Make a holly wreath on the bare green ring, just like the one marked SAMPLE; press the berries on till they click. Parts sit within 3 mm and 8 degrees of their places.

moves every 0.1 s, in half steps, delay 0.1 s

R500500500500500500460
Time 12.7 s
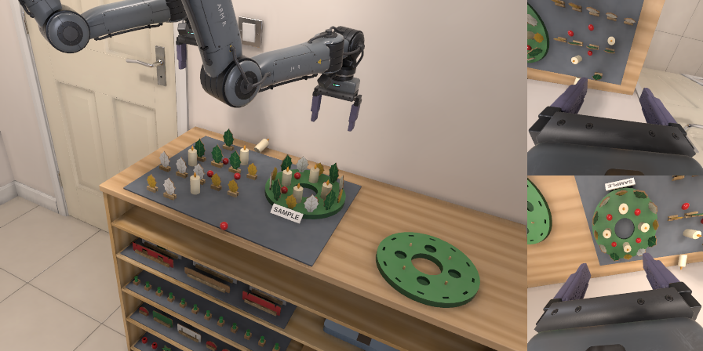C532 R553616508500600500410500544094e487567446 L454603559500600500410500545094e384564504

R485506493500500500460 L492502503500498500500
R461516479500500500460 L479504510502496498500
R438526465500500500460 L467508514502494496500
R423532458500500500462 L461508517502492494500
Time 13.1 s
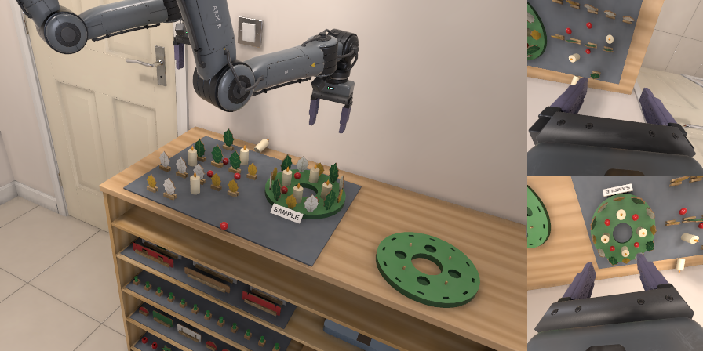C532 R548618505500600500410500544067e484569443 L451603560501600501410500543094e383565504

R417534456 L456508521504490494500
R415534455 L450508522506488496500
R415534453 L444506524506488496500
R417534454 L440504525506488494500
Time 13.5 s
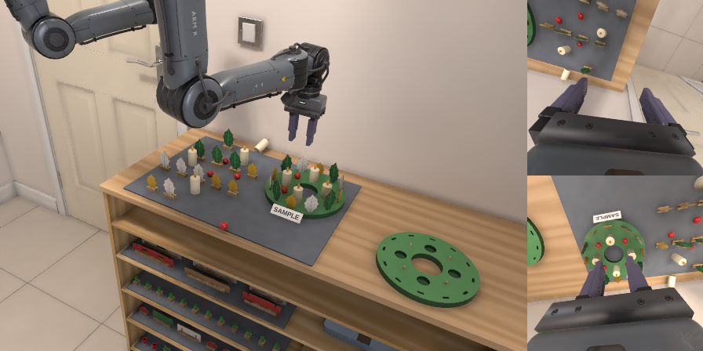C532 R530625495500600500410500544037e470572430 L441605565504600505407502535094e376567501

R417534454500498500500 L434504525508488495500
R417534454 L430502527510488497500
R415534453 L428498527510488499500
R415534455 L426496524510488499500
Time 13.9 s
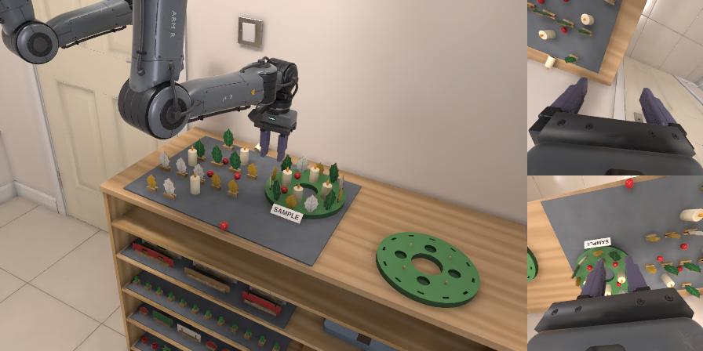C532 R511633484501600500410500544037e457571414 L426605571507599512404504527094e367570497

R417534456 L424494522512488499500
R417534454 L424492522512490501500
R417534454 L424488522512490501500
R417532456 L426484520514490501500
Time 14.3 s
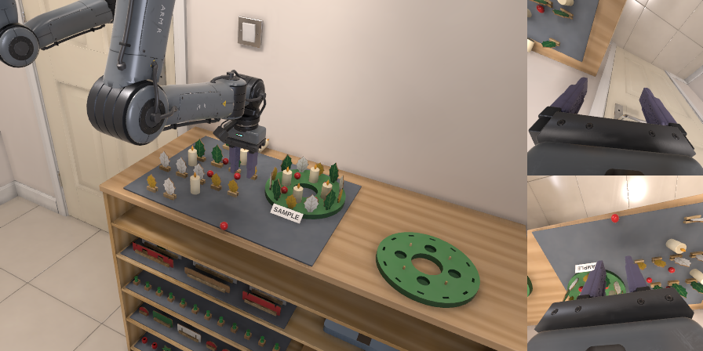C532 R492640474501600500410500544037e451566398 L409603576506598521402502519094e357571493

R417532454500498502500 L431482517514492503500
R415534453 L435480515514492503500
R415534455 L439480513512494503500
R417534456 L443480510510494503500
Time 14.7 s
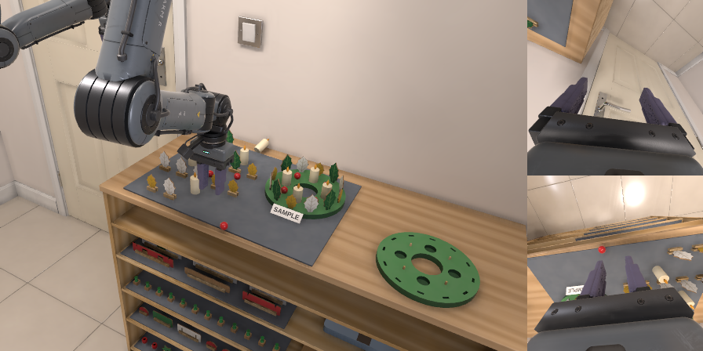C532 R474648464500600500410500543037e453560384 L394599579503595531401499513094e347571489

R425530458 L451480508510494503500
R436526465 L457482509510496503500
R458518477 L471488506
R483506491 L490496501502500500500
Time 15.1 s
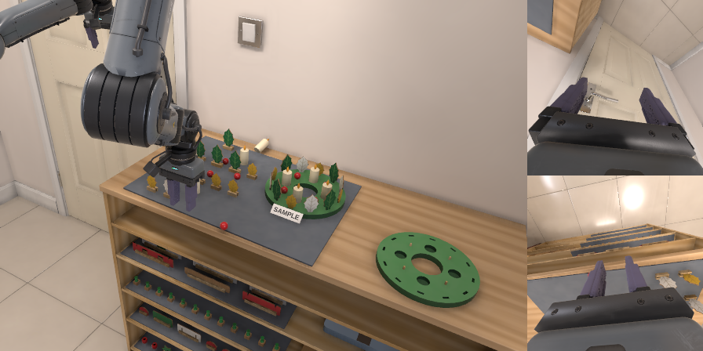C532 R458654455500600500410500543037e457556377 L384595581500593538400497509094e340570486

hold
hold
hold
B500496505
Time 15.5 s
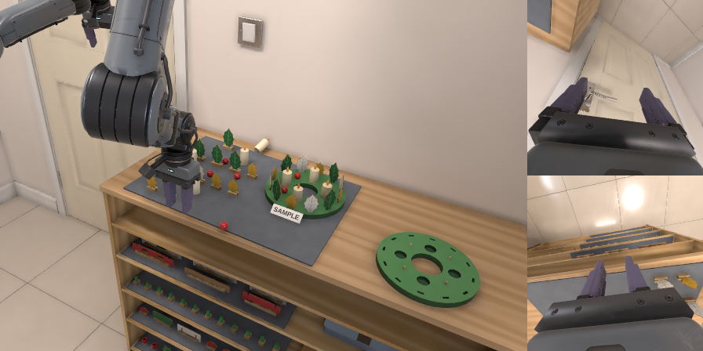C532 R457654455500600500410500543037e457555376 L383595581500592538400497509094e340570485

L500500500 B500487518
B501476535
B501465549
B502457560
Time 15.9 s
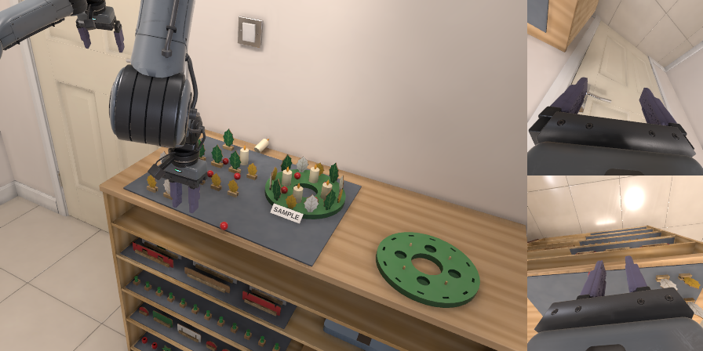C532 R463654456500600500407500536037e466555377 L379595576498592538400497502094e343570479

B502454565
B503455564
B502459558
B502466548
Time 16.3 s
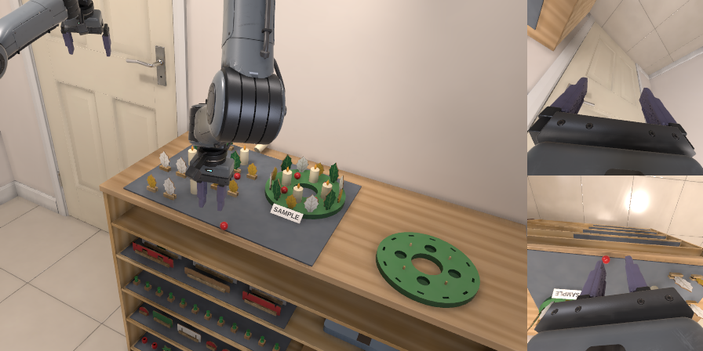C532 R479654459500600500402500517037e496555382 L374595561491592537402497483094e356571459

B501477534
B500489516
hold
hold
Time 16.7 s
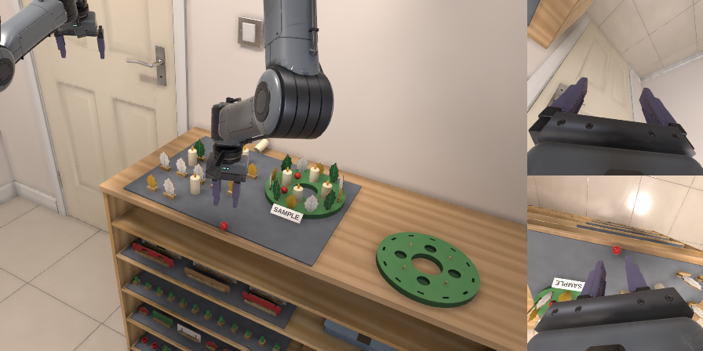C532 R485654462500600500400500509037e512555388 L372595554487592536403497474094e365570449

hold
hold
hold
hold
R500526500
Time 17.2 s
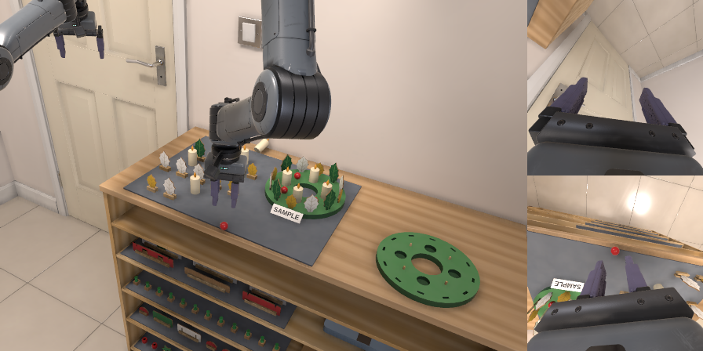C532 R485654461500600500400500509037e512555388 L372595554487592536403497474094e364570449

R500554502
R498568502
R498568500
R500556500
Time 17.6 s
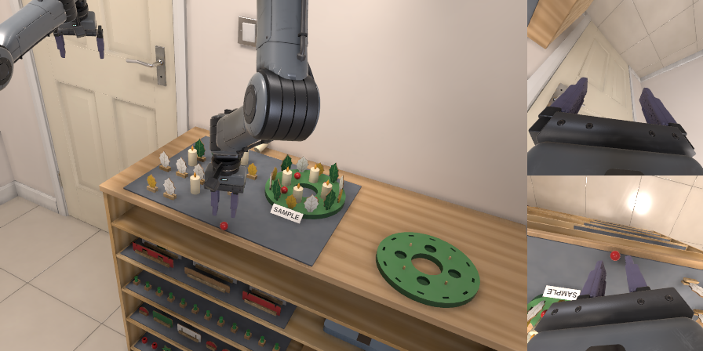C532 R485664462500600500400500509037e508558391 L372595554487592536403497474094e364570449

R500538500
R500518498
hold
R500500500
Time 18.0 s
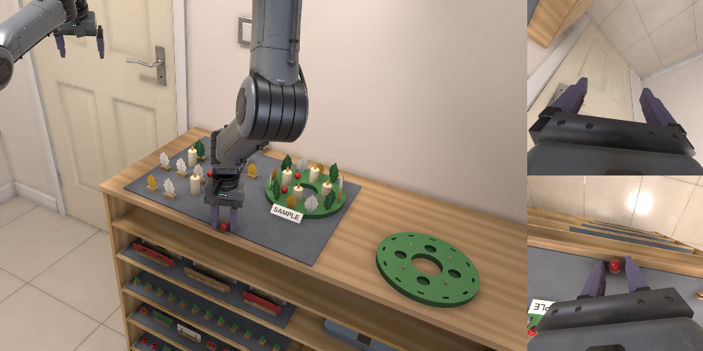C532 R485673462500600500400500509037e506561395 L372595554487592536403497474094e364570449

hold
R500500502500500500464
hold
hold
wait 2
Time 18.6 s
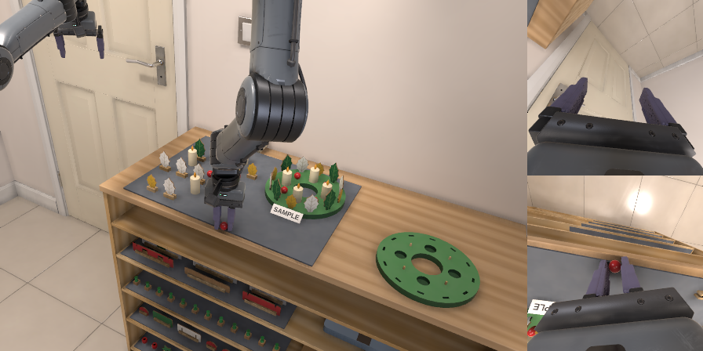C532 R485673462500600500400500509021e506561395 L372595554487592536403497474094e364570449

hold
R500498498
R500486498
R502468500
R508446499
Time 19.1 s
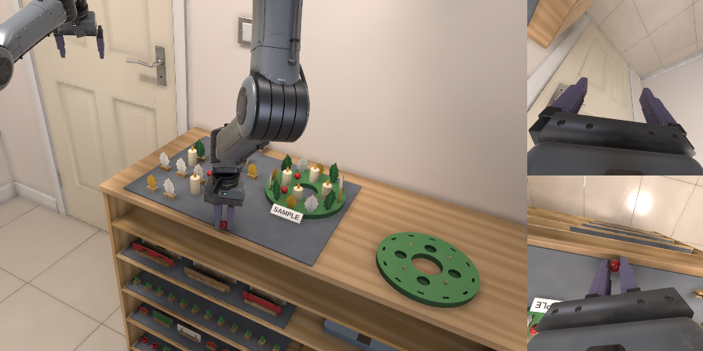C532 R485671462500600500400500509020e506560394 L372595554487592536403497474094e364570449

R516430495500498500500
R535422489500496500500
R553422484500496500500
R572436479500494500500
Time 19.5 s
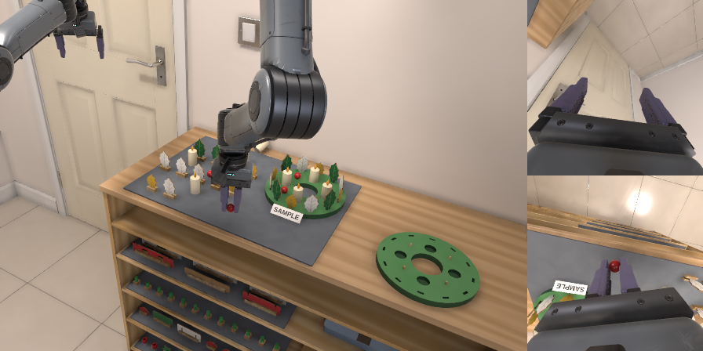C532 R490655460500600500400500507020e510555387 L372595554487592536403497474094e364570449

R584454476500492500500
R594470475500492500500
R598482473500494500500
R600492472500494498500
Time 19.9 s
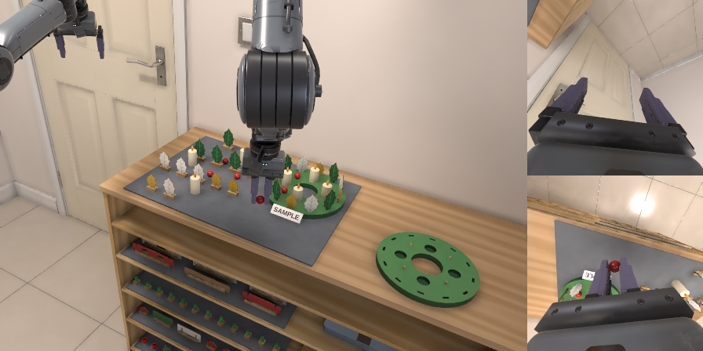C532 R510646455499600500400499502020e506547377 L372595554487592536403497474094e364570449

R601498470498492498500
R600498472498492500500
R596498471500492500500
R598500471500492500500
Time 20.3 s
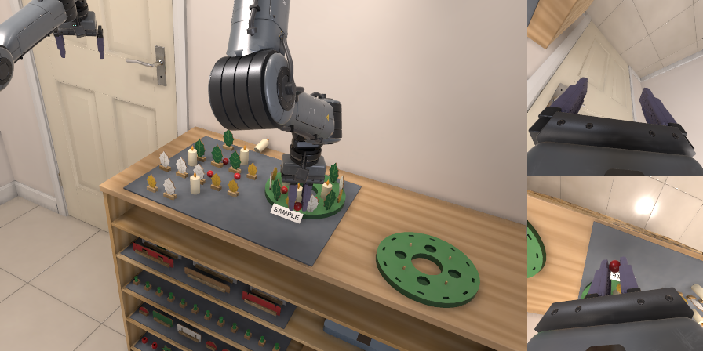C532 R532645449500600500400500496020e498549379 L372595554487592536403497474094e364570449

R600500472500494500500
R600500474500494500500
R598500471498492500500
R598500471498492500500
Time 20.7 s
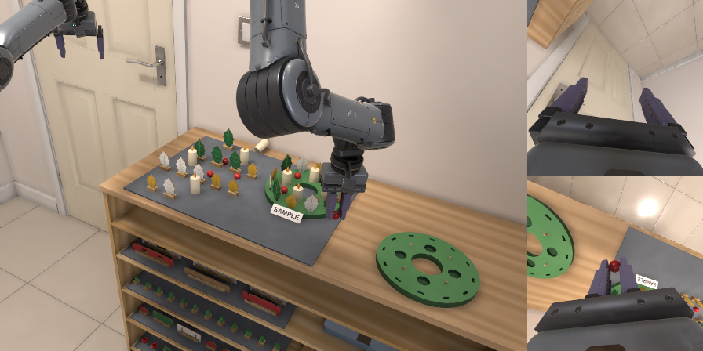C532 R554645442500600500400500491020e508552383 L372595554487592536403497474094e364570449

R600502472500494500500
R598508471500494500500
R596514473500492500500
R594522475500492498500
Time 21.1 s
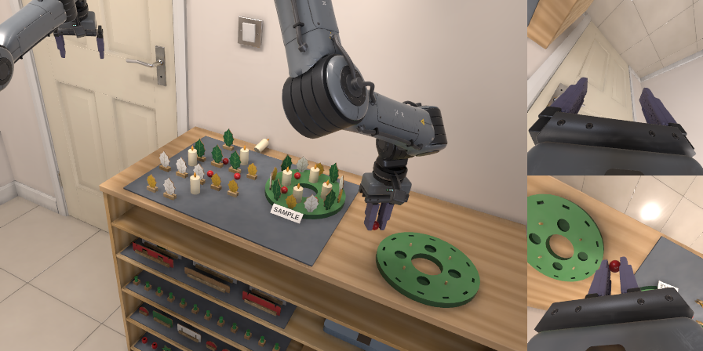C532 R575647436499600500401499485020e523551386 L372595554487592536403497474094e364570449

R590534475500494498500
R572556479500496500500
R551572486
R525568492498498498500e519518542
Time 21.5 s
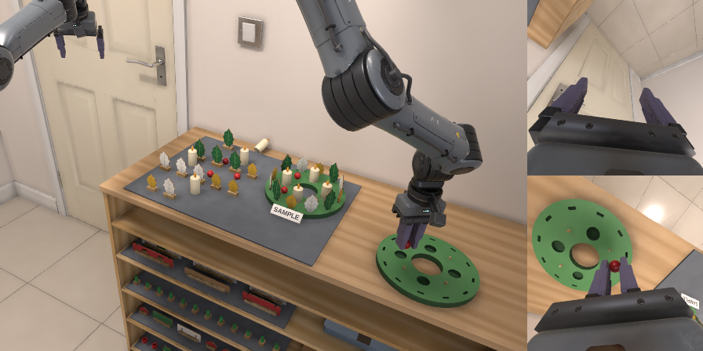C532 R593657431499600500402499481020e538550393 L372595554487592536403497474094e364570449

R506554496
R498532500500500498500
hold
hold
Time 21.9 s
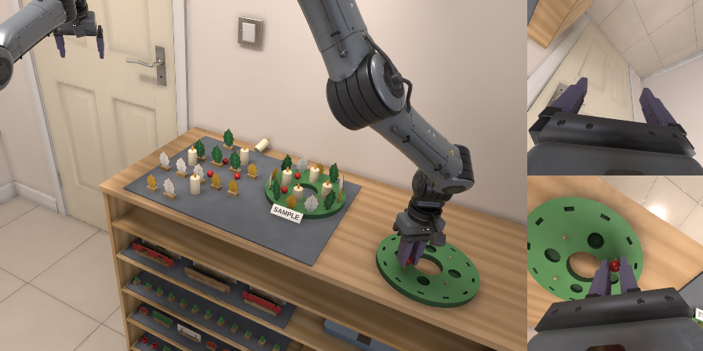C532 R595666431500600500402500481020e541553400 L372595554487592536403497474094e364571449

R498500500
hold
hold
R498500500
hold
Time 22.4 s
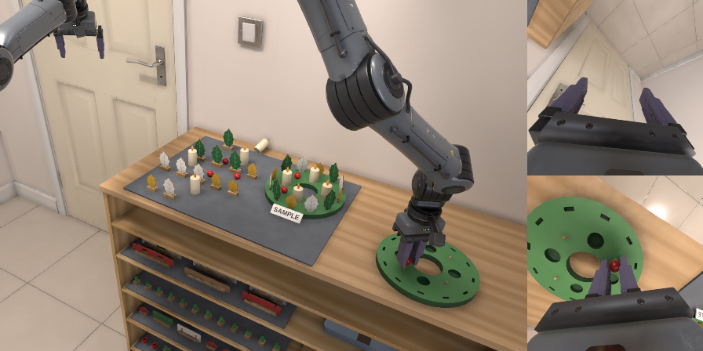C532 R595666431500600500402500481020e541553400 L372595554487592536403497474094e364571449

hold
hold
R500506500498500506500
R500512500497500510500
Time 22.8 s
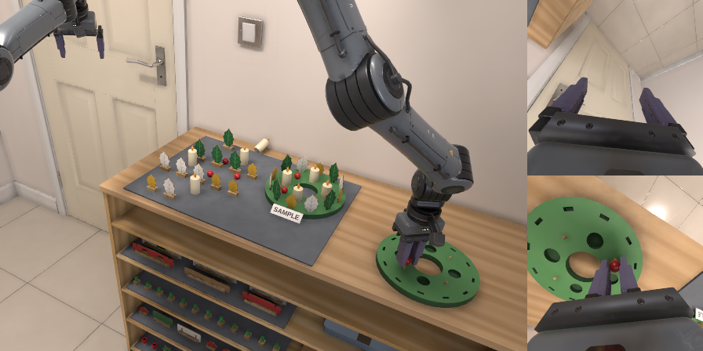C532 R595666430500600500402500481020e541553399 L372595554487592536403497474094e364571449

R502512504
R498512500498500504500
R498512498
R502512500500500500500
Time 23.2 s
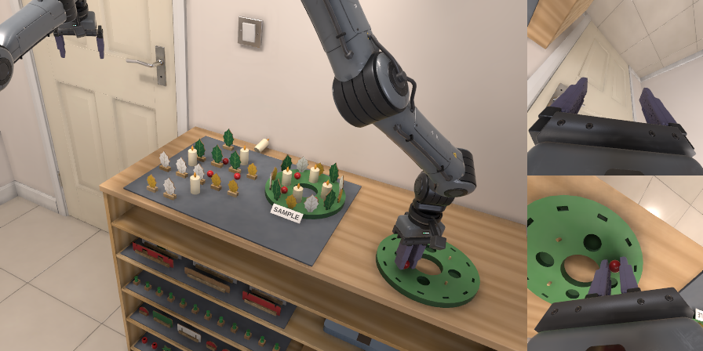C532 R595669431495600498402495481020e544554404 L372595554487592536403497474094e364571449

R498514502
R496514502
R496516502
R494520500
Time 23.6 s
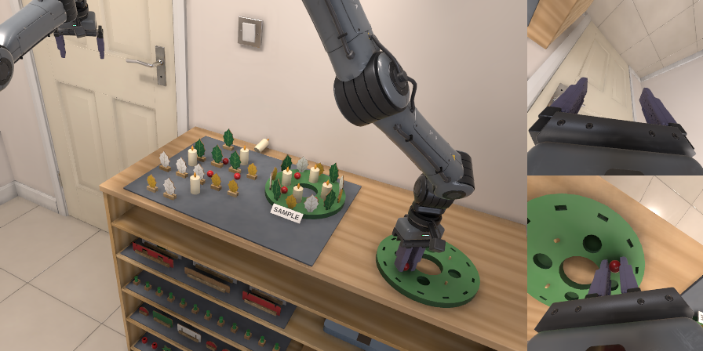C532 R595671431495600498402495481020e545554406 L372595554487592536403497474094e364571449

hold
hold
R498506500
R500498500
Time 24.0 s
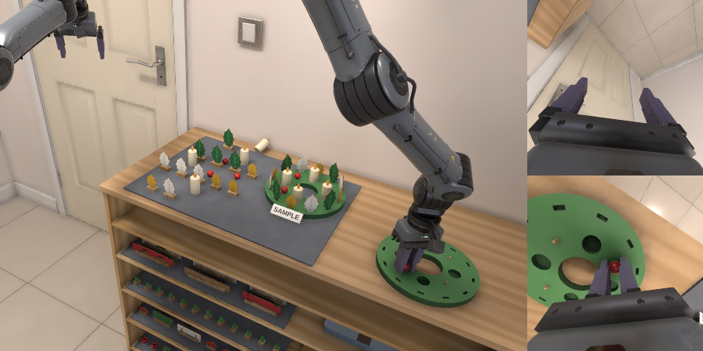C532 R595672431495600498402495481020e545555407 L372595554487592536403497474094e364571449

R500492500
R500488500
R502490500
hold
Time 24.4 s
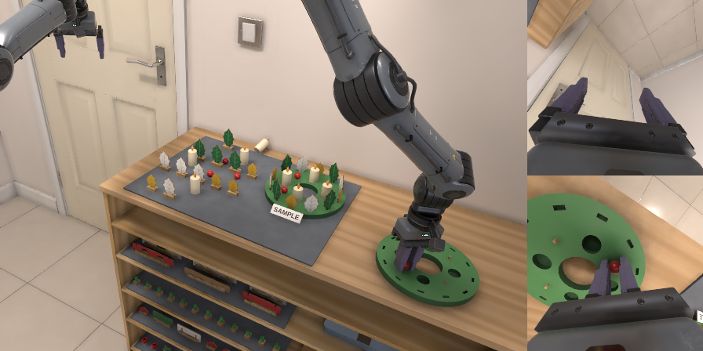C532 R595670431495600498402494481020e545554406 L372595554487592536403497474094e364571449

hold
hold
R502504500500500498516
R502510500
R500508500
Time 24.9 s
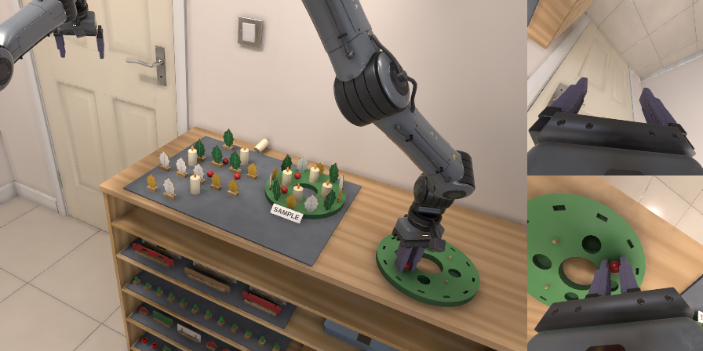C532 R595671431495600498402495481020e545554406 L372595554487592536403497474094e364571449

hold
hold
R500494500
R498462500
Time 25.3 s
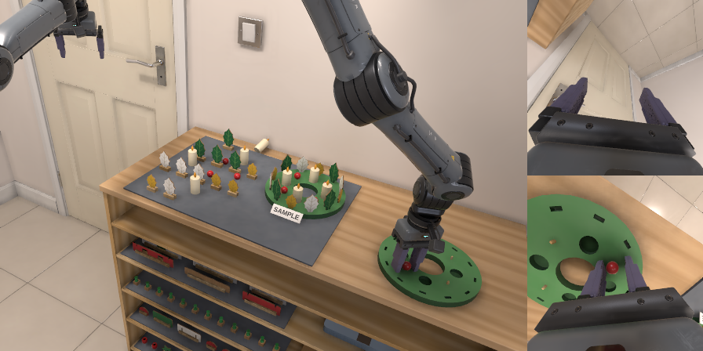C532 R595671431496600498402495481036e545555406 L372595554487592536403497474094e364571449

R498426500
R496404504500502502500
R491396509502506500500e477484454
R483396517500510496500e467490459
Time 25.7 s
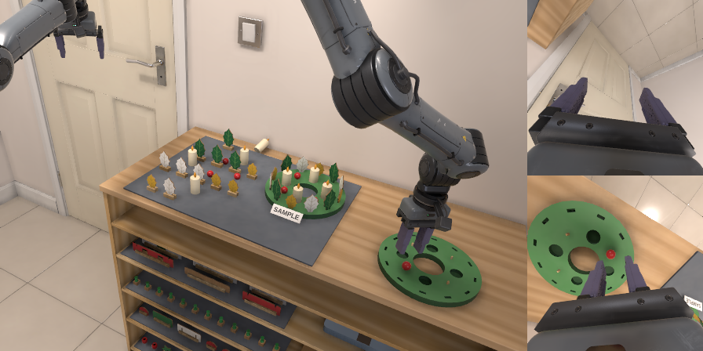C532 R594654432496600498402495482036e542551397 L372595554487592536403497474094e364571449

R474398522499512492500e473484458
R467406536501514486500e484468449
R454418545503516482500e484468453
R437436557505514484500e474486470
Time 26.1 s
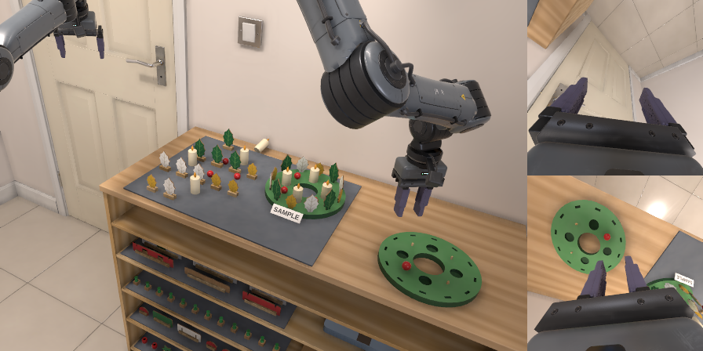C532 R588633438505600499400505492036e536547387 L372595554487592536403497474094e364570449

R429454567507514486500e483492483
R422472572509514493500e484508499
R420486574508514499500e470534522
R416494576510514501500e465542535
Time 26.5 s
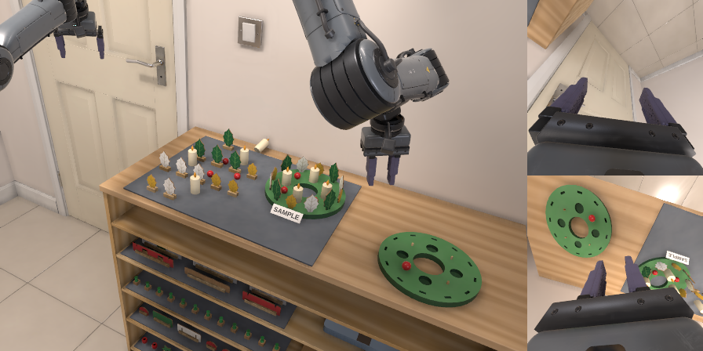C532 R572624452514599503401514503036e532545383 L372595554487592536403497474094e364570449

R416498578510514503500e469542536
R418500574510514505500e471540538
R418500576510514505500e469538542
R416502574510514507500e466538546
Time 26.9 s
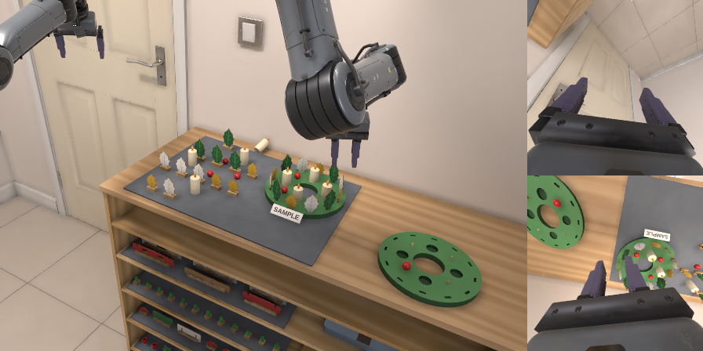C532 R554623469512599509402511515036e525554390 L372595554487592536403497474094e364570449

R416502574510514507500e462538549
R418500574507514509500e458538555
R416500576507512509500e453534559
R416500576507512509500e433532563
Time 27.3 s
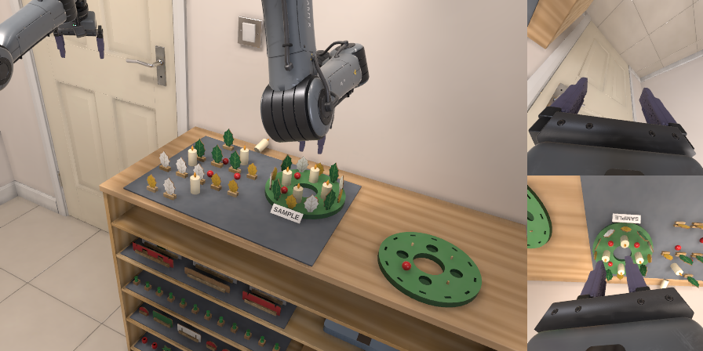C532 R535623485508599514404504526036e516563401 L372595554487592536403497474094e364570449

R416500572503514510500e407530565
R416500572497514510500e386520576
R416500570491514509500e402512573
R417500568485514507500e445508564
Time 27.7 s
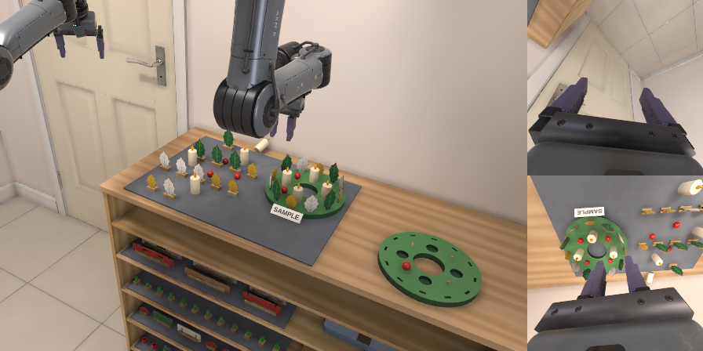C532 R517623501502599513407497536036e496569416 L372595554487592536403497474094e364570449

R419500566482514505500e479506565
R421502566484512503500e503508566
R423506566490510501500e515506565
R436510555e522506554
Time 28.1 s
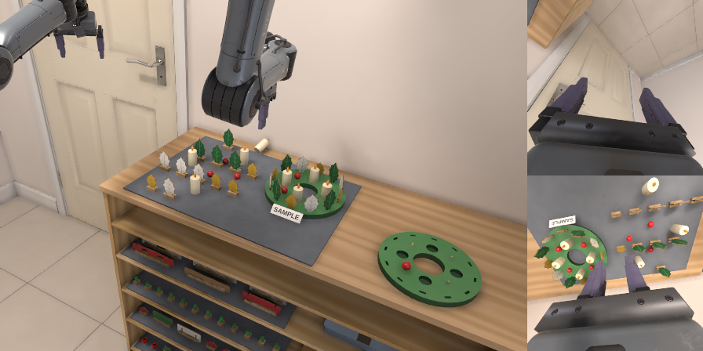C532 R498624516500600501411499545036e489571431 L372595554487592536403497474094e364570449

R453512541498502500500
R474510520
hold
R500500500502500500500
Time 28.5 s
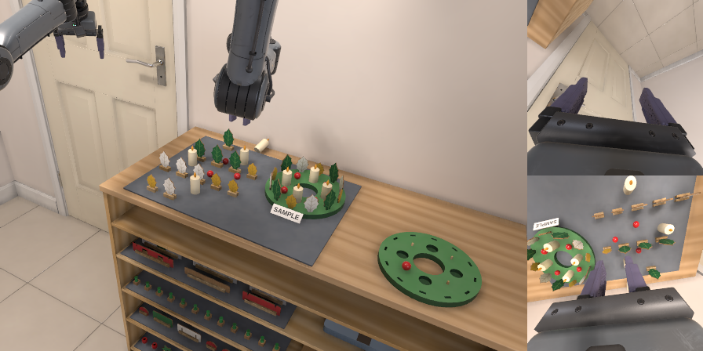C532 R490626524500600499412500547036e493571441 L372595554487592536403497474094e364570449

hold
hold
hold
R500508500e498508500 L500508500e500508500
R500520500e498522500 L500522500e500522500
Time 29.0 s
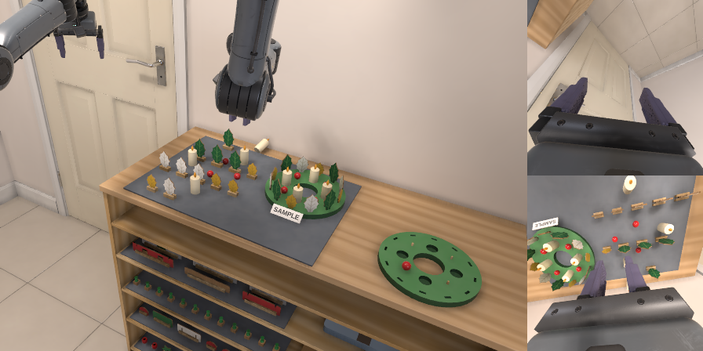C532 R490626524500600500412500547036e493572440 L372595554487592536403497474094e364570449

R502534500e498536500 L500536500e500536500
R500546500e504542500 L500544500e500542498
R500554500e514544501 L500554500e500542496
R500548500e508542499 L500548500e500540498
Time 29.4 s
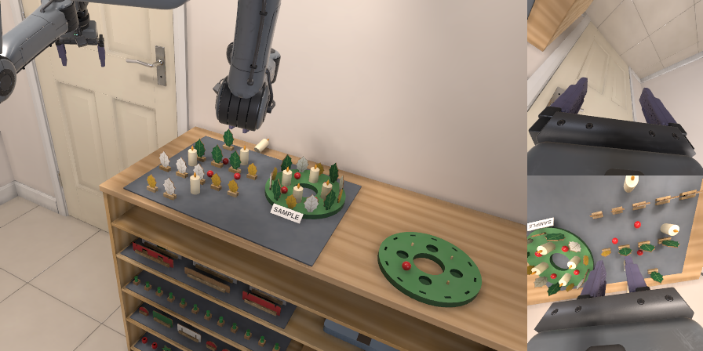C532 R490633524500600500412500547036e494578440 L372602554487592536403497474094e364577449

R500544500e502542500 L500544498e500540498
R498540500e498540500 L500540500e500542500
R500538500e496540500 L500538500e500540500
R500538500e498540500 L500538500e500540500
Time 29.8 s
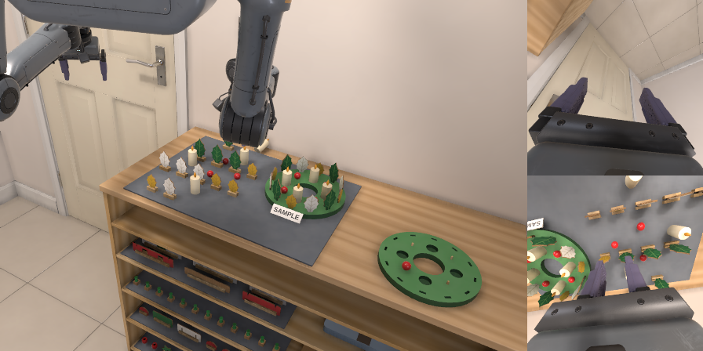C532 R490644524500600500412500547036e495588440 L372613554487592536403497474094e364586449

R500540500e500540500 L500540500e500540500
R500540500e500540500 L500540500e500540500
R500536500e494540500 L500536500e500540502
R500524500e484538499 L500524500e500538504
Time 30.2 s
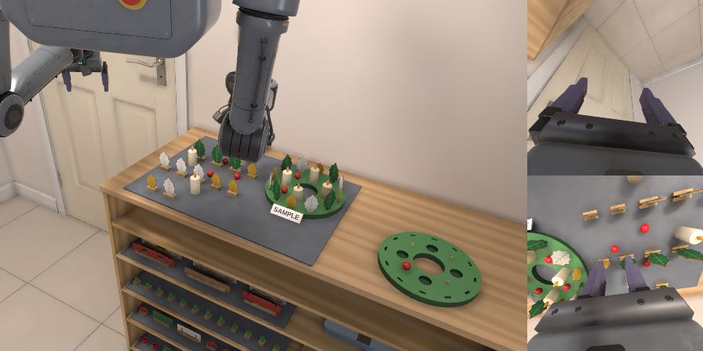C532 R490652524500600500412500547036e495597440 L372622554487592536403497474094e364595449

R500512500e488520499 L500510500e500522504
Re498504500
hold
hold
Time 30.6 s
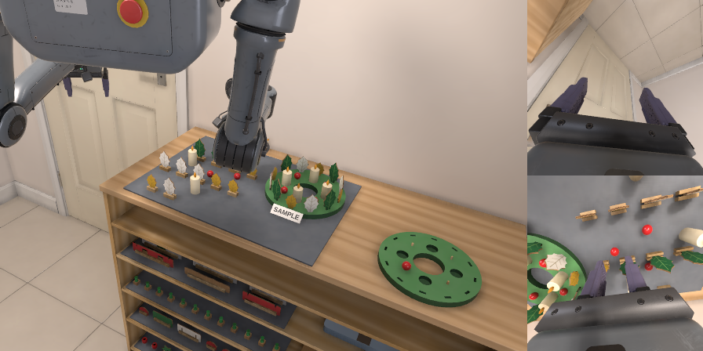C532 R490656524500600500412500547036e493602440 L372625554487592536403497474094e364600449

R500500500
R500502500
R500522500
R500548500
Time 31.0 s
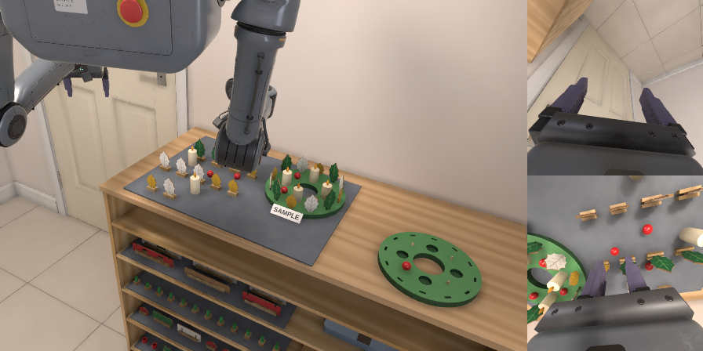C532 R490656524500600500412500547036e493601440 L372625554487592536403497474094e364600449

R502562500
R502564500
R500554498
R500538498
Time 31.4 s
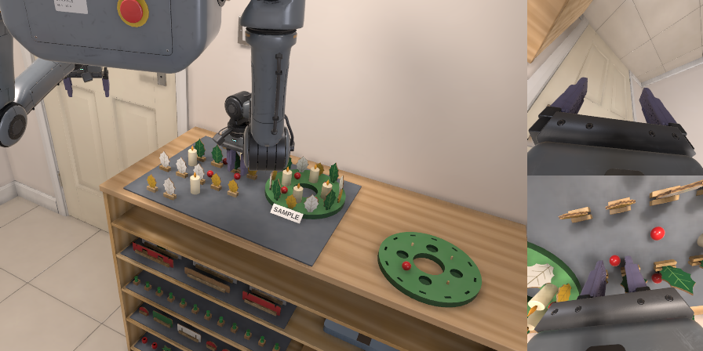C532 R490670524501600500412501547036e507602442 L372625554487592536403497474094e364600449

R500520498
R500506500
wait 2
R500500500500500500464
hold
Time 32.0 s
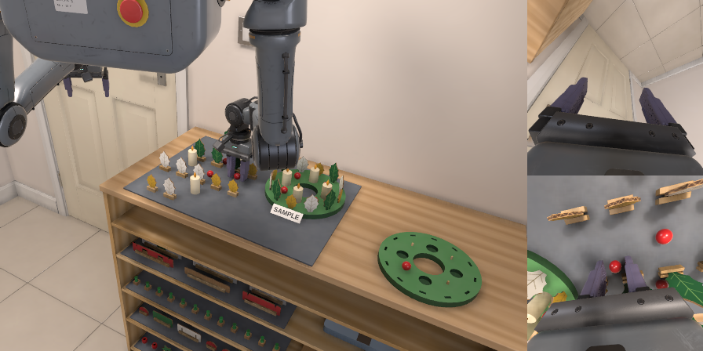C532 R490673523500600500412500547036e512601443 L372625554487592536403497474094e364600449

hold
hold
hold
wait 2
Re489502489
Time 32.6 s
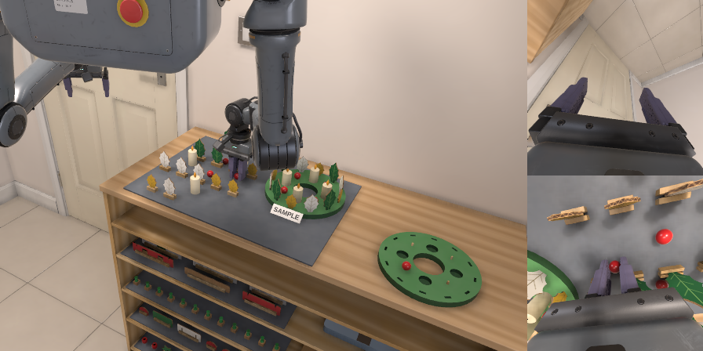C532 R490673523500600500412500547021e512601443 L372625554487592536403497474094e364600449

Re481502481
Re484502479
Re487500481
hold
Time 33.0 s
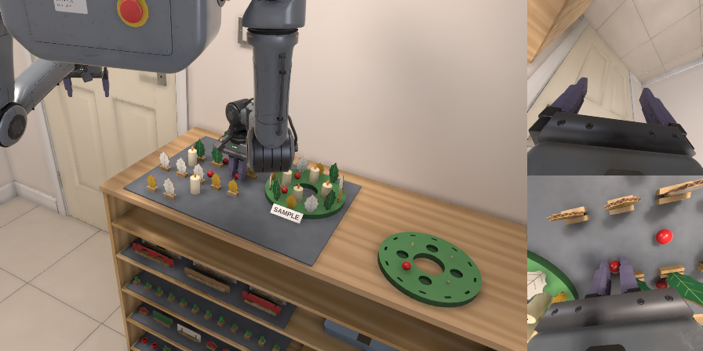C532 R490673523500600500412500547021e509602440 L372625554487592536403497474094e364600449

Re491500487
hold
R498494500e489502489
R502478500
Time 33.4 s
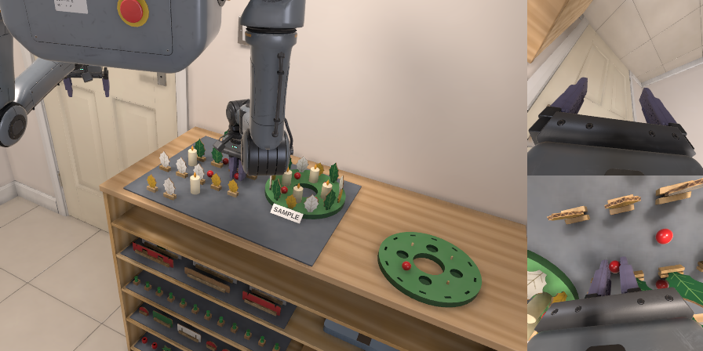C532 R490673523500600500412500547021e506602437 L372625554487592536403497474094e364600449

R504458498
R514436499
R528424498500504500500
R548424496500510500500
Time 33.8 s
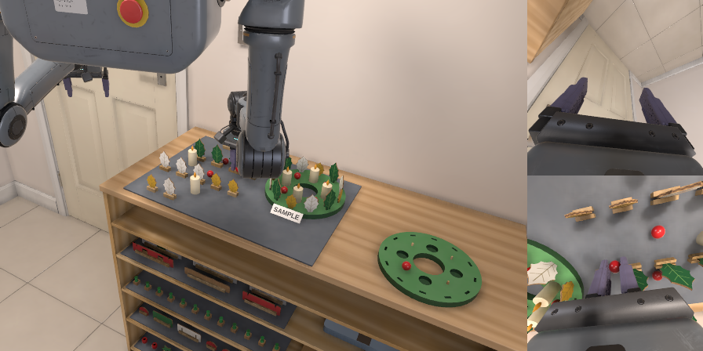C532 R492664523500600500412500547021e504602434 L372625554487592536403497474094e364600449

R571432493498514500500
R587448491498516500500
R595462487500518500500
R602474484500520498500
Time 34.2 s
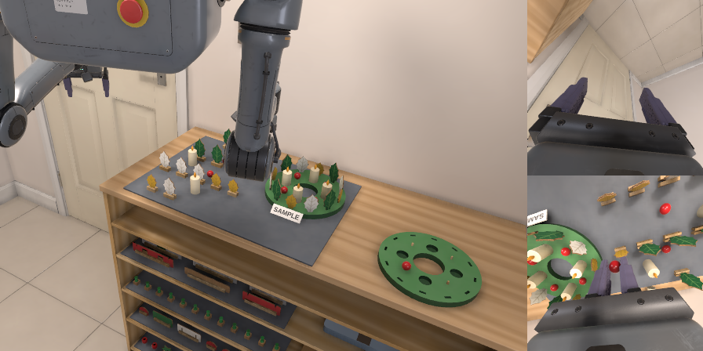C532 R506649522499600500417499555021e498602433 L372625554487592536403497474094e364601449

R602484480498522498500
R602492476498522498500
R600498472500520498500
R601500468500520500500
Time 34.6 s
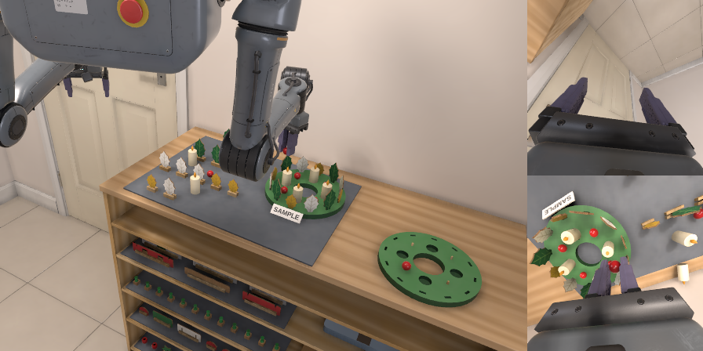C532 R528645518500600500426500568021e497602434 L372625554487592536403497474094e364601449

R599500463500520500500
R597500459500520498500
R596500453500520498500
R592500449500520498500
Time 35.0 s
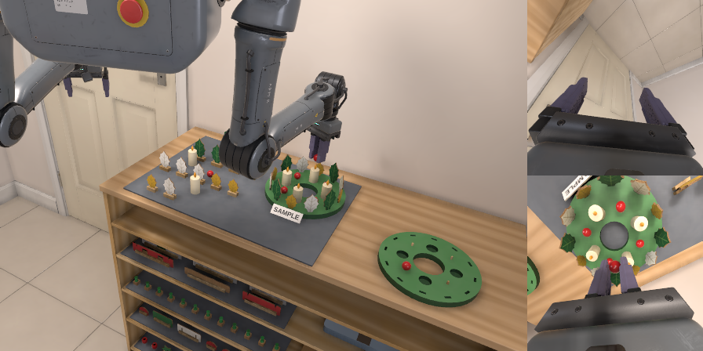C532 R550645509499600500438499578021e498602437 L372625554487592536403497474094e364601449

R588500445500520498500
R587500440498520498500
R583500436498520500500
R579500432500522500500
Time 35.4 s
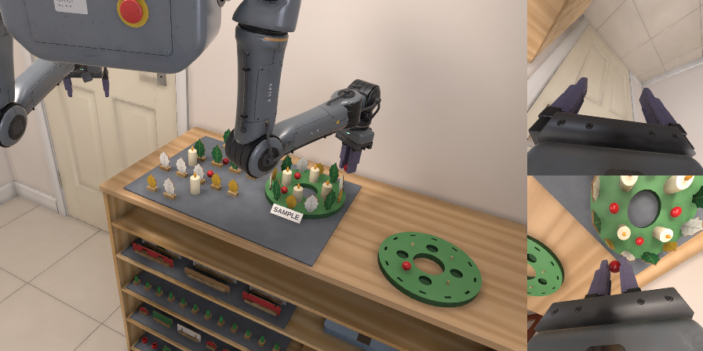C532 R570645497500600500450500587021e501602439 L372625554487592536403497474094e364601449

R576500428500522500500
R572500423498520498500
R568500421498520498500
R565500417500520500500
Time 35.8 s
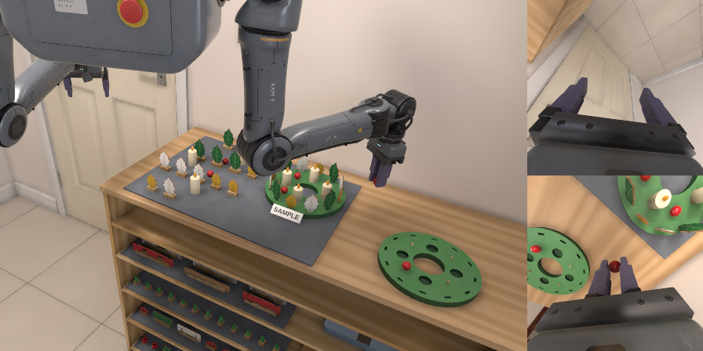C532 R587645481500600500465500594021e507602441 L372625554487592536403497474094e364601449

R561500414500520500500
R557498412498520498500
R553500410498520500500
R549502407500520500500
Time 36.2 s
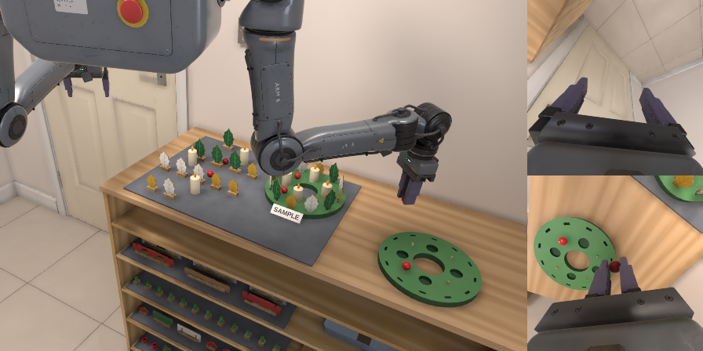C532 R601645463500600500480500598021e513602441 L372625554487592536403497474094e364601449

R545506407500520500500
R539510405498520500500
R538518403498520498500
R533528404500516498500
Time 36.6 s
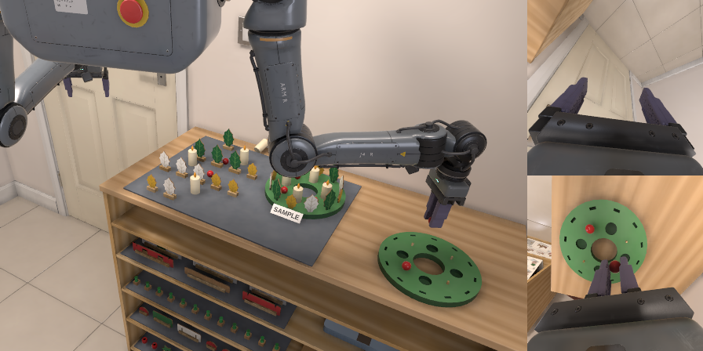C532 R611647442499600500496500600021e521600439 L372625554487592536403497474094e364601449

R527542416500512500500
R521560431498508500500
R514570453
R506566478500502498500
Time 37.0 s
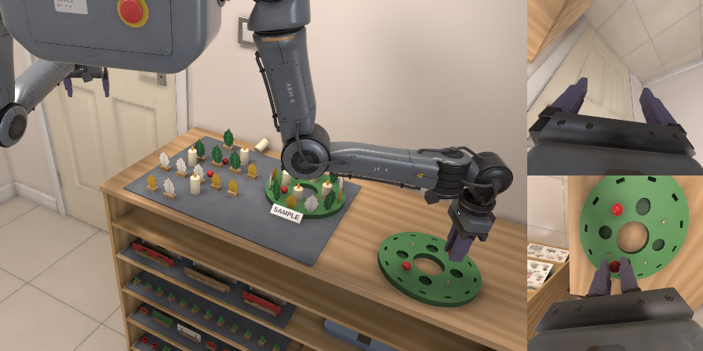C532 R617656423499600500506500600021e528599435 L372625554487592536403497474094e364601449

R500546498
R498522504
hold
hold
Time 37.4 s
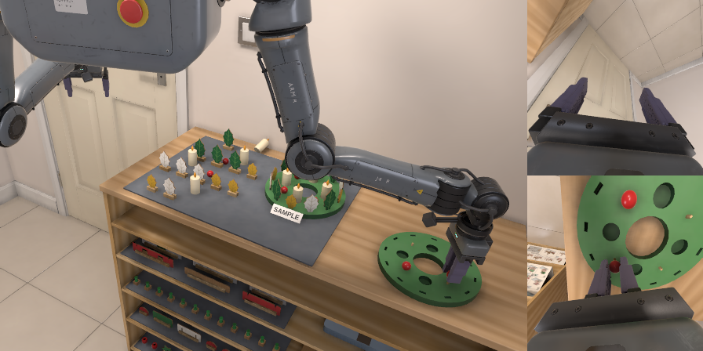C532 R618666421500600501507499600021e529598434 L372625554487592536403497474094e364600449

hold
R500504500494500500500
R500510500490500497500
R498514500492500497500
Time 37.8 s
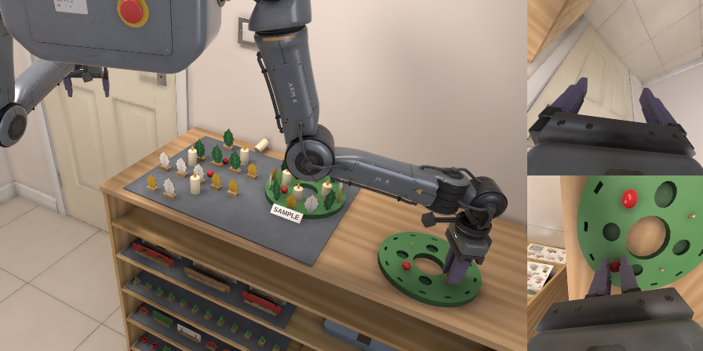C532 R618667420501600497507502600021e529598433 L372625554487592536403497474094e364600449

R498514500
R500512500
R500512500
R498512500
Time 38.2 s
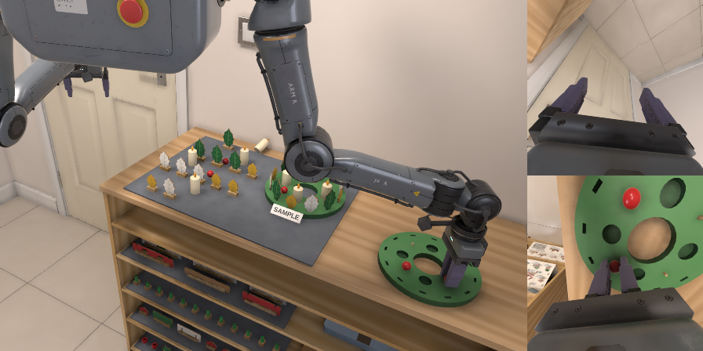C532 R618670420502600495507505600021e528598432 L372625554487592536403497474094e364600449

R498512502
R496516502
R494520502
R492520501
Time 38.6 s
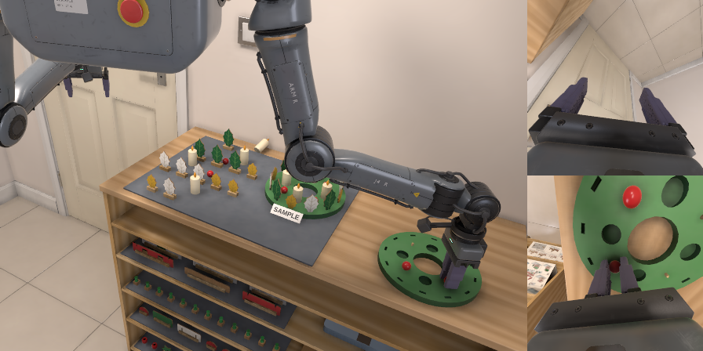C532 R618671420502600495507505600021e528598432 L372625554487592536403497474094e364600449

R494516502
R496508502
R498500502
R498494502
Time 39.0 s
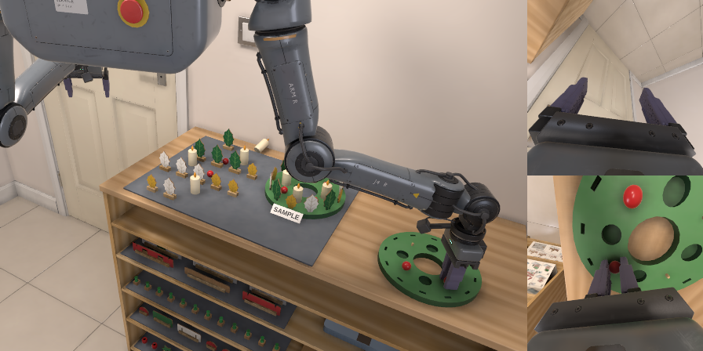C532 R618671420502600495507505600021e528598432 L372625554487592536403497474094e364600449

R500488502
hold
hold
hold
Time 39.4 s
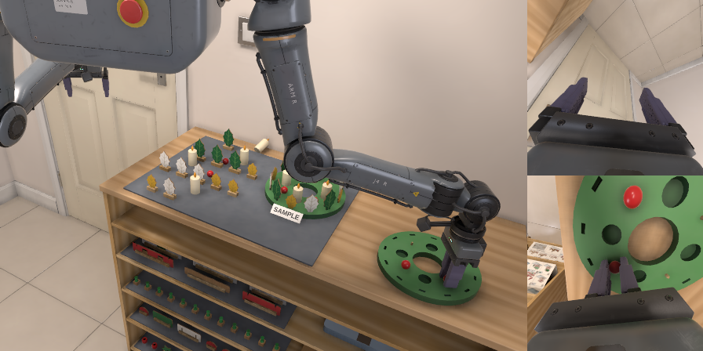C532 R617670421501600495507505600021e528598432 L372625554487592536403497474094e364601449

hold
R502502500500500500516
R502506500
R500506500
hold
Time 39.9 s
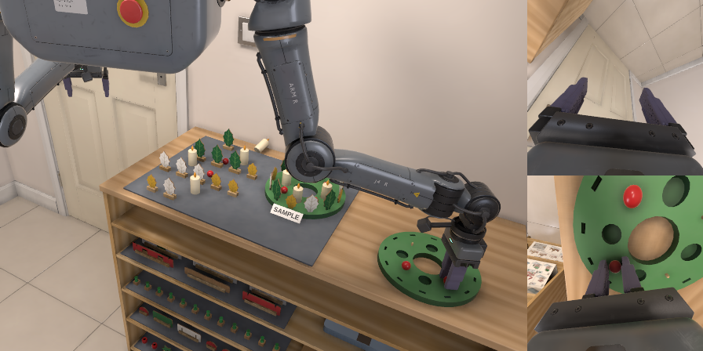C532 R618671420502600495507505600033e529598432 L372625554487592536403497474094e364600449

R498502500
R498494500
R500462502
R497430510
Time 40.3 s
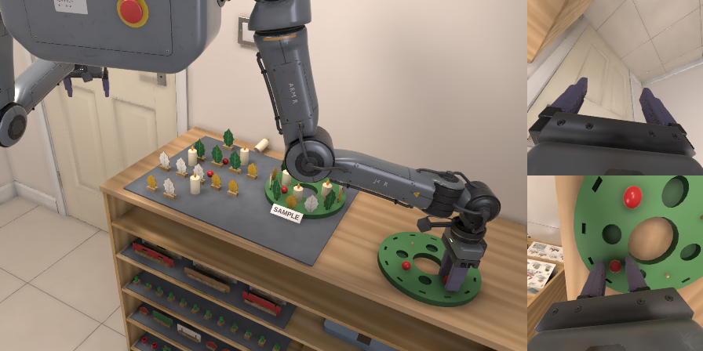C532 R618670420501600495507505600037e528598432 L372625554487592536403497474094e364600449

R488416531500498500500
R476420554500496500500
R466438578502494500500
R459456589502492498500
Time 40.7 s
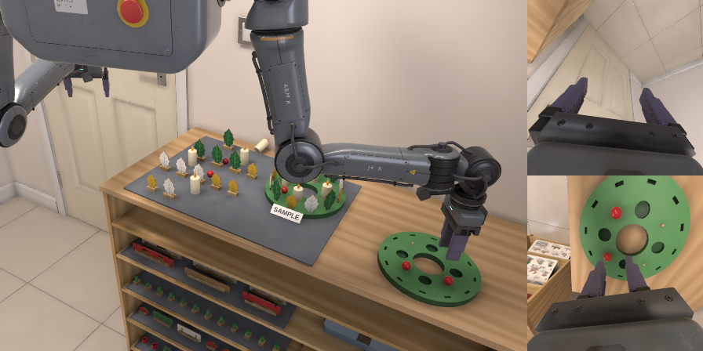C532 R614652429503600495505505600037e523600433 L372625554487592536403497474094e364600449

R454472597500490496500
R450484597500488496500
R445492596502488494500
R443496594504490494500
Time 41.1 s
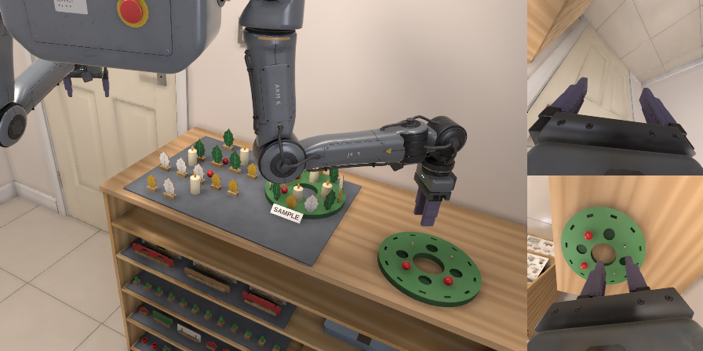C532 R604646450506600496497504600037e514602434 L372625554487592536403497474094e364600449

R439500592504490496500e454502504
R437500591504488496500e460500501
R433500589504488498500e466500493
R429500583504488502500e475498490
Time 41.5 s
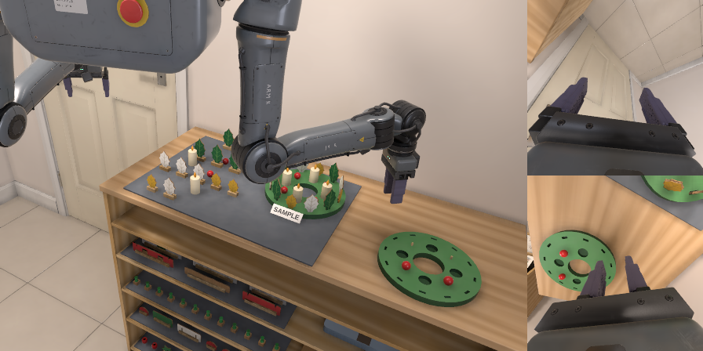C532 R590646470510599499488502599037e503602434 L372625554487592536403497474094e364600449

R426500581504488502500e479498490
R422502578504488502500e481498489
R416502576504488502500
R414500572504490502500
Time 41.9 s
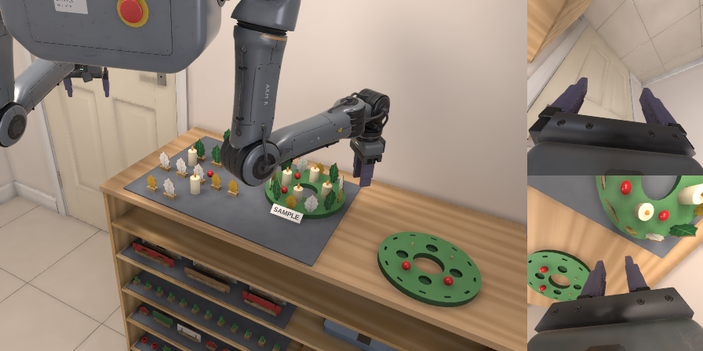C532 R573646488509600502479500598037e499602430 L372625554487592536403497474094e364600449

R413500568504490504500
R411500563502488504500
R407500559502488504500
R406500553504488504500
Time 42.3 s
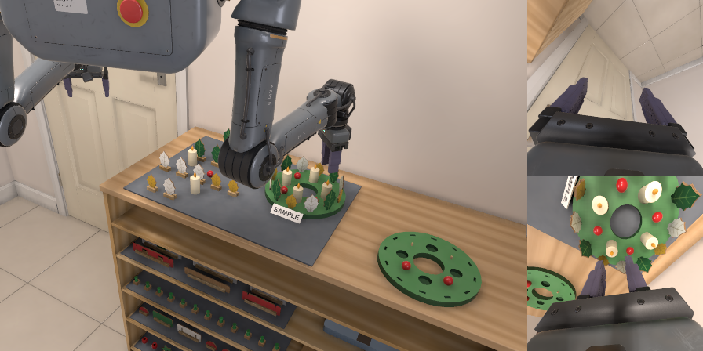C532 R553646503507600504471498596037e498601426 L372625554487592536403497474094e364600449

R402500551504488502500
R400500549502488502500
R398500542502490504500
R397500538502490504500
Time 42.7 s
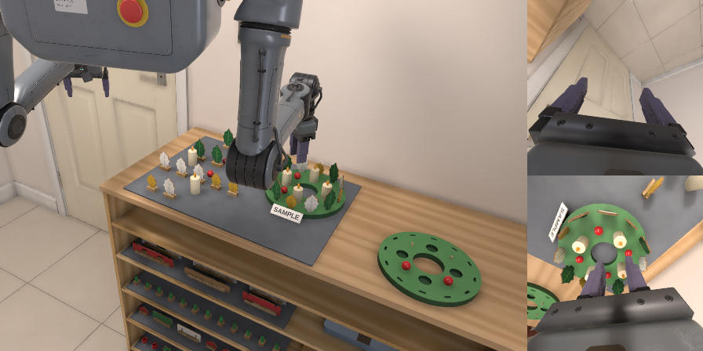C532 R531646513505600506463496593037e501601424 L372625554487592536403497474094e364600449

R395500534500488504500
R393500530498488506500
R394500526496488506500
R392502522496490504500
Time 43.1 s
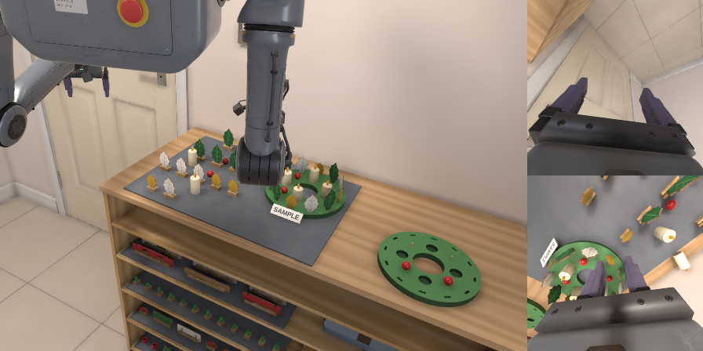C532 R507646520501600506455495589037e504601427 L372625554487592536403497474094e364600449

R392506516494490502500
R393510512494490502500
R393518510494492502500
R399526508496494502500
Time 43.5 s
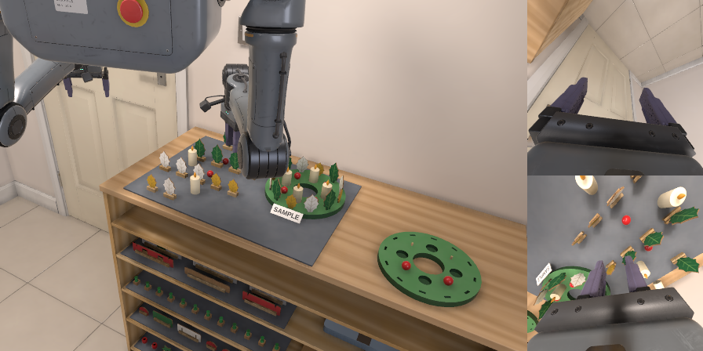C532 R483648524500600501449499586037e505602434 L372625554487592536403497474094e364600449

R425534506
R454538502500498500500
R480526498
hold
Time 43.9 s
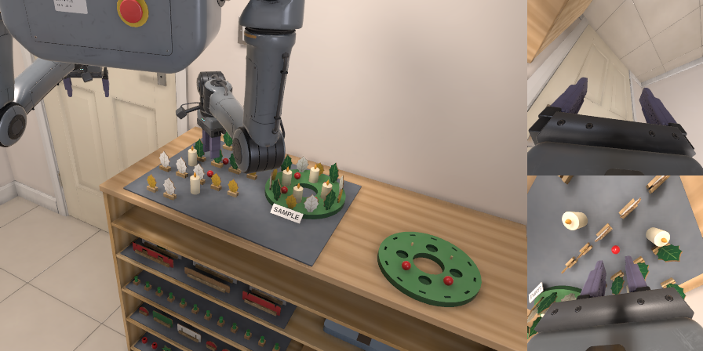C532 R469655524501600499447501585037e503602441 L372625554487592536403497474094e364600449

R500500500
hold
R500504502
R500526502
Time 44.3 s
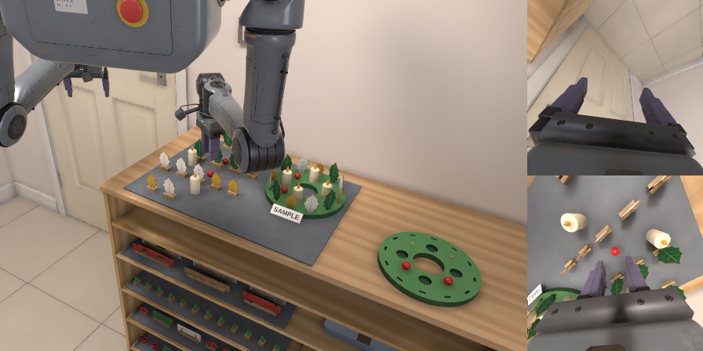C532 R469656524500600500447500585037e503602441 L372625554487592536403497474094e364600449

R500548500
R500562498
R500564500
R502552502
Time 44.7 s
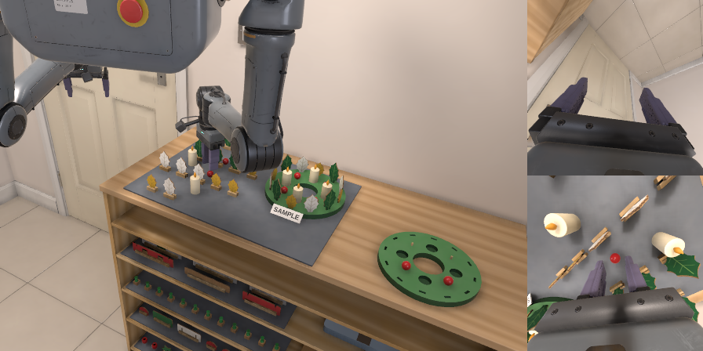C532 R469667524500600499447501585037e502602441 L372625554487592536403497474094e364600449

R502534500
R500518500
hold
hold
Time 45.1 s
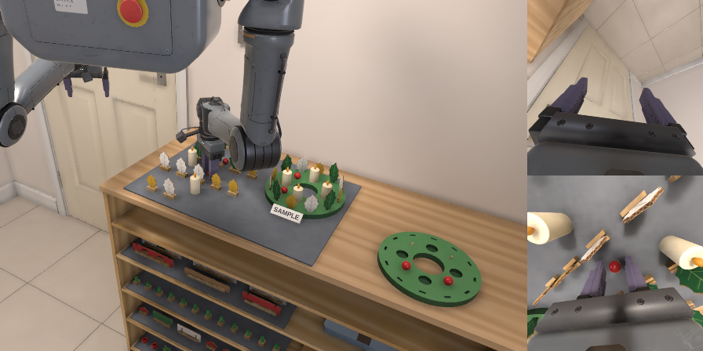C532 R469673525500600500447500585037e501602442 L372625554487592536403497474094e364600449

hold
hold
hold
R502500500
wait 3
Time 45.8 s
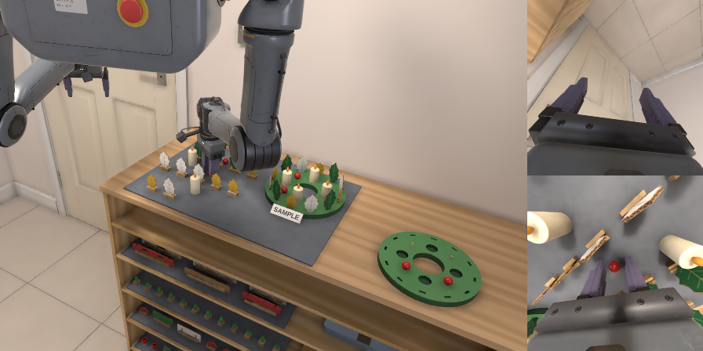C532 R469673525500600500447500585037e501602442 L372625554487592536403497474094e364600449

R500500500500500500464
hold
hold
hold
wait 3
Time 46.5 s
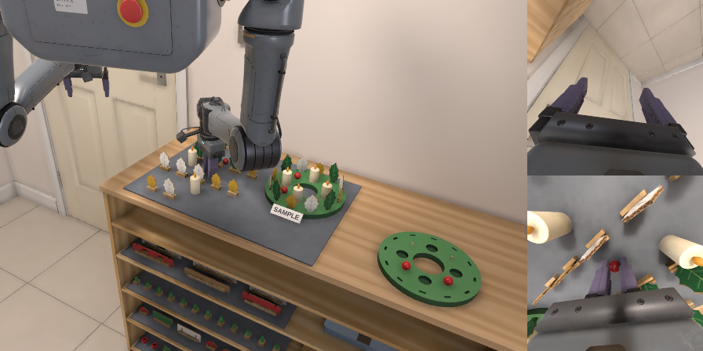C532 R469673525500600500447500585020e501602442 L372625554487592536403497474094e364600449

hold
R500490500
R500476498
R506454498
R514432497500502500500
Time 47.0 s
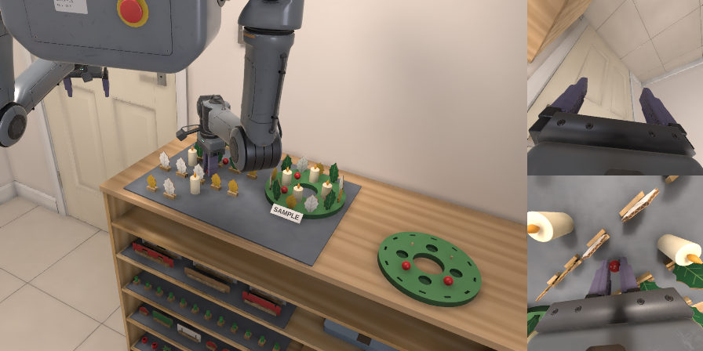C532 R469671525500600500447500585020e501602441 L372625554487592536403497474094e364600449

R533420494500508500500
R553420490498514500500
R573432486498518500500e506500470
R590448483500524500500
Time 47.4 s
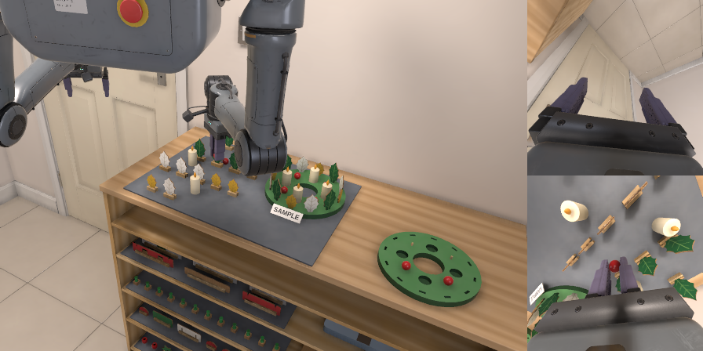C532 R476654523500600500451500587020e504602437 L372625554487592536403497474094e364600449

R600466478498526500500
R604480474498526498500
R604490472500528498500
R605496470500528500500
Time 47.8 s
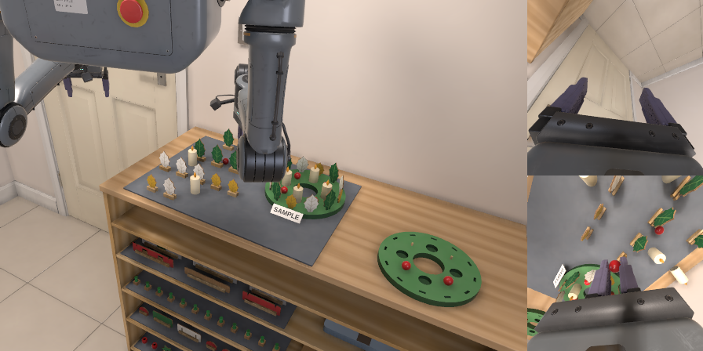C532 R497646519499600500468500595020e505602429 L372625554487592536403497474094e364600449

R603500468500528500500
R601502468498528498500
R603502464498528498500
R601500462500526498500
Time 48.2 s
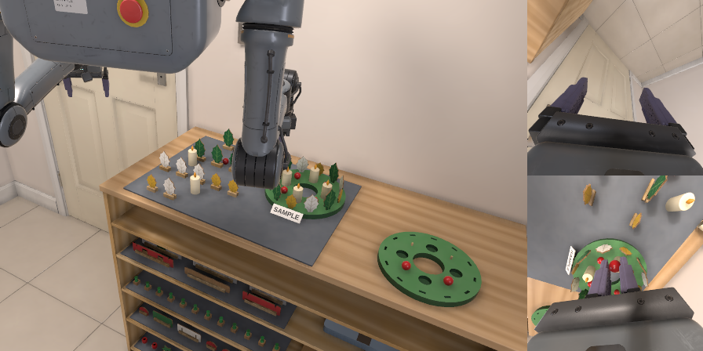C532 R520645512499600500490500599020e503601424 L372625554487592536403497474094e364600449

R599500459500526498500
R600500457500528500500
R598500457500528500500
R598502455498526498500
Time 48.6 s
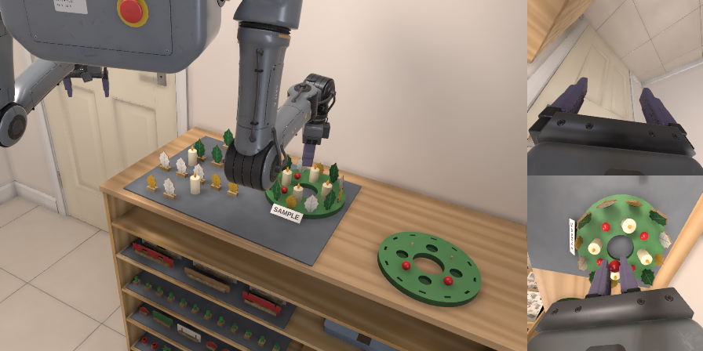C532 R542645503499600500511500599020e500601424 L372625554487592536403497474094e364600449

R596502451498526498500
R596500449500528498500
R594500447500528500500
R592500445500528500500
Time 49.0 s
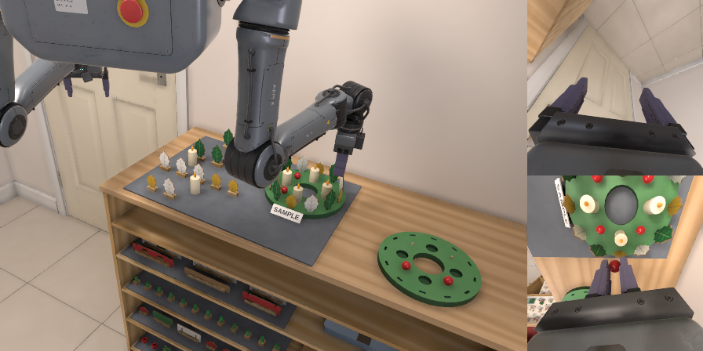C532 R564645492500600500531500595020e501602428 L372625554487592536403497474094e364600449

R593500443500528498500
R591500441498526498500
R589500439498526500500
R589500439500528500500
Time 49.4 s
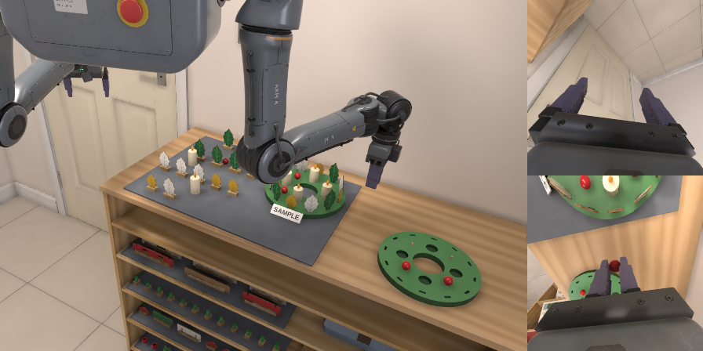C532 R584645479499600500550500587020e508602434 L372625554487592536403497474094e364600449

R587500436500528498500
R585500434498526498500
R584502430498526498500
R582508430500528500500
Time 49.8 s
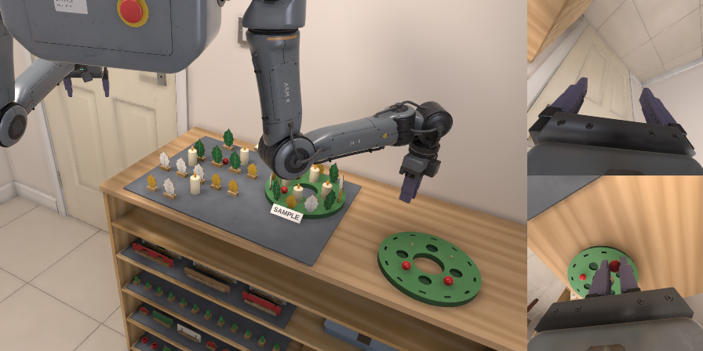C532 R603646465499600500567500574020e519601438 L372625554487592536403497474094e364600449

R578516430500526500500
R576526430498522498500
R565544437498516498500
R552566450500510498500
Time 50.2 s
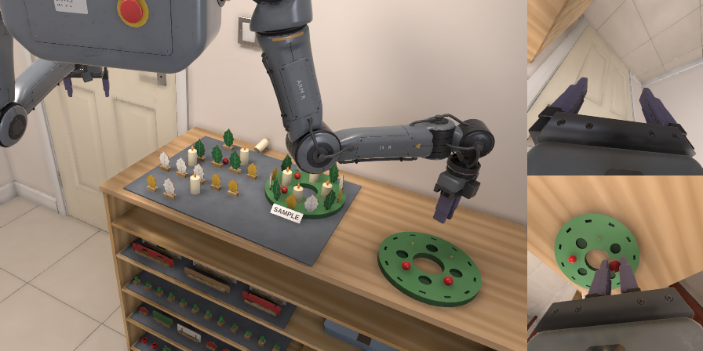C532 R621649450499600500580500560020e532597440 L372625554487592536403497474094e364600449

R533574468500506498500
R513566485
R502546498
R498522502
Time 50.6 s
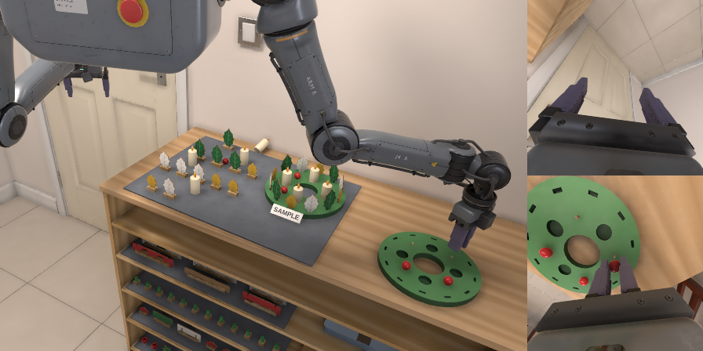C532 R629663442500600500583500555020e541593443 L372625554487592536403497474094e364600449

hold
hold
R498506500500500496500
R498512500503500492500
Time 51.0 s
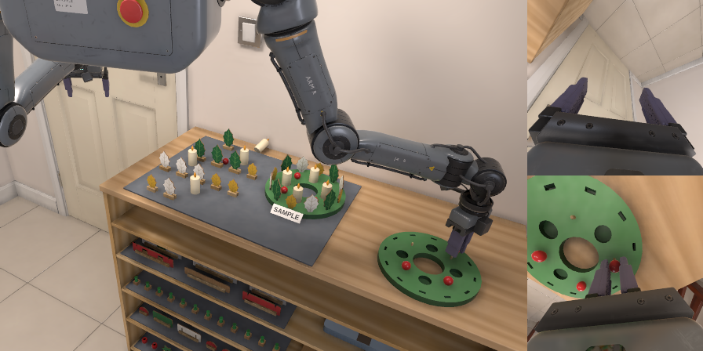C532 R629666442500600500583500555020e541593443 L372625554487592536403497474094e364600449

R498514500502500494500
R500512500500500496500
R502512500
R500512500
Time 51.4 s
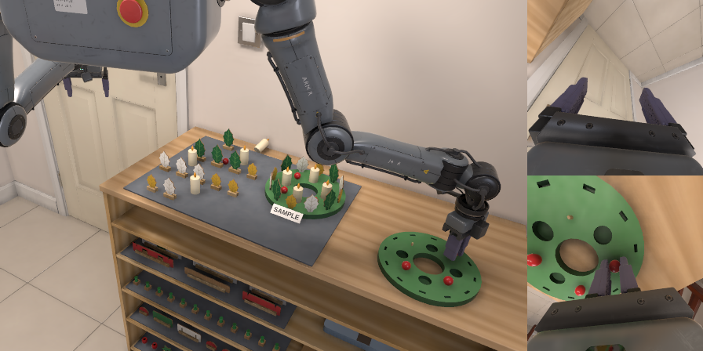C532 R628669442504600501583496555020e538594444 L372625554487592536403497474094e364600449

R498512500
R498512500
R496516500
R494520500
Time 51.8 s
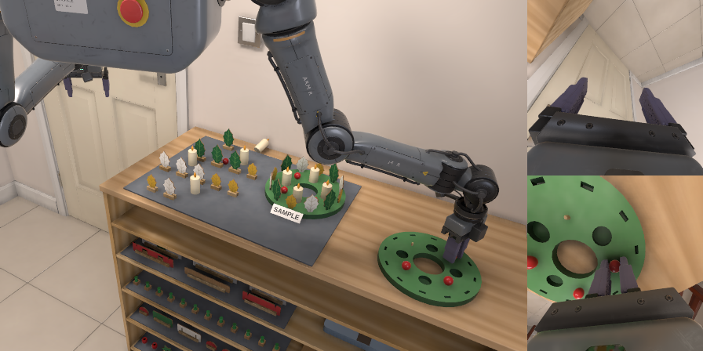C532 R629671442505600501583495555020e539594444 L372625554487592536403497474094e364600449

R494520500
hold
R496508500
R498500500
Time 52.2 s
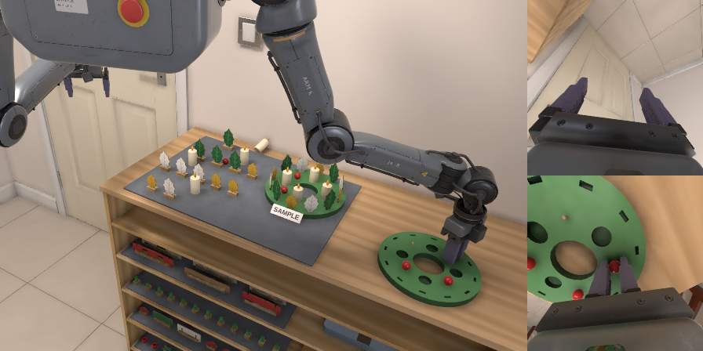C532 R629672442505600501583495555020e539594445 L372625554487592536403497474094e364600449

R498494500
R500488500
hold
hold
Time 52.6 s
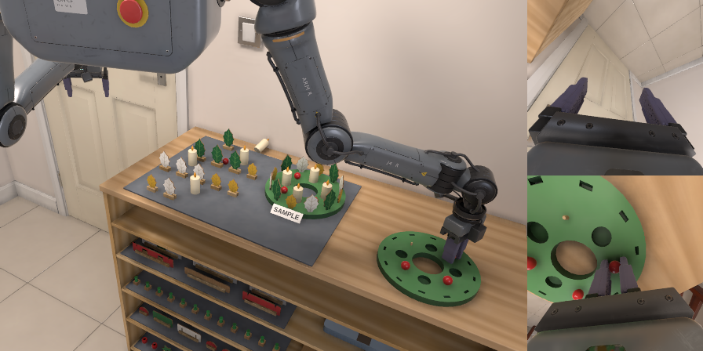C532 R628671442505600501583495555020e538594444 L371625554487592536403497474094e364600449

hold
hold
R500502500500500500516
R500506500
R500506500
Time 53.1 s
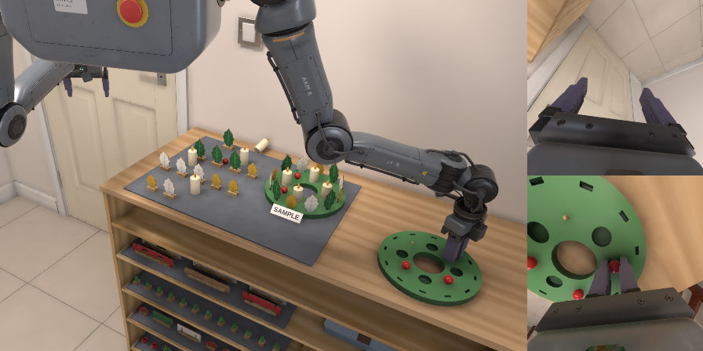C532 R628671442505600502583495555020e538594444 L372625554487592536403497474094e364600449

hold
hold
R500494500
R498464502
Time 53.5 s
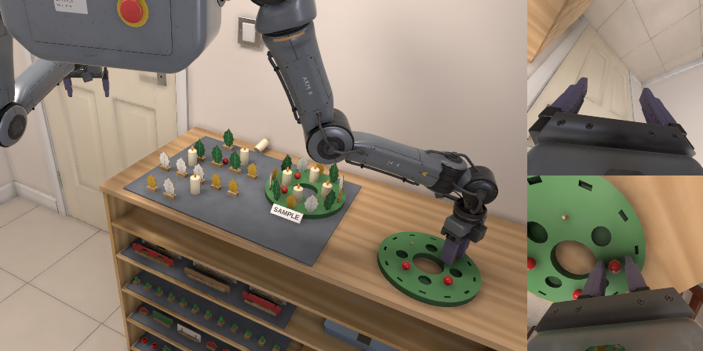C532 R629671442505600501583495555036e539594445 L372625554487592536403497474094e364600449

R496430506500498500500
R484418523500494500500
R469420542500490502500
R451436560500482502500
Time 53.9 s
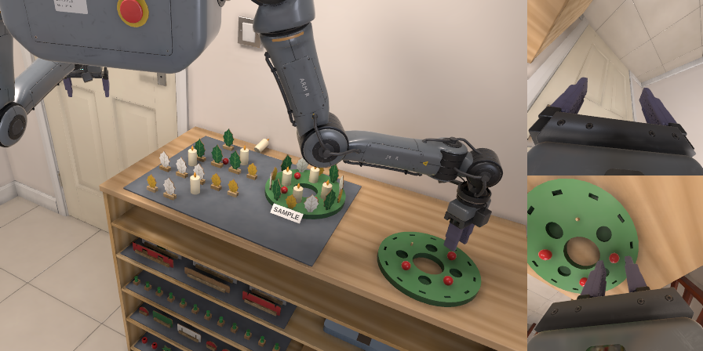C532 R627658444506600501582495557036e535596443 L372625554487592536403497474094e364600449

R440454572500474502500
R432472577500468502500
R430482579500466502500
R428492581500464502500
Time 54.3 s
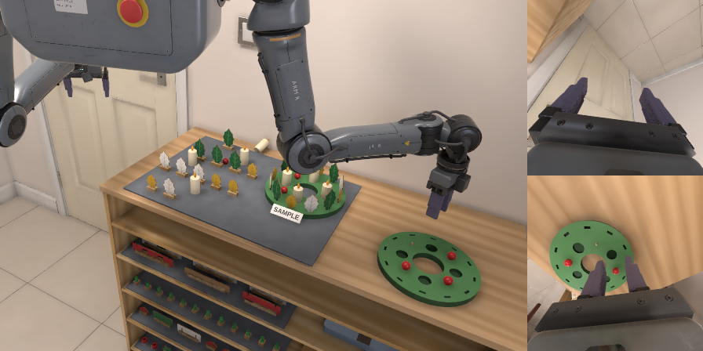C532 R615647459505600502570495571036e525599440 L372625554487592536403497474094e364600449

R428498579500464502500e452508500
R424500576498466502500e454508498
R424500574498466502500e458506495
R422502572500466502500e464504493
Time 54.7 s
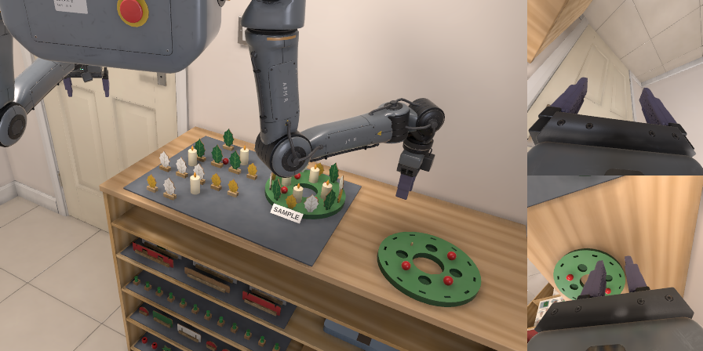C532 R599646476504600502549497587036e515601439 L372625554487592536403497474094e364600449

R422502572500466500500
R420500570500466500500
R419500568500466502500
R417500566500466502500
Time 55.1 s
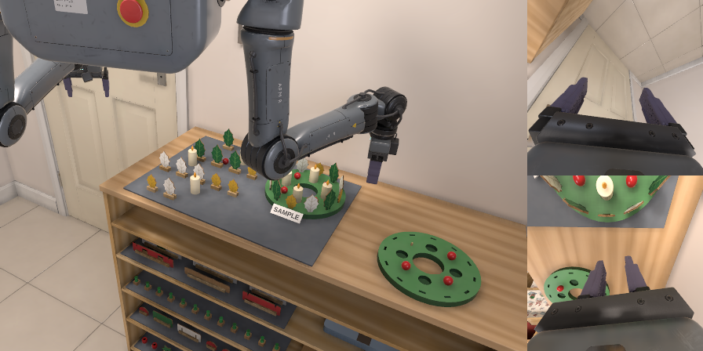C532 R581646492503600502525498597036e508602437 L372625554487592536403497474094e364600449

R417500564500466502500
R415500562500466502500
R413500560500466502500
R411500557500466502500
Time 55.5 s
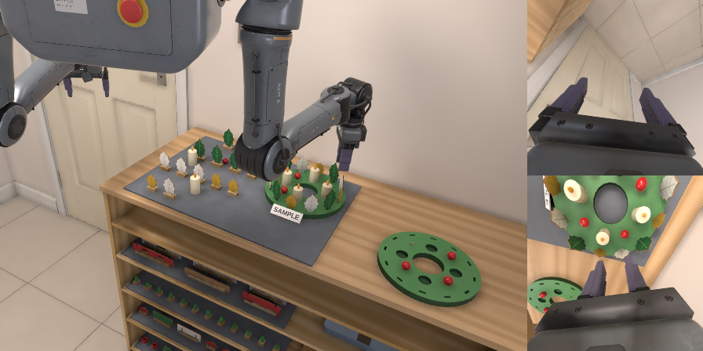C532 R563646506502600502499498600036e505602435 L372625554487592536403497474094e364600449

R411500557500466500500
R412500555500466500500
R410500553500464502500
R408500551500466502500
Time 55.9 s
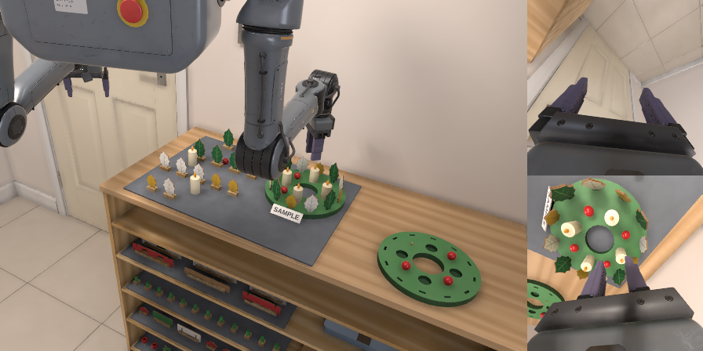C532 R543646518502600501473499596036e505602436 L372625554487592536403497474094e364600449

R406500549500466502500
R406500547500466502500
R406500547500466502500
R404500543498466502500
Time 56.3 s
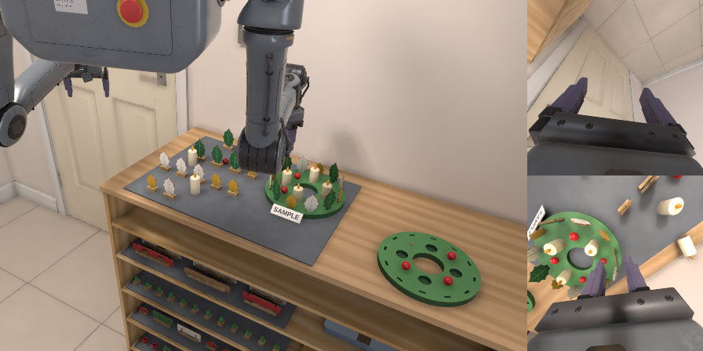C532 R522646529501600501448499585036e505602441 L372625554487592536403497474094e364600449

R403500541500466500500
R401504539500468500500
R401510537500470502500
R403518537500474502500
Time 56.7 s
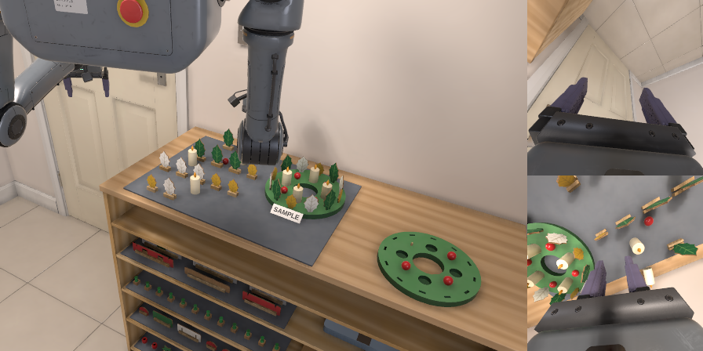C532 R501647538501600500428501569036e503601448 L372625554487592536403497474094e364600449

R409526531500482502500
R432536521500490502500
R459540511500496500500
R484526505
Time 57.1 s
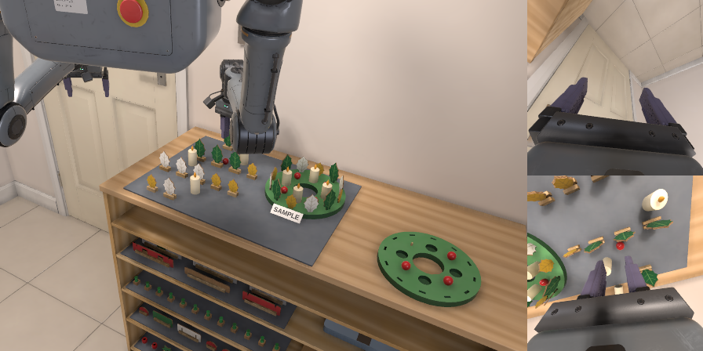C532 R481652545500600500419500558036e499600456 L372625554487592536403497474094e364600449

hold
R500500500
hold
R500504500
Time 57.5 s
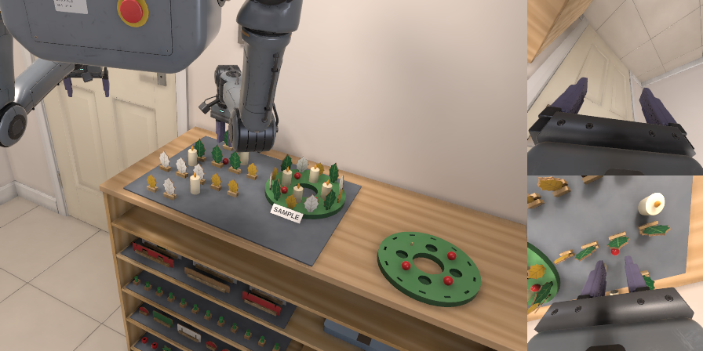C532 R479656546500600500418500558036e499600457 L372625554487592536403497474094e364600449

R500526500
R500548500
R500562500
R500564500
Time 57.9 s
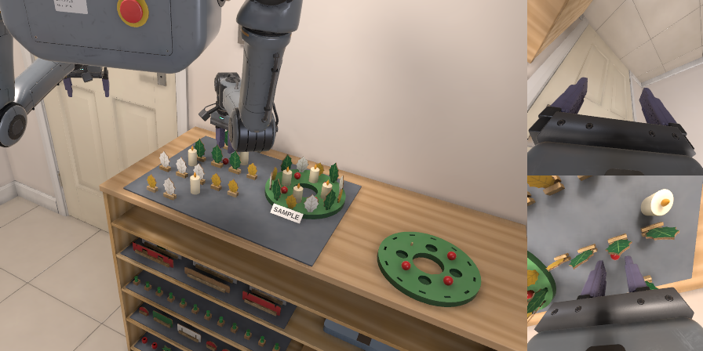C532 R479663546500600500419500558036e499600458 L372625554487592536403497474094e364600449

R500552500
R500534500
R500518500
hold
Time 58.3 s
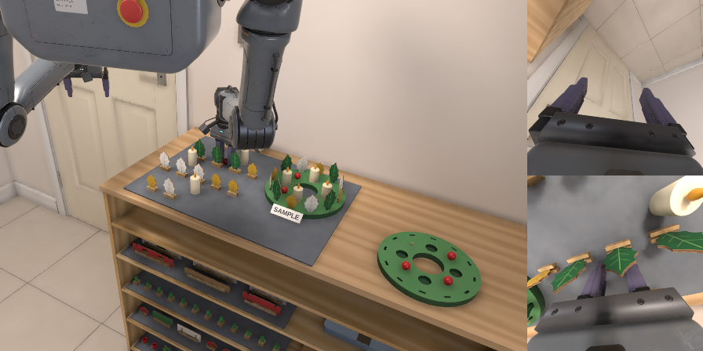C532 R479673546500600500419500558036e499599459 L372625554487592536403497474094e364600449

hold
hold
R500500500500500500464
hold
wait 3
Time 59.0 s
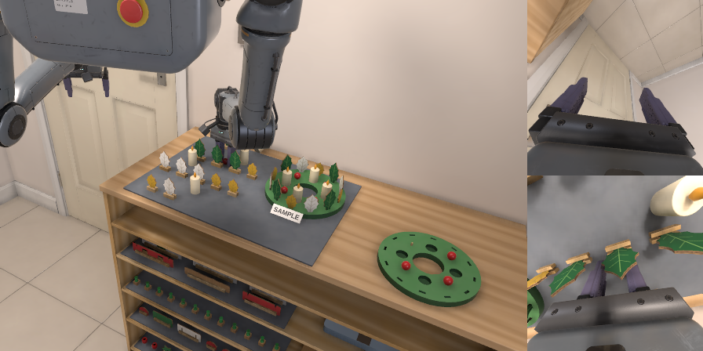C532 R479673546500600500419500558031e499599460 L372625554487592536403497474094e364600449

hold
R500496500
R500484500
R502466498
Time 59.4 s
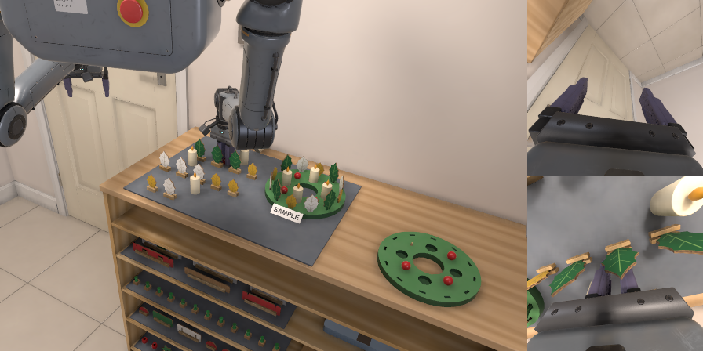C532 R479673546500600500419500558020e499599459 L372625554487592536403497474094e364600449

R510442497500502500500
R523422494500506500500
R543418487500514500500
R564424481498522500500
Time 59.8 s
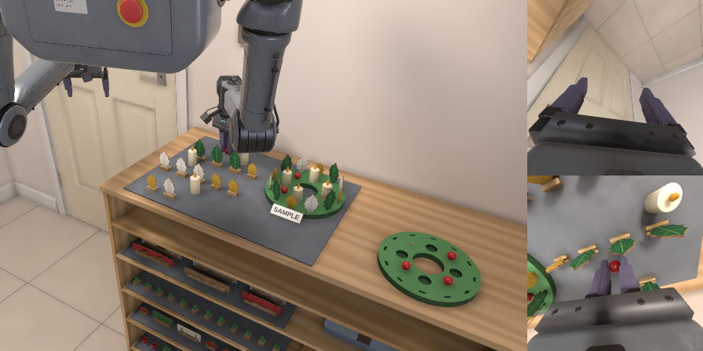C532 R481661545500600500420500560020e500600456 L372625554487592536403497474094e364600449

R582440474498528500500
R595458467498532500500
R601476462498534500500e509504465
R601486460500534500500
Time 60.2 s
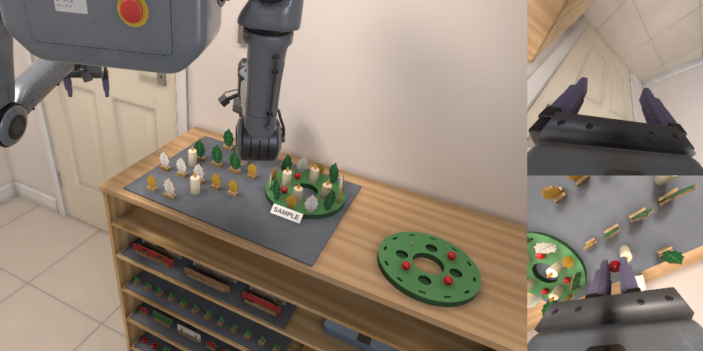C532 R499647540500600500433500574020e503601449 L372625554487592536403497474094e364600449

R598494457500534500500
R600498453498534498500
R598500451498532498500
R596500449500532498500
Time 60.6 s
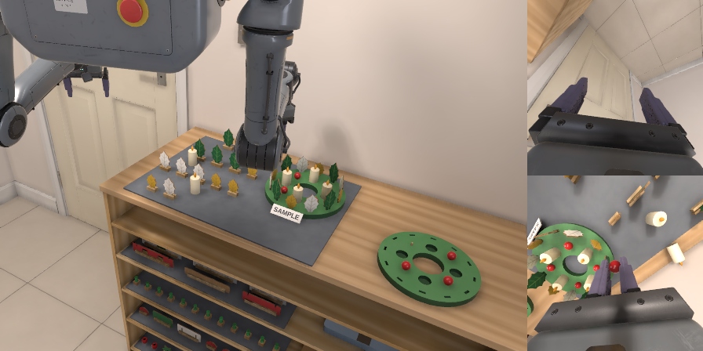C532 R521645530499600500455500589020e504602442 L372625554487592536403497474094e364600449

R594502445500534500500
R593500443500534500500
R591500441500534498500
R591500439498534498500
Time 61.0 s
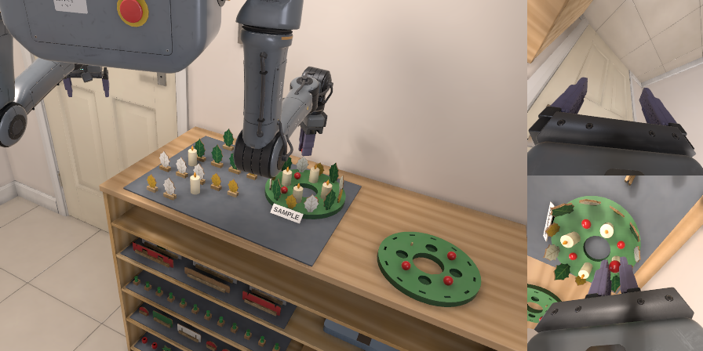C532 R542645518499600500479500598020e504602437 L372625554487592536403497474094e364600449

R589500435498532500500
R585500434500532500500
R583500432500534498500
R582500428498534498500
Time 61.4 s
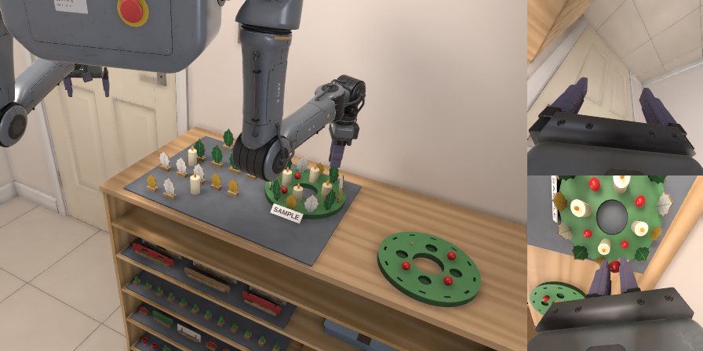C532 R562645504499600500504500600020e505602435 L372625554487592536403497474094e364600449

R580500424498532500500
R578500424500532500500
R576502424500534498500
R574502419498534498500
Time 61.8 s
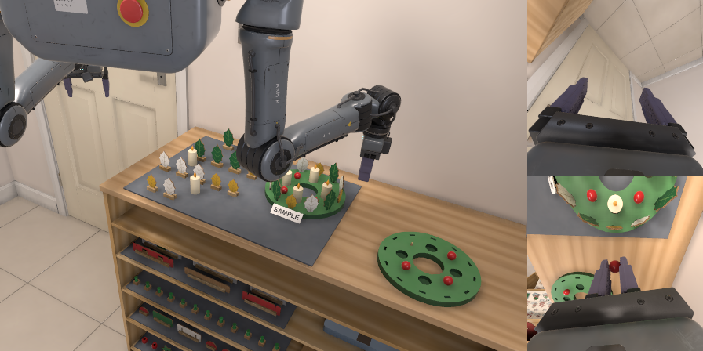C532 R579645487499600500530500596020e507602436 L372625554487592536403497474094e364600449

R571504417498534500500
R569510417500532500500
R565522417500530498500
R558534418498528498500
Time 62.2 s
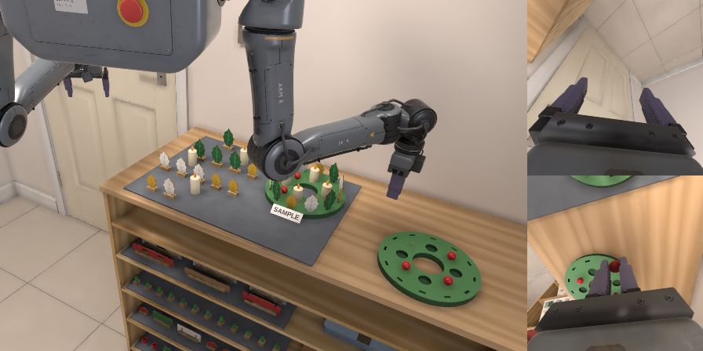C532 R595647469499600500553500585020e513601437 L372625554487592536403497474094e364600449

R547554431498520500500
R536572449498510500500
R518572471500504498500
R505560490
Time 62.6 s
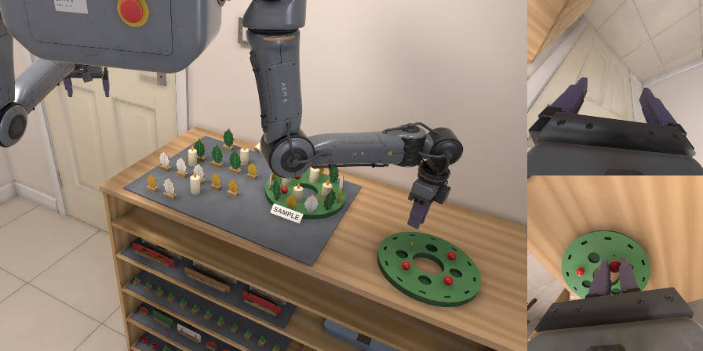C532 R606658454499600500566501575020e518601440 L372625554487592536403497474094e364600449

R500534502
R500510502
hold
hold
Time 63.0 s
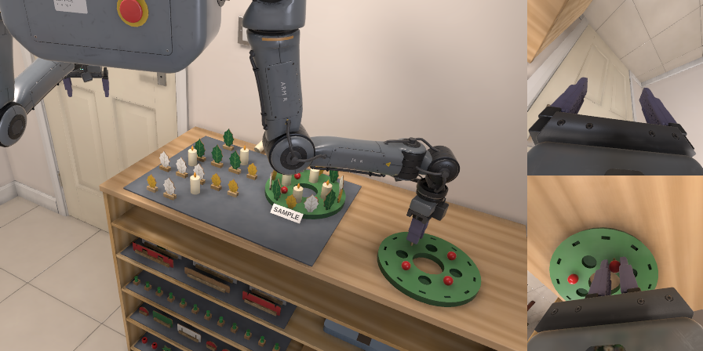C532 R607666453500600500566500575020e519601442 L372625554487592536403497474094e364600449

R498506500504500502500
R496512498508500503500
R498512500506500502500
R498512502504500502500
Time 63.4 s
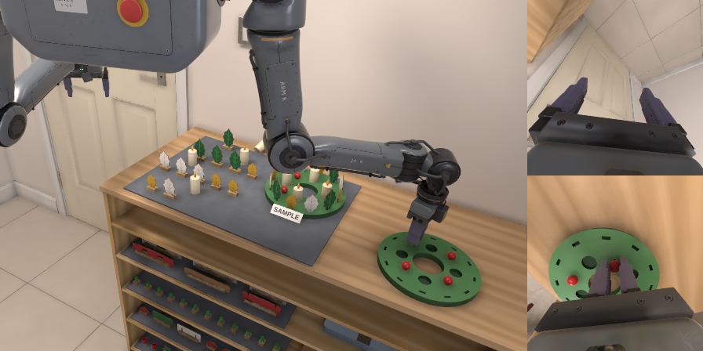C532 R607667452499600503566498575020e518600444 L372625554487592536403497474094e364600449

R500512500
R500514500
R498514500
R498512500
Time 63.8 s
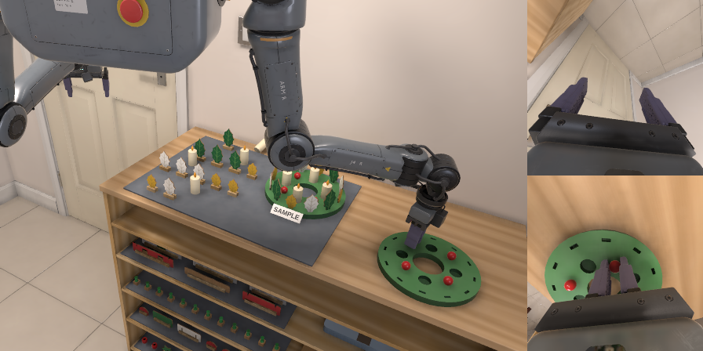C532 R607670453498600505566498575020e519600445 L372625554487592536403497474094e364600449

R494516500
R494520498
R492520499
hold
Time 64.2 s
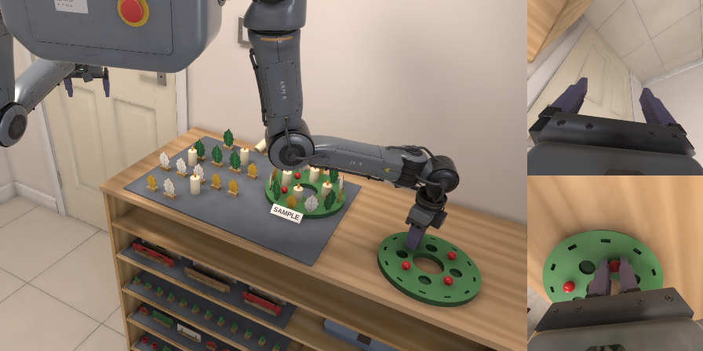C532 R607671453498600505566497575020e519600446 L372625554487592536403497474094e364600449

R496508498
R498500500
R498494500
R500488500
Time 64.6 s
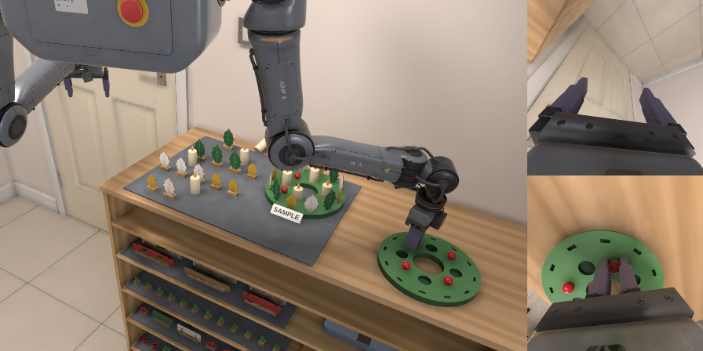C532 R607672453498600505566497575020e519600446 L372625554487592536403497474094e364600449

hold
hold
hold
hold
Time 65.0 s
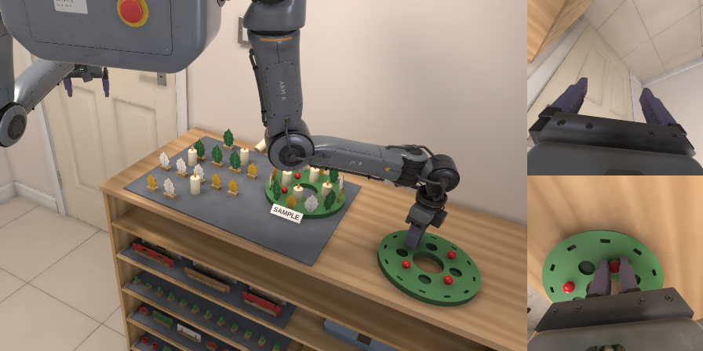C532 R606670453498600505566498575020e519600445 L372625554487592536403497474094e364600449

R500502498500500500522
R500508498
hold
hold
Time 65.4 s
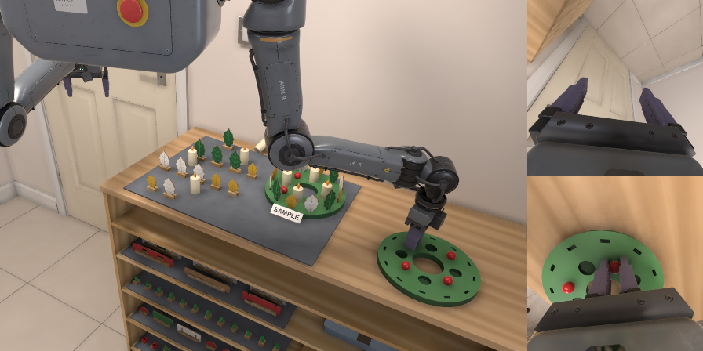C532 R606672453498600505566497575020e519600446 L372625554487592536403497474094e364600449

R502500500
R500494500
R498466502
R494432506
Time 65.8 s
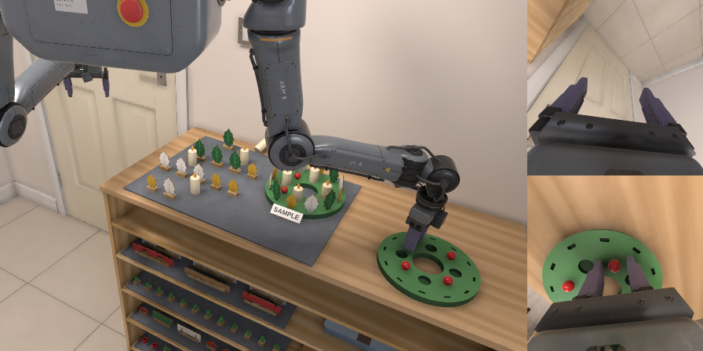C532 R606670453498600505566497575042e519600445 L372625554487592536403497474094e364600449

R484416521500498500500
R471420538500494500500
R452436556498490500500
R441452570498488500500
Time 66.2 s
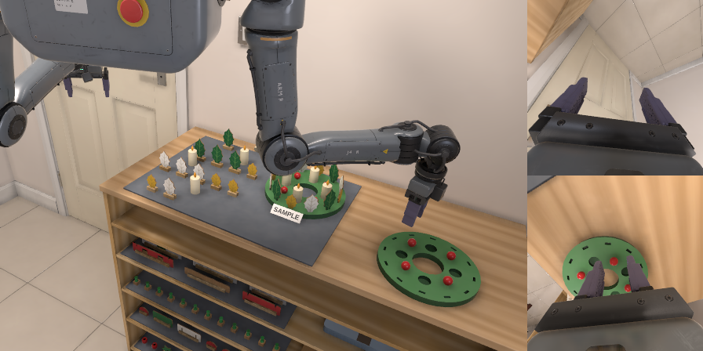C532 R602652459499600505564497577042e515601441 L372625554487592536403497474094e364600449

R434470575500488502500
R432482577500488502500
R428492579500486500500e465502491
R428498577500486500500
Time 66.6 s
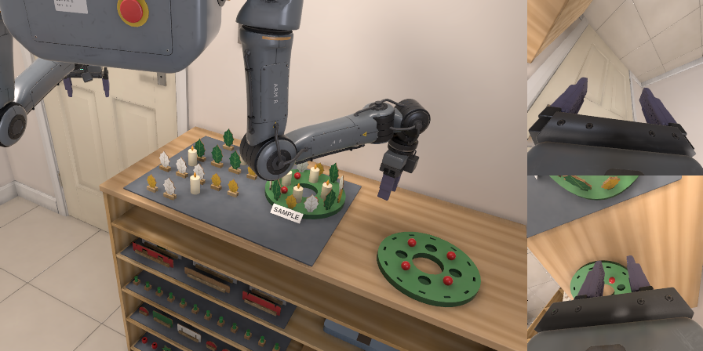C532 R587646475499600503556498583042e508602437 L372625554487592536403497474094e364600449

R426500577500486500500
R426500575500486500500
R424500572500486502500
R422500572500486502500
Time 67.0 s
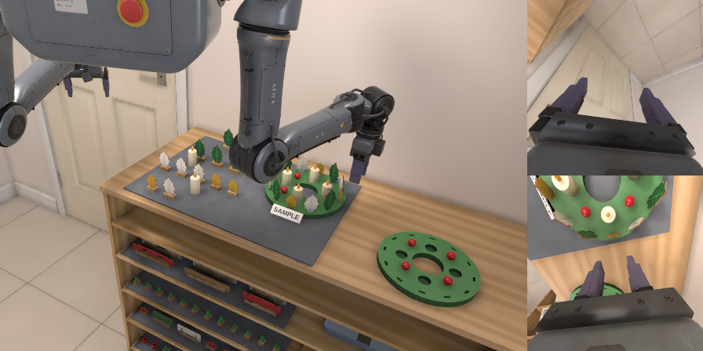C532 R571646492499600503547498588042e503602434 L372625554487592536403497474094e364600449

R422500570500486500500
R422500570500486500500
R423500568500486500500
R421500568500486500500
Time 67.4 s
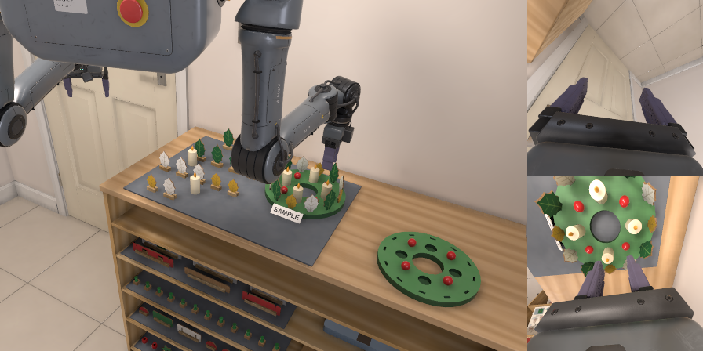C532 R554646507499600501537499593042e504602432 L372625554487592536403497474094e364600449

R419500566500486500500
R417500564500488500500
R417500562500486500500
R415500560500486500500
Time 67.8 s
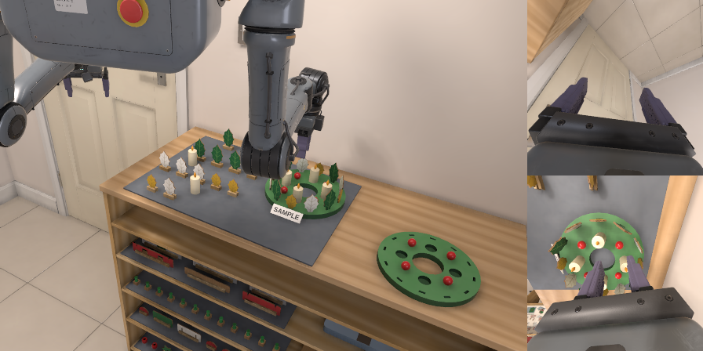C532 R535646521500600501528499596042e507602435 L372625554487592536403497474094e364600449

R413500560500486500500
R415500560500486500500
R413502558500488502500
R412508555500488502500
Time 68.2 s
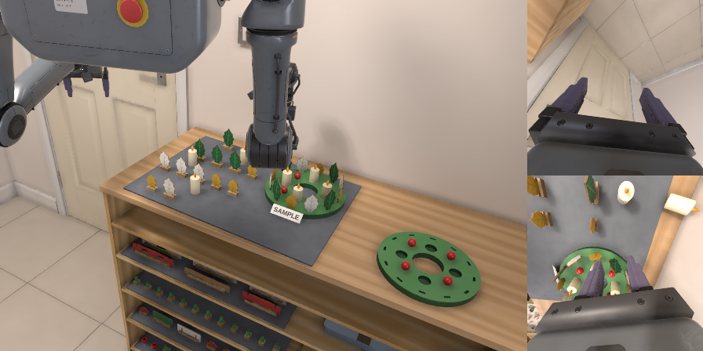C532 R516646535500600500517500599042e509602444 L372625554487592536403497474094e364600449

R412514553500488500500
R418522550500492500500
R439530535500496500500
R460534521
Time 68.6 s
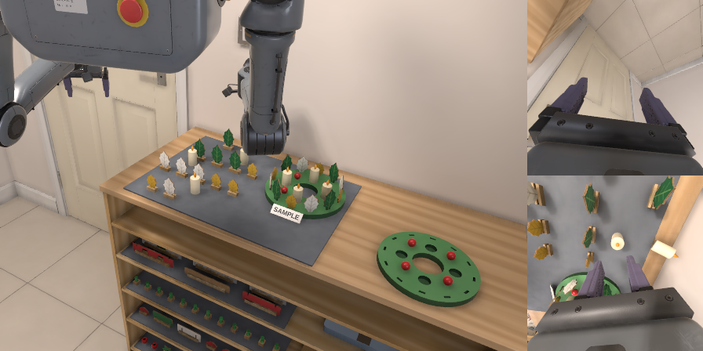C532 R498650546500600499510501600042e505600455 L372625554487592536403497474094e364600449

R483524509
hold
R500500500
hold
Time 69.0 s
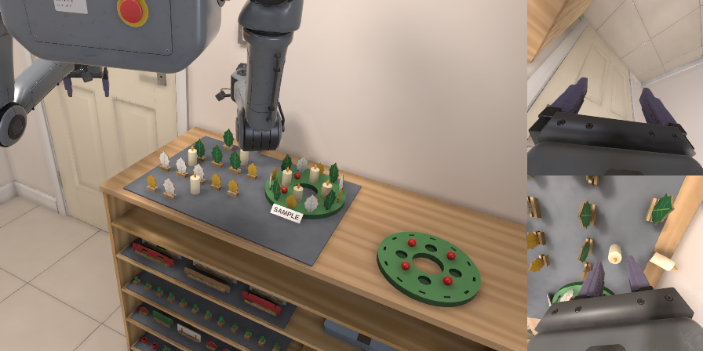C532 R494654548500600499510501600042e503599459 L372625554487592536403497474094e364600449

hold
hold
R502520500
R502542500
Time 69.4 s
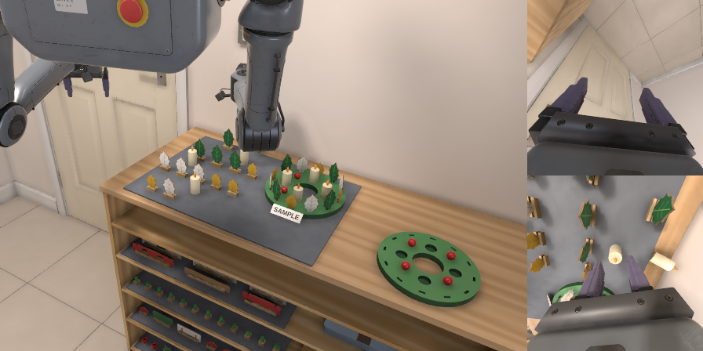C532 R494655548500600500510500600042e502600458 L372625554487592536403497474094e364600449

R500550498
R498548500
R500540500
R500528500
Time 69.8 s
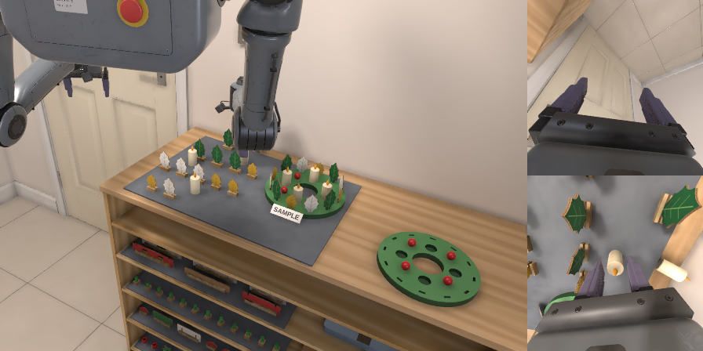C532 R494666547500600499510501600042e500599459 L372625554487592536403497474094e364600449

R500514500
hold
hold
R500500498500500500460
R500500498500500500460
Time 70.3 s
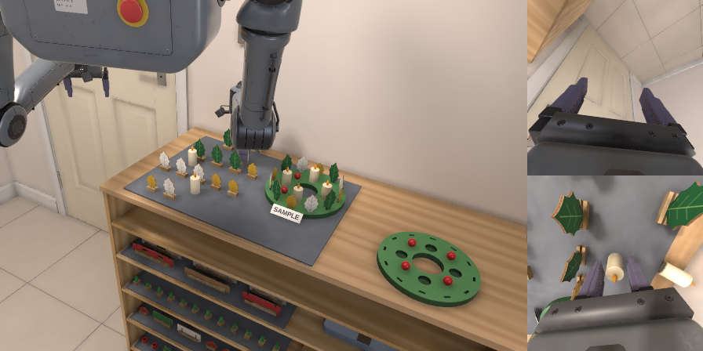C532 R494668548500600500510500600042e499599459 L372625554487592536403497474094e364600449

R500500500500500500460
hold
R500500500500500500472
R500500500
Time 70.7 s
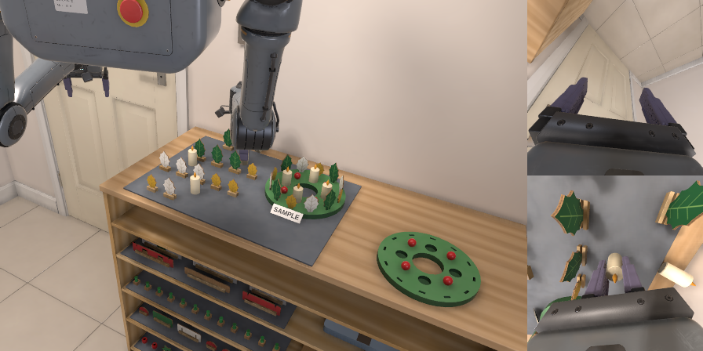C532 R494668547500600500510500600027e499599459 L372625554487592536403497474094e364600449

R500498500
R502484500
R502466500
R508442497
R519424493500502500500
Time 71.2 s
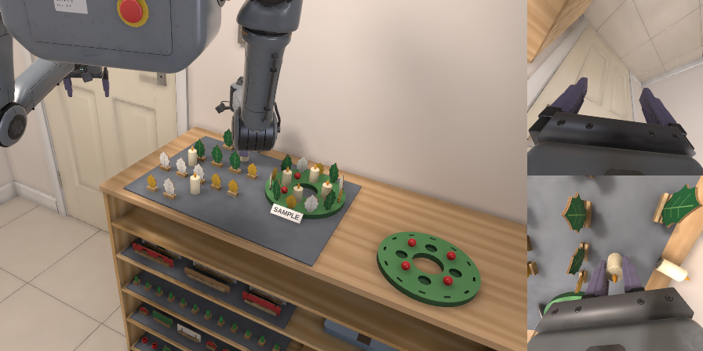C532 R495663547500600500510500600027e500599458 L372625554487592536403497474094e364600449

R539420483500504500500
R558424474500508500500
R575440464498510500500e524506470
R585456458498512500500e519506465
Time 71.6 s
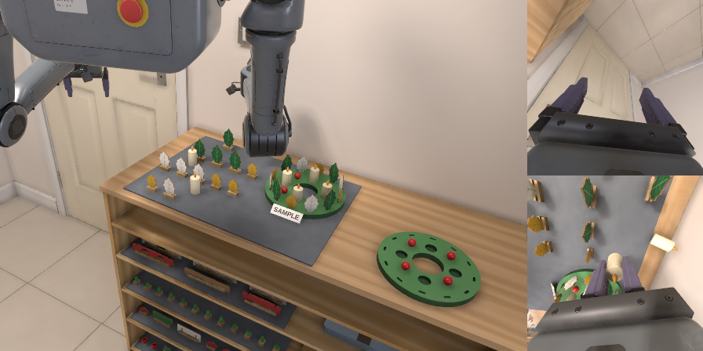C532 R504646543500600501514499599027e506600454 L372625554487592536403497474094e364600449

R592474453498514500500e517504463
R594484449500514500500e517502463
R592492447500514500500
R592498445498512500500
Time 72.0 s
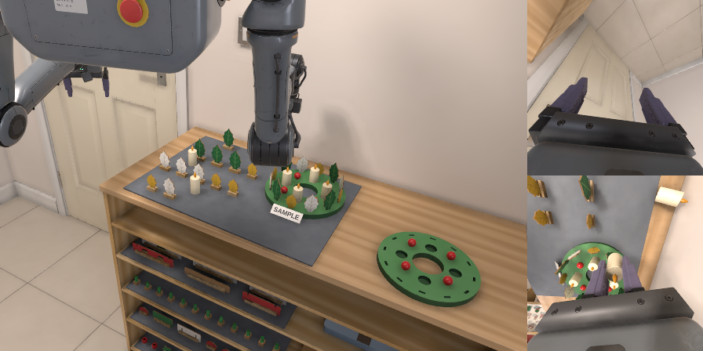C532 R525640533500600500524500597027e510601446 L372625554487592536403497474094e364600449

R590500445498512500500
R591500443500514498500
R589502441500514498500
R587502436500514500500
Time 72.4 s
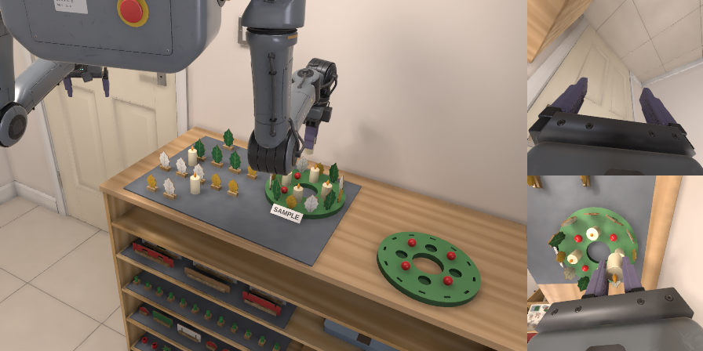C532 R545640520500600500534500594027e511602439 L372625554487592536403497474094e364600449

R583500436500514500500
R583500434498512498500
R583500432498512498500
R581500432500514500500
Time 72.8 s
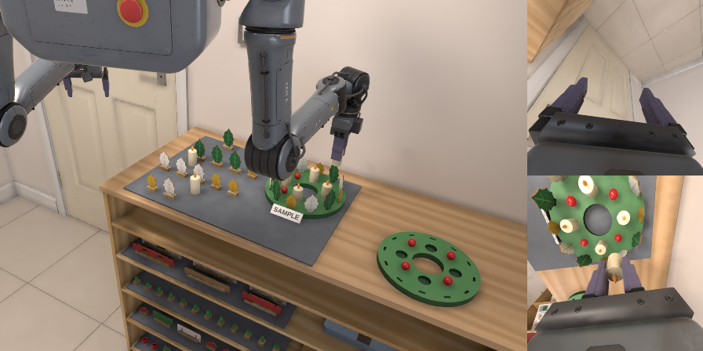C532 R564640505500600500543500590027e510602435 L372625554487592536403497474094e364600449

R580500430500514500500
R576500428498512498500
R576500426498514498500
R574500423500514500500
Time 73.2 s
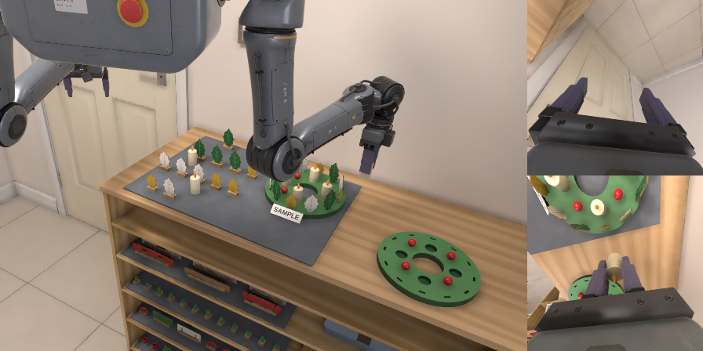C532 R581640490500600500552500586027e512602435 L372625554487592536403497474094e364600449

R572500421500514500500
R572498421498514498500
R570498419498512498500
R567500417500512500500
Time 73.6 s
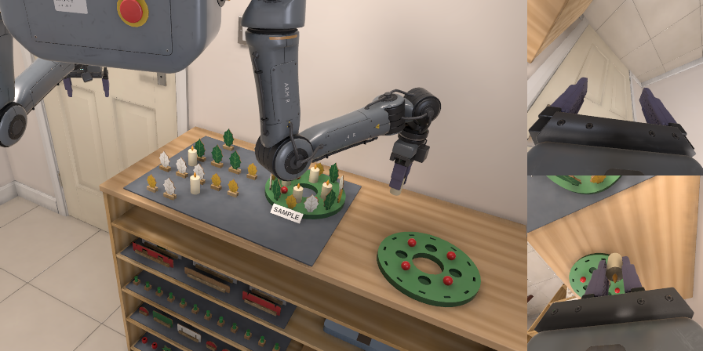C532 R597640472500600500561500579027e516601436 L372625554487592536403497474094e364600449

R565502417500514500500
R563502417498514500500
R561506412498514500500
R561510412500512498500
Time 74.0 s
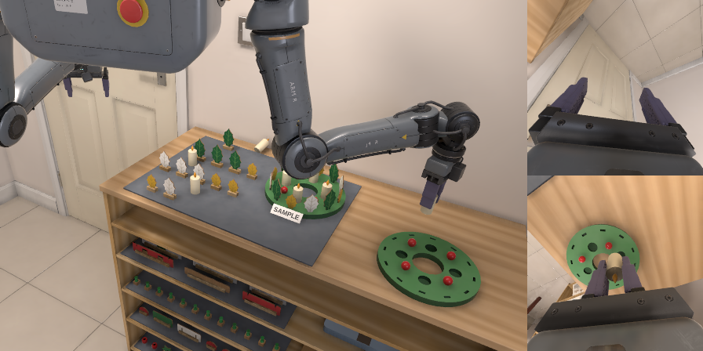C532 R612641453499600500568501573027e524600436 L372625554487592536403497474094e364600449

R557522414500510498500
R552534418498510500500
R541554431498508500500
R530572448
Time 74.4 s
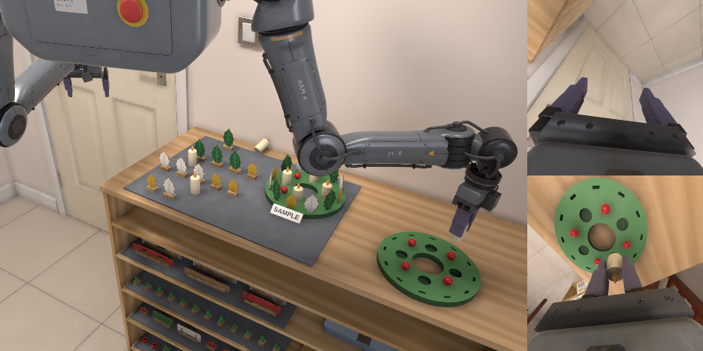C532 R624647435499600500574501567027e533597436 L372625554487592536403497474094e364600449

R514572473
R502558494
R500532502
hold
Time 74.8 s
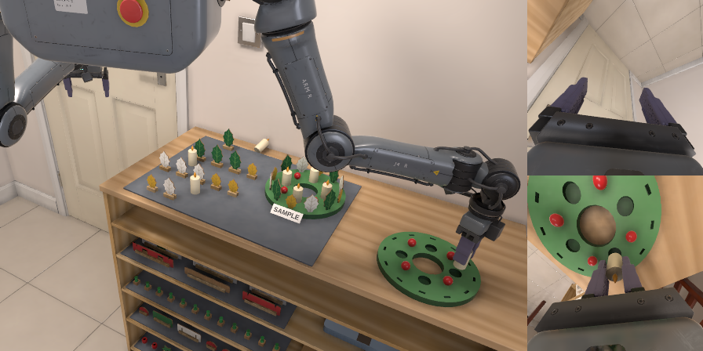C532 R626661430499600500575501566027e538595437 L372625554487592536403497474094e364600449

hold
hold
R498512500
R498524500
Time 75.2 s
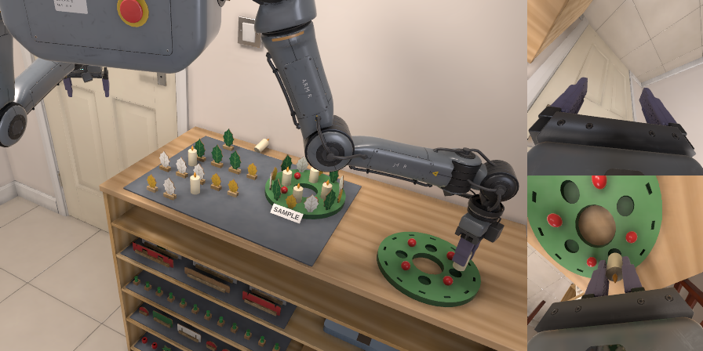C532 R627661430500600500575500567027e538595438 L372625554487592536403497474094e364600449

R498522500
R500514500
R500512500
R500512500
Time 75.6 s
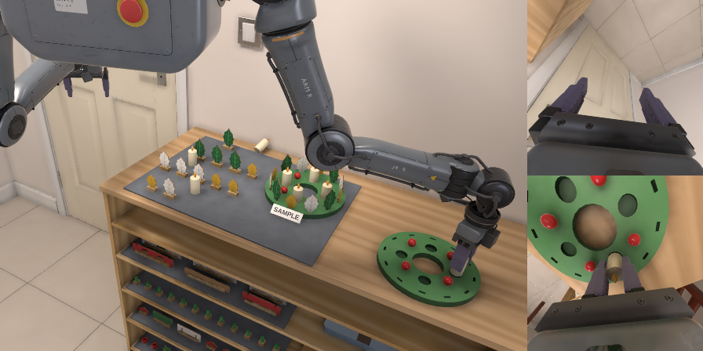C532 R626666430500600500575501567027e538594438 L372625554487592536403497474094e364600449

R500510502
R500510502
hold
hold
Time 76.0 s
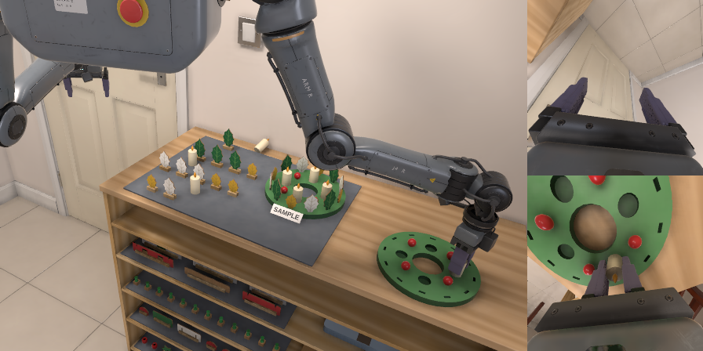C532 R626668430499600500575501567027e539594439 L372625554487592536403497474094e364600449

hold
R500500500500500500515
hold
hold
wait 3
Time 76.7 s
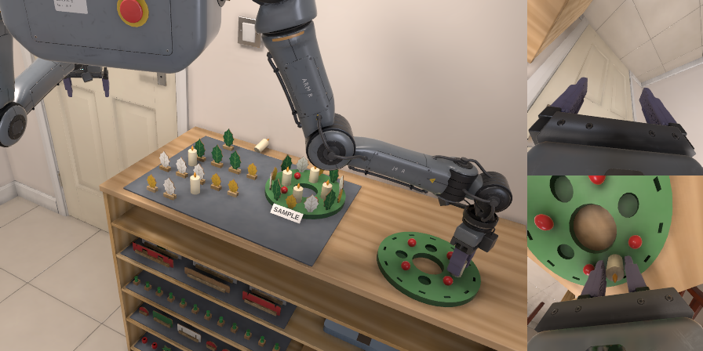C532 R626668430500600500575500567042e539594439 L372625554487592536403497474094e364600449

R500496500
R500468500
R500438504
R492422521
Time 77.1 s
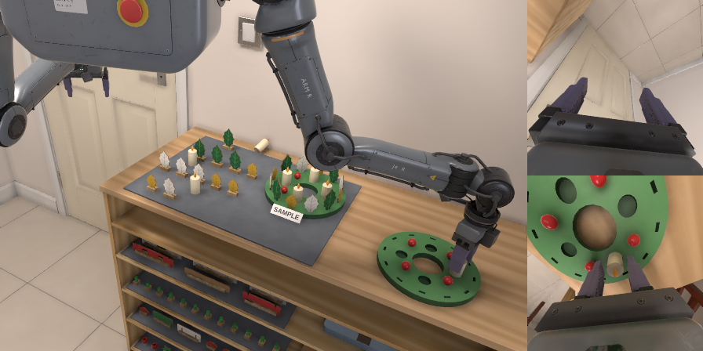C532 R626663430500600500575500566042e538595438 L372625554487592536403497474094e364600449

R481422545500496500500
R467440570500488498500
R457462587500482496500
R452478597500476494500
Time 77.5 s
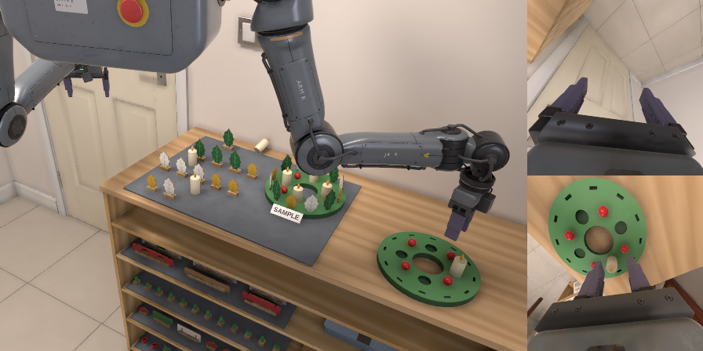C532 R621648441502600500570499571042e532597437 L372625554487592536403497474094e364600449

R450488598500470494500
R448494596500468494500
R449498594501470492500
R447500594503470492500
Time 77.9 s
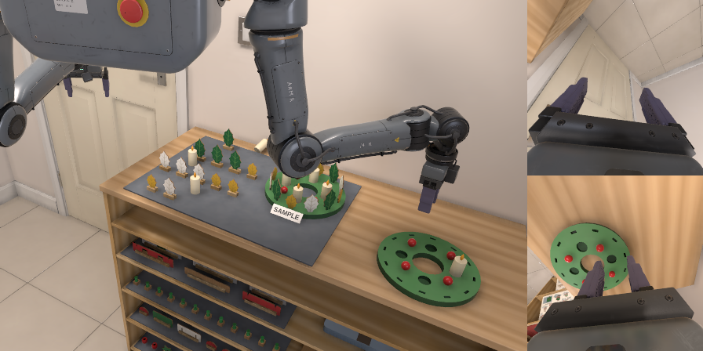C532 R610645463507600500553496585042e521600438 L372625554487592536403497474094e364600449

R443500594502468494500
R441500594500468494500
R441500592501470492500
R439500590501470492500
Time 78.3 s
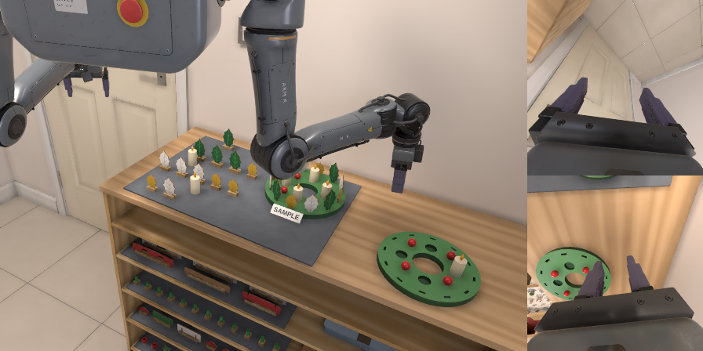C532 R597645484512599503531493595042e514601438 L372625554487592536403497474094e364600449

R437500587501470492500
R435500587501470492500
R433500585500468494500
R431500585502468494500
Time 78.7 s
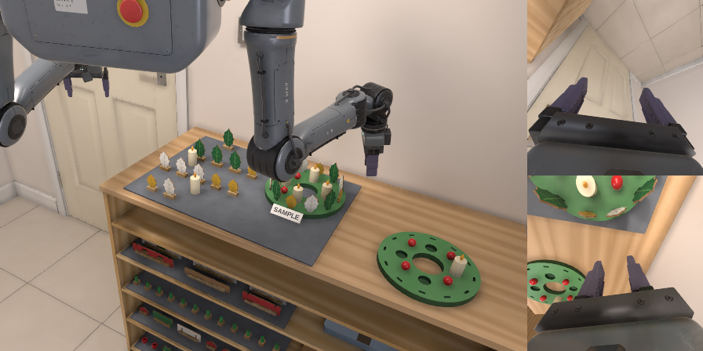C532 R583645503518598506508492599042e512602435 L372625554487592536403497474094e364600449

R429498585503470492500
R428498581501470492500
R428500579501470492500
R424500578500468494500
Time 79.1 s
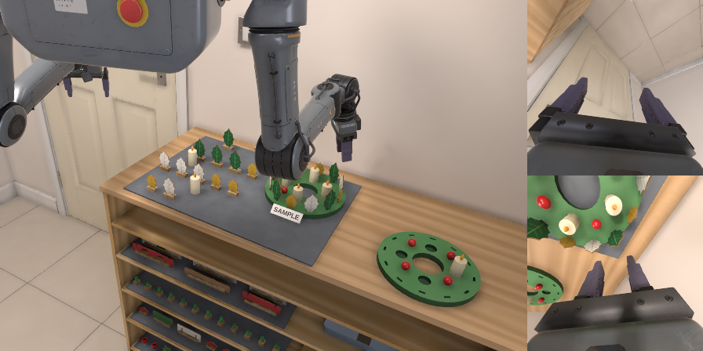C532 R567645521522597511484492598042e515601434 L372625554487592536403497474094e364600449

R422498578500468494500
R420498576501470492500
R420498574503470492500
R418500572500468494500
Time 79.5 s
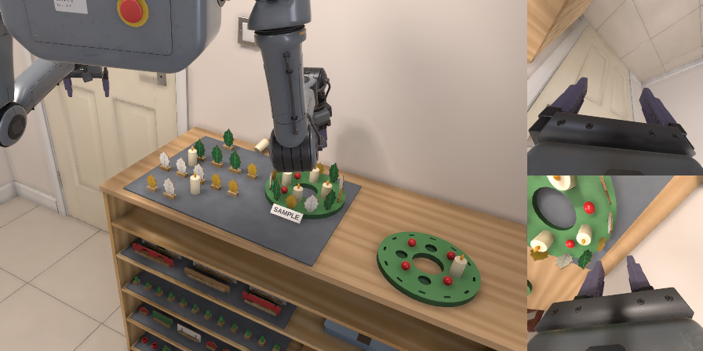C532 R549645538524596517461494592042e521600439 L372625554487592536403497474094e364600449

R414500572500468494500
R414500570500470494500
R413504566500470494500
R411508563501470492500
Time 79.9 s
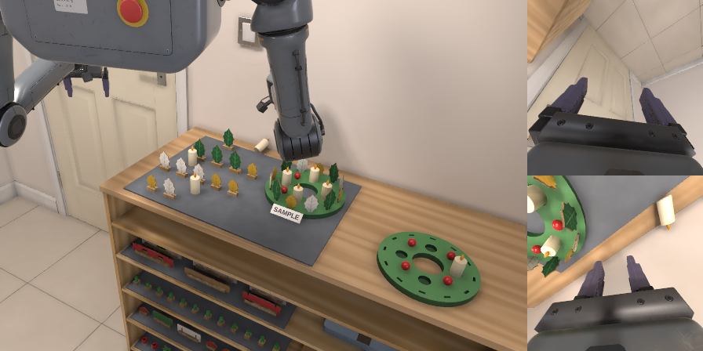C532 R531645554525594522440497580042e524599450 L372625554487592536403497474094e364600449

R411516561500472494500
R415530558502476496500e484490555
R422542550502482496500
R447550532500490498500
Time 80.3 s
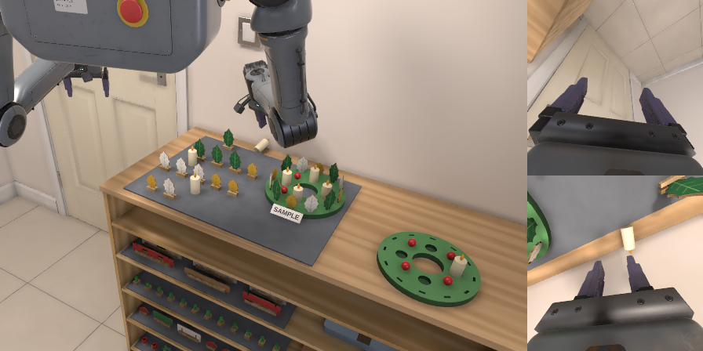C532 R511651567525593528425500566042e522596463 L372625554487592536403497474094e364600449

R471550516
R488534505
hold
hold
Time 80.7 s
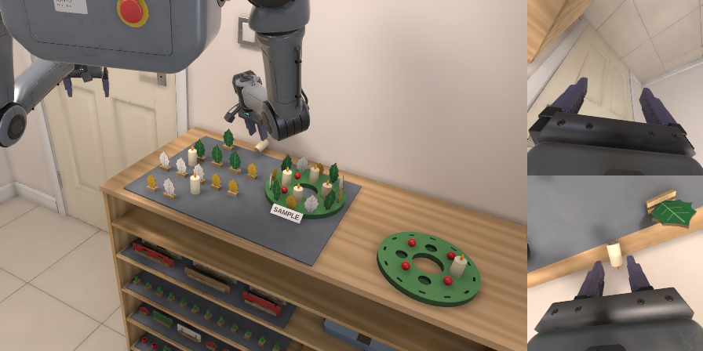C532 R505659570524593528424500564042e518595469 L372625554487592536403497474094e364600449

R502500498
hold
hold
R506516504
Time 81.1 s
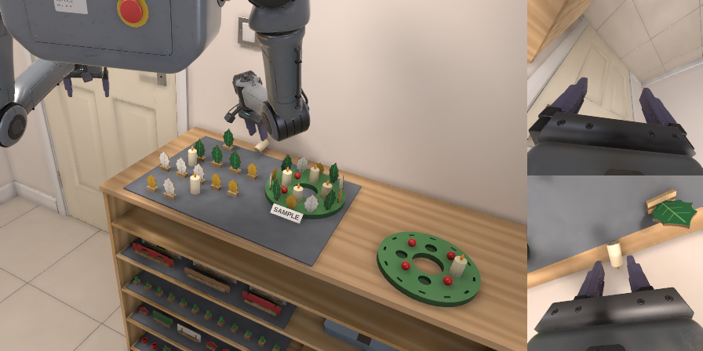C532 R506659570524593529423500564042e518595469 L372625554487592536403497474094e364600449

R509532511
R511540513
R511542513
R509538511
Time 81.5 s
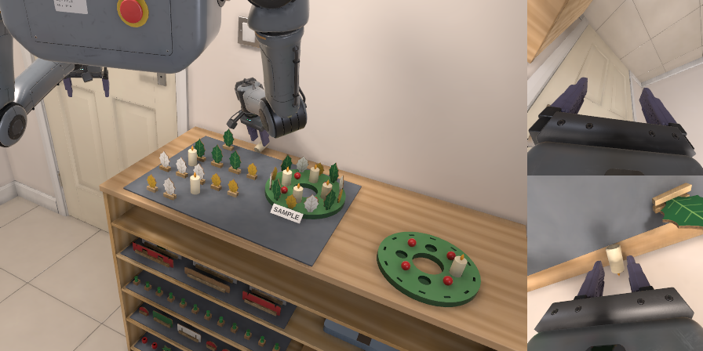C532 R508666572524593528424500564042e516594471 L372625554487592536403497474094e364600449

R507530509
R506522506
R504514506
R502508504
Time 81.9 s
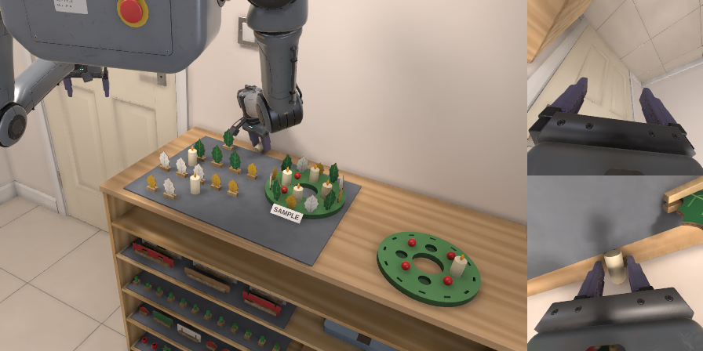C532 R509672574524593528424500564042e514593474 L372625554487592536403497474094e364600449

hold
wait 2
R500500498500500500460
R500500498500500500460
R500500500500500500460
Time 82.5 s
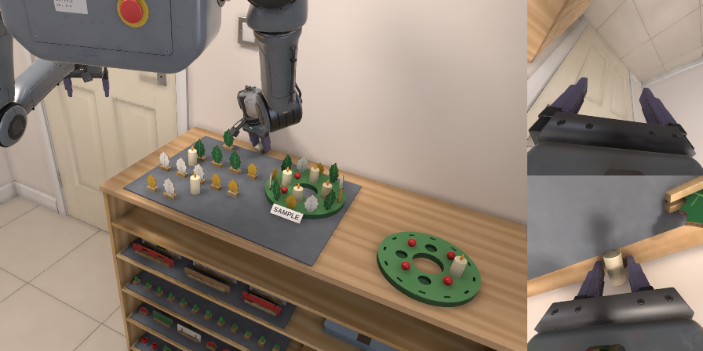C532 R509673575524593529424500564042e514593475 L372625554487592536403497474094e364600449

R500500500500500500462
hold
hold
R500496500
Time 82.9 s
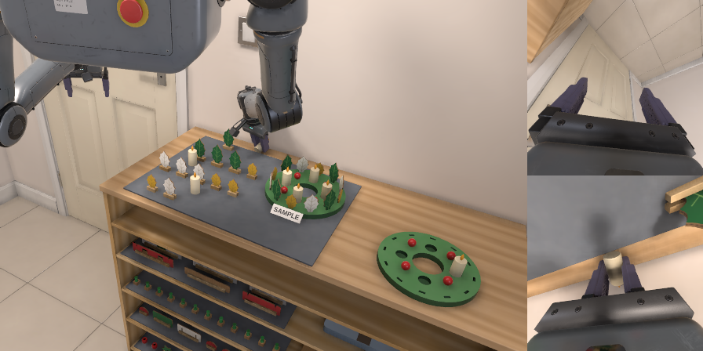C532 R509673574524593529424500564027e514593475 L372625554487592536403497474094e364600449

R498490498
R498480496
R498468494
R499448488500502500500
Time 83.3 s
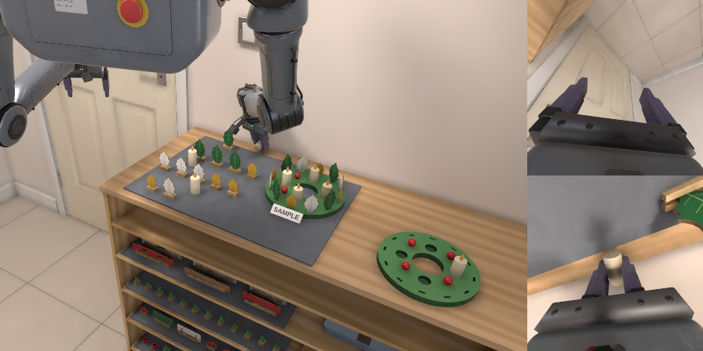C532 R509670574524593529423500564027e514593474 L372625554487592536403497474094e364600449

R504422478500504500500
R517416465500512502500
R534424454500522506500
R546442451500530506500
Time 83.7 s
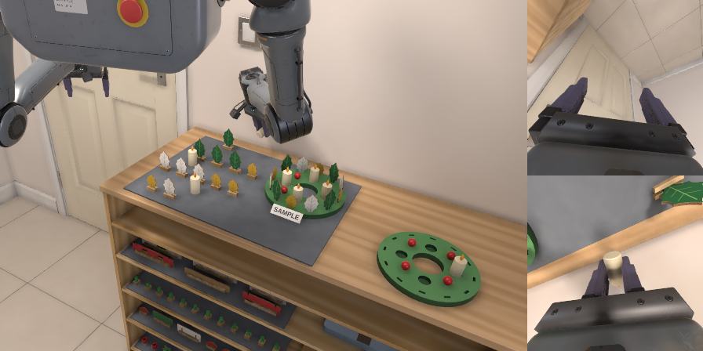C532 R511653568524593528428498569027e519596467 L372625554487592536403497474094e364600449

R554460452500534506500
R558474454499536508500
R562482455499534508500
R562488453500534506500
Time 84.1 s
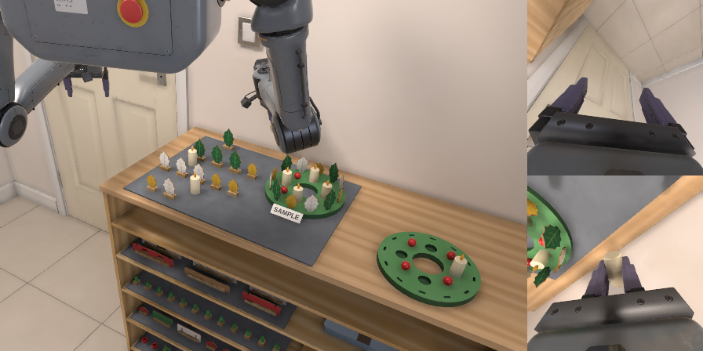C532 R523645557525595521448495585027e523597458 L372625554487592536403497474094e364600449

R562494453500534506500
R560498452500534506500
R560500452500534506500
R560500452500534506500
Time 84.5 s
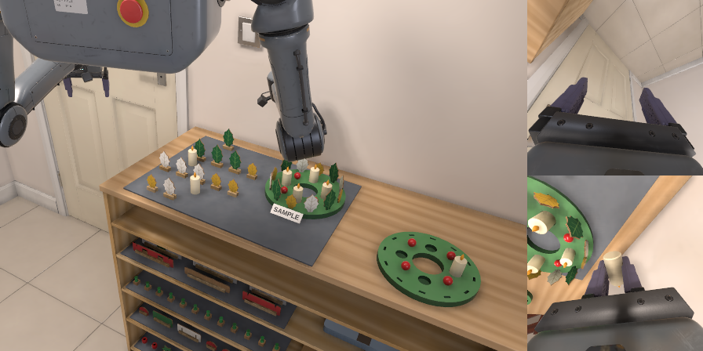C532 R537644547525596515472493596027e525598450 L372625554487592536403497474094e364600449

R560500452500532506500
R560502452500532506500
R558502450499534508500
R558500450501534508500
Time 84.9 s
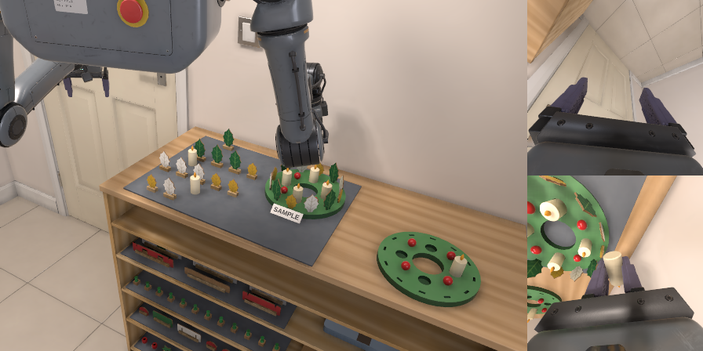C532 R550644536522597509497492600027e525599444 L372625554487592536403497474094e364600449

R560500450502534506500
R560500450500534506500
R558500452500532506500
R558500452500532506500
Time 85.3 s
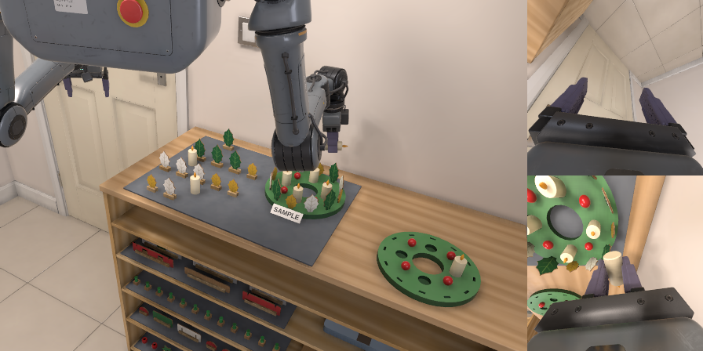C532 R563644525518598504523492597027e523600440 L372625554487592536403497474094e364600449

R558502450500534506500
R558502450500534506500
R556504450499534508500
R556508452499532508500
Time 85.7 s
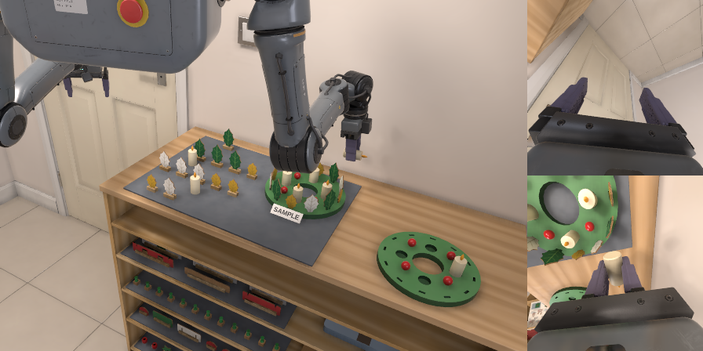C532 R576644514513599500548493588027e522600439 L372625554487592536403497474094e364600449

R556514452500532506500
R554522452500534506500
R552530454500534506500
R547544457500532506500
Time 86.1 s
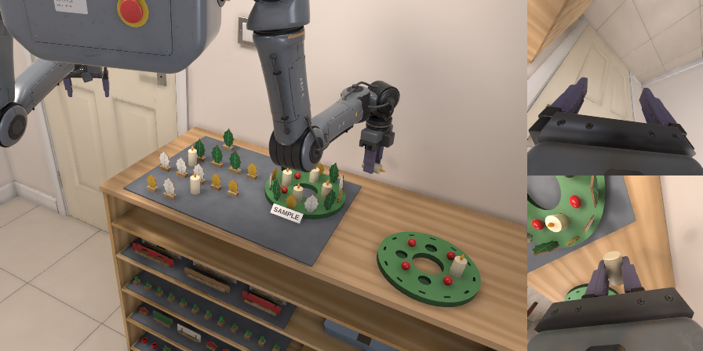C532 R588648503507600498569497572027e523600442 L372625554487592536403497474094e364600449

R543560461500530506500
R532576470500526504500
R519586483500516502500
R509578493500506500500
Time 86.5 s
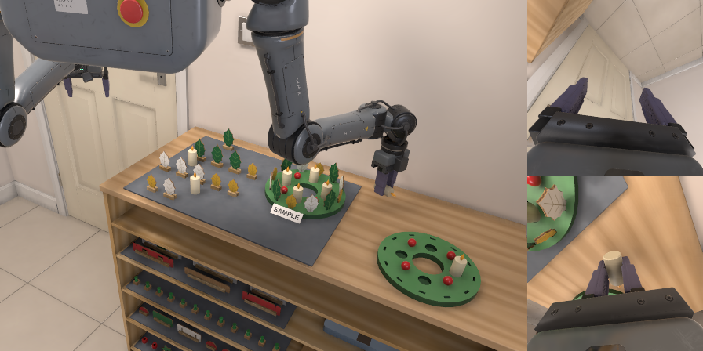C532 R596663496502600496583501556027e522599449 L372625554487592536403497474094e364600449

R502558498
R500536500
R500520500
R500508500
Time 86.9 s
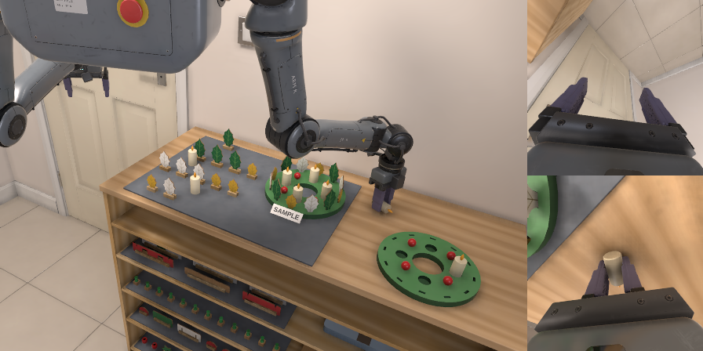C532 R597674495502600496583500555027e521598455 L372625554487592536403497474094e364600449

hold
hold
R500500500500500500515
hold
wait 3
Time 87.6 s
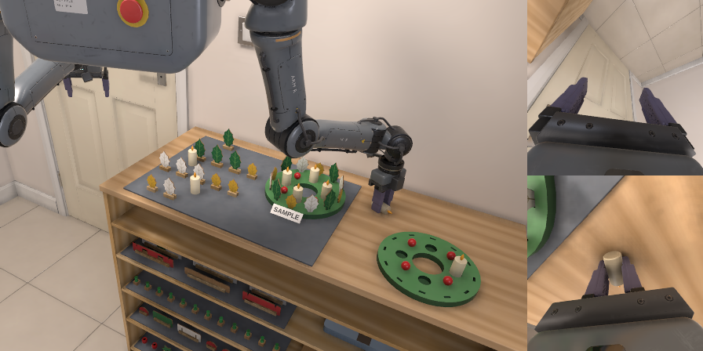C532 R597675495502600497583500555027e521598456 L372625554487592536403497474094e364600449

hold
R502500502502500500500
R502498502508500505500
R500494500517500511500
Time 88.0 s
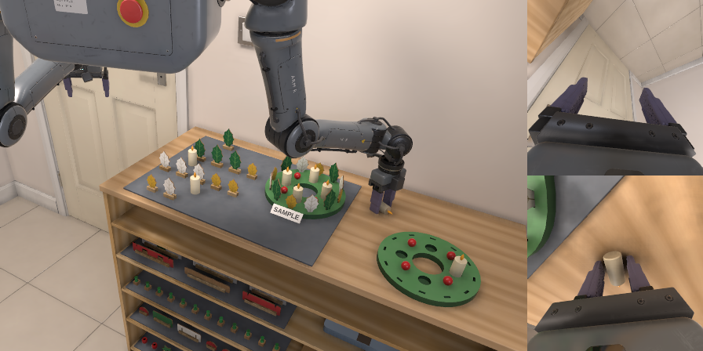C532 R597675495502600497583500555042e521598456 L372625554487592536403497474094e364600449

R500492498523500516500
R500492498527500518500
R500492500529500518500
R500492500531500520500
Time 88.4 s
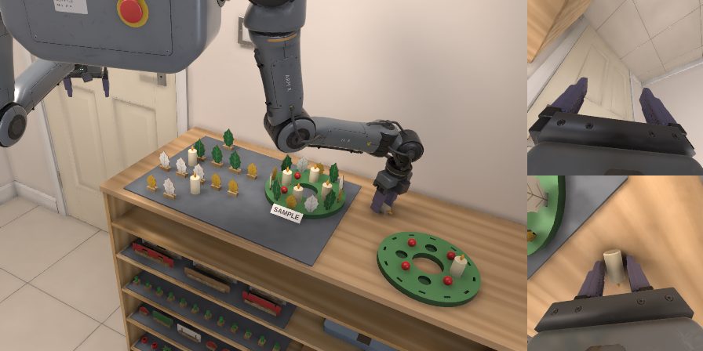C532 R597674495491599513583500555042e520597462 L372625554487592536403497474094e364600449

R500494498531500520500
R502496498529500520500
R500498500529500520500
R500498500529500518500
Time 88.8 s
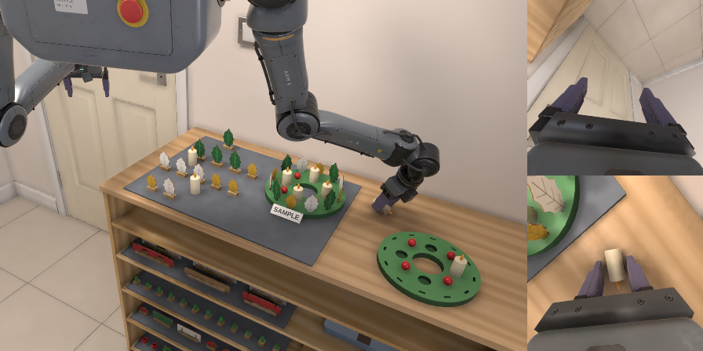C532 R597672495476591535583500556042e525593468 L372625554487592536403497474094e364600449

R500500500529500518500
R500502500527500518500
R500502498521502514500
R500502500515502509500
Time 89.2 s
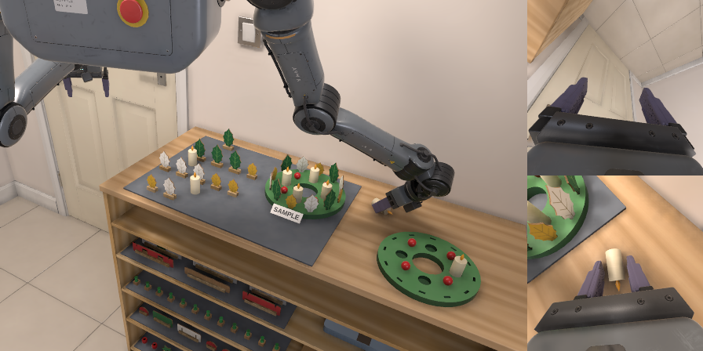C532 R597673495464576554583500556042e537589469 L372625554487592536403497474094e364600449

R498502502508500507500
hold
hold
R500500498
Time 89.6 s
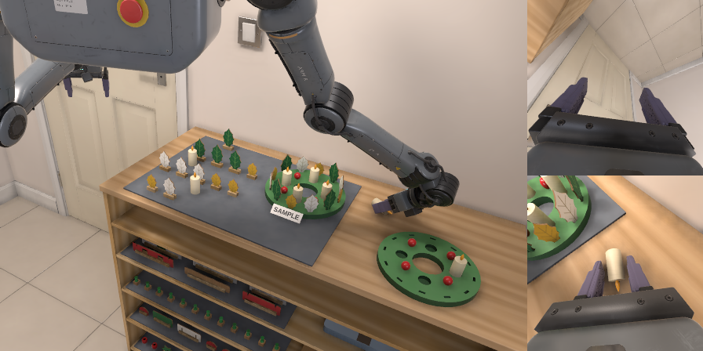C532 R597673495461571559583500555042e541587467 L372625554487592536403497474094e364600449

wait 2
R500500500500500500460
R500500500500500500460
R500500500500500500460
hold
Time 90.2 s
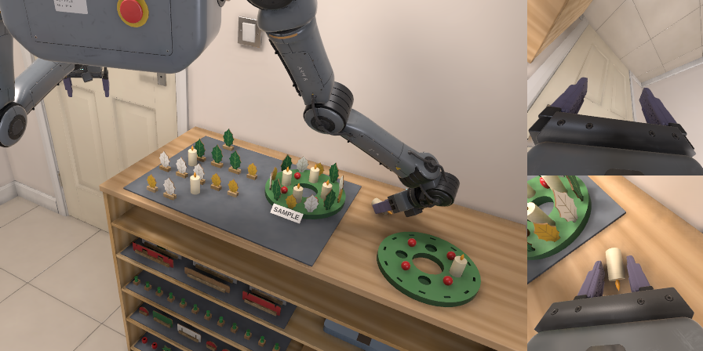C532 R597673495461571559584500555042e541588467 L372625554487592536403497474094e364600449

hold
R500500500500500500471
hold
hold
R500490500
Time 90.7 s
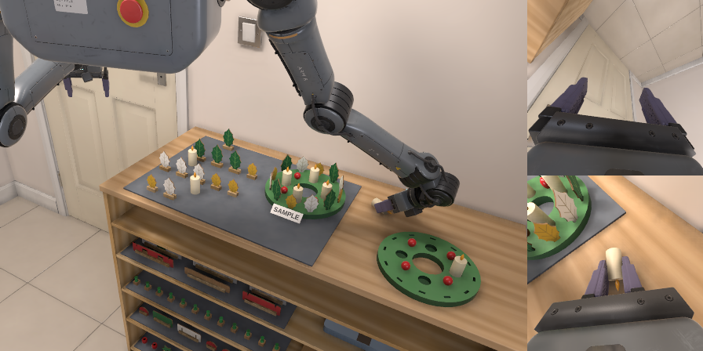C532 R597673495461571559583500555027e541588467 L372625554487592536403497474094e364600449

R500476502
R500456500500500498500
R500432496498498498500
R501426484490498493500
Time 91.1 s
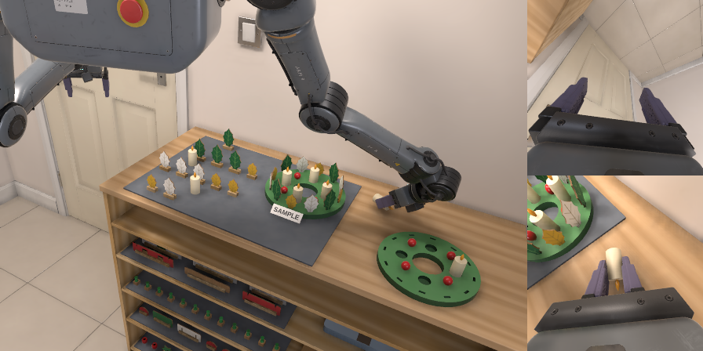C532 R597667495462571559584500555027e537588469 L372625554487592536403497474094e364600449

R504436472483496487500
R503452462477496480500
R503464456474494478500
R504472452474494478500
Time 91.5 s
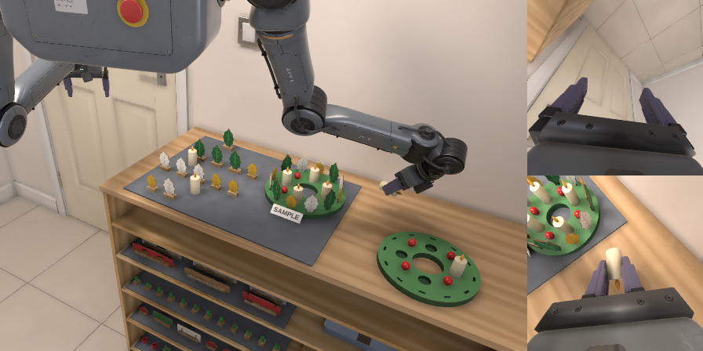C532 R598653490468581549582498557027e527592470 L372625554487592536403497474094e364600449

R506478448476496478500e465522463
R506484446476496478500e467520457
R506488444474494478500e470520448
R506492442474494478500
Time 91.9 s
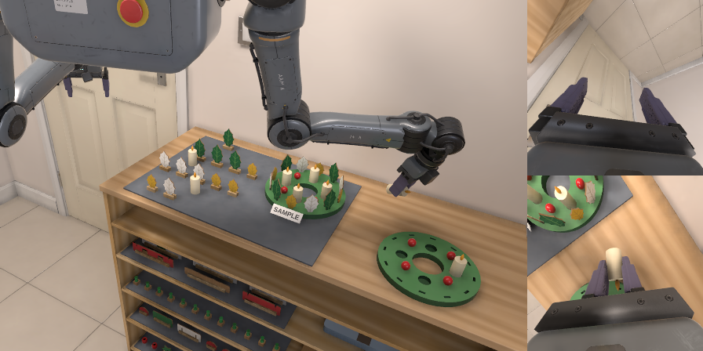C532 R599648479482593531580495560027e519597461 L372625554487592536403497474094e364600449

R506494442476496478500
R504496442476496478500
R507496440474496478500
R507498440474496478500
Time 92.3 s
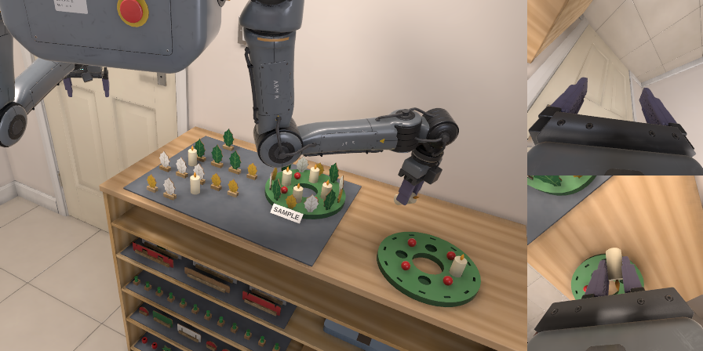C532 R600646466498599511576494565027e512601447 L372625554487592536403497474094e364600449

R507500440476496478500
R506500442476494478500
R506500442474494476500
R508500442474496476500
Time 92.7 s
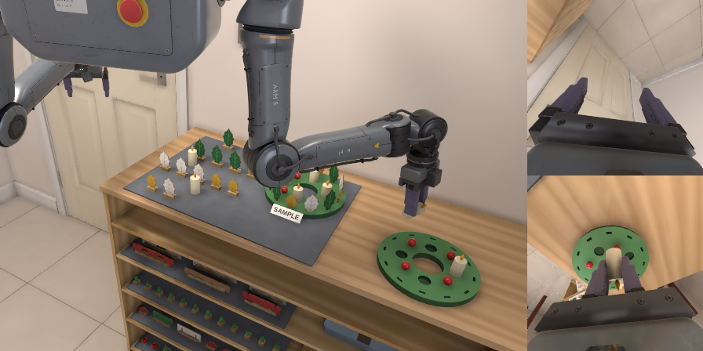C532 R602646453515598491573495568027e509601427 L372625554487592536403497474094e364600449

R509502440476496478500
R508502442476494478500
R506504444476494478500
R506506444476496478500
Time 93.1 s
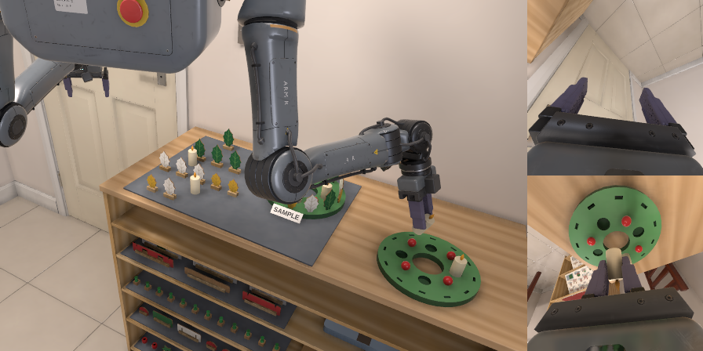C532 R604646440533591473569496572027e513593401 L372625554487592536403497474094e364600449

R506510446476496478500
R504524446475496480500
R504542446477496482500
R503552458485496487500
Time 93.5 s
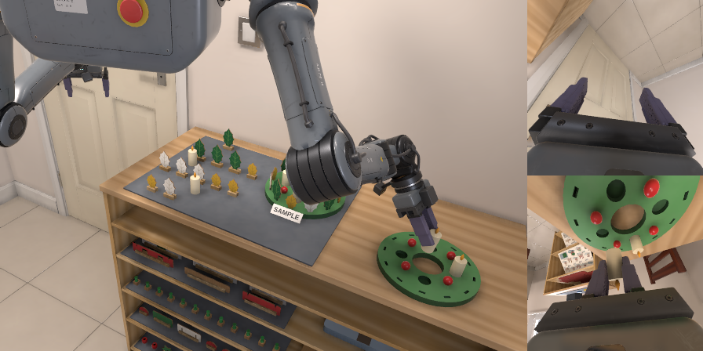C532 R605649428548577458566499575027e529576383 L372625554487592536403497474094e364600449

R502554480
R498542496498500500500
R498520502
hold
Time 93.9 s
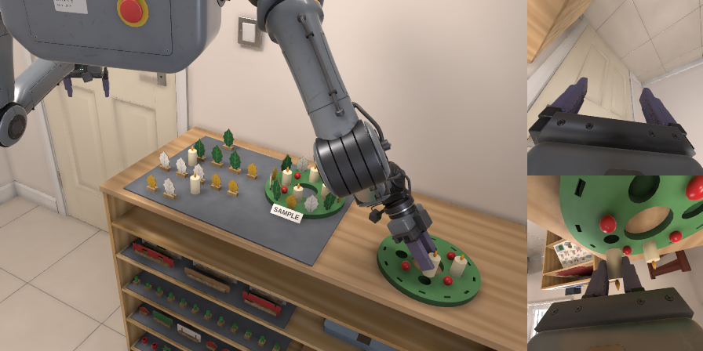C532 R605660422553571454565500576027e536574384 L372625554487592536403497474094e364600449

R500500500
hold
hold
R500512500
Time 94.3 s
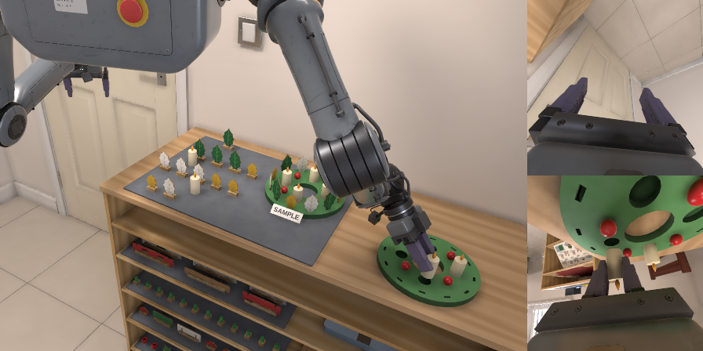C532 R605661422553571454565500576027e536574384 L372625554487592536403497474094e364600449

R498526500e503506508
R498526500
R500518500
R500514500
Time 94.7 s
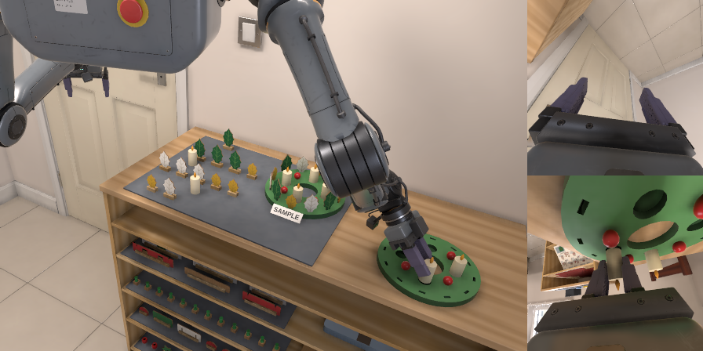C532 R605665422553571454565501576027e537575386 L372625554487592536403497474094e364600449

R500514500
R500508500
hold
hold
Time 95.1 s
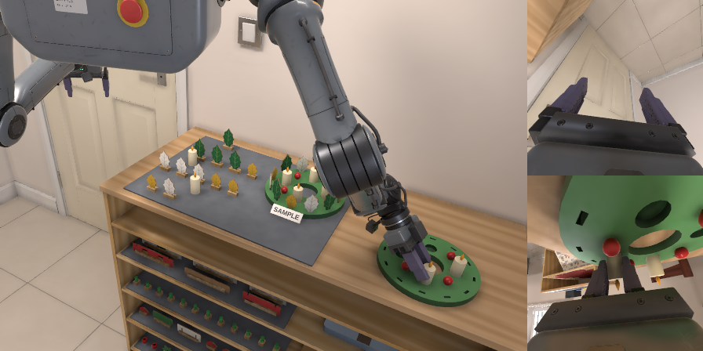C532 R605668422553571454565501576027e537577387 L372625554487592536403497474094e364600449

hold
R500500500500500500515
hold
hold
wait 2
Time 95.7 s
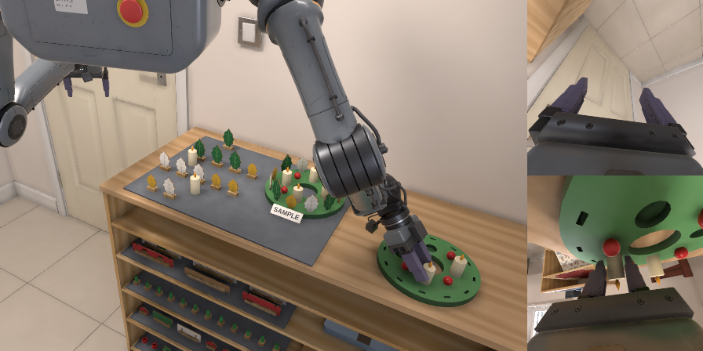C532 R605668422553571454565501576041e537577387 L372625554487592536403497474094e364600449

hold
R500484500
R500454500
R493428508
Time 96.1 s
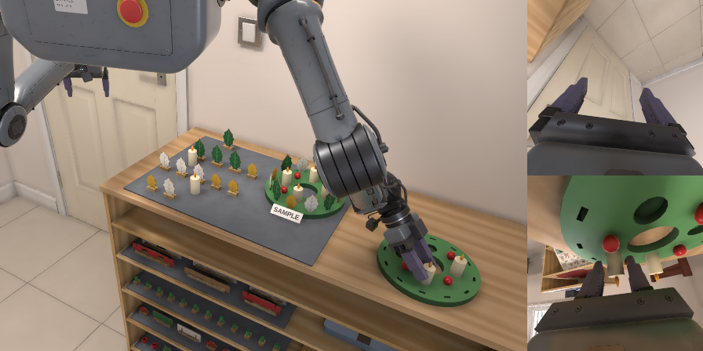C532 R605665422553571454565501576042e537576386 L372625554487592536403497474094e364600449

R480416523502500500500
R463424543502496504500
R443444562503494508500
R430466573505492512500
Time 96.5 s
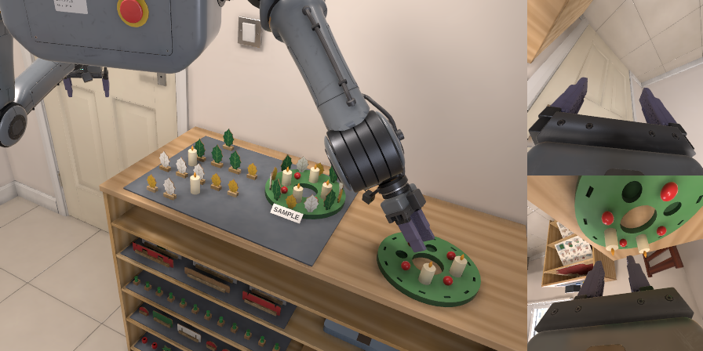C532 R599648429553573456563501577042e539568380 L372625554487592536403497474094e364600449

R424482576505490514500
R420492578505488514500
R418498576505488514500e508518523
R416502574507488517500e498526526
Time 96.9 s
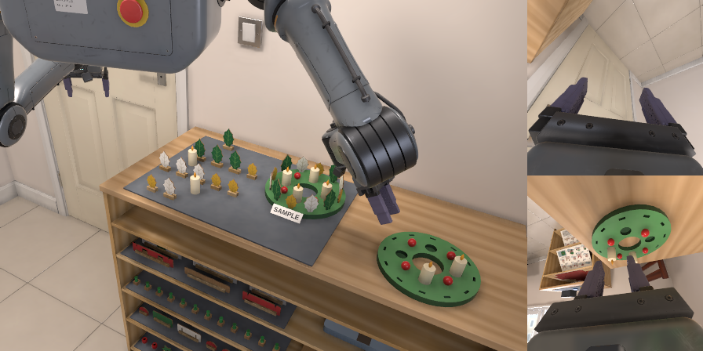C532 R582644446548580464557503582042e544568383 L372625554487592536403497474094e364600449

R412504572507488517500e498530530
R410502569507488517500e500530532
R411502565507488517500e495532534
R409502563507488517500
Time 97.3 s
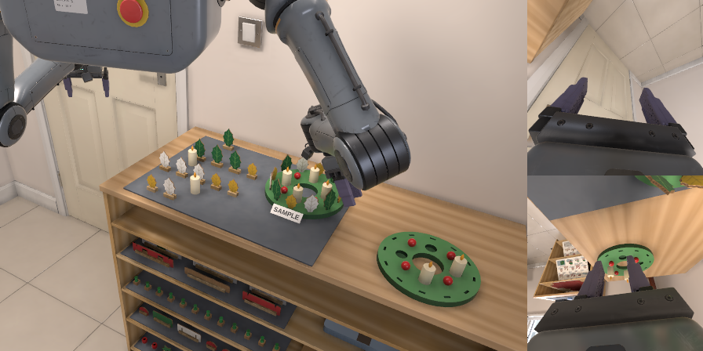C532 R562645461541587472548506587042e545573390 L372625554487592536403497474094e364600449

R407502561507488517500
R405502559507488517500
R403504557507488517500
R402502553507488515500
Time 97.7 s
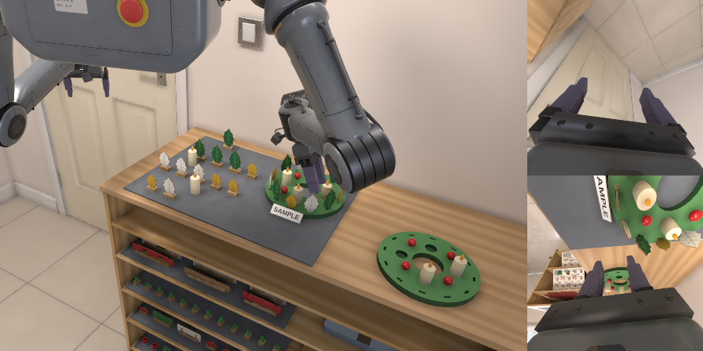C532 R542645474533592480539506592042e543581398 L372625554487592536403497474094e364600449

R400502550507488515500
R398502548507488517500
R396502544507488517500
R397500540507488517500
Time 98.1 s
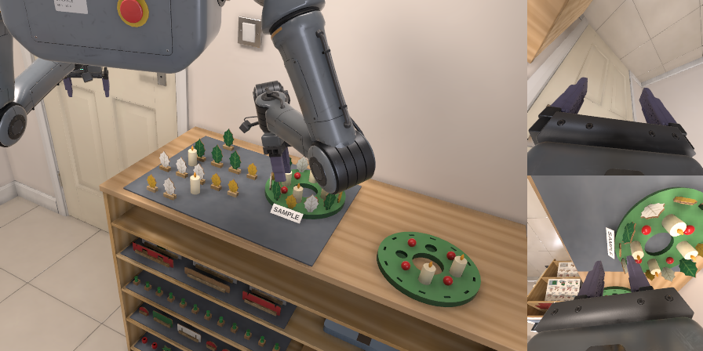C532 R519645485524596487529506595042e539588407 L372625554487592536403497474094e364600449

R397500538507488517500
R395502536507488517500
R393502534507488517500
R391504530507488517500
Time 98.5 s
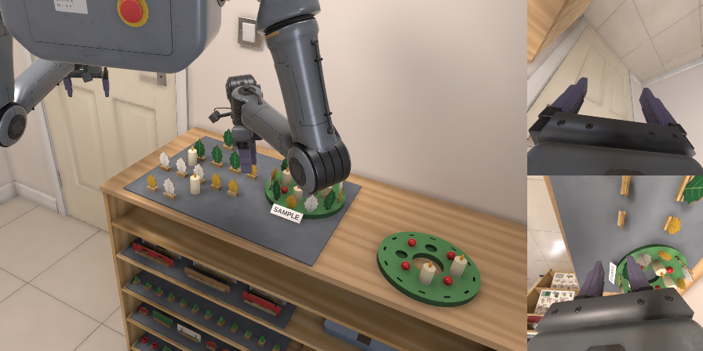C532 R496646493513599493520504598042e531594416 L372625554487592536403497474094e364600449

R392506528507488517500
R394510524507490515500
R396518522505492510500
R413528515503494508500
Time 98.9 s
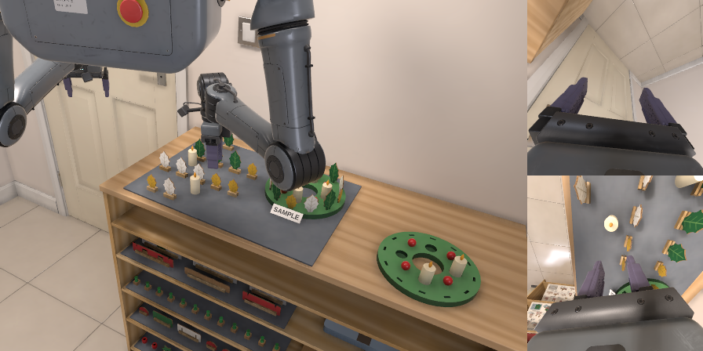C532 R472648499503600499511501599042e521599423 L372625554487592536403497474094e364600449

R439536509
R468532504
hold
R500502500
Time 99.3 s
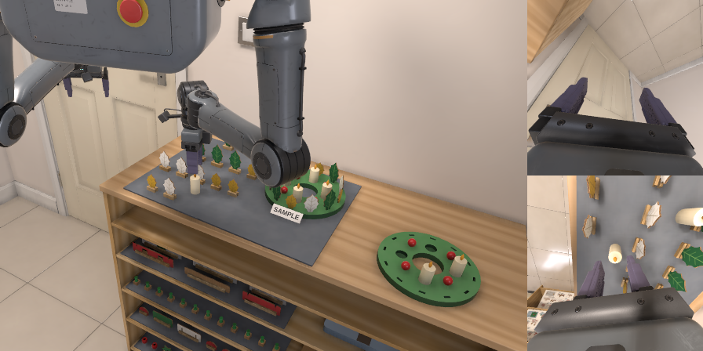C532 R460654501500600500509500600042e514601429 L372625554487592536403497474094e364600449

hold
hold
R500522500
R500542500
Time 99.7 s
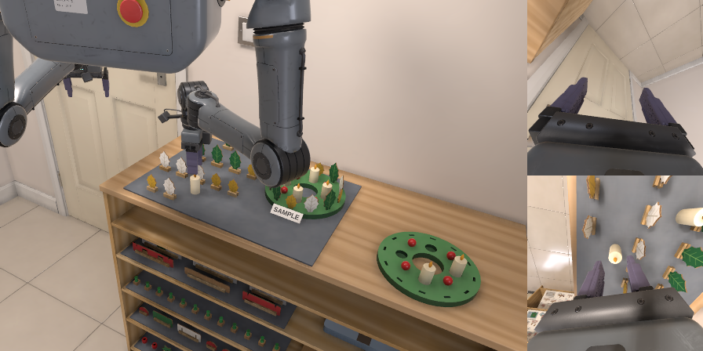C532 R460655501500600500509500600042e514601429 L372625554487592536403497474094e364600449

R500550498
R500550500
R500540500
R500528500
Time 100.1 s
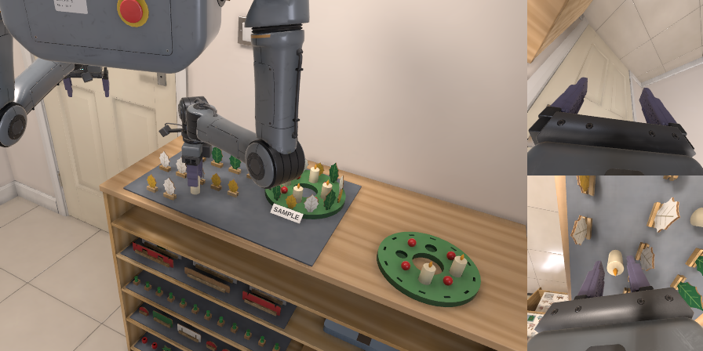C532 R461666501500600500509500600042e511601427 L372625554487592536403497474094e364600449

hold
R500504500
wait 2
R500498500500500500460
R500500500500500500460
R500500500500500500460
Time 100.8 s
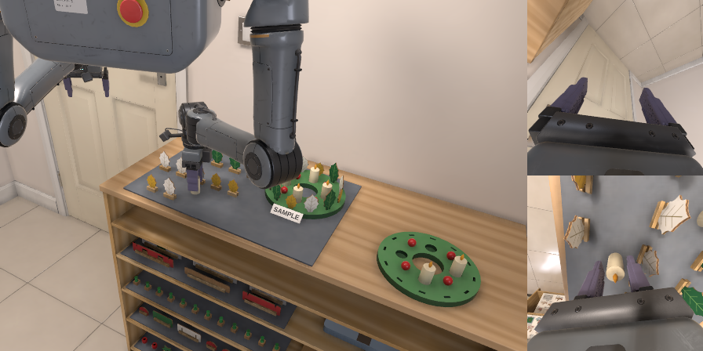C532 R461668501500600500509500600042e510601427 L372625554487592536403497474094e364600449

hold
R500500500500500500465
hold
R500498500
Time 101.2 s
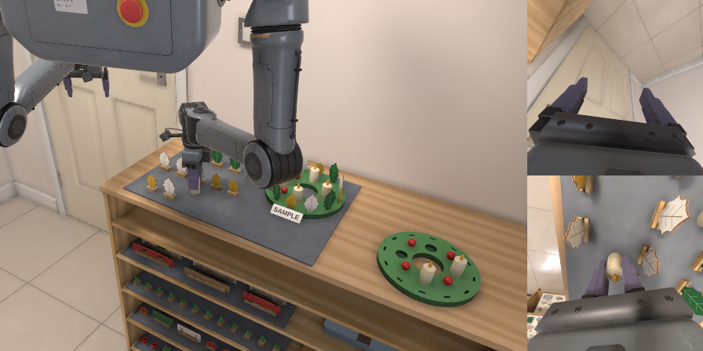C532 R461668501500600500509500600027e510601427 L372625554487592536403497474094e364600449

R500484500
R502468500
R510444499
R520424498500502500500
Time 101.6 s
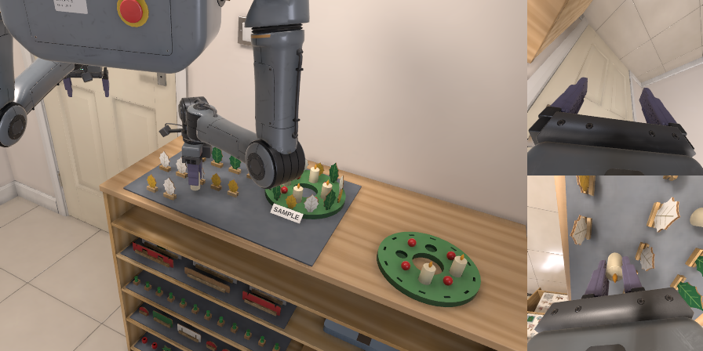C532 R461663501500600500509500600027e511601427 L372625554487592536403497474094e364600449

R538420495500506500500e525494484
R561424491498510500500
R581438486498514500500
R593456485500516500500
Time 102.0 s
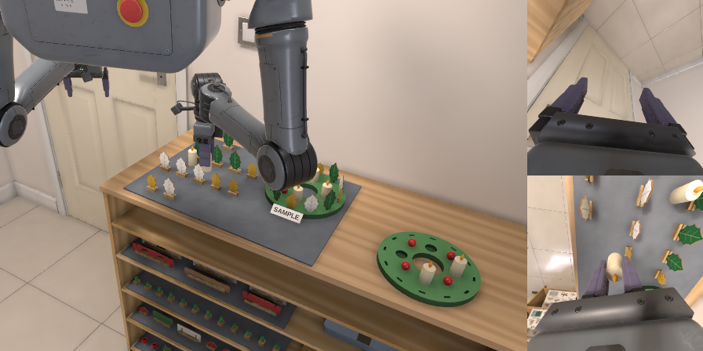C532 R471646500499600500515500599027e517600424 L372625554487592536403497474094e364600449

R600472482500516498500
R604484480498516498500
R606494480498518498500
R604500478500518498500
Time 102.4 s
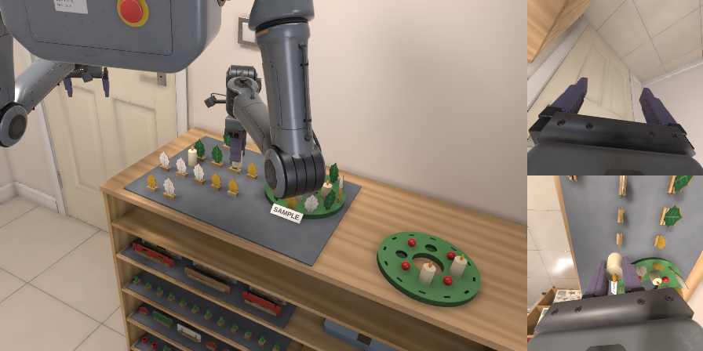C532 R493640496499600500527500596027e519596412 L372625554487592536403497474094e364600449

R606502478500516498500
R606502476500516498500
R604500474500518498500
R604502472500518498500
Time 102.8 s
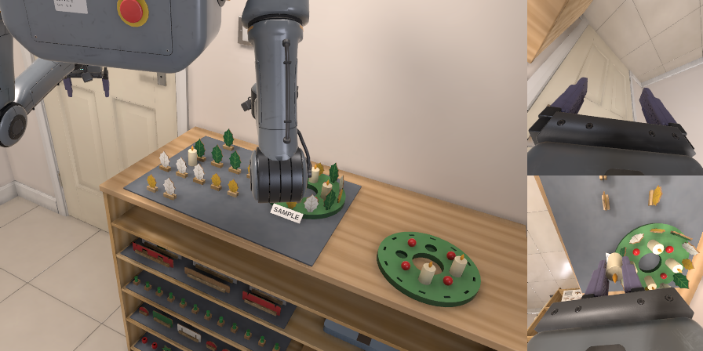C532 R516640491499600500539500592027e511594403 L372625554487592536403497474094e364600449

R607502470500516498500
R605502468498516498500
R603502468498518500500
R605502468498518500500
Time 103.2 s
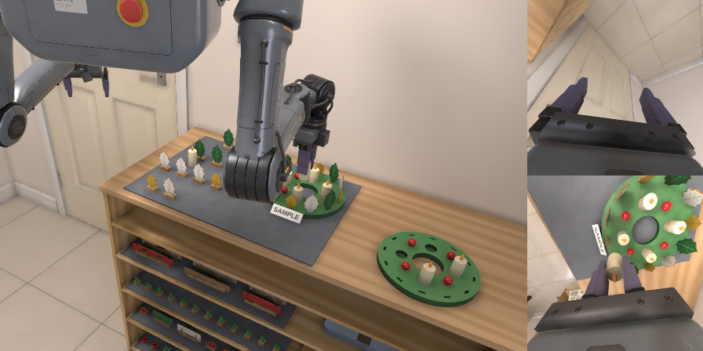C532 R539640484499600500550500586027e501595404 L372625554487592536403497474094e364600449

R603502466500518498500
R603502464500516498500
R601502462498516498500
R601502462498518498500
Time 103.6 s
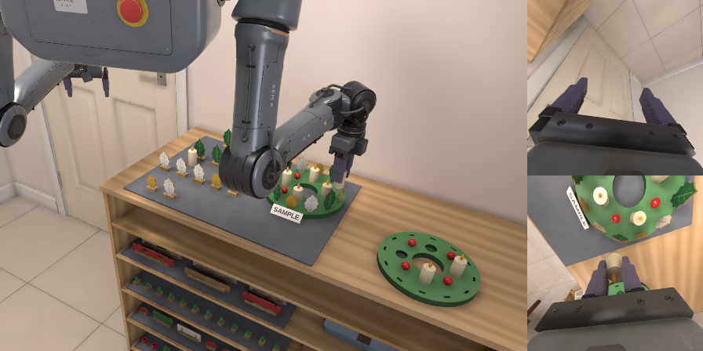C532 R561640477499600501561500579027e500598414 L372625554487592536403497474094e364600449

R601502460498518500500
R601500460500516500500
R600500457500516498500
R598504455498518498500
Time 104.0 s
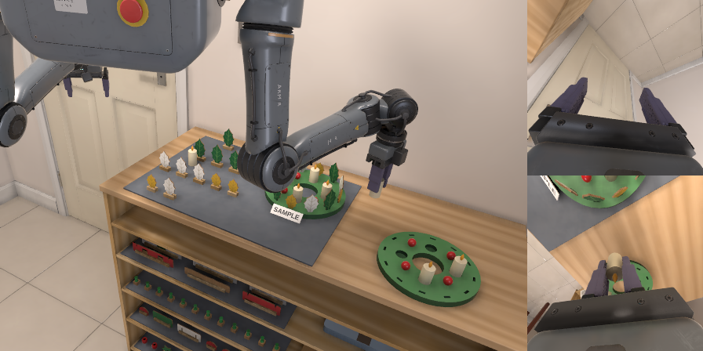C532 R583640468499600501571500571027e508601423 L372625554487592536403497474094e364600449

R598508455498518500500
R598512455500516500500
R594522455500514498500
R586536456500512498500
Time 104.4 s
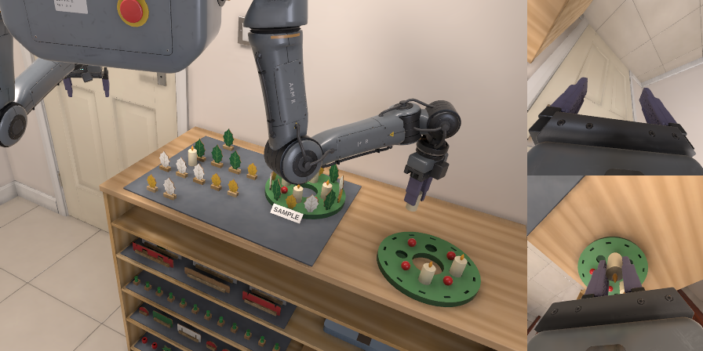C532 R605642458499600500579500561027e520600431 L372625554487592536403497474094e364600449

R569556463498510498500
R552572474
R527572486
R508558495500500500500
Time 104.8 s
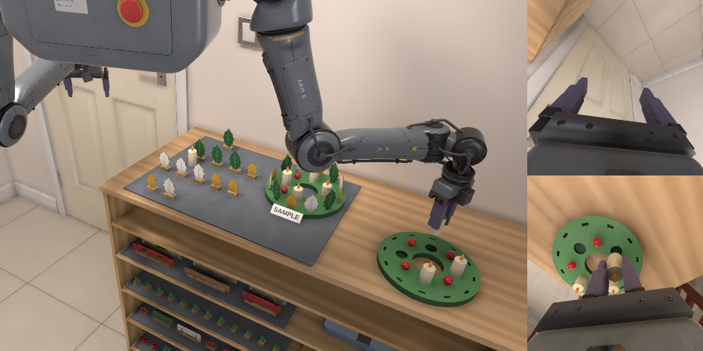C532 R619655451499600500583500556027e531597440 L372625554487592536403497474094e364600449

R500534500
hold
hold
R498500500
R498502500
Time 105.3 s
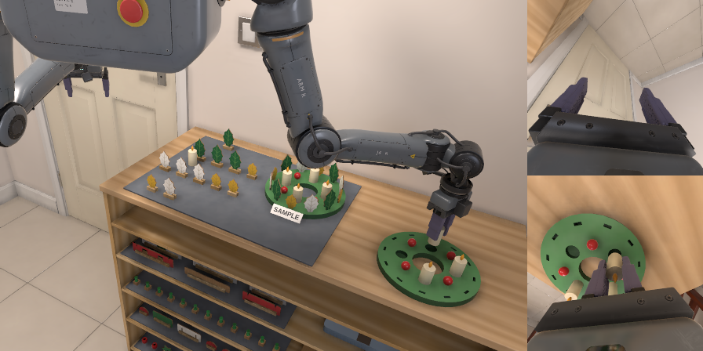C532 R619661451500600500583500556027e532597444 L372625554487592536403497474094e364600449

R500512500
R500522500
R500520500
R500516498
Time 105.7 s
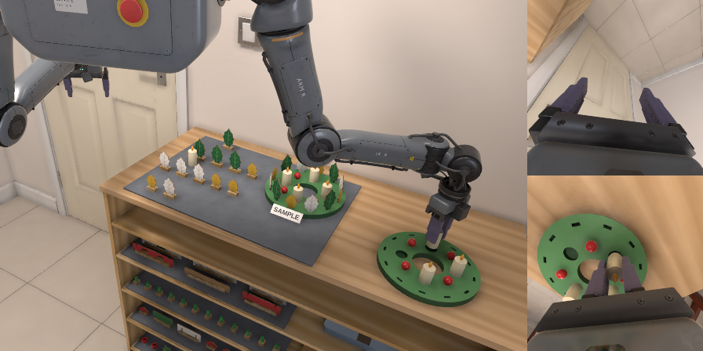C532 R619664451499600500583500556027e532597445 L372625554487592536403497474094e364600449

R500512498
R500512500
R500512502
R500510500
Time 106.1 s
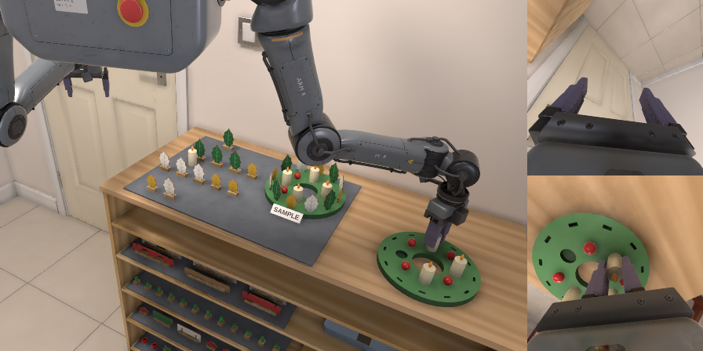C532 R619667451499600500583501556027e532597446 L372625554487592536403497474094e364600449

hold
R500502500
hold
hold
R500500500500500500515
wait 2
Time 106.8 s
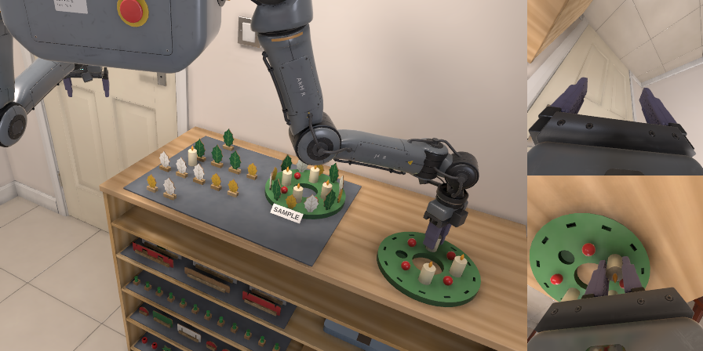C532 R619668451500600500583500556027e532596447 L372625554487592536403497474094e364600449

hold
hold
hold
R500496500
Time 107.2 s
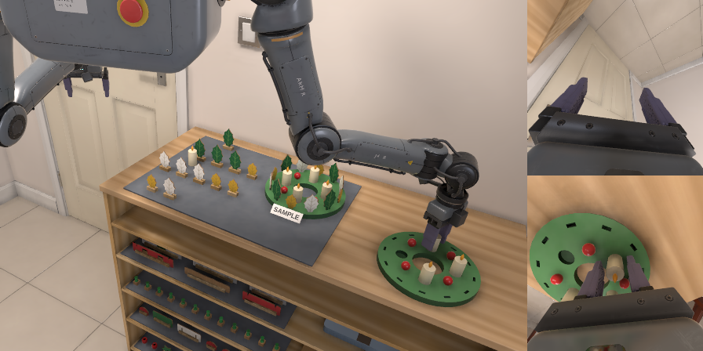C532 R619668451500600500583500556042e532596447 L372625554487592536403497474094e364600449

R500468500
R496438502
R481424515500498500500
R462424529500496500500
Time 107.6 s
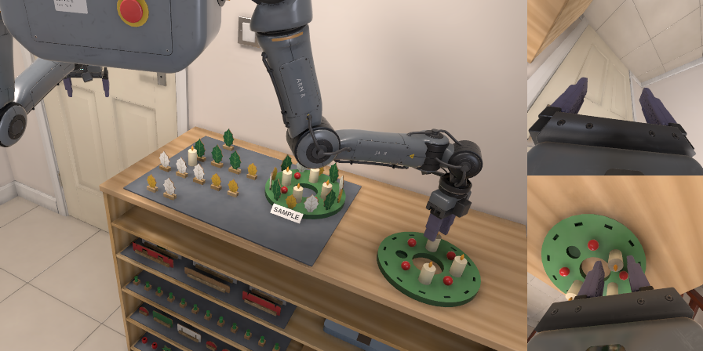C532 R618659451500600500582500557042e531597444 L372625554487592536403497474094e364600449

R436442547500488500500
R421464558500480500500
R411480563500474502500
R411488563500470502500
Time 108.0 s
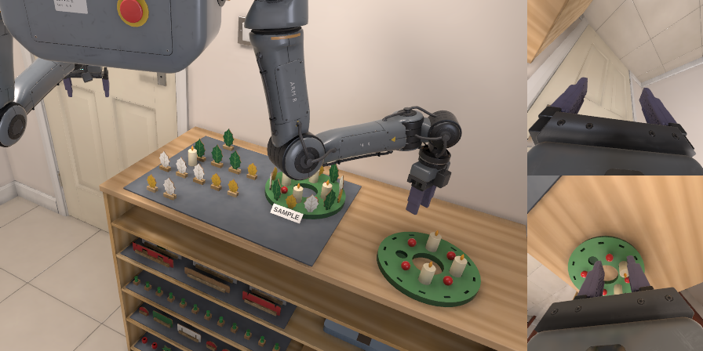C532 R604647462501600500576500565042e522600436 L372625554487592536403497474094e364600449

R411496561500468502500
R409500561502468502500
R407500561502466502500
R409500561500466500500
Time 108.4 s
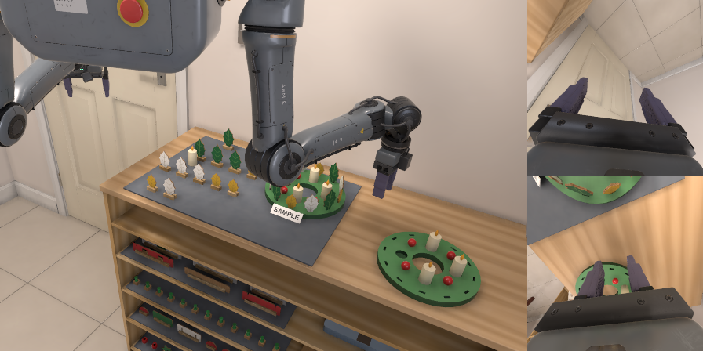C532 R584646476500600500558500582042e511601430 L372625554487592536403497474094e364600449

R409500559500468500500
R407500557500468502500
R407502557502468502500
R408500555502466500500
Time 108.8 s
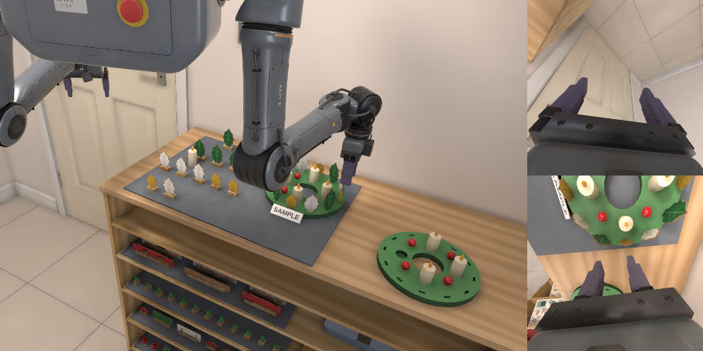C532 R563646489500600499535500594042e505601424 L372625554487592536403497474094e364600449

R406500555500466500500
R408500553500468502500
R408500553500468502500
R406500553502468500500
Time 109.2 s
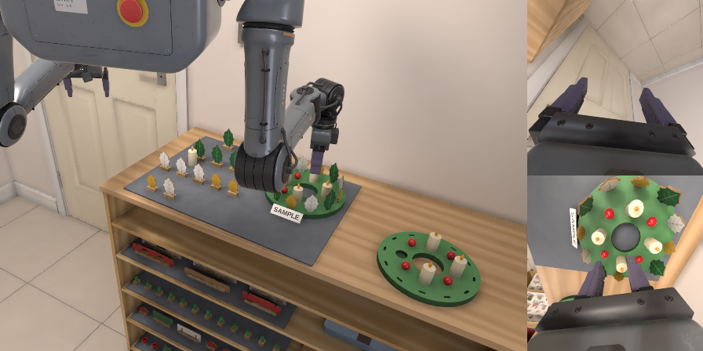C532 R543646500500600500511500599042e505600420 L372625554487592536403497474094e364600449

R404500551502468500500
R406500551500466502500
R406500551500468502500
R404498551500468502500
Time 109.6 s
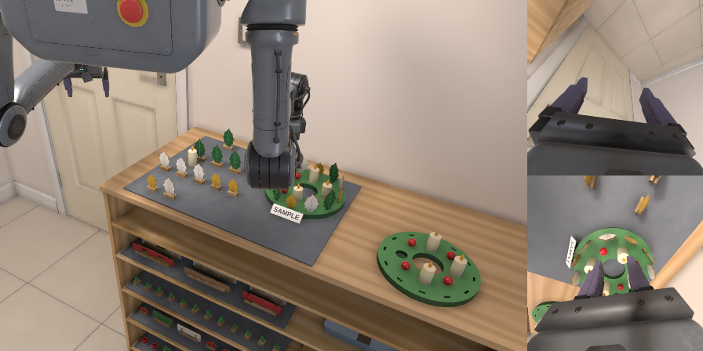C532 R521646511500600500485501599042e509600423 L372625554487592536403497474094e364600449

R402500547500466500500
R404500547502468500500
R402500545502468502500
R400500545500468502500
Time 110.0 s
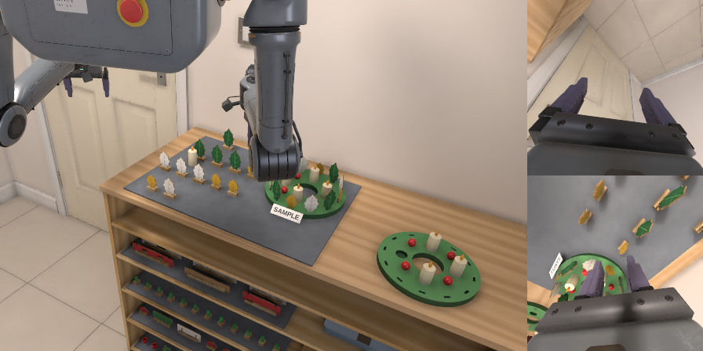C532 R500646522501600500461500592042e511601432 L372625554487592536403497474094e364600449

R400500545500468500500
R402500543500468502500
R401502541500468502500
R399506540500470500500
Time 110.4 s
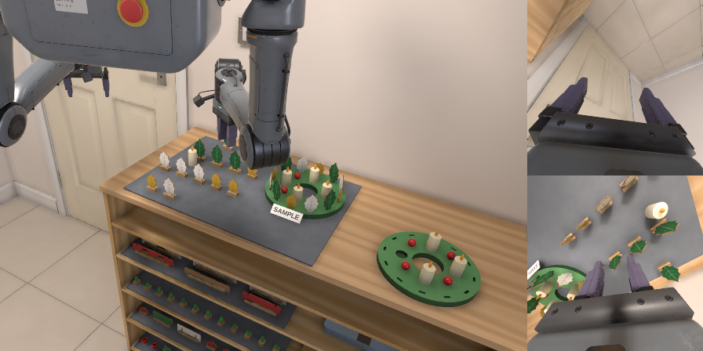C532 R478647531500600500440500580042e506602445 L372625554487592536403497474094e364600449

R403512539502476500500
R407520535502482502500
R430530525500490502500
R455534517
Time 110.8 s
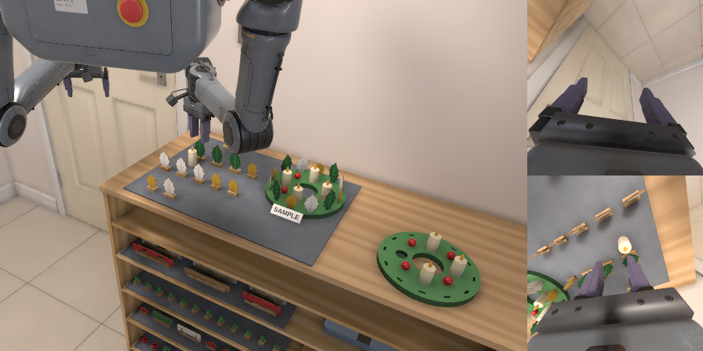C532 R457650539500600500427500568042e497600457 L372625554487592536403497474094e364600449

R479524508
hold
hold
hold
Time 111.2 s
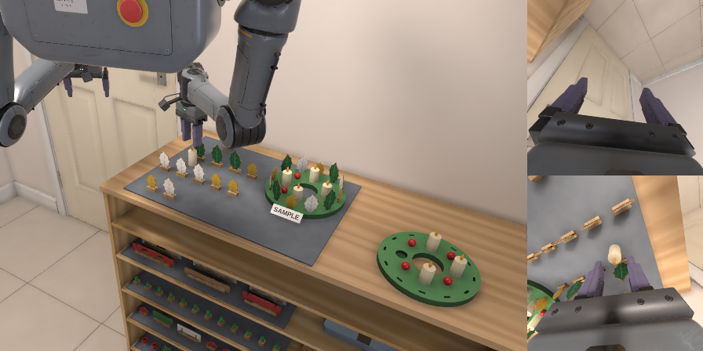C532 R453654541500600500427500568042e493598460 L372625554487592536403497474094e364600449

R502520498
R502542498
R500552498
R500548500
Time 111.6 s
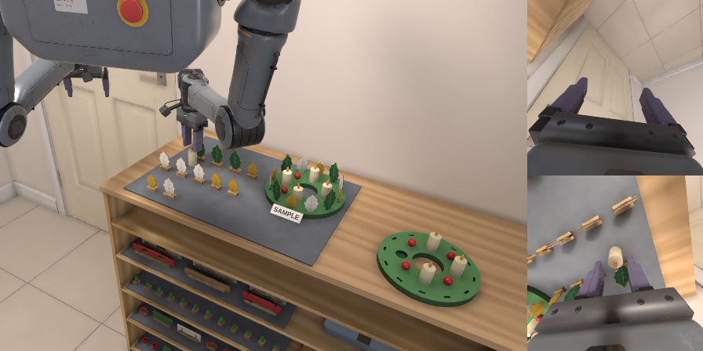C532 R453660541500600500427500568042e492598460 L372625554487592536403497474094e364600449

R500538500
R500528500
R500514500
hold
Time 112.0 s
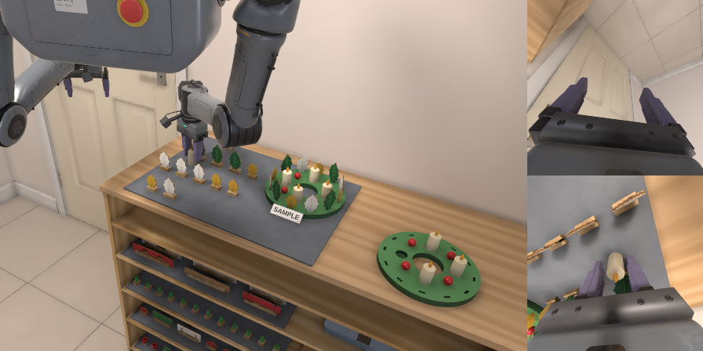C532 R453668540500600500427500568042e490598460 L372625554487592536403497474094e364600449

hold
R500500500500500500460
R500500500500500500460
R500500500500500500460
hold
R500500500500500500462
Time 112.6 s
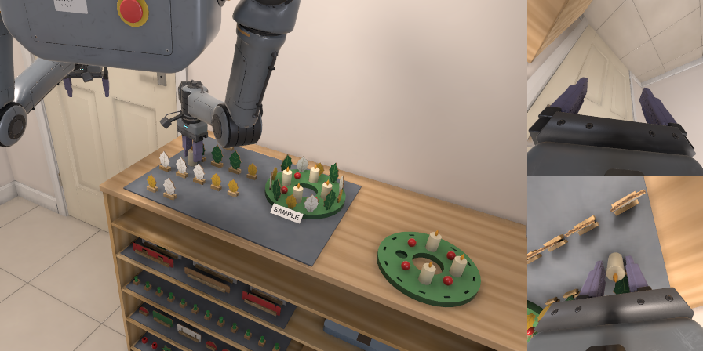C532 R453668541500600500427500568031e490598460 L372625554487592536403497474094e364600449

hold
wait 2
R500492500
R500478500
R504456498
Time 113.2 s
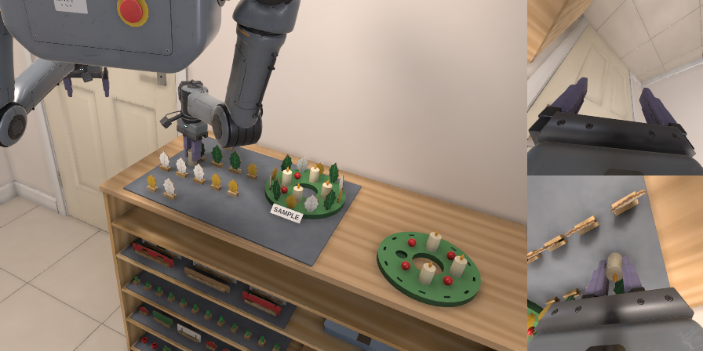C532 R453667541500600500427500568027e491598460 L372625554487592536403497474094e364600449

R510434495500502500500
R527422488500508500500
R546420479498516500500
R564430471498524500500
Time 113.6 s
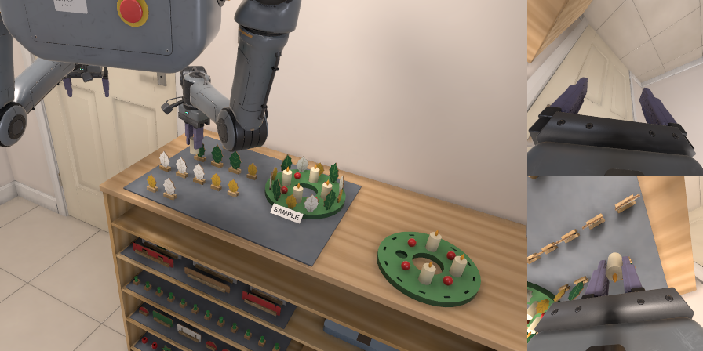C532 R456654539500600501429499570027e495599457 L372625554487592536403497474094e364600449

R579446464498530500500
R588464457498532498500e546510449
R592480453500534498500e544508443
R592490451500536500500
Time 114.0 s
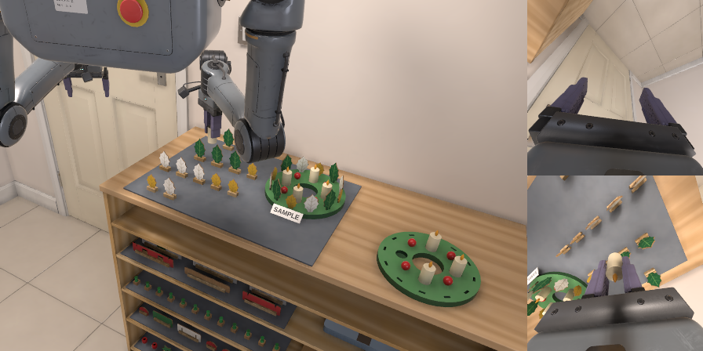C532 R472641532500600500445500583027e504601449 L372625554487592536403497474094e364600449

R592496451498534500500
R592498451498534500500
R592500451500534498500
R590502449500534498500
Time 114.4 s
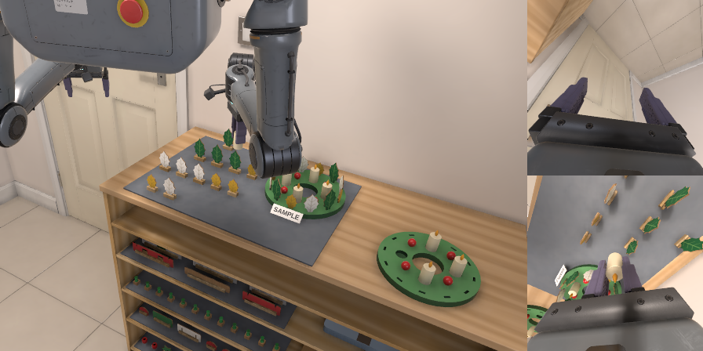C532 R492640521499600500469500595027e512602435 L372625554487592536403497474094e364601449

R590502447500534500500
R590500447500534500500
R588500447498534498500
R586500444498534498500
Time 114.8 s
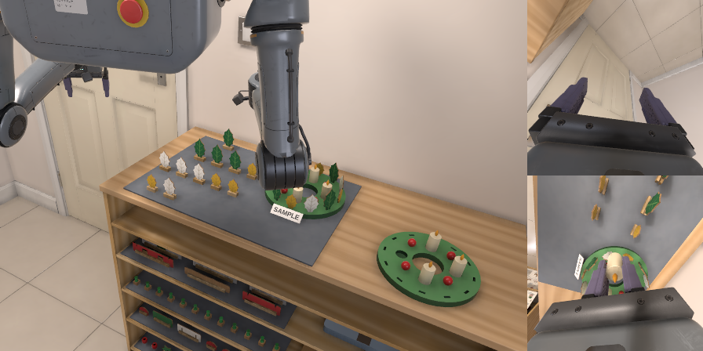C532 R512640509499600501495499600027e514600421 L372625554487592536403497474094e364601449

R586500444500534498500
R585500442500534500500
R585502442498534500500
R585502442498534498500
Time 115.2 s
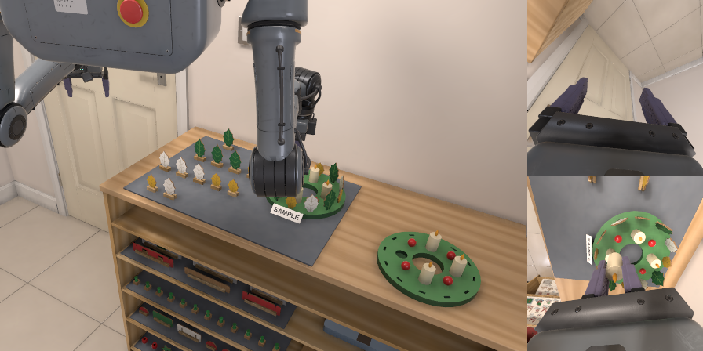C532 R532640497499600500521500598027e511598412 L372625554487592536403497474094e364601449

R585500440500534498500
R585500438500534500500
R581502438498532500500
R581502438498532500500
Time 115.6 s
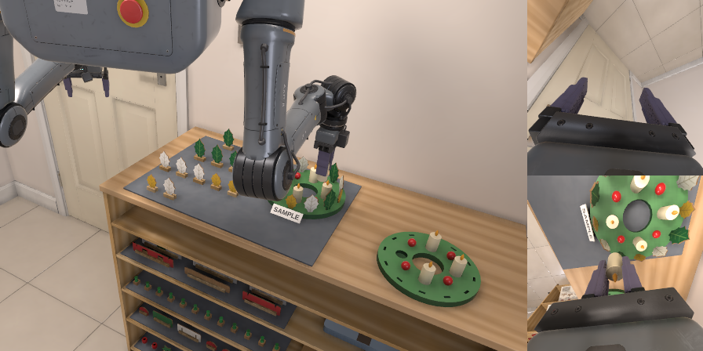C532 R550640483499600501546500589027e505598410 L372625554487592536403497474094e364601449

R583500436500534498500
R581500436500534498500
R579502436498534500500
R579506436498534500500
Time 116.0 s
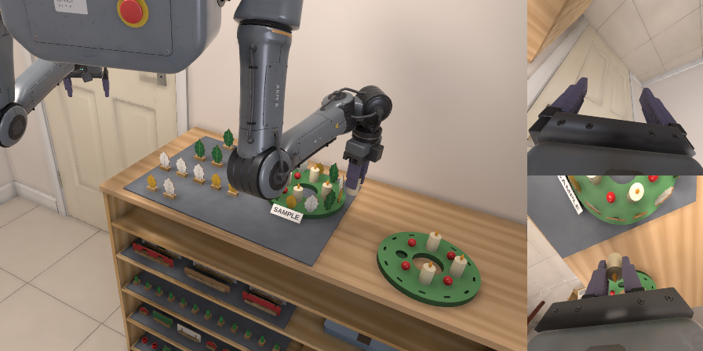C532 R569640469500600501567500575027e504599413 L372625554487592536403497474094e364601449

R579510434500534500500
R577518434500532500500
R573528433498528500500
R565544441498522498500
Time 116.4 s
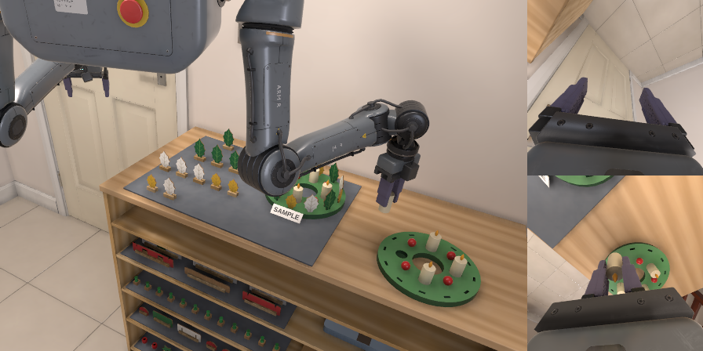C532 R586642454499600501583500555027e509600420 L372625554487592536403497474094e364601449

R552566454500514498500
R530576472
R511568491
R502546500498500500500
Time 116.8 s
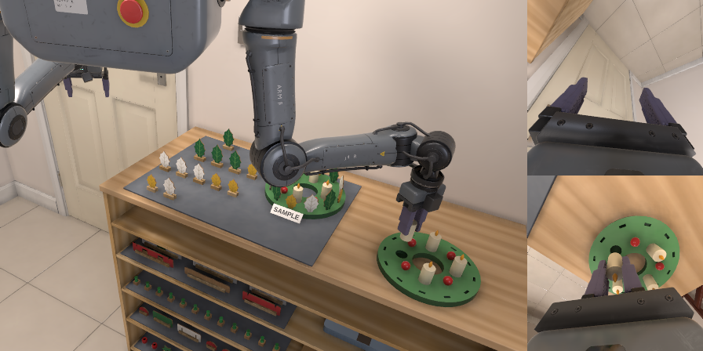C532 R597655444500600501589500545027e513602432 L372625554487592536403497474094e364601449

R498520504
hold
R500502502
hold
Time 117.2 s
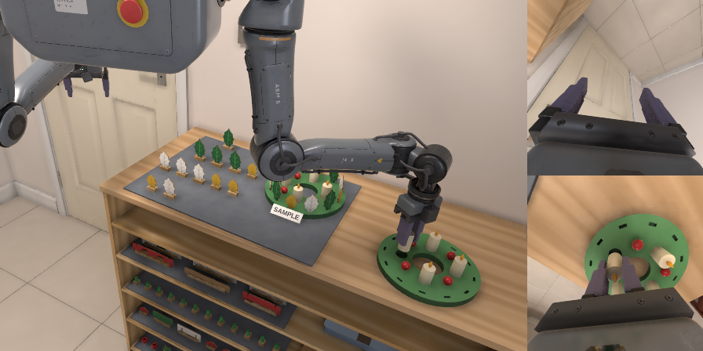C532 R597661444500600500589500545027e512602436 L372625554487592536403497474094e364601449

hold
R500512500
R500522500
R500522502
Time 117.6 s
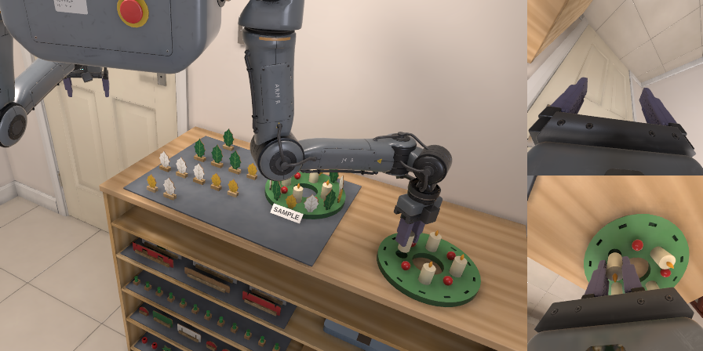C532 R598662443500600500589500545027e512602438 L372625554487592536403497474094e364601449

R500516502
R500512500
R500510498
R500510500
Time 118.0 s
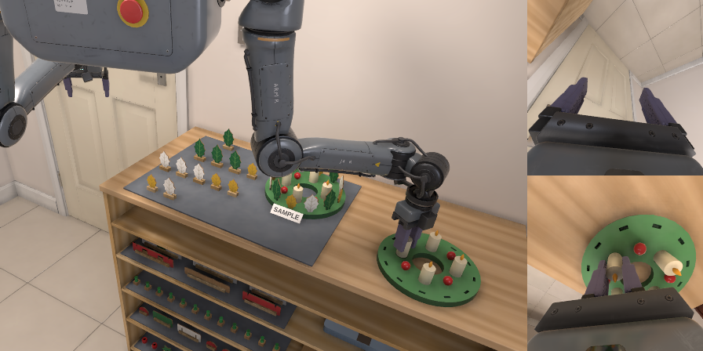C532 R598666444500600500589500545027e512602441 L372625554487592536403497474094e364601449

R500510500
R500508500
hold
hold
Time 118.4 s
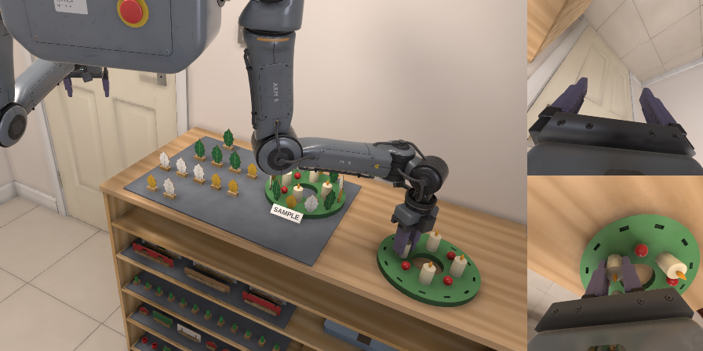C532 R598668444500600500589500545027e512602442 L372625554487592536403497474094e364600449

R500500500500500500515
hold
hold
hold
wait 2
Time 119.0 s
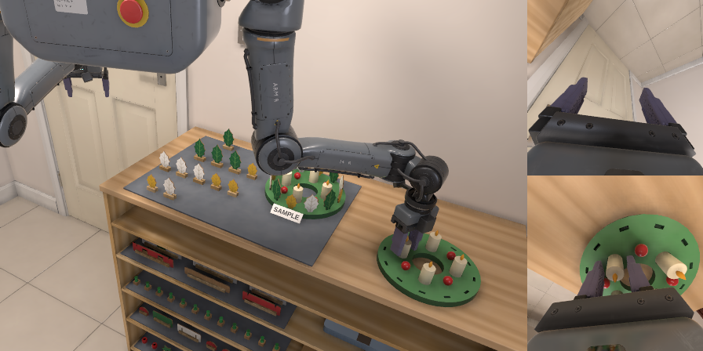C532 R598668444500600500589500545042e512602442 L372625554487592536403497474094e364601449

R500484500
R500454500
R492430505
R476420520500498500500
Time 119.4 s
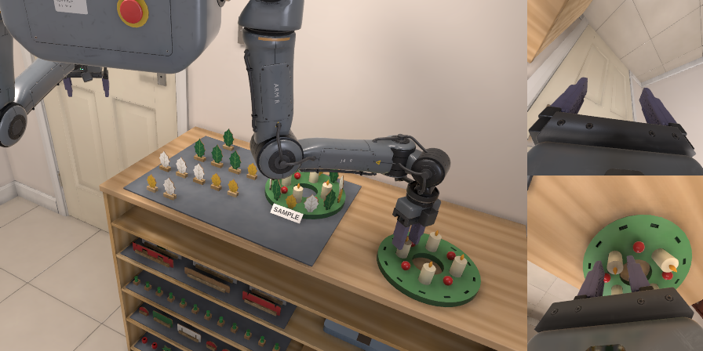C532 R597661444500600500589500545042e512602439 L372625554487592536403497474094e364601449

R453432541500494500500
R432454555500490500500
R419472562500486502500
R415484564502484502500
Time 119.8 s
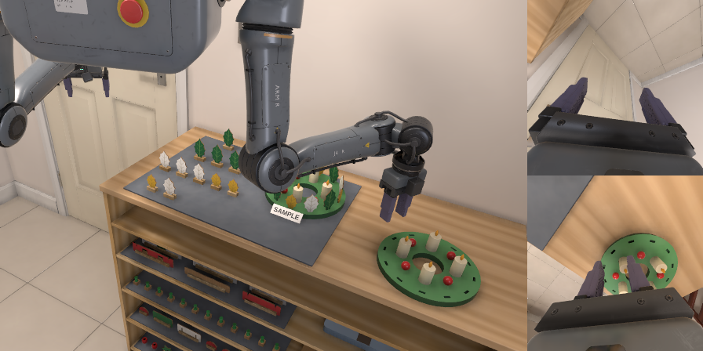C532 R586648453501600499587500550042e508601423 L372625554487592536403497474094e364601449

R413492564502484502500
R411498563502484502500
R411500559500484500500
R409500557500482500500
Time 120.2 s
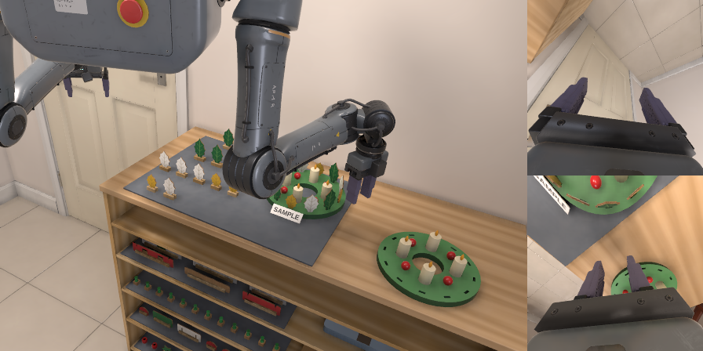C532 R567646467500600500580500560042e501599414 L372625554487592536403497474094e364600449

R410500553502482500500
R410500553502484502500
R408500553500484502500
R406498549500484500500
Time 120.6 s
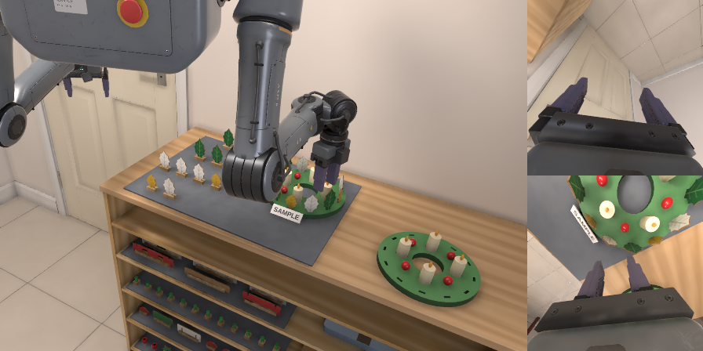C532 R546646479500600500571500570042e501596407 L372625554487592536403497474094e364600449

R404498545502484500500
R404500545502484502500
R402502545500484502500
R402502543500482500500
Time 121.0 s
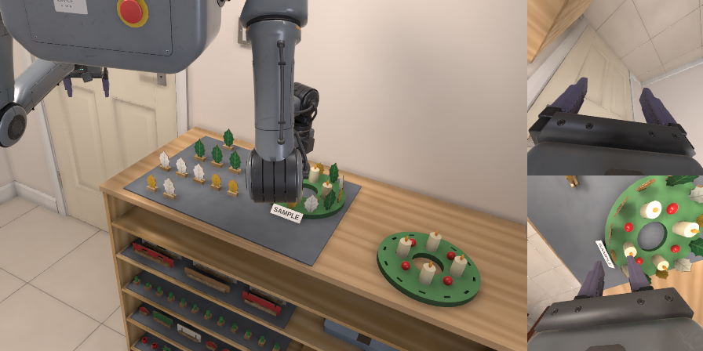C532 R525646488500600500562500578042e510595403 L372625554487592536403497474094e364600449

R403504537502482500500
R401508535502484502500
R401516535500486502500
R405526533500488500500
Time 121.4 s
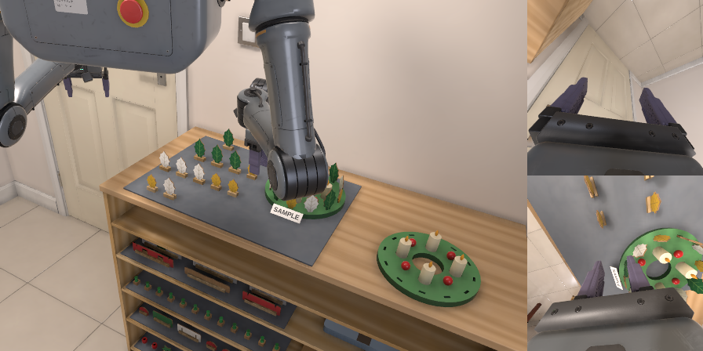C532 R503648496500600500552500585042e520596410 L372625554487592536403497474094e364600449

R422536526502490500500
R449544516502494502500
R473536508
R492518503
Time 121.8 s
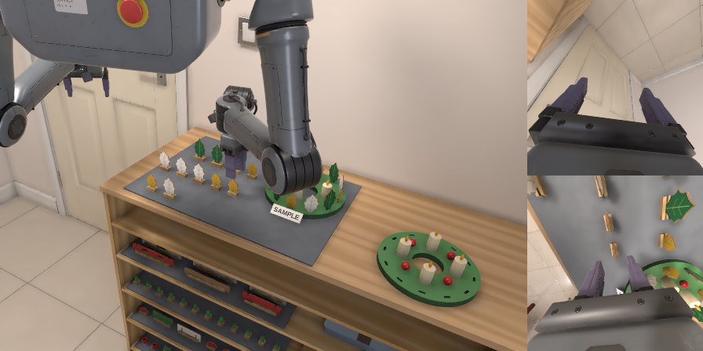C532 R489656500500600500547500588042e519598418 L372625554487592536403497474094e364600449

R500504502
hold
hold
R500520500500500500478
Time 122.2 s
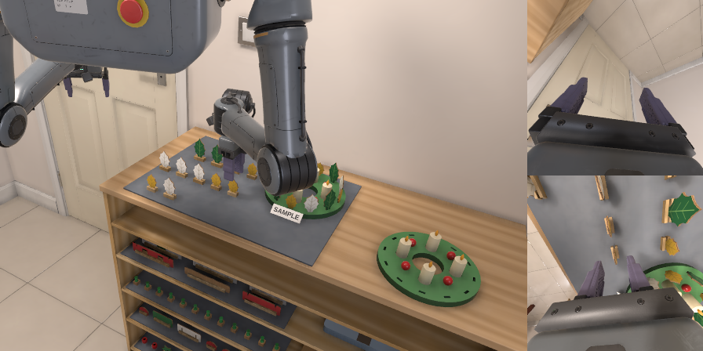C532 R488657501500600500547500588042e516599418 L372625554487592536403497474094e364601449

R502540500
R500548500
R500546500
R502538500
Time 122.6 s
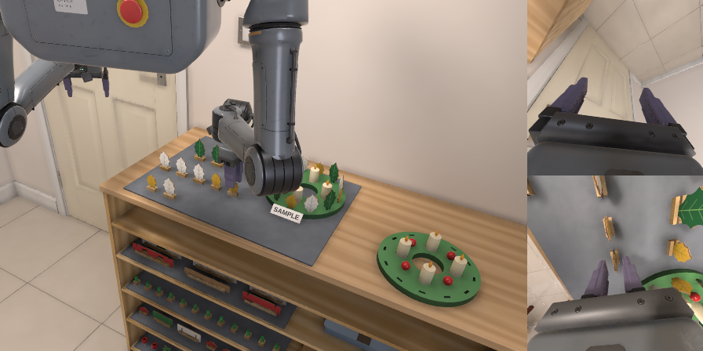C532 R488666501500600500547500588021e510599417 L372625554487592536403497474094e364601449

R502526500
R500514500
hold
hold
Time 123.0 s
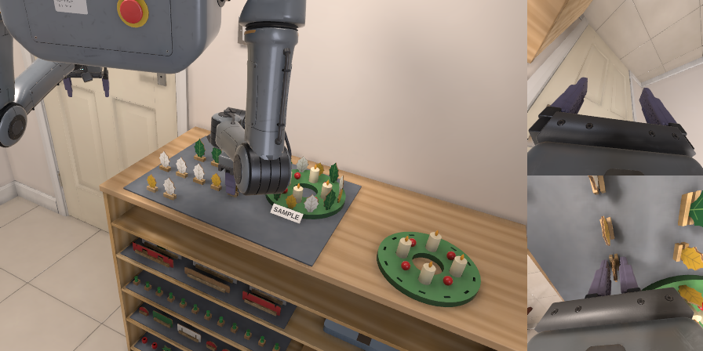C532 R488671501500600500547500588020e505599416 L372625554487592536403497474094e364601449

hold
R500500500500500500480
hold
hold
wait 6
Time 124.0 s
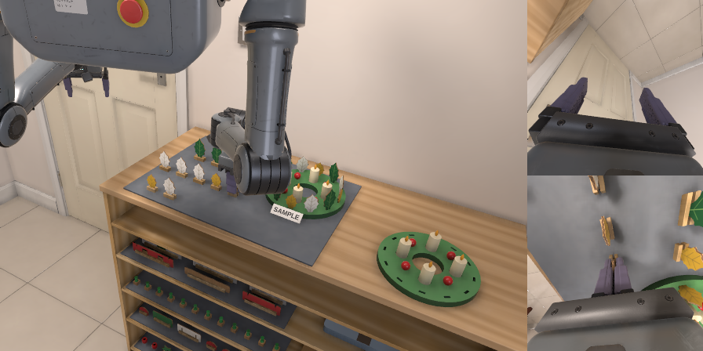C532 R488671501500600500547500588007e505599416 L372625554487592536403497474094e364601449

hold
R500490500
R500476500
R504456498
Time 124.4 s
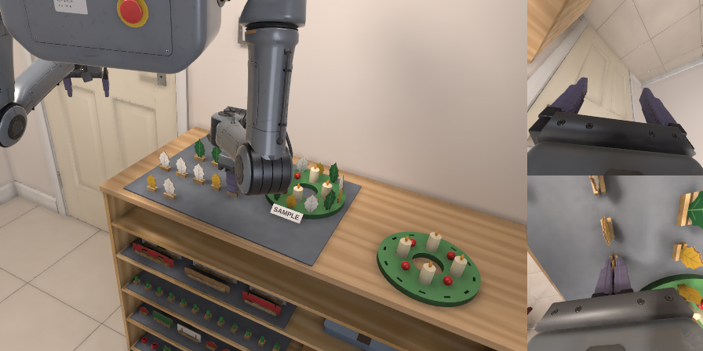C532 R488669501500600500547500588007e505599416 L372625554487592536403497474094e364601449

R510432497500502500500
R525420494500506500500
R547420488500512500500
R568430479502518500500
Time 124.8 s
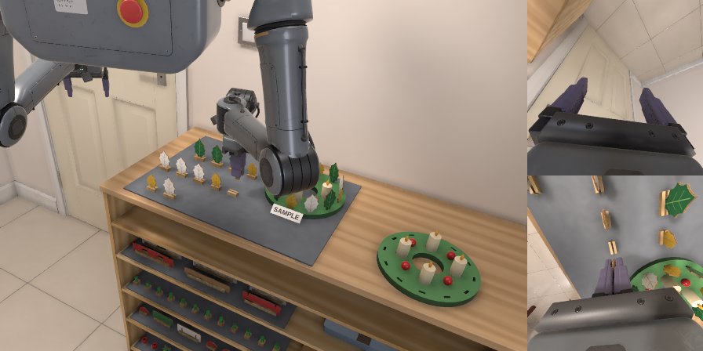C532 R492654500500600501549499587007e517598416 L372625554487592536403497474094e364601449

R584448472506524500500
R593466469506528498500
R597480467506530498500
R601490466506530496500
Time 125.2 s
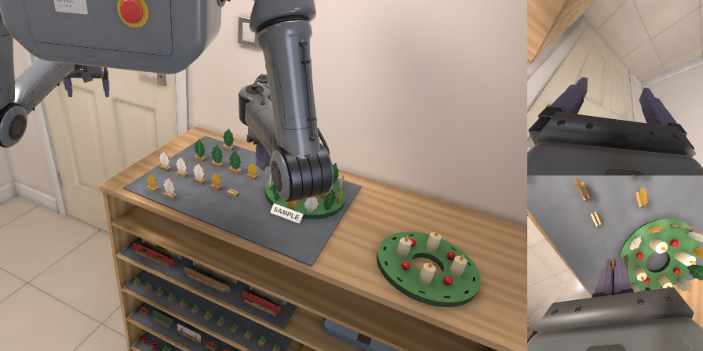C532 R511643494500600505565496576007e522594407 L372625554487592536403497474094e364601449

R603498462504530494500
R603500460502530494500
R604502458500530496500
R602502456498530496500
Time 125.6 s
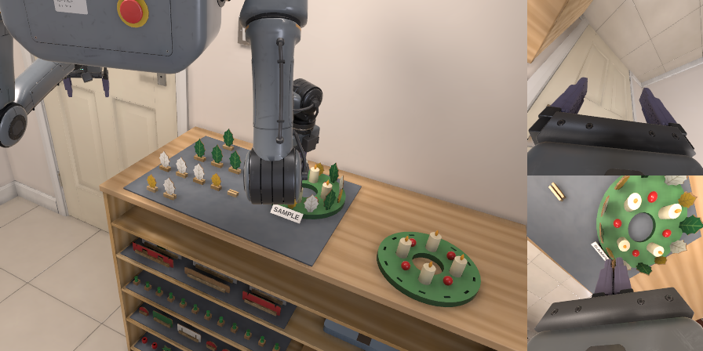C532 R533642485504600508580492560007e509593400 L372625554487592536403497474094e364601449

R600502455496530496500
R600502451496530498500
R600502451498530498500
R598502451498530498500
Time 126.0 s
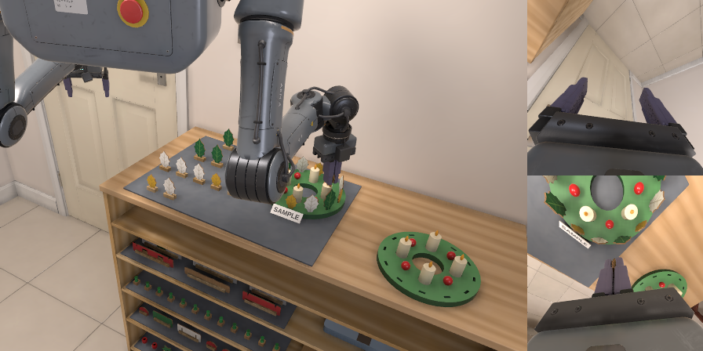C532 R555642475507600506591492540007e503595404 L372625554487592536403497474094e364601449

R596502449498530500500
R596502447498530500500
R596500447498528498500
R594500447498528498500
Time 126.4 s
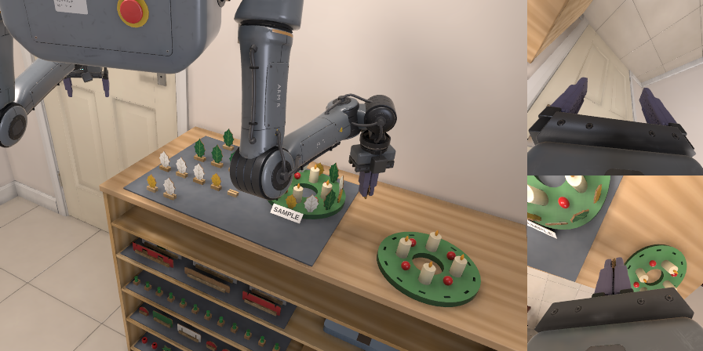C532 R576643464508600503598492519007e505599413 L372625554487592536403497474094e364601449

R592500445500530500500
R592500445500530500500
R590500445500530500500
R589502443500530500500
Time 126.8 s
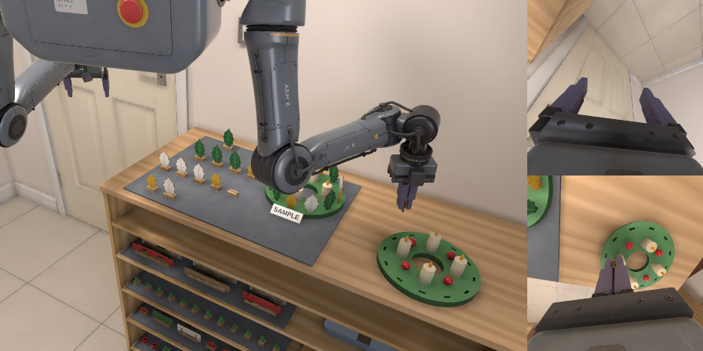C532 R597643453508600502600492496007e514600421 L372625554487592536403497474094e364601449

R589502441500528500500
R589504441498528504500
R587508440498530506500
R585514438500528506500
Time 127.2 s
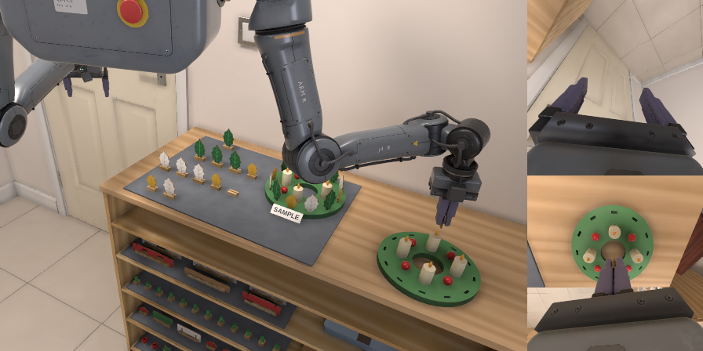C532 R616644440505600500596495474007e529598429 L372625554487592536403497474094e364601449

R581526438500524506500
R570544445500520506500
R555566458498512504500
R534574475498506500500
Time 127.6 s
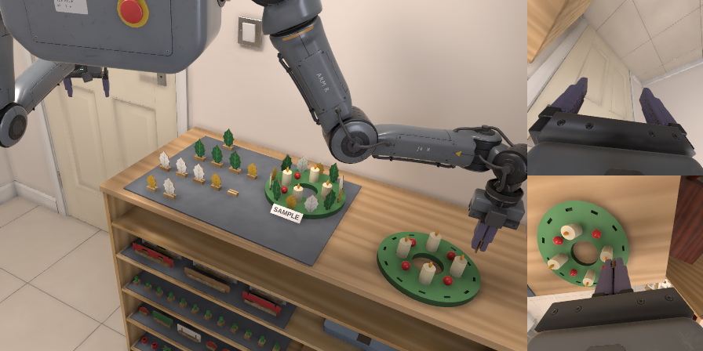C532 R633651427500600501591501458007e548589438 L372625554487592536403497474094e364601449

R513568491
R502546498
R500520500
hold
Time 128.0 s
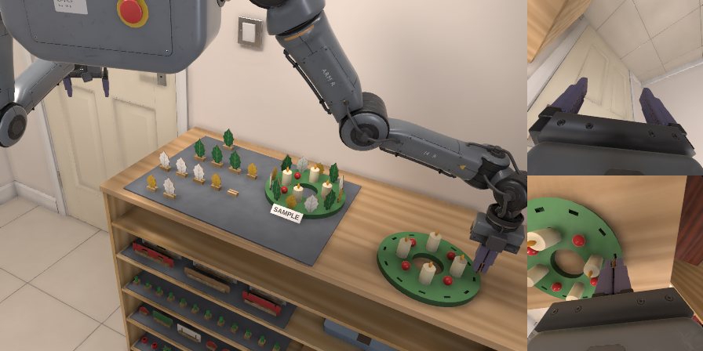C532 R636664425500600500590500456007e555584444 L371625554487592536403497474094e364601449

hold
hold
R500512500
R500524500
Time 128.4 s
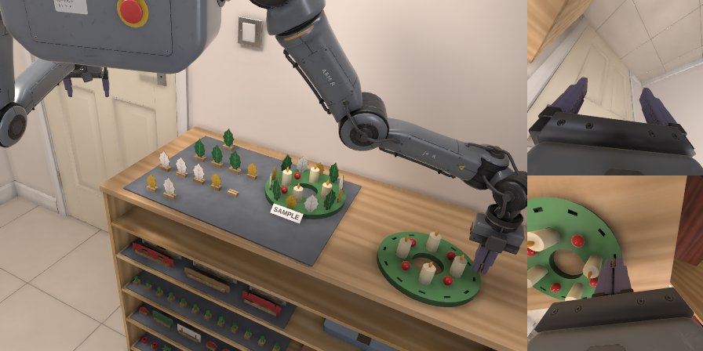C532 R636664425500600500590500456007e555584444 L372625554487592536403497474094e364601449

R500522500
R500514500
R500512500
R500512500
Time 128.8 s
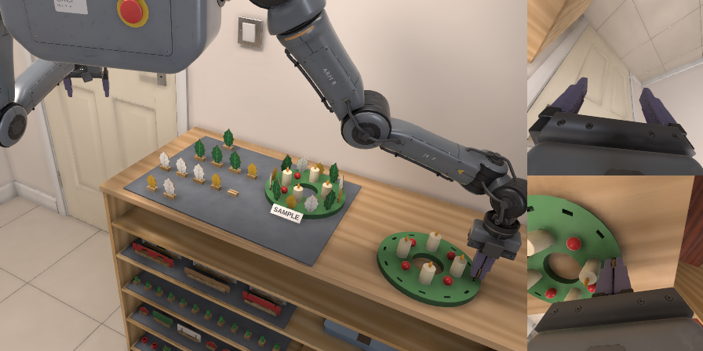C532 R636668425500600500590500456007e556583444 L372625554487592536403497474094e364601449

R500512500
R500510500
R500506500
hold
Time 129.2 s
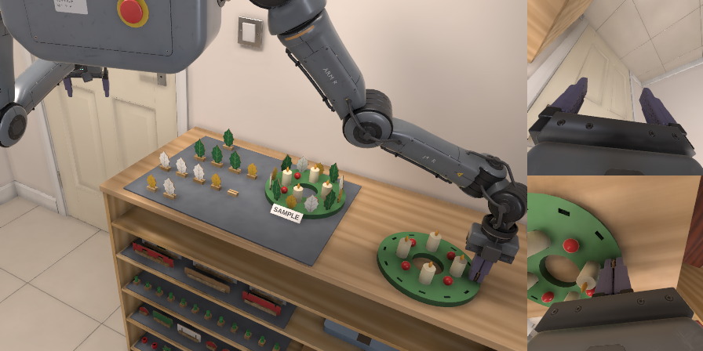C532 R636671425500600500590500456007e557583444 L372625554487592536403497474094e364601449

hold
R500500500500500500513
hold
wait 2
R500496500
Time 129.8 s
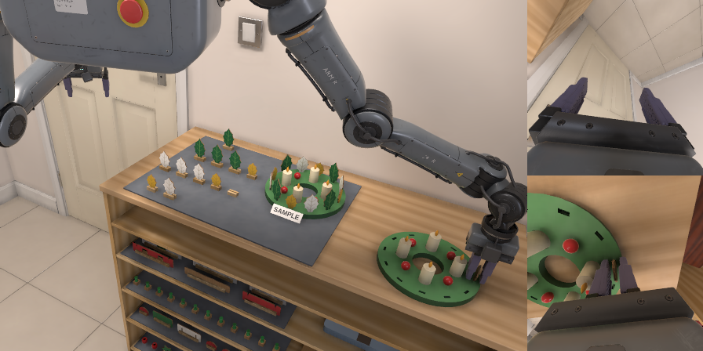C532 R636671425500600500590500456020e557583444 L372625554487592536403497474094e364601449

R500470498
R498440500
R487420509
R472416520500496502500
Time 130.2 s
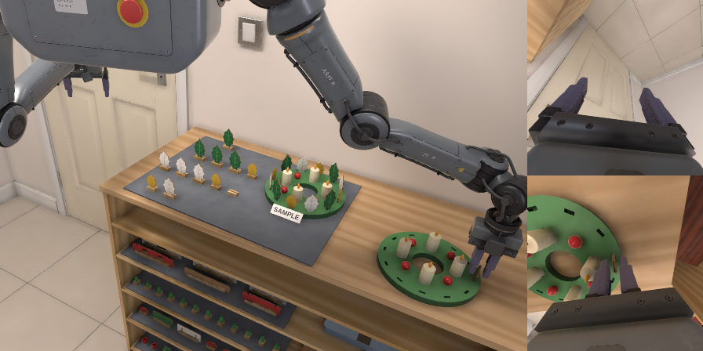C532 R636664425501600500590499456020e555584444 L372625554487592536403497474094e364600449

R451432538500490502500
R432454553500484502500
R417476562502476502500
R413488564502472502500
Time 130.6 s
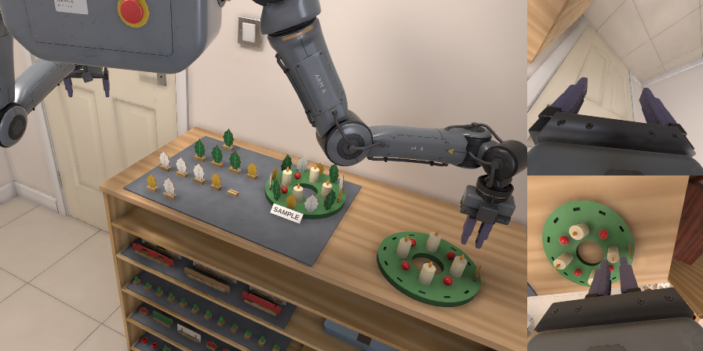C532 R626648433501600499593499463020e543592436 L372625554487592536403497474094e364600449

R413494566502470502500
R413498566500470502500
R413500564500470502500
R413502564502468502500
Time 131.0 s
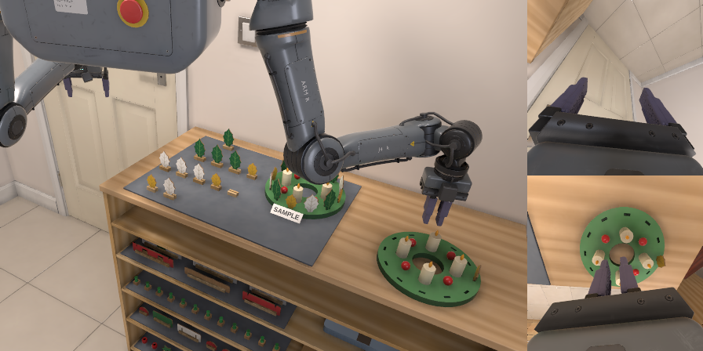C532 R607646447501600499599499484020e528598426 L372625554487592536403497474094e364600449

R415502564502468502500
R415502564500470502500
R415500564500470502500
R417500562500470500500
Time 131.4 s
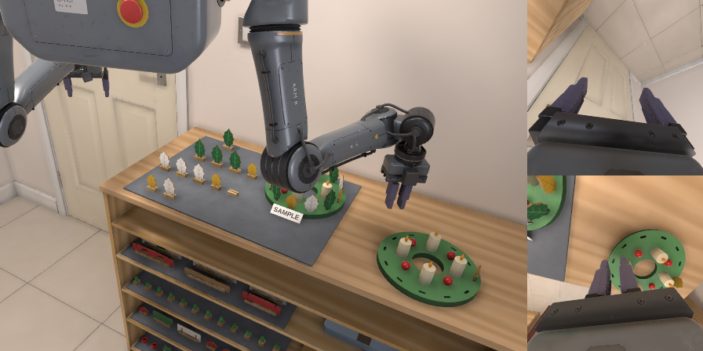C532 R588646461500600500600500508020e518599420 L372625554487592536403497474094e364600449

R415502562500470500500
R415500564502470502500
R417500564502470502500
R417500564500470500500
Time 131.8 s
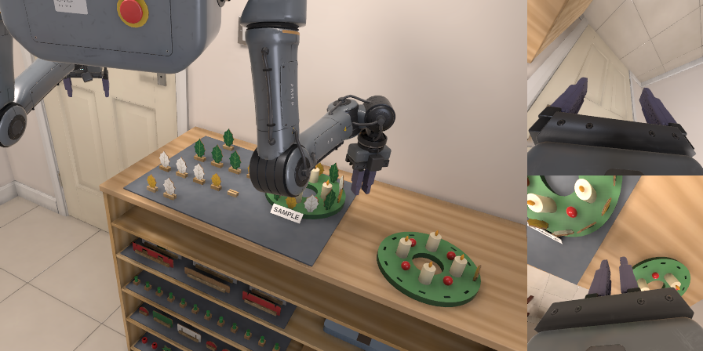C532 R569646475500600500595500530020e513599415 L372625554487592536403497474094e364600449

R417500564500470500500
R417500564502470502500
R417500564502470502500
R417498564500470500500
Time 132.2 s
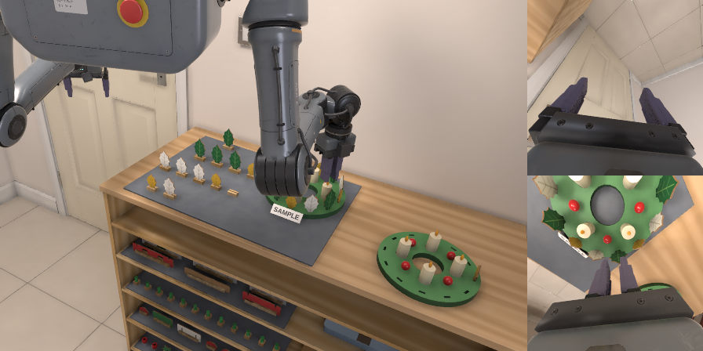C532 R551646489500600500586500551020e514598414 L372625554487592536403497474094e364600449

R419498564500470500500
R419500564502470502500
R417500566502470502500
R415502564500470500500
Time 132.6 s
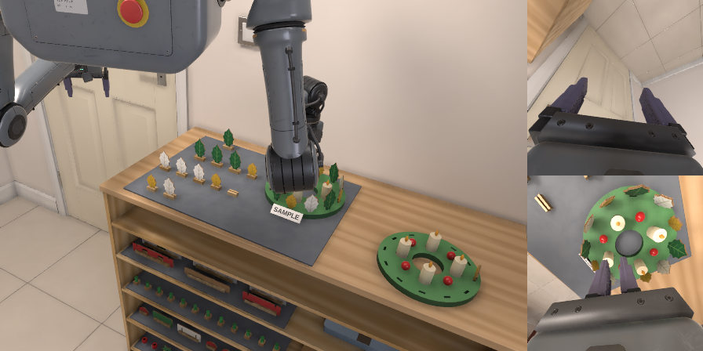C532 R533646503500600500572500570020e519599419 L372625554487592536403497474094e364600449

R417506564500470500500
R419512564500472502500
R419522562502478502500
R427530557502484500500
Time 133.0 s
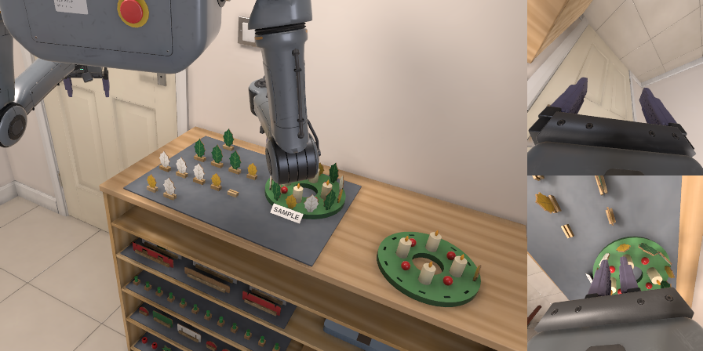C532 R514648517500600499554500584020e519601432 L372625554487592536403497474094e364600449

R447540538500490500500
R470542522
R487528507
hold
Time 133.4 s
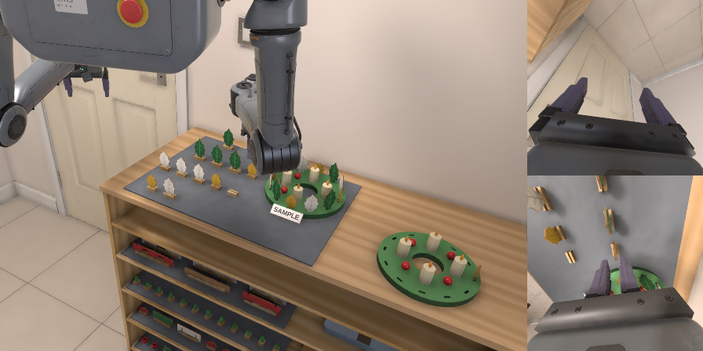C532 R502656526500600499547501588020e511602440 L372625554487592536403497474094e364600449

R502500500
hold
R500504500
R500520500
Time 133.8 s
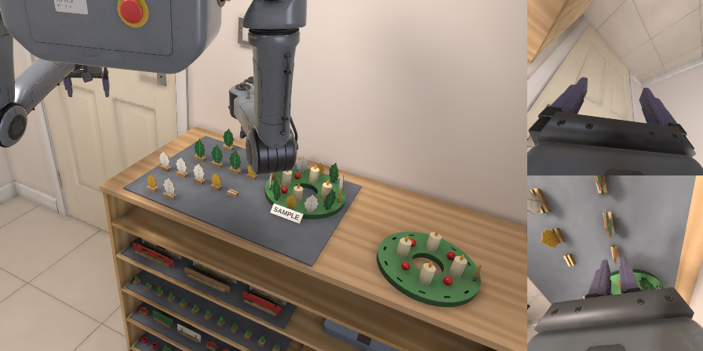C532 R502657526500600500547500588020e509602440 L372625554487592536403497474094e364601449

R502538500
R500548500
R500548500
R500538500
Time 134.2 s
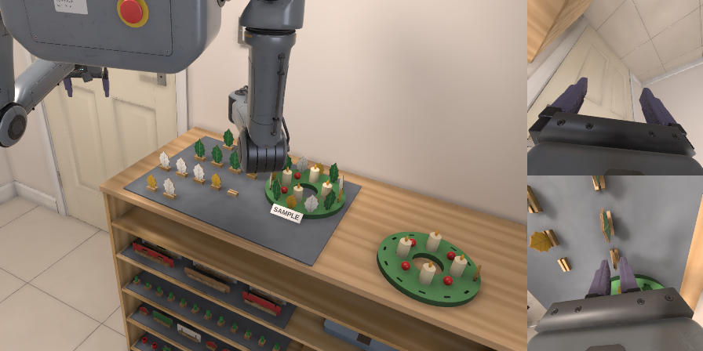C532 R502664526500600500547500588020e504602440 L372625554487592536403497474094e364601449

R500526500
R500512498
hold
R500500500
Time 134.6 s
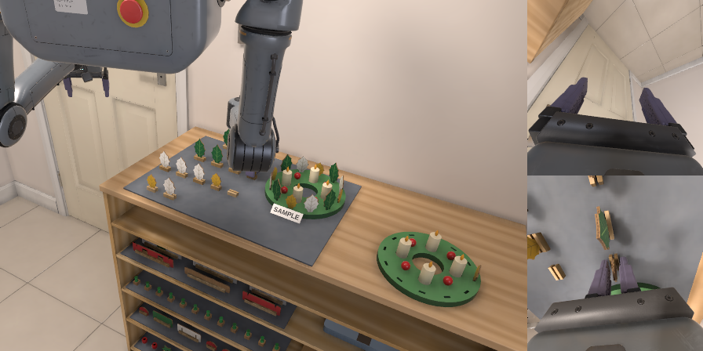C532 R502671526500600500547500588020e499602440 L372625554487592536403497474094e364601449

hold
R500500502500500500480
hold
hold
hold
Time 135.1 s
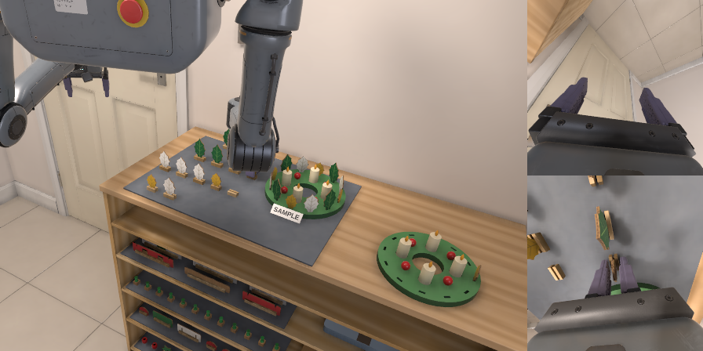C532 R502671526500600500547500588020e499602440 L372625554487592536403497474094e364601449

hold
hold
hold
hold
Re505500488
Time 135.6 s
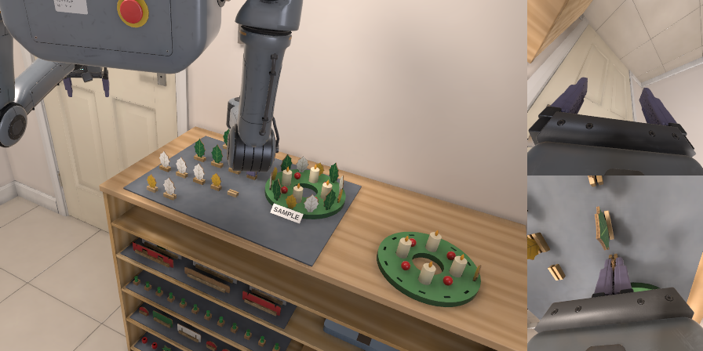C532 R502671526500600500547500588007e499602440 L372625554487592536403497474094e364601449

Re509500483
Re511500483
hold
R502492498
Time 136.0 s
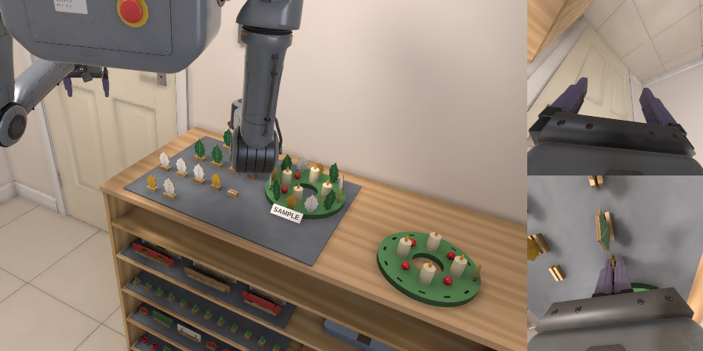C532 R502671526501600499547500588007e501602439 L372625554487592536403497474094e364600449

R498478500
R500460500
R504436496e523500486
R515420489e526500480
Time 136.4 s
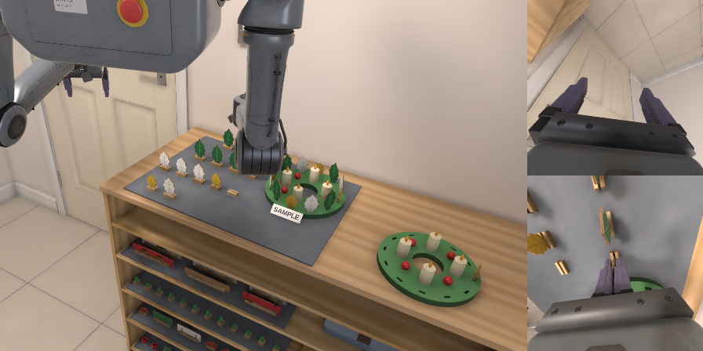C532 R501664526500600500547500588007e503602437 L372625554487592536403497474094e364600449

R534416475e526498476
R549426462500500502500e523496466
R564444449e513494455
R573464437498498500500e502494448
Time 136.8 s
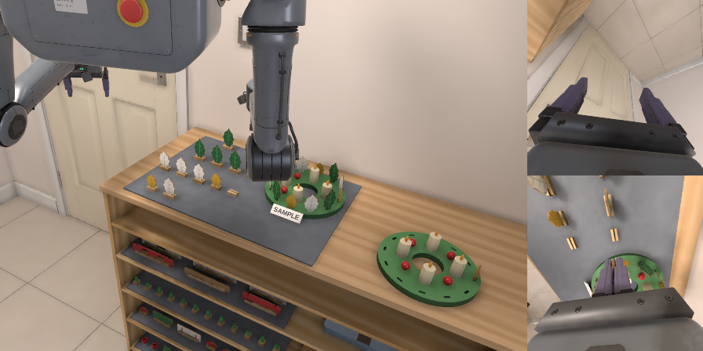C532 R510647520500600501547500588007e509602431 L372625554487592536403497474094e364600449

R577480432
R578490430
R578496430
R578498430
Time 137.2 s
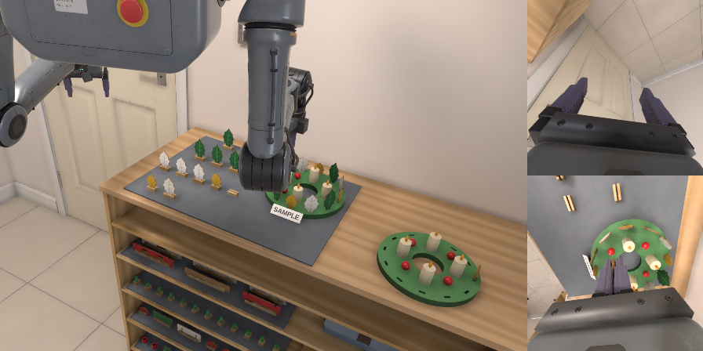C532 R527642505499600500546500589007e506600420 L372625554487592536403497474094e364600449

R578500428
R576502426
R574502425500498498500
R572500423
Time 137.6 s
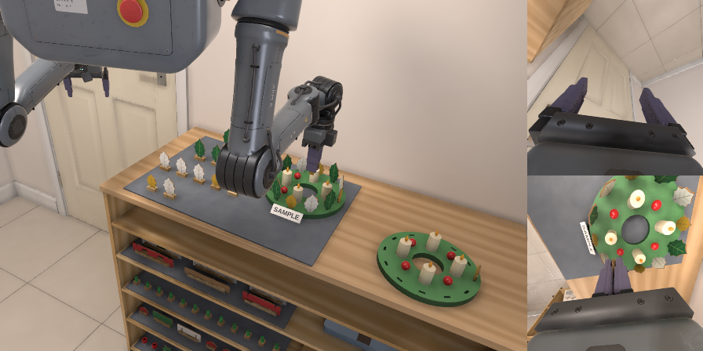C532 R544642488499600500546500589007e498598413 L372625554487592536403497474094e364600449

R570500423
R570500423
R570502421
R568502419
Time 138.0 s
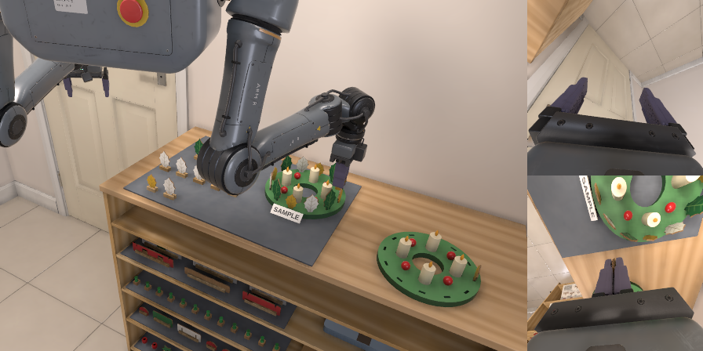C532 R559642471500600501545500589007e489598416 L372625554487592536403497474094e364600449

R566500419
R566500419498498500500
R565502417
R563502415
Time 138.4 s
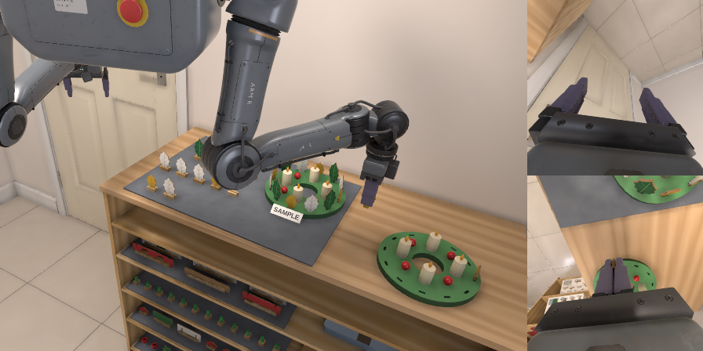C532 R574642453500600500544500590007e490600423 L372625554487592536403497474094e364600449

R563502415
R561504414
R561508414
R557516414
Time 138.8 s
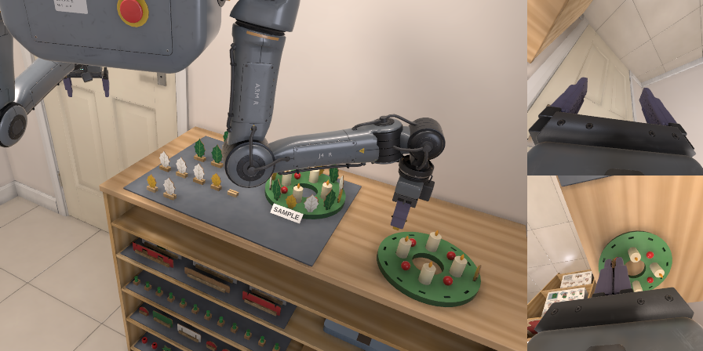C532 R587643434499600500544500590007e498601428 L372625554487592536403497474094e364600449

R555528416
R548544425500498498500
R536564443
R523574464
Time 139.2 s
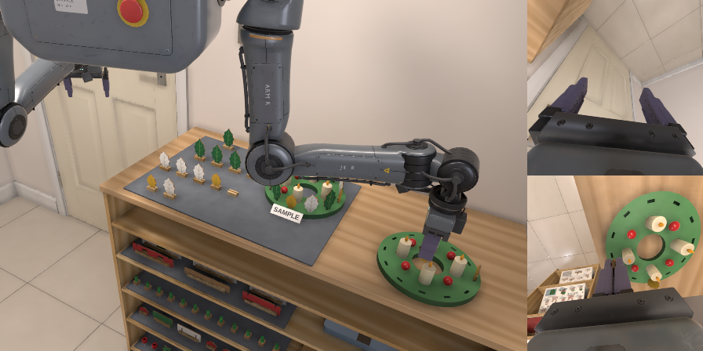C532 R598651416500600501544499590007e509602432 L372625554487592536403497474094e364600449

R511568485498500500500
R504548498
R500522502
hold
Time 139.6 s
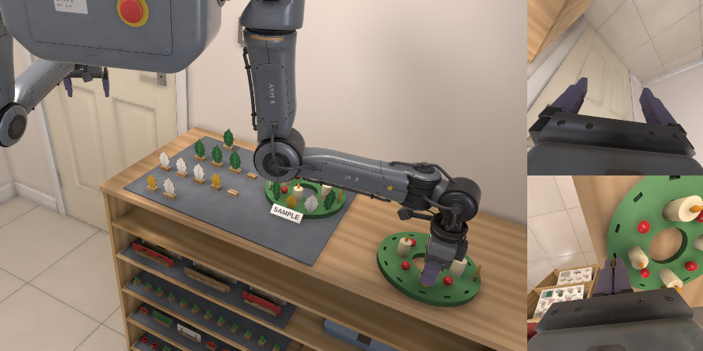C532 R600663413500600500543500590007e514601435 L372625554487592536403497474094e364600449

hold
hold
R500514502
R500524502
R500522500
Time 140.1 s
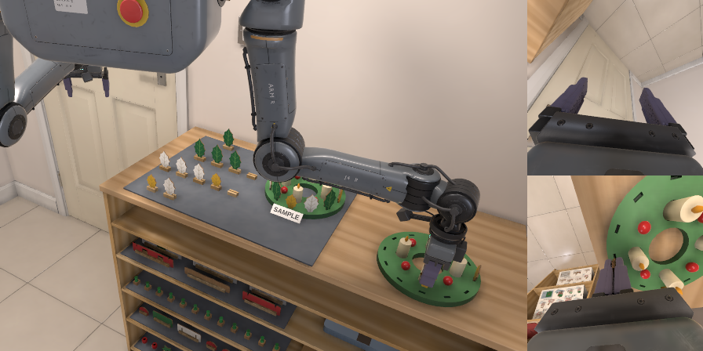C532 R600664413500600500543500590007e514601436 L372625554487592536403497474094e364600449

R502516500
R502512500
R500510500
R500512500
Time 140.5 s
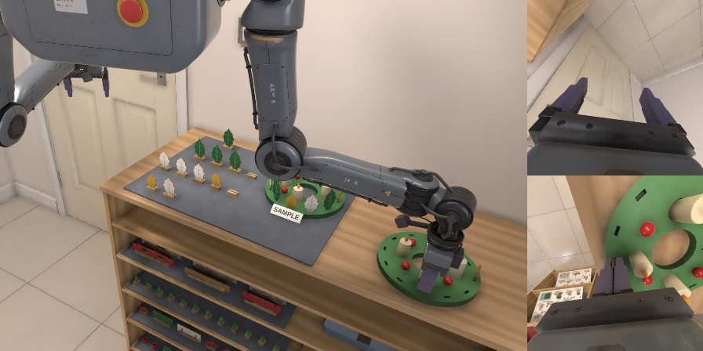C532 R600669413500600500543500590007e515601437 L372625554487592536403497474094e364600449

R500512500
hold
hold
R500500500500500500513
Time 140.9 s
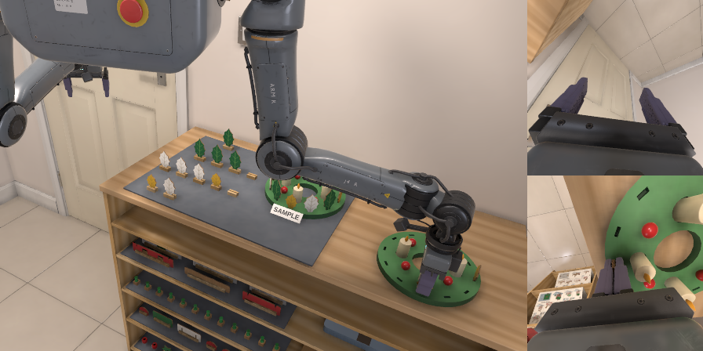C532 R600671413500600500543500590007e515601437 L372625554487592536403497474094e364600449

hold
hold
hold
hold
hold
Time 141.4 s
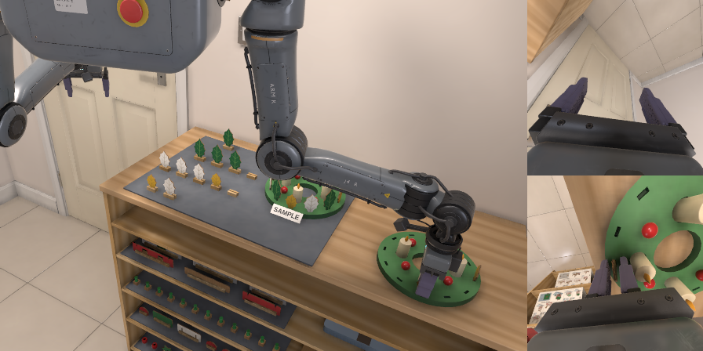C532 R600671413500600500543500590020e515601437 L372625554487592536403497474094e364600449

R500496500
R500470500
R498440504
R495420518
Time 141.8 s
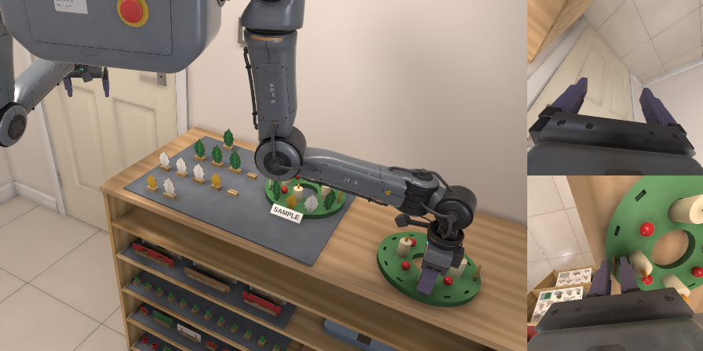C532 R600666413500600500543500590020e515601437 L372625554487592536403497474094e364600449

R489418537
R479436565500500500500
R471456584500502498500
R465474596500502494500
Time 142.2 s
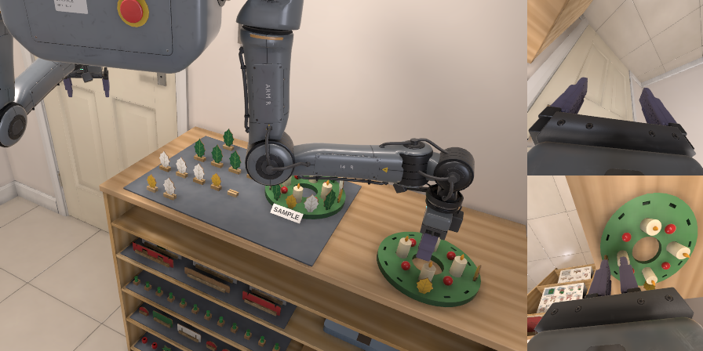C532 R597650424501600499544500590020e509602432 L372625554487592536403497474094e364600449

R462484599503500492500
R458490597503500492500
R455494595502500494500
R449498592504500496500
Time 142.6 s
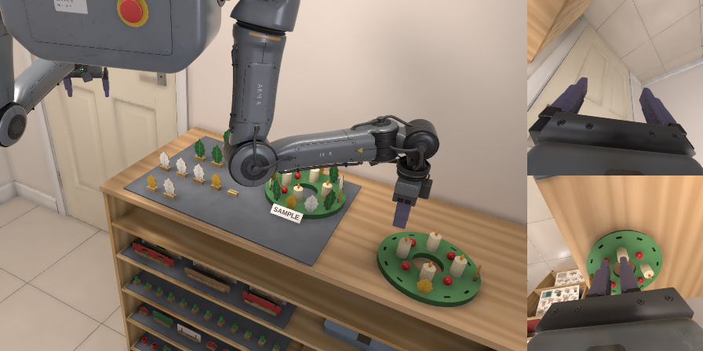C532 R588646445507600500544497590020e499602430 L372625554487592536403497474094e364600449

R447500592
R441500590504500500500
R437500585504500500500
R434500581506502500500
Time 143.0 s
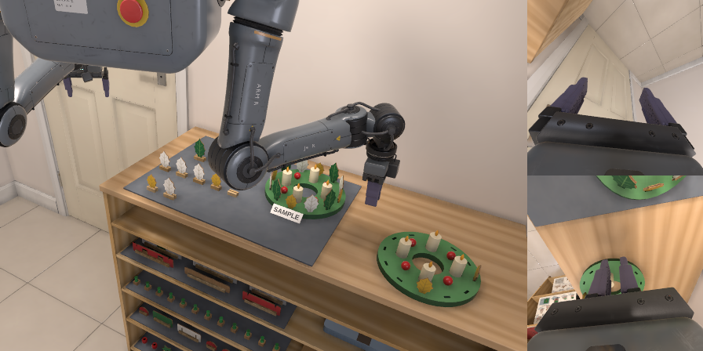C532 R576646465508600502544494590020e493600424 L372625554487592536403497474094e364600449

R430500579506500502500
R424500574504500502500
R420500570504500502500
R415500564504500504500
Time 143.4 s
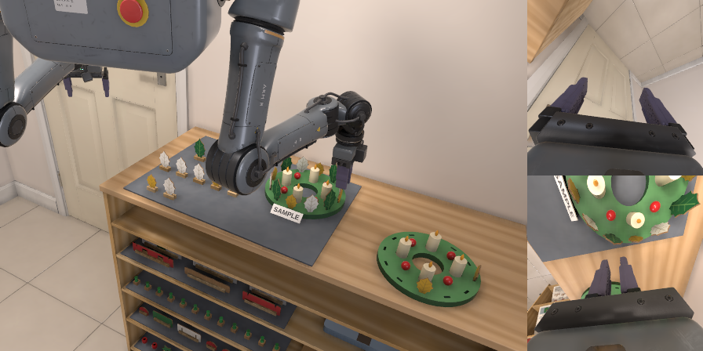C532 R559646482508600505545492589020e493599417 L372625554487592536403497474094e364600449

R411500561504500504500
R410500555504500504500
R408500551
R404500545502500504500
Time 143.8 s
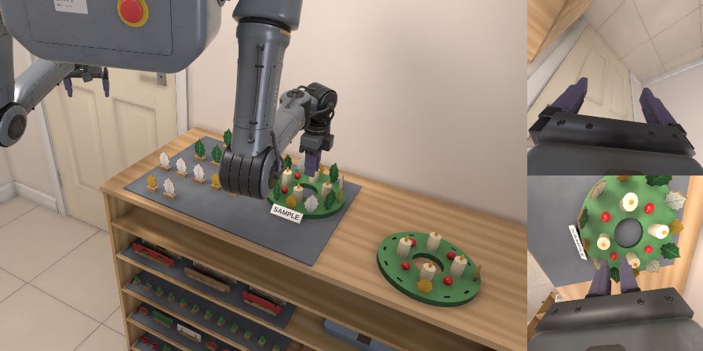C532 R539646495505600507545491589020e499598411 L372625554487592536403497474094e364600449

R403498541502500504500
R399498536502500506500
R399500530500500506500
R398502526496500506500
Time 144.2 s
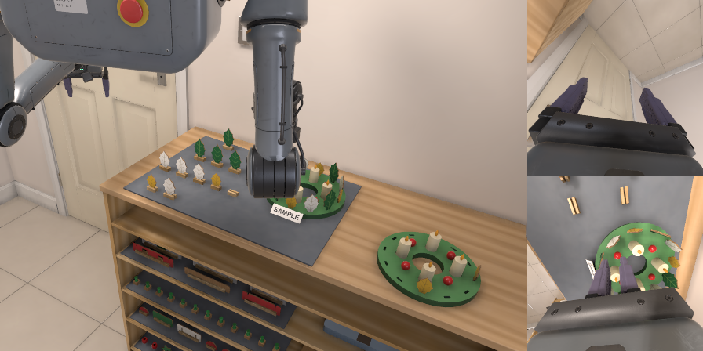C532 R517646503502600508546492589020e510597411 L372625554487592536403497474094e364600449

R396504520494500504500
R396508516494502504500
R397512510492502501500
R399522508
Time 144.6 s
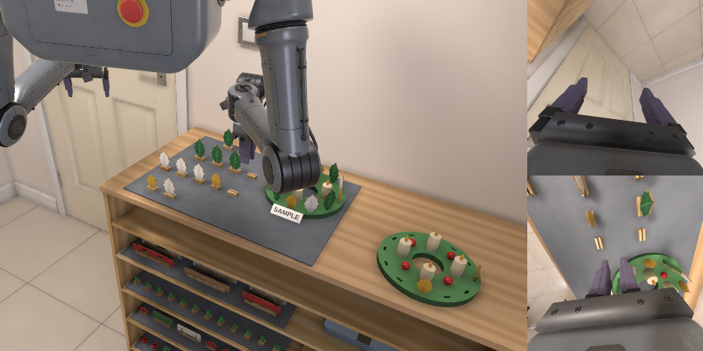C532 R494648507500600503547497588020e518599419 L372625554487592536403497474094e364600449

R409530507496500500500
R432540503
R460542501
R482526501
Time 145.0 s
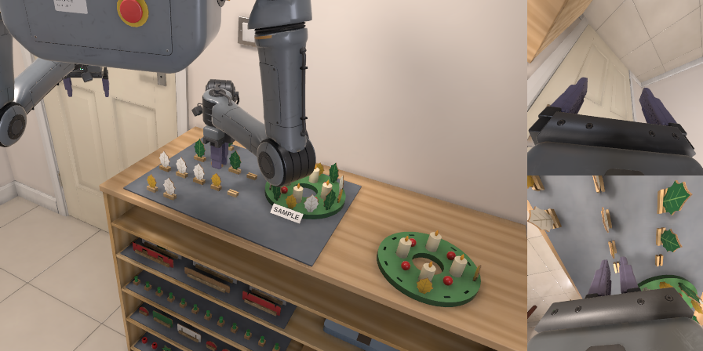C532 R476655508501600500547500588020e517601429 L372625554487592536403497474094e364600449

R496508500
hold
hold
R502520500
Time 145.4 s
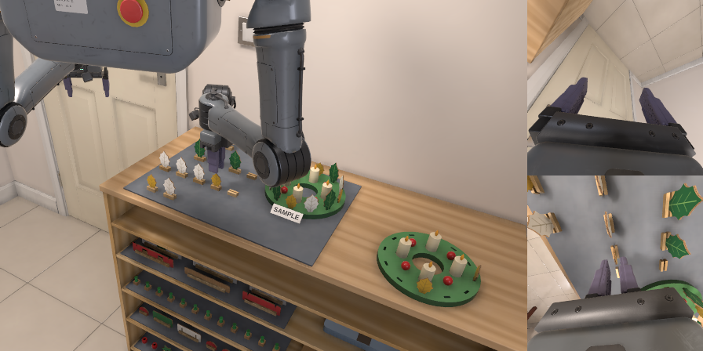C532 R475657507500600500547500588020e514601429 L372625554487592536403497474094e364600449

R502540502
R500548500
R500548500
R500538500
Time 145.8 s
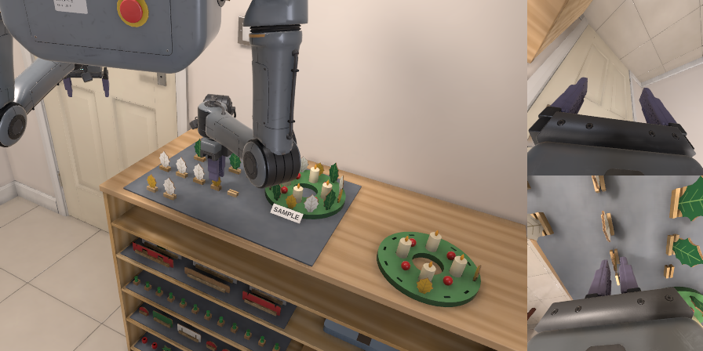C532 R475666508500600500547500588020e509601427 L372625554487592536403497474094e364600449

R500526500
R502514500500500500500
hold
hold
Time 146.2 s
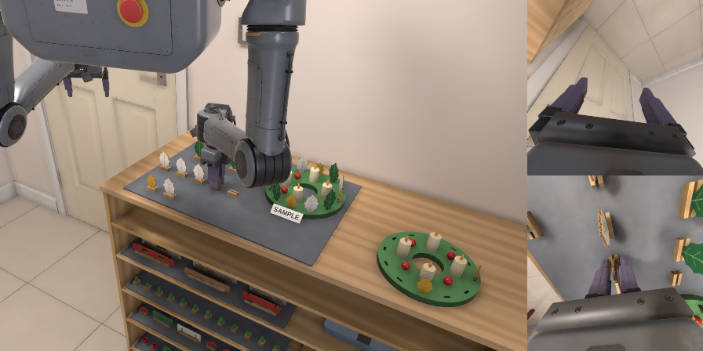C532 R475671508500600500547500588020e505601426 L372625554487592536403497474094e364600449

R500498500500500500480
hold
R500500500
hold
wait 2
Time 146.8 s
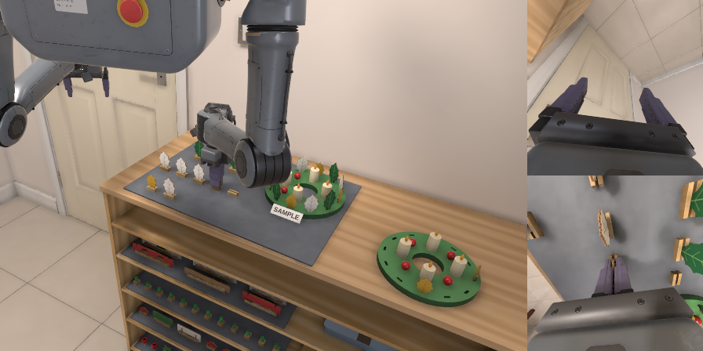C532 R475671508500600500547500588007e505601426 L372625554487592536403497474094e364600449

R500498500
R500484500
R500466500
R508444503
R519424508
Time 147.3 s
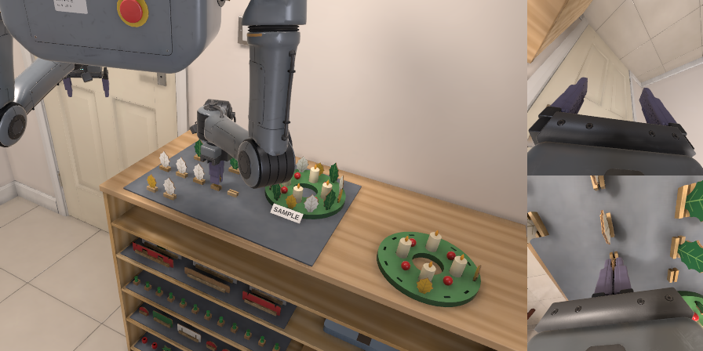C532 R475667508500600500547500588007e508601426 L372625554487592536403497474094e364600449

R541420515502500500500
R563428521506500502500e527496492
R580442526510498503500e508496479
R590458527512500499500e496498476
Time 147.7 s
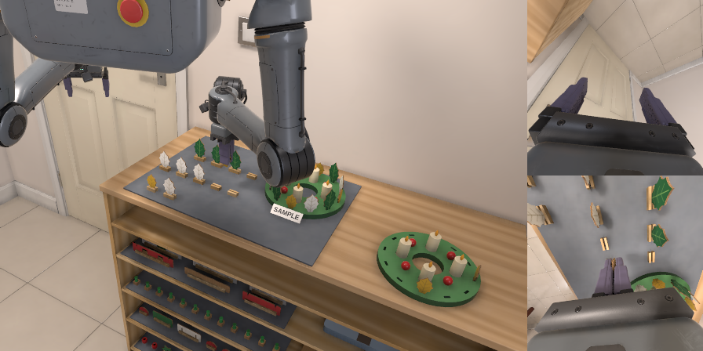C532 R484650511499600503547498588007e517600427 L372625554487592536403497474094e364600449

R598472530514500497500e488498475
R604482526516500495500
R607490518513500493500
R609496514509500493500
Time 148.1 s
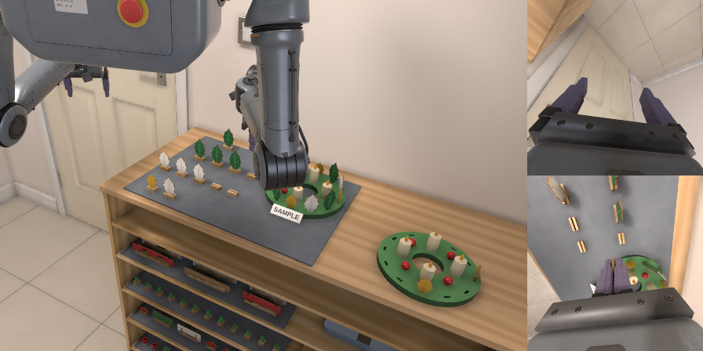C532 R505643517500599513546488588007e513600422 L372625554487592536403497474094e364600449

R610498508503500492500
R608500502501500492500
R611500496499500492500
R609500492498500494500
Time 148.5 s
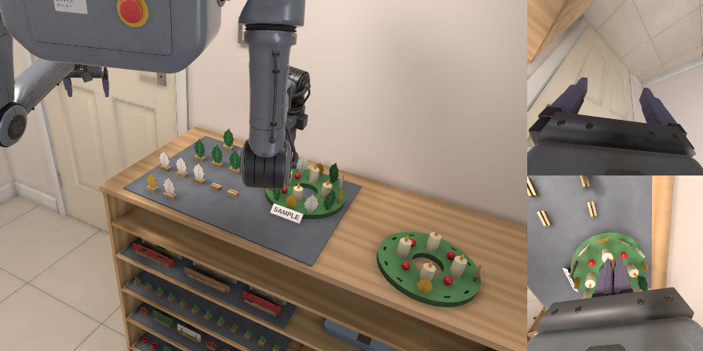C532 R529642518505599517545483588007e506601424 L372625554487592536403497474094e364600449

R607500486496500494500
R606502478496500494500
R606500472496500494500
R603500466496500494500
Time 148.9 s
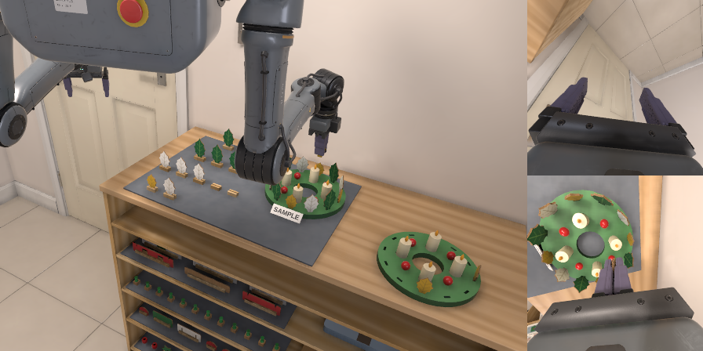C532 R553643515509599515544483588007e505602431 L372625554487592536403497474094e364600449

R599500459496500494500
R598500455496500496500
R594500449496500496500
R592500445496500496500
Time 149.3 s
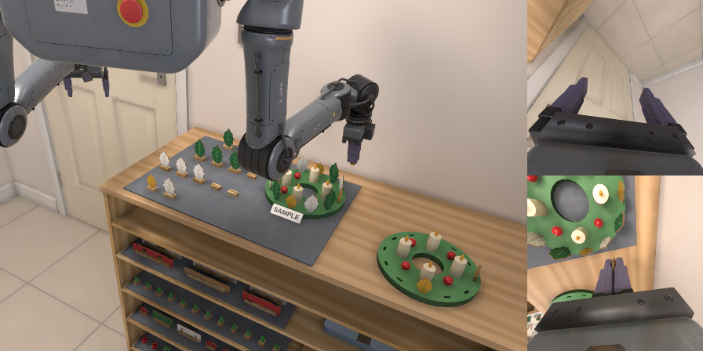C532 R576643507512599512544484588007e507602437 L372625554487592536403497474094e364600449

R589500439494500496500
R585500434
R582500430494500500500
R578504426492500503500
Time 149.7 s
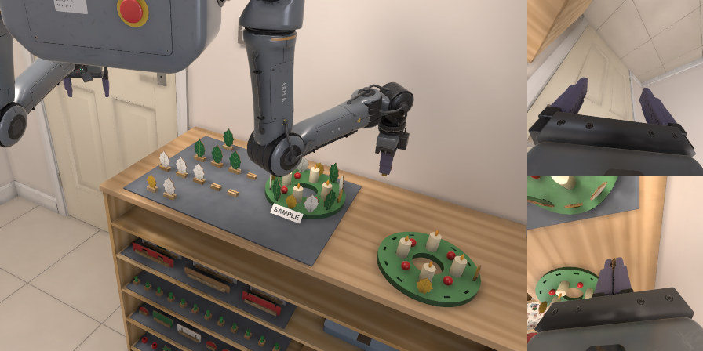C532 R596643493514599509543485589007e512602441 L372625554487592536403497474094e364600449

R574508421491500507500
R568514421491500511500
R562522421493500514500
R558534422495500512500
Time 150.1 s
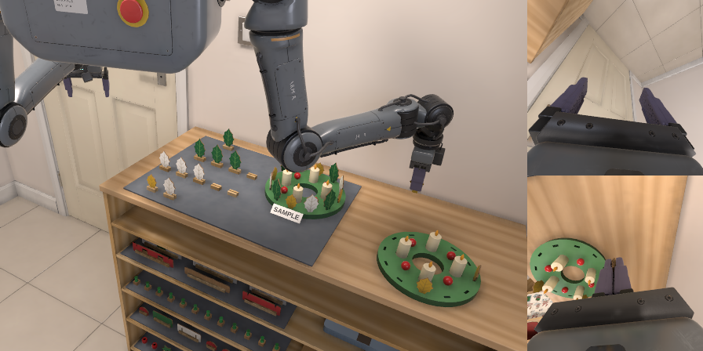C532 R612645476508600503543493590007e523599444 L372625554487592536403497474094e364600449

R547552433495500510500
R534568448496500506500
R518568471498500502500
R505558490500500500500
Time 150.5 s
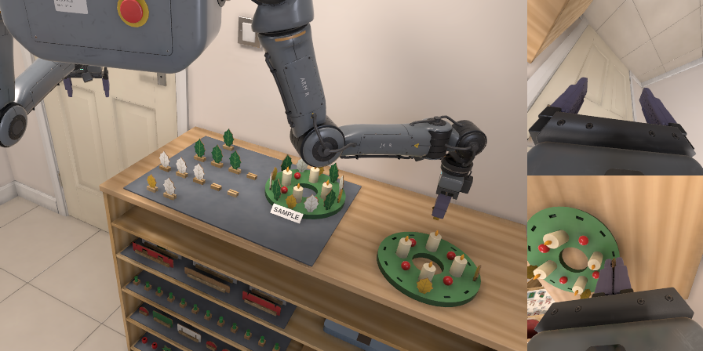C532 R623656462500600500544500590007e534596445 L372625554487592536403497474094e364600449

R500534500
hold
hold
hold
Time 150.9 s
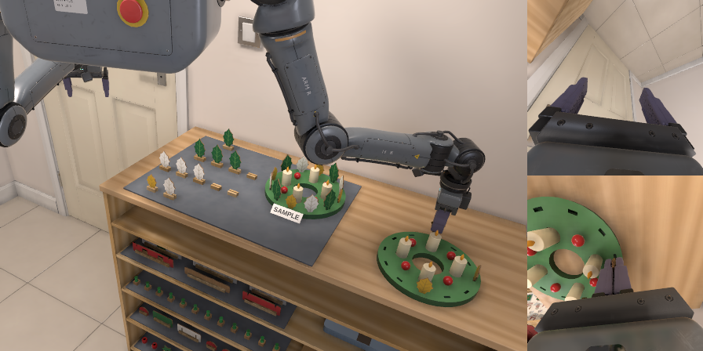C532 R623664460500600500544500590007e535595446 L372625554487592536403497474094e364600449

R500512502
R500522502
R500520500
R500516500
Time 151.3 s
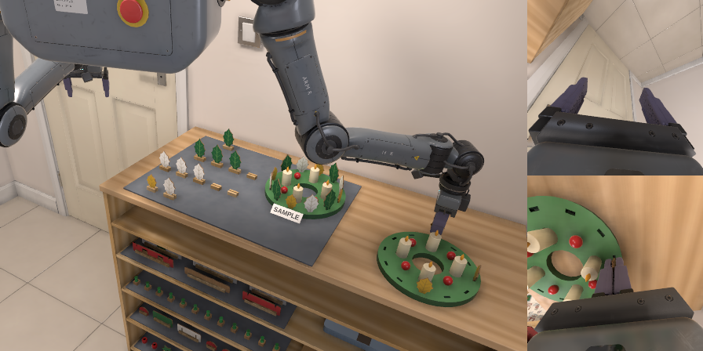C532 R623666461500600500544500590007e536595446 L372625554487592536403497474094e364600449

R500512500
R500512500
R500512500
R500510500
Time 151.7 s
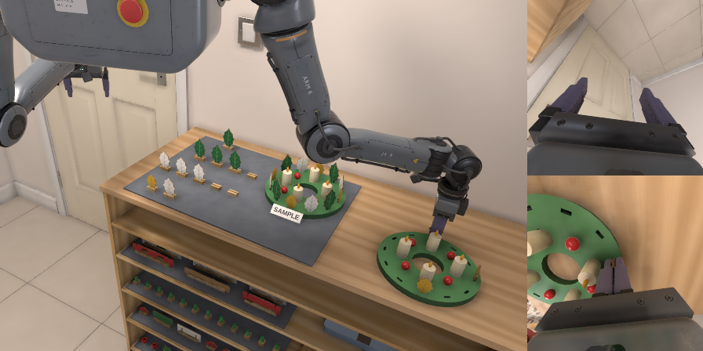C532 R623669461500600500544500590007e536595447 L372625554487592536403497474094e364600449

R500506500
hold
hold
R500500500500500500513
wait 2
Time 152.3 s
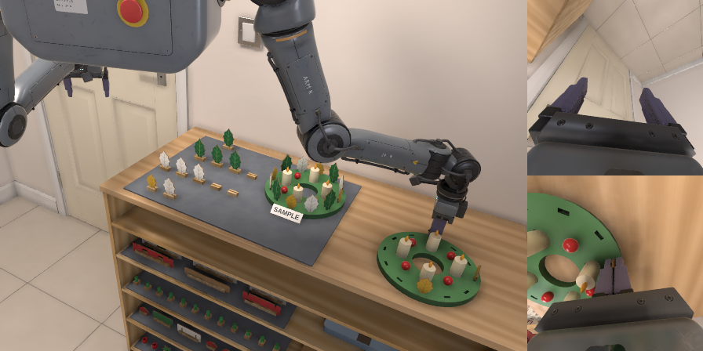C532 R623671461500600500544500590007e537595447 L372625554487592536403497474094e364600449

hold
hold
hold
R500484500
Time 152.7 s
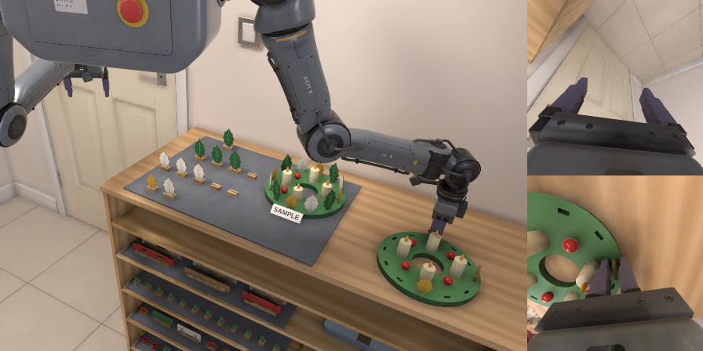C532 R623671461500600500544500590020e537595447 L372625554487592536403497474094e364600449

R500456500
R496430506
R485416517
R467424536
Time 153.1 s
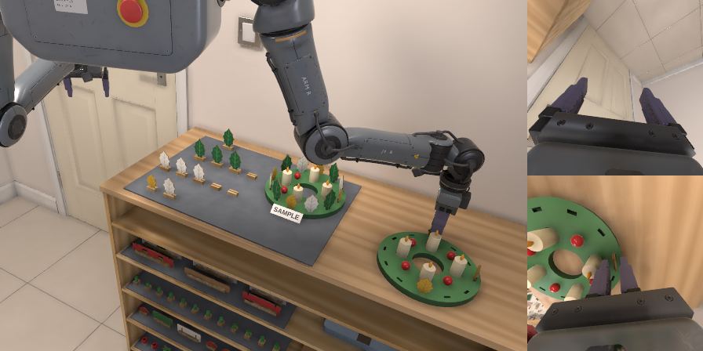C532 R623661461500600500544500590020e535596445 L372625554487592536403497474094e364600449

R448444556
R435466569
R428480573
R424488572
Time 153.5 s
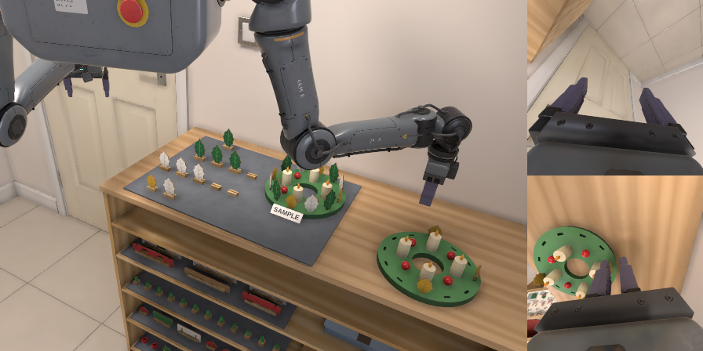C532 R613648472501600500544500590020e527598444 L372625554487592536403497474094e364600449

R422494572
R421498568500502502500
R419500566
R419500564
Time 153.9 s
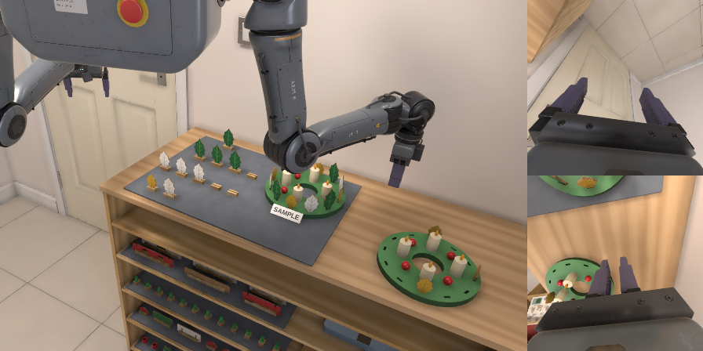C532 R596646488500600500544500590020e520600442 L372625554487592536403497474094e364600449

R417500562e468504494
R413500560
R412500555
R412500553502502500500
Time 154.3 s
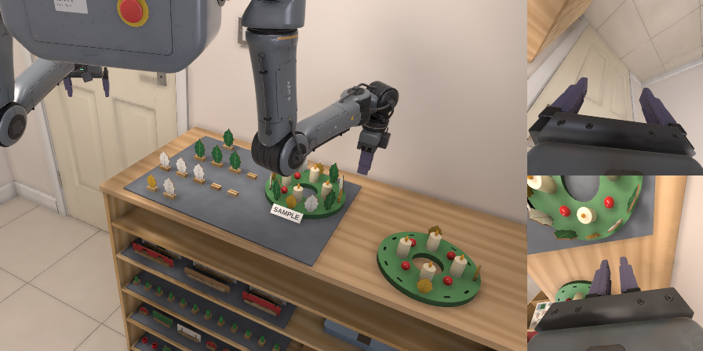C532 R577646501500600500544500590020e514601439 L372625554487592536403497474094e364600449

R412500551
R408500549
R406500547
R406500543
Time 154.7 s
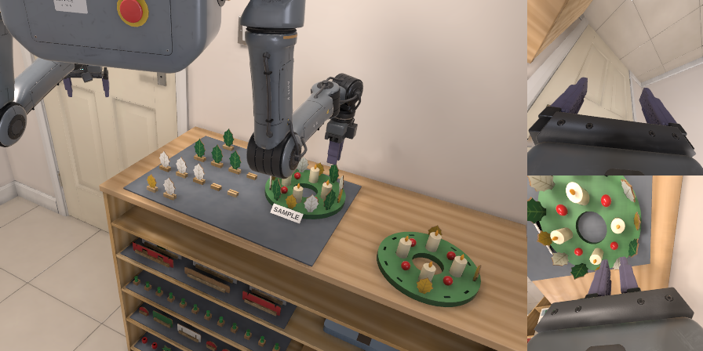C532 R557646513501600500545500589020e511602437 L372625554487592536403497474094e364600449

R405500541
R405500539500502502500
R403500535
R401500533
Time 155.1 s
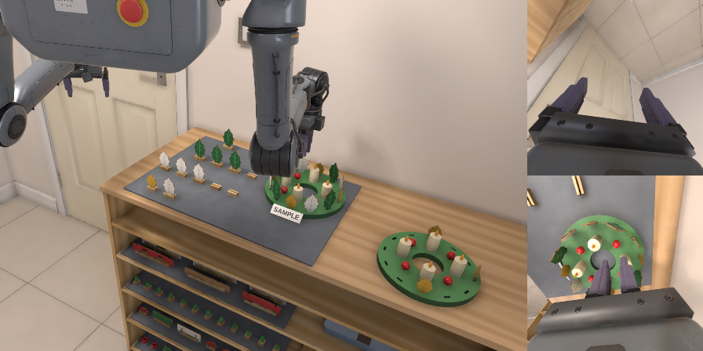C532 R536646522500600500546500589020e512602437 L372625554487592536403497474094e364600449

R401500531
R400502528
R400504524
R400506520
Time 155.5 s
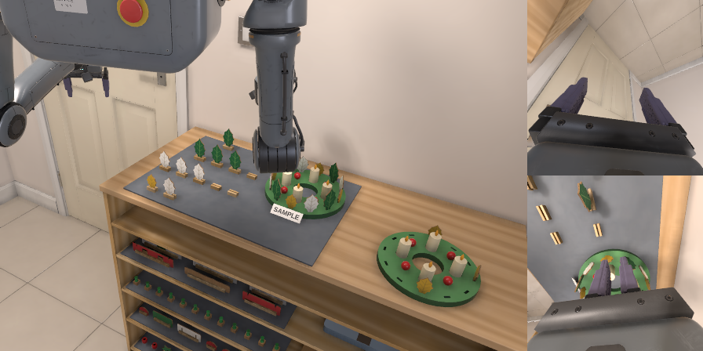C532 R514647529500600500546500589020e512601440 L372625554487592536403497474094e364600449

R400510518500502500500
R413516515
R435524511
R462522505
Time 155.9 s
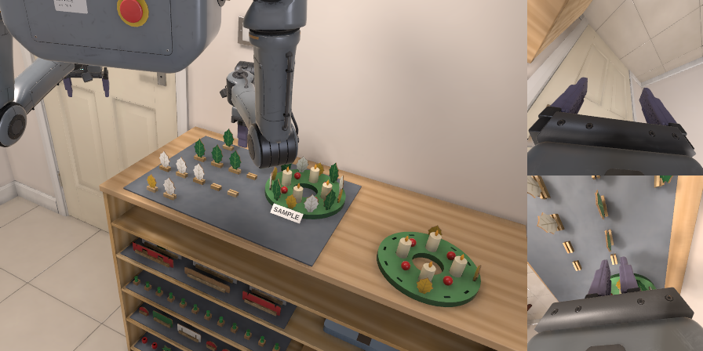C532 R493649533501600500547500588020e510601446 L372625554487592536403497474094e364600449

hold
R498502500
hold
hold
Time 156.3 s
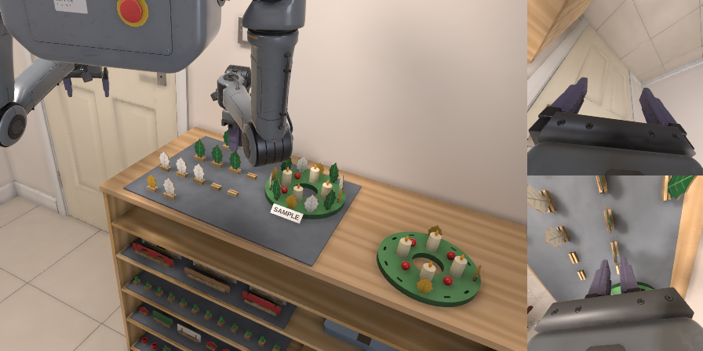C532 R488652533500600500547500588020e507601447 L372625554487592536403497474094e364600449

R500522500
R502544500
R500554498
R500552500
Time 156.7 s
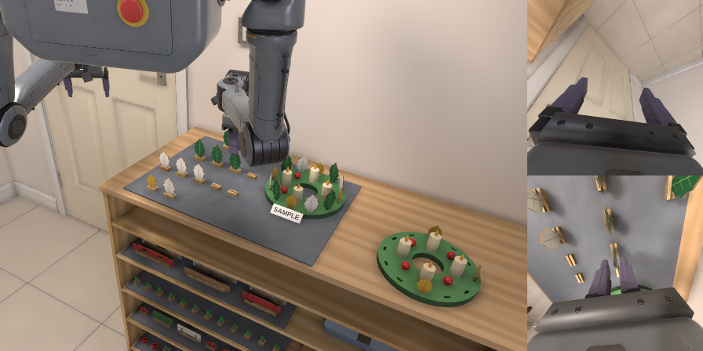C532 R488657533500600500547500588020e505601447 L372625554487592536403497474094e364600449

R500542500
R500530500
R500514500
hold
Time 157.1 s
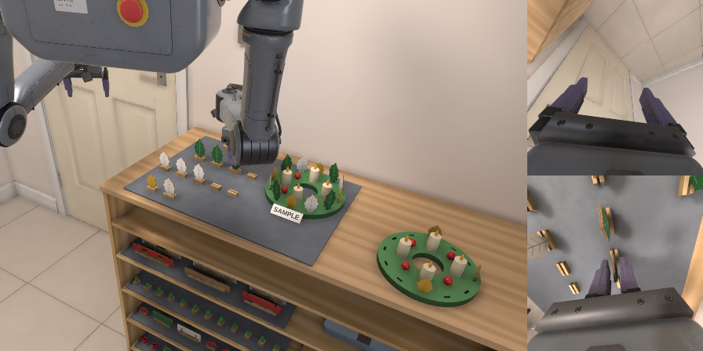C532 R488666533500600500547500588020e500601446 L372625554487592536403497474094e364600449

hold
hold
R500500500500500500480
hold
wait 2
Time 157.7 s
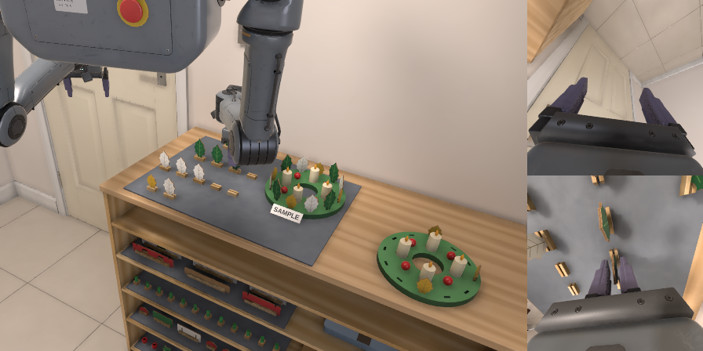C532 R488667533500600500547500588020e500601446 L372625554487592536403497474094e364600449

hold
hold
R500498500
R500486500
R502468500
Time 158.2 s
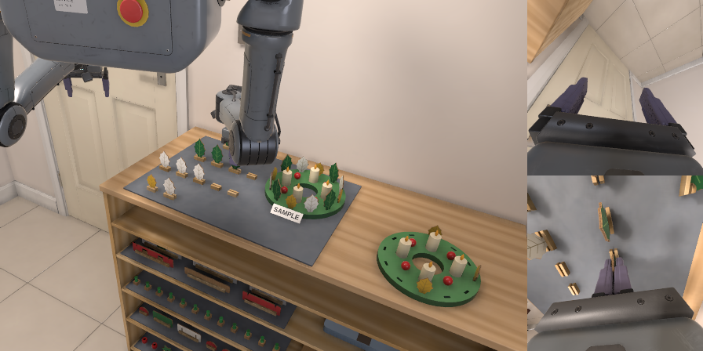C532 R488666533500600500547500588007e500601446 L372625554487592536403497474094e364600449

R506442498
R514422495500502500500
R535418485500510500500
R556422476502518502500e546500475
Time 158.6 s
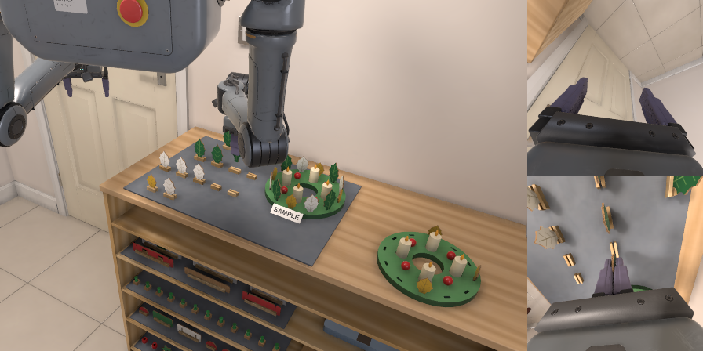C532 R489654533500600501547499588007e507601446 L372625554487592536403497474094e364600449

R575440468504524502500e539500461
R585458460504530500500e538496453
R590474457504534498500e530494448
R592484455506534498500e520494445
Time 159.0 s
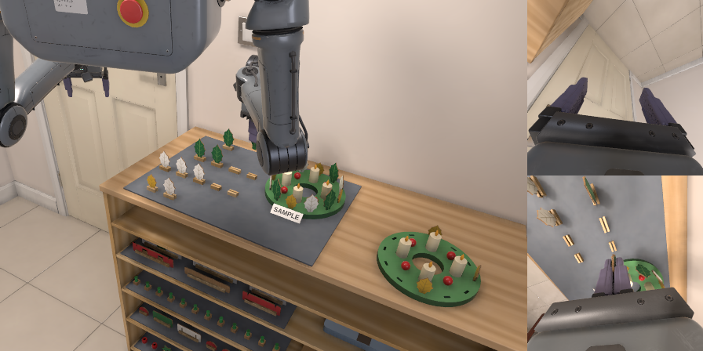C532 R504641526500600504562497578007e516601438 L372625554487592536403497474094e364600449

R592492453506534498500
R592498451504536498500
R590500449502536498500
R588500447500534498500
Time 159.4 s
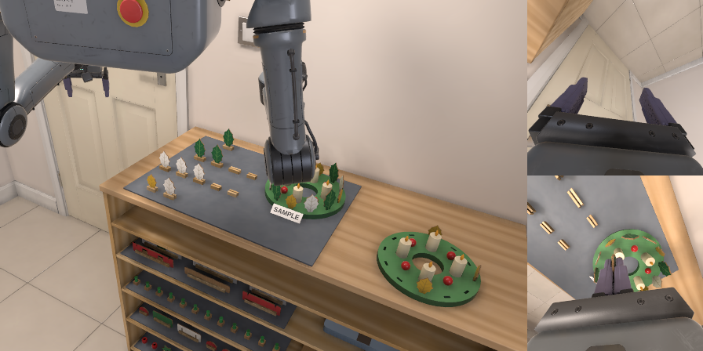C532 R525638516501600508581494559007e518600426 L372625554487592536403497474094e364600449

R588500445500534498500
R587502442500534498500
R585502440498534498500
R585500440498534498500
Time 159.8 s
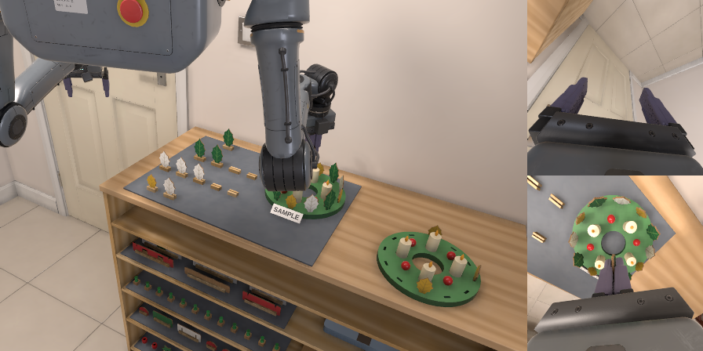C532 R544638503504600508593493536007e516599419 L372625554487592536403497474094e364600449

R583500438500534500500
R581502436500534500500
R579502434498534500500
R579500434498534498500
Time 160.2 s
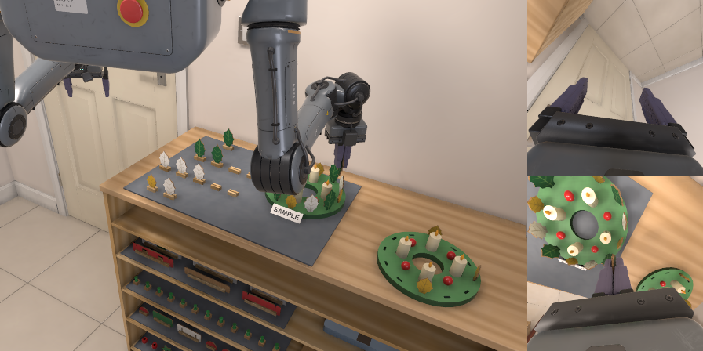C532 R563638490506600507599493510007e513599417 L372625554487592536403497474094e364600449

R577500432498534498500
R576502430500536500500
R574500427500534500500
R572500427498534500500
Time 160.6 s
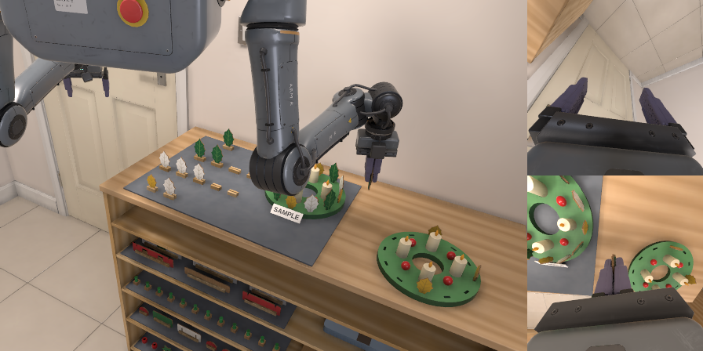C532 R580638474508600504598493484007e514599418 L372625554487592536403497474094e364600449

R572500425498534500500
R570500423500534500500
R568500423500534500500
R566500421500534500500
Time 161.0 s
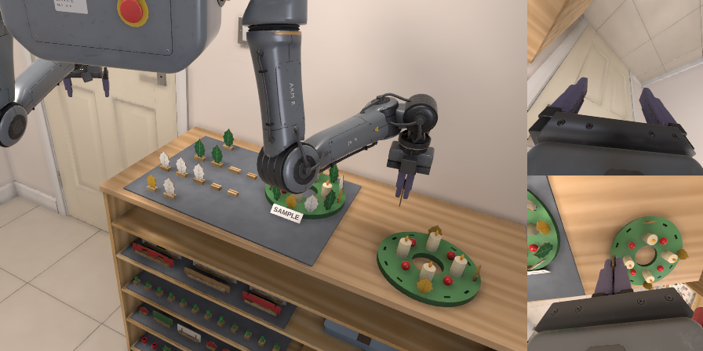C532 R596638458508600502591494459007e518599421 L372625554487592536403497474094e364600449

R564500419500534502500
R562502419500534504500
R560506418500534504500
R558512418500534506500
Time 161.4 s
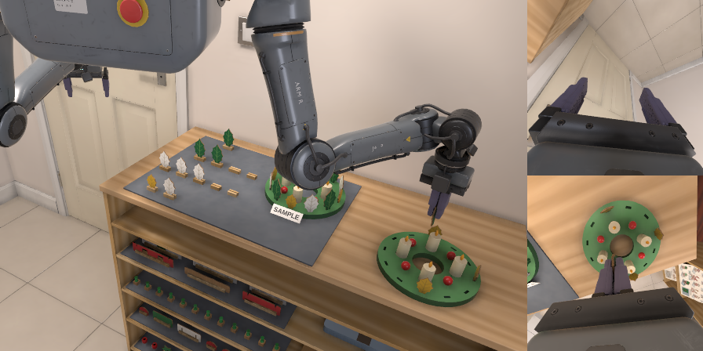C532 R610639440506600501577496436007e527597423 L372625554487592536403497474094e364600449

R557522416498532506500
R554532418498526504500
R543554431500518504500
R530572450500510502500
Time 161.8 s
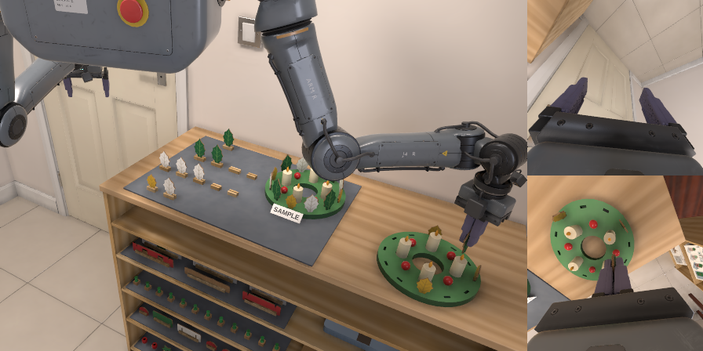C532 R623644421501600500560499420007e539593428 L372625554487592536403497474094e364600449

R514572475498504500500
R505558492
R500532500
R500510502
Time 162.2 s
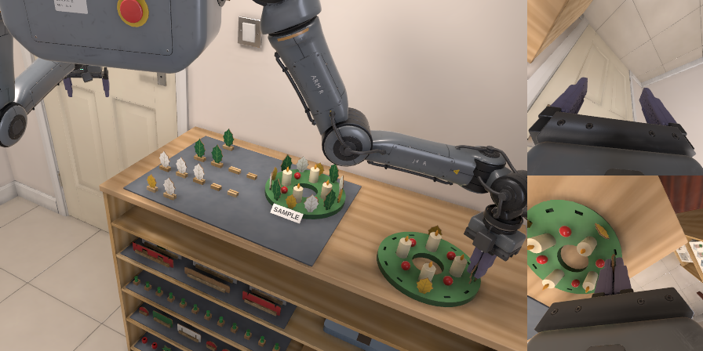C532 R627658415500600500556501417007e547590438 L372625554487592536403497474094e364600449

hold
R500500500
R500502500
R500512500
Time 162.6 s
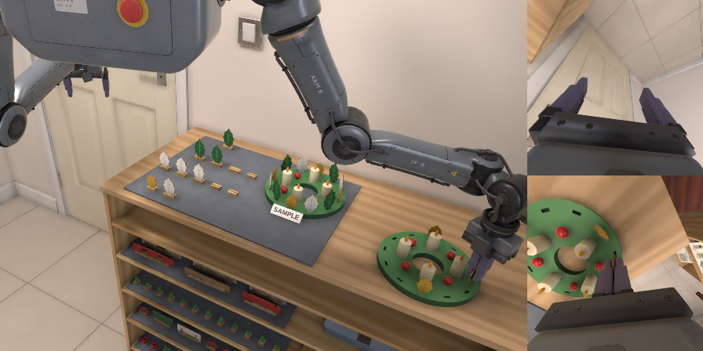C532 R627659415500600500556500417007e546590439 L372625554487592536403497474094e364600449

R500522500
R500522500
R500516500
R500512500
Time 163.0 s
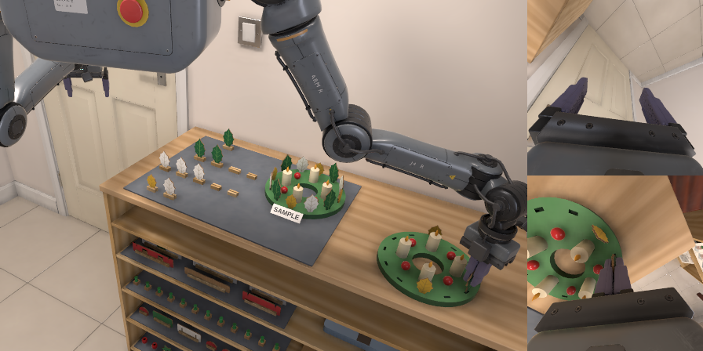C532 R627664415500600500556500417007e547590440 L372625554487592536403497474094e364600449

R500510500
R500510500
R500510500
R500506500
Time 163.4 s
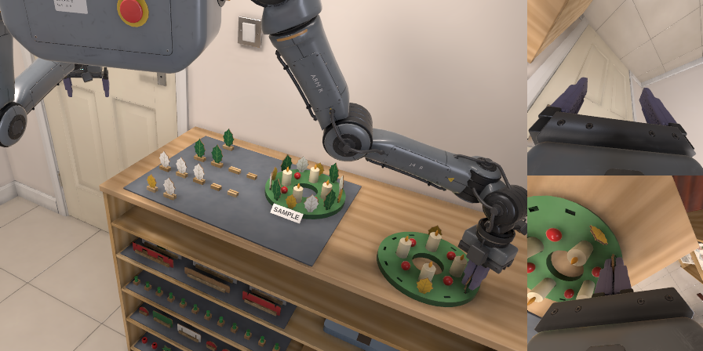C532 R627666415500600500556500417007e548589441 L372625554487592536403497474094e364600449

hold
hold
R500500500500500500513
hold
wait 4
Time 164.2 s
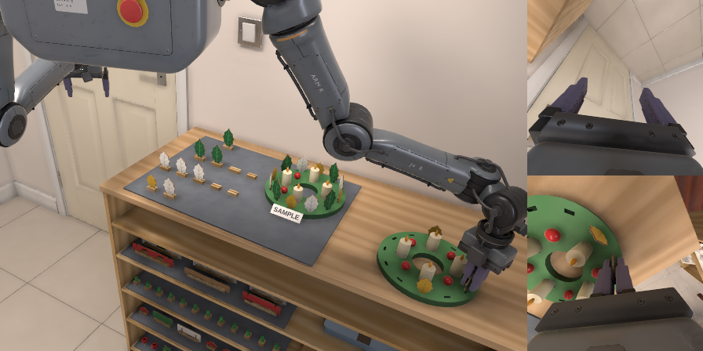C532 R627667415500600500556500417018e548589441 L372625554487592536403497474094e364600449

R500484500
R500452498
R500424498
R500408500
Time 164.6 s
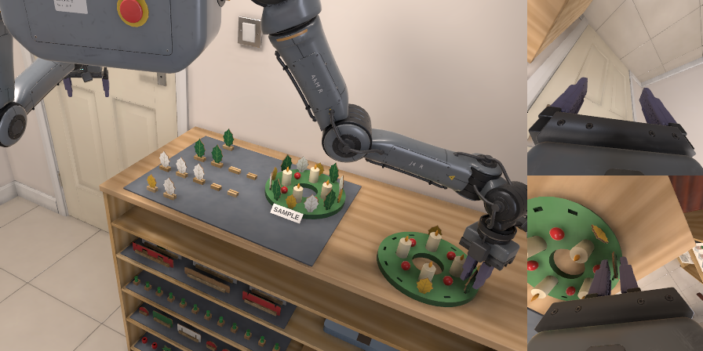C532 R627662415500600500556500417020e547590439 L372625554487592536403497474094e364600449

R482422521500498502500
R452460552500496502500
R428494577502490502500
R419504582502480502500
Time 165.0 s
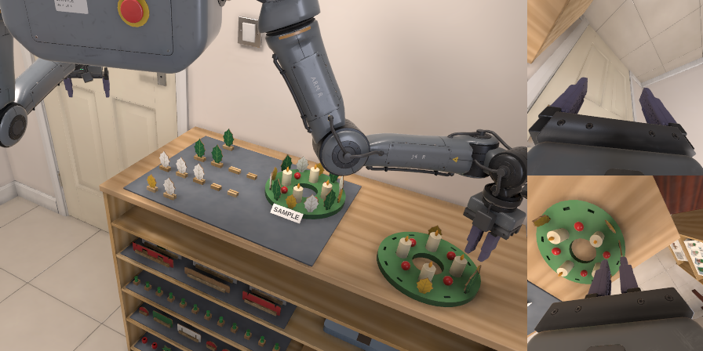C532 R623646420501600499557499418020e540593429 L372625554487592536403497474094e364600449

R422502576502474502500e425524478
R424502572502470502500e431518481
R424502570502466500500
R425500568502464500500
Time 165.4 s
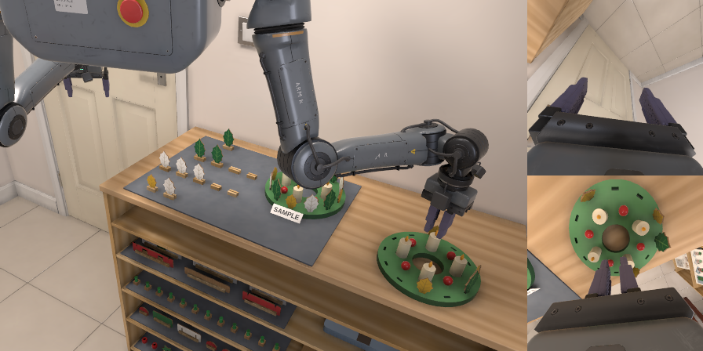C532 R605646437500600500571500430020e525598424 L372625554487592536403497474094e364600449

R423500566500466502500
R423502564500466502500
R423502564500464500500
R421500564502464500500
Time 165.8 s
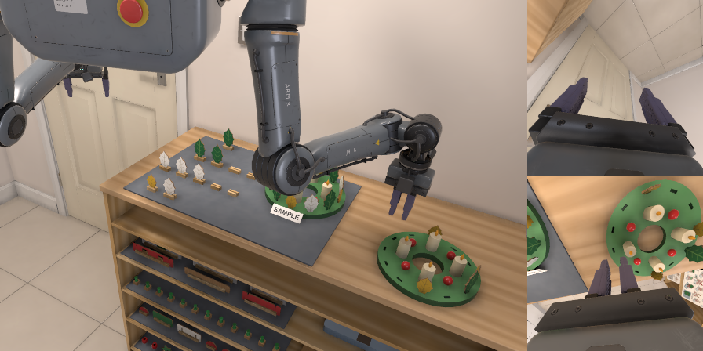C532 R589646451500600499587500451020e514599418 L372625554487592536403497474094e364600449

R419500560502466502500
R419500560500466502500
R419500558500466500500
R417500556502466500500
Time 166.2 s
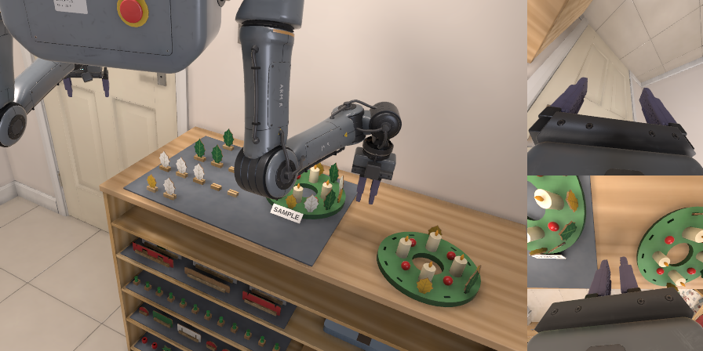C532 R571646465500600499597500477020e506598413 L372625554487592536403497474094e364600449

R415500556502466502500
R416500554500466502500
R416500552500466500500
R416500550500466500500
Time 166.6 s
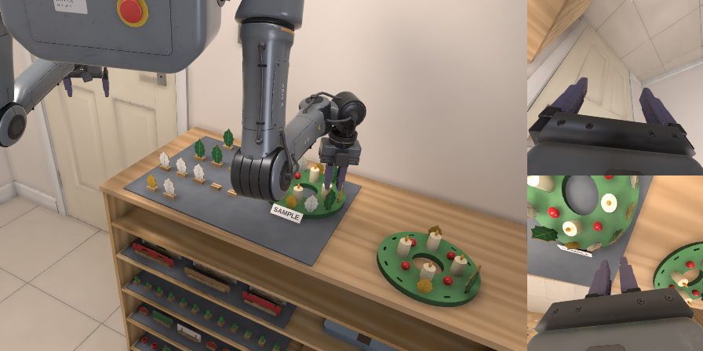C532 R552646477500600500600500503020e505597408 L372625554487592536403497474094e364600449

R414500550502466500500
R414498550502466502500
R410500547500464502500
R410500545500464500500
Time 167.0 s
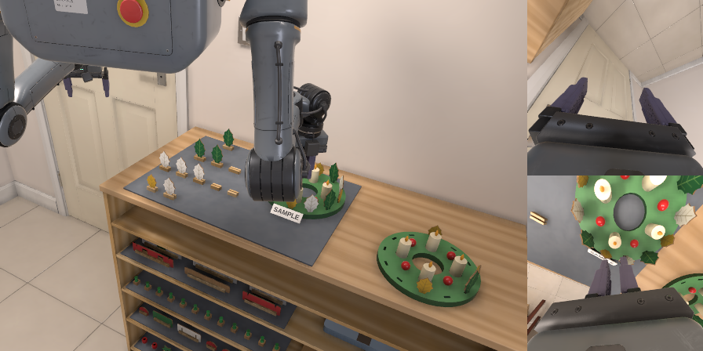C532 R532646488500600500596500529020e511595406 L372625554487592536403497474094e364600449

R410500543500466500500
R411500541502466502500
R409500541502466502500
R409500539500466502500
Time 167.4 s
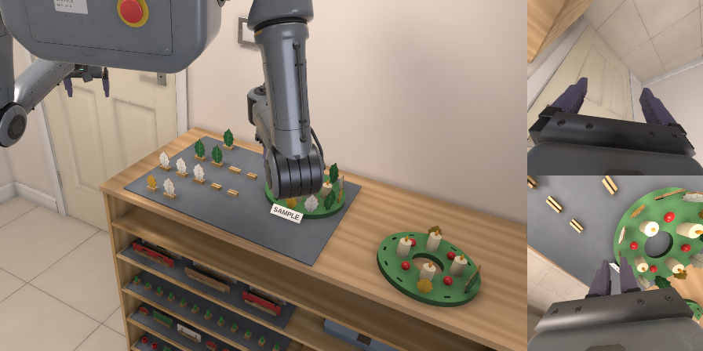C532 R512646498500600500584500554020e519596411 L372625554487592536403497474094e364600449

R409500539500466500500
R407500537500466500500
R405502535500466502500
R403504535500466502500
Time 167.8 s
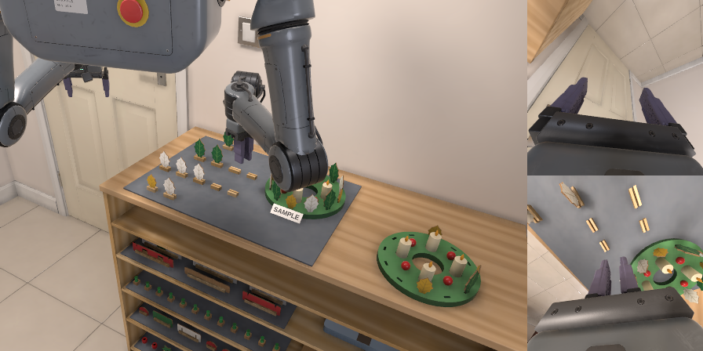C532 R492647505501600500568500574020e522599424 L372625554487592536403497474094e364600449

R403510533500470500500
R403518531502478500500
R416526526502486502500
R440536518500492502500
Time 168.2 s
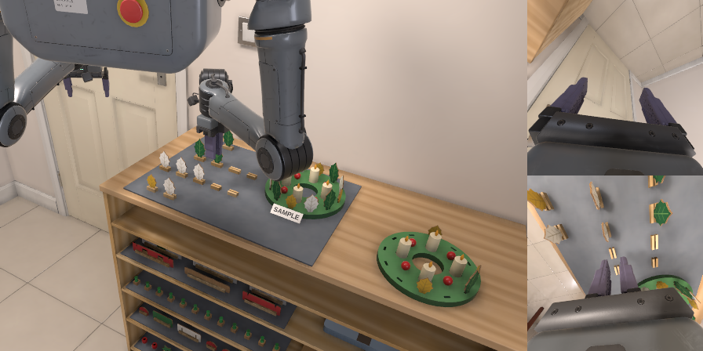C532 R470649512501600500550500587020e515601437 L372625554487592536403497474094e364600449

R467532508
hold
R500502502
hold
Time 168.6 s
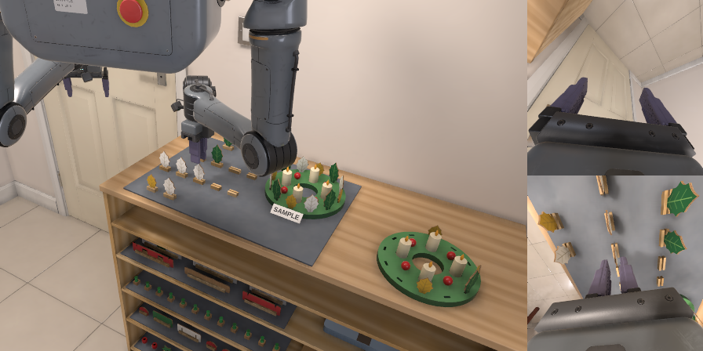C532 R461655515500600500546500589020e508602440 L372625554487592536403497474094e364600449

R500500500
R500512498
R502532498
R500546500
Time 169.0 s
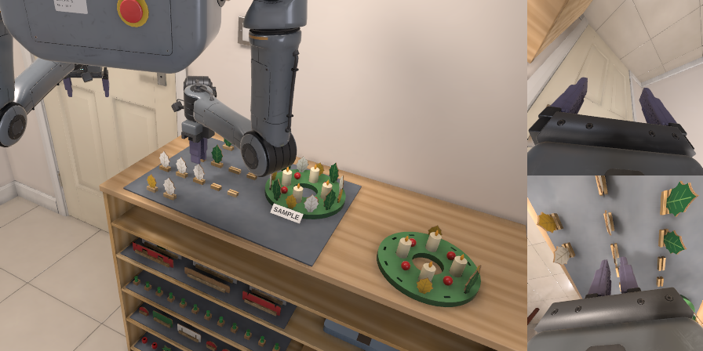C532 R461656515500600500547500588020e508602439 L372625554487592536403497474094e364600449

R500550500
R500544500
R500534500
R500520500
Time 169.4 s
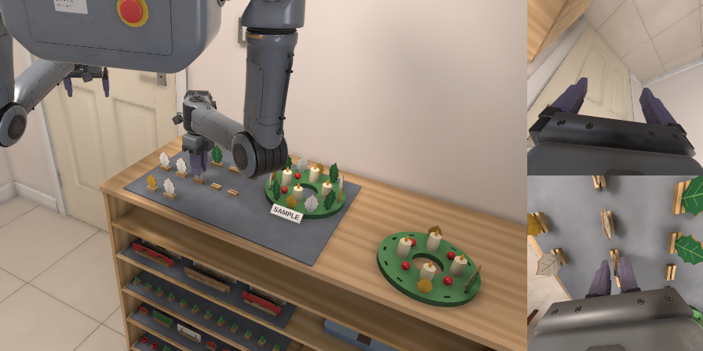C532 R461666515500600500547500588020e503602437 L372625554487592536403497474094e364600449

hold
hold
hold
R500500500500500500480
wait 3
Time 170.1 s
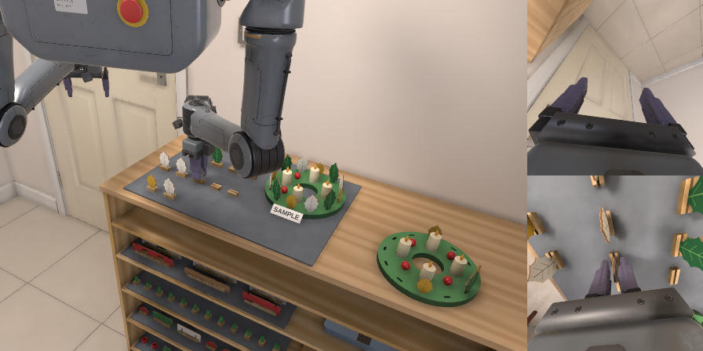C532 R461669515500600500547500588020e502602437 L372625554487592536403497474094e364600449

hold
hold
hold
hold
R500492500
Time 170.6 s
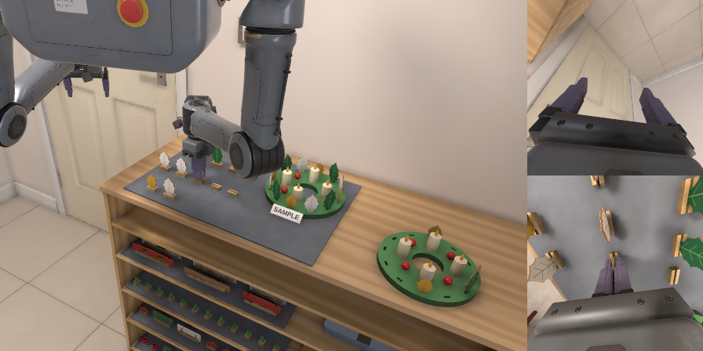C532 R461669515500600500547500588007e502602437 L372625554487592536403497474094e364600449

R500476500
R504454500
R508432499
R525418492500504500500
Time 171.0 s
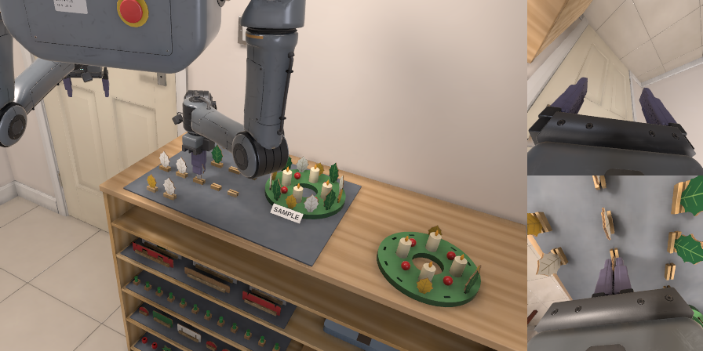C532 R462663515500600500547500588007e505602437 L372625554487592536403497474094e364600449

R546418479500506500500
R567432469502510502500
R583448464504514502500e554488444
R591466461504516500500
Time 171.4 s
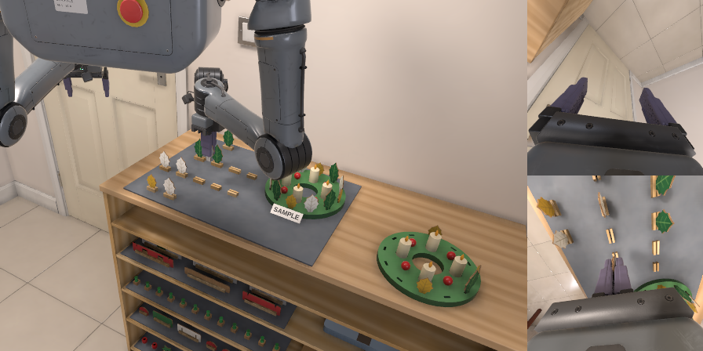C532 R471646511499600502551499586007e517601435 L372625554487592536403497474094e364600449

R595482459506516500500
R599492459506516500500
R600496457506518498500
R600500457504518496500
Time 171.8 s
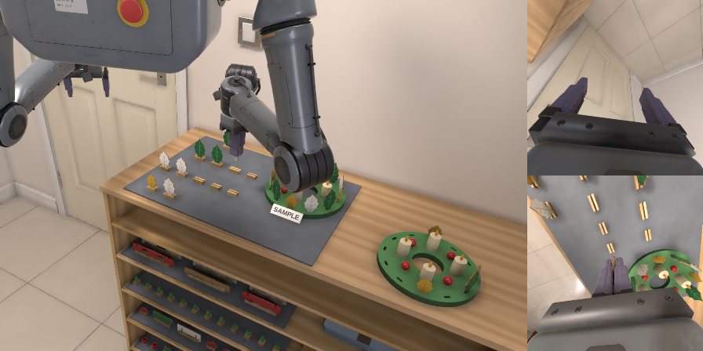C532 R492641502498600506561496579007e524597418 L372625554487592536403497474094e364600449

R601502460502518496500
R601502460500518496500
R602502458500518494500
R602502456498518494500
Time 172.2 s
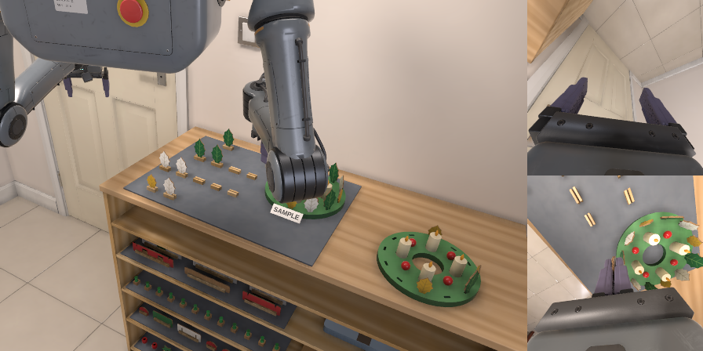C532 R514640493500600509571494570007e518593402 L372625554487592536403497474094e364600449

R602502456498518496500
R604502458498516496500
R602502456496516496500
R602502454496518496500
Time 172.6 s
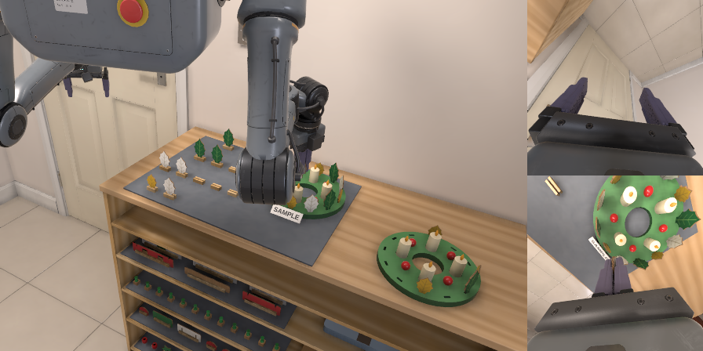C532 R536640484504600508579492561007e505593399 L372625554487592536403497474094e364600449

R602502454496518496500
R600504455496518498500
R600502455498518498500
R600502455498518498500
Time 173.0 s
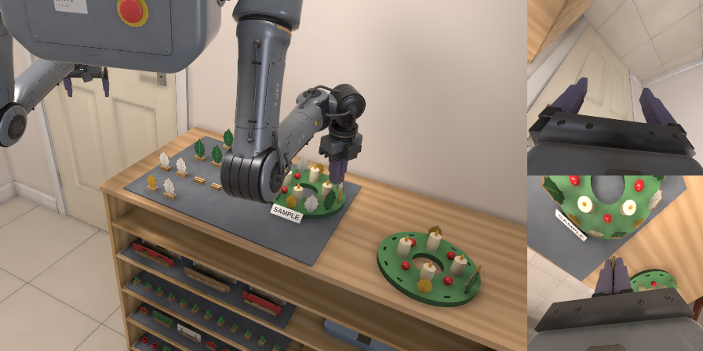C532 R558640474507600505586491550007e501596406 L372625554487592536403497474094e364600449

R600502455496518500500
R602500456498518500500
R600500455498516498500
R598502457498516498500
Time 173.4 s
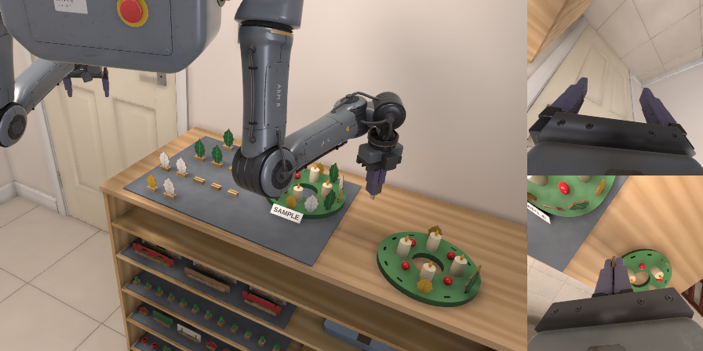C532 R581640464508600503592492538007e507599417 L372625554487592536403497474094e364600449

R600502457498518500500
R600500457500518502500
R598500455500516502500
R596504455498516504500
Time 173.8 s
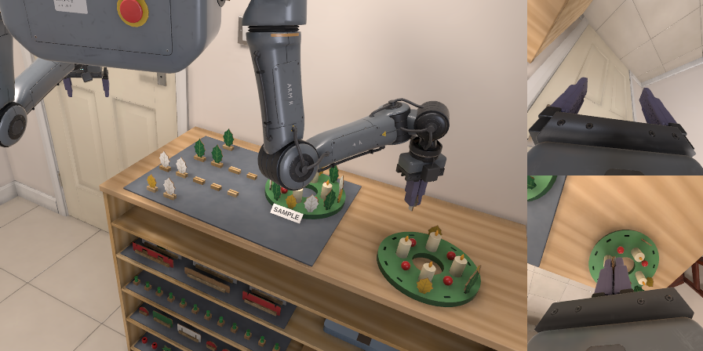C532 R602641455507600502596493525007e519600426 L372625554487592536403497474094e364600449

R596508457498518506500
R598516457500516506500
R595526459500514506500
R581546464498510504500
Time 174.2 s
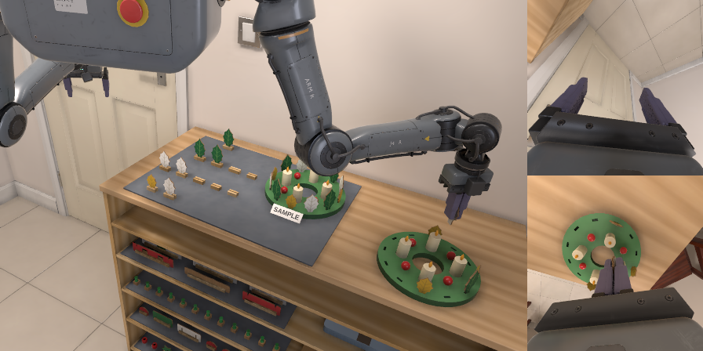C532 R624643445503600501599497513007e538595436 L372625554487592536403497474094e364600449

R562566471498506502500
R537576483
R516568495
R504548500
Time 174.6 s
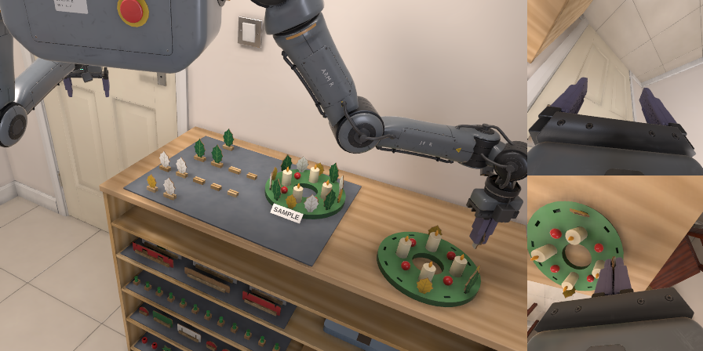C532 R638655439499600500600501508007e553586445 L372625554487592536403497474094e364600449

R500522500
R500504500500500500500
hold
hold
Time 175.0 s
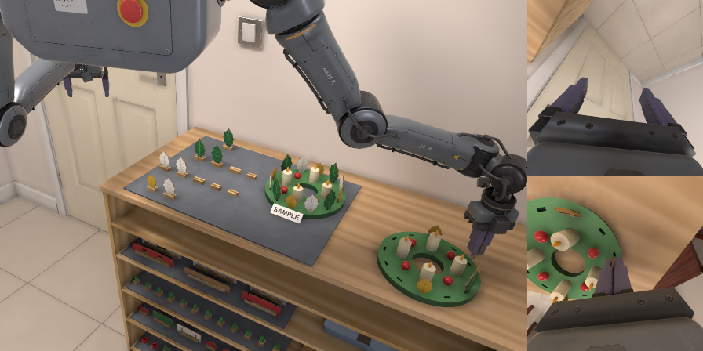C532 R638661439500600500600500508007e554585447 L372625554487592536403497474094e364600449

R498514500
R498524500
R498522500
R500514500
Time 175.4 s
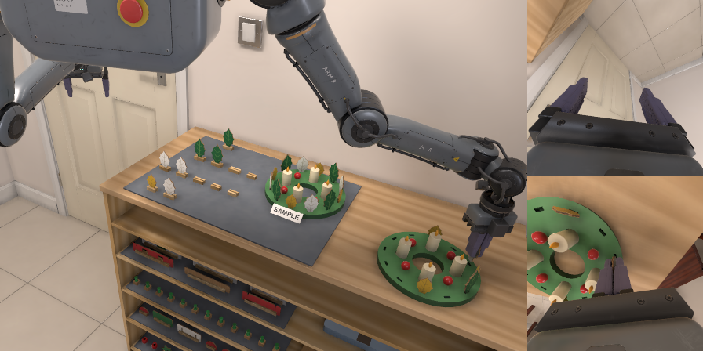C532 R638664439500600500600500508007e555584447 L372625554487592536403497474094e364600449

R500512500
R500512500
R500512500
R500510500
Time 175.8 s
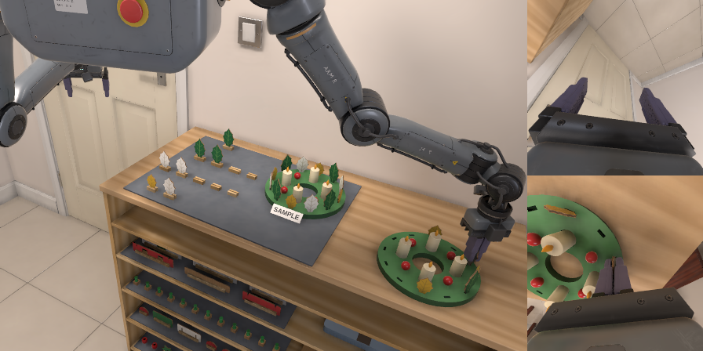C532 R638667439500600500600500508007e556583447 L372625554487592536403497474094e364600449

hold
R500502500
hold
hold
hold
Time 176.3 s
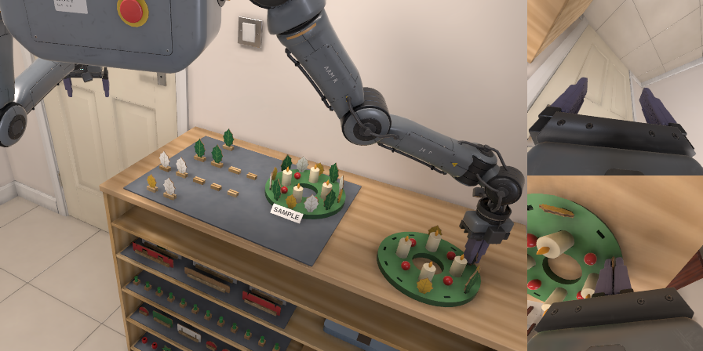C532 R638669439500600500600500508007e556583447 L372625554487592536403497474094e364600449

hold
hold
hold
hold
R498502500500500500513
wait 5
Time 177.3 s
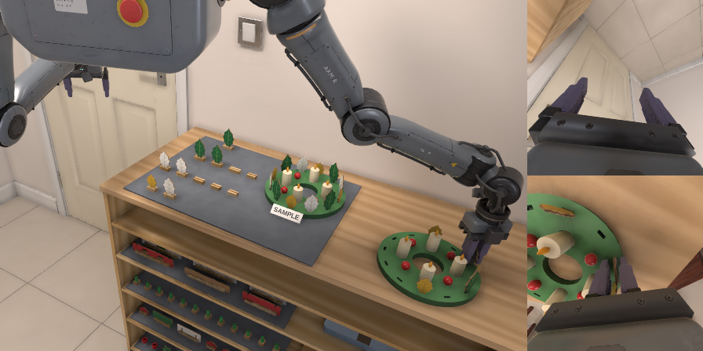C532 R638669439500600500600500508020e556583447 L372625554487592536403497474094e364600449

R502482498
R500452498
R500424500
R498406502
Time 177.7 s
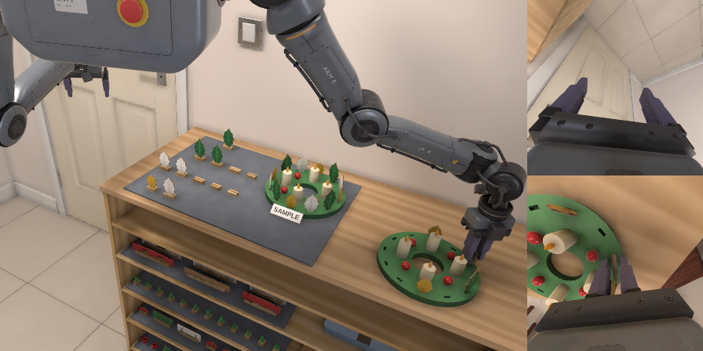C532 R638664438500600500600500508020e554584447 L372625554487592536403497474094e364600449

R477418514
R443450536500498500500
R414482554500494502500
R403496559500490502500
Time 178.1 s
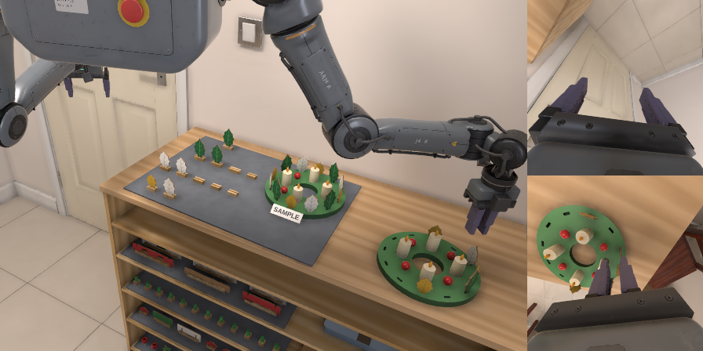C532 R633647442501600500600499508020e546590441 L372625554487592536403497474094e364600449

R407498557500486502500
R409500557500484502500
R407502557502482502500
R407504557502482502500
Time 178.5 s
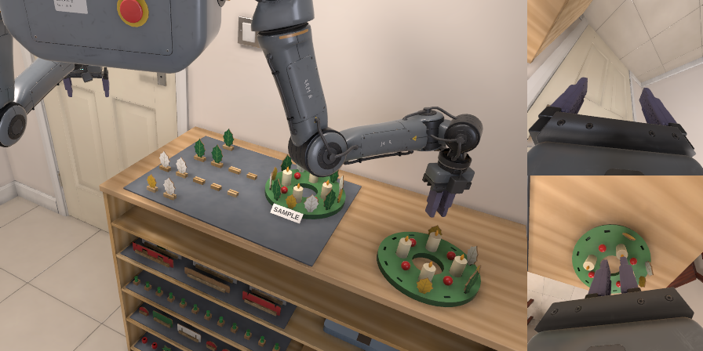C532 R612646455501600499598499518020e531597433 L372625554487592536403497474094e364600449

R407502557500482502500
R407500557500482500500
R408500555500482500500
R407502557500482502500
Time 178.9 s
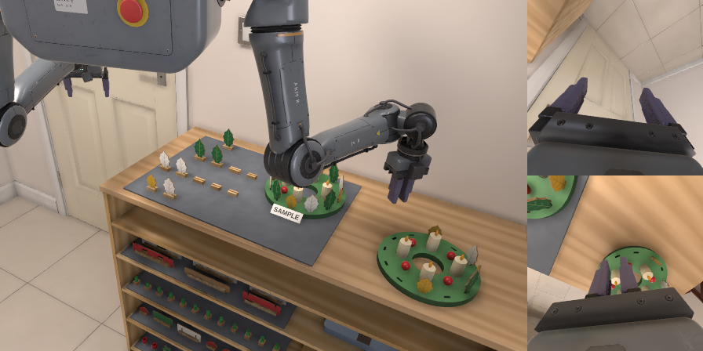C532 R592646467501600500595499531020e519600426 L372625554487592536403497474094e364600449

R409502557500482502500
R409500557502480502500
R409500557502480502500
R409500557500482500500
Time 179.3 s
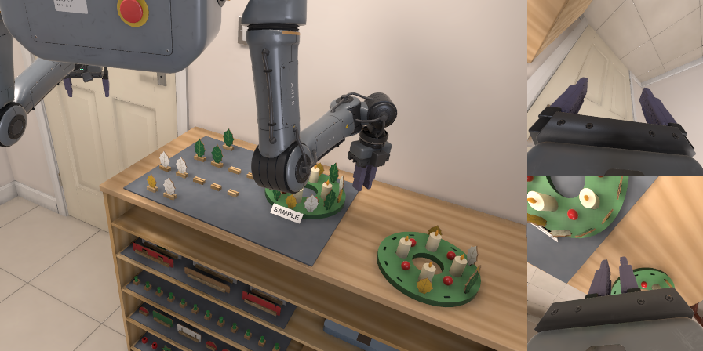C532 R571646480500600500589500545020e514599420 L372625554487592536403497474094e364600449

R409500557500482500500
R412500555500482500500
R409500557502482502500
R409500557502482502500
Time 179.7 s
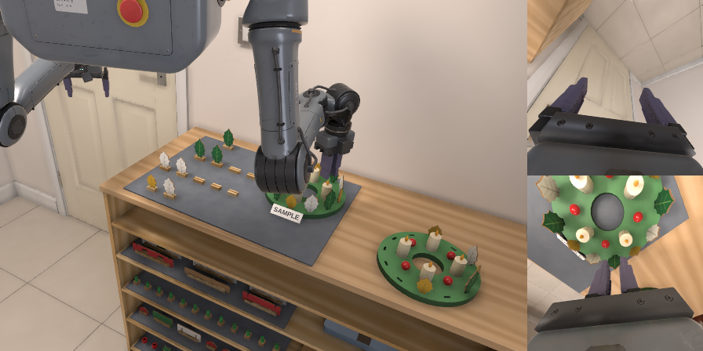C532 R551646492501600500582500557020e515599417 L372625554487592536403497474094e364600449

R409500557500482500500
R411500557500482500500
R411500557500482502500
R409500557502482502500
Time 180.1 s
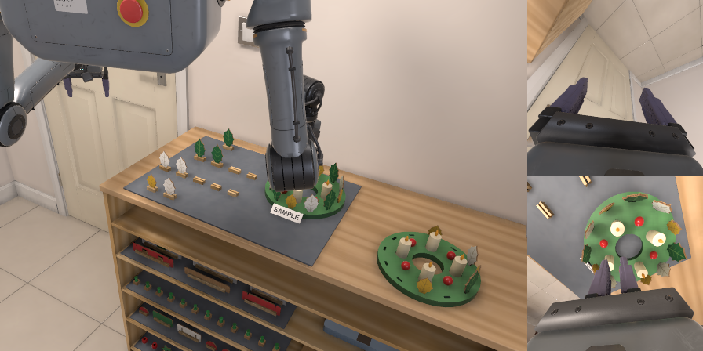C532 R531647505501600500574500568020e519599421 L372625554487592536403497474094e364600449

R411500557502482500500
R411500557500482500500
R411498557500482502500
R409498559500482502500
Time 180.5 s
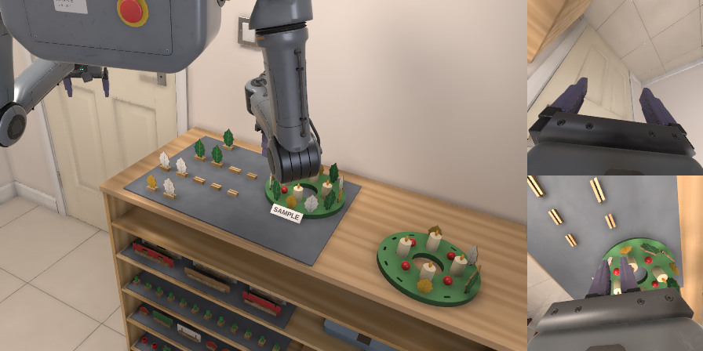C532 R511647517501600500563500577020e521600433 L372625554487592536403497474094e364600449

R407500557500482500500
R409502557502482500500
R412506555502484502500
R412510555500488502500
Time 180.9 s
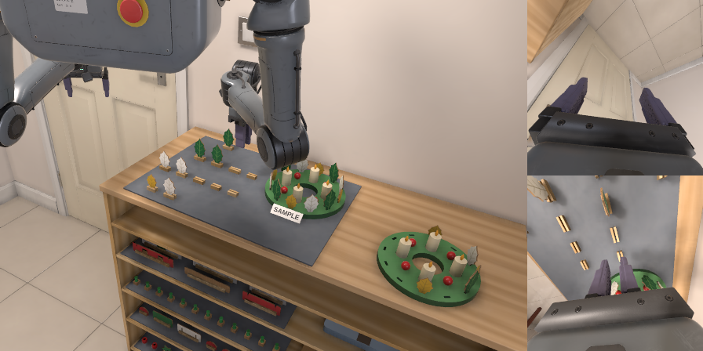C532 R491647530501600500552500585020e514601447 L372625554487592536403497474094e364600449

R422516548
R443524536502496500500
R466522519
R485512507
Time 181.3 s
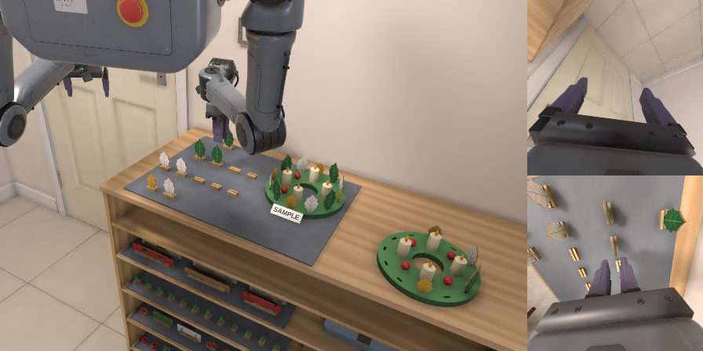C532 R474650540500600500547500588020e503599458 L371625554487592536403497474094e364600449

R498502502
hold
hold
hold
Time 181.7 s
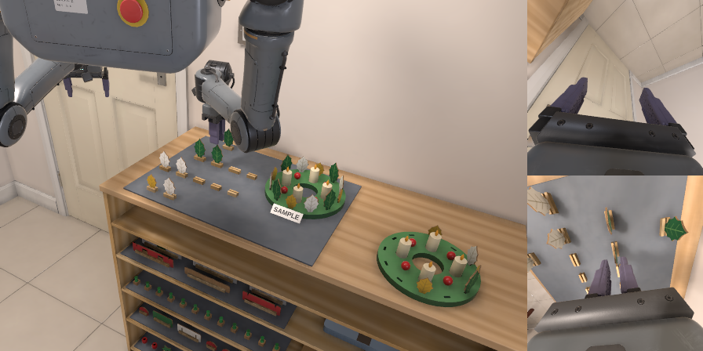C532 R472652541500600500546500589020e501599459 L372625554487592536403497474094e364600449

hold
R502500502
hold
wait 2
R502522498
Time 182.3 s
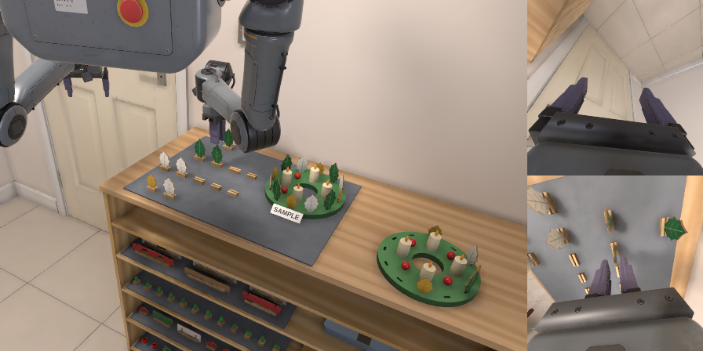C532 R472652541500600500546500589020e501599459 L372625554487592536403497474094e364600449

R502544498
R500554498
R500552500
R500542500
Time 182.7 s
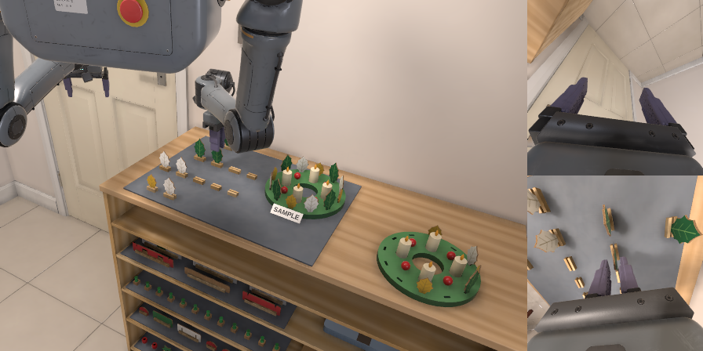C532 R473660541500600500546500589020e496599458 L372625554487592536403497474094e364600449

R500528500
R500514500
hold
hold
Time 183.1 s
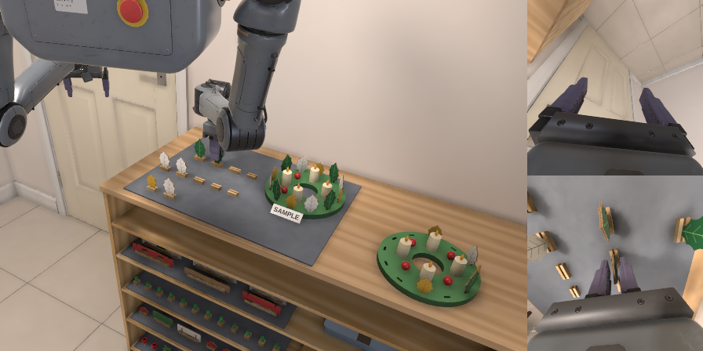C532 R473667541500600500546500589020e493599457 L372625554487592536403497474094e364600449

R502500500500500500480
hold
R500500500
hold
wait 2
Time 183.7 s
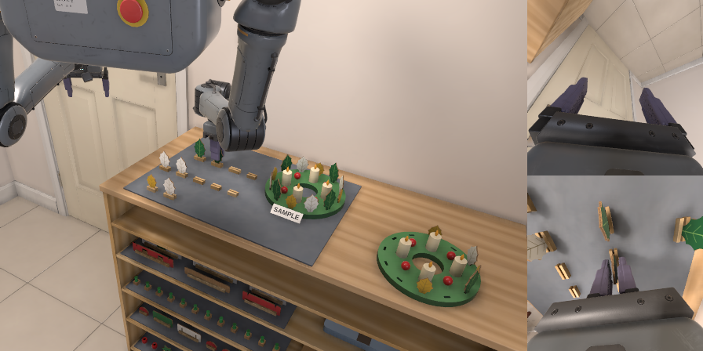C532 R473667541500600500546500589009e493599457 L372625554487592536403497474094e364600449

R500498500
R500484500
R500468500
R506444498
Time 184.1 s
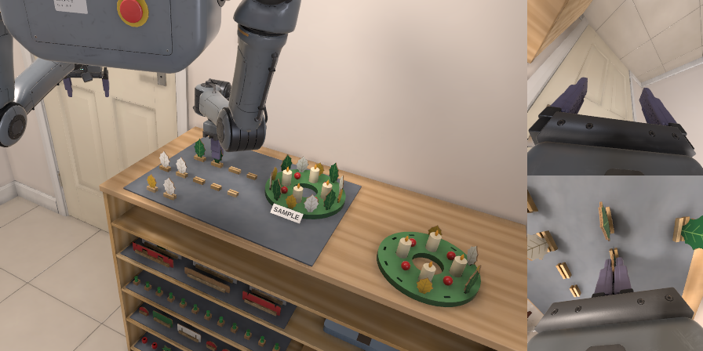C532 R473665541500600500546500589007e493599457 L372625554487592536403497474094e364600449

R514426497500502500500
R537420495
R559422488500504500500
R578438482502506502500
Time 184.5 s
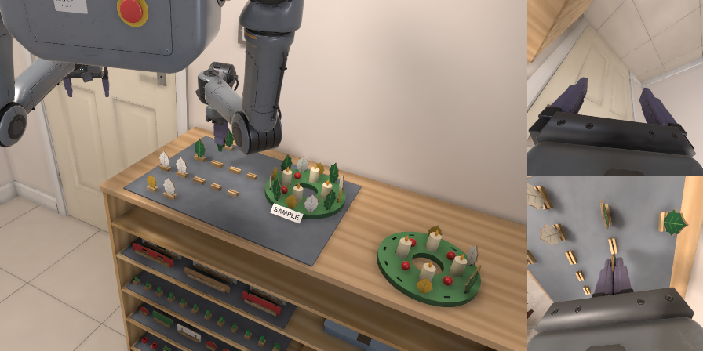C532 R477650540500600501547499588007e504600458 L372625554487592536403497474094e364600449

R590456479504508502500
R596472475506508500500
R600484474506508498500
R600492472506508496500
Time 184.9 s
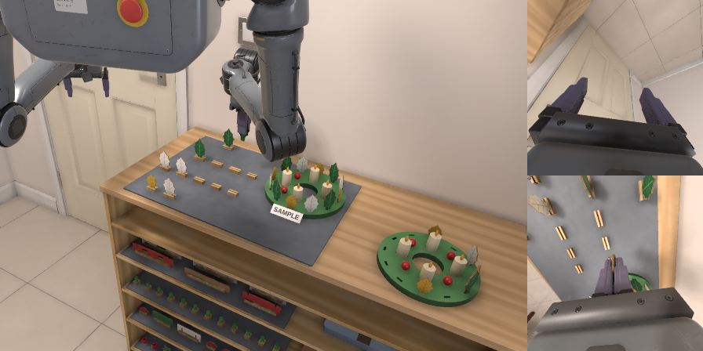C532 R495640536499600505552496585007e516600451 L372625554487592536403497474094e364600449

R601498470504508496500
R601500468502508496500
R599500465502508498500
R599500463500508498500
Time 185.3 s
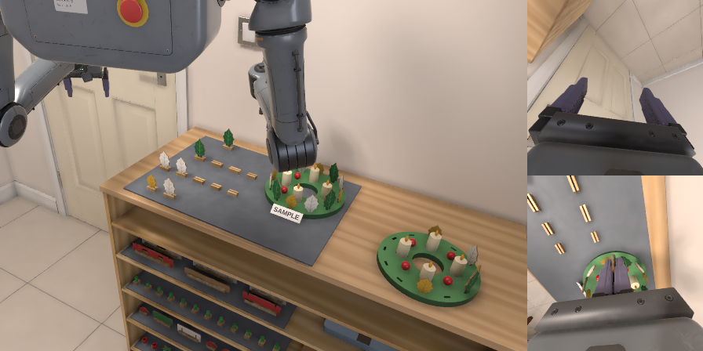C532 R518638529501600508557493582007e520600441 L372625554487592536403497474094e364600449

R597502459498510496500
R598500457498510496500
R596500455498508498500
R594500455498508498500
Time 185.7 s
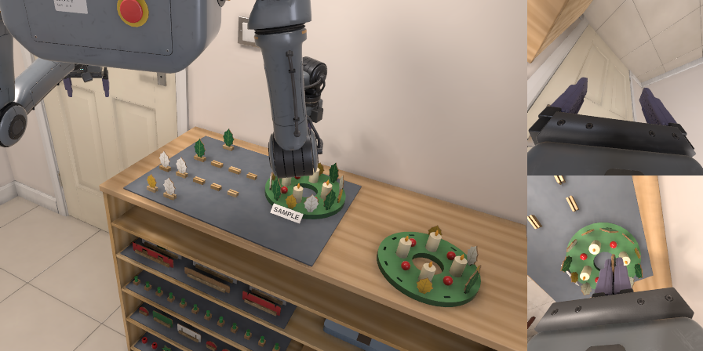C532 R540638521503600508562492578007e521600434 L372625554487592536403497474094e364600449

R594502453498508496500
R594500451498508496500
R590500449498508498500
R590500447498508498500
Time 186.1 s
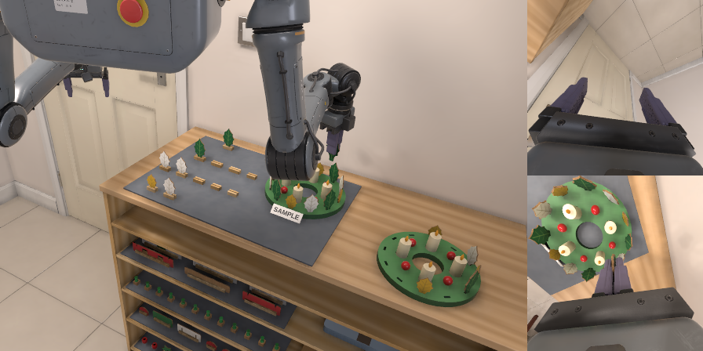C532 R561639510505600507567491574007e520600431 L372625554487592536403497474094e364600449

R590500445498510498500
R589500443498510498500
R587500442498508498500
R585500440498508498500
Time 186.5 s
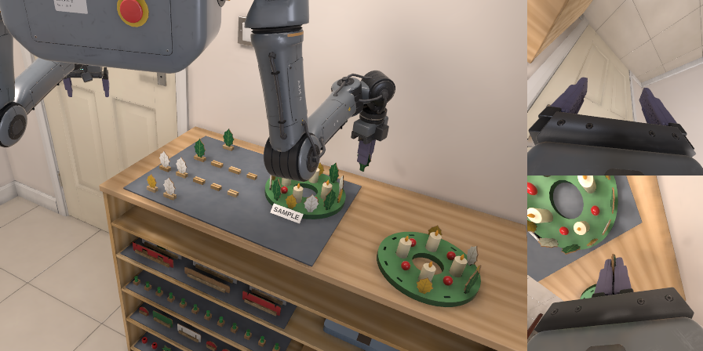C532 R581639498506600506572492569007e520600433 L372625554487592536403497474094e364600449

R585500438498508498500
R585500436498508498500
R583500434498508500500
R579500432496508502500
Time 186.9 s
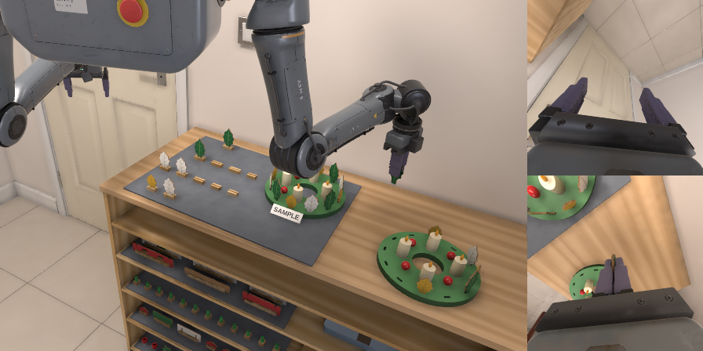C532 R600639484507600504576492565007e524599436 L372625554487592536403497474094e364600449

R578502430496508502500
R576506430498510504500
R574512429498508506500
R572522429498506506500
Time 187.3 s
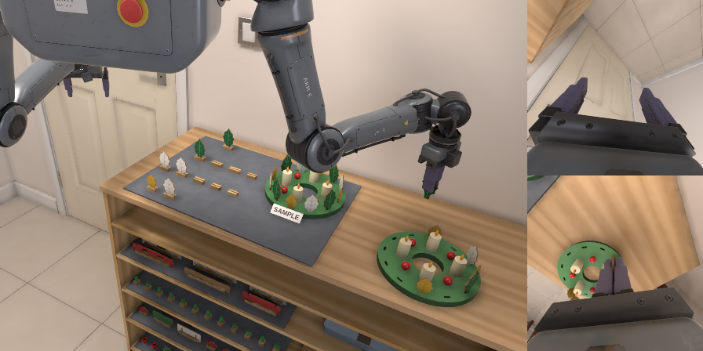C532 R617640469505600502580495560007e533597440 L372625554487592536403497474094e364600449

R567534433498506506500
R554556444
R539570459498502502500
R518570479498502500500
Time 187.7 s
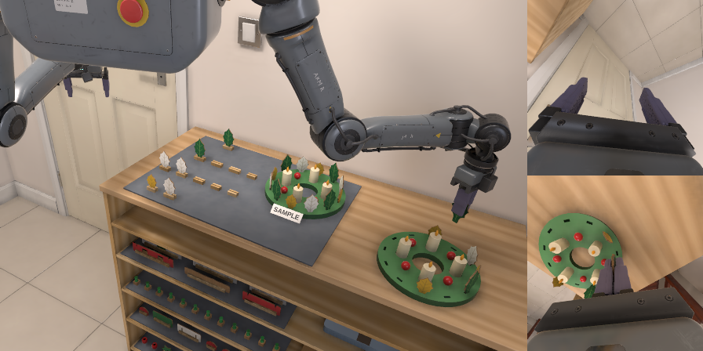C532 R632648454500600501582500557007e544591445 L372625554487592536403497474094e364600449

R504556494
R500532500
R500510500
hold
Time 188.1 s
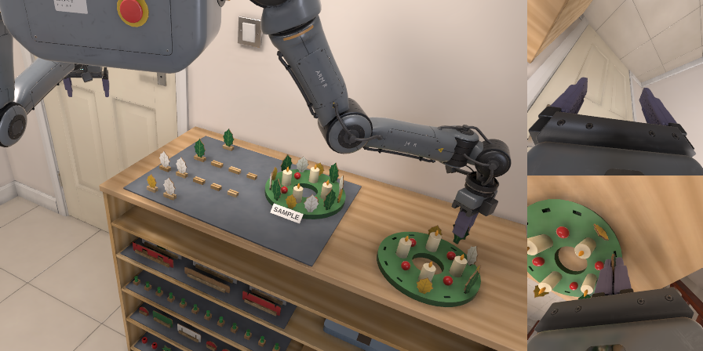C532 R634659452500600500583500556007e547589448 L372625554487592536403497474094e364600449

hold
hold
hold
R498500500
hold
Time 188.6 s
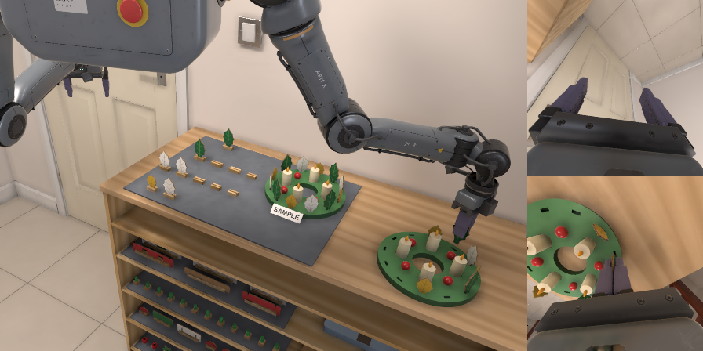C532 R634659452500600500583500556007e547589448 L372625554487592536403497474094e364600449

hold
hold
R502512500
R502524500
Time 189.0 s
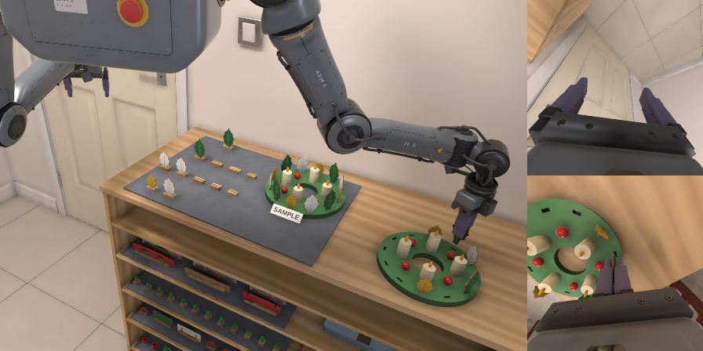C532 R634660452500600500583500556007e547589448 L372625554487592536403497474094e364600449

R500522500
R500514498
R500512498
R500512500
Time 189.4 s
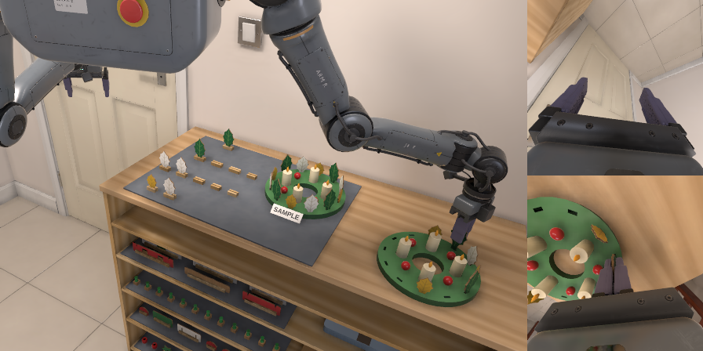C532 R634664451500600500583500556007e548588449 L372625554487592536403497474094e364600449

R500512502
R500510500
hold
R500502500
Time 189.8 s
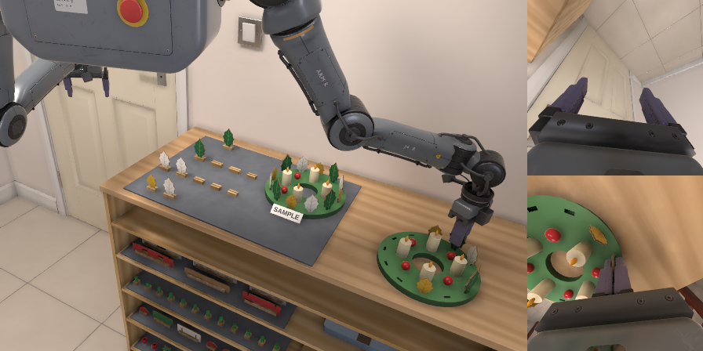C532 R634666451500600500583500556007e548588450 L372625554487592536403497474094e364600449

hold
hold
R500500500500500500513
hold
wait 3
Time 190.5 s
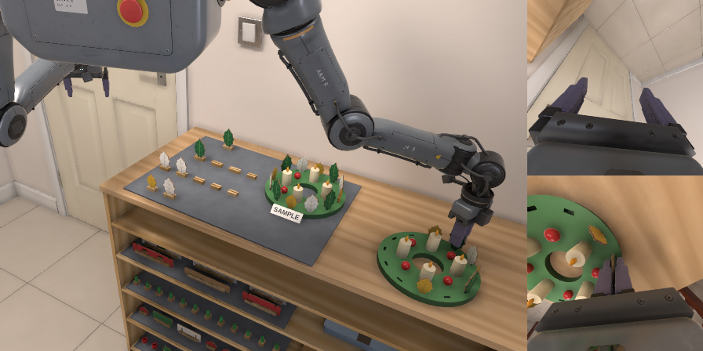C532 R634667451500600500583500556017e549588450 L372625554487592536403497474094e364600449

hold
R500482500
R500452500
R494430504
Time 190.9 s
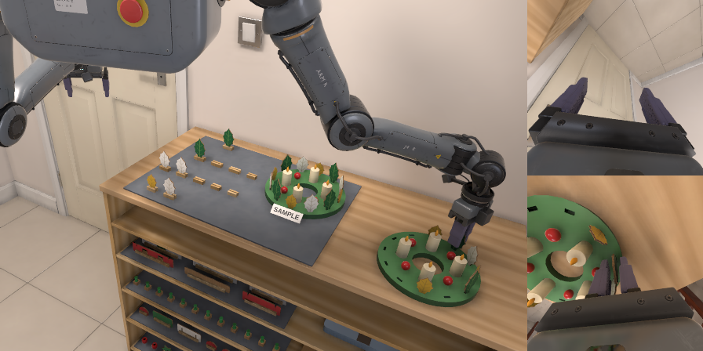C532 R634665451500600500583500556020e548588450 L372625554487592536403497474094e364600449

R481420511
R456432523
R427460539500498502500
R406484549500496502500
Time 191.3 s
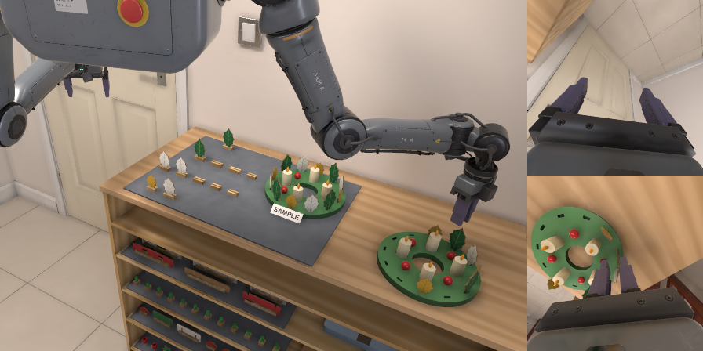C532 R629649454501600500583499556020e542592444 L372625554487592536403497474094e364600449

R400494549500494502500
R400498547500492502500
R402500545500492502500
R400502543502492502500
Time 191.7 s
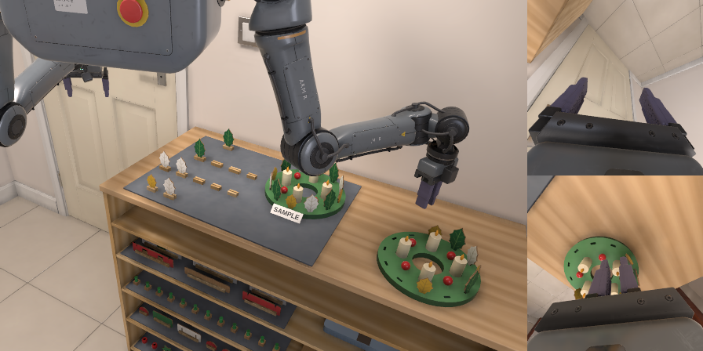C532 R609646464501600500580500560020e527599436 L372625554487592536403497474094e364600449

R398502542502492500500
R397502540500490500500
R399502538500490502500
R399500534500492502500
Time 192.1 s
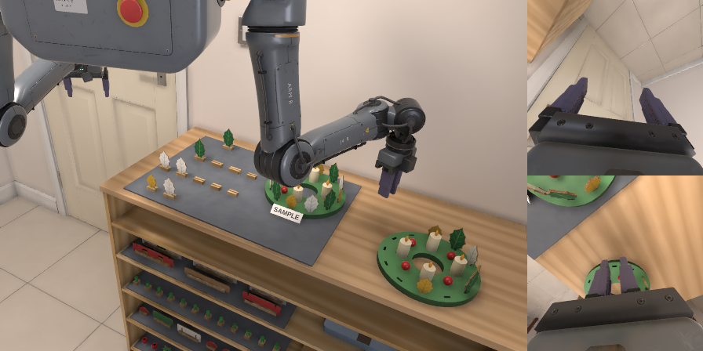C532 R586646474501600500576499565020e515601427 L372625554487592536403497474094e364600449

R397500534500492502500
R397502532500492502500
R397500530500492500500
R398500528500490500500
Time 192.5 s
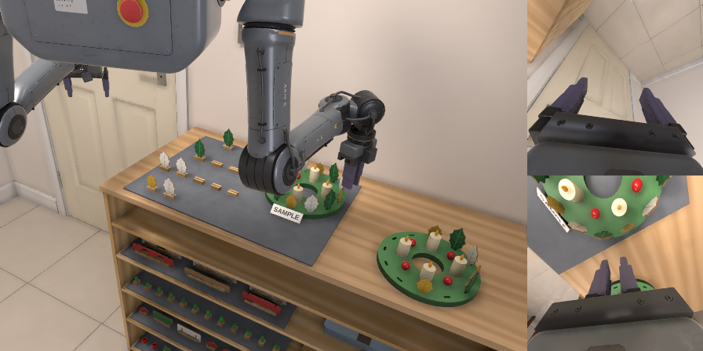C532 R564646481500600500572500570020e508599417 L372625554487592536403497474094e364600449

R396500526502490502500
R396500524502492502500
R396500524500492500500
R396502522500490500500
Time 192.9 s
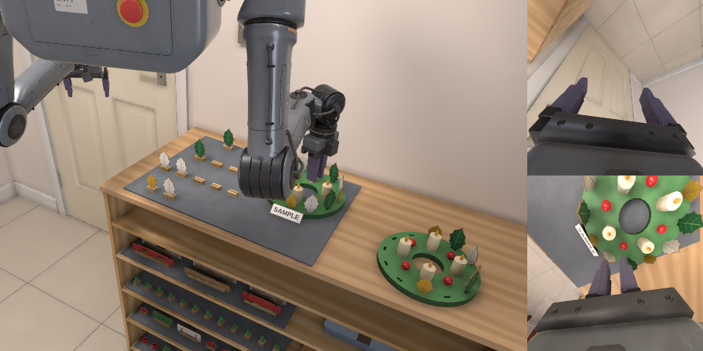C532 R540646487500600500567500574020e508596408 L372625554487592536403497474094e364600449

R396500520500490502500
R394500518500492502500
R394500516502492500500
R395500514502492500500
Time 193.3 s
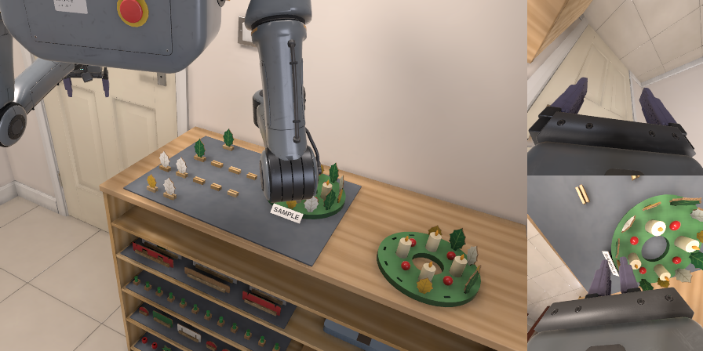C532 R517646491500600500562500579020e518594405 L372625554487592536403497474094e364600449

R393500512500490502500
R395500512500490502500
R395500508500492500500
R393500506500492500500
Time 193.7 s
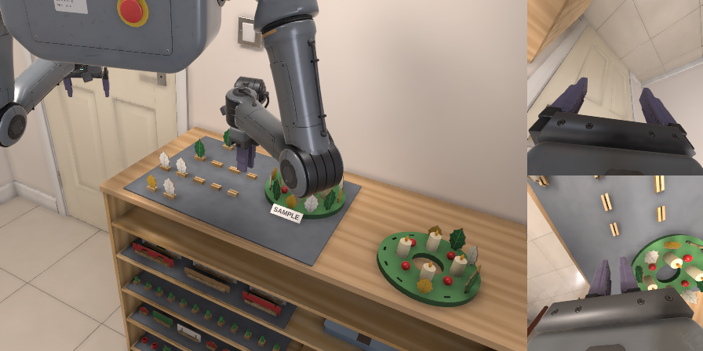C532 R493646493500600500556500583020e527595414 L372625554487592536403497474094e364600449

R393502506500492502500
R393504504500492502500
R394506502500492500500
R394510500500492500500
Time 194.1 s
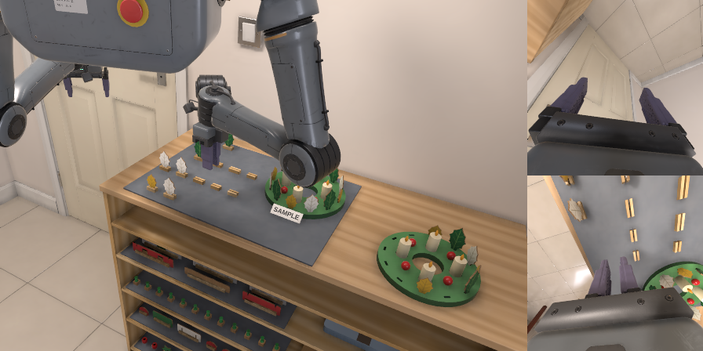C532 R470647494500600500551500586020e527598428 L372625554487592536403497474094e364600449

R396518500500494502500
R412528497500496502500
R440536497
R470532500
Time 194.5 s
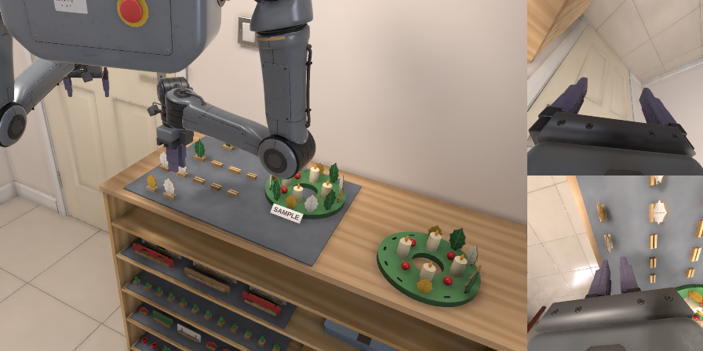C532 R447651493500600500547500588020e516601438 L371625554487592536403497474094e364600449

R490516499
R498502500
hold
hold
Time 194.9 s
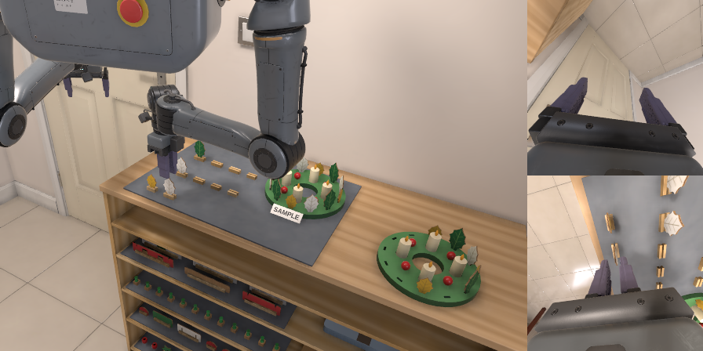C532 R443655493500600500547500588020e513602438 L372625554487592536403497474094e364600449

R502522500
R504542500
R502550498
R500548500
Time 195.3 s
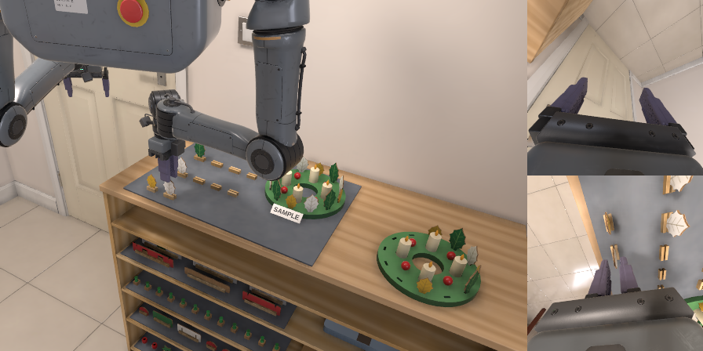C532 R444659493500600499547501588020e511602436 L372625554487592536403497474094e364600449

R500540502
R500528502
R500514500
hold
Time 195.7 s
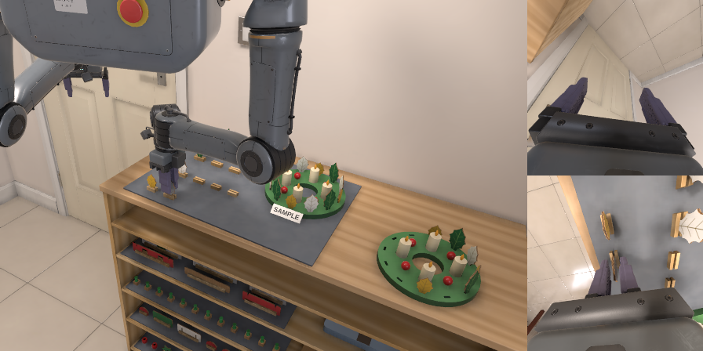C532 R444668493500600499547501588020e507602432 L372625554487592536403497474094e364600449

hold
R500500500502500500480
hold
R500500500500500500500
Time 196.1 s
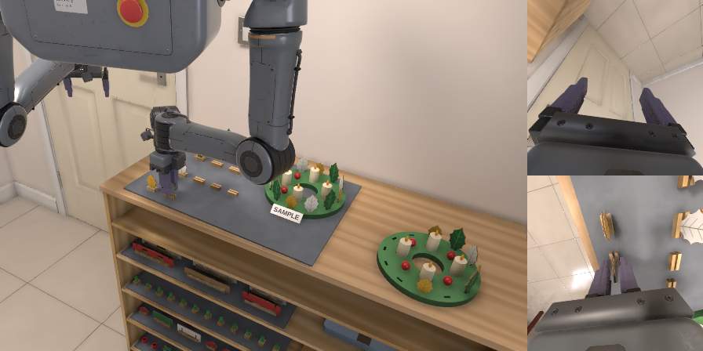C532 R444669493500600500547500588020e507602432 L372625554487592536403497474094e364600449

hold
hold
hold
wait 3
Re490502505
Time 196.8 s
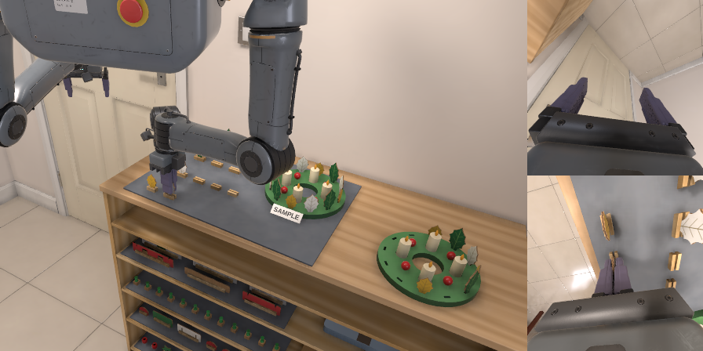C532 R444669493500600500547500588007e507602432 L372625554487592536403497474094e364600449

hold
R500490500e495500512
R502474500
R504450500
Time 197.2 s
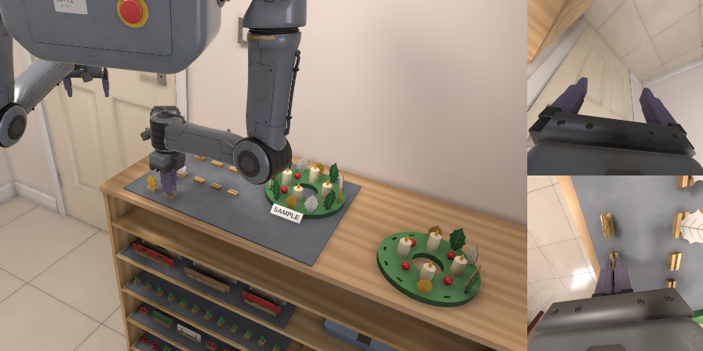C532 R444668493500600500547500588007e505602433 L372625554487592536403497474094e364600449

R514428501
R532418500500498500500
R556420498502496502500
R579434496504494504500
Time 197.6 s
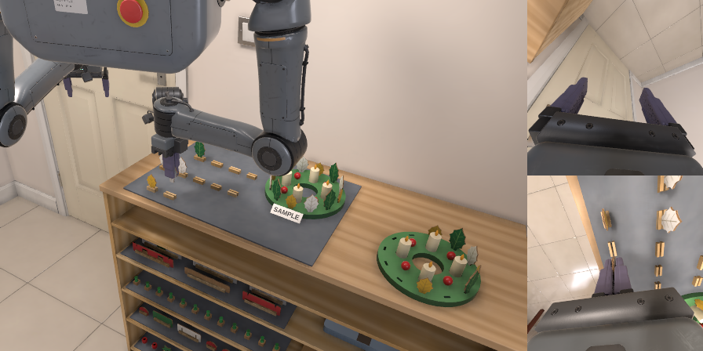C532 R447653493500600501546499589007e516601443 L372625554487592536403497474094e364600449

R593452495508492505500
R601468494512492505500
R605480492514492503500
R607490488514490501500
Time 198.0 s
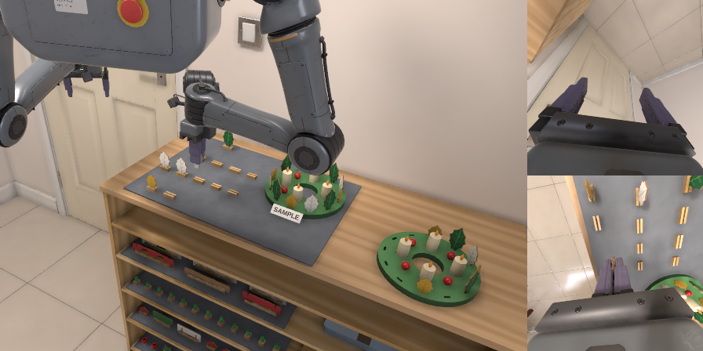C532 R466642492495600507541496591007e534596435 L372625554487592536403497474094e364600449

R607496488514490497500
R608500484511492493500
R610502480507492488500
R612504476505492486500
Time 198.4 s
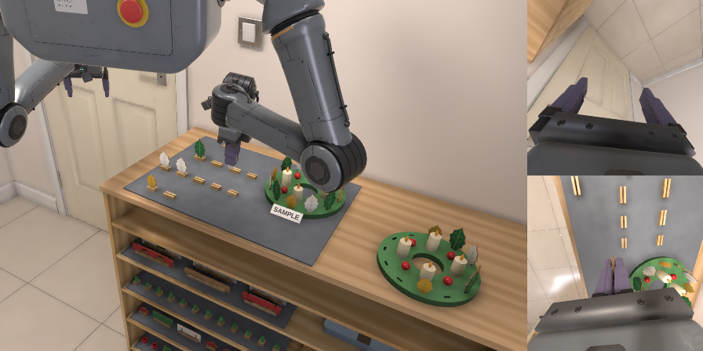C532 R489640489495599516535487593007e536591411 L372625554487592536403497474094e364600449

R612504473501492484500
R611504466497492484500
R613502465497492484500
R610504458495492486500
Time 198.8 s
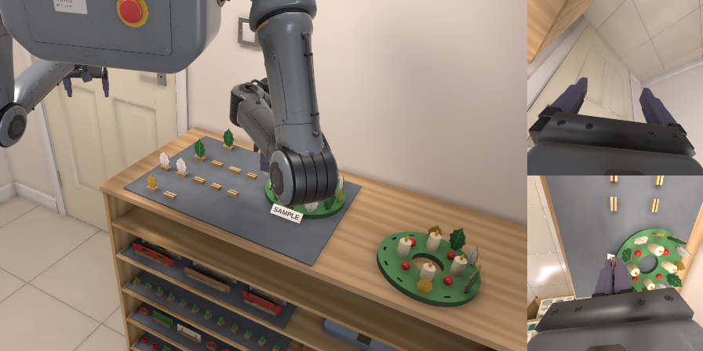C532 R513640484503599517527483595007e518588394 L372625554487592536403497474094e364600449

R604504454493492487500
R606504450491492487500
R606504448491492487500
R601504444489492491500
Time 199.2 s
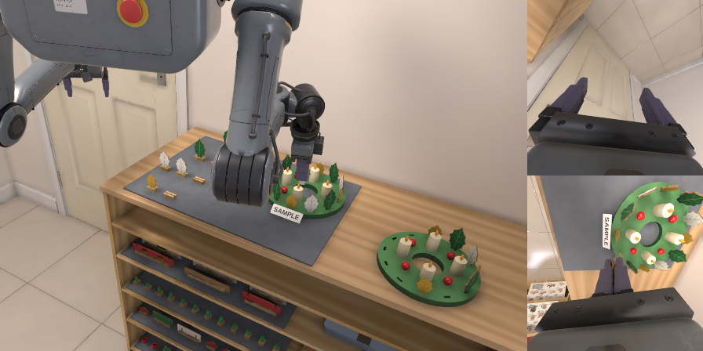C532 R537640474511598514519485597007e495590394 L372625554487592536403497474094e364600449

R597504441488492493500e493518536
R597502439490492493500e501520542
R593500439490492495500e505520544
R591502435490492497500e515518541
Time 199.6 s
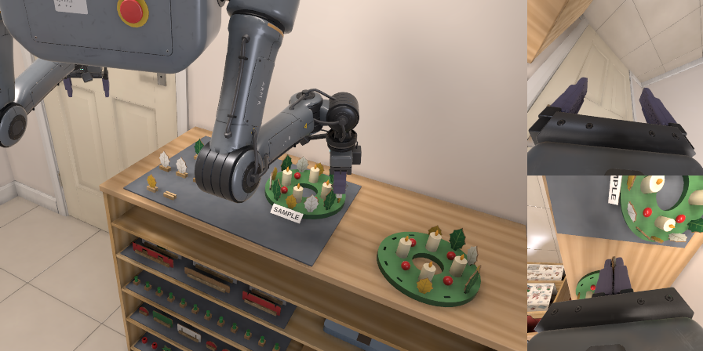C532 R558640462516598508512490599007e490594404 L372625554487592536403497474094e364600449

R590502431490492497500e525520542
R586502430492492497500e527518544
R584502428492492499500e535516543
R582502428494492504500
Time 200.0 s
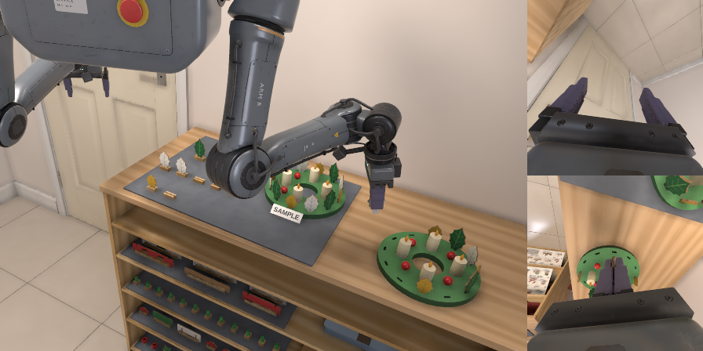C532 R578640448517599503506496600007e495598414 L372625554487592536403497474094e364600449

R580502426493492508500
R576504424495492510500
R572508421497492512500
R568518421497492514500
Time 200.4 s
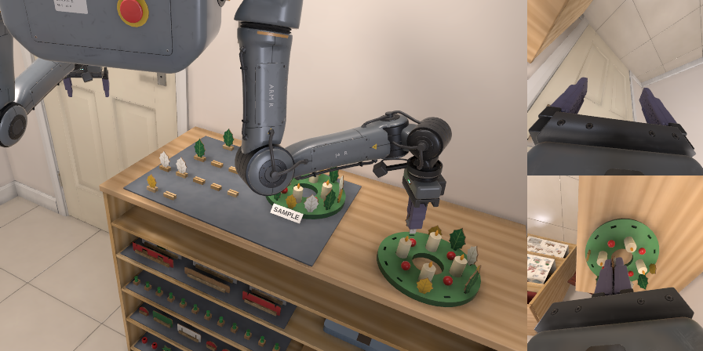C532 R596641431512599500499500600007e508600421 L372625554487592536403497474094e364600449

R566528423499492512500
R557546432499494510500
R544566445500496506500
R527572466500498504500
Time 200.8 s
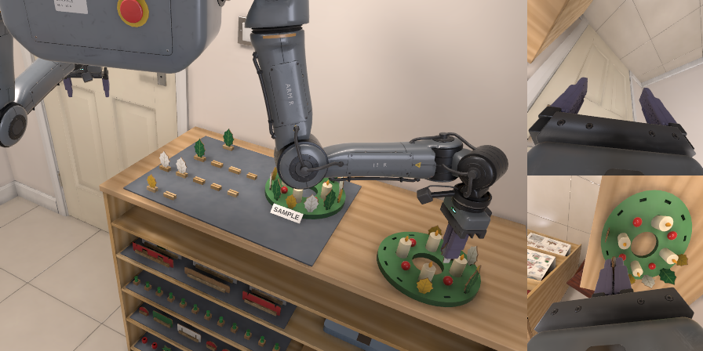C532 R610648415501600500493500600007e525598427 L372625554487592536403497474094e364600449

R509566487
R500544498
R498520500
hold
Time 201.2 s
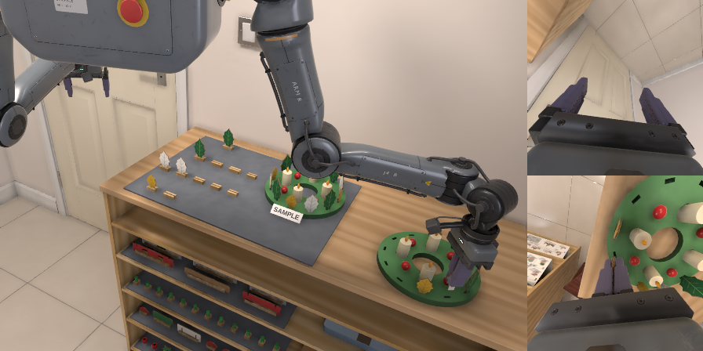C532 R614661410499600501492499600007e532597435 L372625554487592536403497474094e364600449

R500500500
hold
R500508500
R500520498
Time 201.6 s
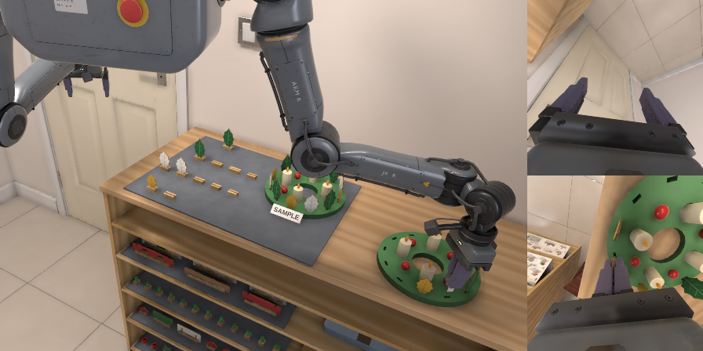C532 R614662410500600500493500600007e532597435 L372625554487592536403497474094e364600449

R500522500
R500516502
R500512500
R500512498
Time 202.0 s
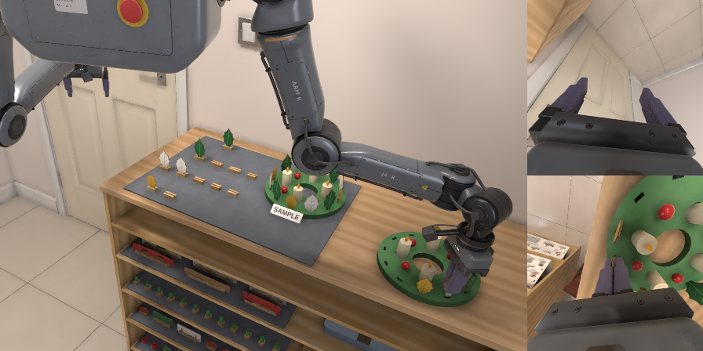C532 R614666410500600500493500600007e533597437 L372625554487592536403497474094e364600449

R500512500
R500512500
R500508500
hold
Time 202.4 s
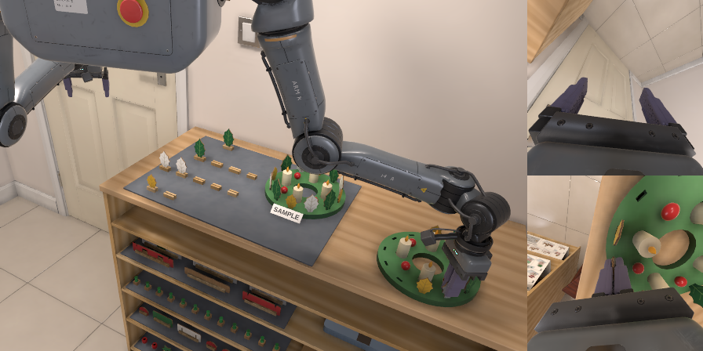C532 R614668410500600500493500600007e533597438 L372625554487592536403497474094e364600449

hold
R500500500500500500513
hold
hold
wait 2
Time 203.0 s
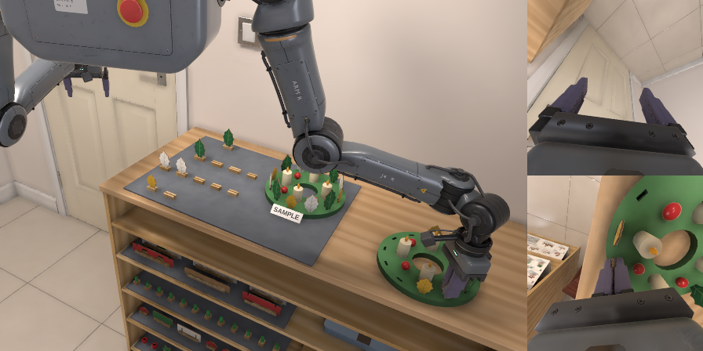C532 R614669410500600500493500600015e533597438 L372625554487592536403497474094e364600449

hold
hold
hold
Re488504493
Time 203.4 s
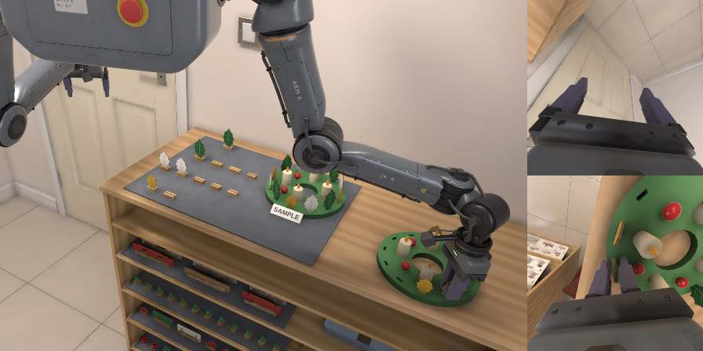C532 R614669410500600500493500600020e533597438 L372625554487592536403497474094e364600449

hold
R498498500e483506489
R500474502e477508484
R498446500
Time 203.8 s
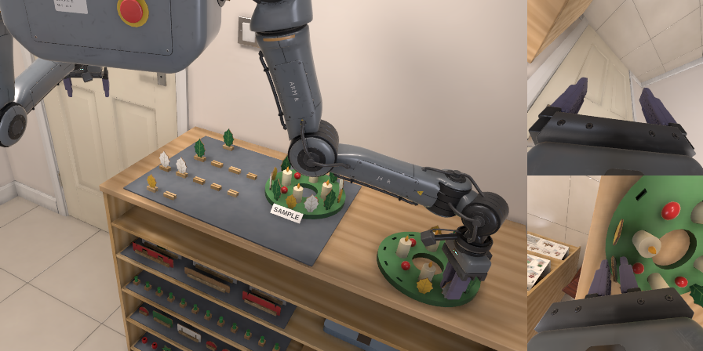C532 R614668410499600500493500600020e531597436 L372625554487592536403497474094e364600449

R500420500
R498406504
R476426528500502498500
R449460560
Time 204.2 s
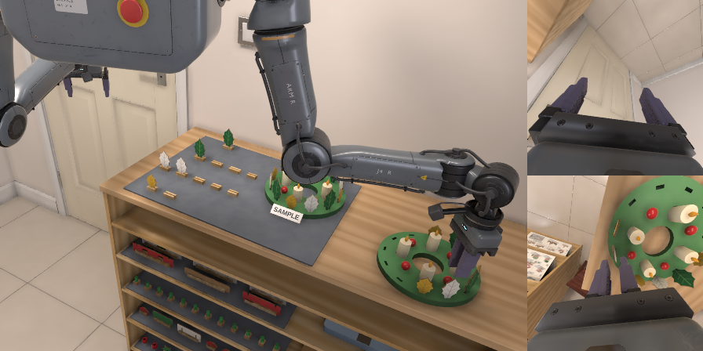C532 R613650411501600500493501600020e527598430 L372625554487592536403497474094e364600449

R430486579500502498500
R430496581500506496500
R430500579502508494500
R428500579502508494500
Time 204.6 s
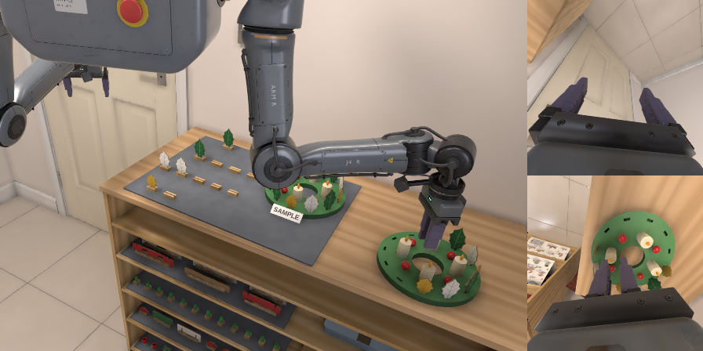C532 R598646428504600499496501600020e511601428 L372625554487592536403497474094e364600449

R426502577502510494500
R426502575502510494500
R424500574504508496500
R422500572504508500500e457486463
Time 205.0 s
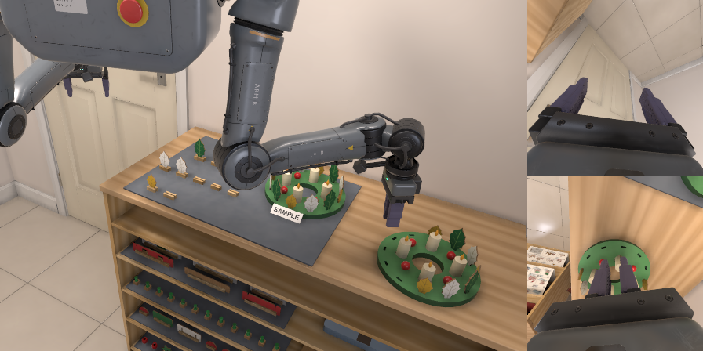C532 R582646445509600500503499600020e495601425 L372625554487592536403497474094e364600449

R422500572504510502500e471486454
R420500570506510500500e482484450
R419500568506508502500e490484453
R419500568504508502500
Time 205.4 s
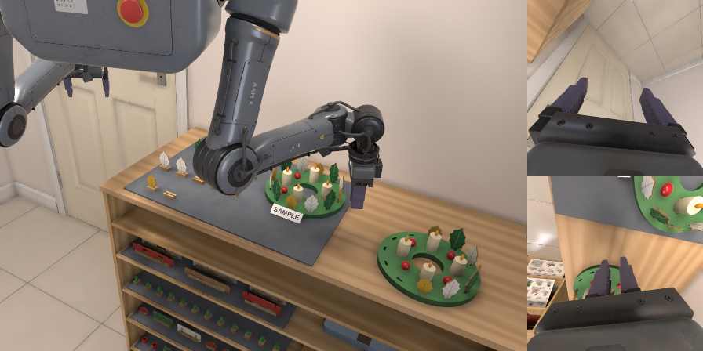C532 R564646460509600503511496599020e488597414 L372625554487592536403497474094e364600449

R417500568504510502500
R417500566506510504500
R415500564506508504500
R413498564506508504500
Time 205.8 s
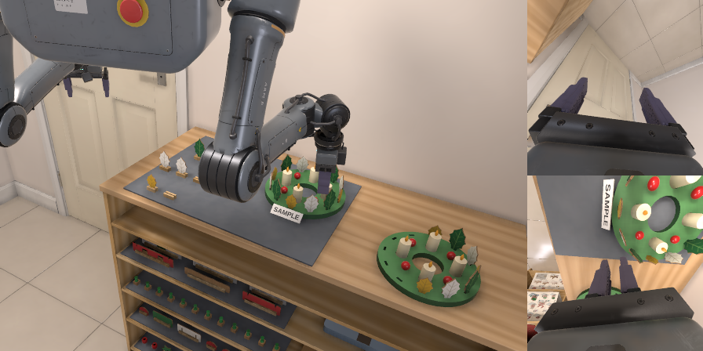C532 R545646475507600505518494598020e491594403 L372625554487592536403497474094e364600449

R413500560506508504500
R411500559504508506500
R409500559504510506500
R411498557504510506500
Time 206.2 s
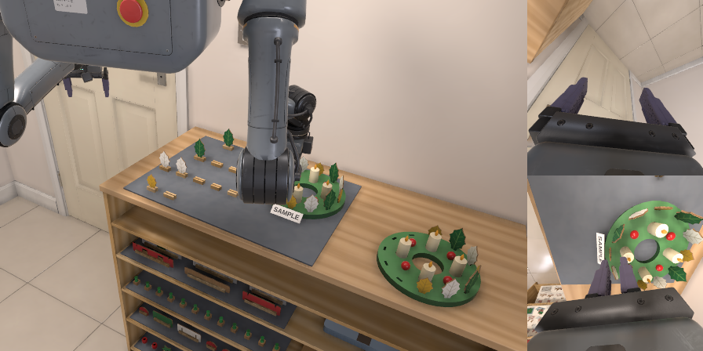C532 R525646488504600508525492597020e506593399 L372625554487592536403497474094e364600449

R408498555502508506500
R408500555500508506500
R408500553500508506500
R406500551500508506500
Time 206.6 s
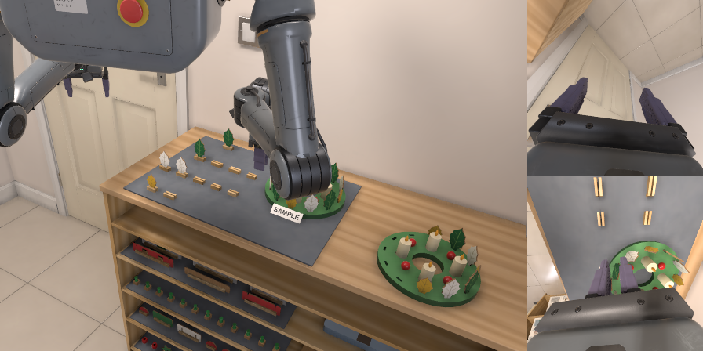C532 R504646499501600508532492594020e522595410 L372625554487592536403497474094e364600449

R406500547498510504500
R406498547496510502500
R406498545494508502500
R406500545494508502500
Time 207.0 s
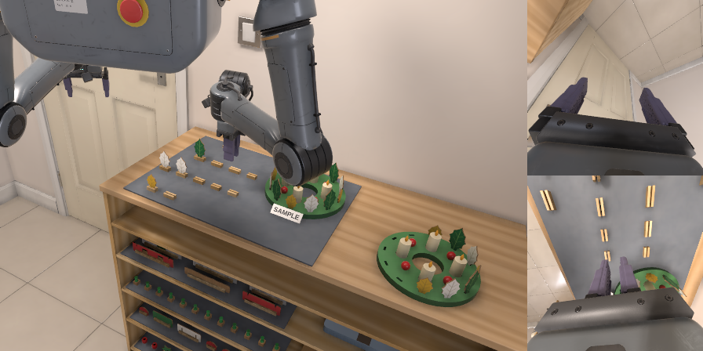C532 R483646509499600506539495592020e525599429 L372625554487592536403497474094e364600449

R404504543494510500500
R403506539494508500500
R403512537496506500500
R407520533498506500500
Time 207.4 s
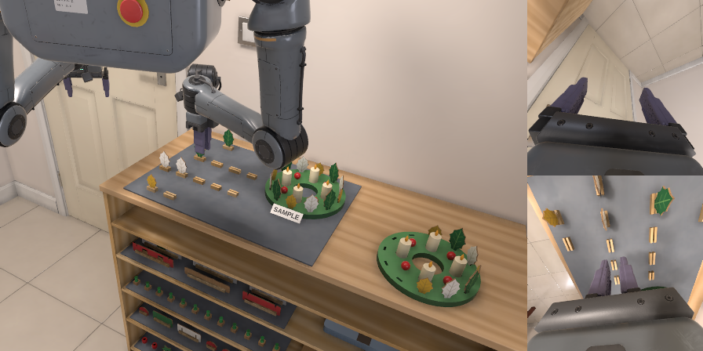C532 R461648518500600501545499589020e514601447 L372625554487592536403497474094e364600449

R428530525498504500500
R453536516
R477526506
R494510502
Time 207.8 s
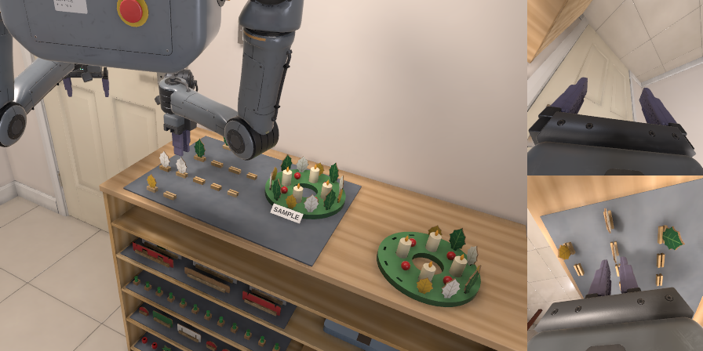C532 R447654522500600499547500588020e499600454 L372625554487592536403497474094e364600449

hold
hold
hold
hold
hold
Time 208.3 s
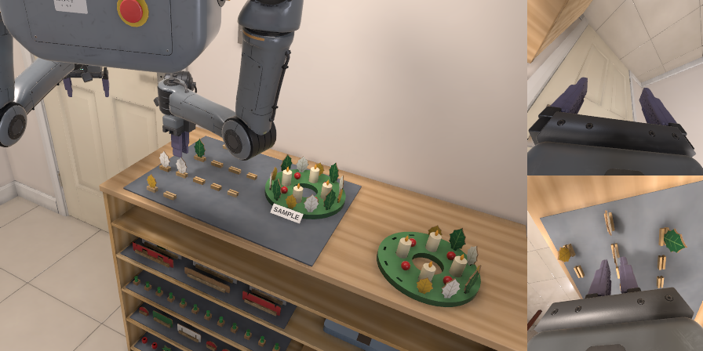C532 R447655522500600500547500588020e498600453 L372625554487592536403497474094e364600449

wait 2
R502520500
R502542500
R500550498
R500548500
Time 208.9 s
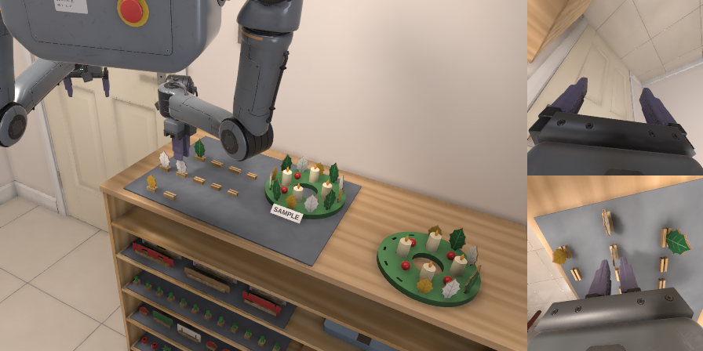C532 R447659523500600500547500588020e495600451 L372625554487592536403497474094e364600449

R502540500
R500528500
R498514500
hold
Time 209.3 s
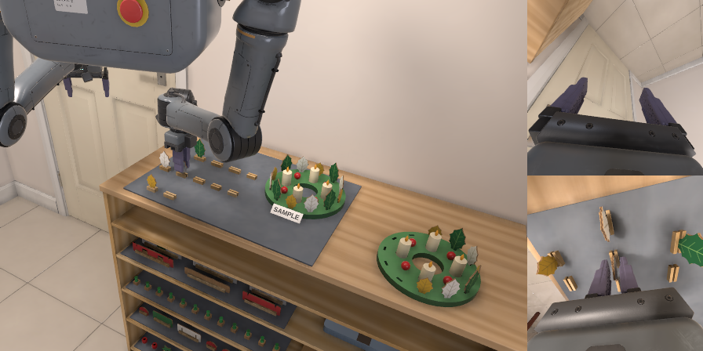C532 R447668522500600500547500588020e490600448 L372625554487592536403497474094e364600449

hold
hold
R500500500500500500480
hold
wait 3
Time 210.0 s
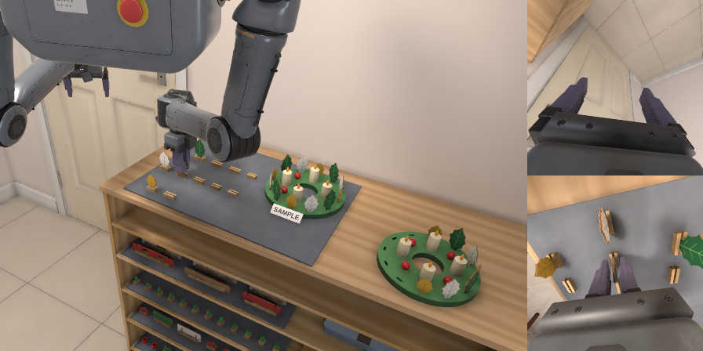C532 R447669522500600500547500588020e489600448 L372625554487592536403497474094e364600449

hold
hold
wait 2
Re514504497
hold
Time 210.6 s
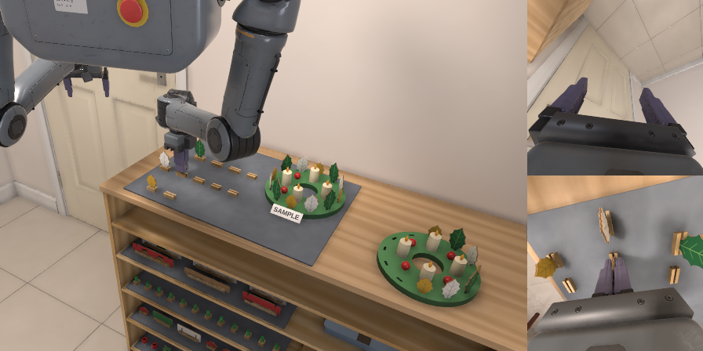C532 R447669523500600500547500588007e489600448 L372625554487592536403497474094e364600449

Re519502493
hold
R502498500e516502495
R500486500
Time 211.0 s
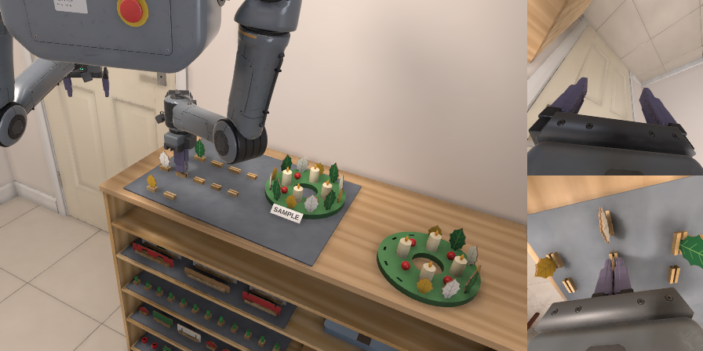C532 R447669522500600500547500588007e493601448 L372625554487592536403497474094e364600449

R502468500
R506442496
R514422495
R537416487500496500500
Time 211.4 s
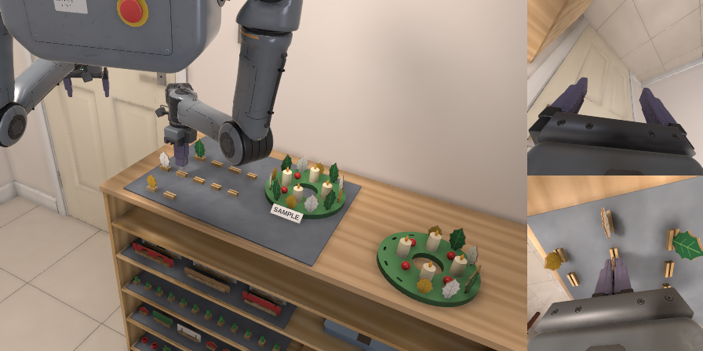C532 R448661522500600500547500588007e497601447 L371625554487592536403497474094e364600449

R560420479502494500500
R579438470504492500500
R591458467506490502500
R599476465506490502500
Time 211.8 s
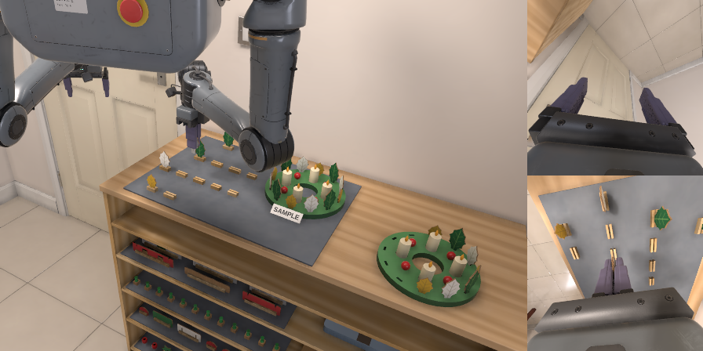C532 R460644518499600503543498590007e509602442 L372625554487592536403497474094e364600449

R603488464506490500500
R605494464506490498500
R603498464506490496500
R603500464502490494500
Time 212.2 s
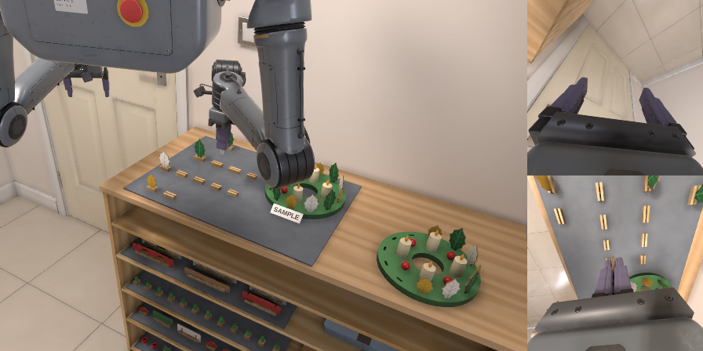C532 R482641510497600507536494593007e517600424 L372625554487592536403497474094e364600449

R603502464500488494500
R603502464500488494500
R603500462500490494500
R605500462498490494500
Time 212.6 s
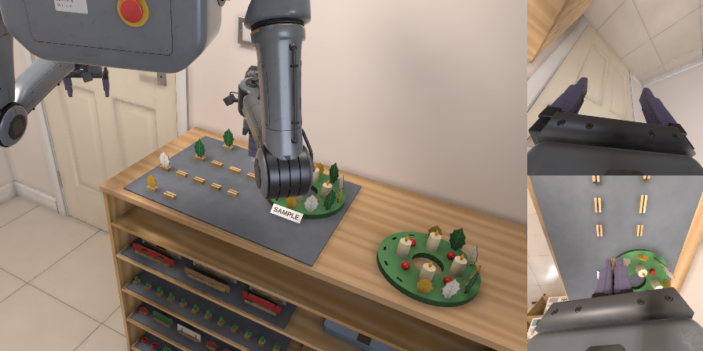C532 R505641502500600509528492596007e513596409 L372625554487592536403497474094e364600449

R605502464498490494500
R605502464498490494500e442500498
R605502462496490494500e447504512
R605502462496490494500
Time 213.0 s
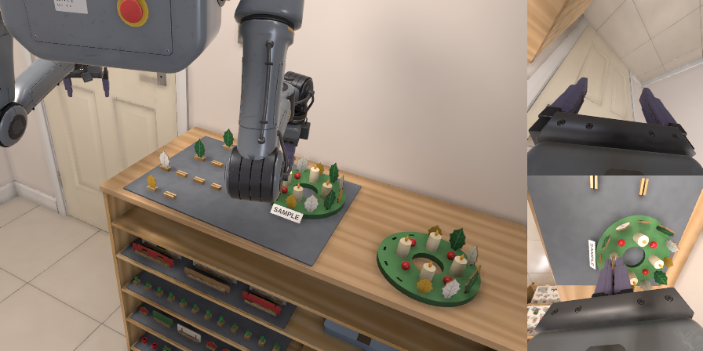C532 R528640494502600509520491598007e500595404 L372625554487592536403497474094e364600449

R605500462496490494500
R603500462496490494500
R603502462496490496500
R603502464496490498500
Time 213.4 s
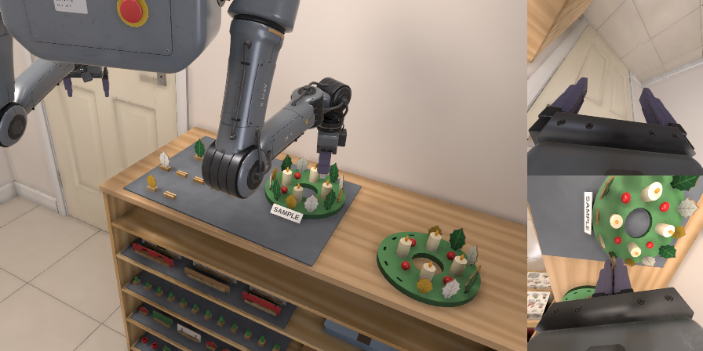C532 R551640485506600507511493599007e492597413 L372625554487592536403497474094e364600449

R603502464496490498500
R605502464496490498500
R603502464494490500500
R603504464494490504500
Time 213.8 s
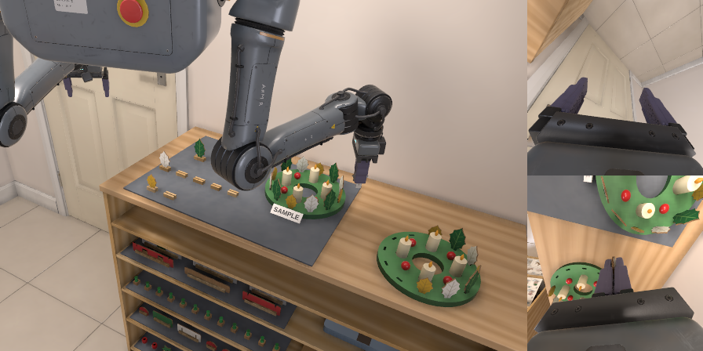C532 R574641476507600505504495600007e496601425 L372625554487592536403497474094e364600449

R601510464496490506500
R599520465496490506500
R595532465496492506500
R579554470498494504500
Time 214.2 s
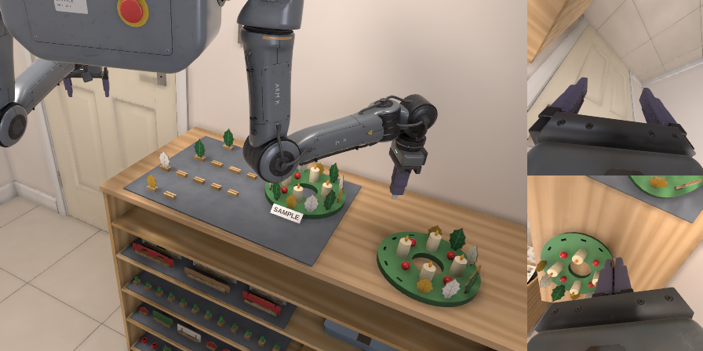C532 R596643468503600501496499600007e512602436 L372625554487592536403497474094e364600449

R560572479500496502500
R531574490
R510562499500500500500
R500540502
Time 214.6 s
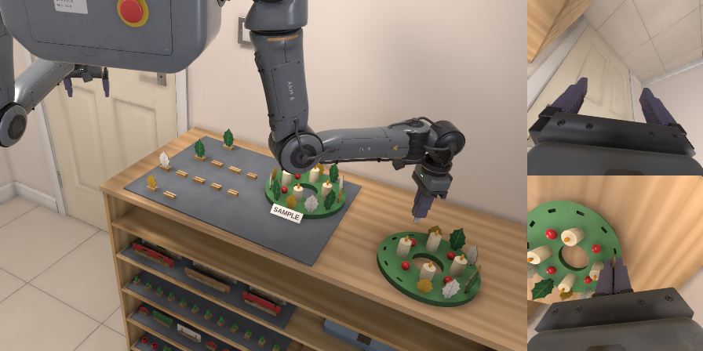C532 R610657463500600500493500600007e522600442 L372625554487592536403497474094e364600449

hold
hold
hold
hold
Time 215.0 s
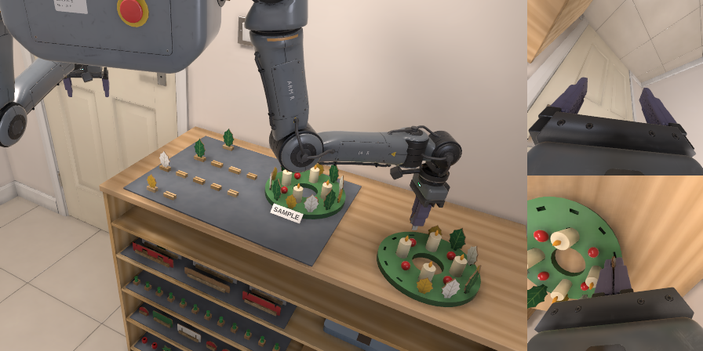C532 R610661463500600500493500600007e522600443 L372625554487592536403497474094e364600449

hold
R498512500
R498524500
R498524500
R500516500
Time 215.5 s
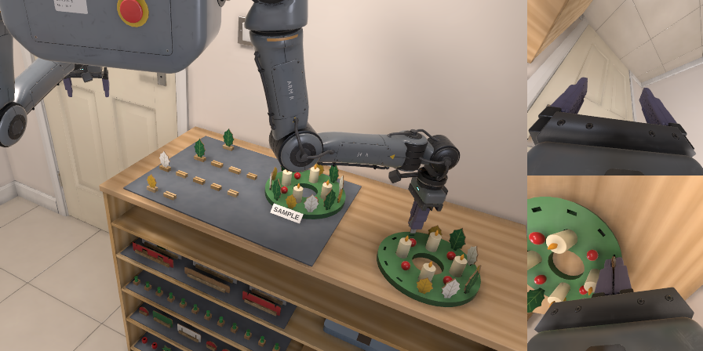C532 R610665463500600500493500600007e522600444 L372625554487592536403497474094e364600449

R500512500
R500510500
R500512500
R500510500
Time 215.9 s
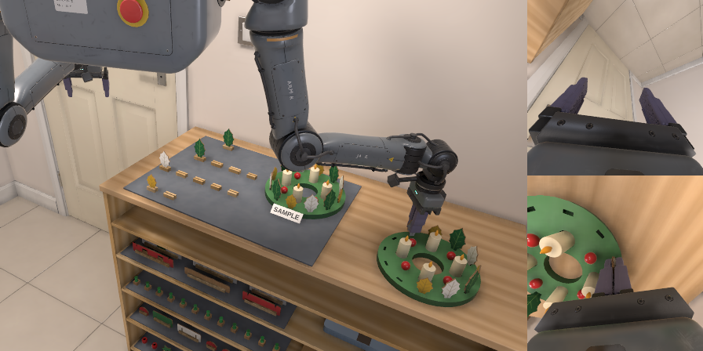C532 R610668463500600500493500600007e522600444 L372625554487592536403497474094e364600449

R500506500
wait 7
R498502500500500500513
hold
hold
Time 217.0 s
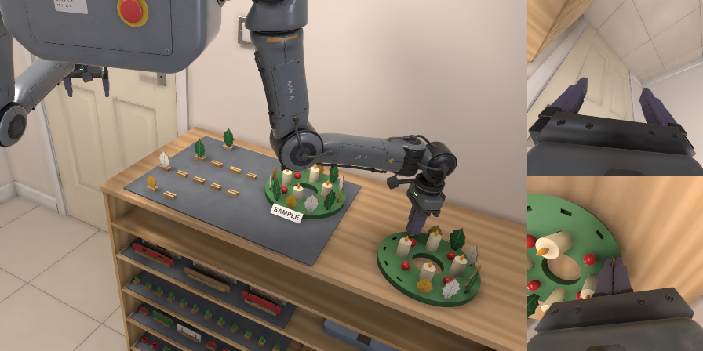C532 R610669463500600500493500600007e523600445 L372625554487592536403497474094e364600449

hold
hold
hold
R500482500
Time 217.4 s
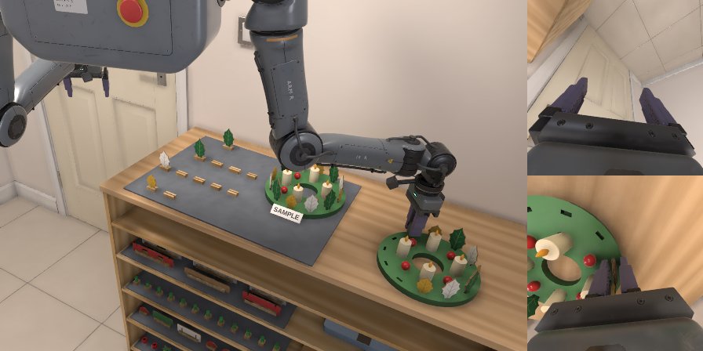C532 R610669463500600500493500600020e522600445 L372625554487592536403497474094e364600449

R500454500
R498428502
R494412506
R474420522500500498500
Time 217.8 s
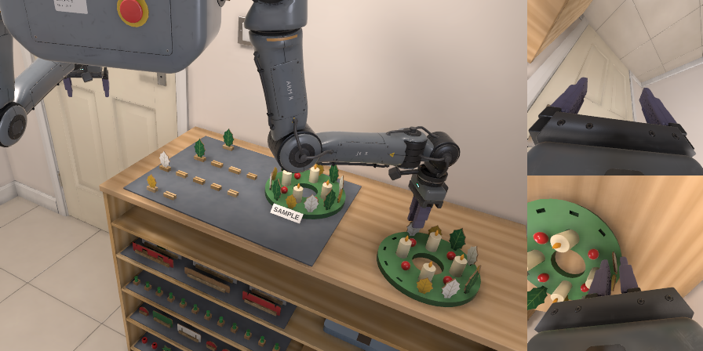C532 R609660463500600500493500600020e522600443 L372625554487592536403497474094e364600449

R446448546500502496500
R427476565502506494500
R420490570507508490500
R422496570509510487500
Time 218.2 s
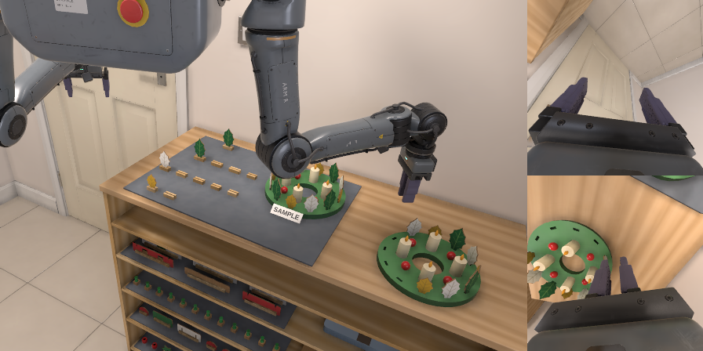C532 R599647472504600501495499600020e514601438 L372625554487592536403497474094e364600449

R422498570511510487500
R420500570513510491500
R420500570510510497500
R420500570508510503500
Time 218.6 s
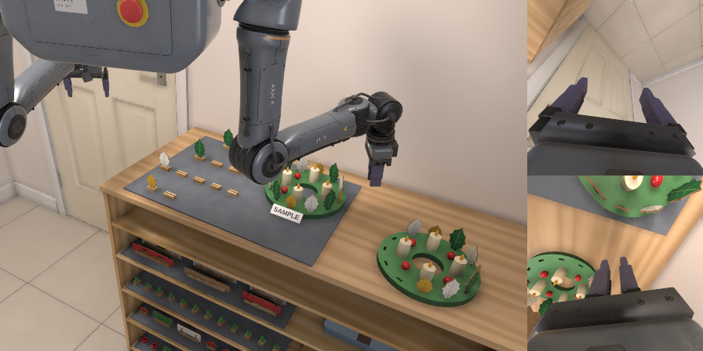C532 R582646488513599508502491600020e502602432 L372625554487592536403497474094e364600449

R421500568508510505500
R418500570508510505500
R419500568506510506500
R419500568505512508500
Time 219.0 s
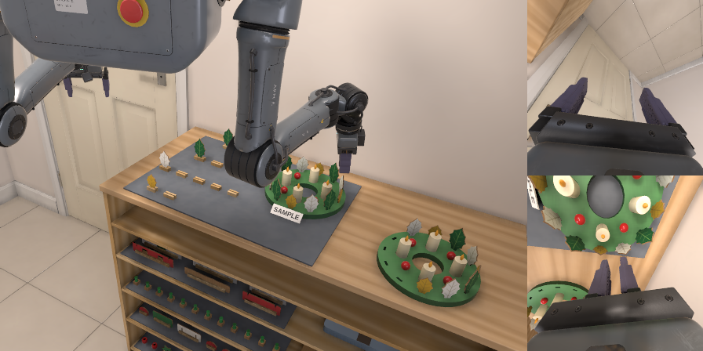C532 R564646503512598513510486598020e501601428 L372625554487592536403497474094e364600449

R418500570505512508500
R418500570506510506500
R419498568504510506500
R419500566503510508500
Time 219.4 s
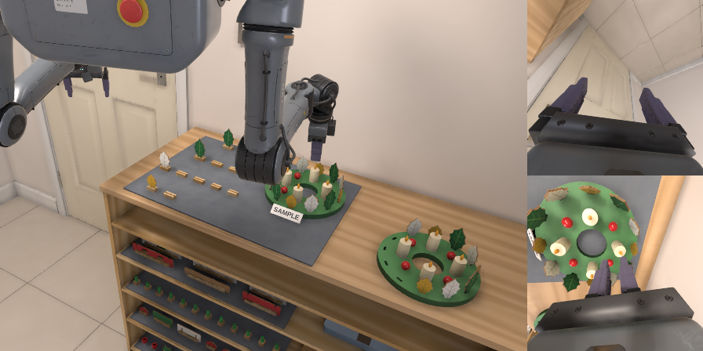C532 R545646518509598515520483597020e506602430 L372625554487592536403497474094e364600449

R418498570503510508500
R416500570503510508500
R419500568502510506500
R417500566502510506500
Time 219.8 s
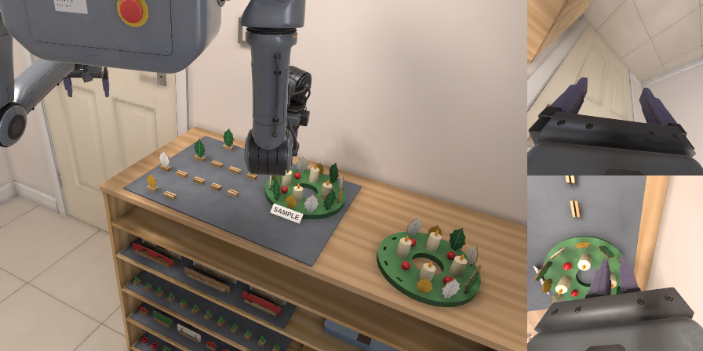C532 R527646533504598517528483594020e508602439 L372625554487592536403497474094e364600449

R419498566499510508500
R417498566493510508500
R419500566488510505500
R421502564486512505500
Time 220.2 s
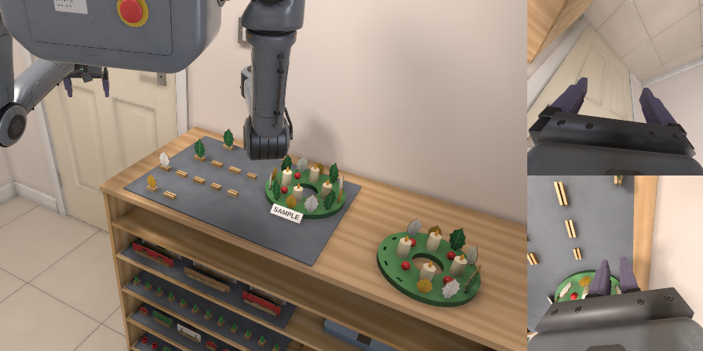C532 R509646548501599514537486592020e507600454 L372625554487592536403497474094e364600449

R419502564486512503500
R419504562486508501500
R421508562490506501500
R432516555494506500500
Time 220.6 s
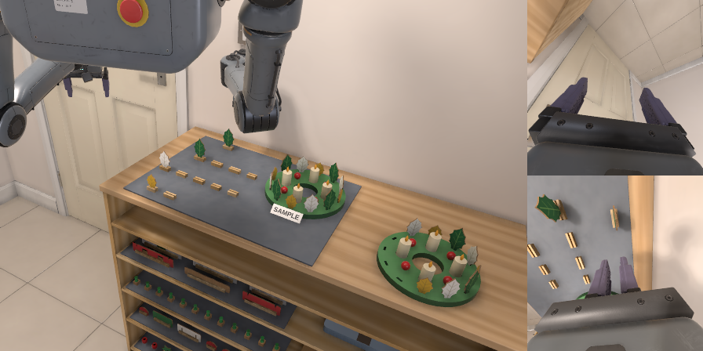C532 R491647562500600503544497590020e499593475 L372625554487592536403497474094e364600449

R451524540
R470522524
R489512509
hold
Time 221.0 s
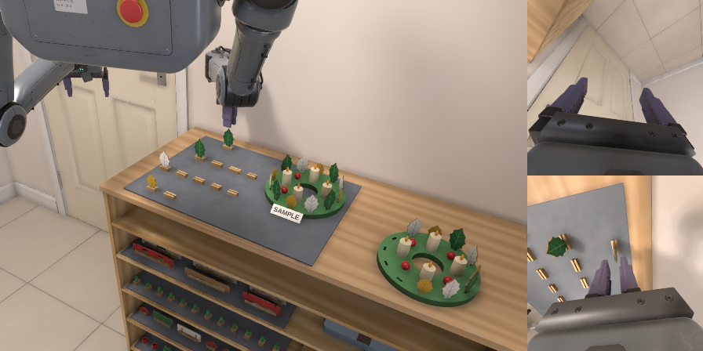C532 R479651571500600500547500588020e489585486 L372625554487592536403497474094e364600449

hold
R500500500
R500512500
R502532500
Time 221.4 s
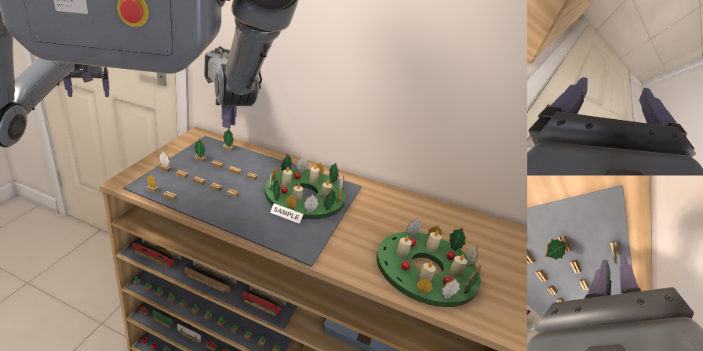C532 R479652572500600500547500588020e488585486 L372625554487592536403497474094e364600449

R502548498
R500554498
R500548500
R500536502
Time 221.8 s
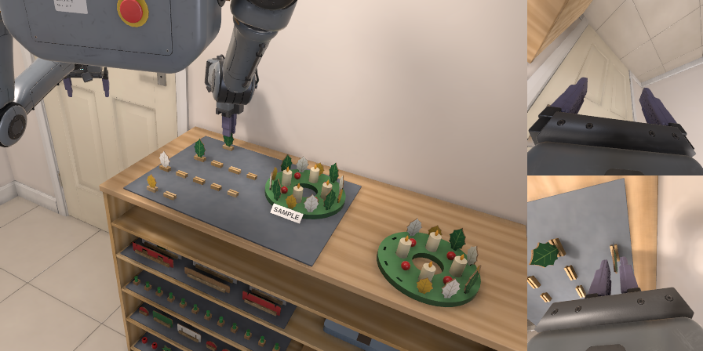C532 R480661571500600500547500588020e486584487 L372625554487592536403497474094e364600449

R500522500
hold
hold
hold
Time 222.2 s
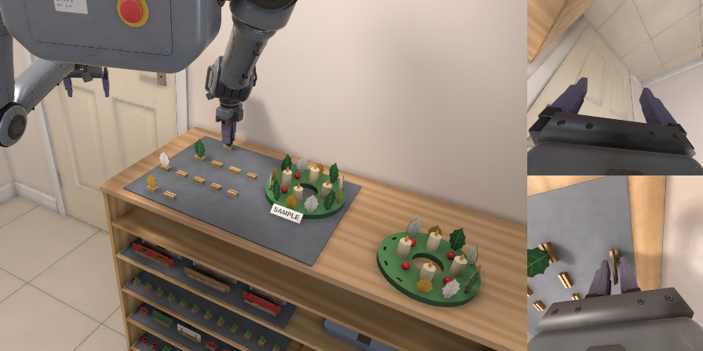C532 R479667571500600500547500588020e485583489 L372625554487592536403497474094e364600449

hold
hold
hold
R502500500
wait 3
R500500500500500500480
hold
hold
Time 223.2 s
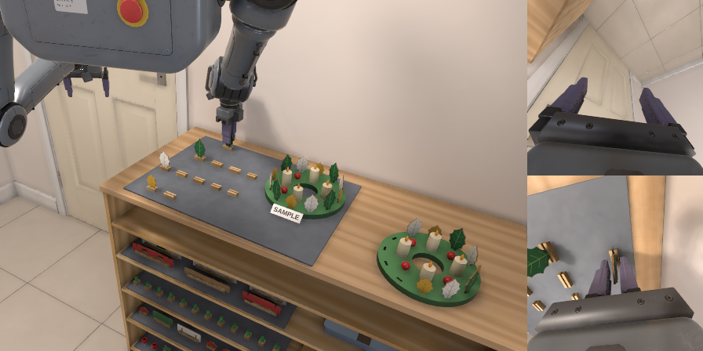C532 R480667571500600500547500588020e485583489 L372625554487592536403497474094e364600449

hold
hold
hold
R500492500
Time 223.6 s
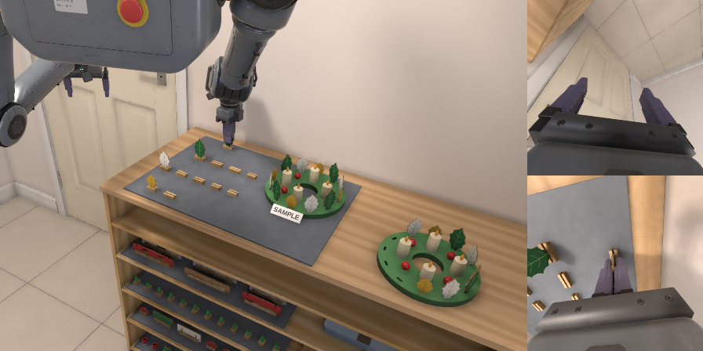C532 R480667571500600500547500588007e485583489 L372625554487592536403497474094e364600449

R500476500
R504454500
R510432497500498500500
R527420490500492500500
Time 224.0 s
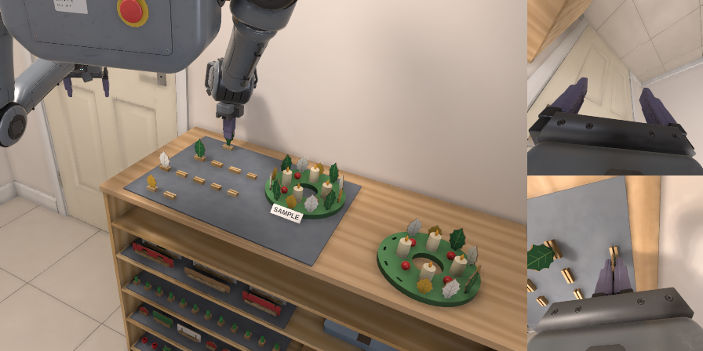C532 R480661571500600500547499588007e486584487 L372625554487592536403497474094e364600449

R552422480500484500500
R568434471502476500500
R577452466506470500500
R577468464508466499500
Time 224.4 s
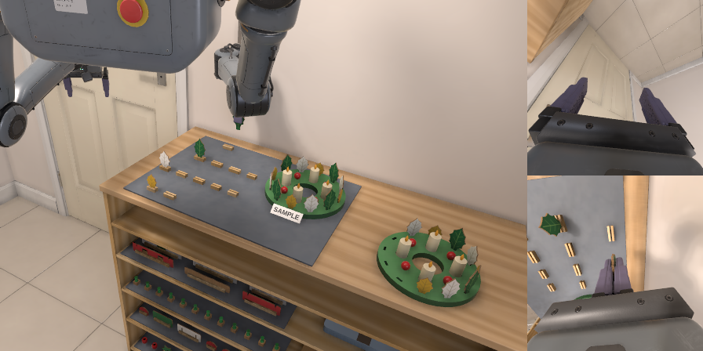C532 R490644568500600503536498593007e498590481 L372625554487592536403497474094e364600449

R577480464508466497500
R577488464510466497500
R577492462510466495500
R575496460509466493500
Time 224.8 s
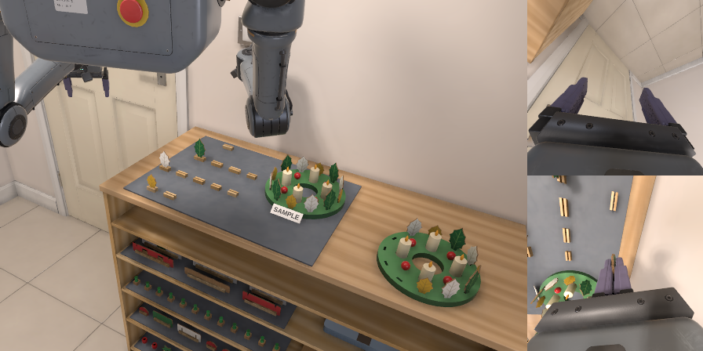C532 R507639560500599510511490599007e508596468 L372625554487592536403497474094e364600449

R573500457509466491500
R572500455507466490500
R570500451501466490500
R570500449499466490500
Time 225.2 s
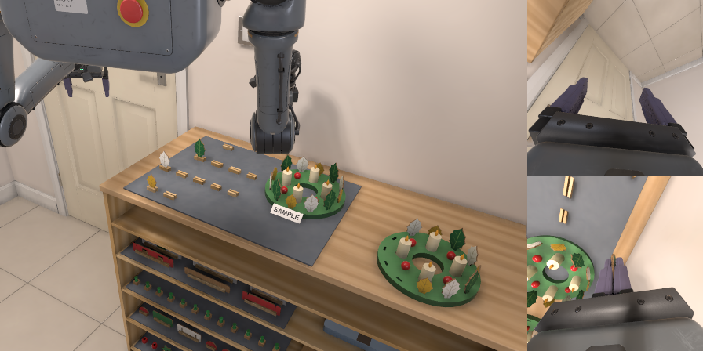C532 R523638550502599517484484597007e510600455 L372625554487592536403497474094e364600449

R568500447499468490500e494508453
R564502445497468490500
R563502443497466490500
R563500443497466492500
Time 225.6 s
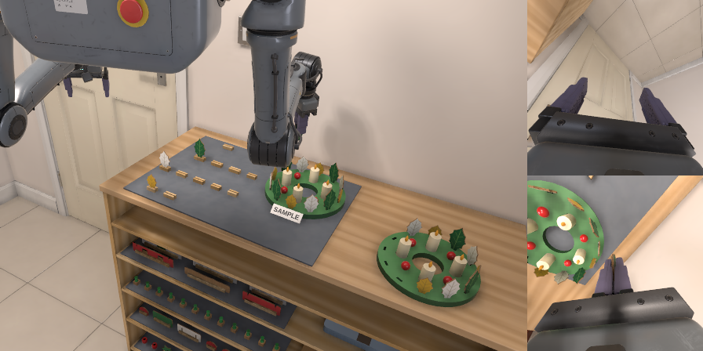C532 R538638539506598517458487590007e510602445 L372625554487592536403497474094e364600449

R561500440495468492500
R559500436495468490500
R557500434495466490500
R553500434495466492500
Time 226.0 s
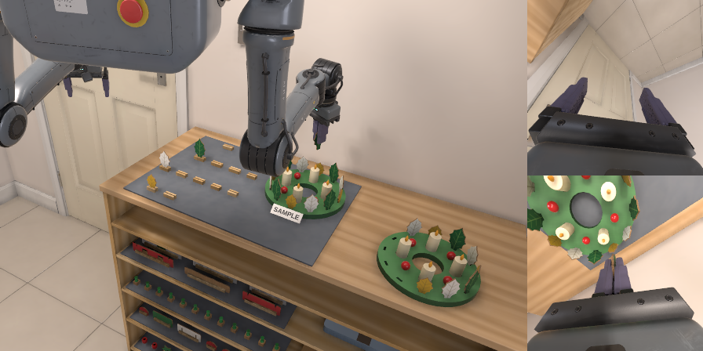C532 R552638525508598515436493577007e507602438 L372625554487592536403497474094e364600449

R551502434493466491500
R549500432493468491500
R548500427493468491500
R546502425493466491500
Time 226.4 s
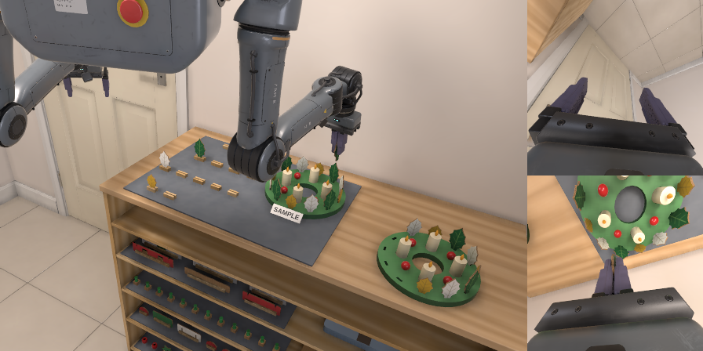C532 R563638510511598514418501557007e501602434 L372625554487592536403497474094e364600449

R544500425493466491500
R540500425490466493500
R538500425490466493500
R536500423490468493500
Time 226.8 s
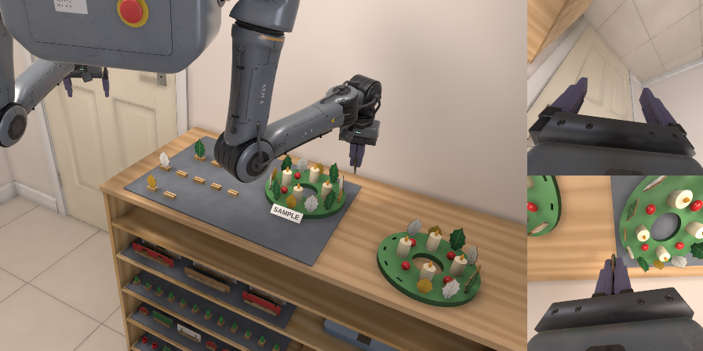C532 R573639493513599511406509534007e495602433 L372625554487592536403497474094e364600449

R534500420490468493500
R530500420490466495500
R528500420488466495500
R526500418488466497500
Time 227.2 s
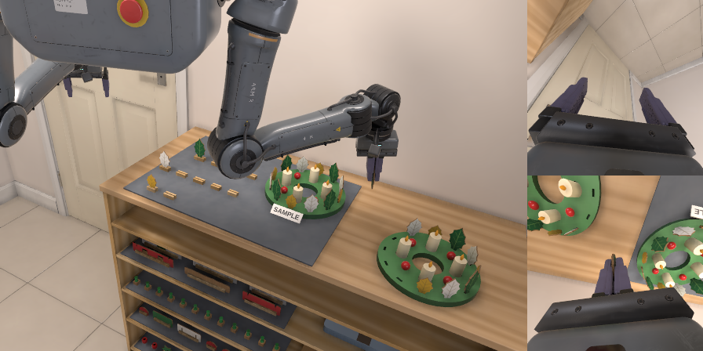C532 R581639476515599508401514508007e491601437 L372625554487592536403497474094e364600449

R525500416488466501500
R518502417488466505500
R517502415489466507500
R515506413491466509500
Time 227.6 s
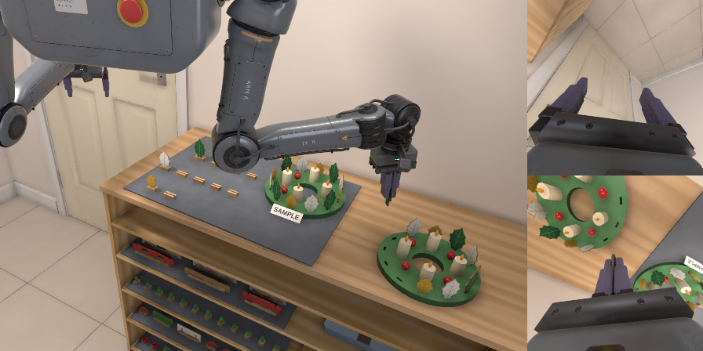C532 R586639458513599504403513481007e491601442 L372625554487592536403497474094e364600449

R512510417491466511500
R511516413493468512500
R509526406497470510500
R509544412497476508500
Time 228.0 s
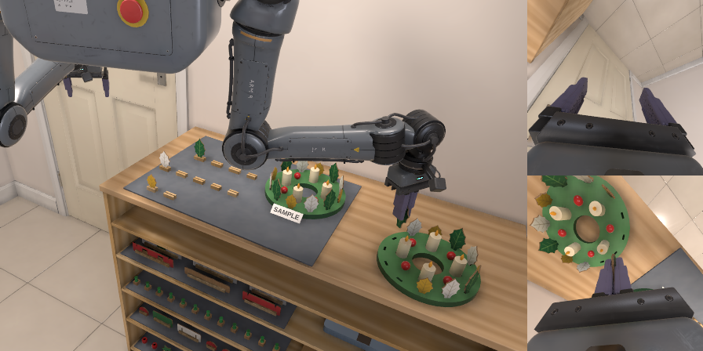C532 R589641438504600500410504456007e498602446 L372625554487592536403497474094e364600449

R506564426498484504500
R502570450500490502500
R500564478
R500544496
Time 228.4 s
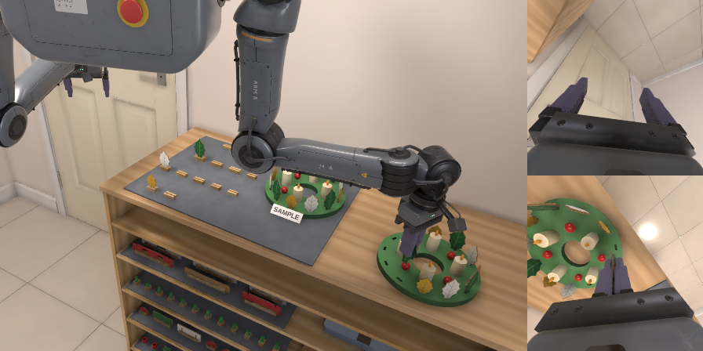C532 R590654422500600500417500444007e503602443 L372625554487592536403497474094e364600449

R500520500
hold
hold
hold
R498512502
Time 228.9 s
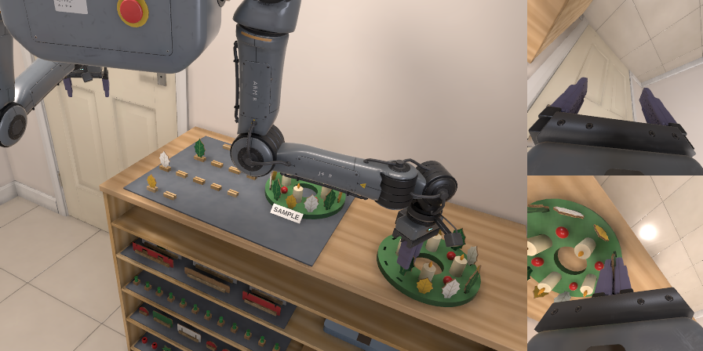C532 R590660422500600500417500444007e503602440 L372625554487592536403497474094e364600449

R498522502
R498522502
R500516500
R502512500
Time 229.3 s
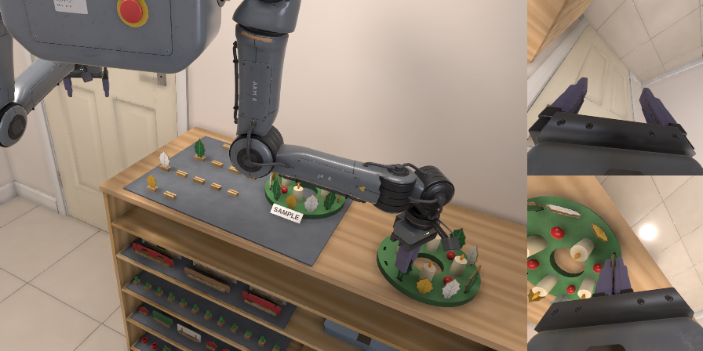C532 R590663422500600500417500444007e502602439 L372625554487592536403497474094e364600449

R502510500
R500510500
R500510500
R500508500
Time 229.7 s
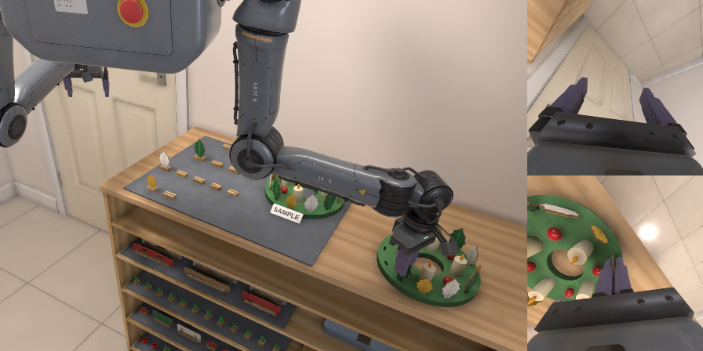C532 R590666422500600500417500444007e502602438 L372625554487592536403497474094e364600449

R500502500
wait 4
R500500500500500500513
hold
hold
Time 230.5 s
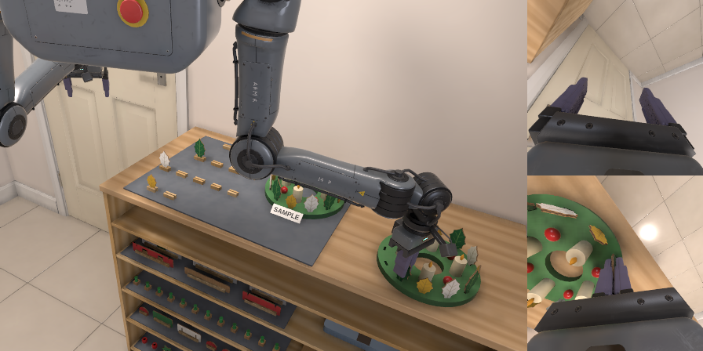C532 R590667422500600500417500444007e502602438 L372625554487592536403497474094e364600449

hold
hold
hold
hold
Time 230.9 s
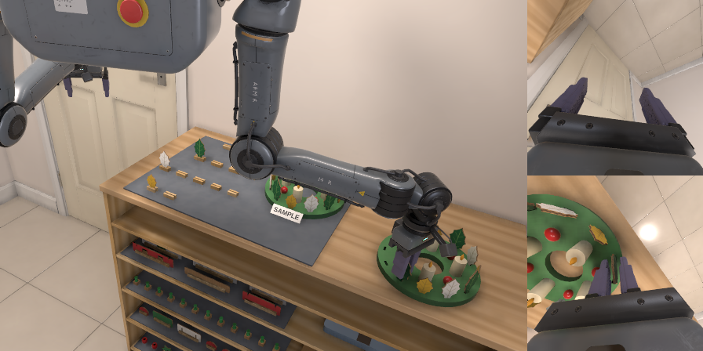C532 R590667422500600500417500444020e502602438 L372625554487592536403497474094e364600449

hold
hold
Re492500503
hold
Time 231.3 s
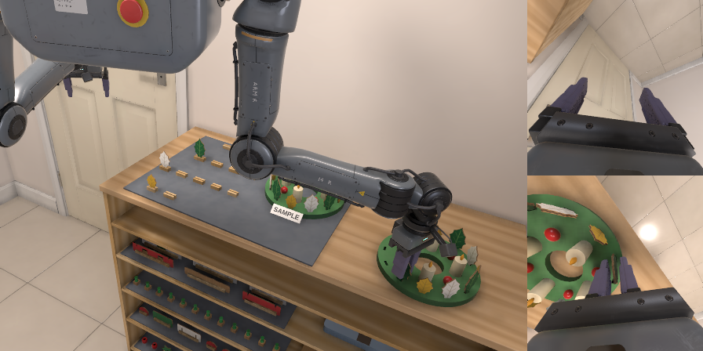C532 R590667422500600500417500444020e502602438 L372625554487592536403497474094e364600449

hold
R500478500
R500448500e494500500
R499426510e492500495
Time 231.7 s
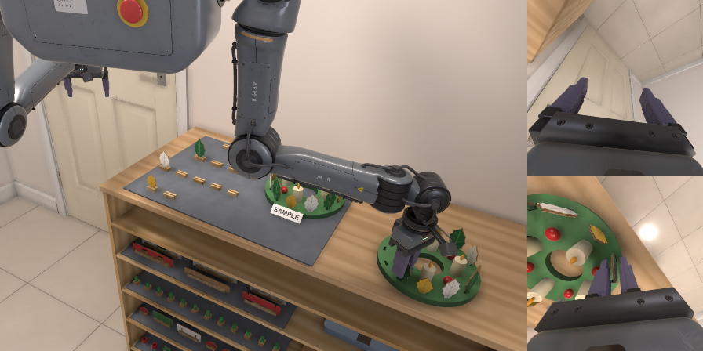C532 R590665422500600500417500444020e501602439 L372625554487592536403497474094e364600449

R494418526e490500495
R486436551e482498495
R478466581500498502500e474498494
R470486598500494502500
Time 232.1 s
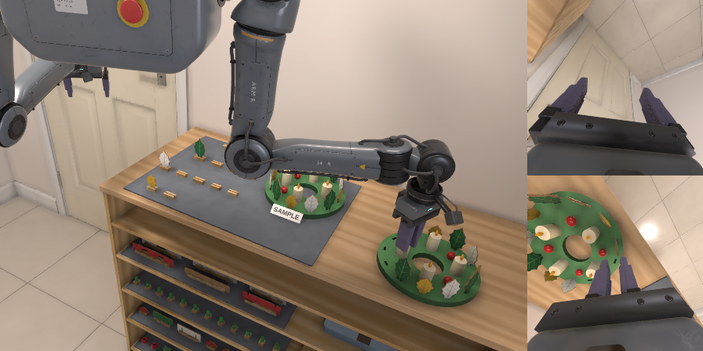C532 R588649428501600500417501444020e498602438 L372625554487592536403497474094e364600449

R466492602500494500500
R464496600500492500500
R462498597500492500500
R460498597502492500500
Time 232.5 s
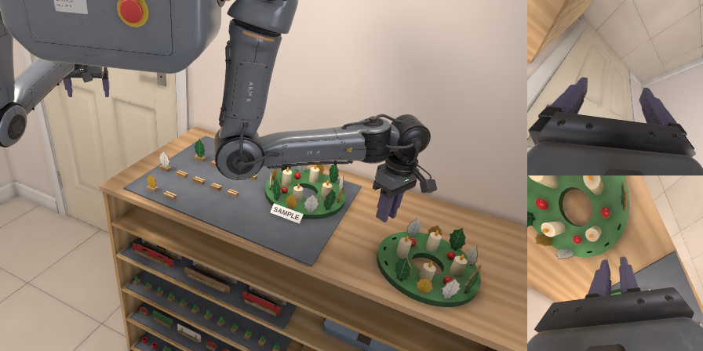C532 R581647450500600499420500440020e492601435 L372625554487592536403497474094e364600449

R456500597502492500500
R452502597502490500500
R451502593500490500500
R447500590500492502500
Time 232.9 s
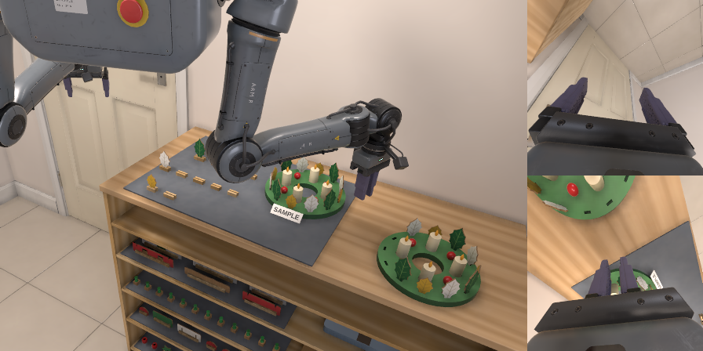C532 R571646471501600500424500435020e491601431 L372625554487592536403497474094e364600449

R443500588502492502500
R439500588502492500500
R437500585500492500500
R434500579500490500500
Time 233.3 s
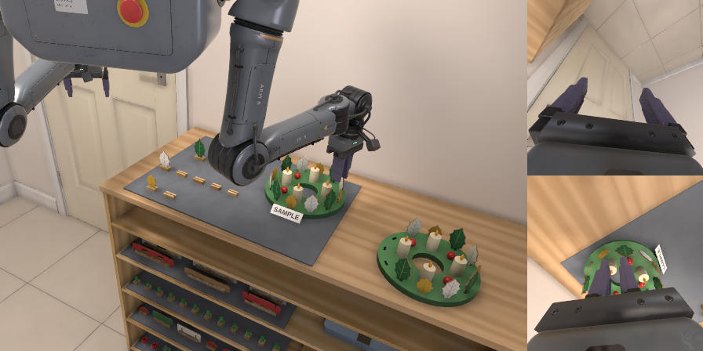C532 R559646491500600500428500430020e494601428 L372625554487592536403497474094e364600449

R432498579502490500500
R426500577502492502500
R424500574502492502500
R421500568500490500500
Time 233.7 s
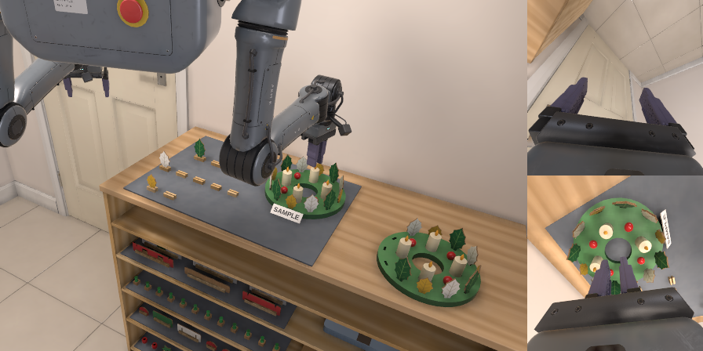C532 R543646508500600500433500425020e499602430 L372625554487592536403497474094e364600449

R419500564500490500500
R415500562502492502500
R411500559502492502500
R410500555500492500500
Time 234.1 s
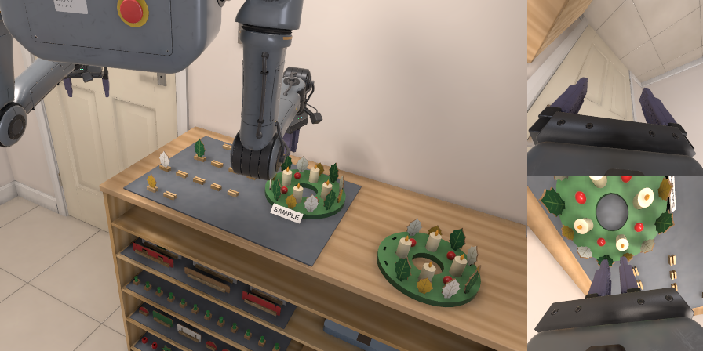C532 R525646523500600500439500421020e502602436 L372625554487592536403497474094e364600449

R410500551500492500500
R408498547500492502500
R404498545500490502500
R402500543502490500500
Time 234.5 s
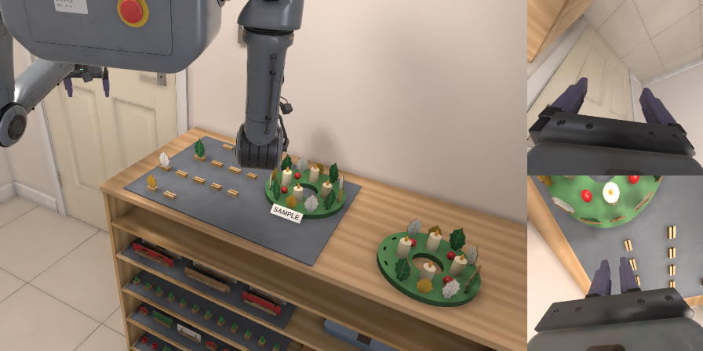C532 R505646534500600499444500417020e503602444 L372625554487592536403497474094e364600449

R401502539502492500500
R401502535500492502500
R399504532500492502500
R400506528500494502500
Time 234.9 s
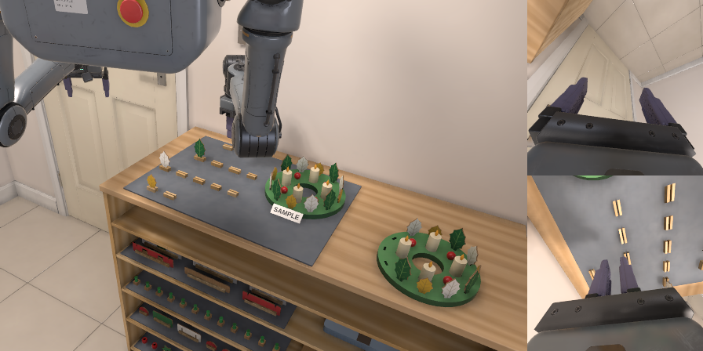C532 R483647543500600500450500414020e500600454 L372625554487592536403497474094e364600449

R402510525500494500500
R418518520
R441524514
R465518505
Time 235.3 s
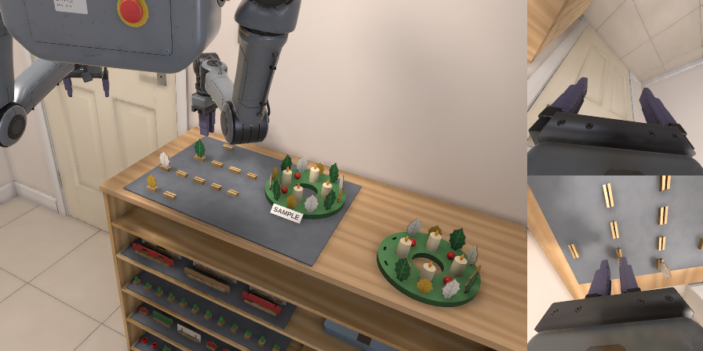C532 R462649548501600499453500412020e494597464 L372625554487592536403497474094e364600449

R488508501
hold
hold
R500522500
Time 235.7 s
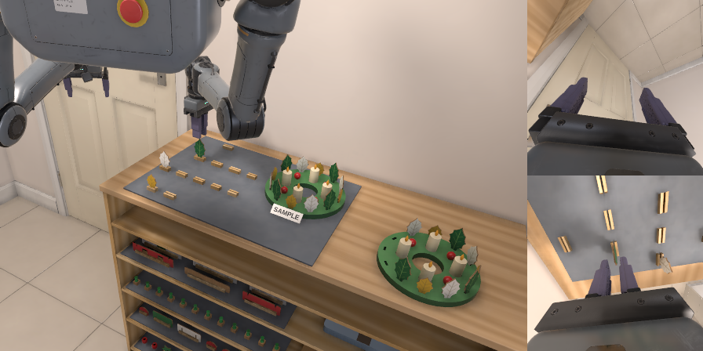C532 R458652549501600500453500412020e492597466 L372625554487592536403497474094e364600449

R500544500
R502554500
R500552500
R500542500
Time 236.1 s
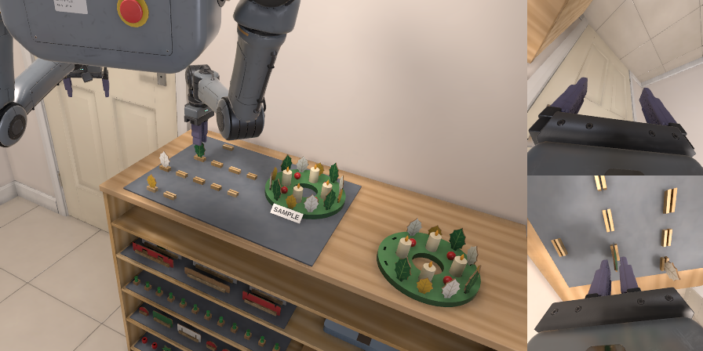C532 R458660549500600499453500412020e492596466 L372625554487592536403497474094e364600449

R500528500
R500514500
hold
R500500500
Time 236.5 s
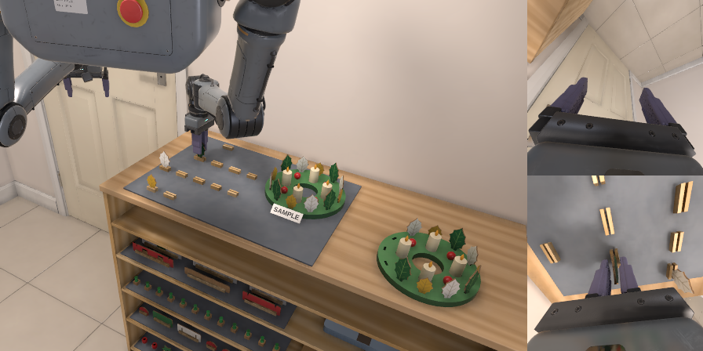C532 R458667549500600500453500412020e492596467 L372625554487592536403497474094e364600449

hold
R500500500500500500480
hold
hold
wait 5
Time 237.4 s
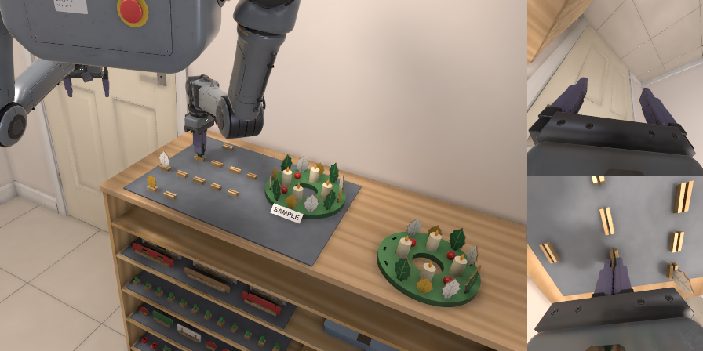C532 R458667549500600500453500412007e492596467 L372625554487592536403497474094e364600449

R500498500
R500486500
R502468500
R508444499
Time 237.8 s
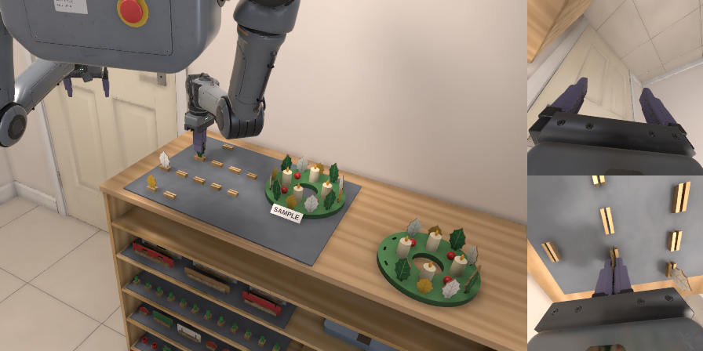C532 R458664549500600500453500412007e492596467 L372625554487592536403497474094e364600449

R516426499500504500500
R536420497502510502500
R561424495504518502500
R579440490508526503500
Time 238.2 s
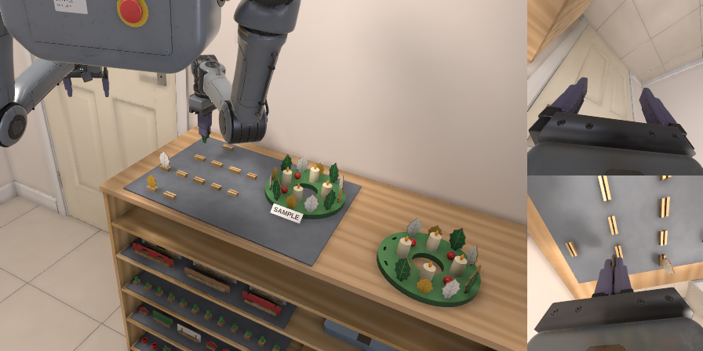C532 R463648549499600502449501414007e494598463 L371625554487592536403497474094e364600449

R587458491510532503500
R593474487512534503500
R593482485514534503500e538510453
R594490481512534503500
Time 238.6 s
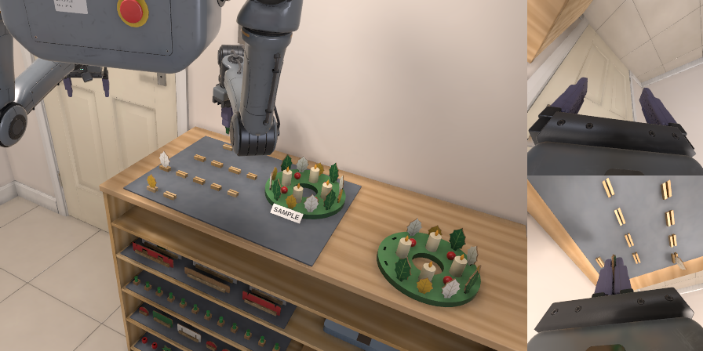C532 R483639546498599510430506429007e500600454 L372625554487592536403497474094e364600449

R594496479510534501500
R592500477506534500500
R592500473504534500500
R591500469502534500500
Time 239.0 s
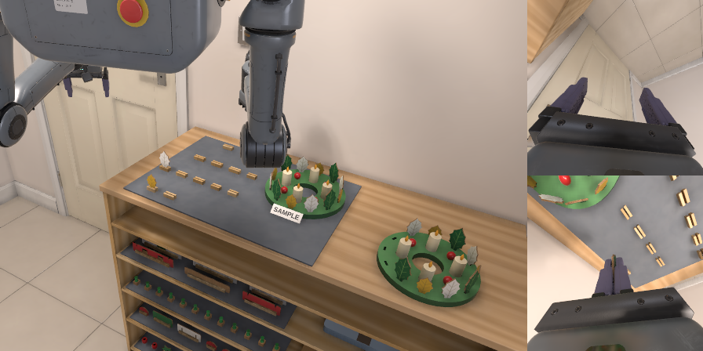C532 R503638541500599517414508450007e505602444 L372625554487592536403497474094e364600449

R589500465500534500500
R589500461500534502500
R587500459500534500500
R584502456498534500500
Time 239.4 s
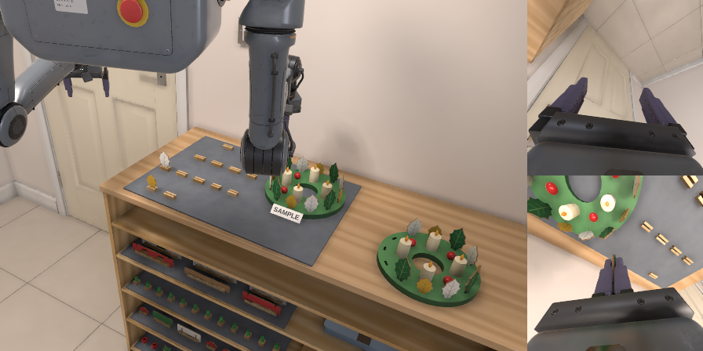C532 R523638533503598518404507475007e506602437 L372625554487592536403497474094e364600449

R584500454500534500500
R582500450500534500500
R580500446500534500500
R579502444500534500500
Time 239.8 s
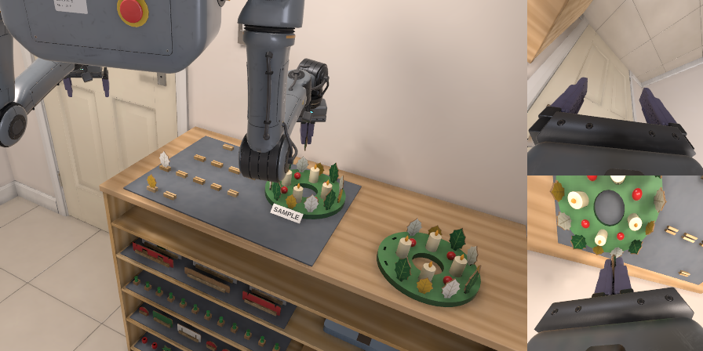C532 R542638523507598516400507500007e506602432 L372625554487592536403497474094e364600449

R577502442500534500500
R575500440500534500500
R573500437500534500500
R571500435498532500500
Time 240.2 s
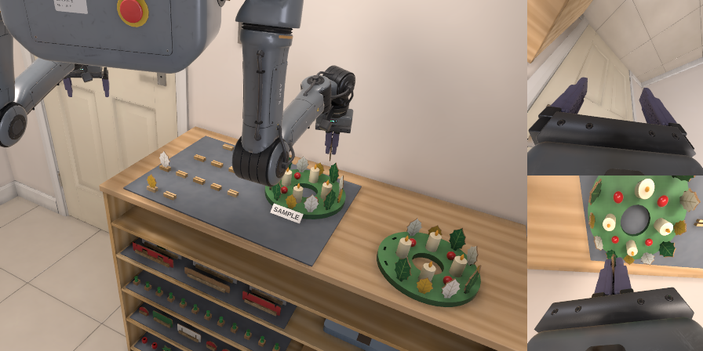C532 R559638510510598514404506526007e504602429 L372625554487592536403497474094e364600449

R569500431498532500500
R568500429500534500500
R562500428498534502500
R560502426496534504500
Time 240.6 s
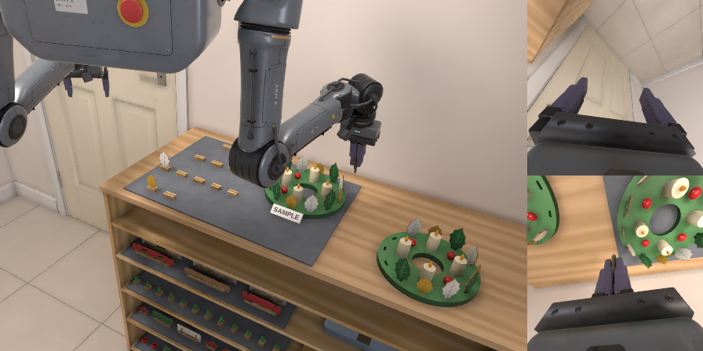C532 R574638494513599511414505550007e503602428 L372625554487592536403497474094e364600449

R560504422496534506500
R554508422493534510500e530500500
R550514422493534514500e538498499
R550522418493532514500
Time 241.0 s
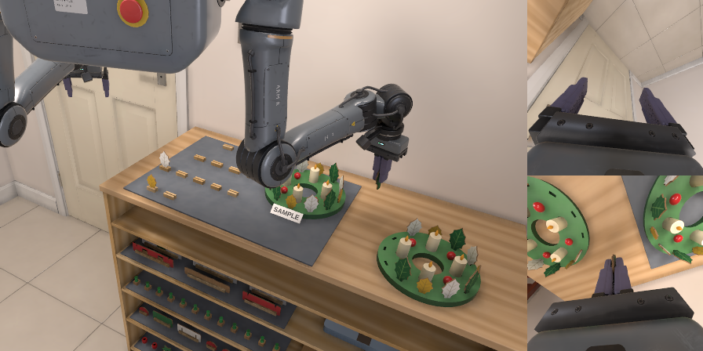C532 R586640477508600504429503570007e507602429 L372625554487592536403497474094e364600449

R548534419495526512500
R537554431497518508500
R526570448498512506500
R512570473
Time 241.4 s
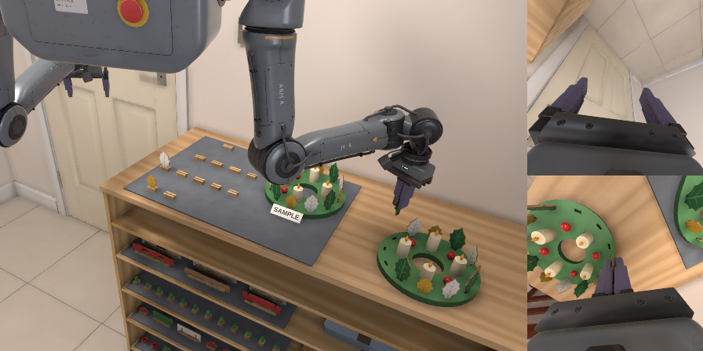C532 R596650461500600501443499582007e512601432 L372625554487592536403497474094e364600449

R505556492
R500532500
R498510502
hold
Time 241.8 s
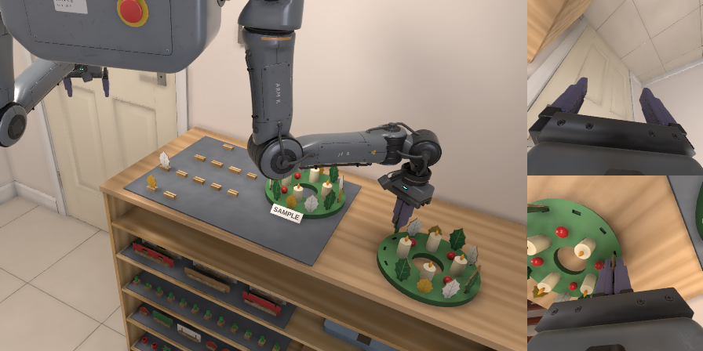C532 R597659459500600500444500583007e512602438 L372625554487592536403497474094e364600449

R500500500
R500502500
R502512500
R502522500
R500522500
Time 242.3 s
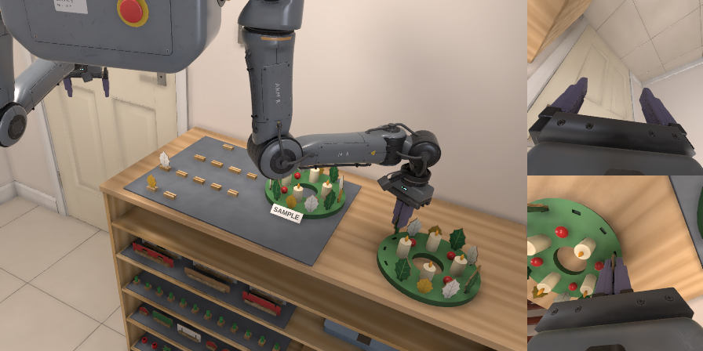C532 R597661458500600500444500583007e511602438 L372625554487592536403497474094e364600449

R498516500
R498512500
R500510500
R500510500
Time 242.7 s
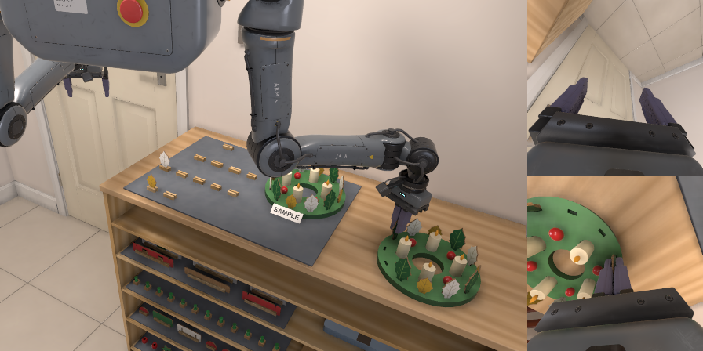C532 R597665458500600500444500583007e511602440 L372625554487592536403497474094e364600449

R500512500
hold
hold
hold
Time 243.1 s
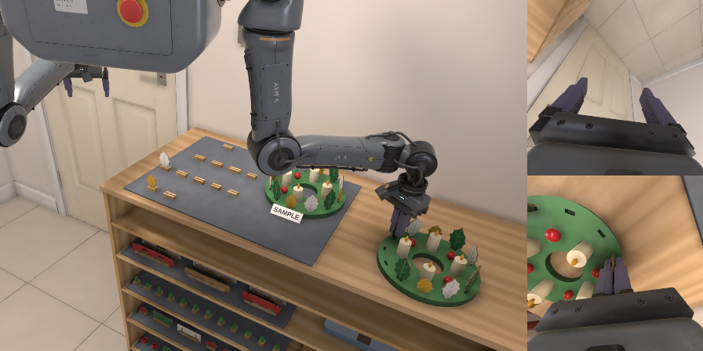C532 R597667458500600500444500583007e511602441 L372625554487592536403497474094e364600449

R500500500500500500513
hold
hold
hold
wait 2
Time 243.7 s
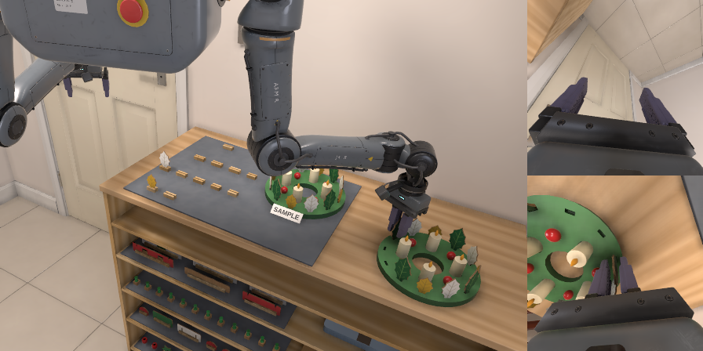C532 R597667458500600500444500583020e511602441 L372625554487592536403497474094e364600449

R500484500
R500454500
R500426500
R502408500
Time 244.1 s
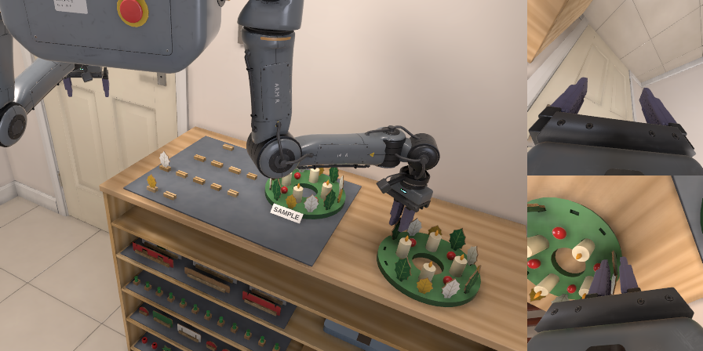C532 R597660458500600500444500583020e511602439 L372625554487592536403497474094e364600449

R481422513500502498500
R445460534502502496500
R416490552504506494500
R410500555505510490500
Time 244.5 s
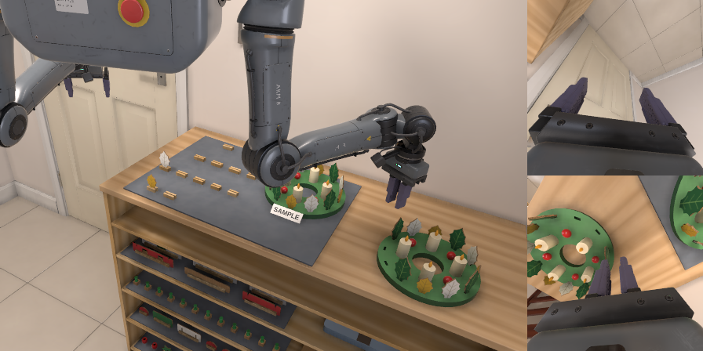C532 R589646463503600501445501583020e509601430 L372625554487592536403497474094e364600449

R414500554507516488500
R412500551511518489500
R408500551513520491500
R406500549514520497500
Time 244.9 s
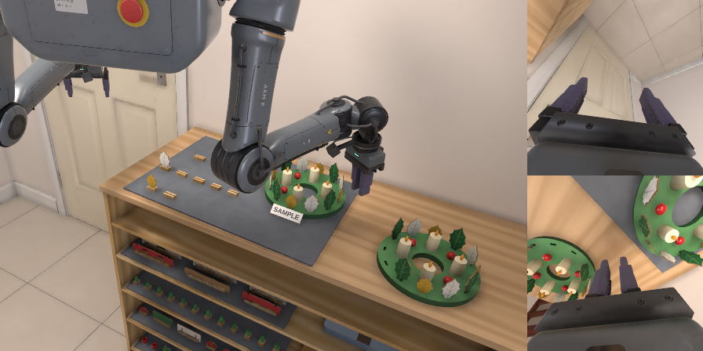C532 R569646475512599506456500590020e495600421 L372625554487592536403497474094e364600449

R406500545512520501500e479486460
R406500545510520505500e506488454
R405500541508520507500e519490455
R401500539507520511500e529490464
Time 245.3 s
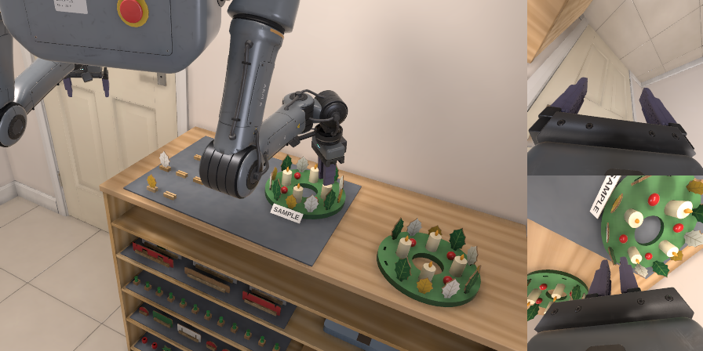C532 R548646485512598512470492595020e491597410 L372625554487592536403497474094e364600449

R399498536507520511500e538494471
R399498536507518511500e546496481
R399500532505518512500e555500494
R397500530505520514500e562504509
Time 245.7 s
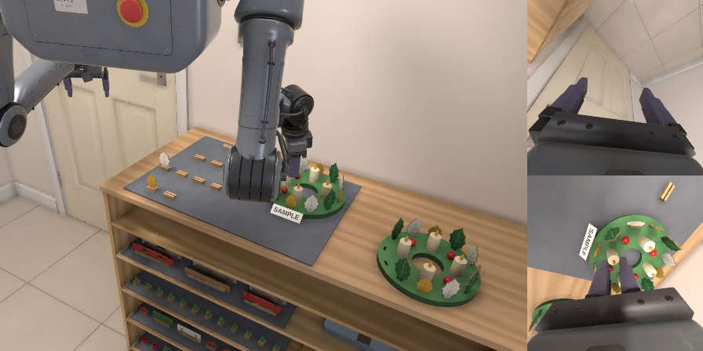C532 R526646493507598516486485598020e501595403 L372625554487592536403497474094e364600449

R396498528503520514500e564506523
R396498526501518514500e563506537
R396498524501518512500e556510550
R396498522499520512500e549512562
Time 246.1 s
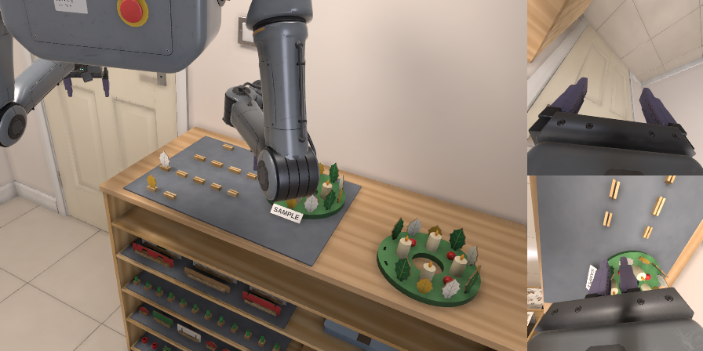C532 R502646498500599517503483598020e516595407 L372625554487592536403497474094e364600449

R396498518499520512500e535512569
R394498516497520512500e520516576
R393498512495520512500e510514585
R395498510491520509500e501512594
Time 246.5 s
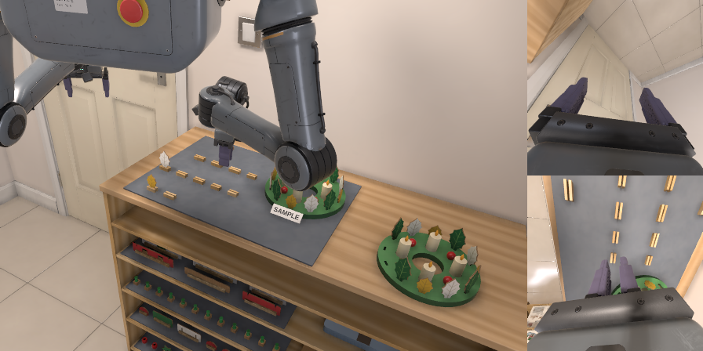C532 R479646501494599516520485597020e526598423 L372625554487592536403497474094e364600449

R397500508488520505500e486508601
R397500504486518499500e470504604
R398502502486520497500e449502594
R400508500484520495500e428502579
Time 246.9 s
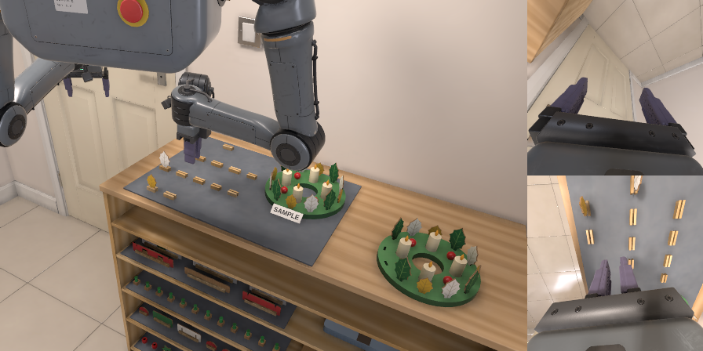C532 R456647501495600508534494594020e523599445 L372625554487592536403497474094e364600449

R400516498486516493500e414504554
R402524497492514495500e404504525
R422534496496510498500e410504495
R450542498
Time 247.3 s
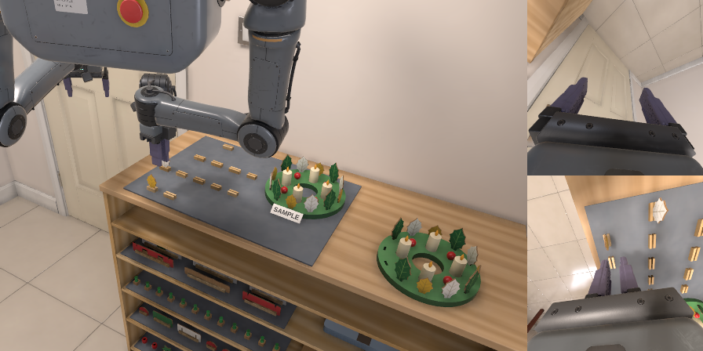C532 R434651501500600501546500589020e505600457 L372625554487592536403497474094e364600449

R476536498
R492518497
hold
R502498502500500500500
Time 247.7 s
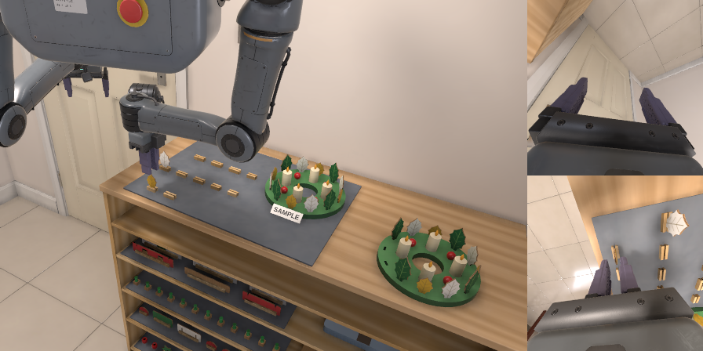C532 R429658500500600500547500588020e494600452 L372625554487592536403497474094e364600449

hold
R500500500
R500512500
R500530500
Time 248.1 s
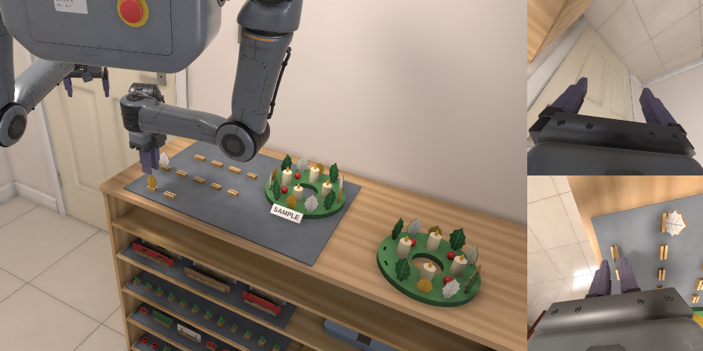C532 R429658500500600500547500588020e494600452 L372625554487592536403497474094e364600449

R500542500
R500548500
R500544500
R500532500
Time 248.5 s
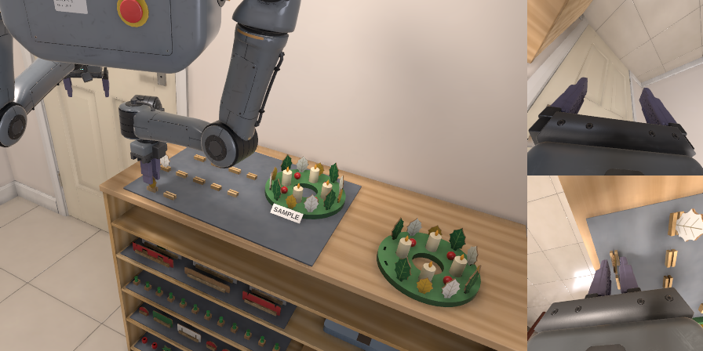C532 R429667500500600499547500588020e488600444 L372625554487592536403497474094e364600449

R502520500
hold
hold
hold
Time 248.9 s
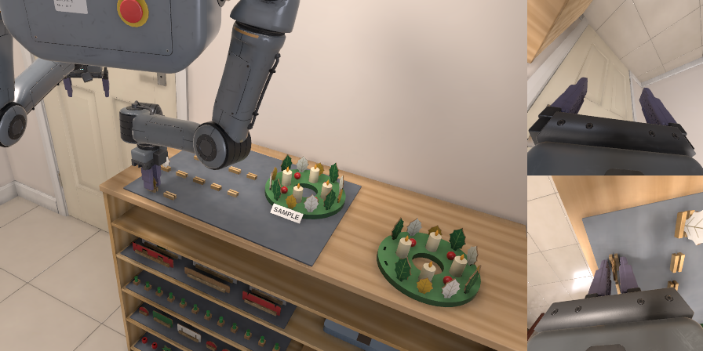C532 R430671500500600500547500588020e484600440 L372625554487592536403497474094e364600449

hold
R500500500500500500480
hold
hold
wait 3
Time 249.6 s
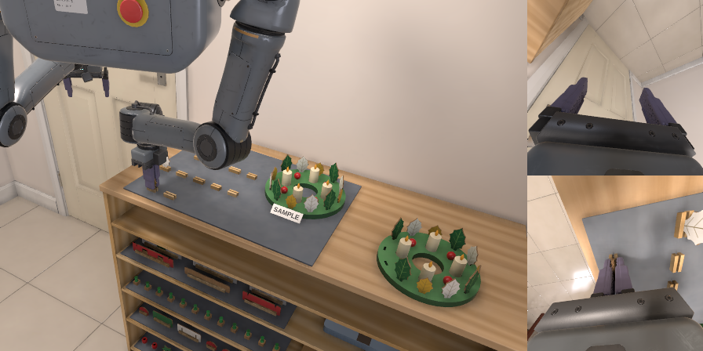C532 R430671500500600500547500588008e484600440 L372625554487592536403497474094e364600449

hold
hold
R500492500
R500476500
R504454502
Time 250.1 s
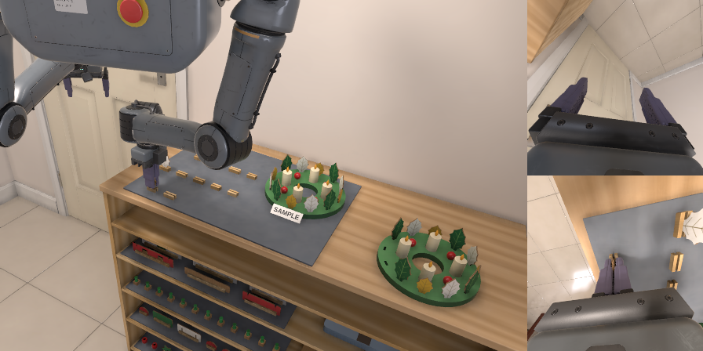C532 R429669500500600500547500588007e485600440 L372625554487592536403497474094e364600449

R510432505
R527422508500496500500
R553422514502488502500
R575434520504482504500
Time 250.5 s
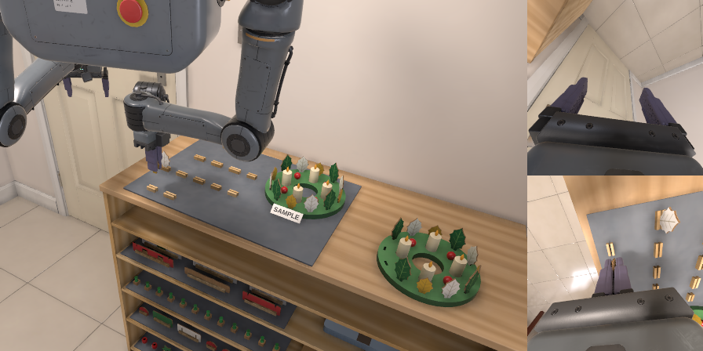C532 R434654502500600502544499590007e497600453 L371625554487592536403497474094e364600449

R587450523508478507500
R594466523512474505500
R601478522514472503500
R605486518514472501500
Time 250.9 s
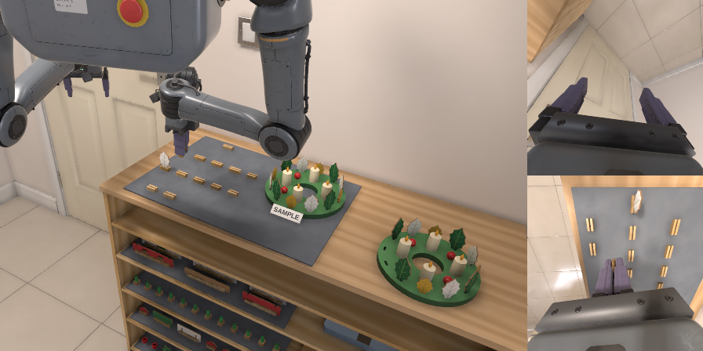C532 R453644507494600508528494596007e517599455 L372625554487592536403497474094e364600449

R605494514514472497500
R608498510513472493500
R610500506509472491500
R608502500505472488500
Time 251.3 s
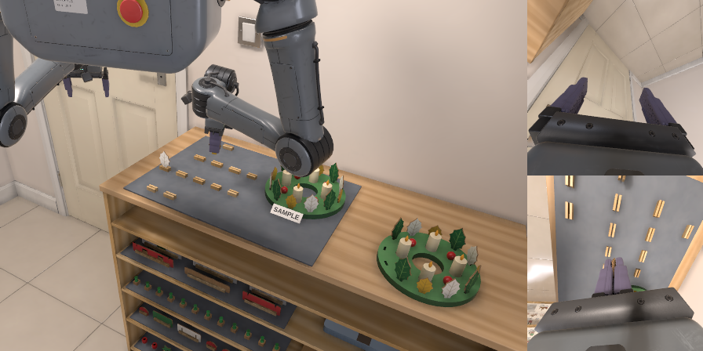C532 R477642510494599516506484599007e526599438 L372625554487592536403497474094e364600449

R609502496503472486500
R609502490503472486500
R608502484501472486500
R606502478499472486500
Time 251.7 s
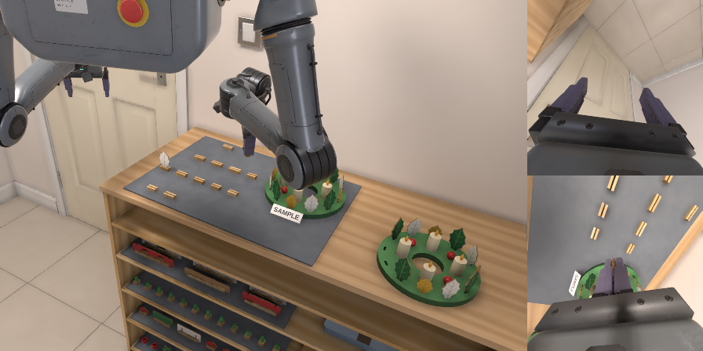C532 R501642508499598518483482597007e526598423 L372625554487592536403497474094e364600449

R606500476499474486500
R605502468497474486500
R603502462495472486500
R602502458495472488500
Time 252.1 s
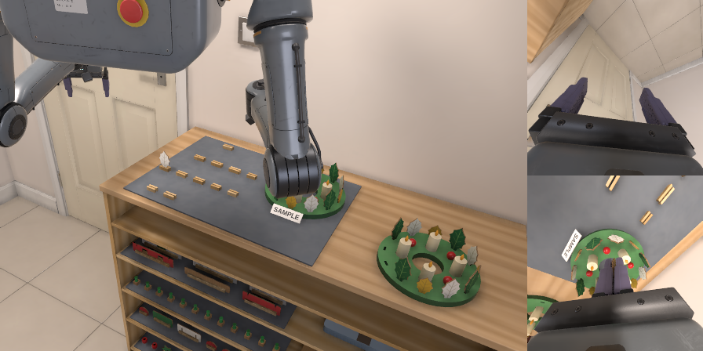C532 R524642502505598517462487591007e518597412 L372625554487592536403497474094e364600449

R598502453495474488500
R594502447493474487500e454500492
R595502443491472487500e462502501
R591502439491472489500e459504509
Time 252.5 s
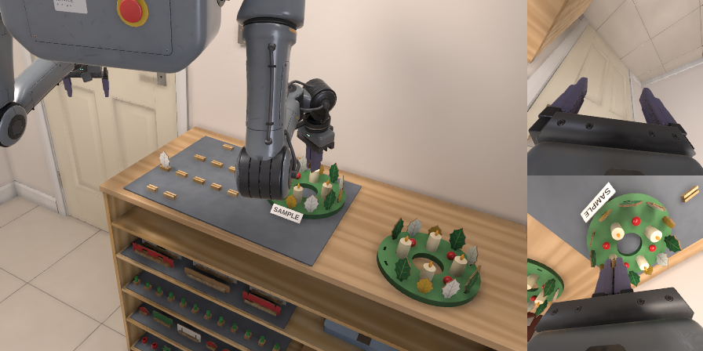C532 R545642491510598514442494582007e506597409 L372625554487592536403497474094e364600449

R585502434491474491500
R582504430488474493500
R580506426486472499500
R576508424486472503500
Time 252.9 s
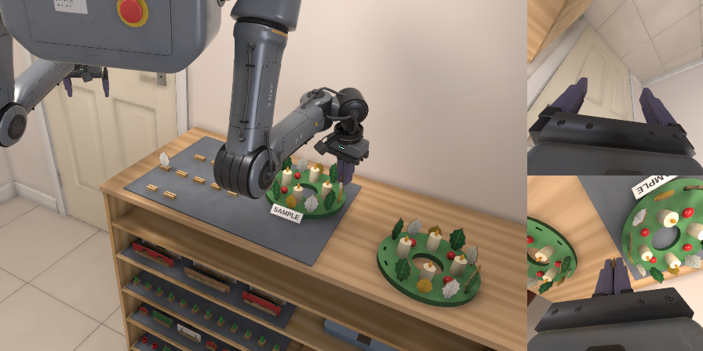C532 R564643477513599509426503568007e497598413 L372625554487592536403497474094e364600449

R570512421485472507500
R566520421487474511500
R564528421491478511500
R556544430495482510500
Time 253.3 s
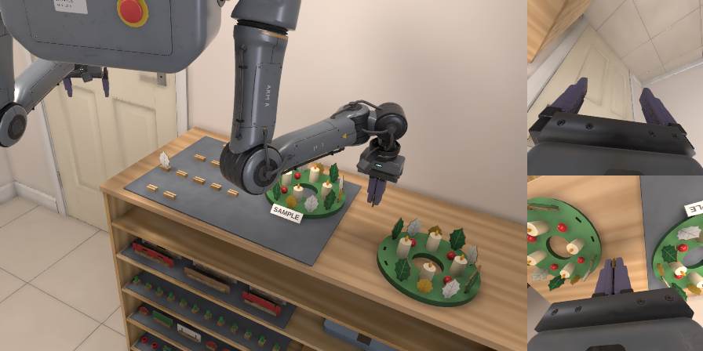C532 R580646459505600502414504551007e500600420 L372625554487592536403497474094e364600449

R543566441497488508500
R525572462498494504500
R509564485
R500546498498500500500
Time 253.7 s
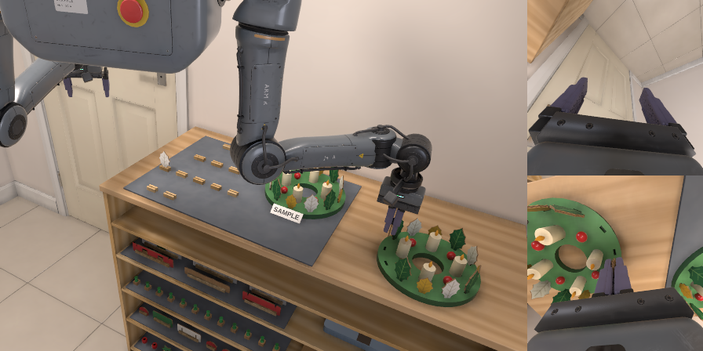C532 R588659448500600501410500543007e503602433 L372625554487592536403497474094e364600449

R498522502
hold
hold
hold
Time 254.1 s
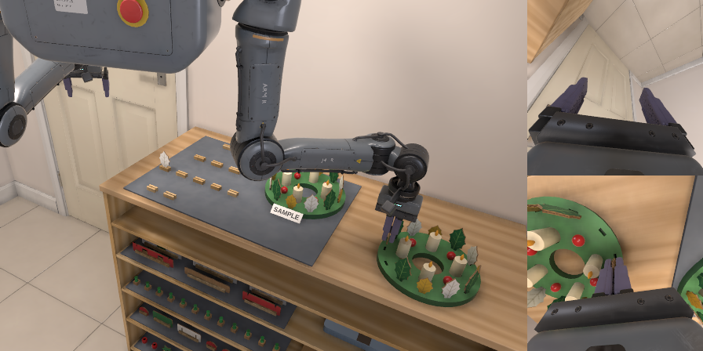C532 R588664448500600500410500543007e502602436 L372625554487592536403497474094e364600449

hold
hold
R498500500
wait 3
R502512500
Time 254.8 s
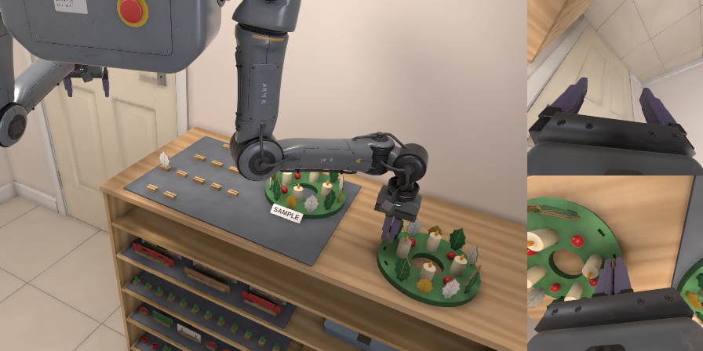C532 R588664448500600500410500543007e502602436 L372625554487592536403497474094e364600449

R502522502
R500522502
R500516500
R500512500
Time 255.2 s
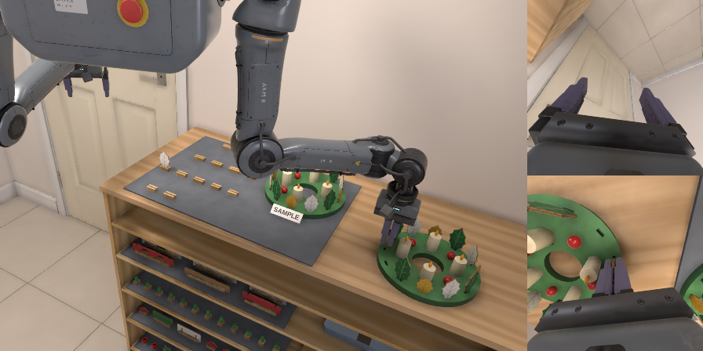C532 R588667448500600500410500543007e502602439 L372625554487592536403497474094e364600449

R500510502
R500512500
R500512498
hold
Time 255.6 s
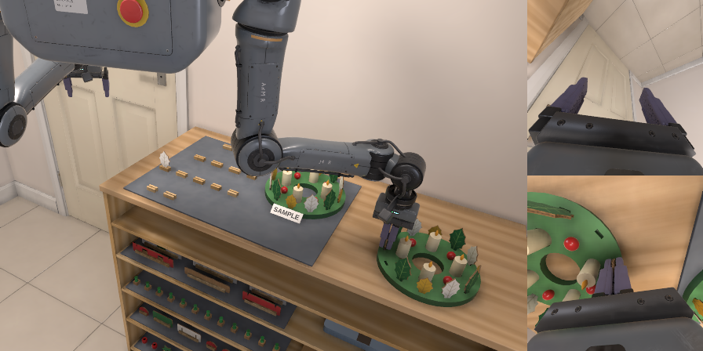C532 R588670448500600500410500543007e502602441 L372625554487592536403497474094e364600449

hold
hold
R500500500500500500513
hold
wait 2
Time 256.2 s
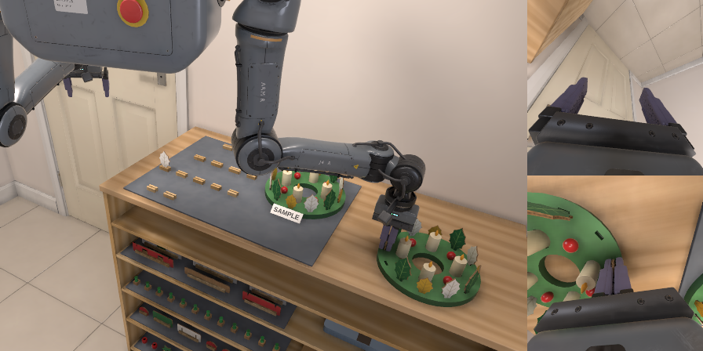C532 R588671448500600500410500544012e502602442 L372625554487592536403497474094e364600449

hold
hold
R500484500
R500454500
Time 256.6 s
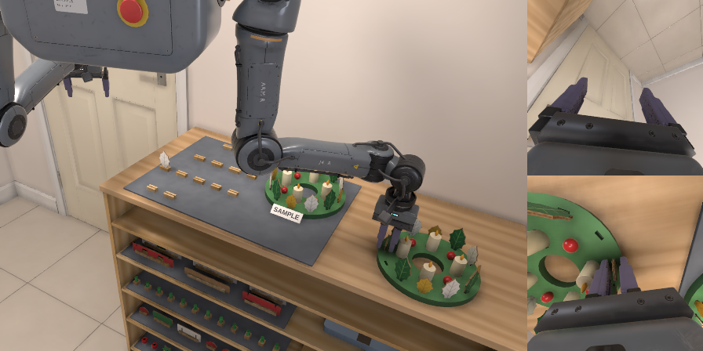C532 R588671448500600500410500544020e502602442 L372625554487592536403497474094e364600449

R496428506
R486416521500498500500e507496428
R471424542500494500500
R453444563502488498500
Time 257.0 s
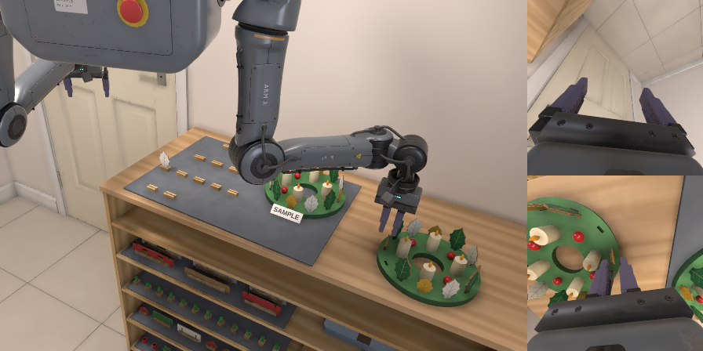C532 R587656450501600500410501543020e502602430 L372625554487592536403497474094e364600449

R440464576502482498500
R432480581502478496500
R432488581504474494500
R430494581504472494500
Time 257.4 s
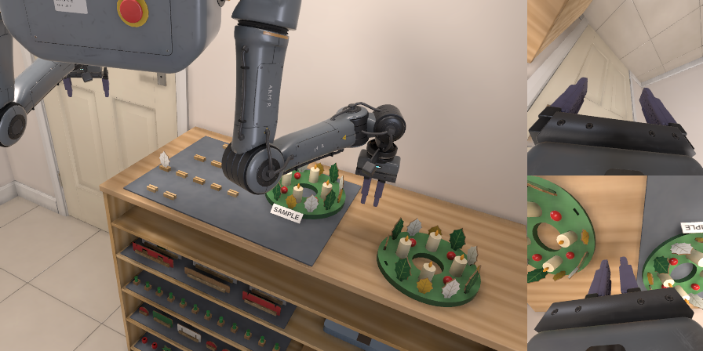C532 R574647466503600501405503531020e500600420 L372625554487592536403497474094e364600449

R428496581504472494500
R426498577504470496500
R422500572504470498500
R418500570504472502500e519498493
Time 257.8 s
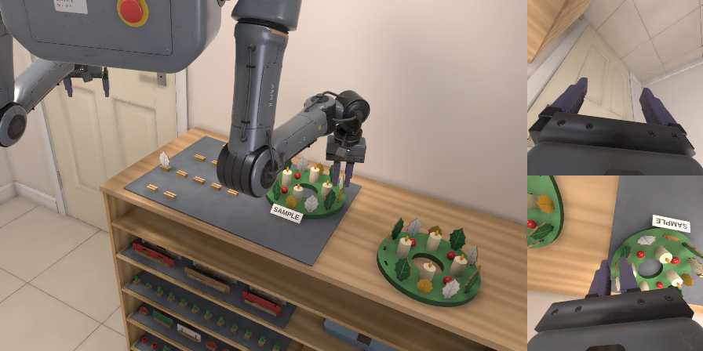C532 R558646483507600504401506510020e499599414 L372625554487592536403497474094e364600449

R417500568502472502500e528500498
R417500566502472502500e528502504
R413500564502472502500
R411500559502470502500
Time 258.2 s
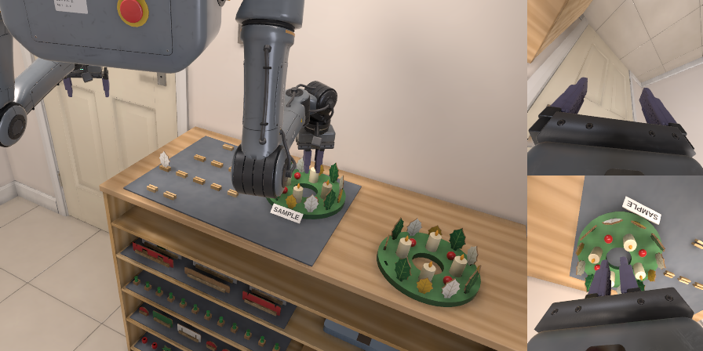C532 R540646498505600507401506489020e505598413 L372625554487592536403497474094e364600449

R410500555502470502500
R408500553502472502500
R406498551500472502500
R404498549500472502500
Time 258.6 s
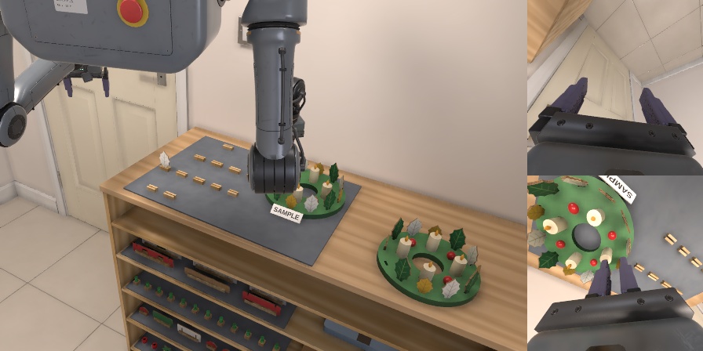C532 R520647510502600508406505467020e511599418 L372625554487592536403497474094e364600449

R402500545502472502500
R401500541502472502500
R399500536500470502500
R399498532500470502500
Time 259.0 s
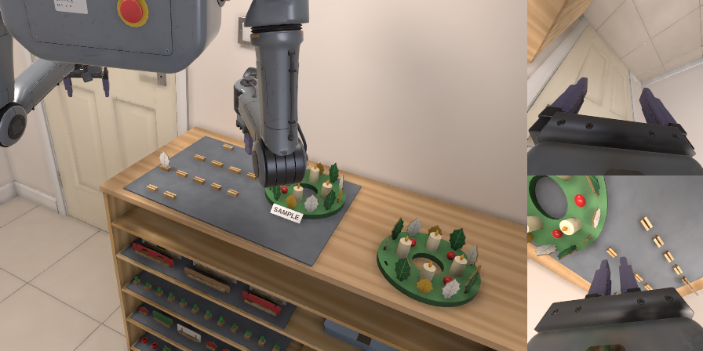C532 R498646519500600509415505448020e513601428 L372625554487592536403497474094e364600449

R397498530500472502500
R396500526498472500500
R396500522496472500500
R396500518494472500500
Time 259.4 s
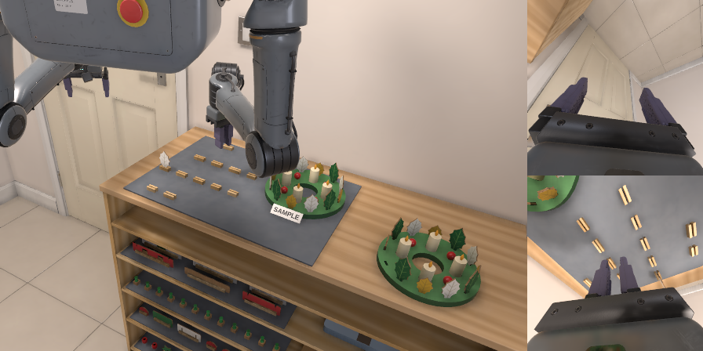C532 R475646526498600507429504430020e509602440 L372625554487592536403497474094e364600449

R397502514494472498500
R397506512494474498500
R399512508494478498500
R399518506496482498500
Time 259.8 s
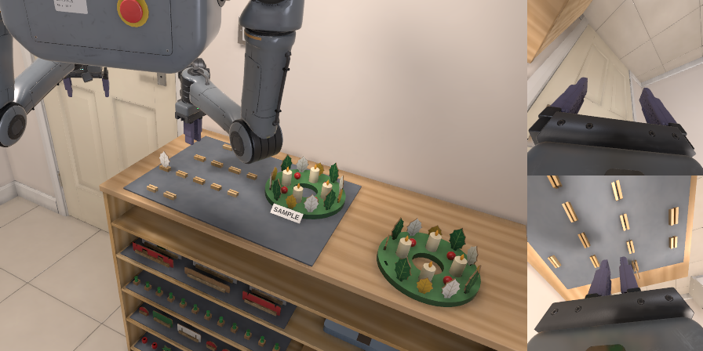C532 R452647529499600502445501417020e500601452 L372625554487592536403497474094e364600449

R415526504498488500500
R440534501
R468530500500498502500
R488514499
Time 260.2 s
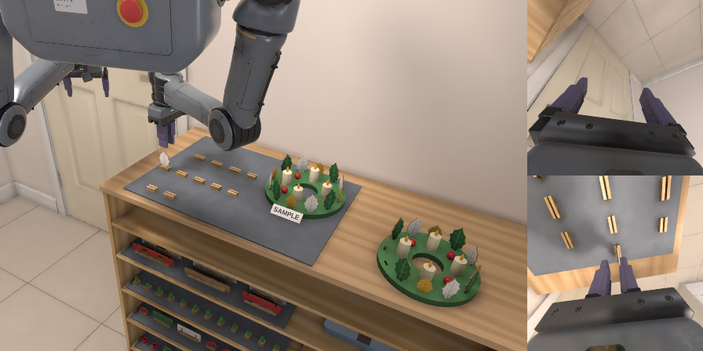C532 R434653530500600500453500412020e488598459 L371625554487592536403497474094e364600449

hold
hold
hold
hold
hold
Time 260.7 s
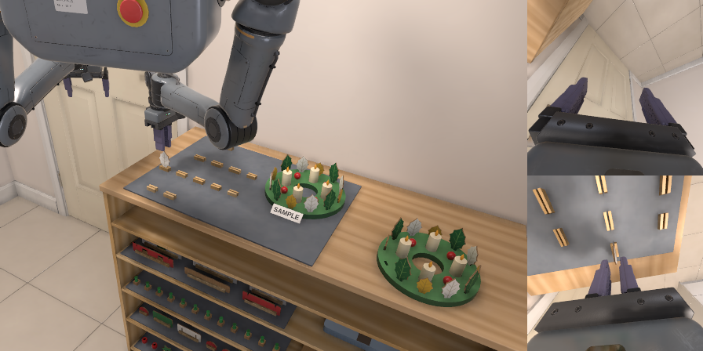C532 R432655530500600500453500412020e487598459 L372625554487592536403497474094e364600449

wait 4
R500522500e504502498
R502542500
R504554498
R500552498500500500500
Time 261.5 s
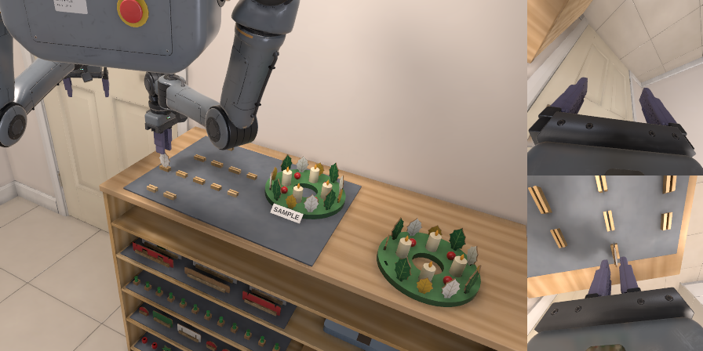C532 R433659530500600500453500412020e488598458 L372625554487592536403497474094e364600449

R498538500
R500526500
R502514500
hold
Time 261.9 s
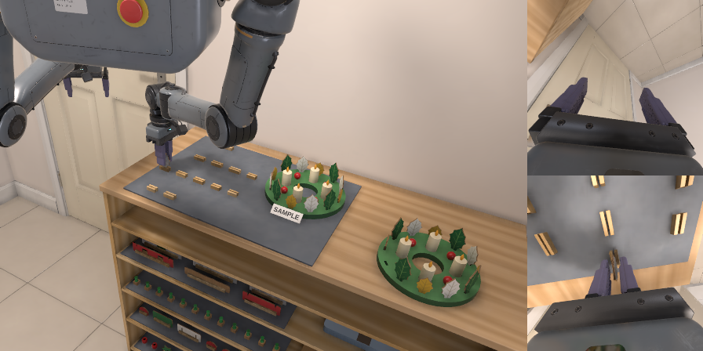C532 R433668530500600500453500412020e487598459 L372625554487592536403497474094e364600449

hold
hold
R500500500500500500480
hold
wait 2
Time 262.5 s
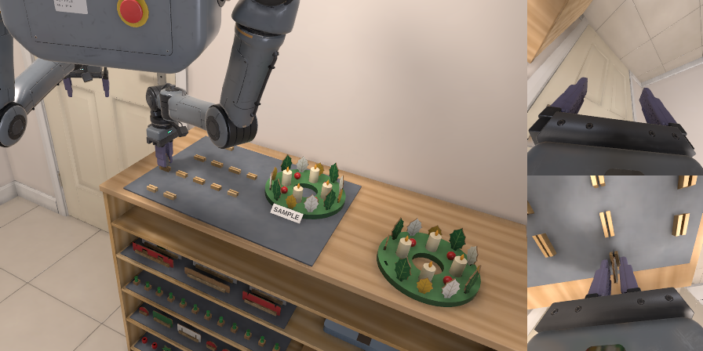C532 R433669530500600500453500412016e487598459 L372625554487592536403497474094e364600449

hold
hold
hold
Re507498511
hold
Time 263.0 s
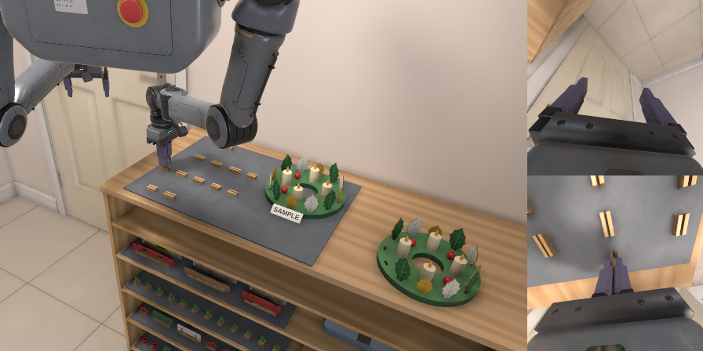C532 R433669530500600500453500412007e487598459 L372625554487592536403497474094e364600449

R500500502e509496519
Re510496525
Re508494525
Re506492525
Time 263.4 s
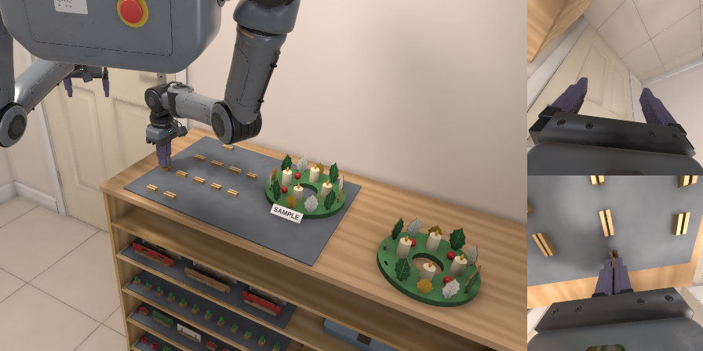C532 R432669530500600501453501412007e490597463 L372625554487592536403497474094e364600449

Re506490529
Re506488533
Re505486535
Re507484539
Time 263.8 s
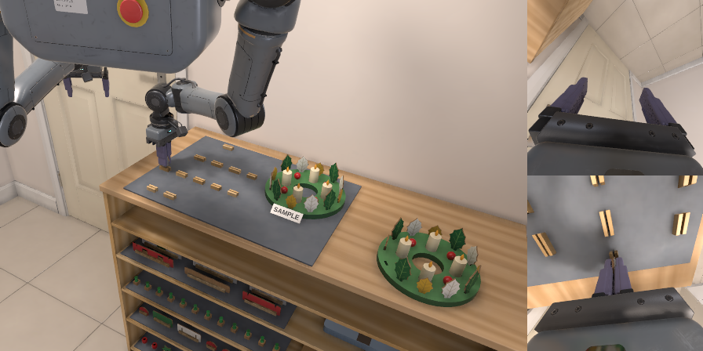C532 R432669530500600501453501412007e491595470 L372625554487592536403497474094e364600449

Re507482541
Re509478543
Re509476545
Re508474547
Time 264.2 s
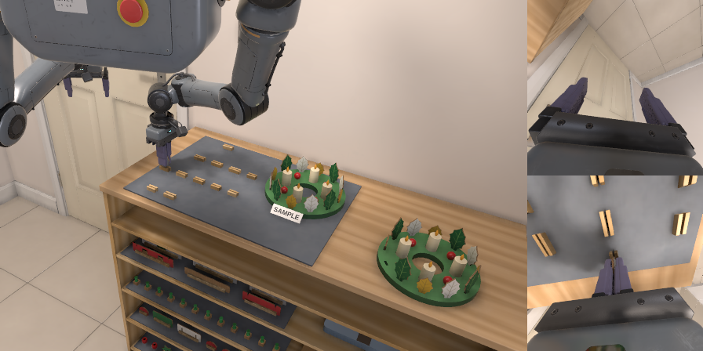C532 R432669530500600501453501412007e493591478 L372625554487592536403497474094e364600449

Re508472547
Re508468547
Re507466545
Re507464543
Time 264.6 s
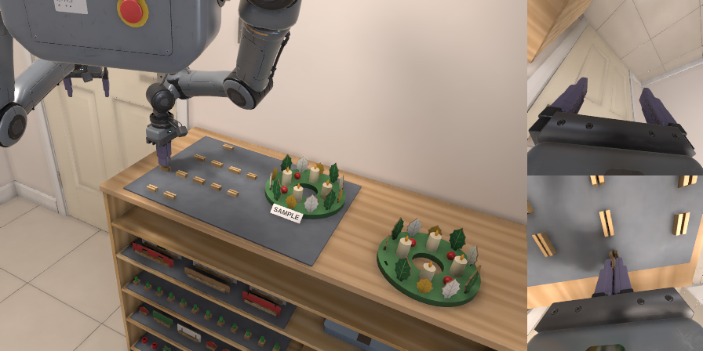C532 R432669530500600500453500412007e495585489 L372625554487592536403497474094e364600449

Re505464542
Re501464540
Re499462538
Re497458536
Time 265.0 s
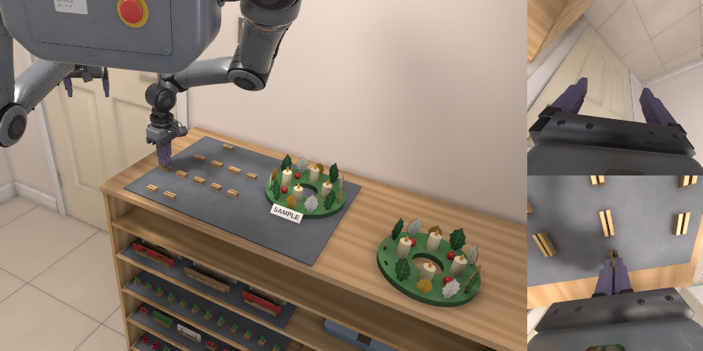C532 R433669530500600500453500412007e496577498 L372625554487592536403497474094e364600449

Re493458536
R500492500e498464528
R500476500e507478519
R502454498e517482513
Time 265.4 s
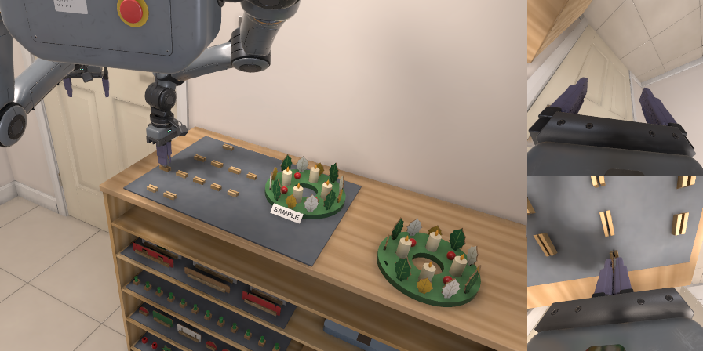C532 R433667530500600500453500412007e495568505 L372625554487592536403497474094e364600449

R508430495e529476518
R521418488500504500500e544460529
R540418477500508500500e559442537
R561430463498510500500e572434534
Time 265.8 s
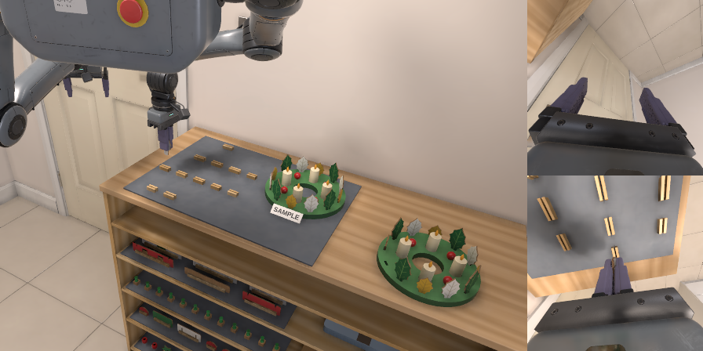C532 R436652528499600501451501413007e502562510 L372625554487592536403497474094e364600449

R578448452498514500500e580434524
R586466444498516500500e586450509
R589480441498518500500e589474491
R591492441498518500500e590492477
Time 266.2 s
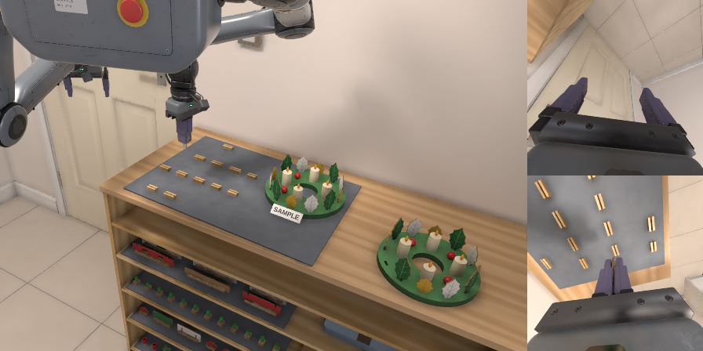C532 R453641517500600501442501418007e520549515 L372625554487592536403497474094e364600449

R591498443498518500500
R591498443498518500500
R591500443500518500500
R591502443500518500500
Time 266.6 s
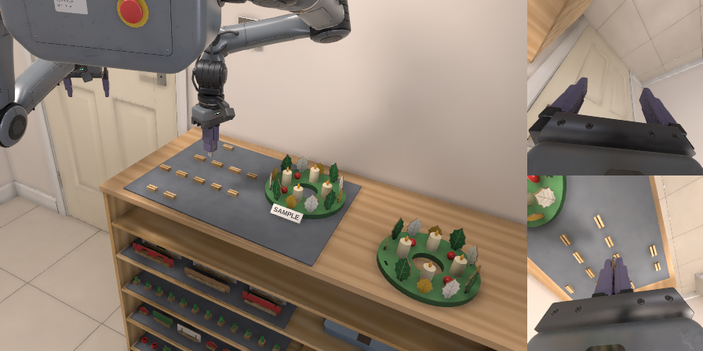C532 R473640505500600500431500427007e540548508 L372625554487592536403497474094e364601449

R591502443498518500500
R591500443498518500500e586482430
R591500443500518500500e582478420
R591500443500518500500e583476406
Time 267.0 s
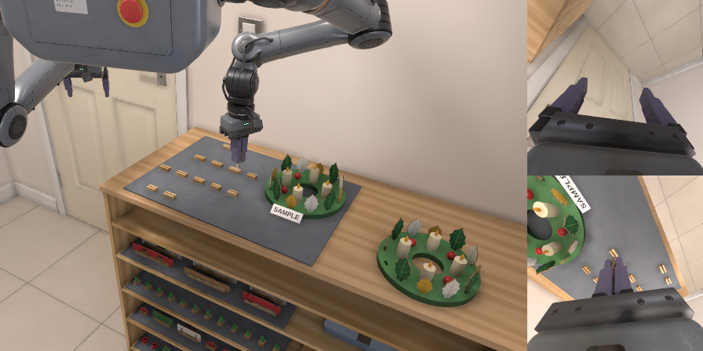C532 R494641492500600500422500438007e561546494 L372625554487592536403497474094e364600449

R591502441500518500500e578470396
R591500443500518500500
R590500445500518500500
R590500445500518500500
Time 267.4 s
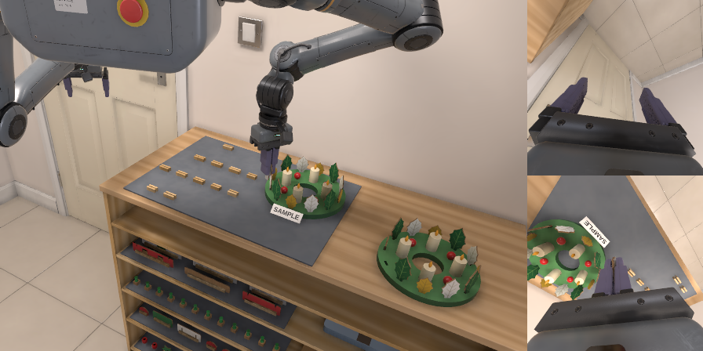C532 R514641479500600500414500449007e579539471 L372625554487592536403497474094e364600449

R591500443500518500500
R591500443500518500500
R591500443500518500500
R591500443500518500500
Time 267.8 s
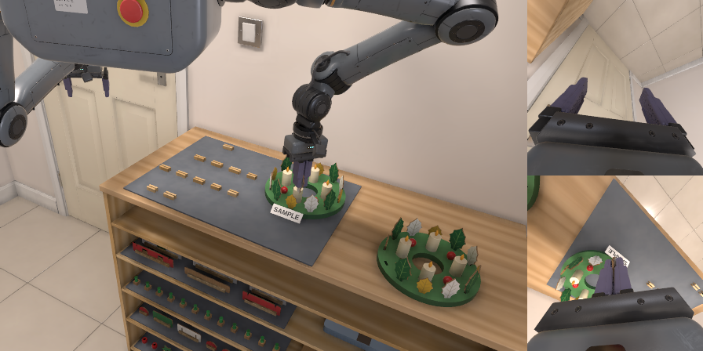C532 R534641467500600500408500462007e588528441 L372625554487592536403497474094e364600449

R591500443500518500500
R590500445502518500500e483448404
R591502443502518500500e478454418
R591504443500518500500e479460436
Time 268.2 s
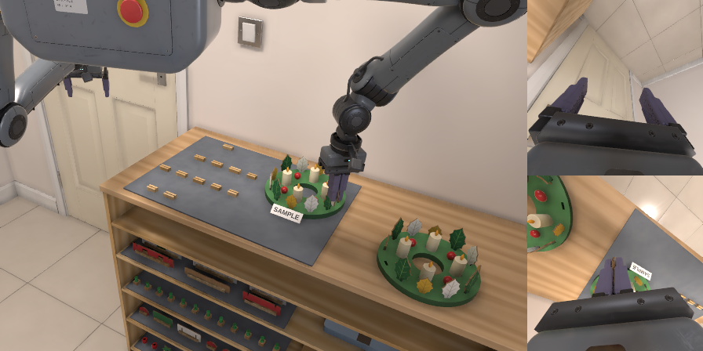C532 R554641454500600500403500475007e586515418 L372625554487592536403497474094e364600449

R590508445500518500500e481472454
R588516447500516500500e486482469
R586528444500514498500e493494485
R576544452500512498500
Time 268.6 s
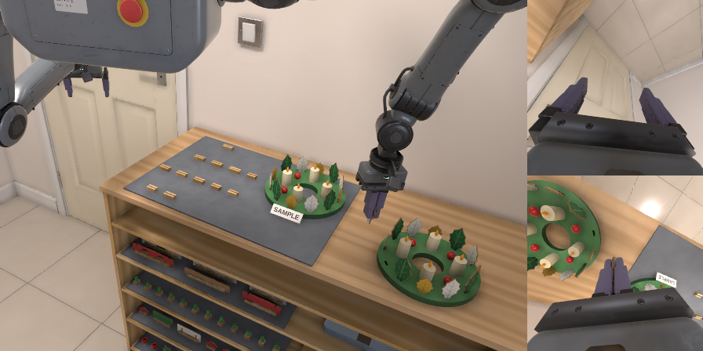C532 R574644442499600500401499488007e582508407 L372625554487592536403497474094e364600449

R559566462500508500500
R538572479500504500500e525538568
R517564491e523540572
R502544496e514532551
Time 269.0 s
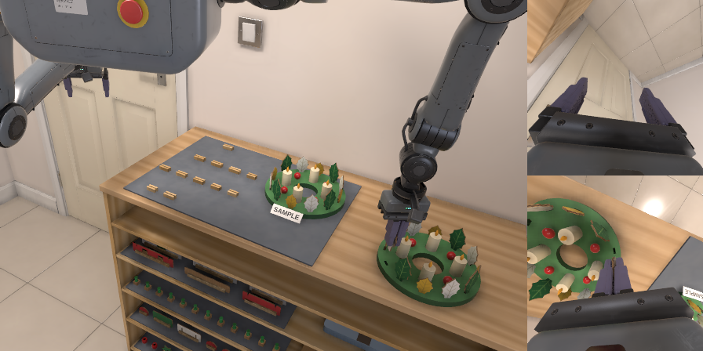C532 R585658435500600500400500493007e585513415 L372625554487592536403497474094e364601449

R498520500
hold
hold
hold
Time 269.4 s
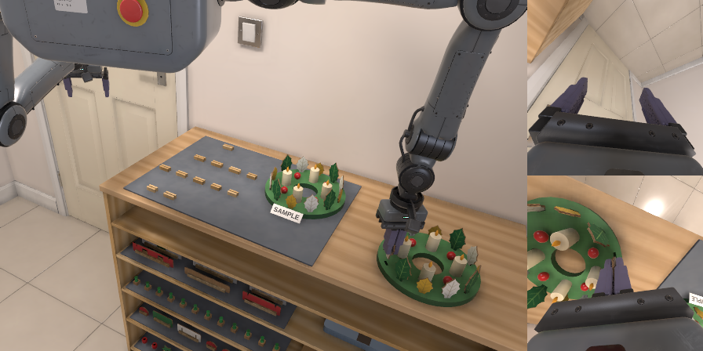C532 R585662435500600500400500493007e587517422 L372625554487592536403497474094e364600449

R500512500
R500522498
R500520498
R500514498
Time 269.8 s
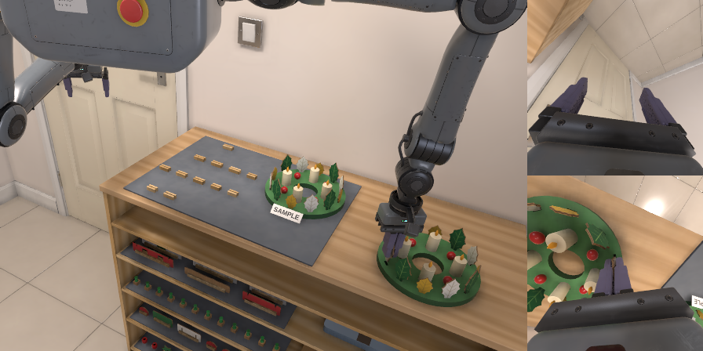C532 R585665435500600500400500493007e587519424 L372625554487592536403497474094e364600449

R502512500
R500512500
R498512500
R500510500
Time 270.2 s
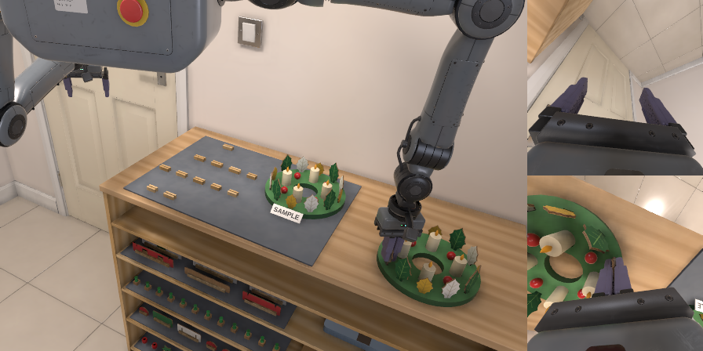C532 R585667435500600500400500493007e588522427 L372625554487592536403497474094e364600449

R500506500
hold
hold
R500500500500500500513
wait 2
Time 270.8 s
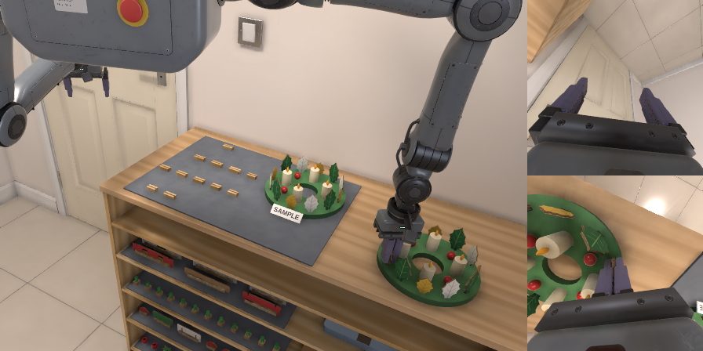C532 R585669435500600500400500493007e588523428 L372625554487592536403497474094e364600449

hold
hold
hold
R500496500
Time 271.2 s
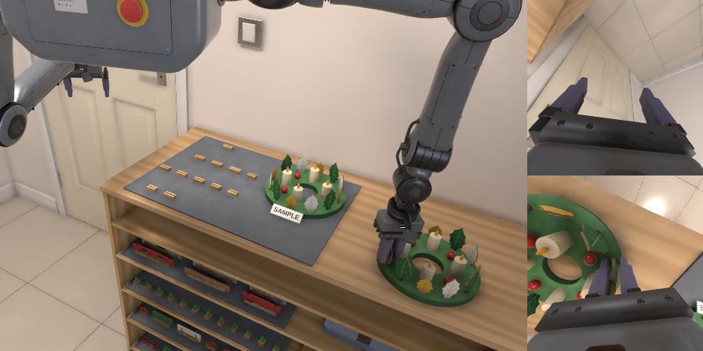C532 R585669435500600500400500493020e588523428 L372625554487592536403497474094e364600449

R500474500
R500448500
R502426498e488436445
R500414502
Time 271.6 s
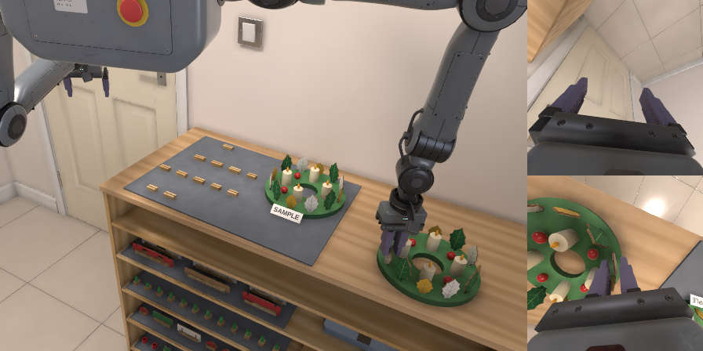C532 R585661435500600500400500493020e587518423 L372625554487592536403497474094e364600449

R493410512
R484414525
R475432544
R466450558
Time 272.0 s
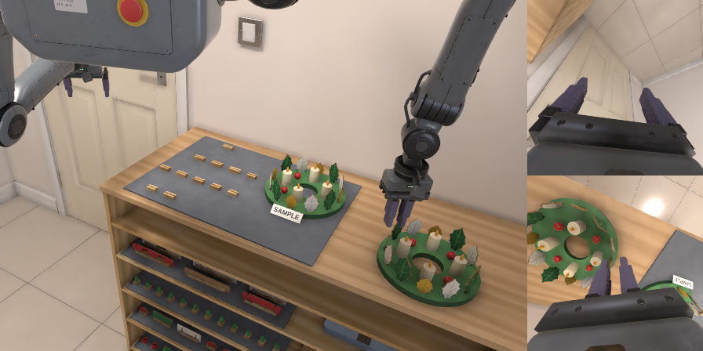C532 R583641438500600500400500493020e583503410 L372625554487592536403497474094e364600449

R466464558
R474476546
R486488525
R495498508
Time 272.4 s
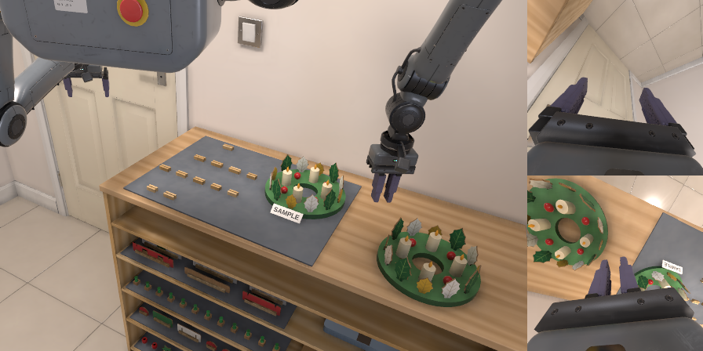C532 R577634449500600500400500493020e582501409 L372625554487592536403497474094e364600449

hold
hold
hold
hold
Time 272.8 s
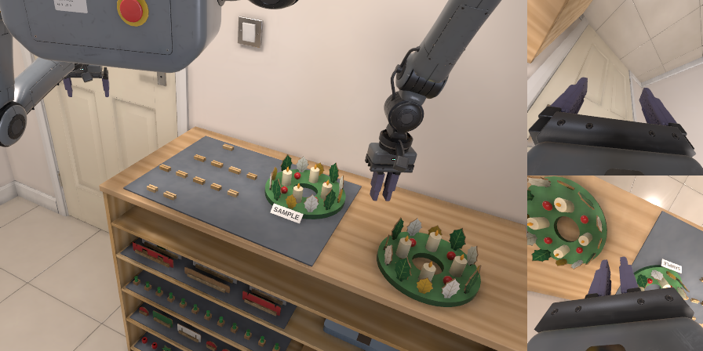C532 R576634449500600500400500493020e582501409 L372625554487592536403497474094e364600449

hold
hold
hold
hold
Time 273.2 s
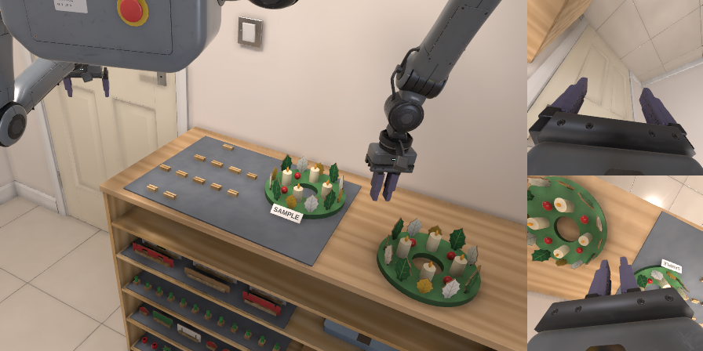C532 R576634449500600500400500493020e582501409 L372625554487592536403497474094e364600449

done
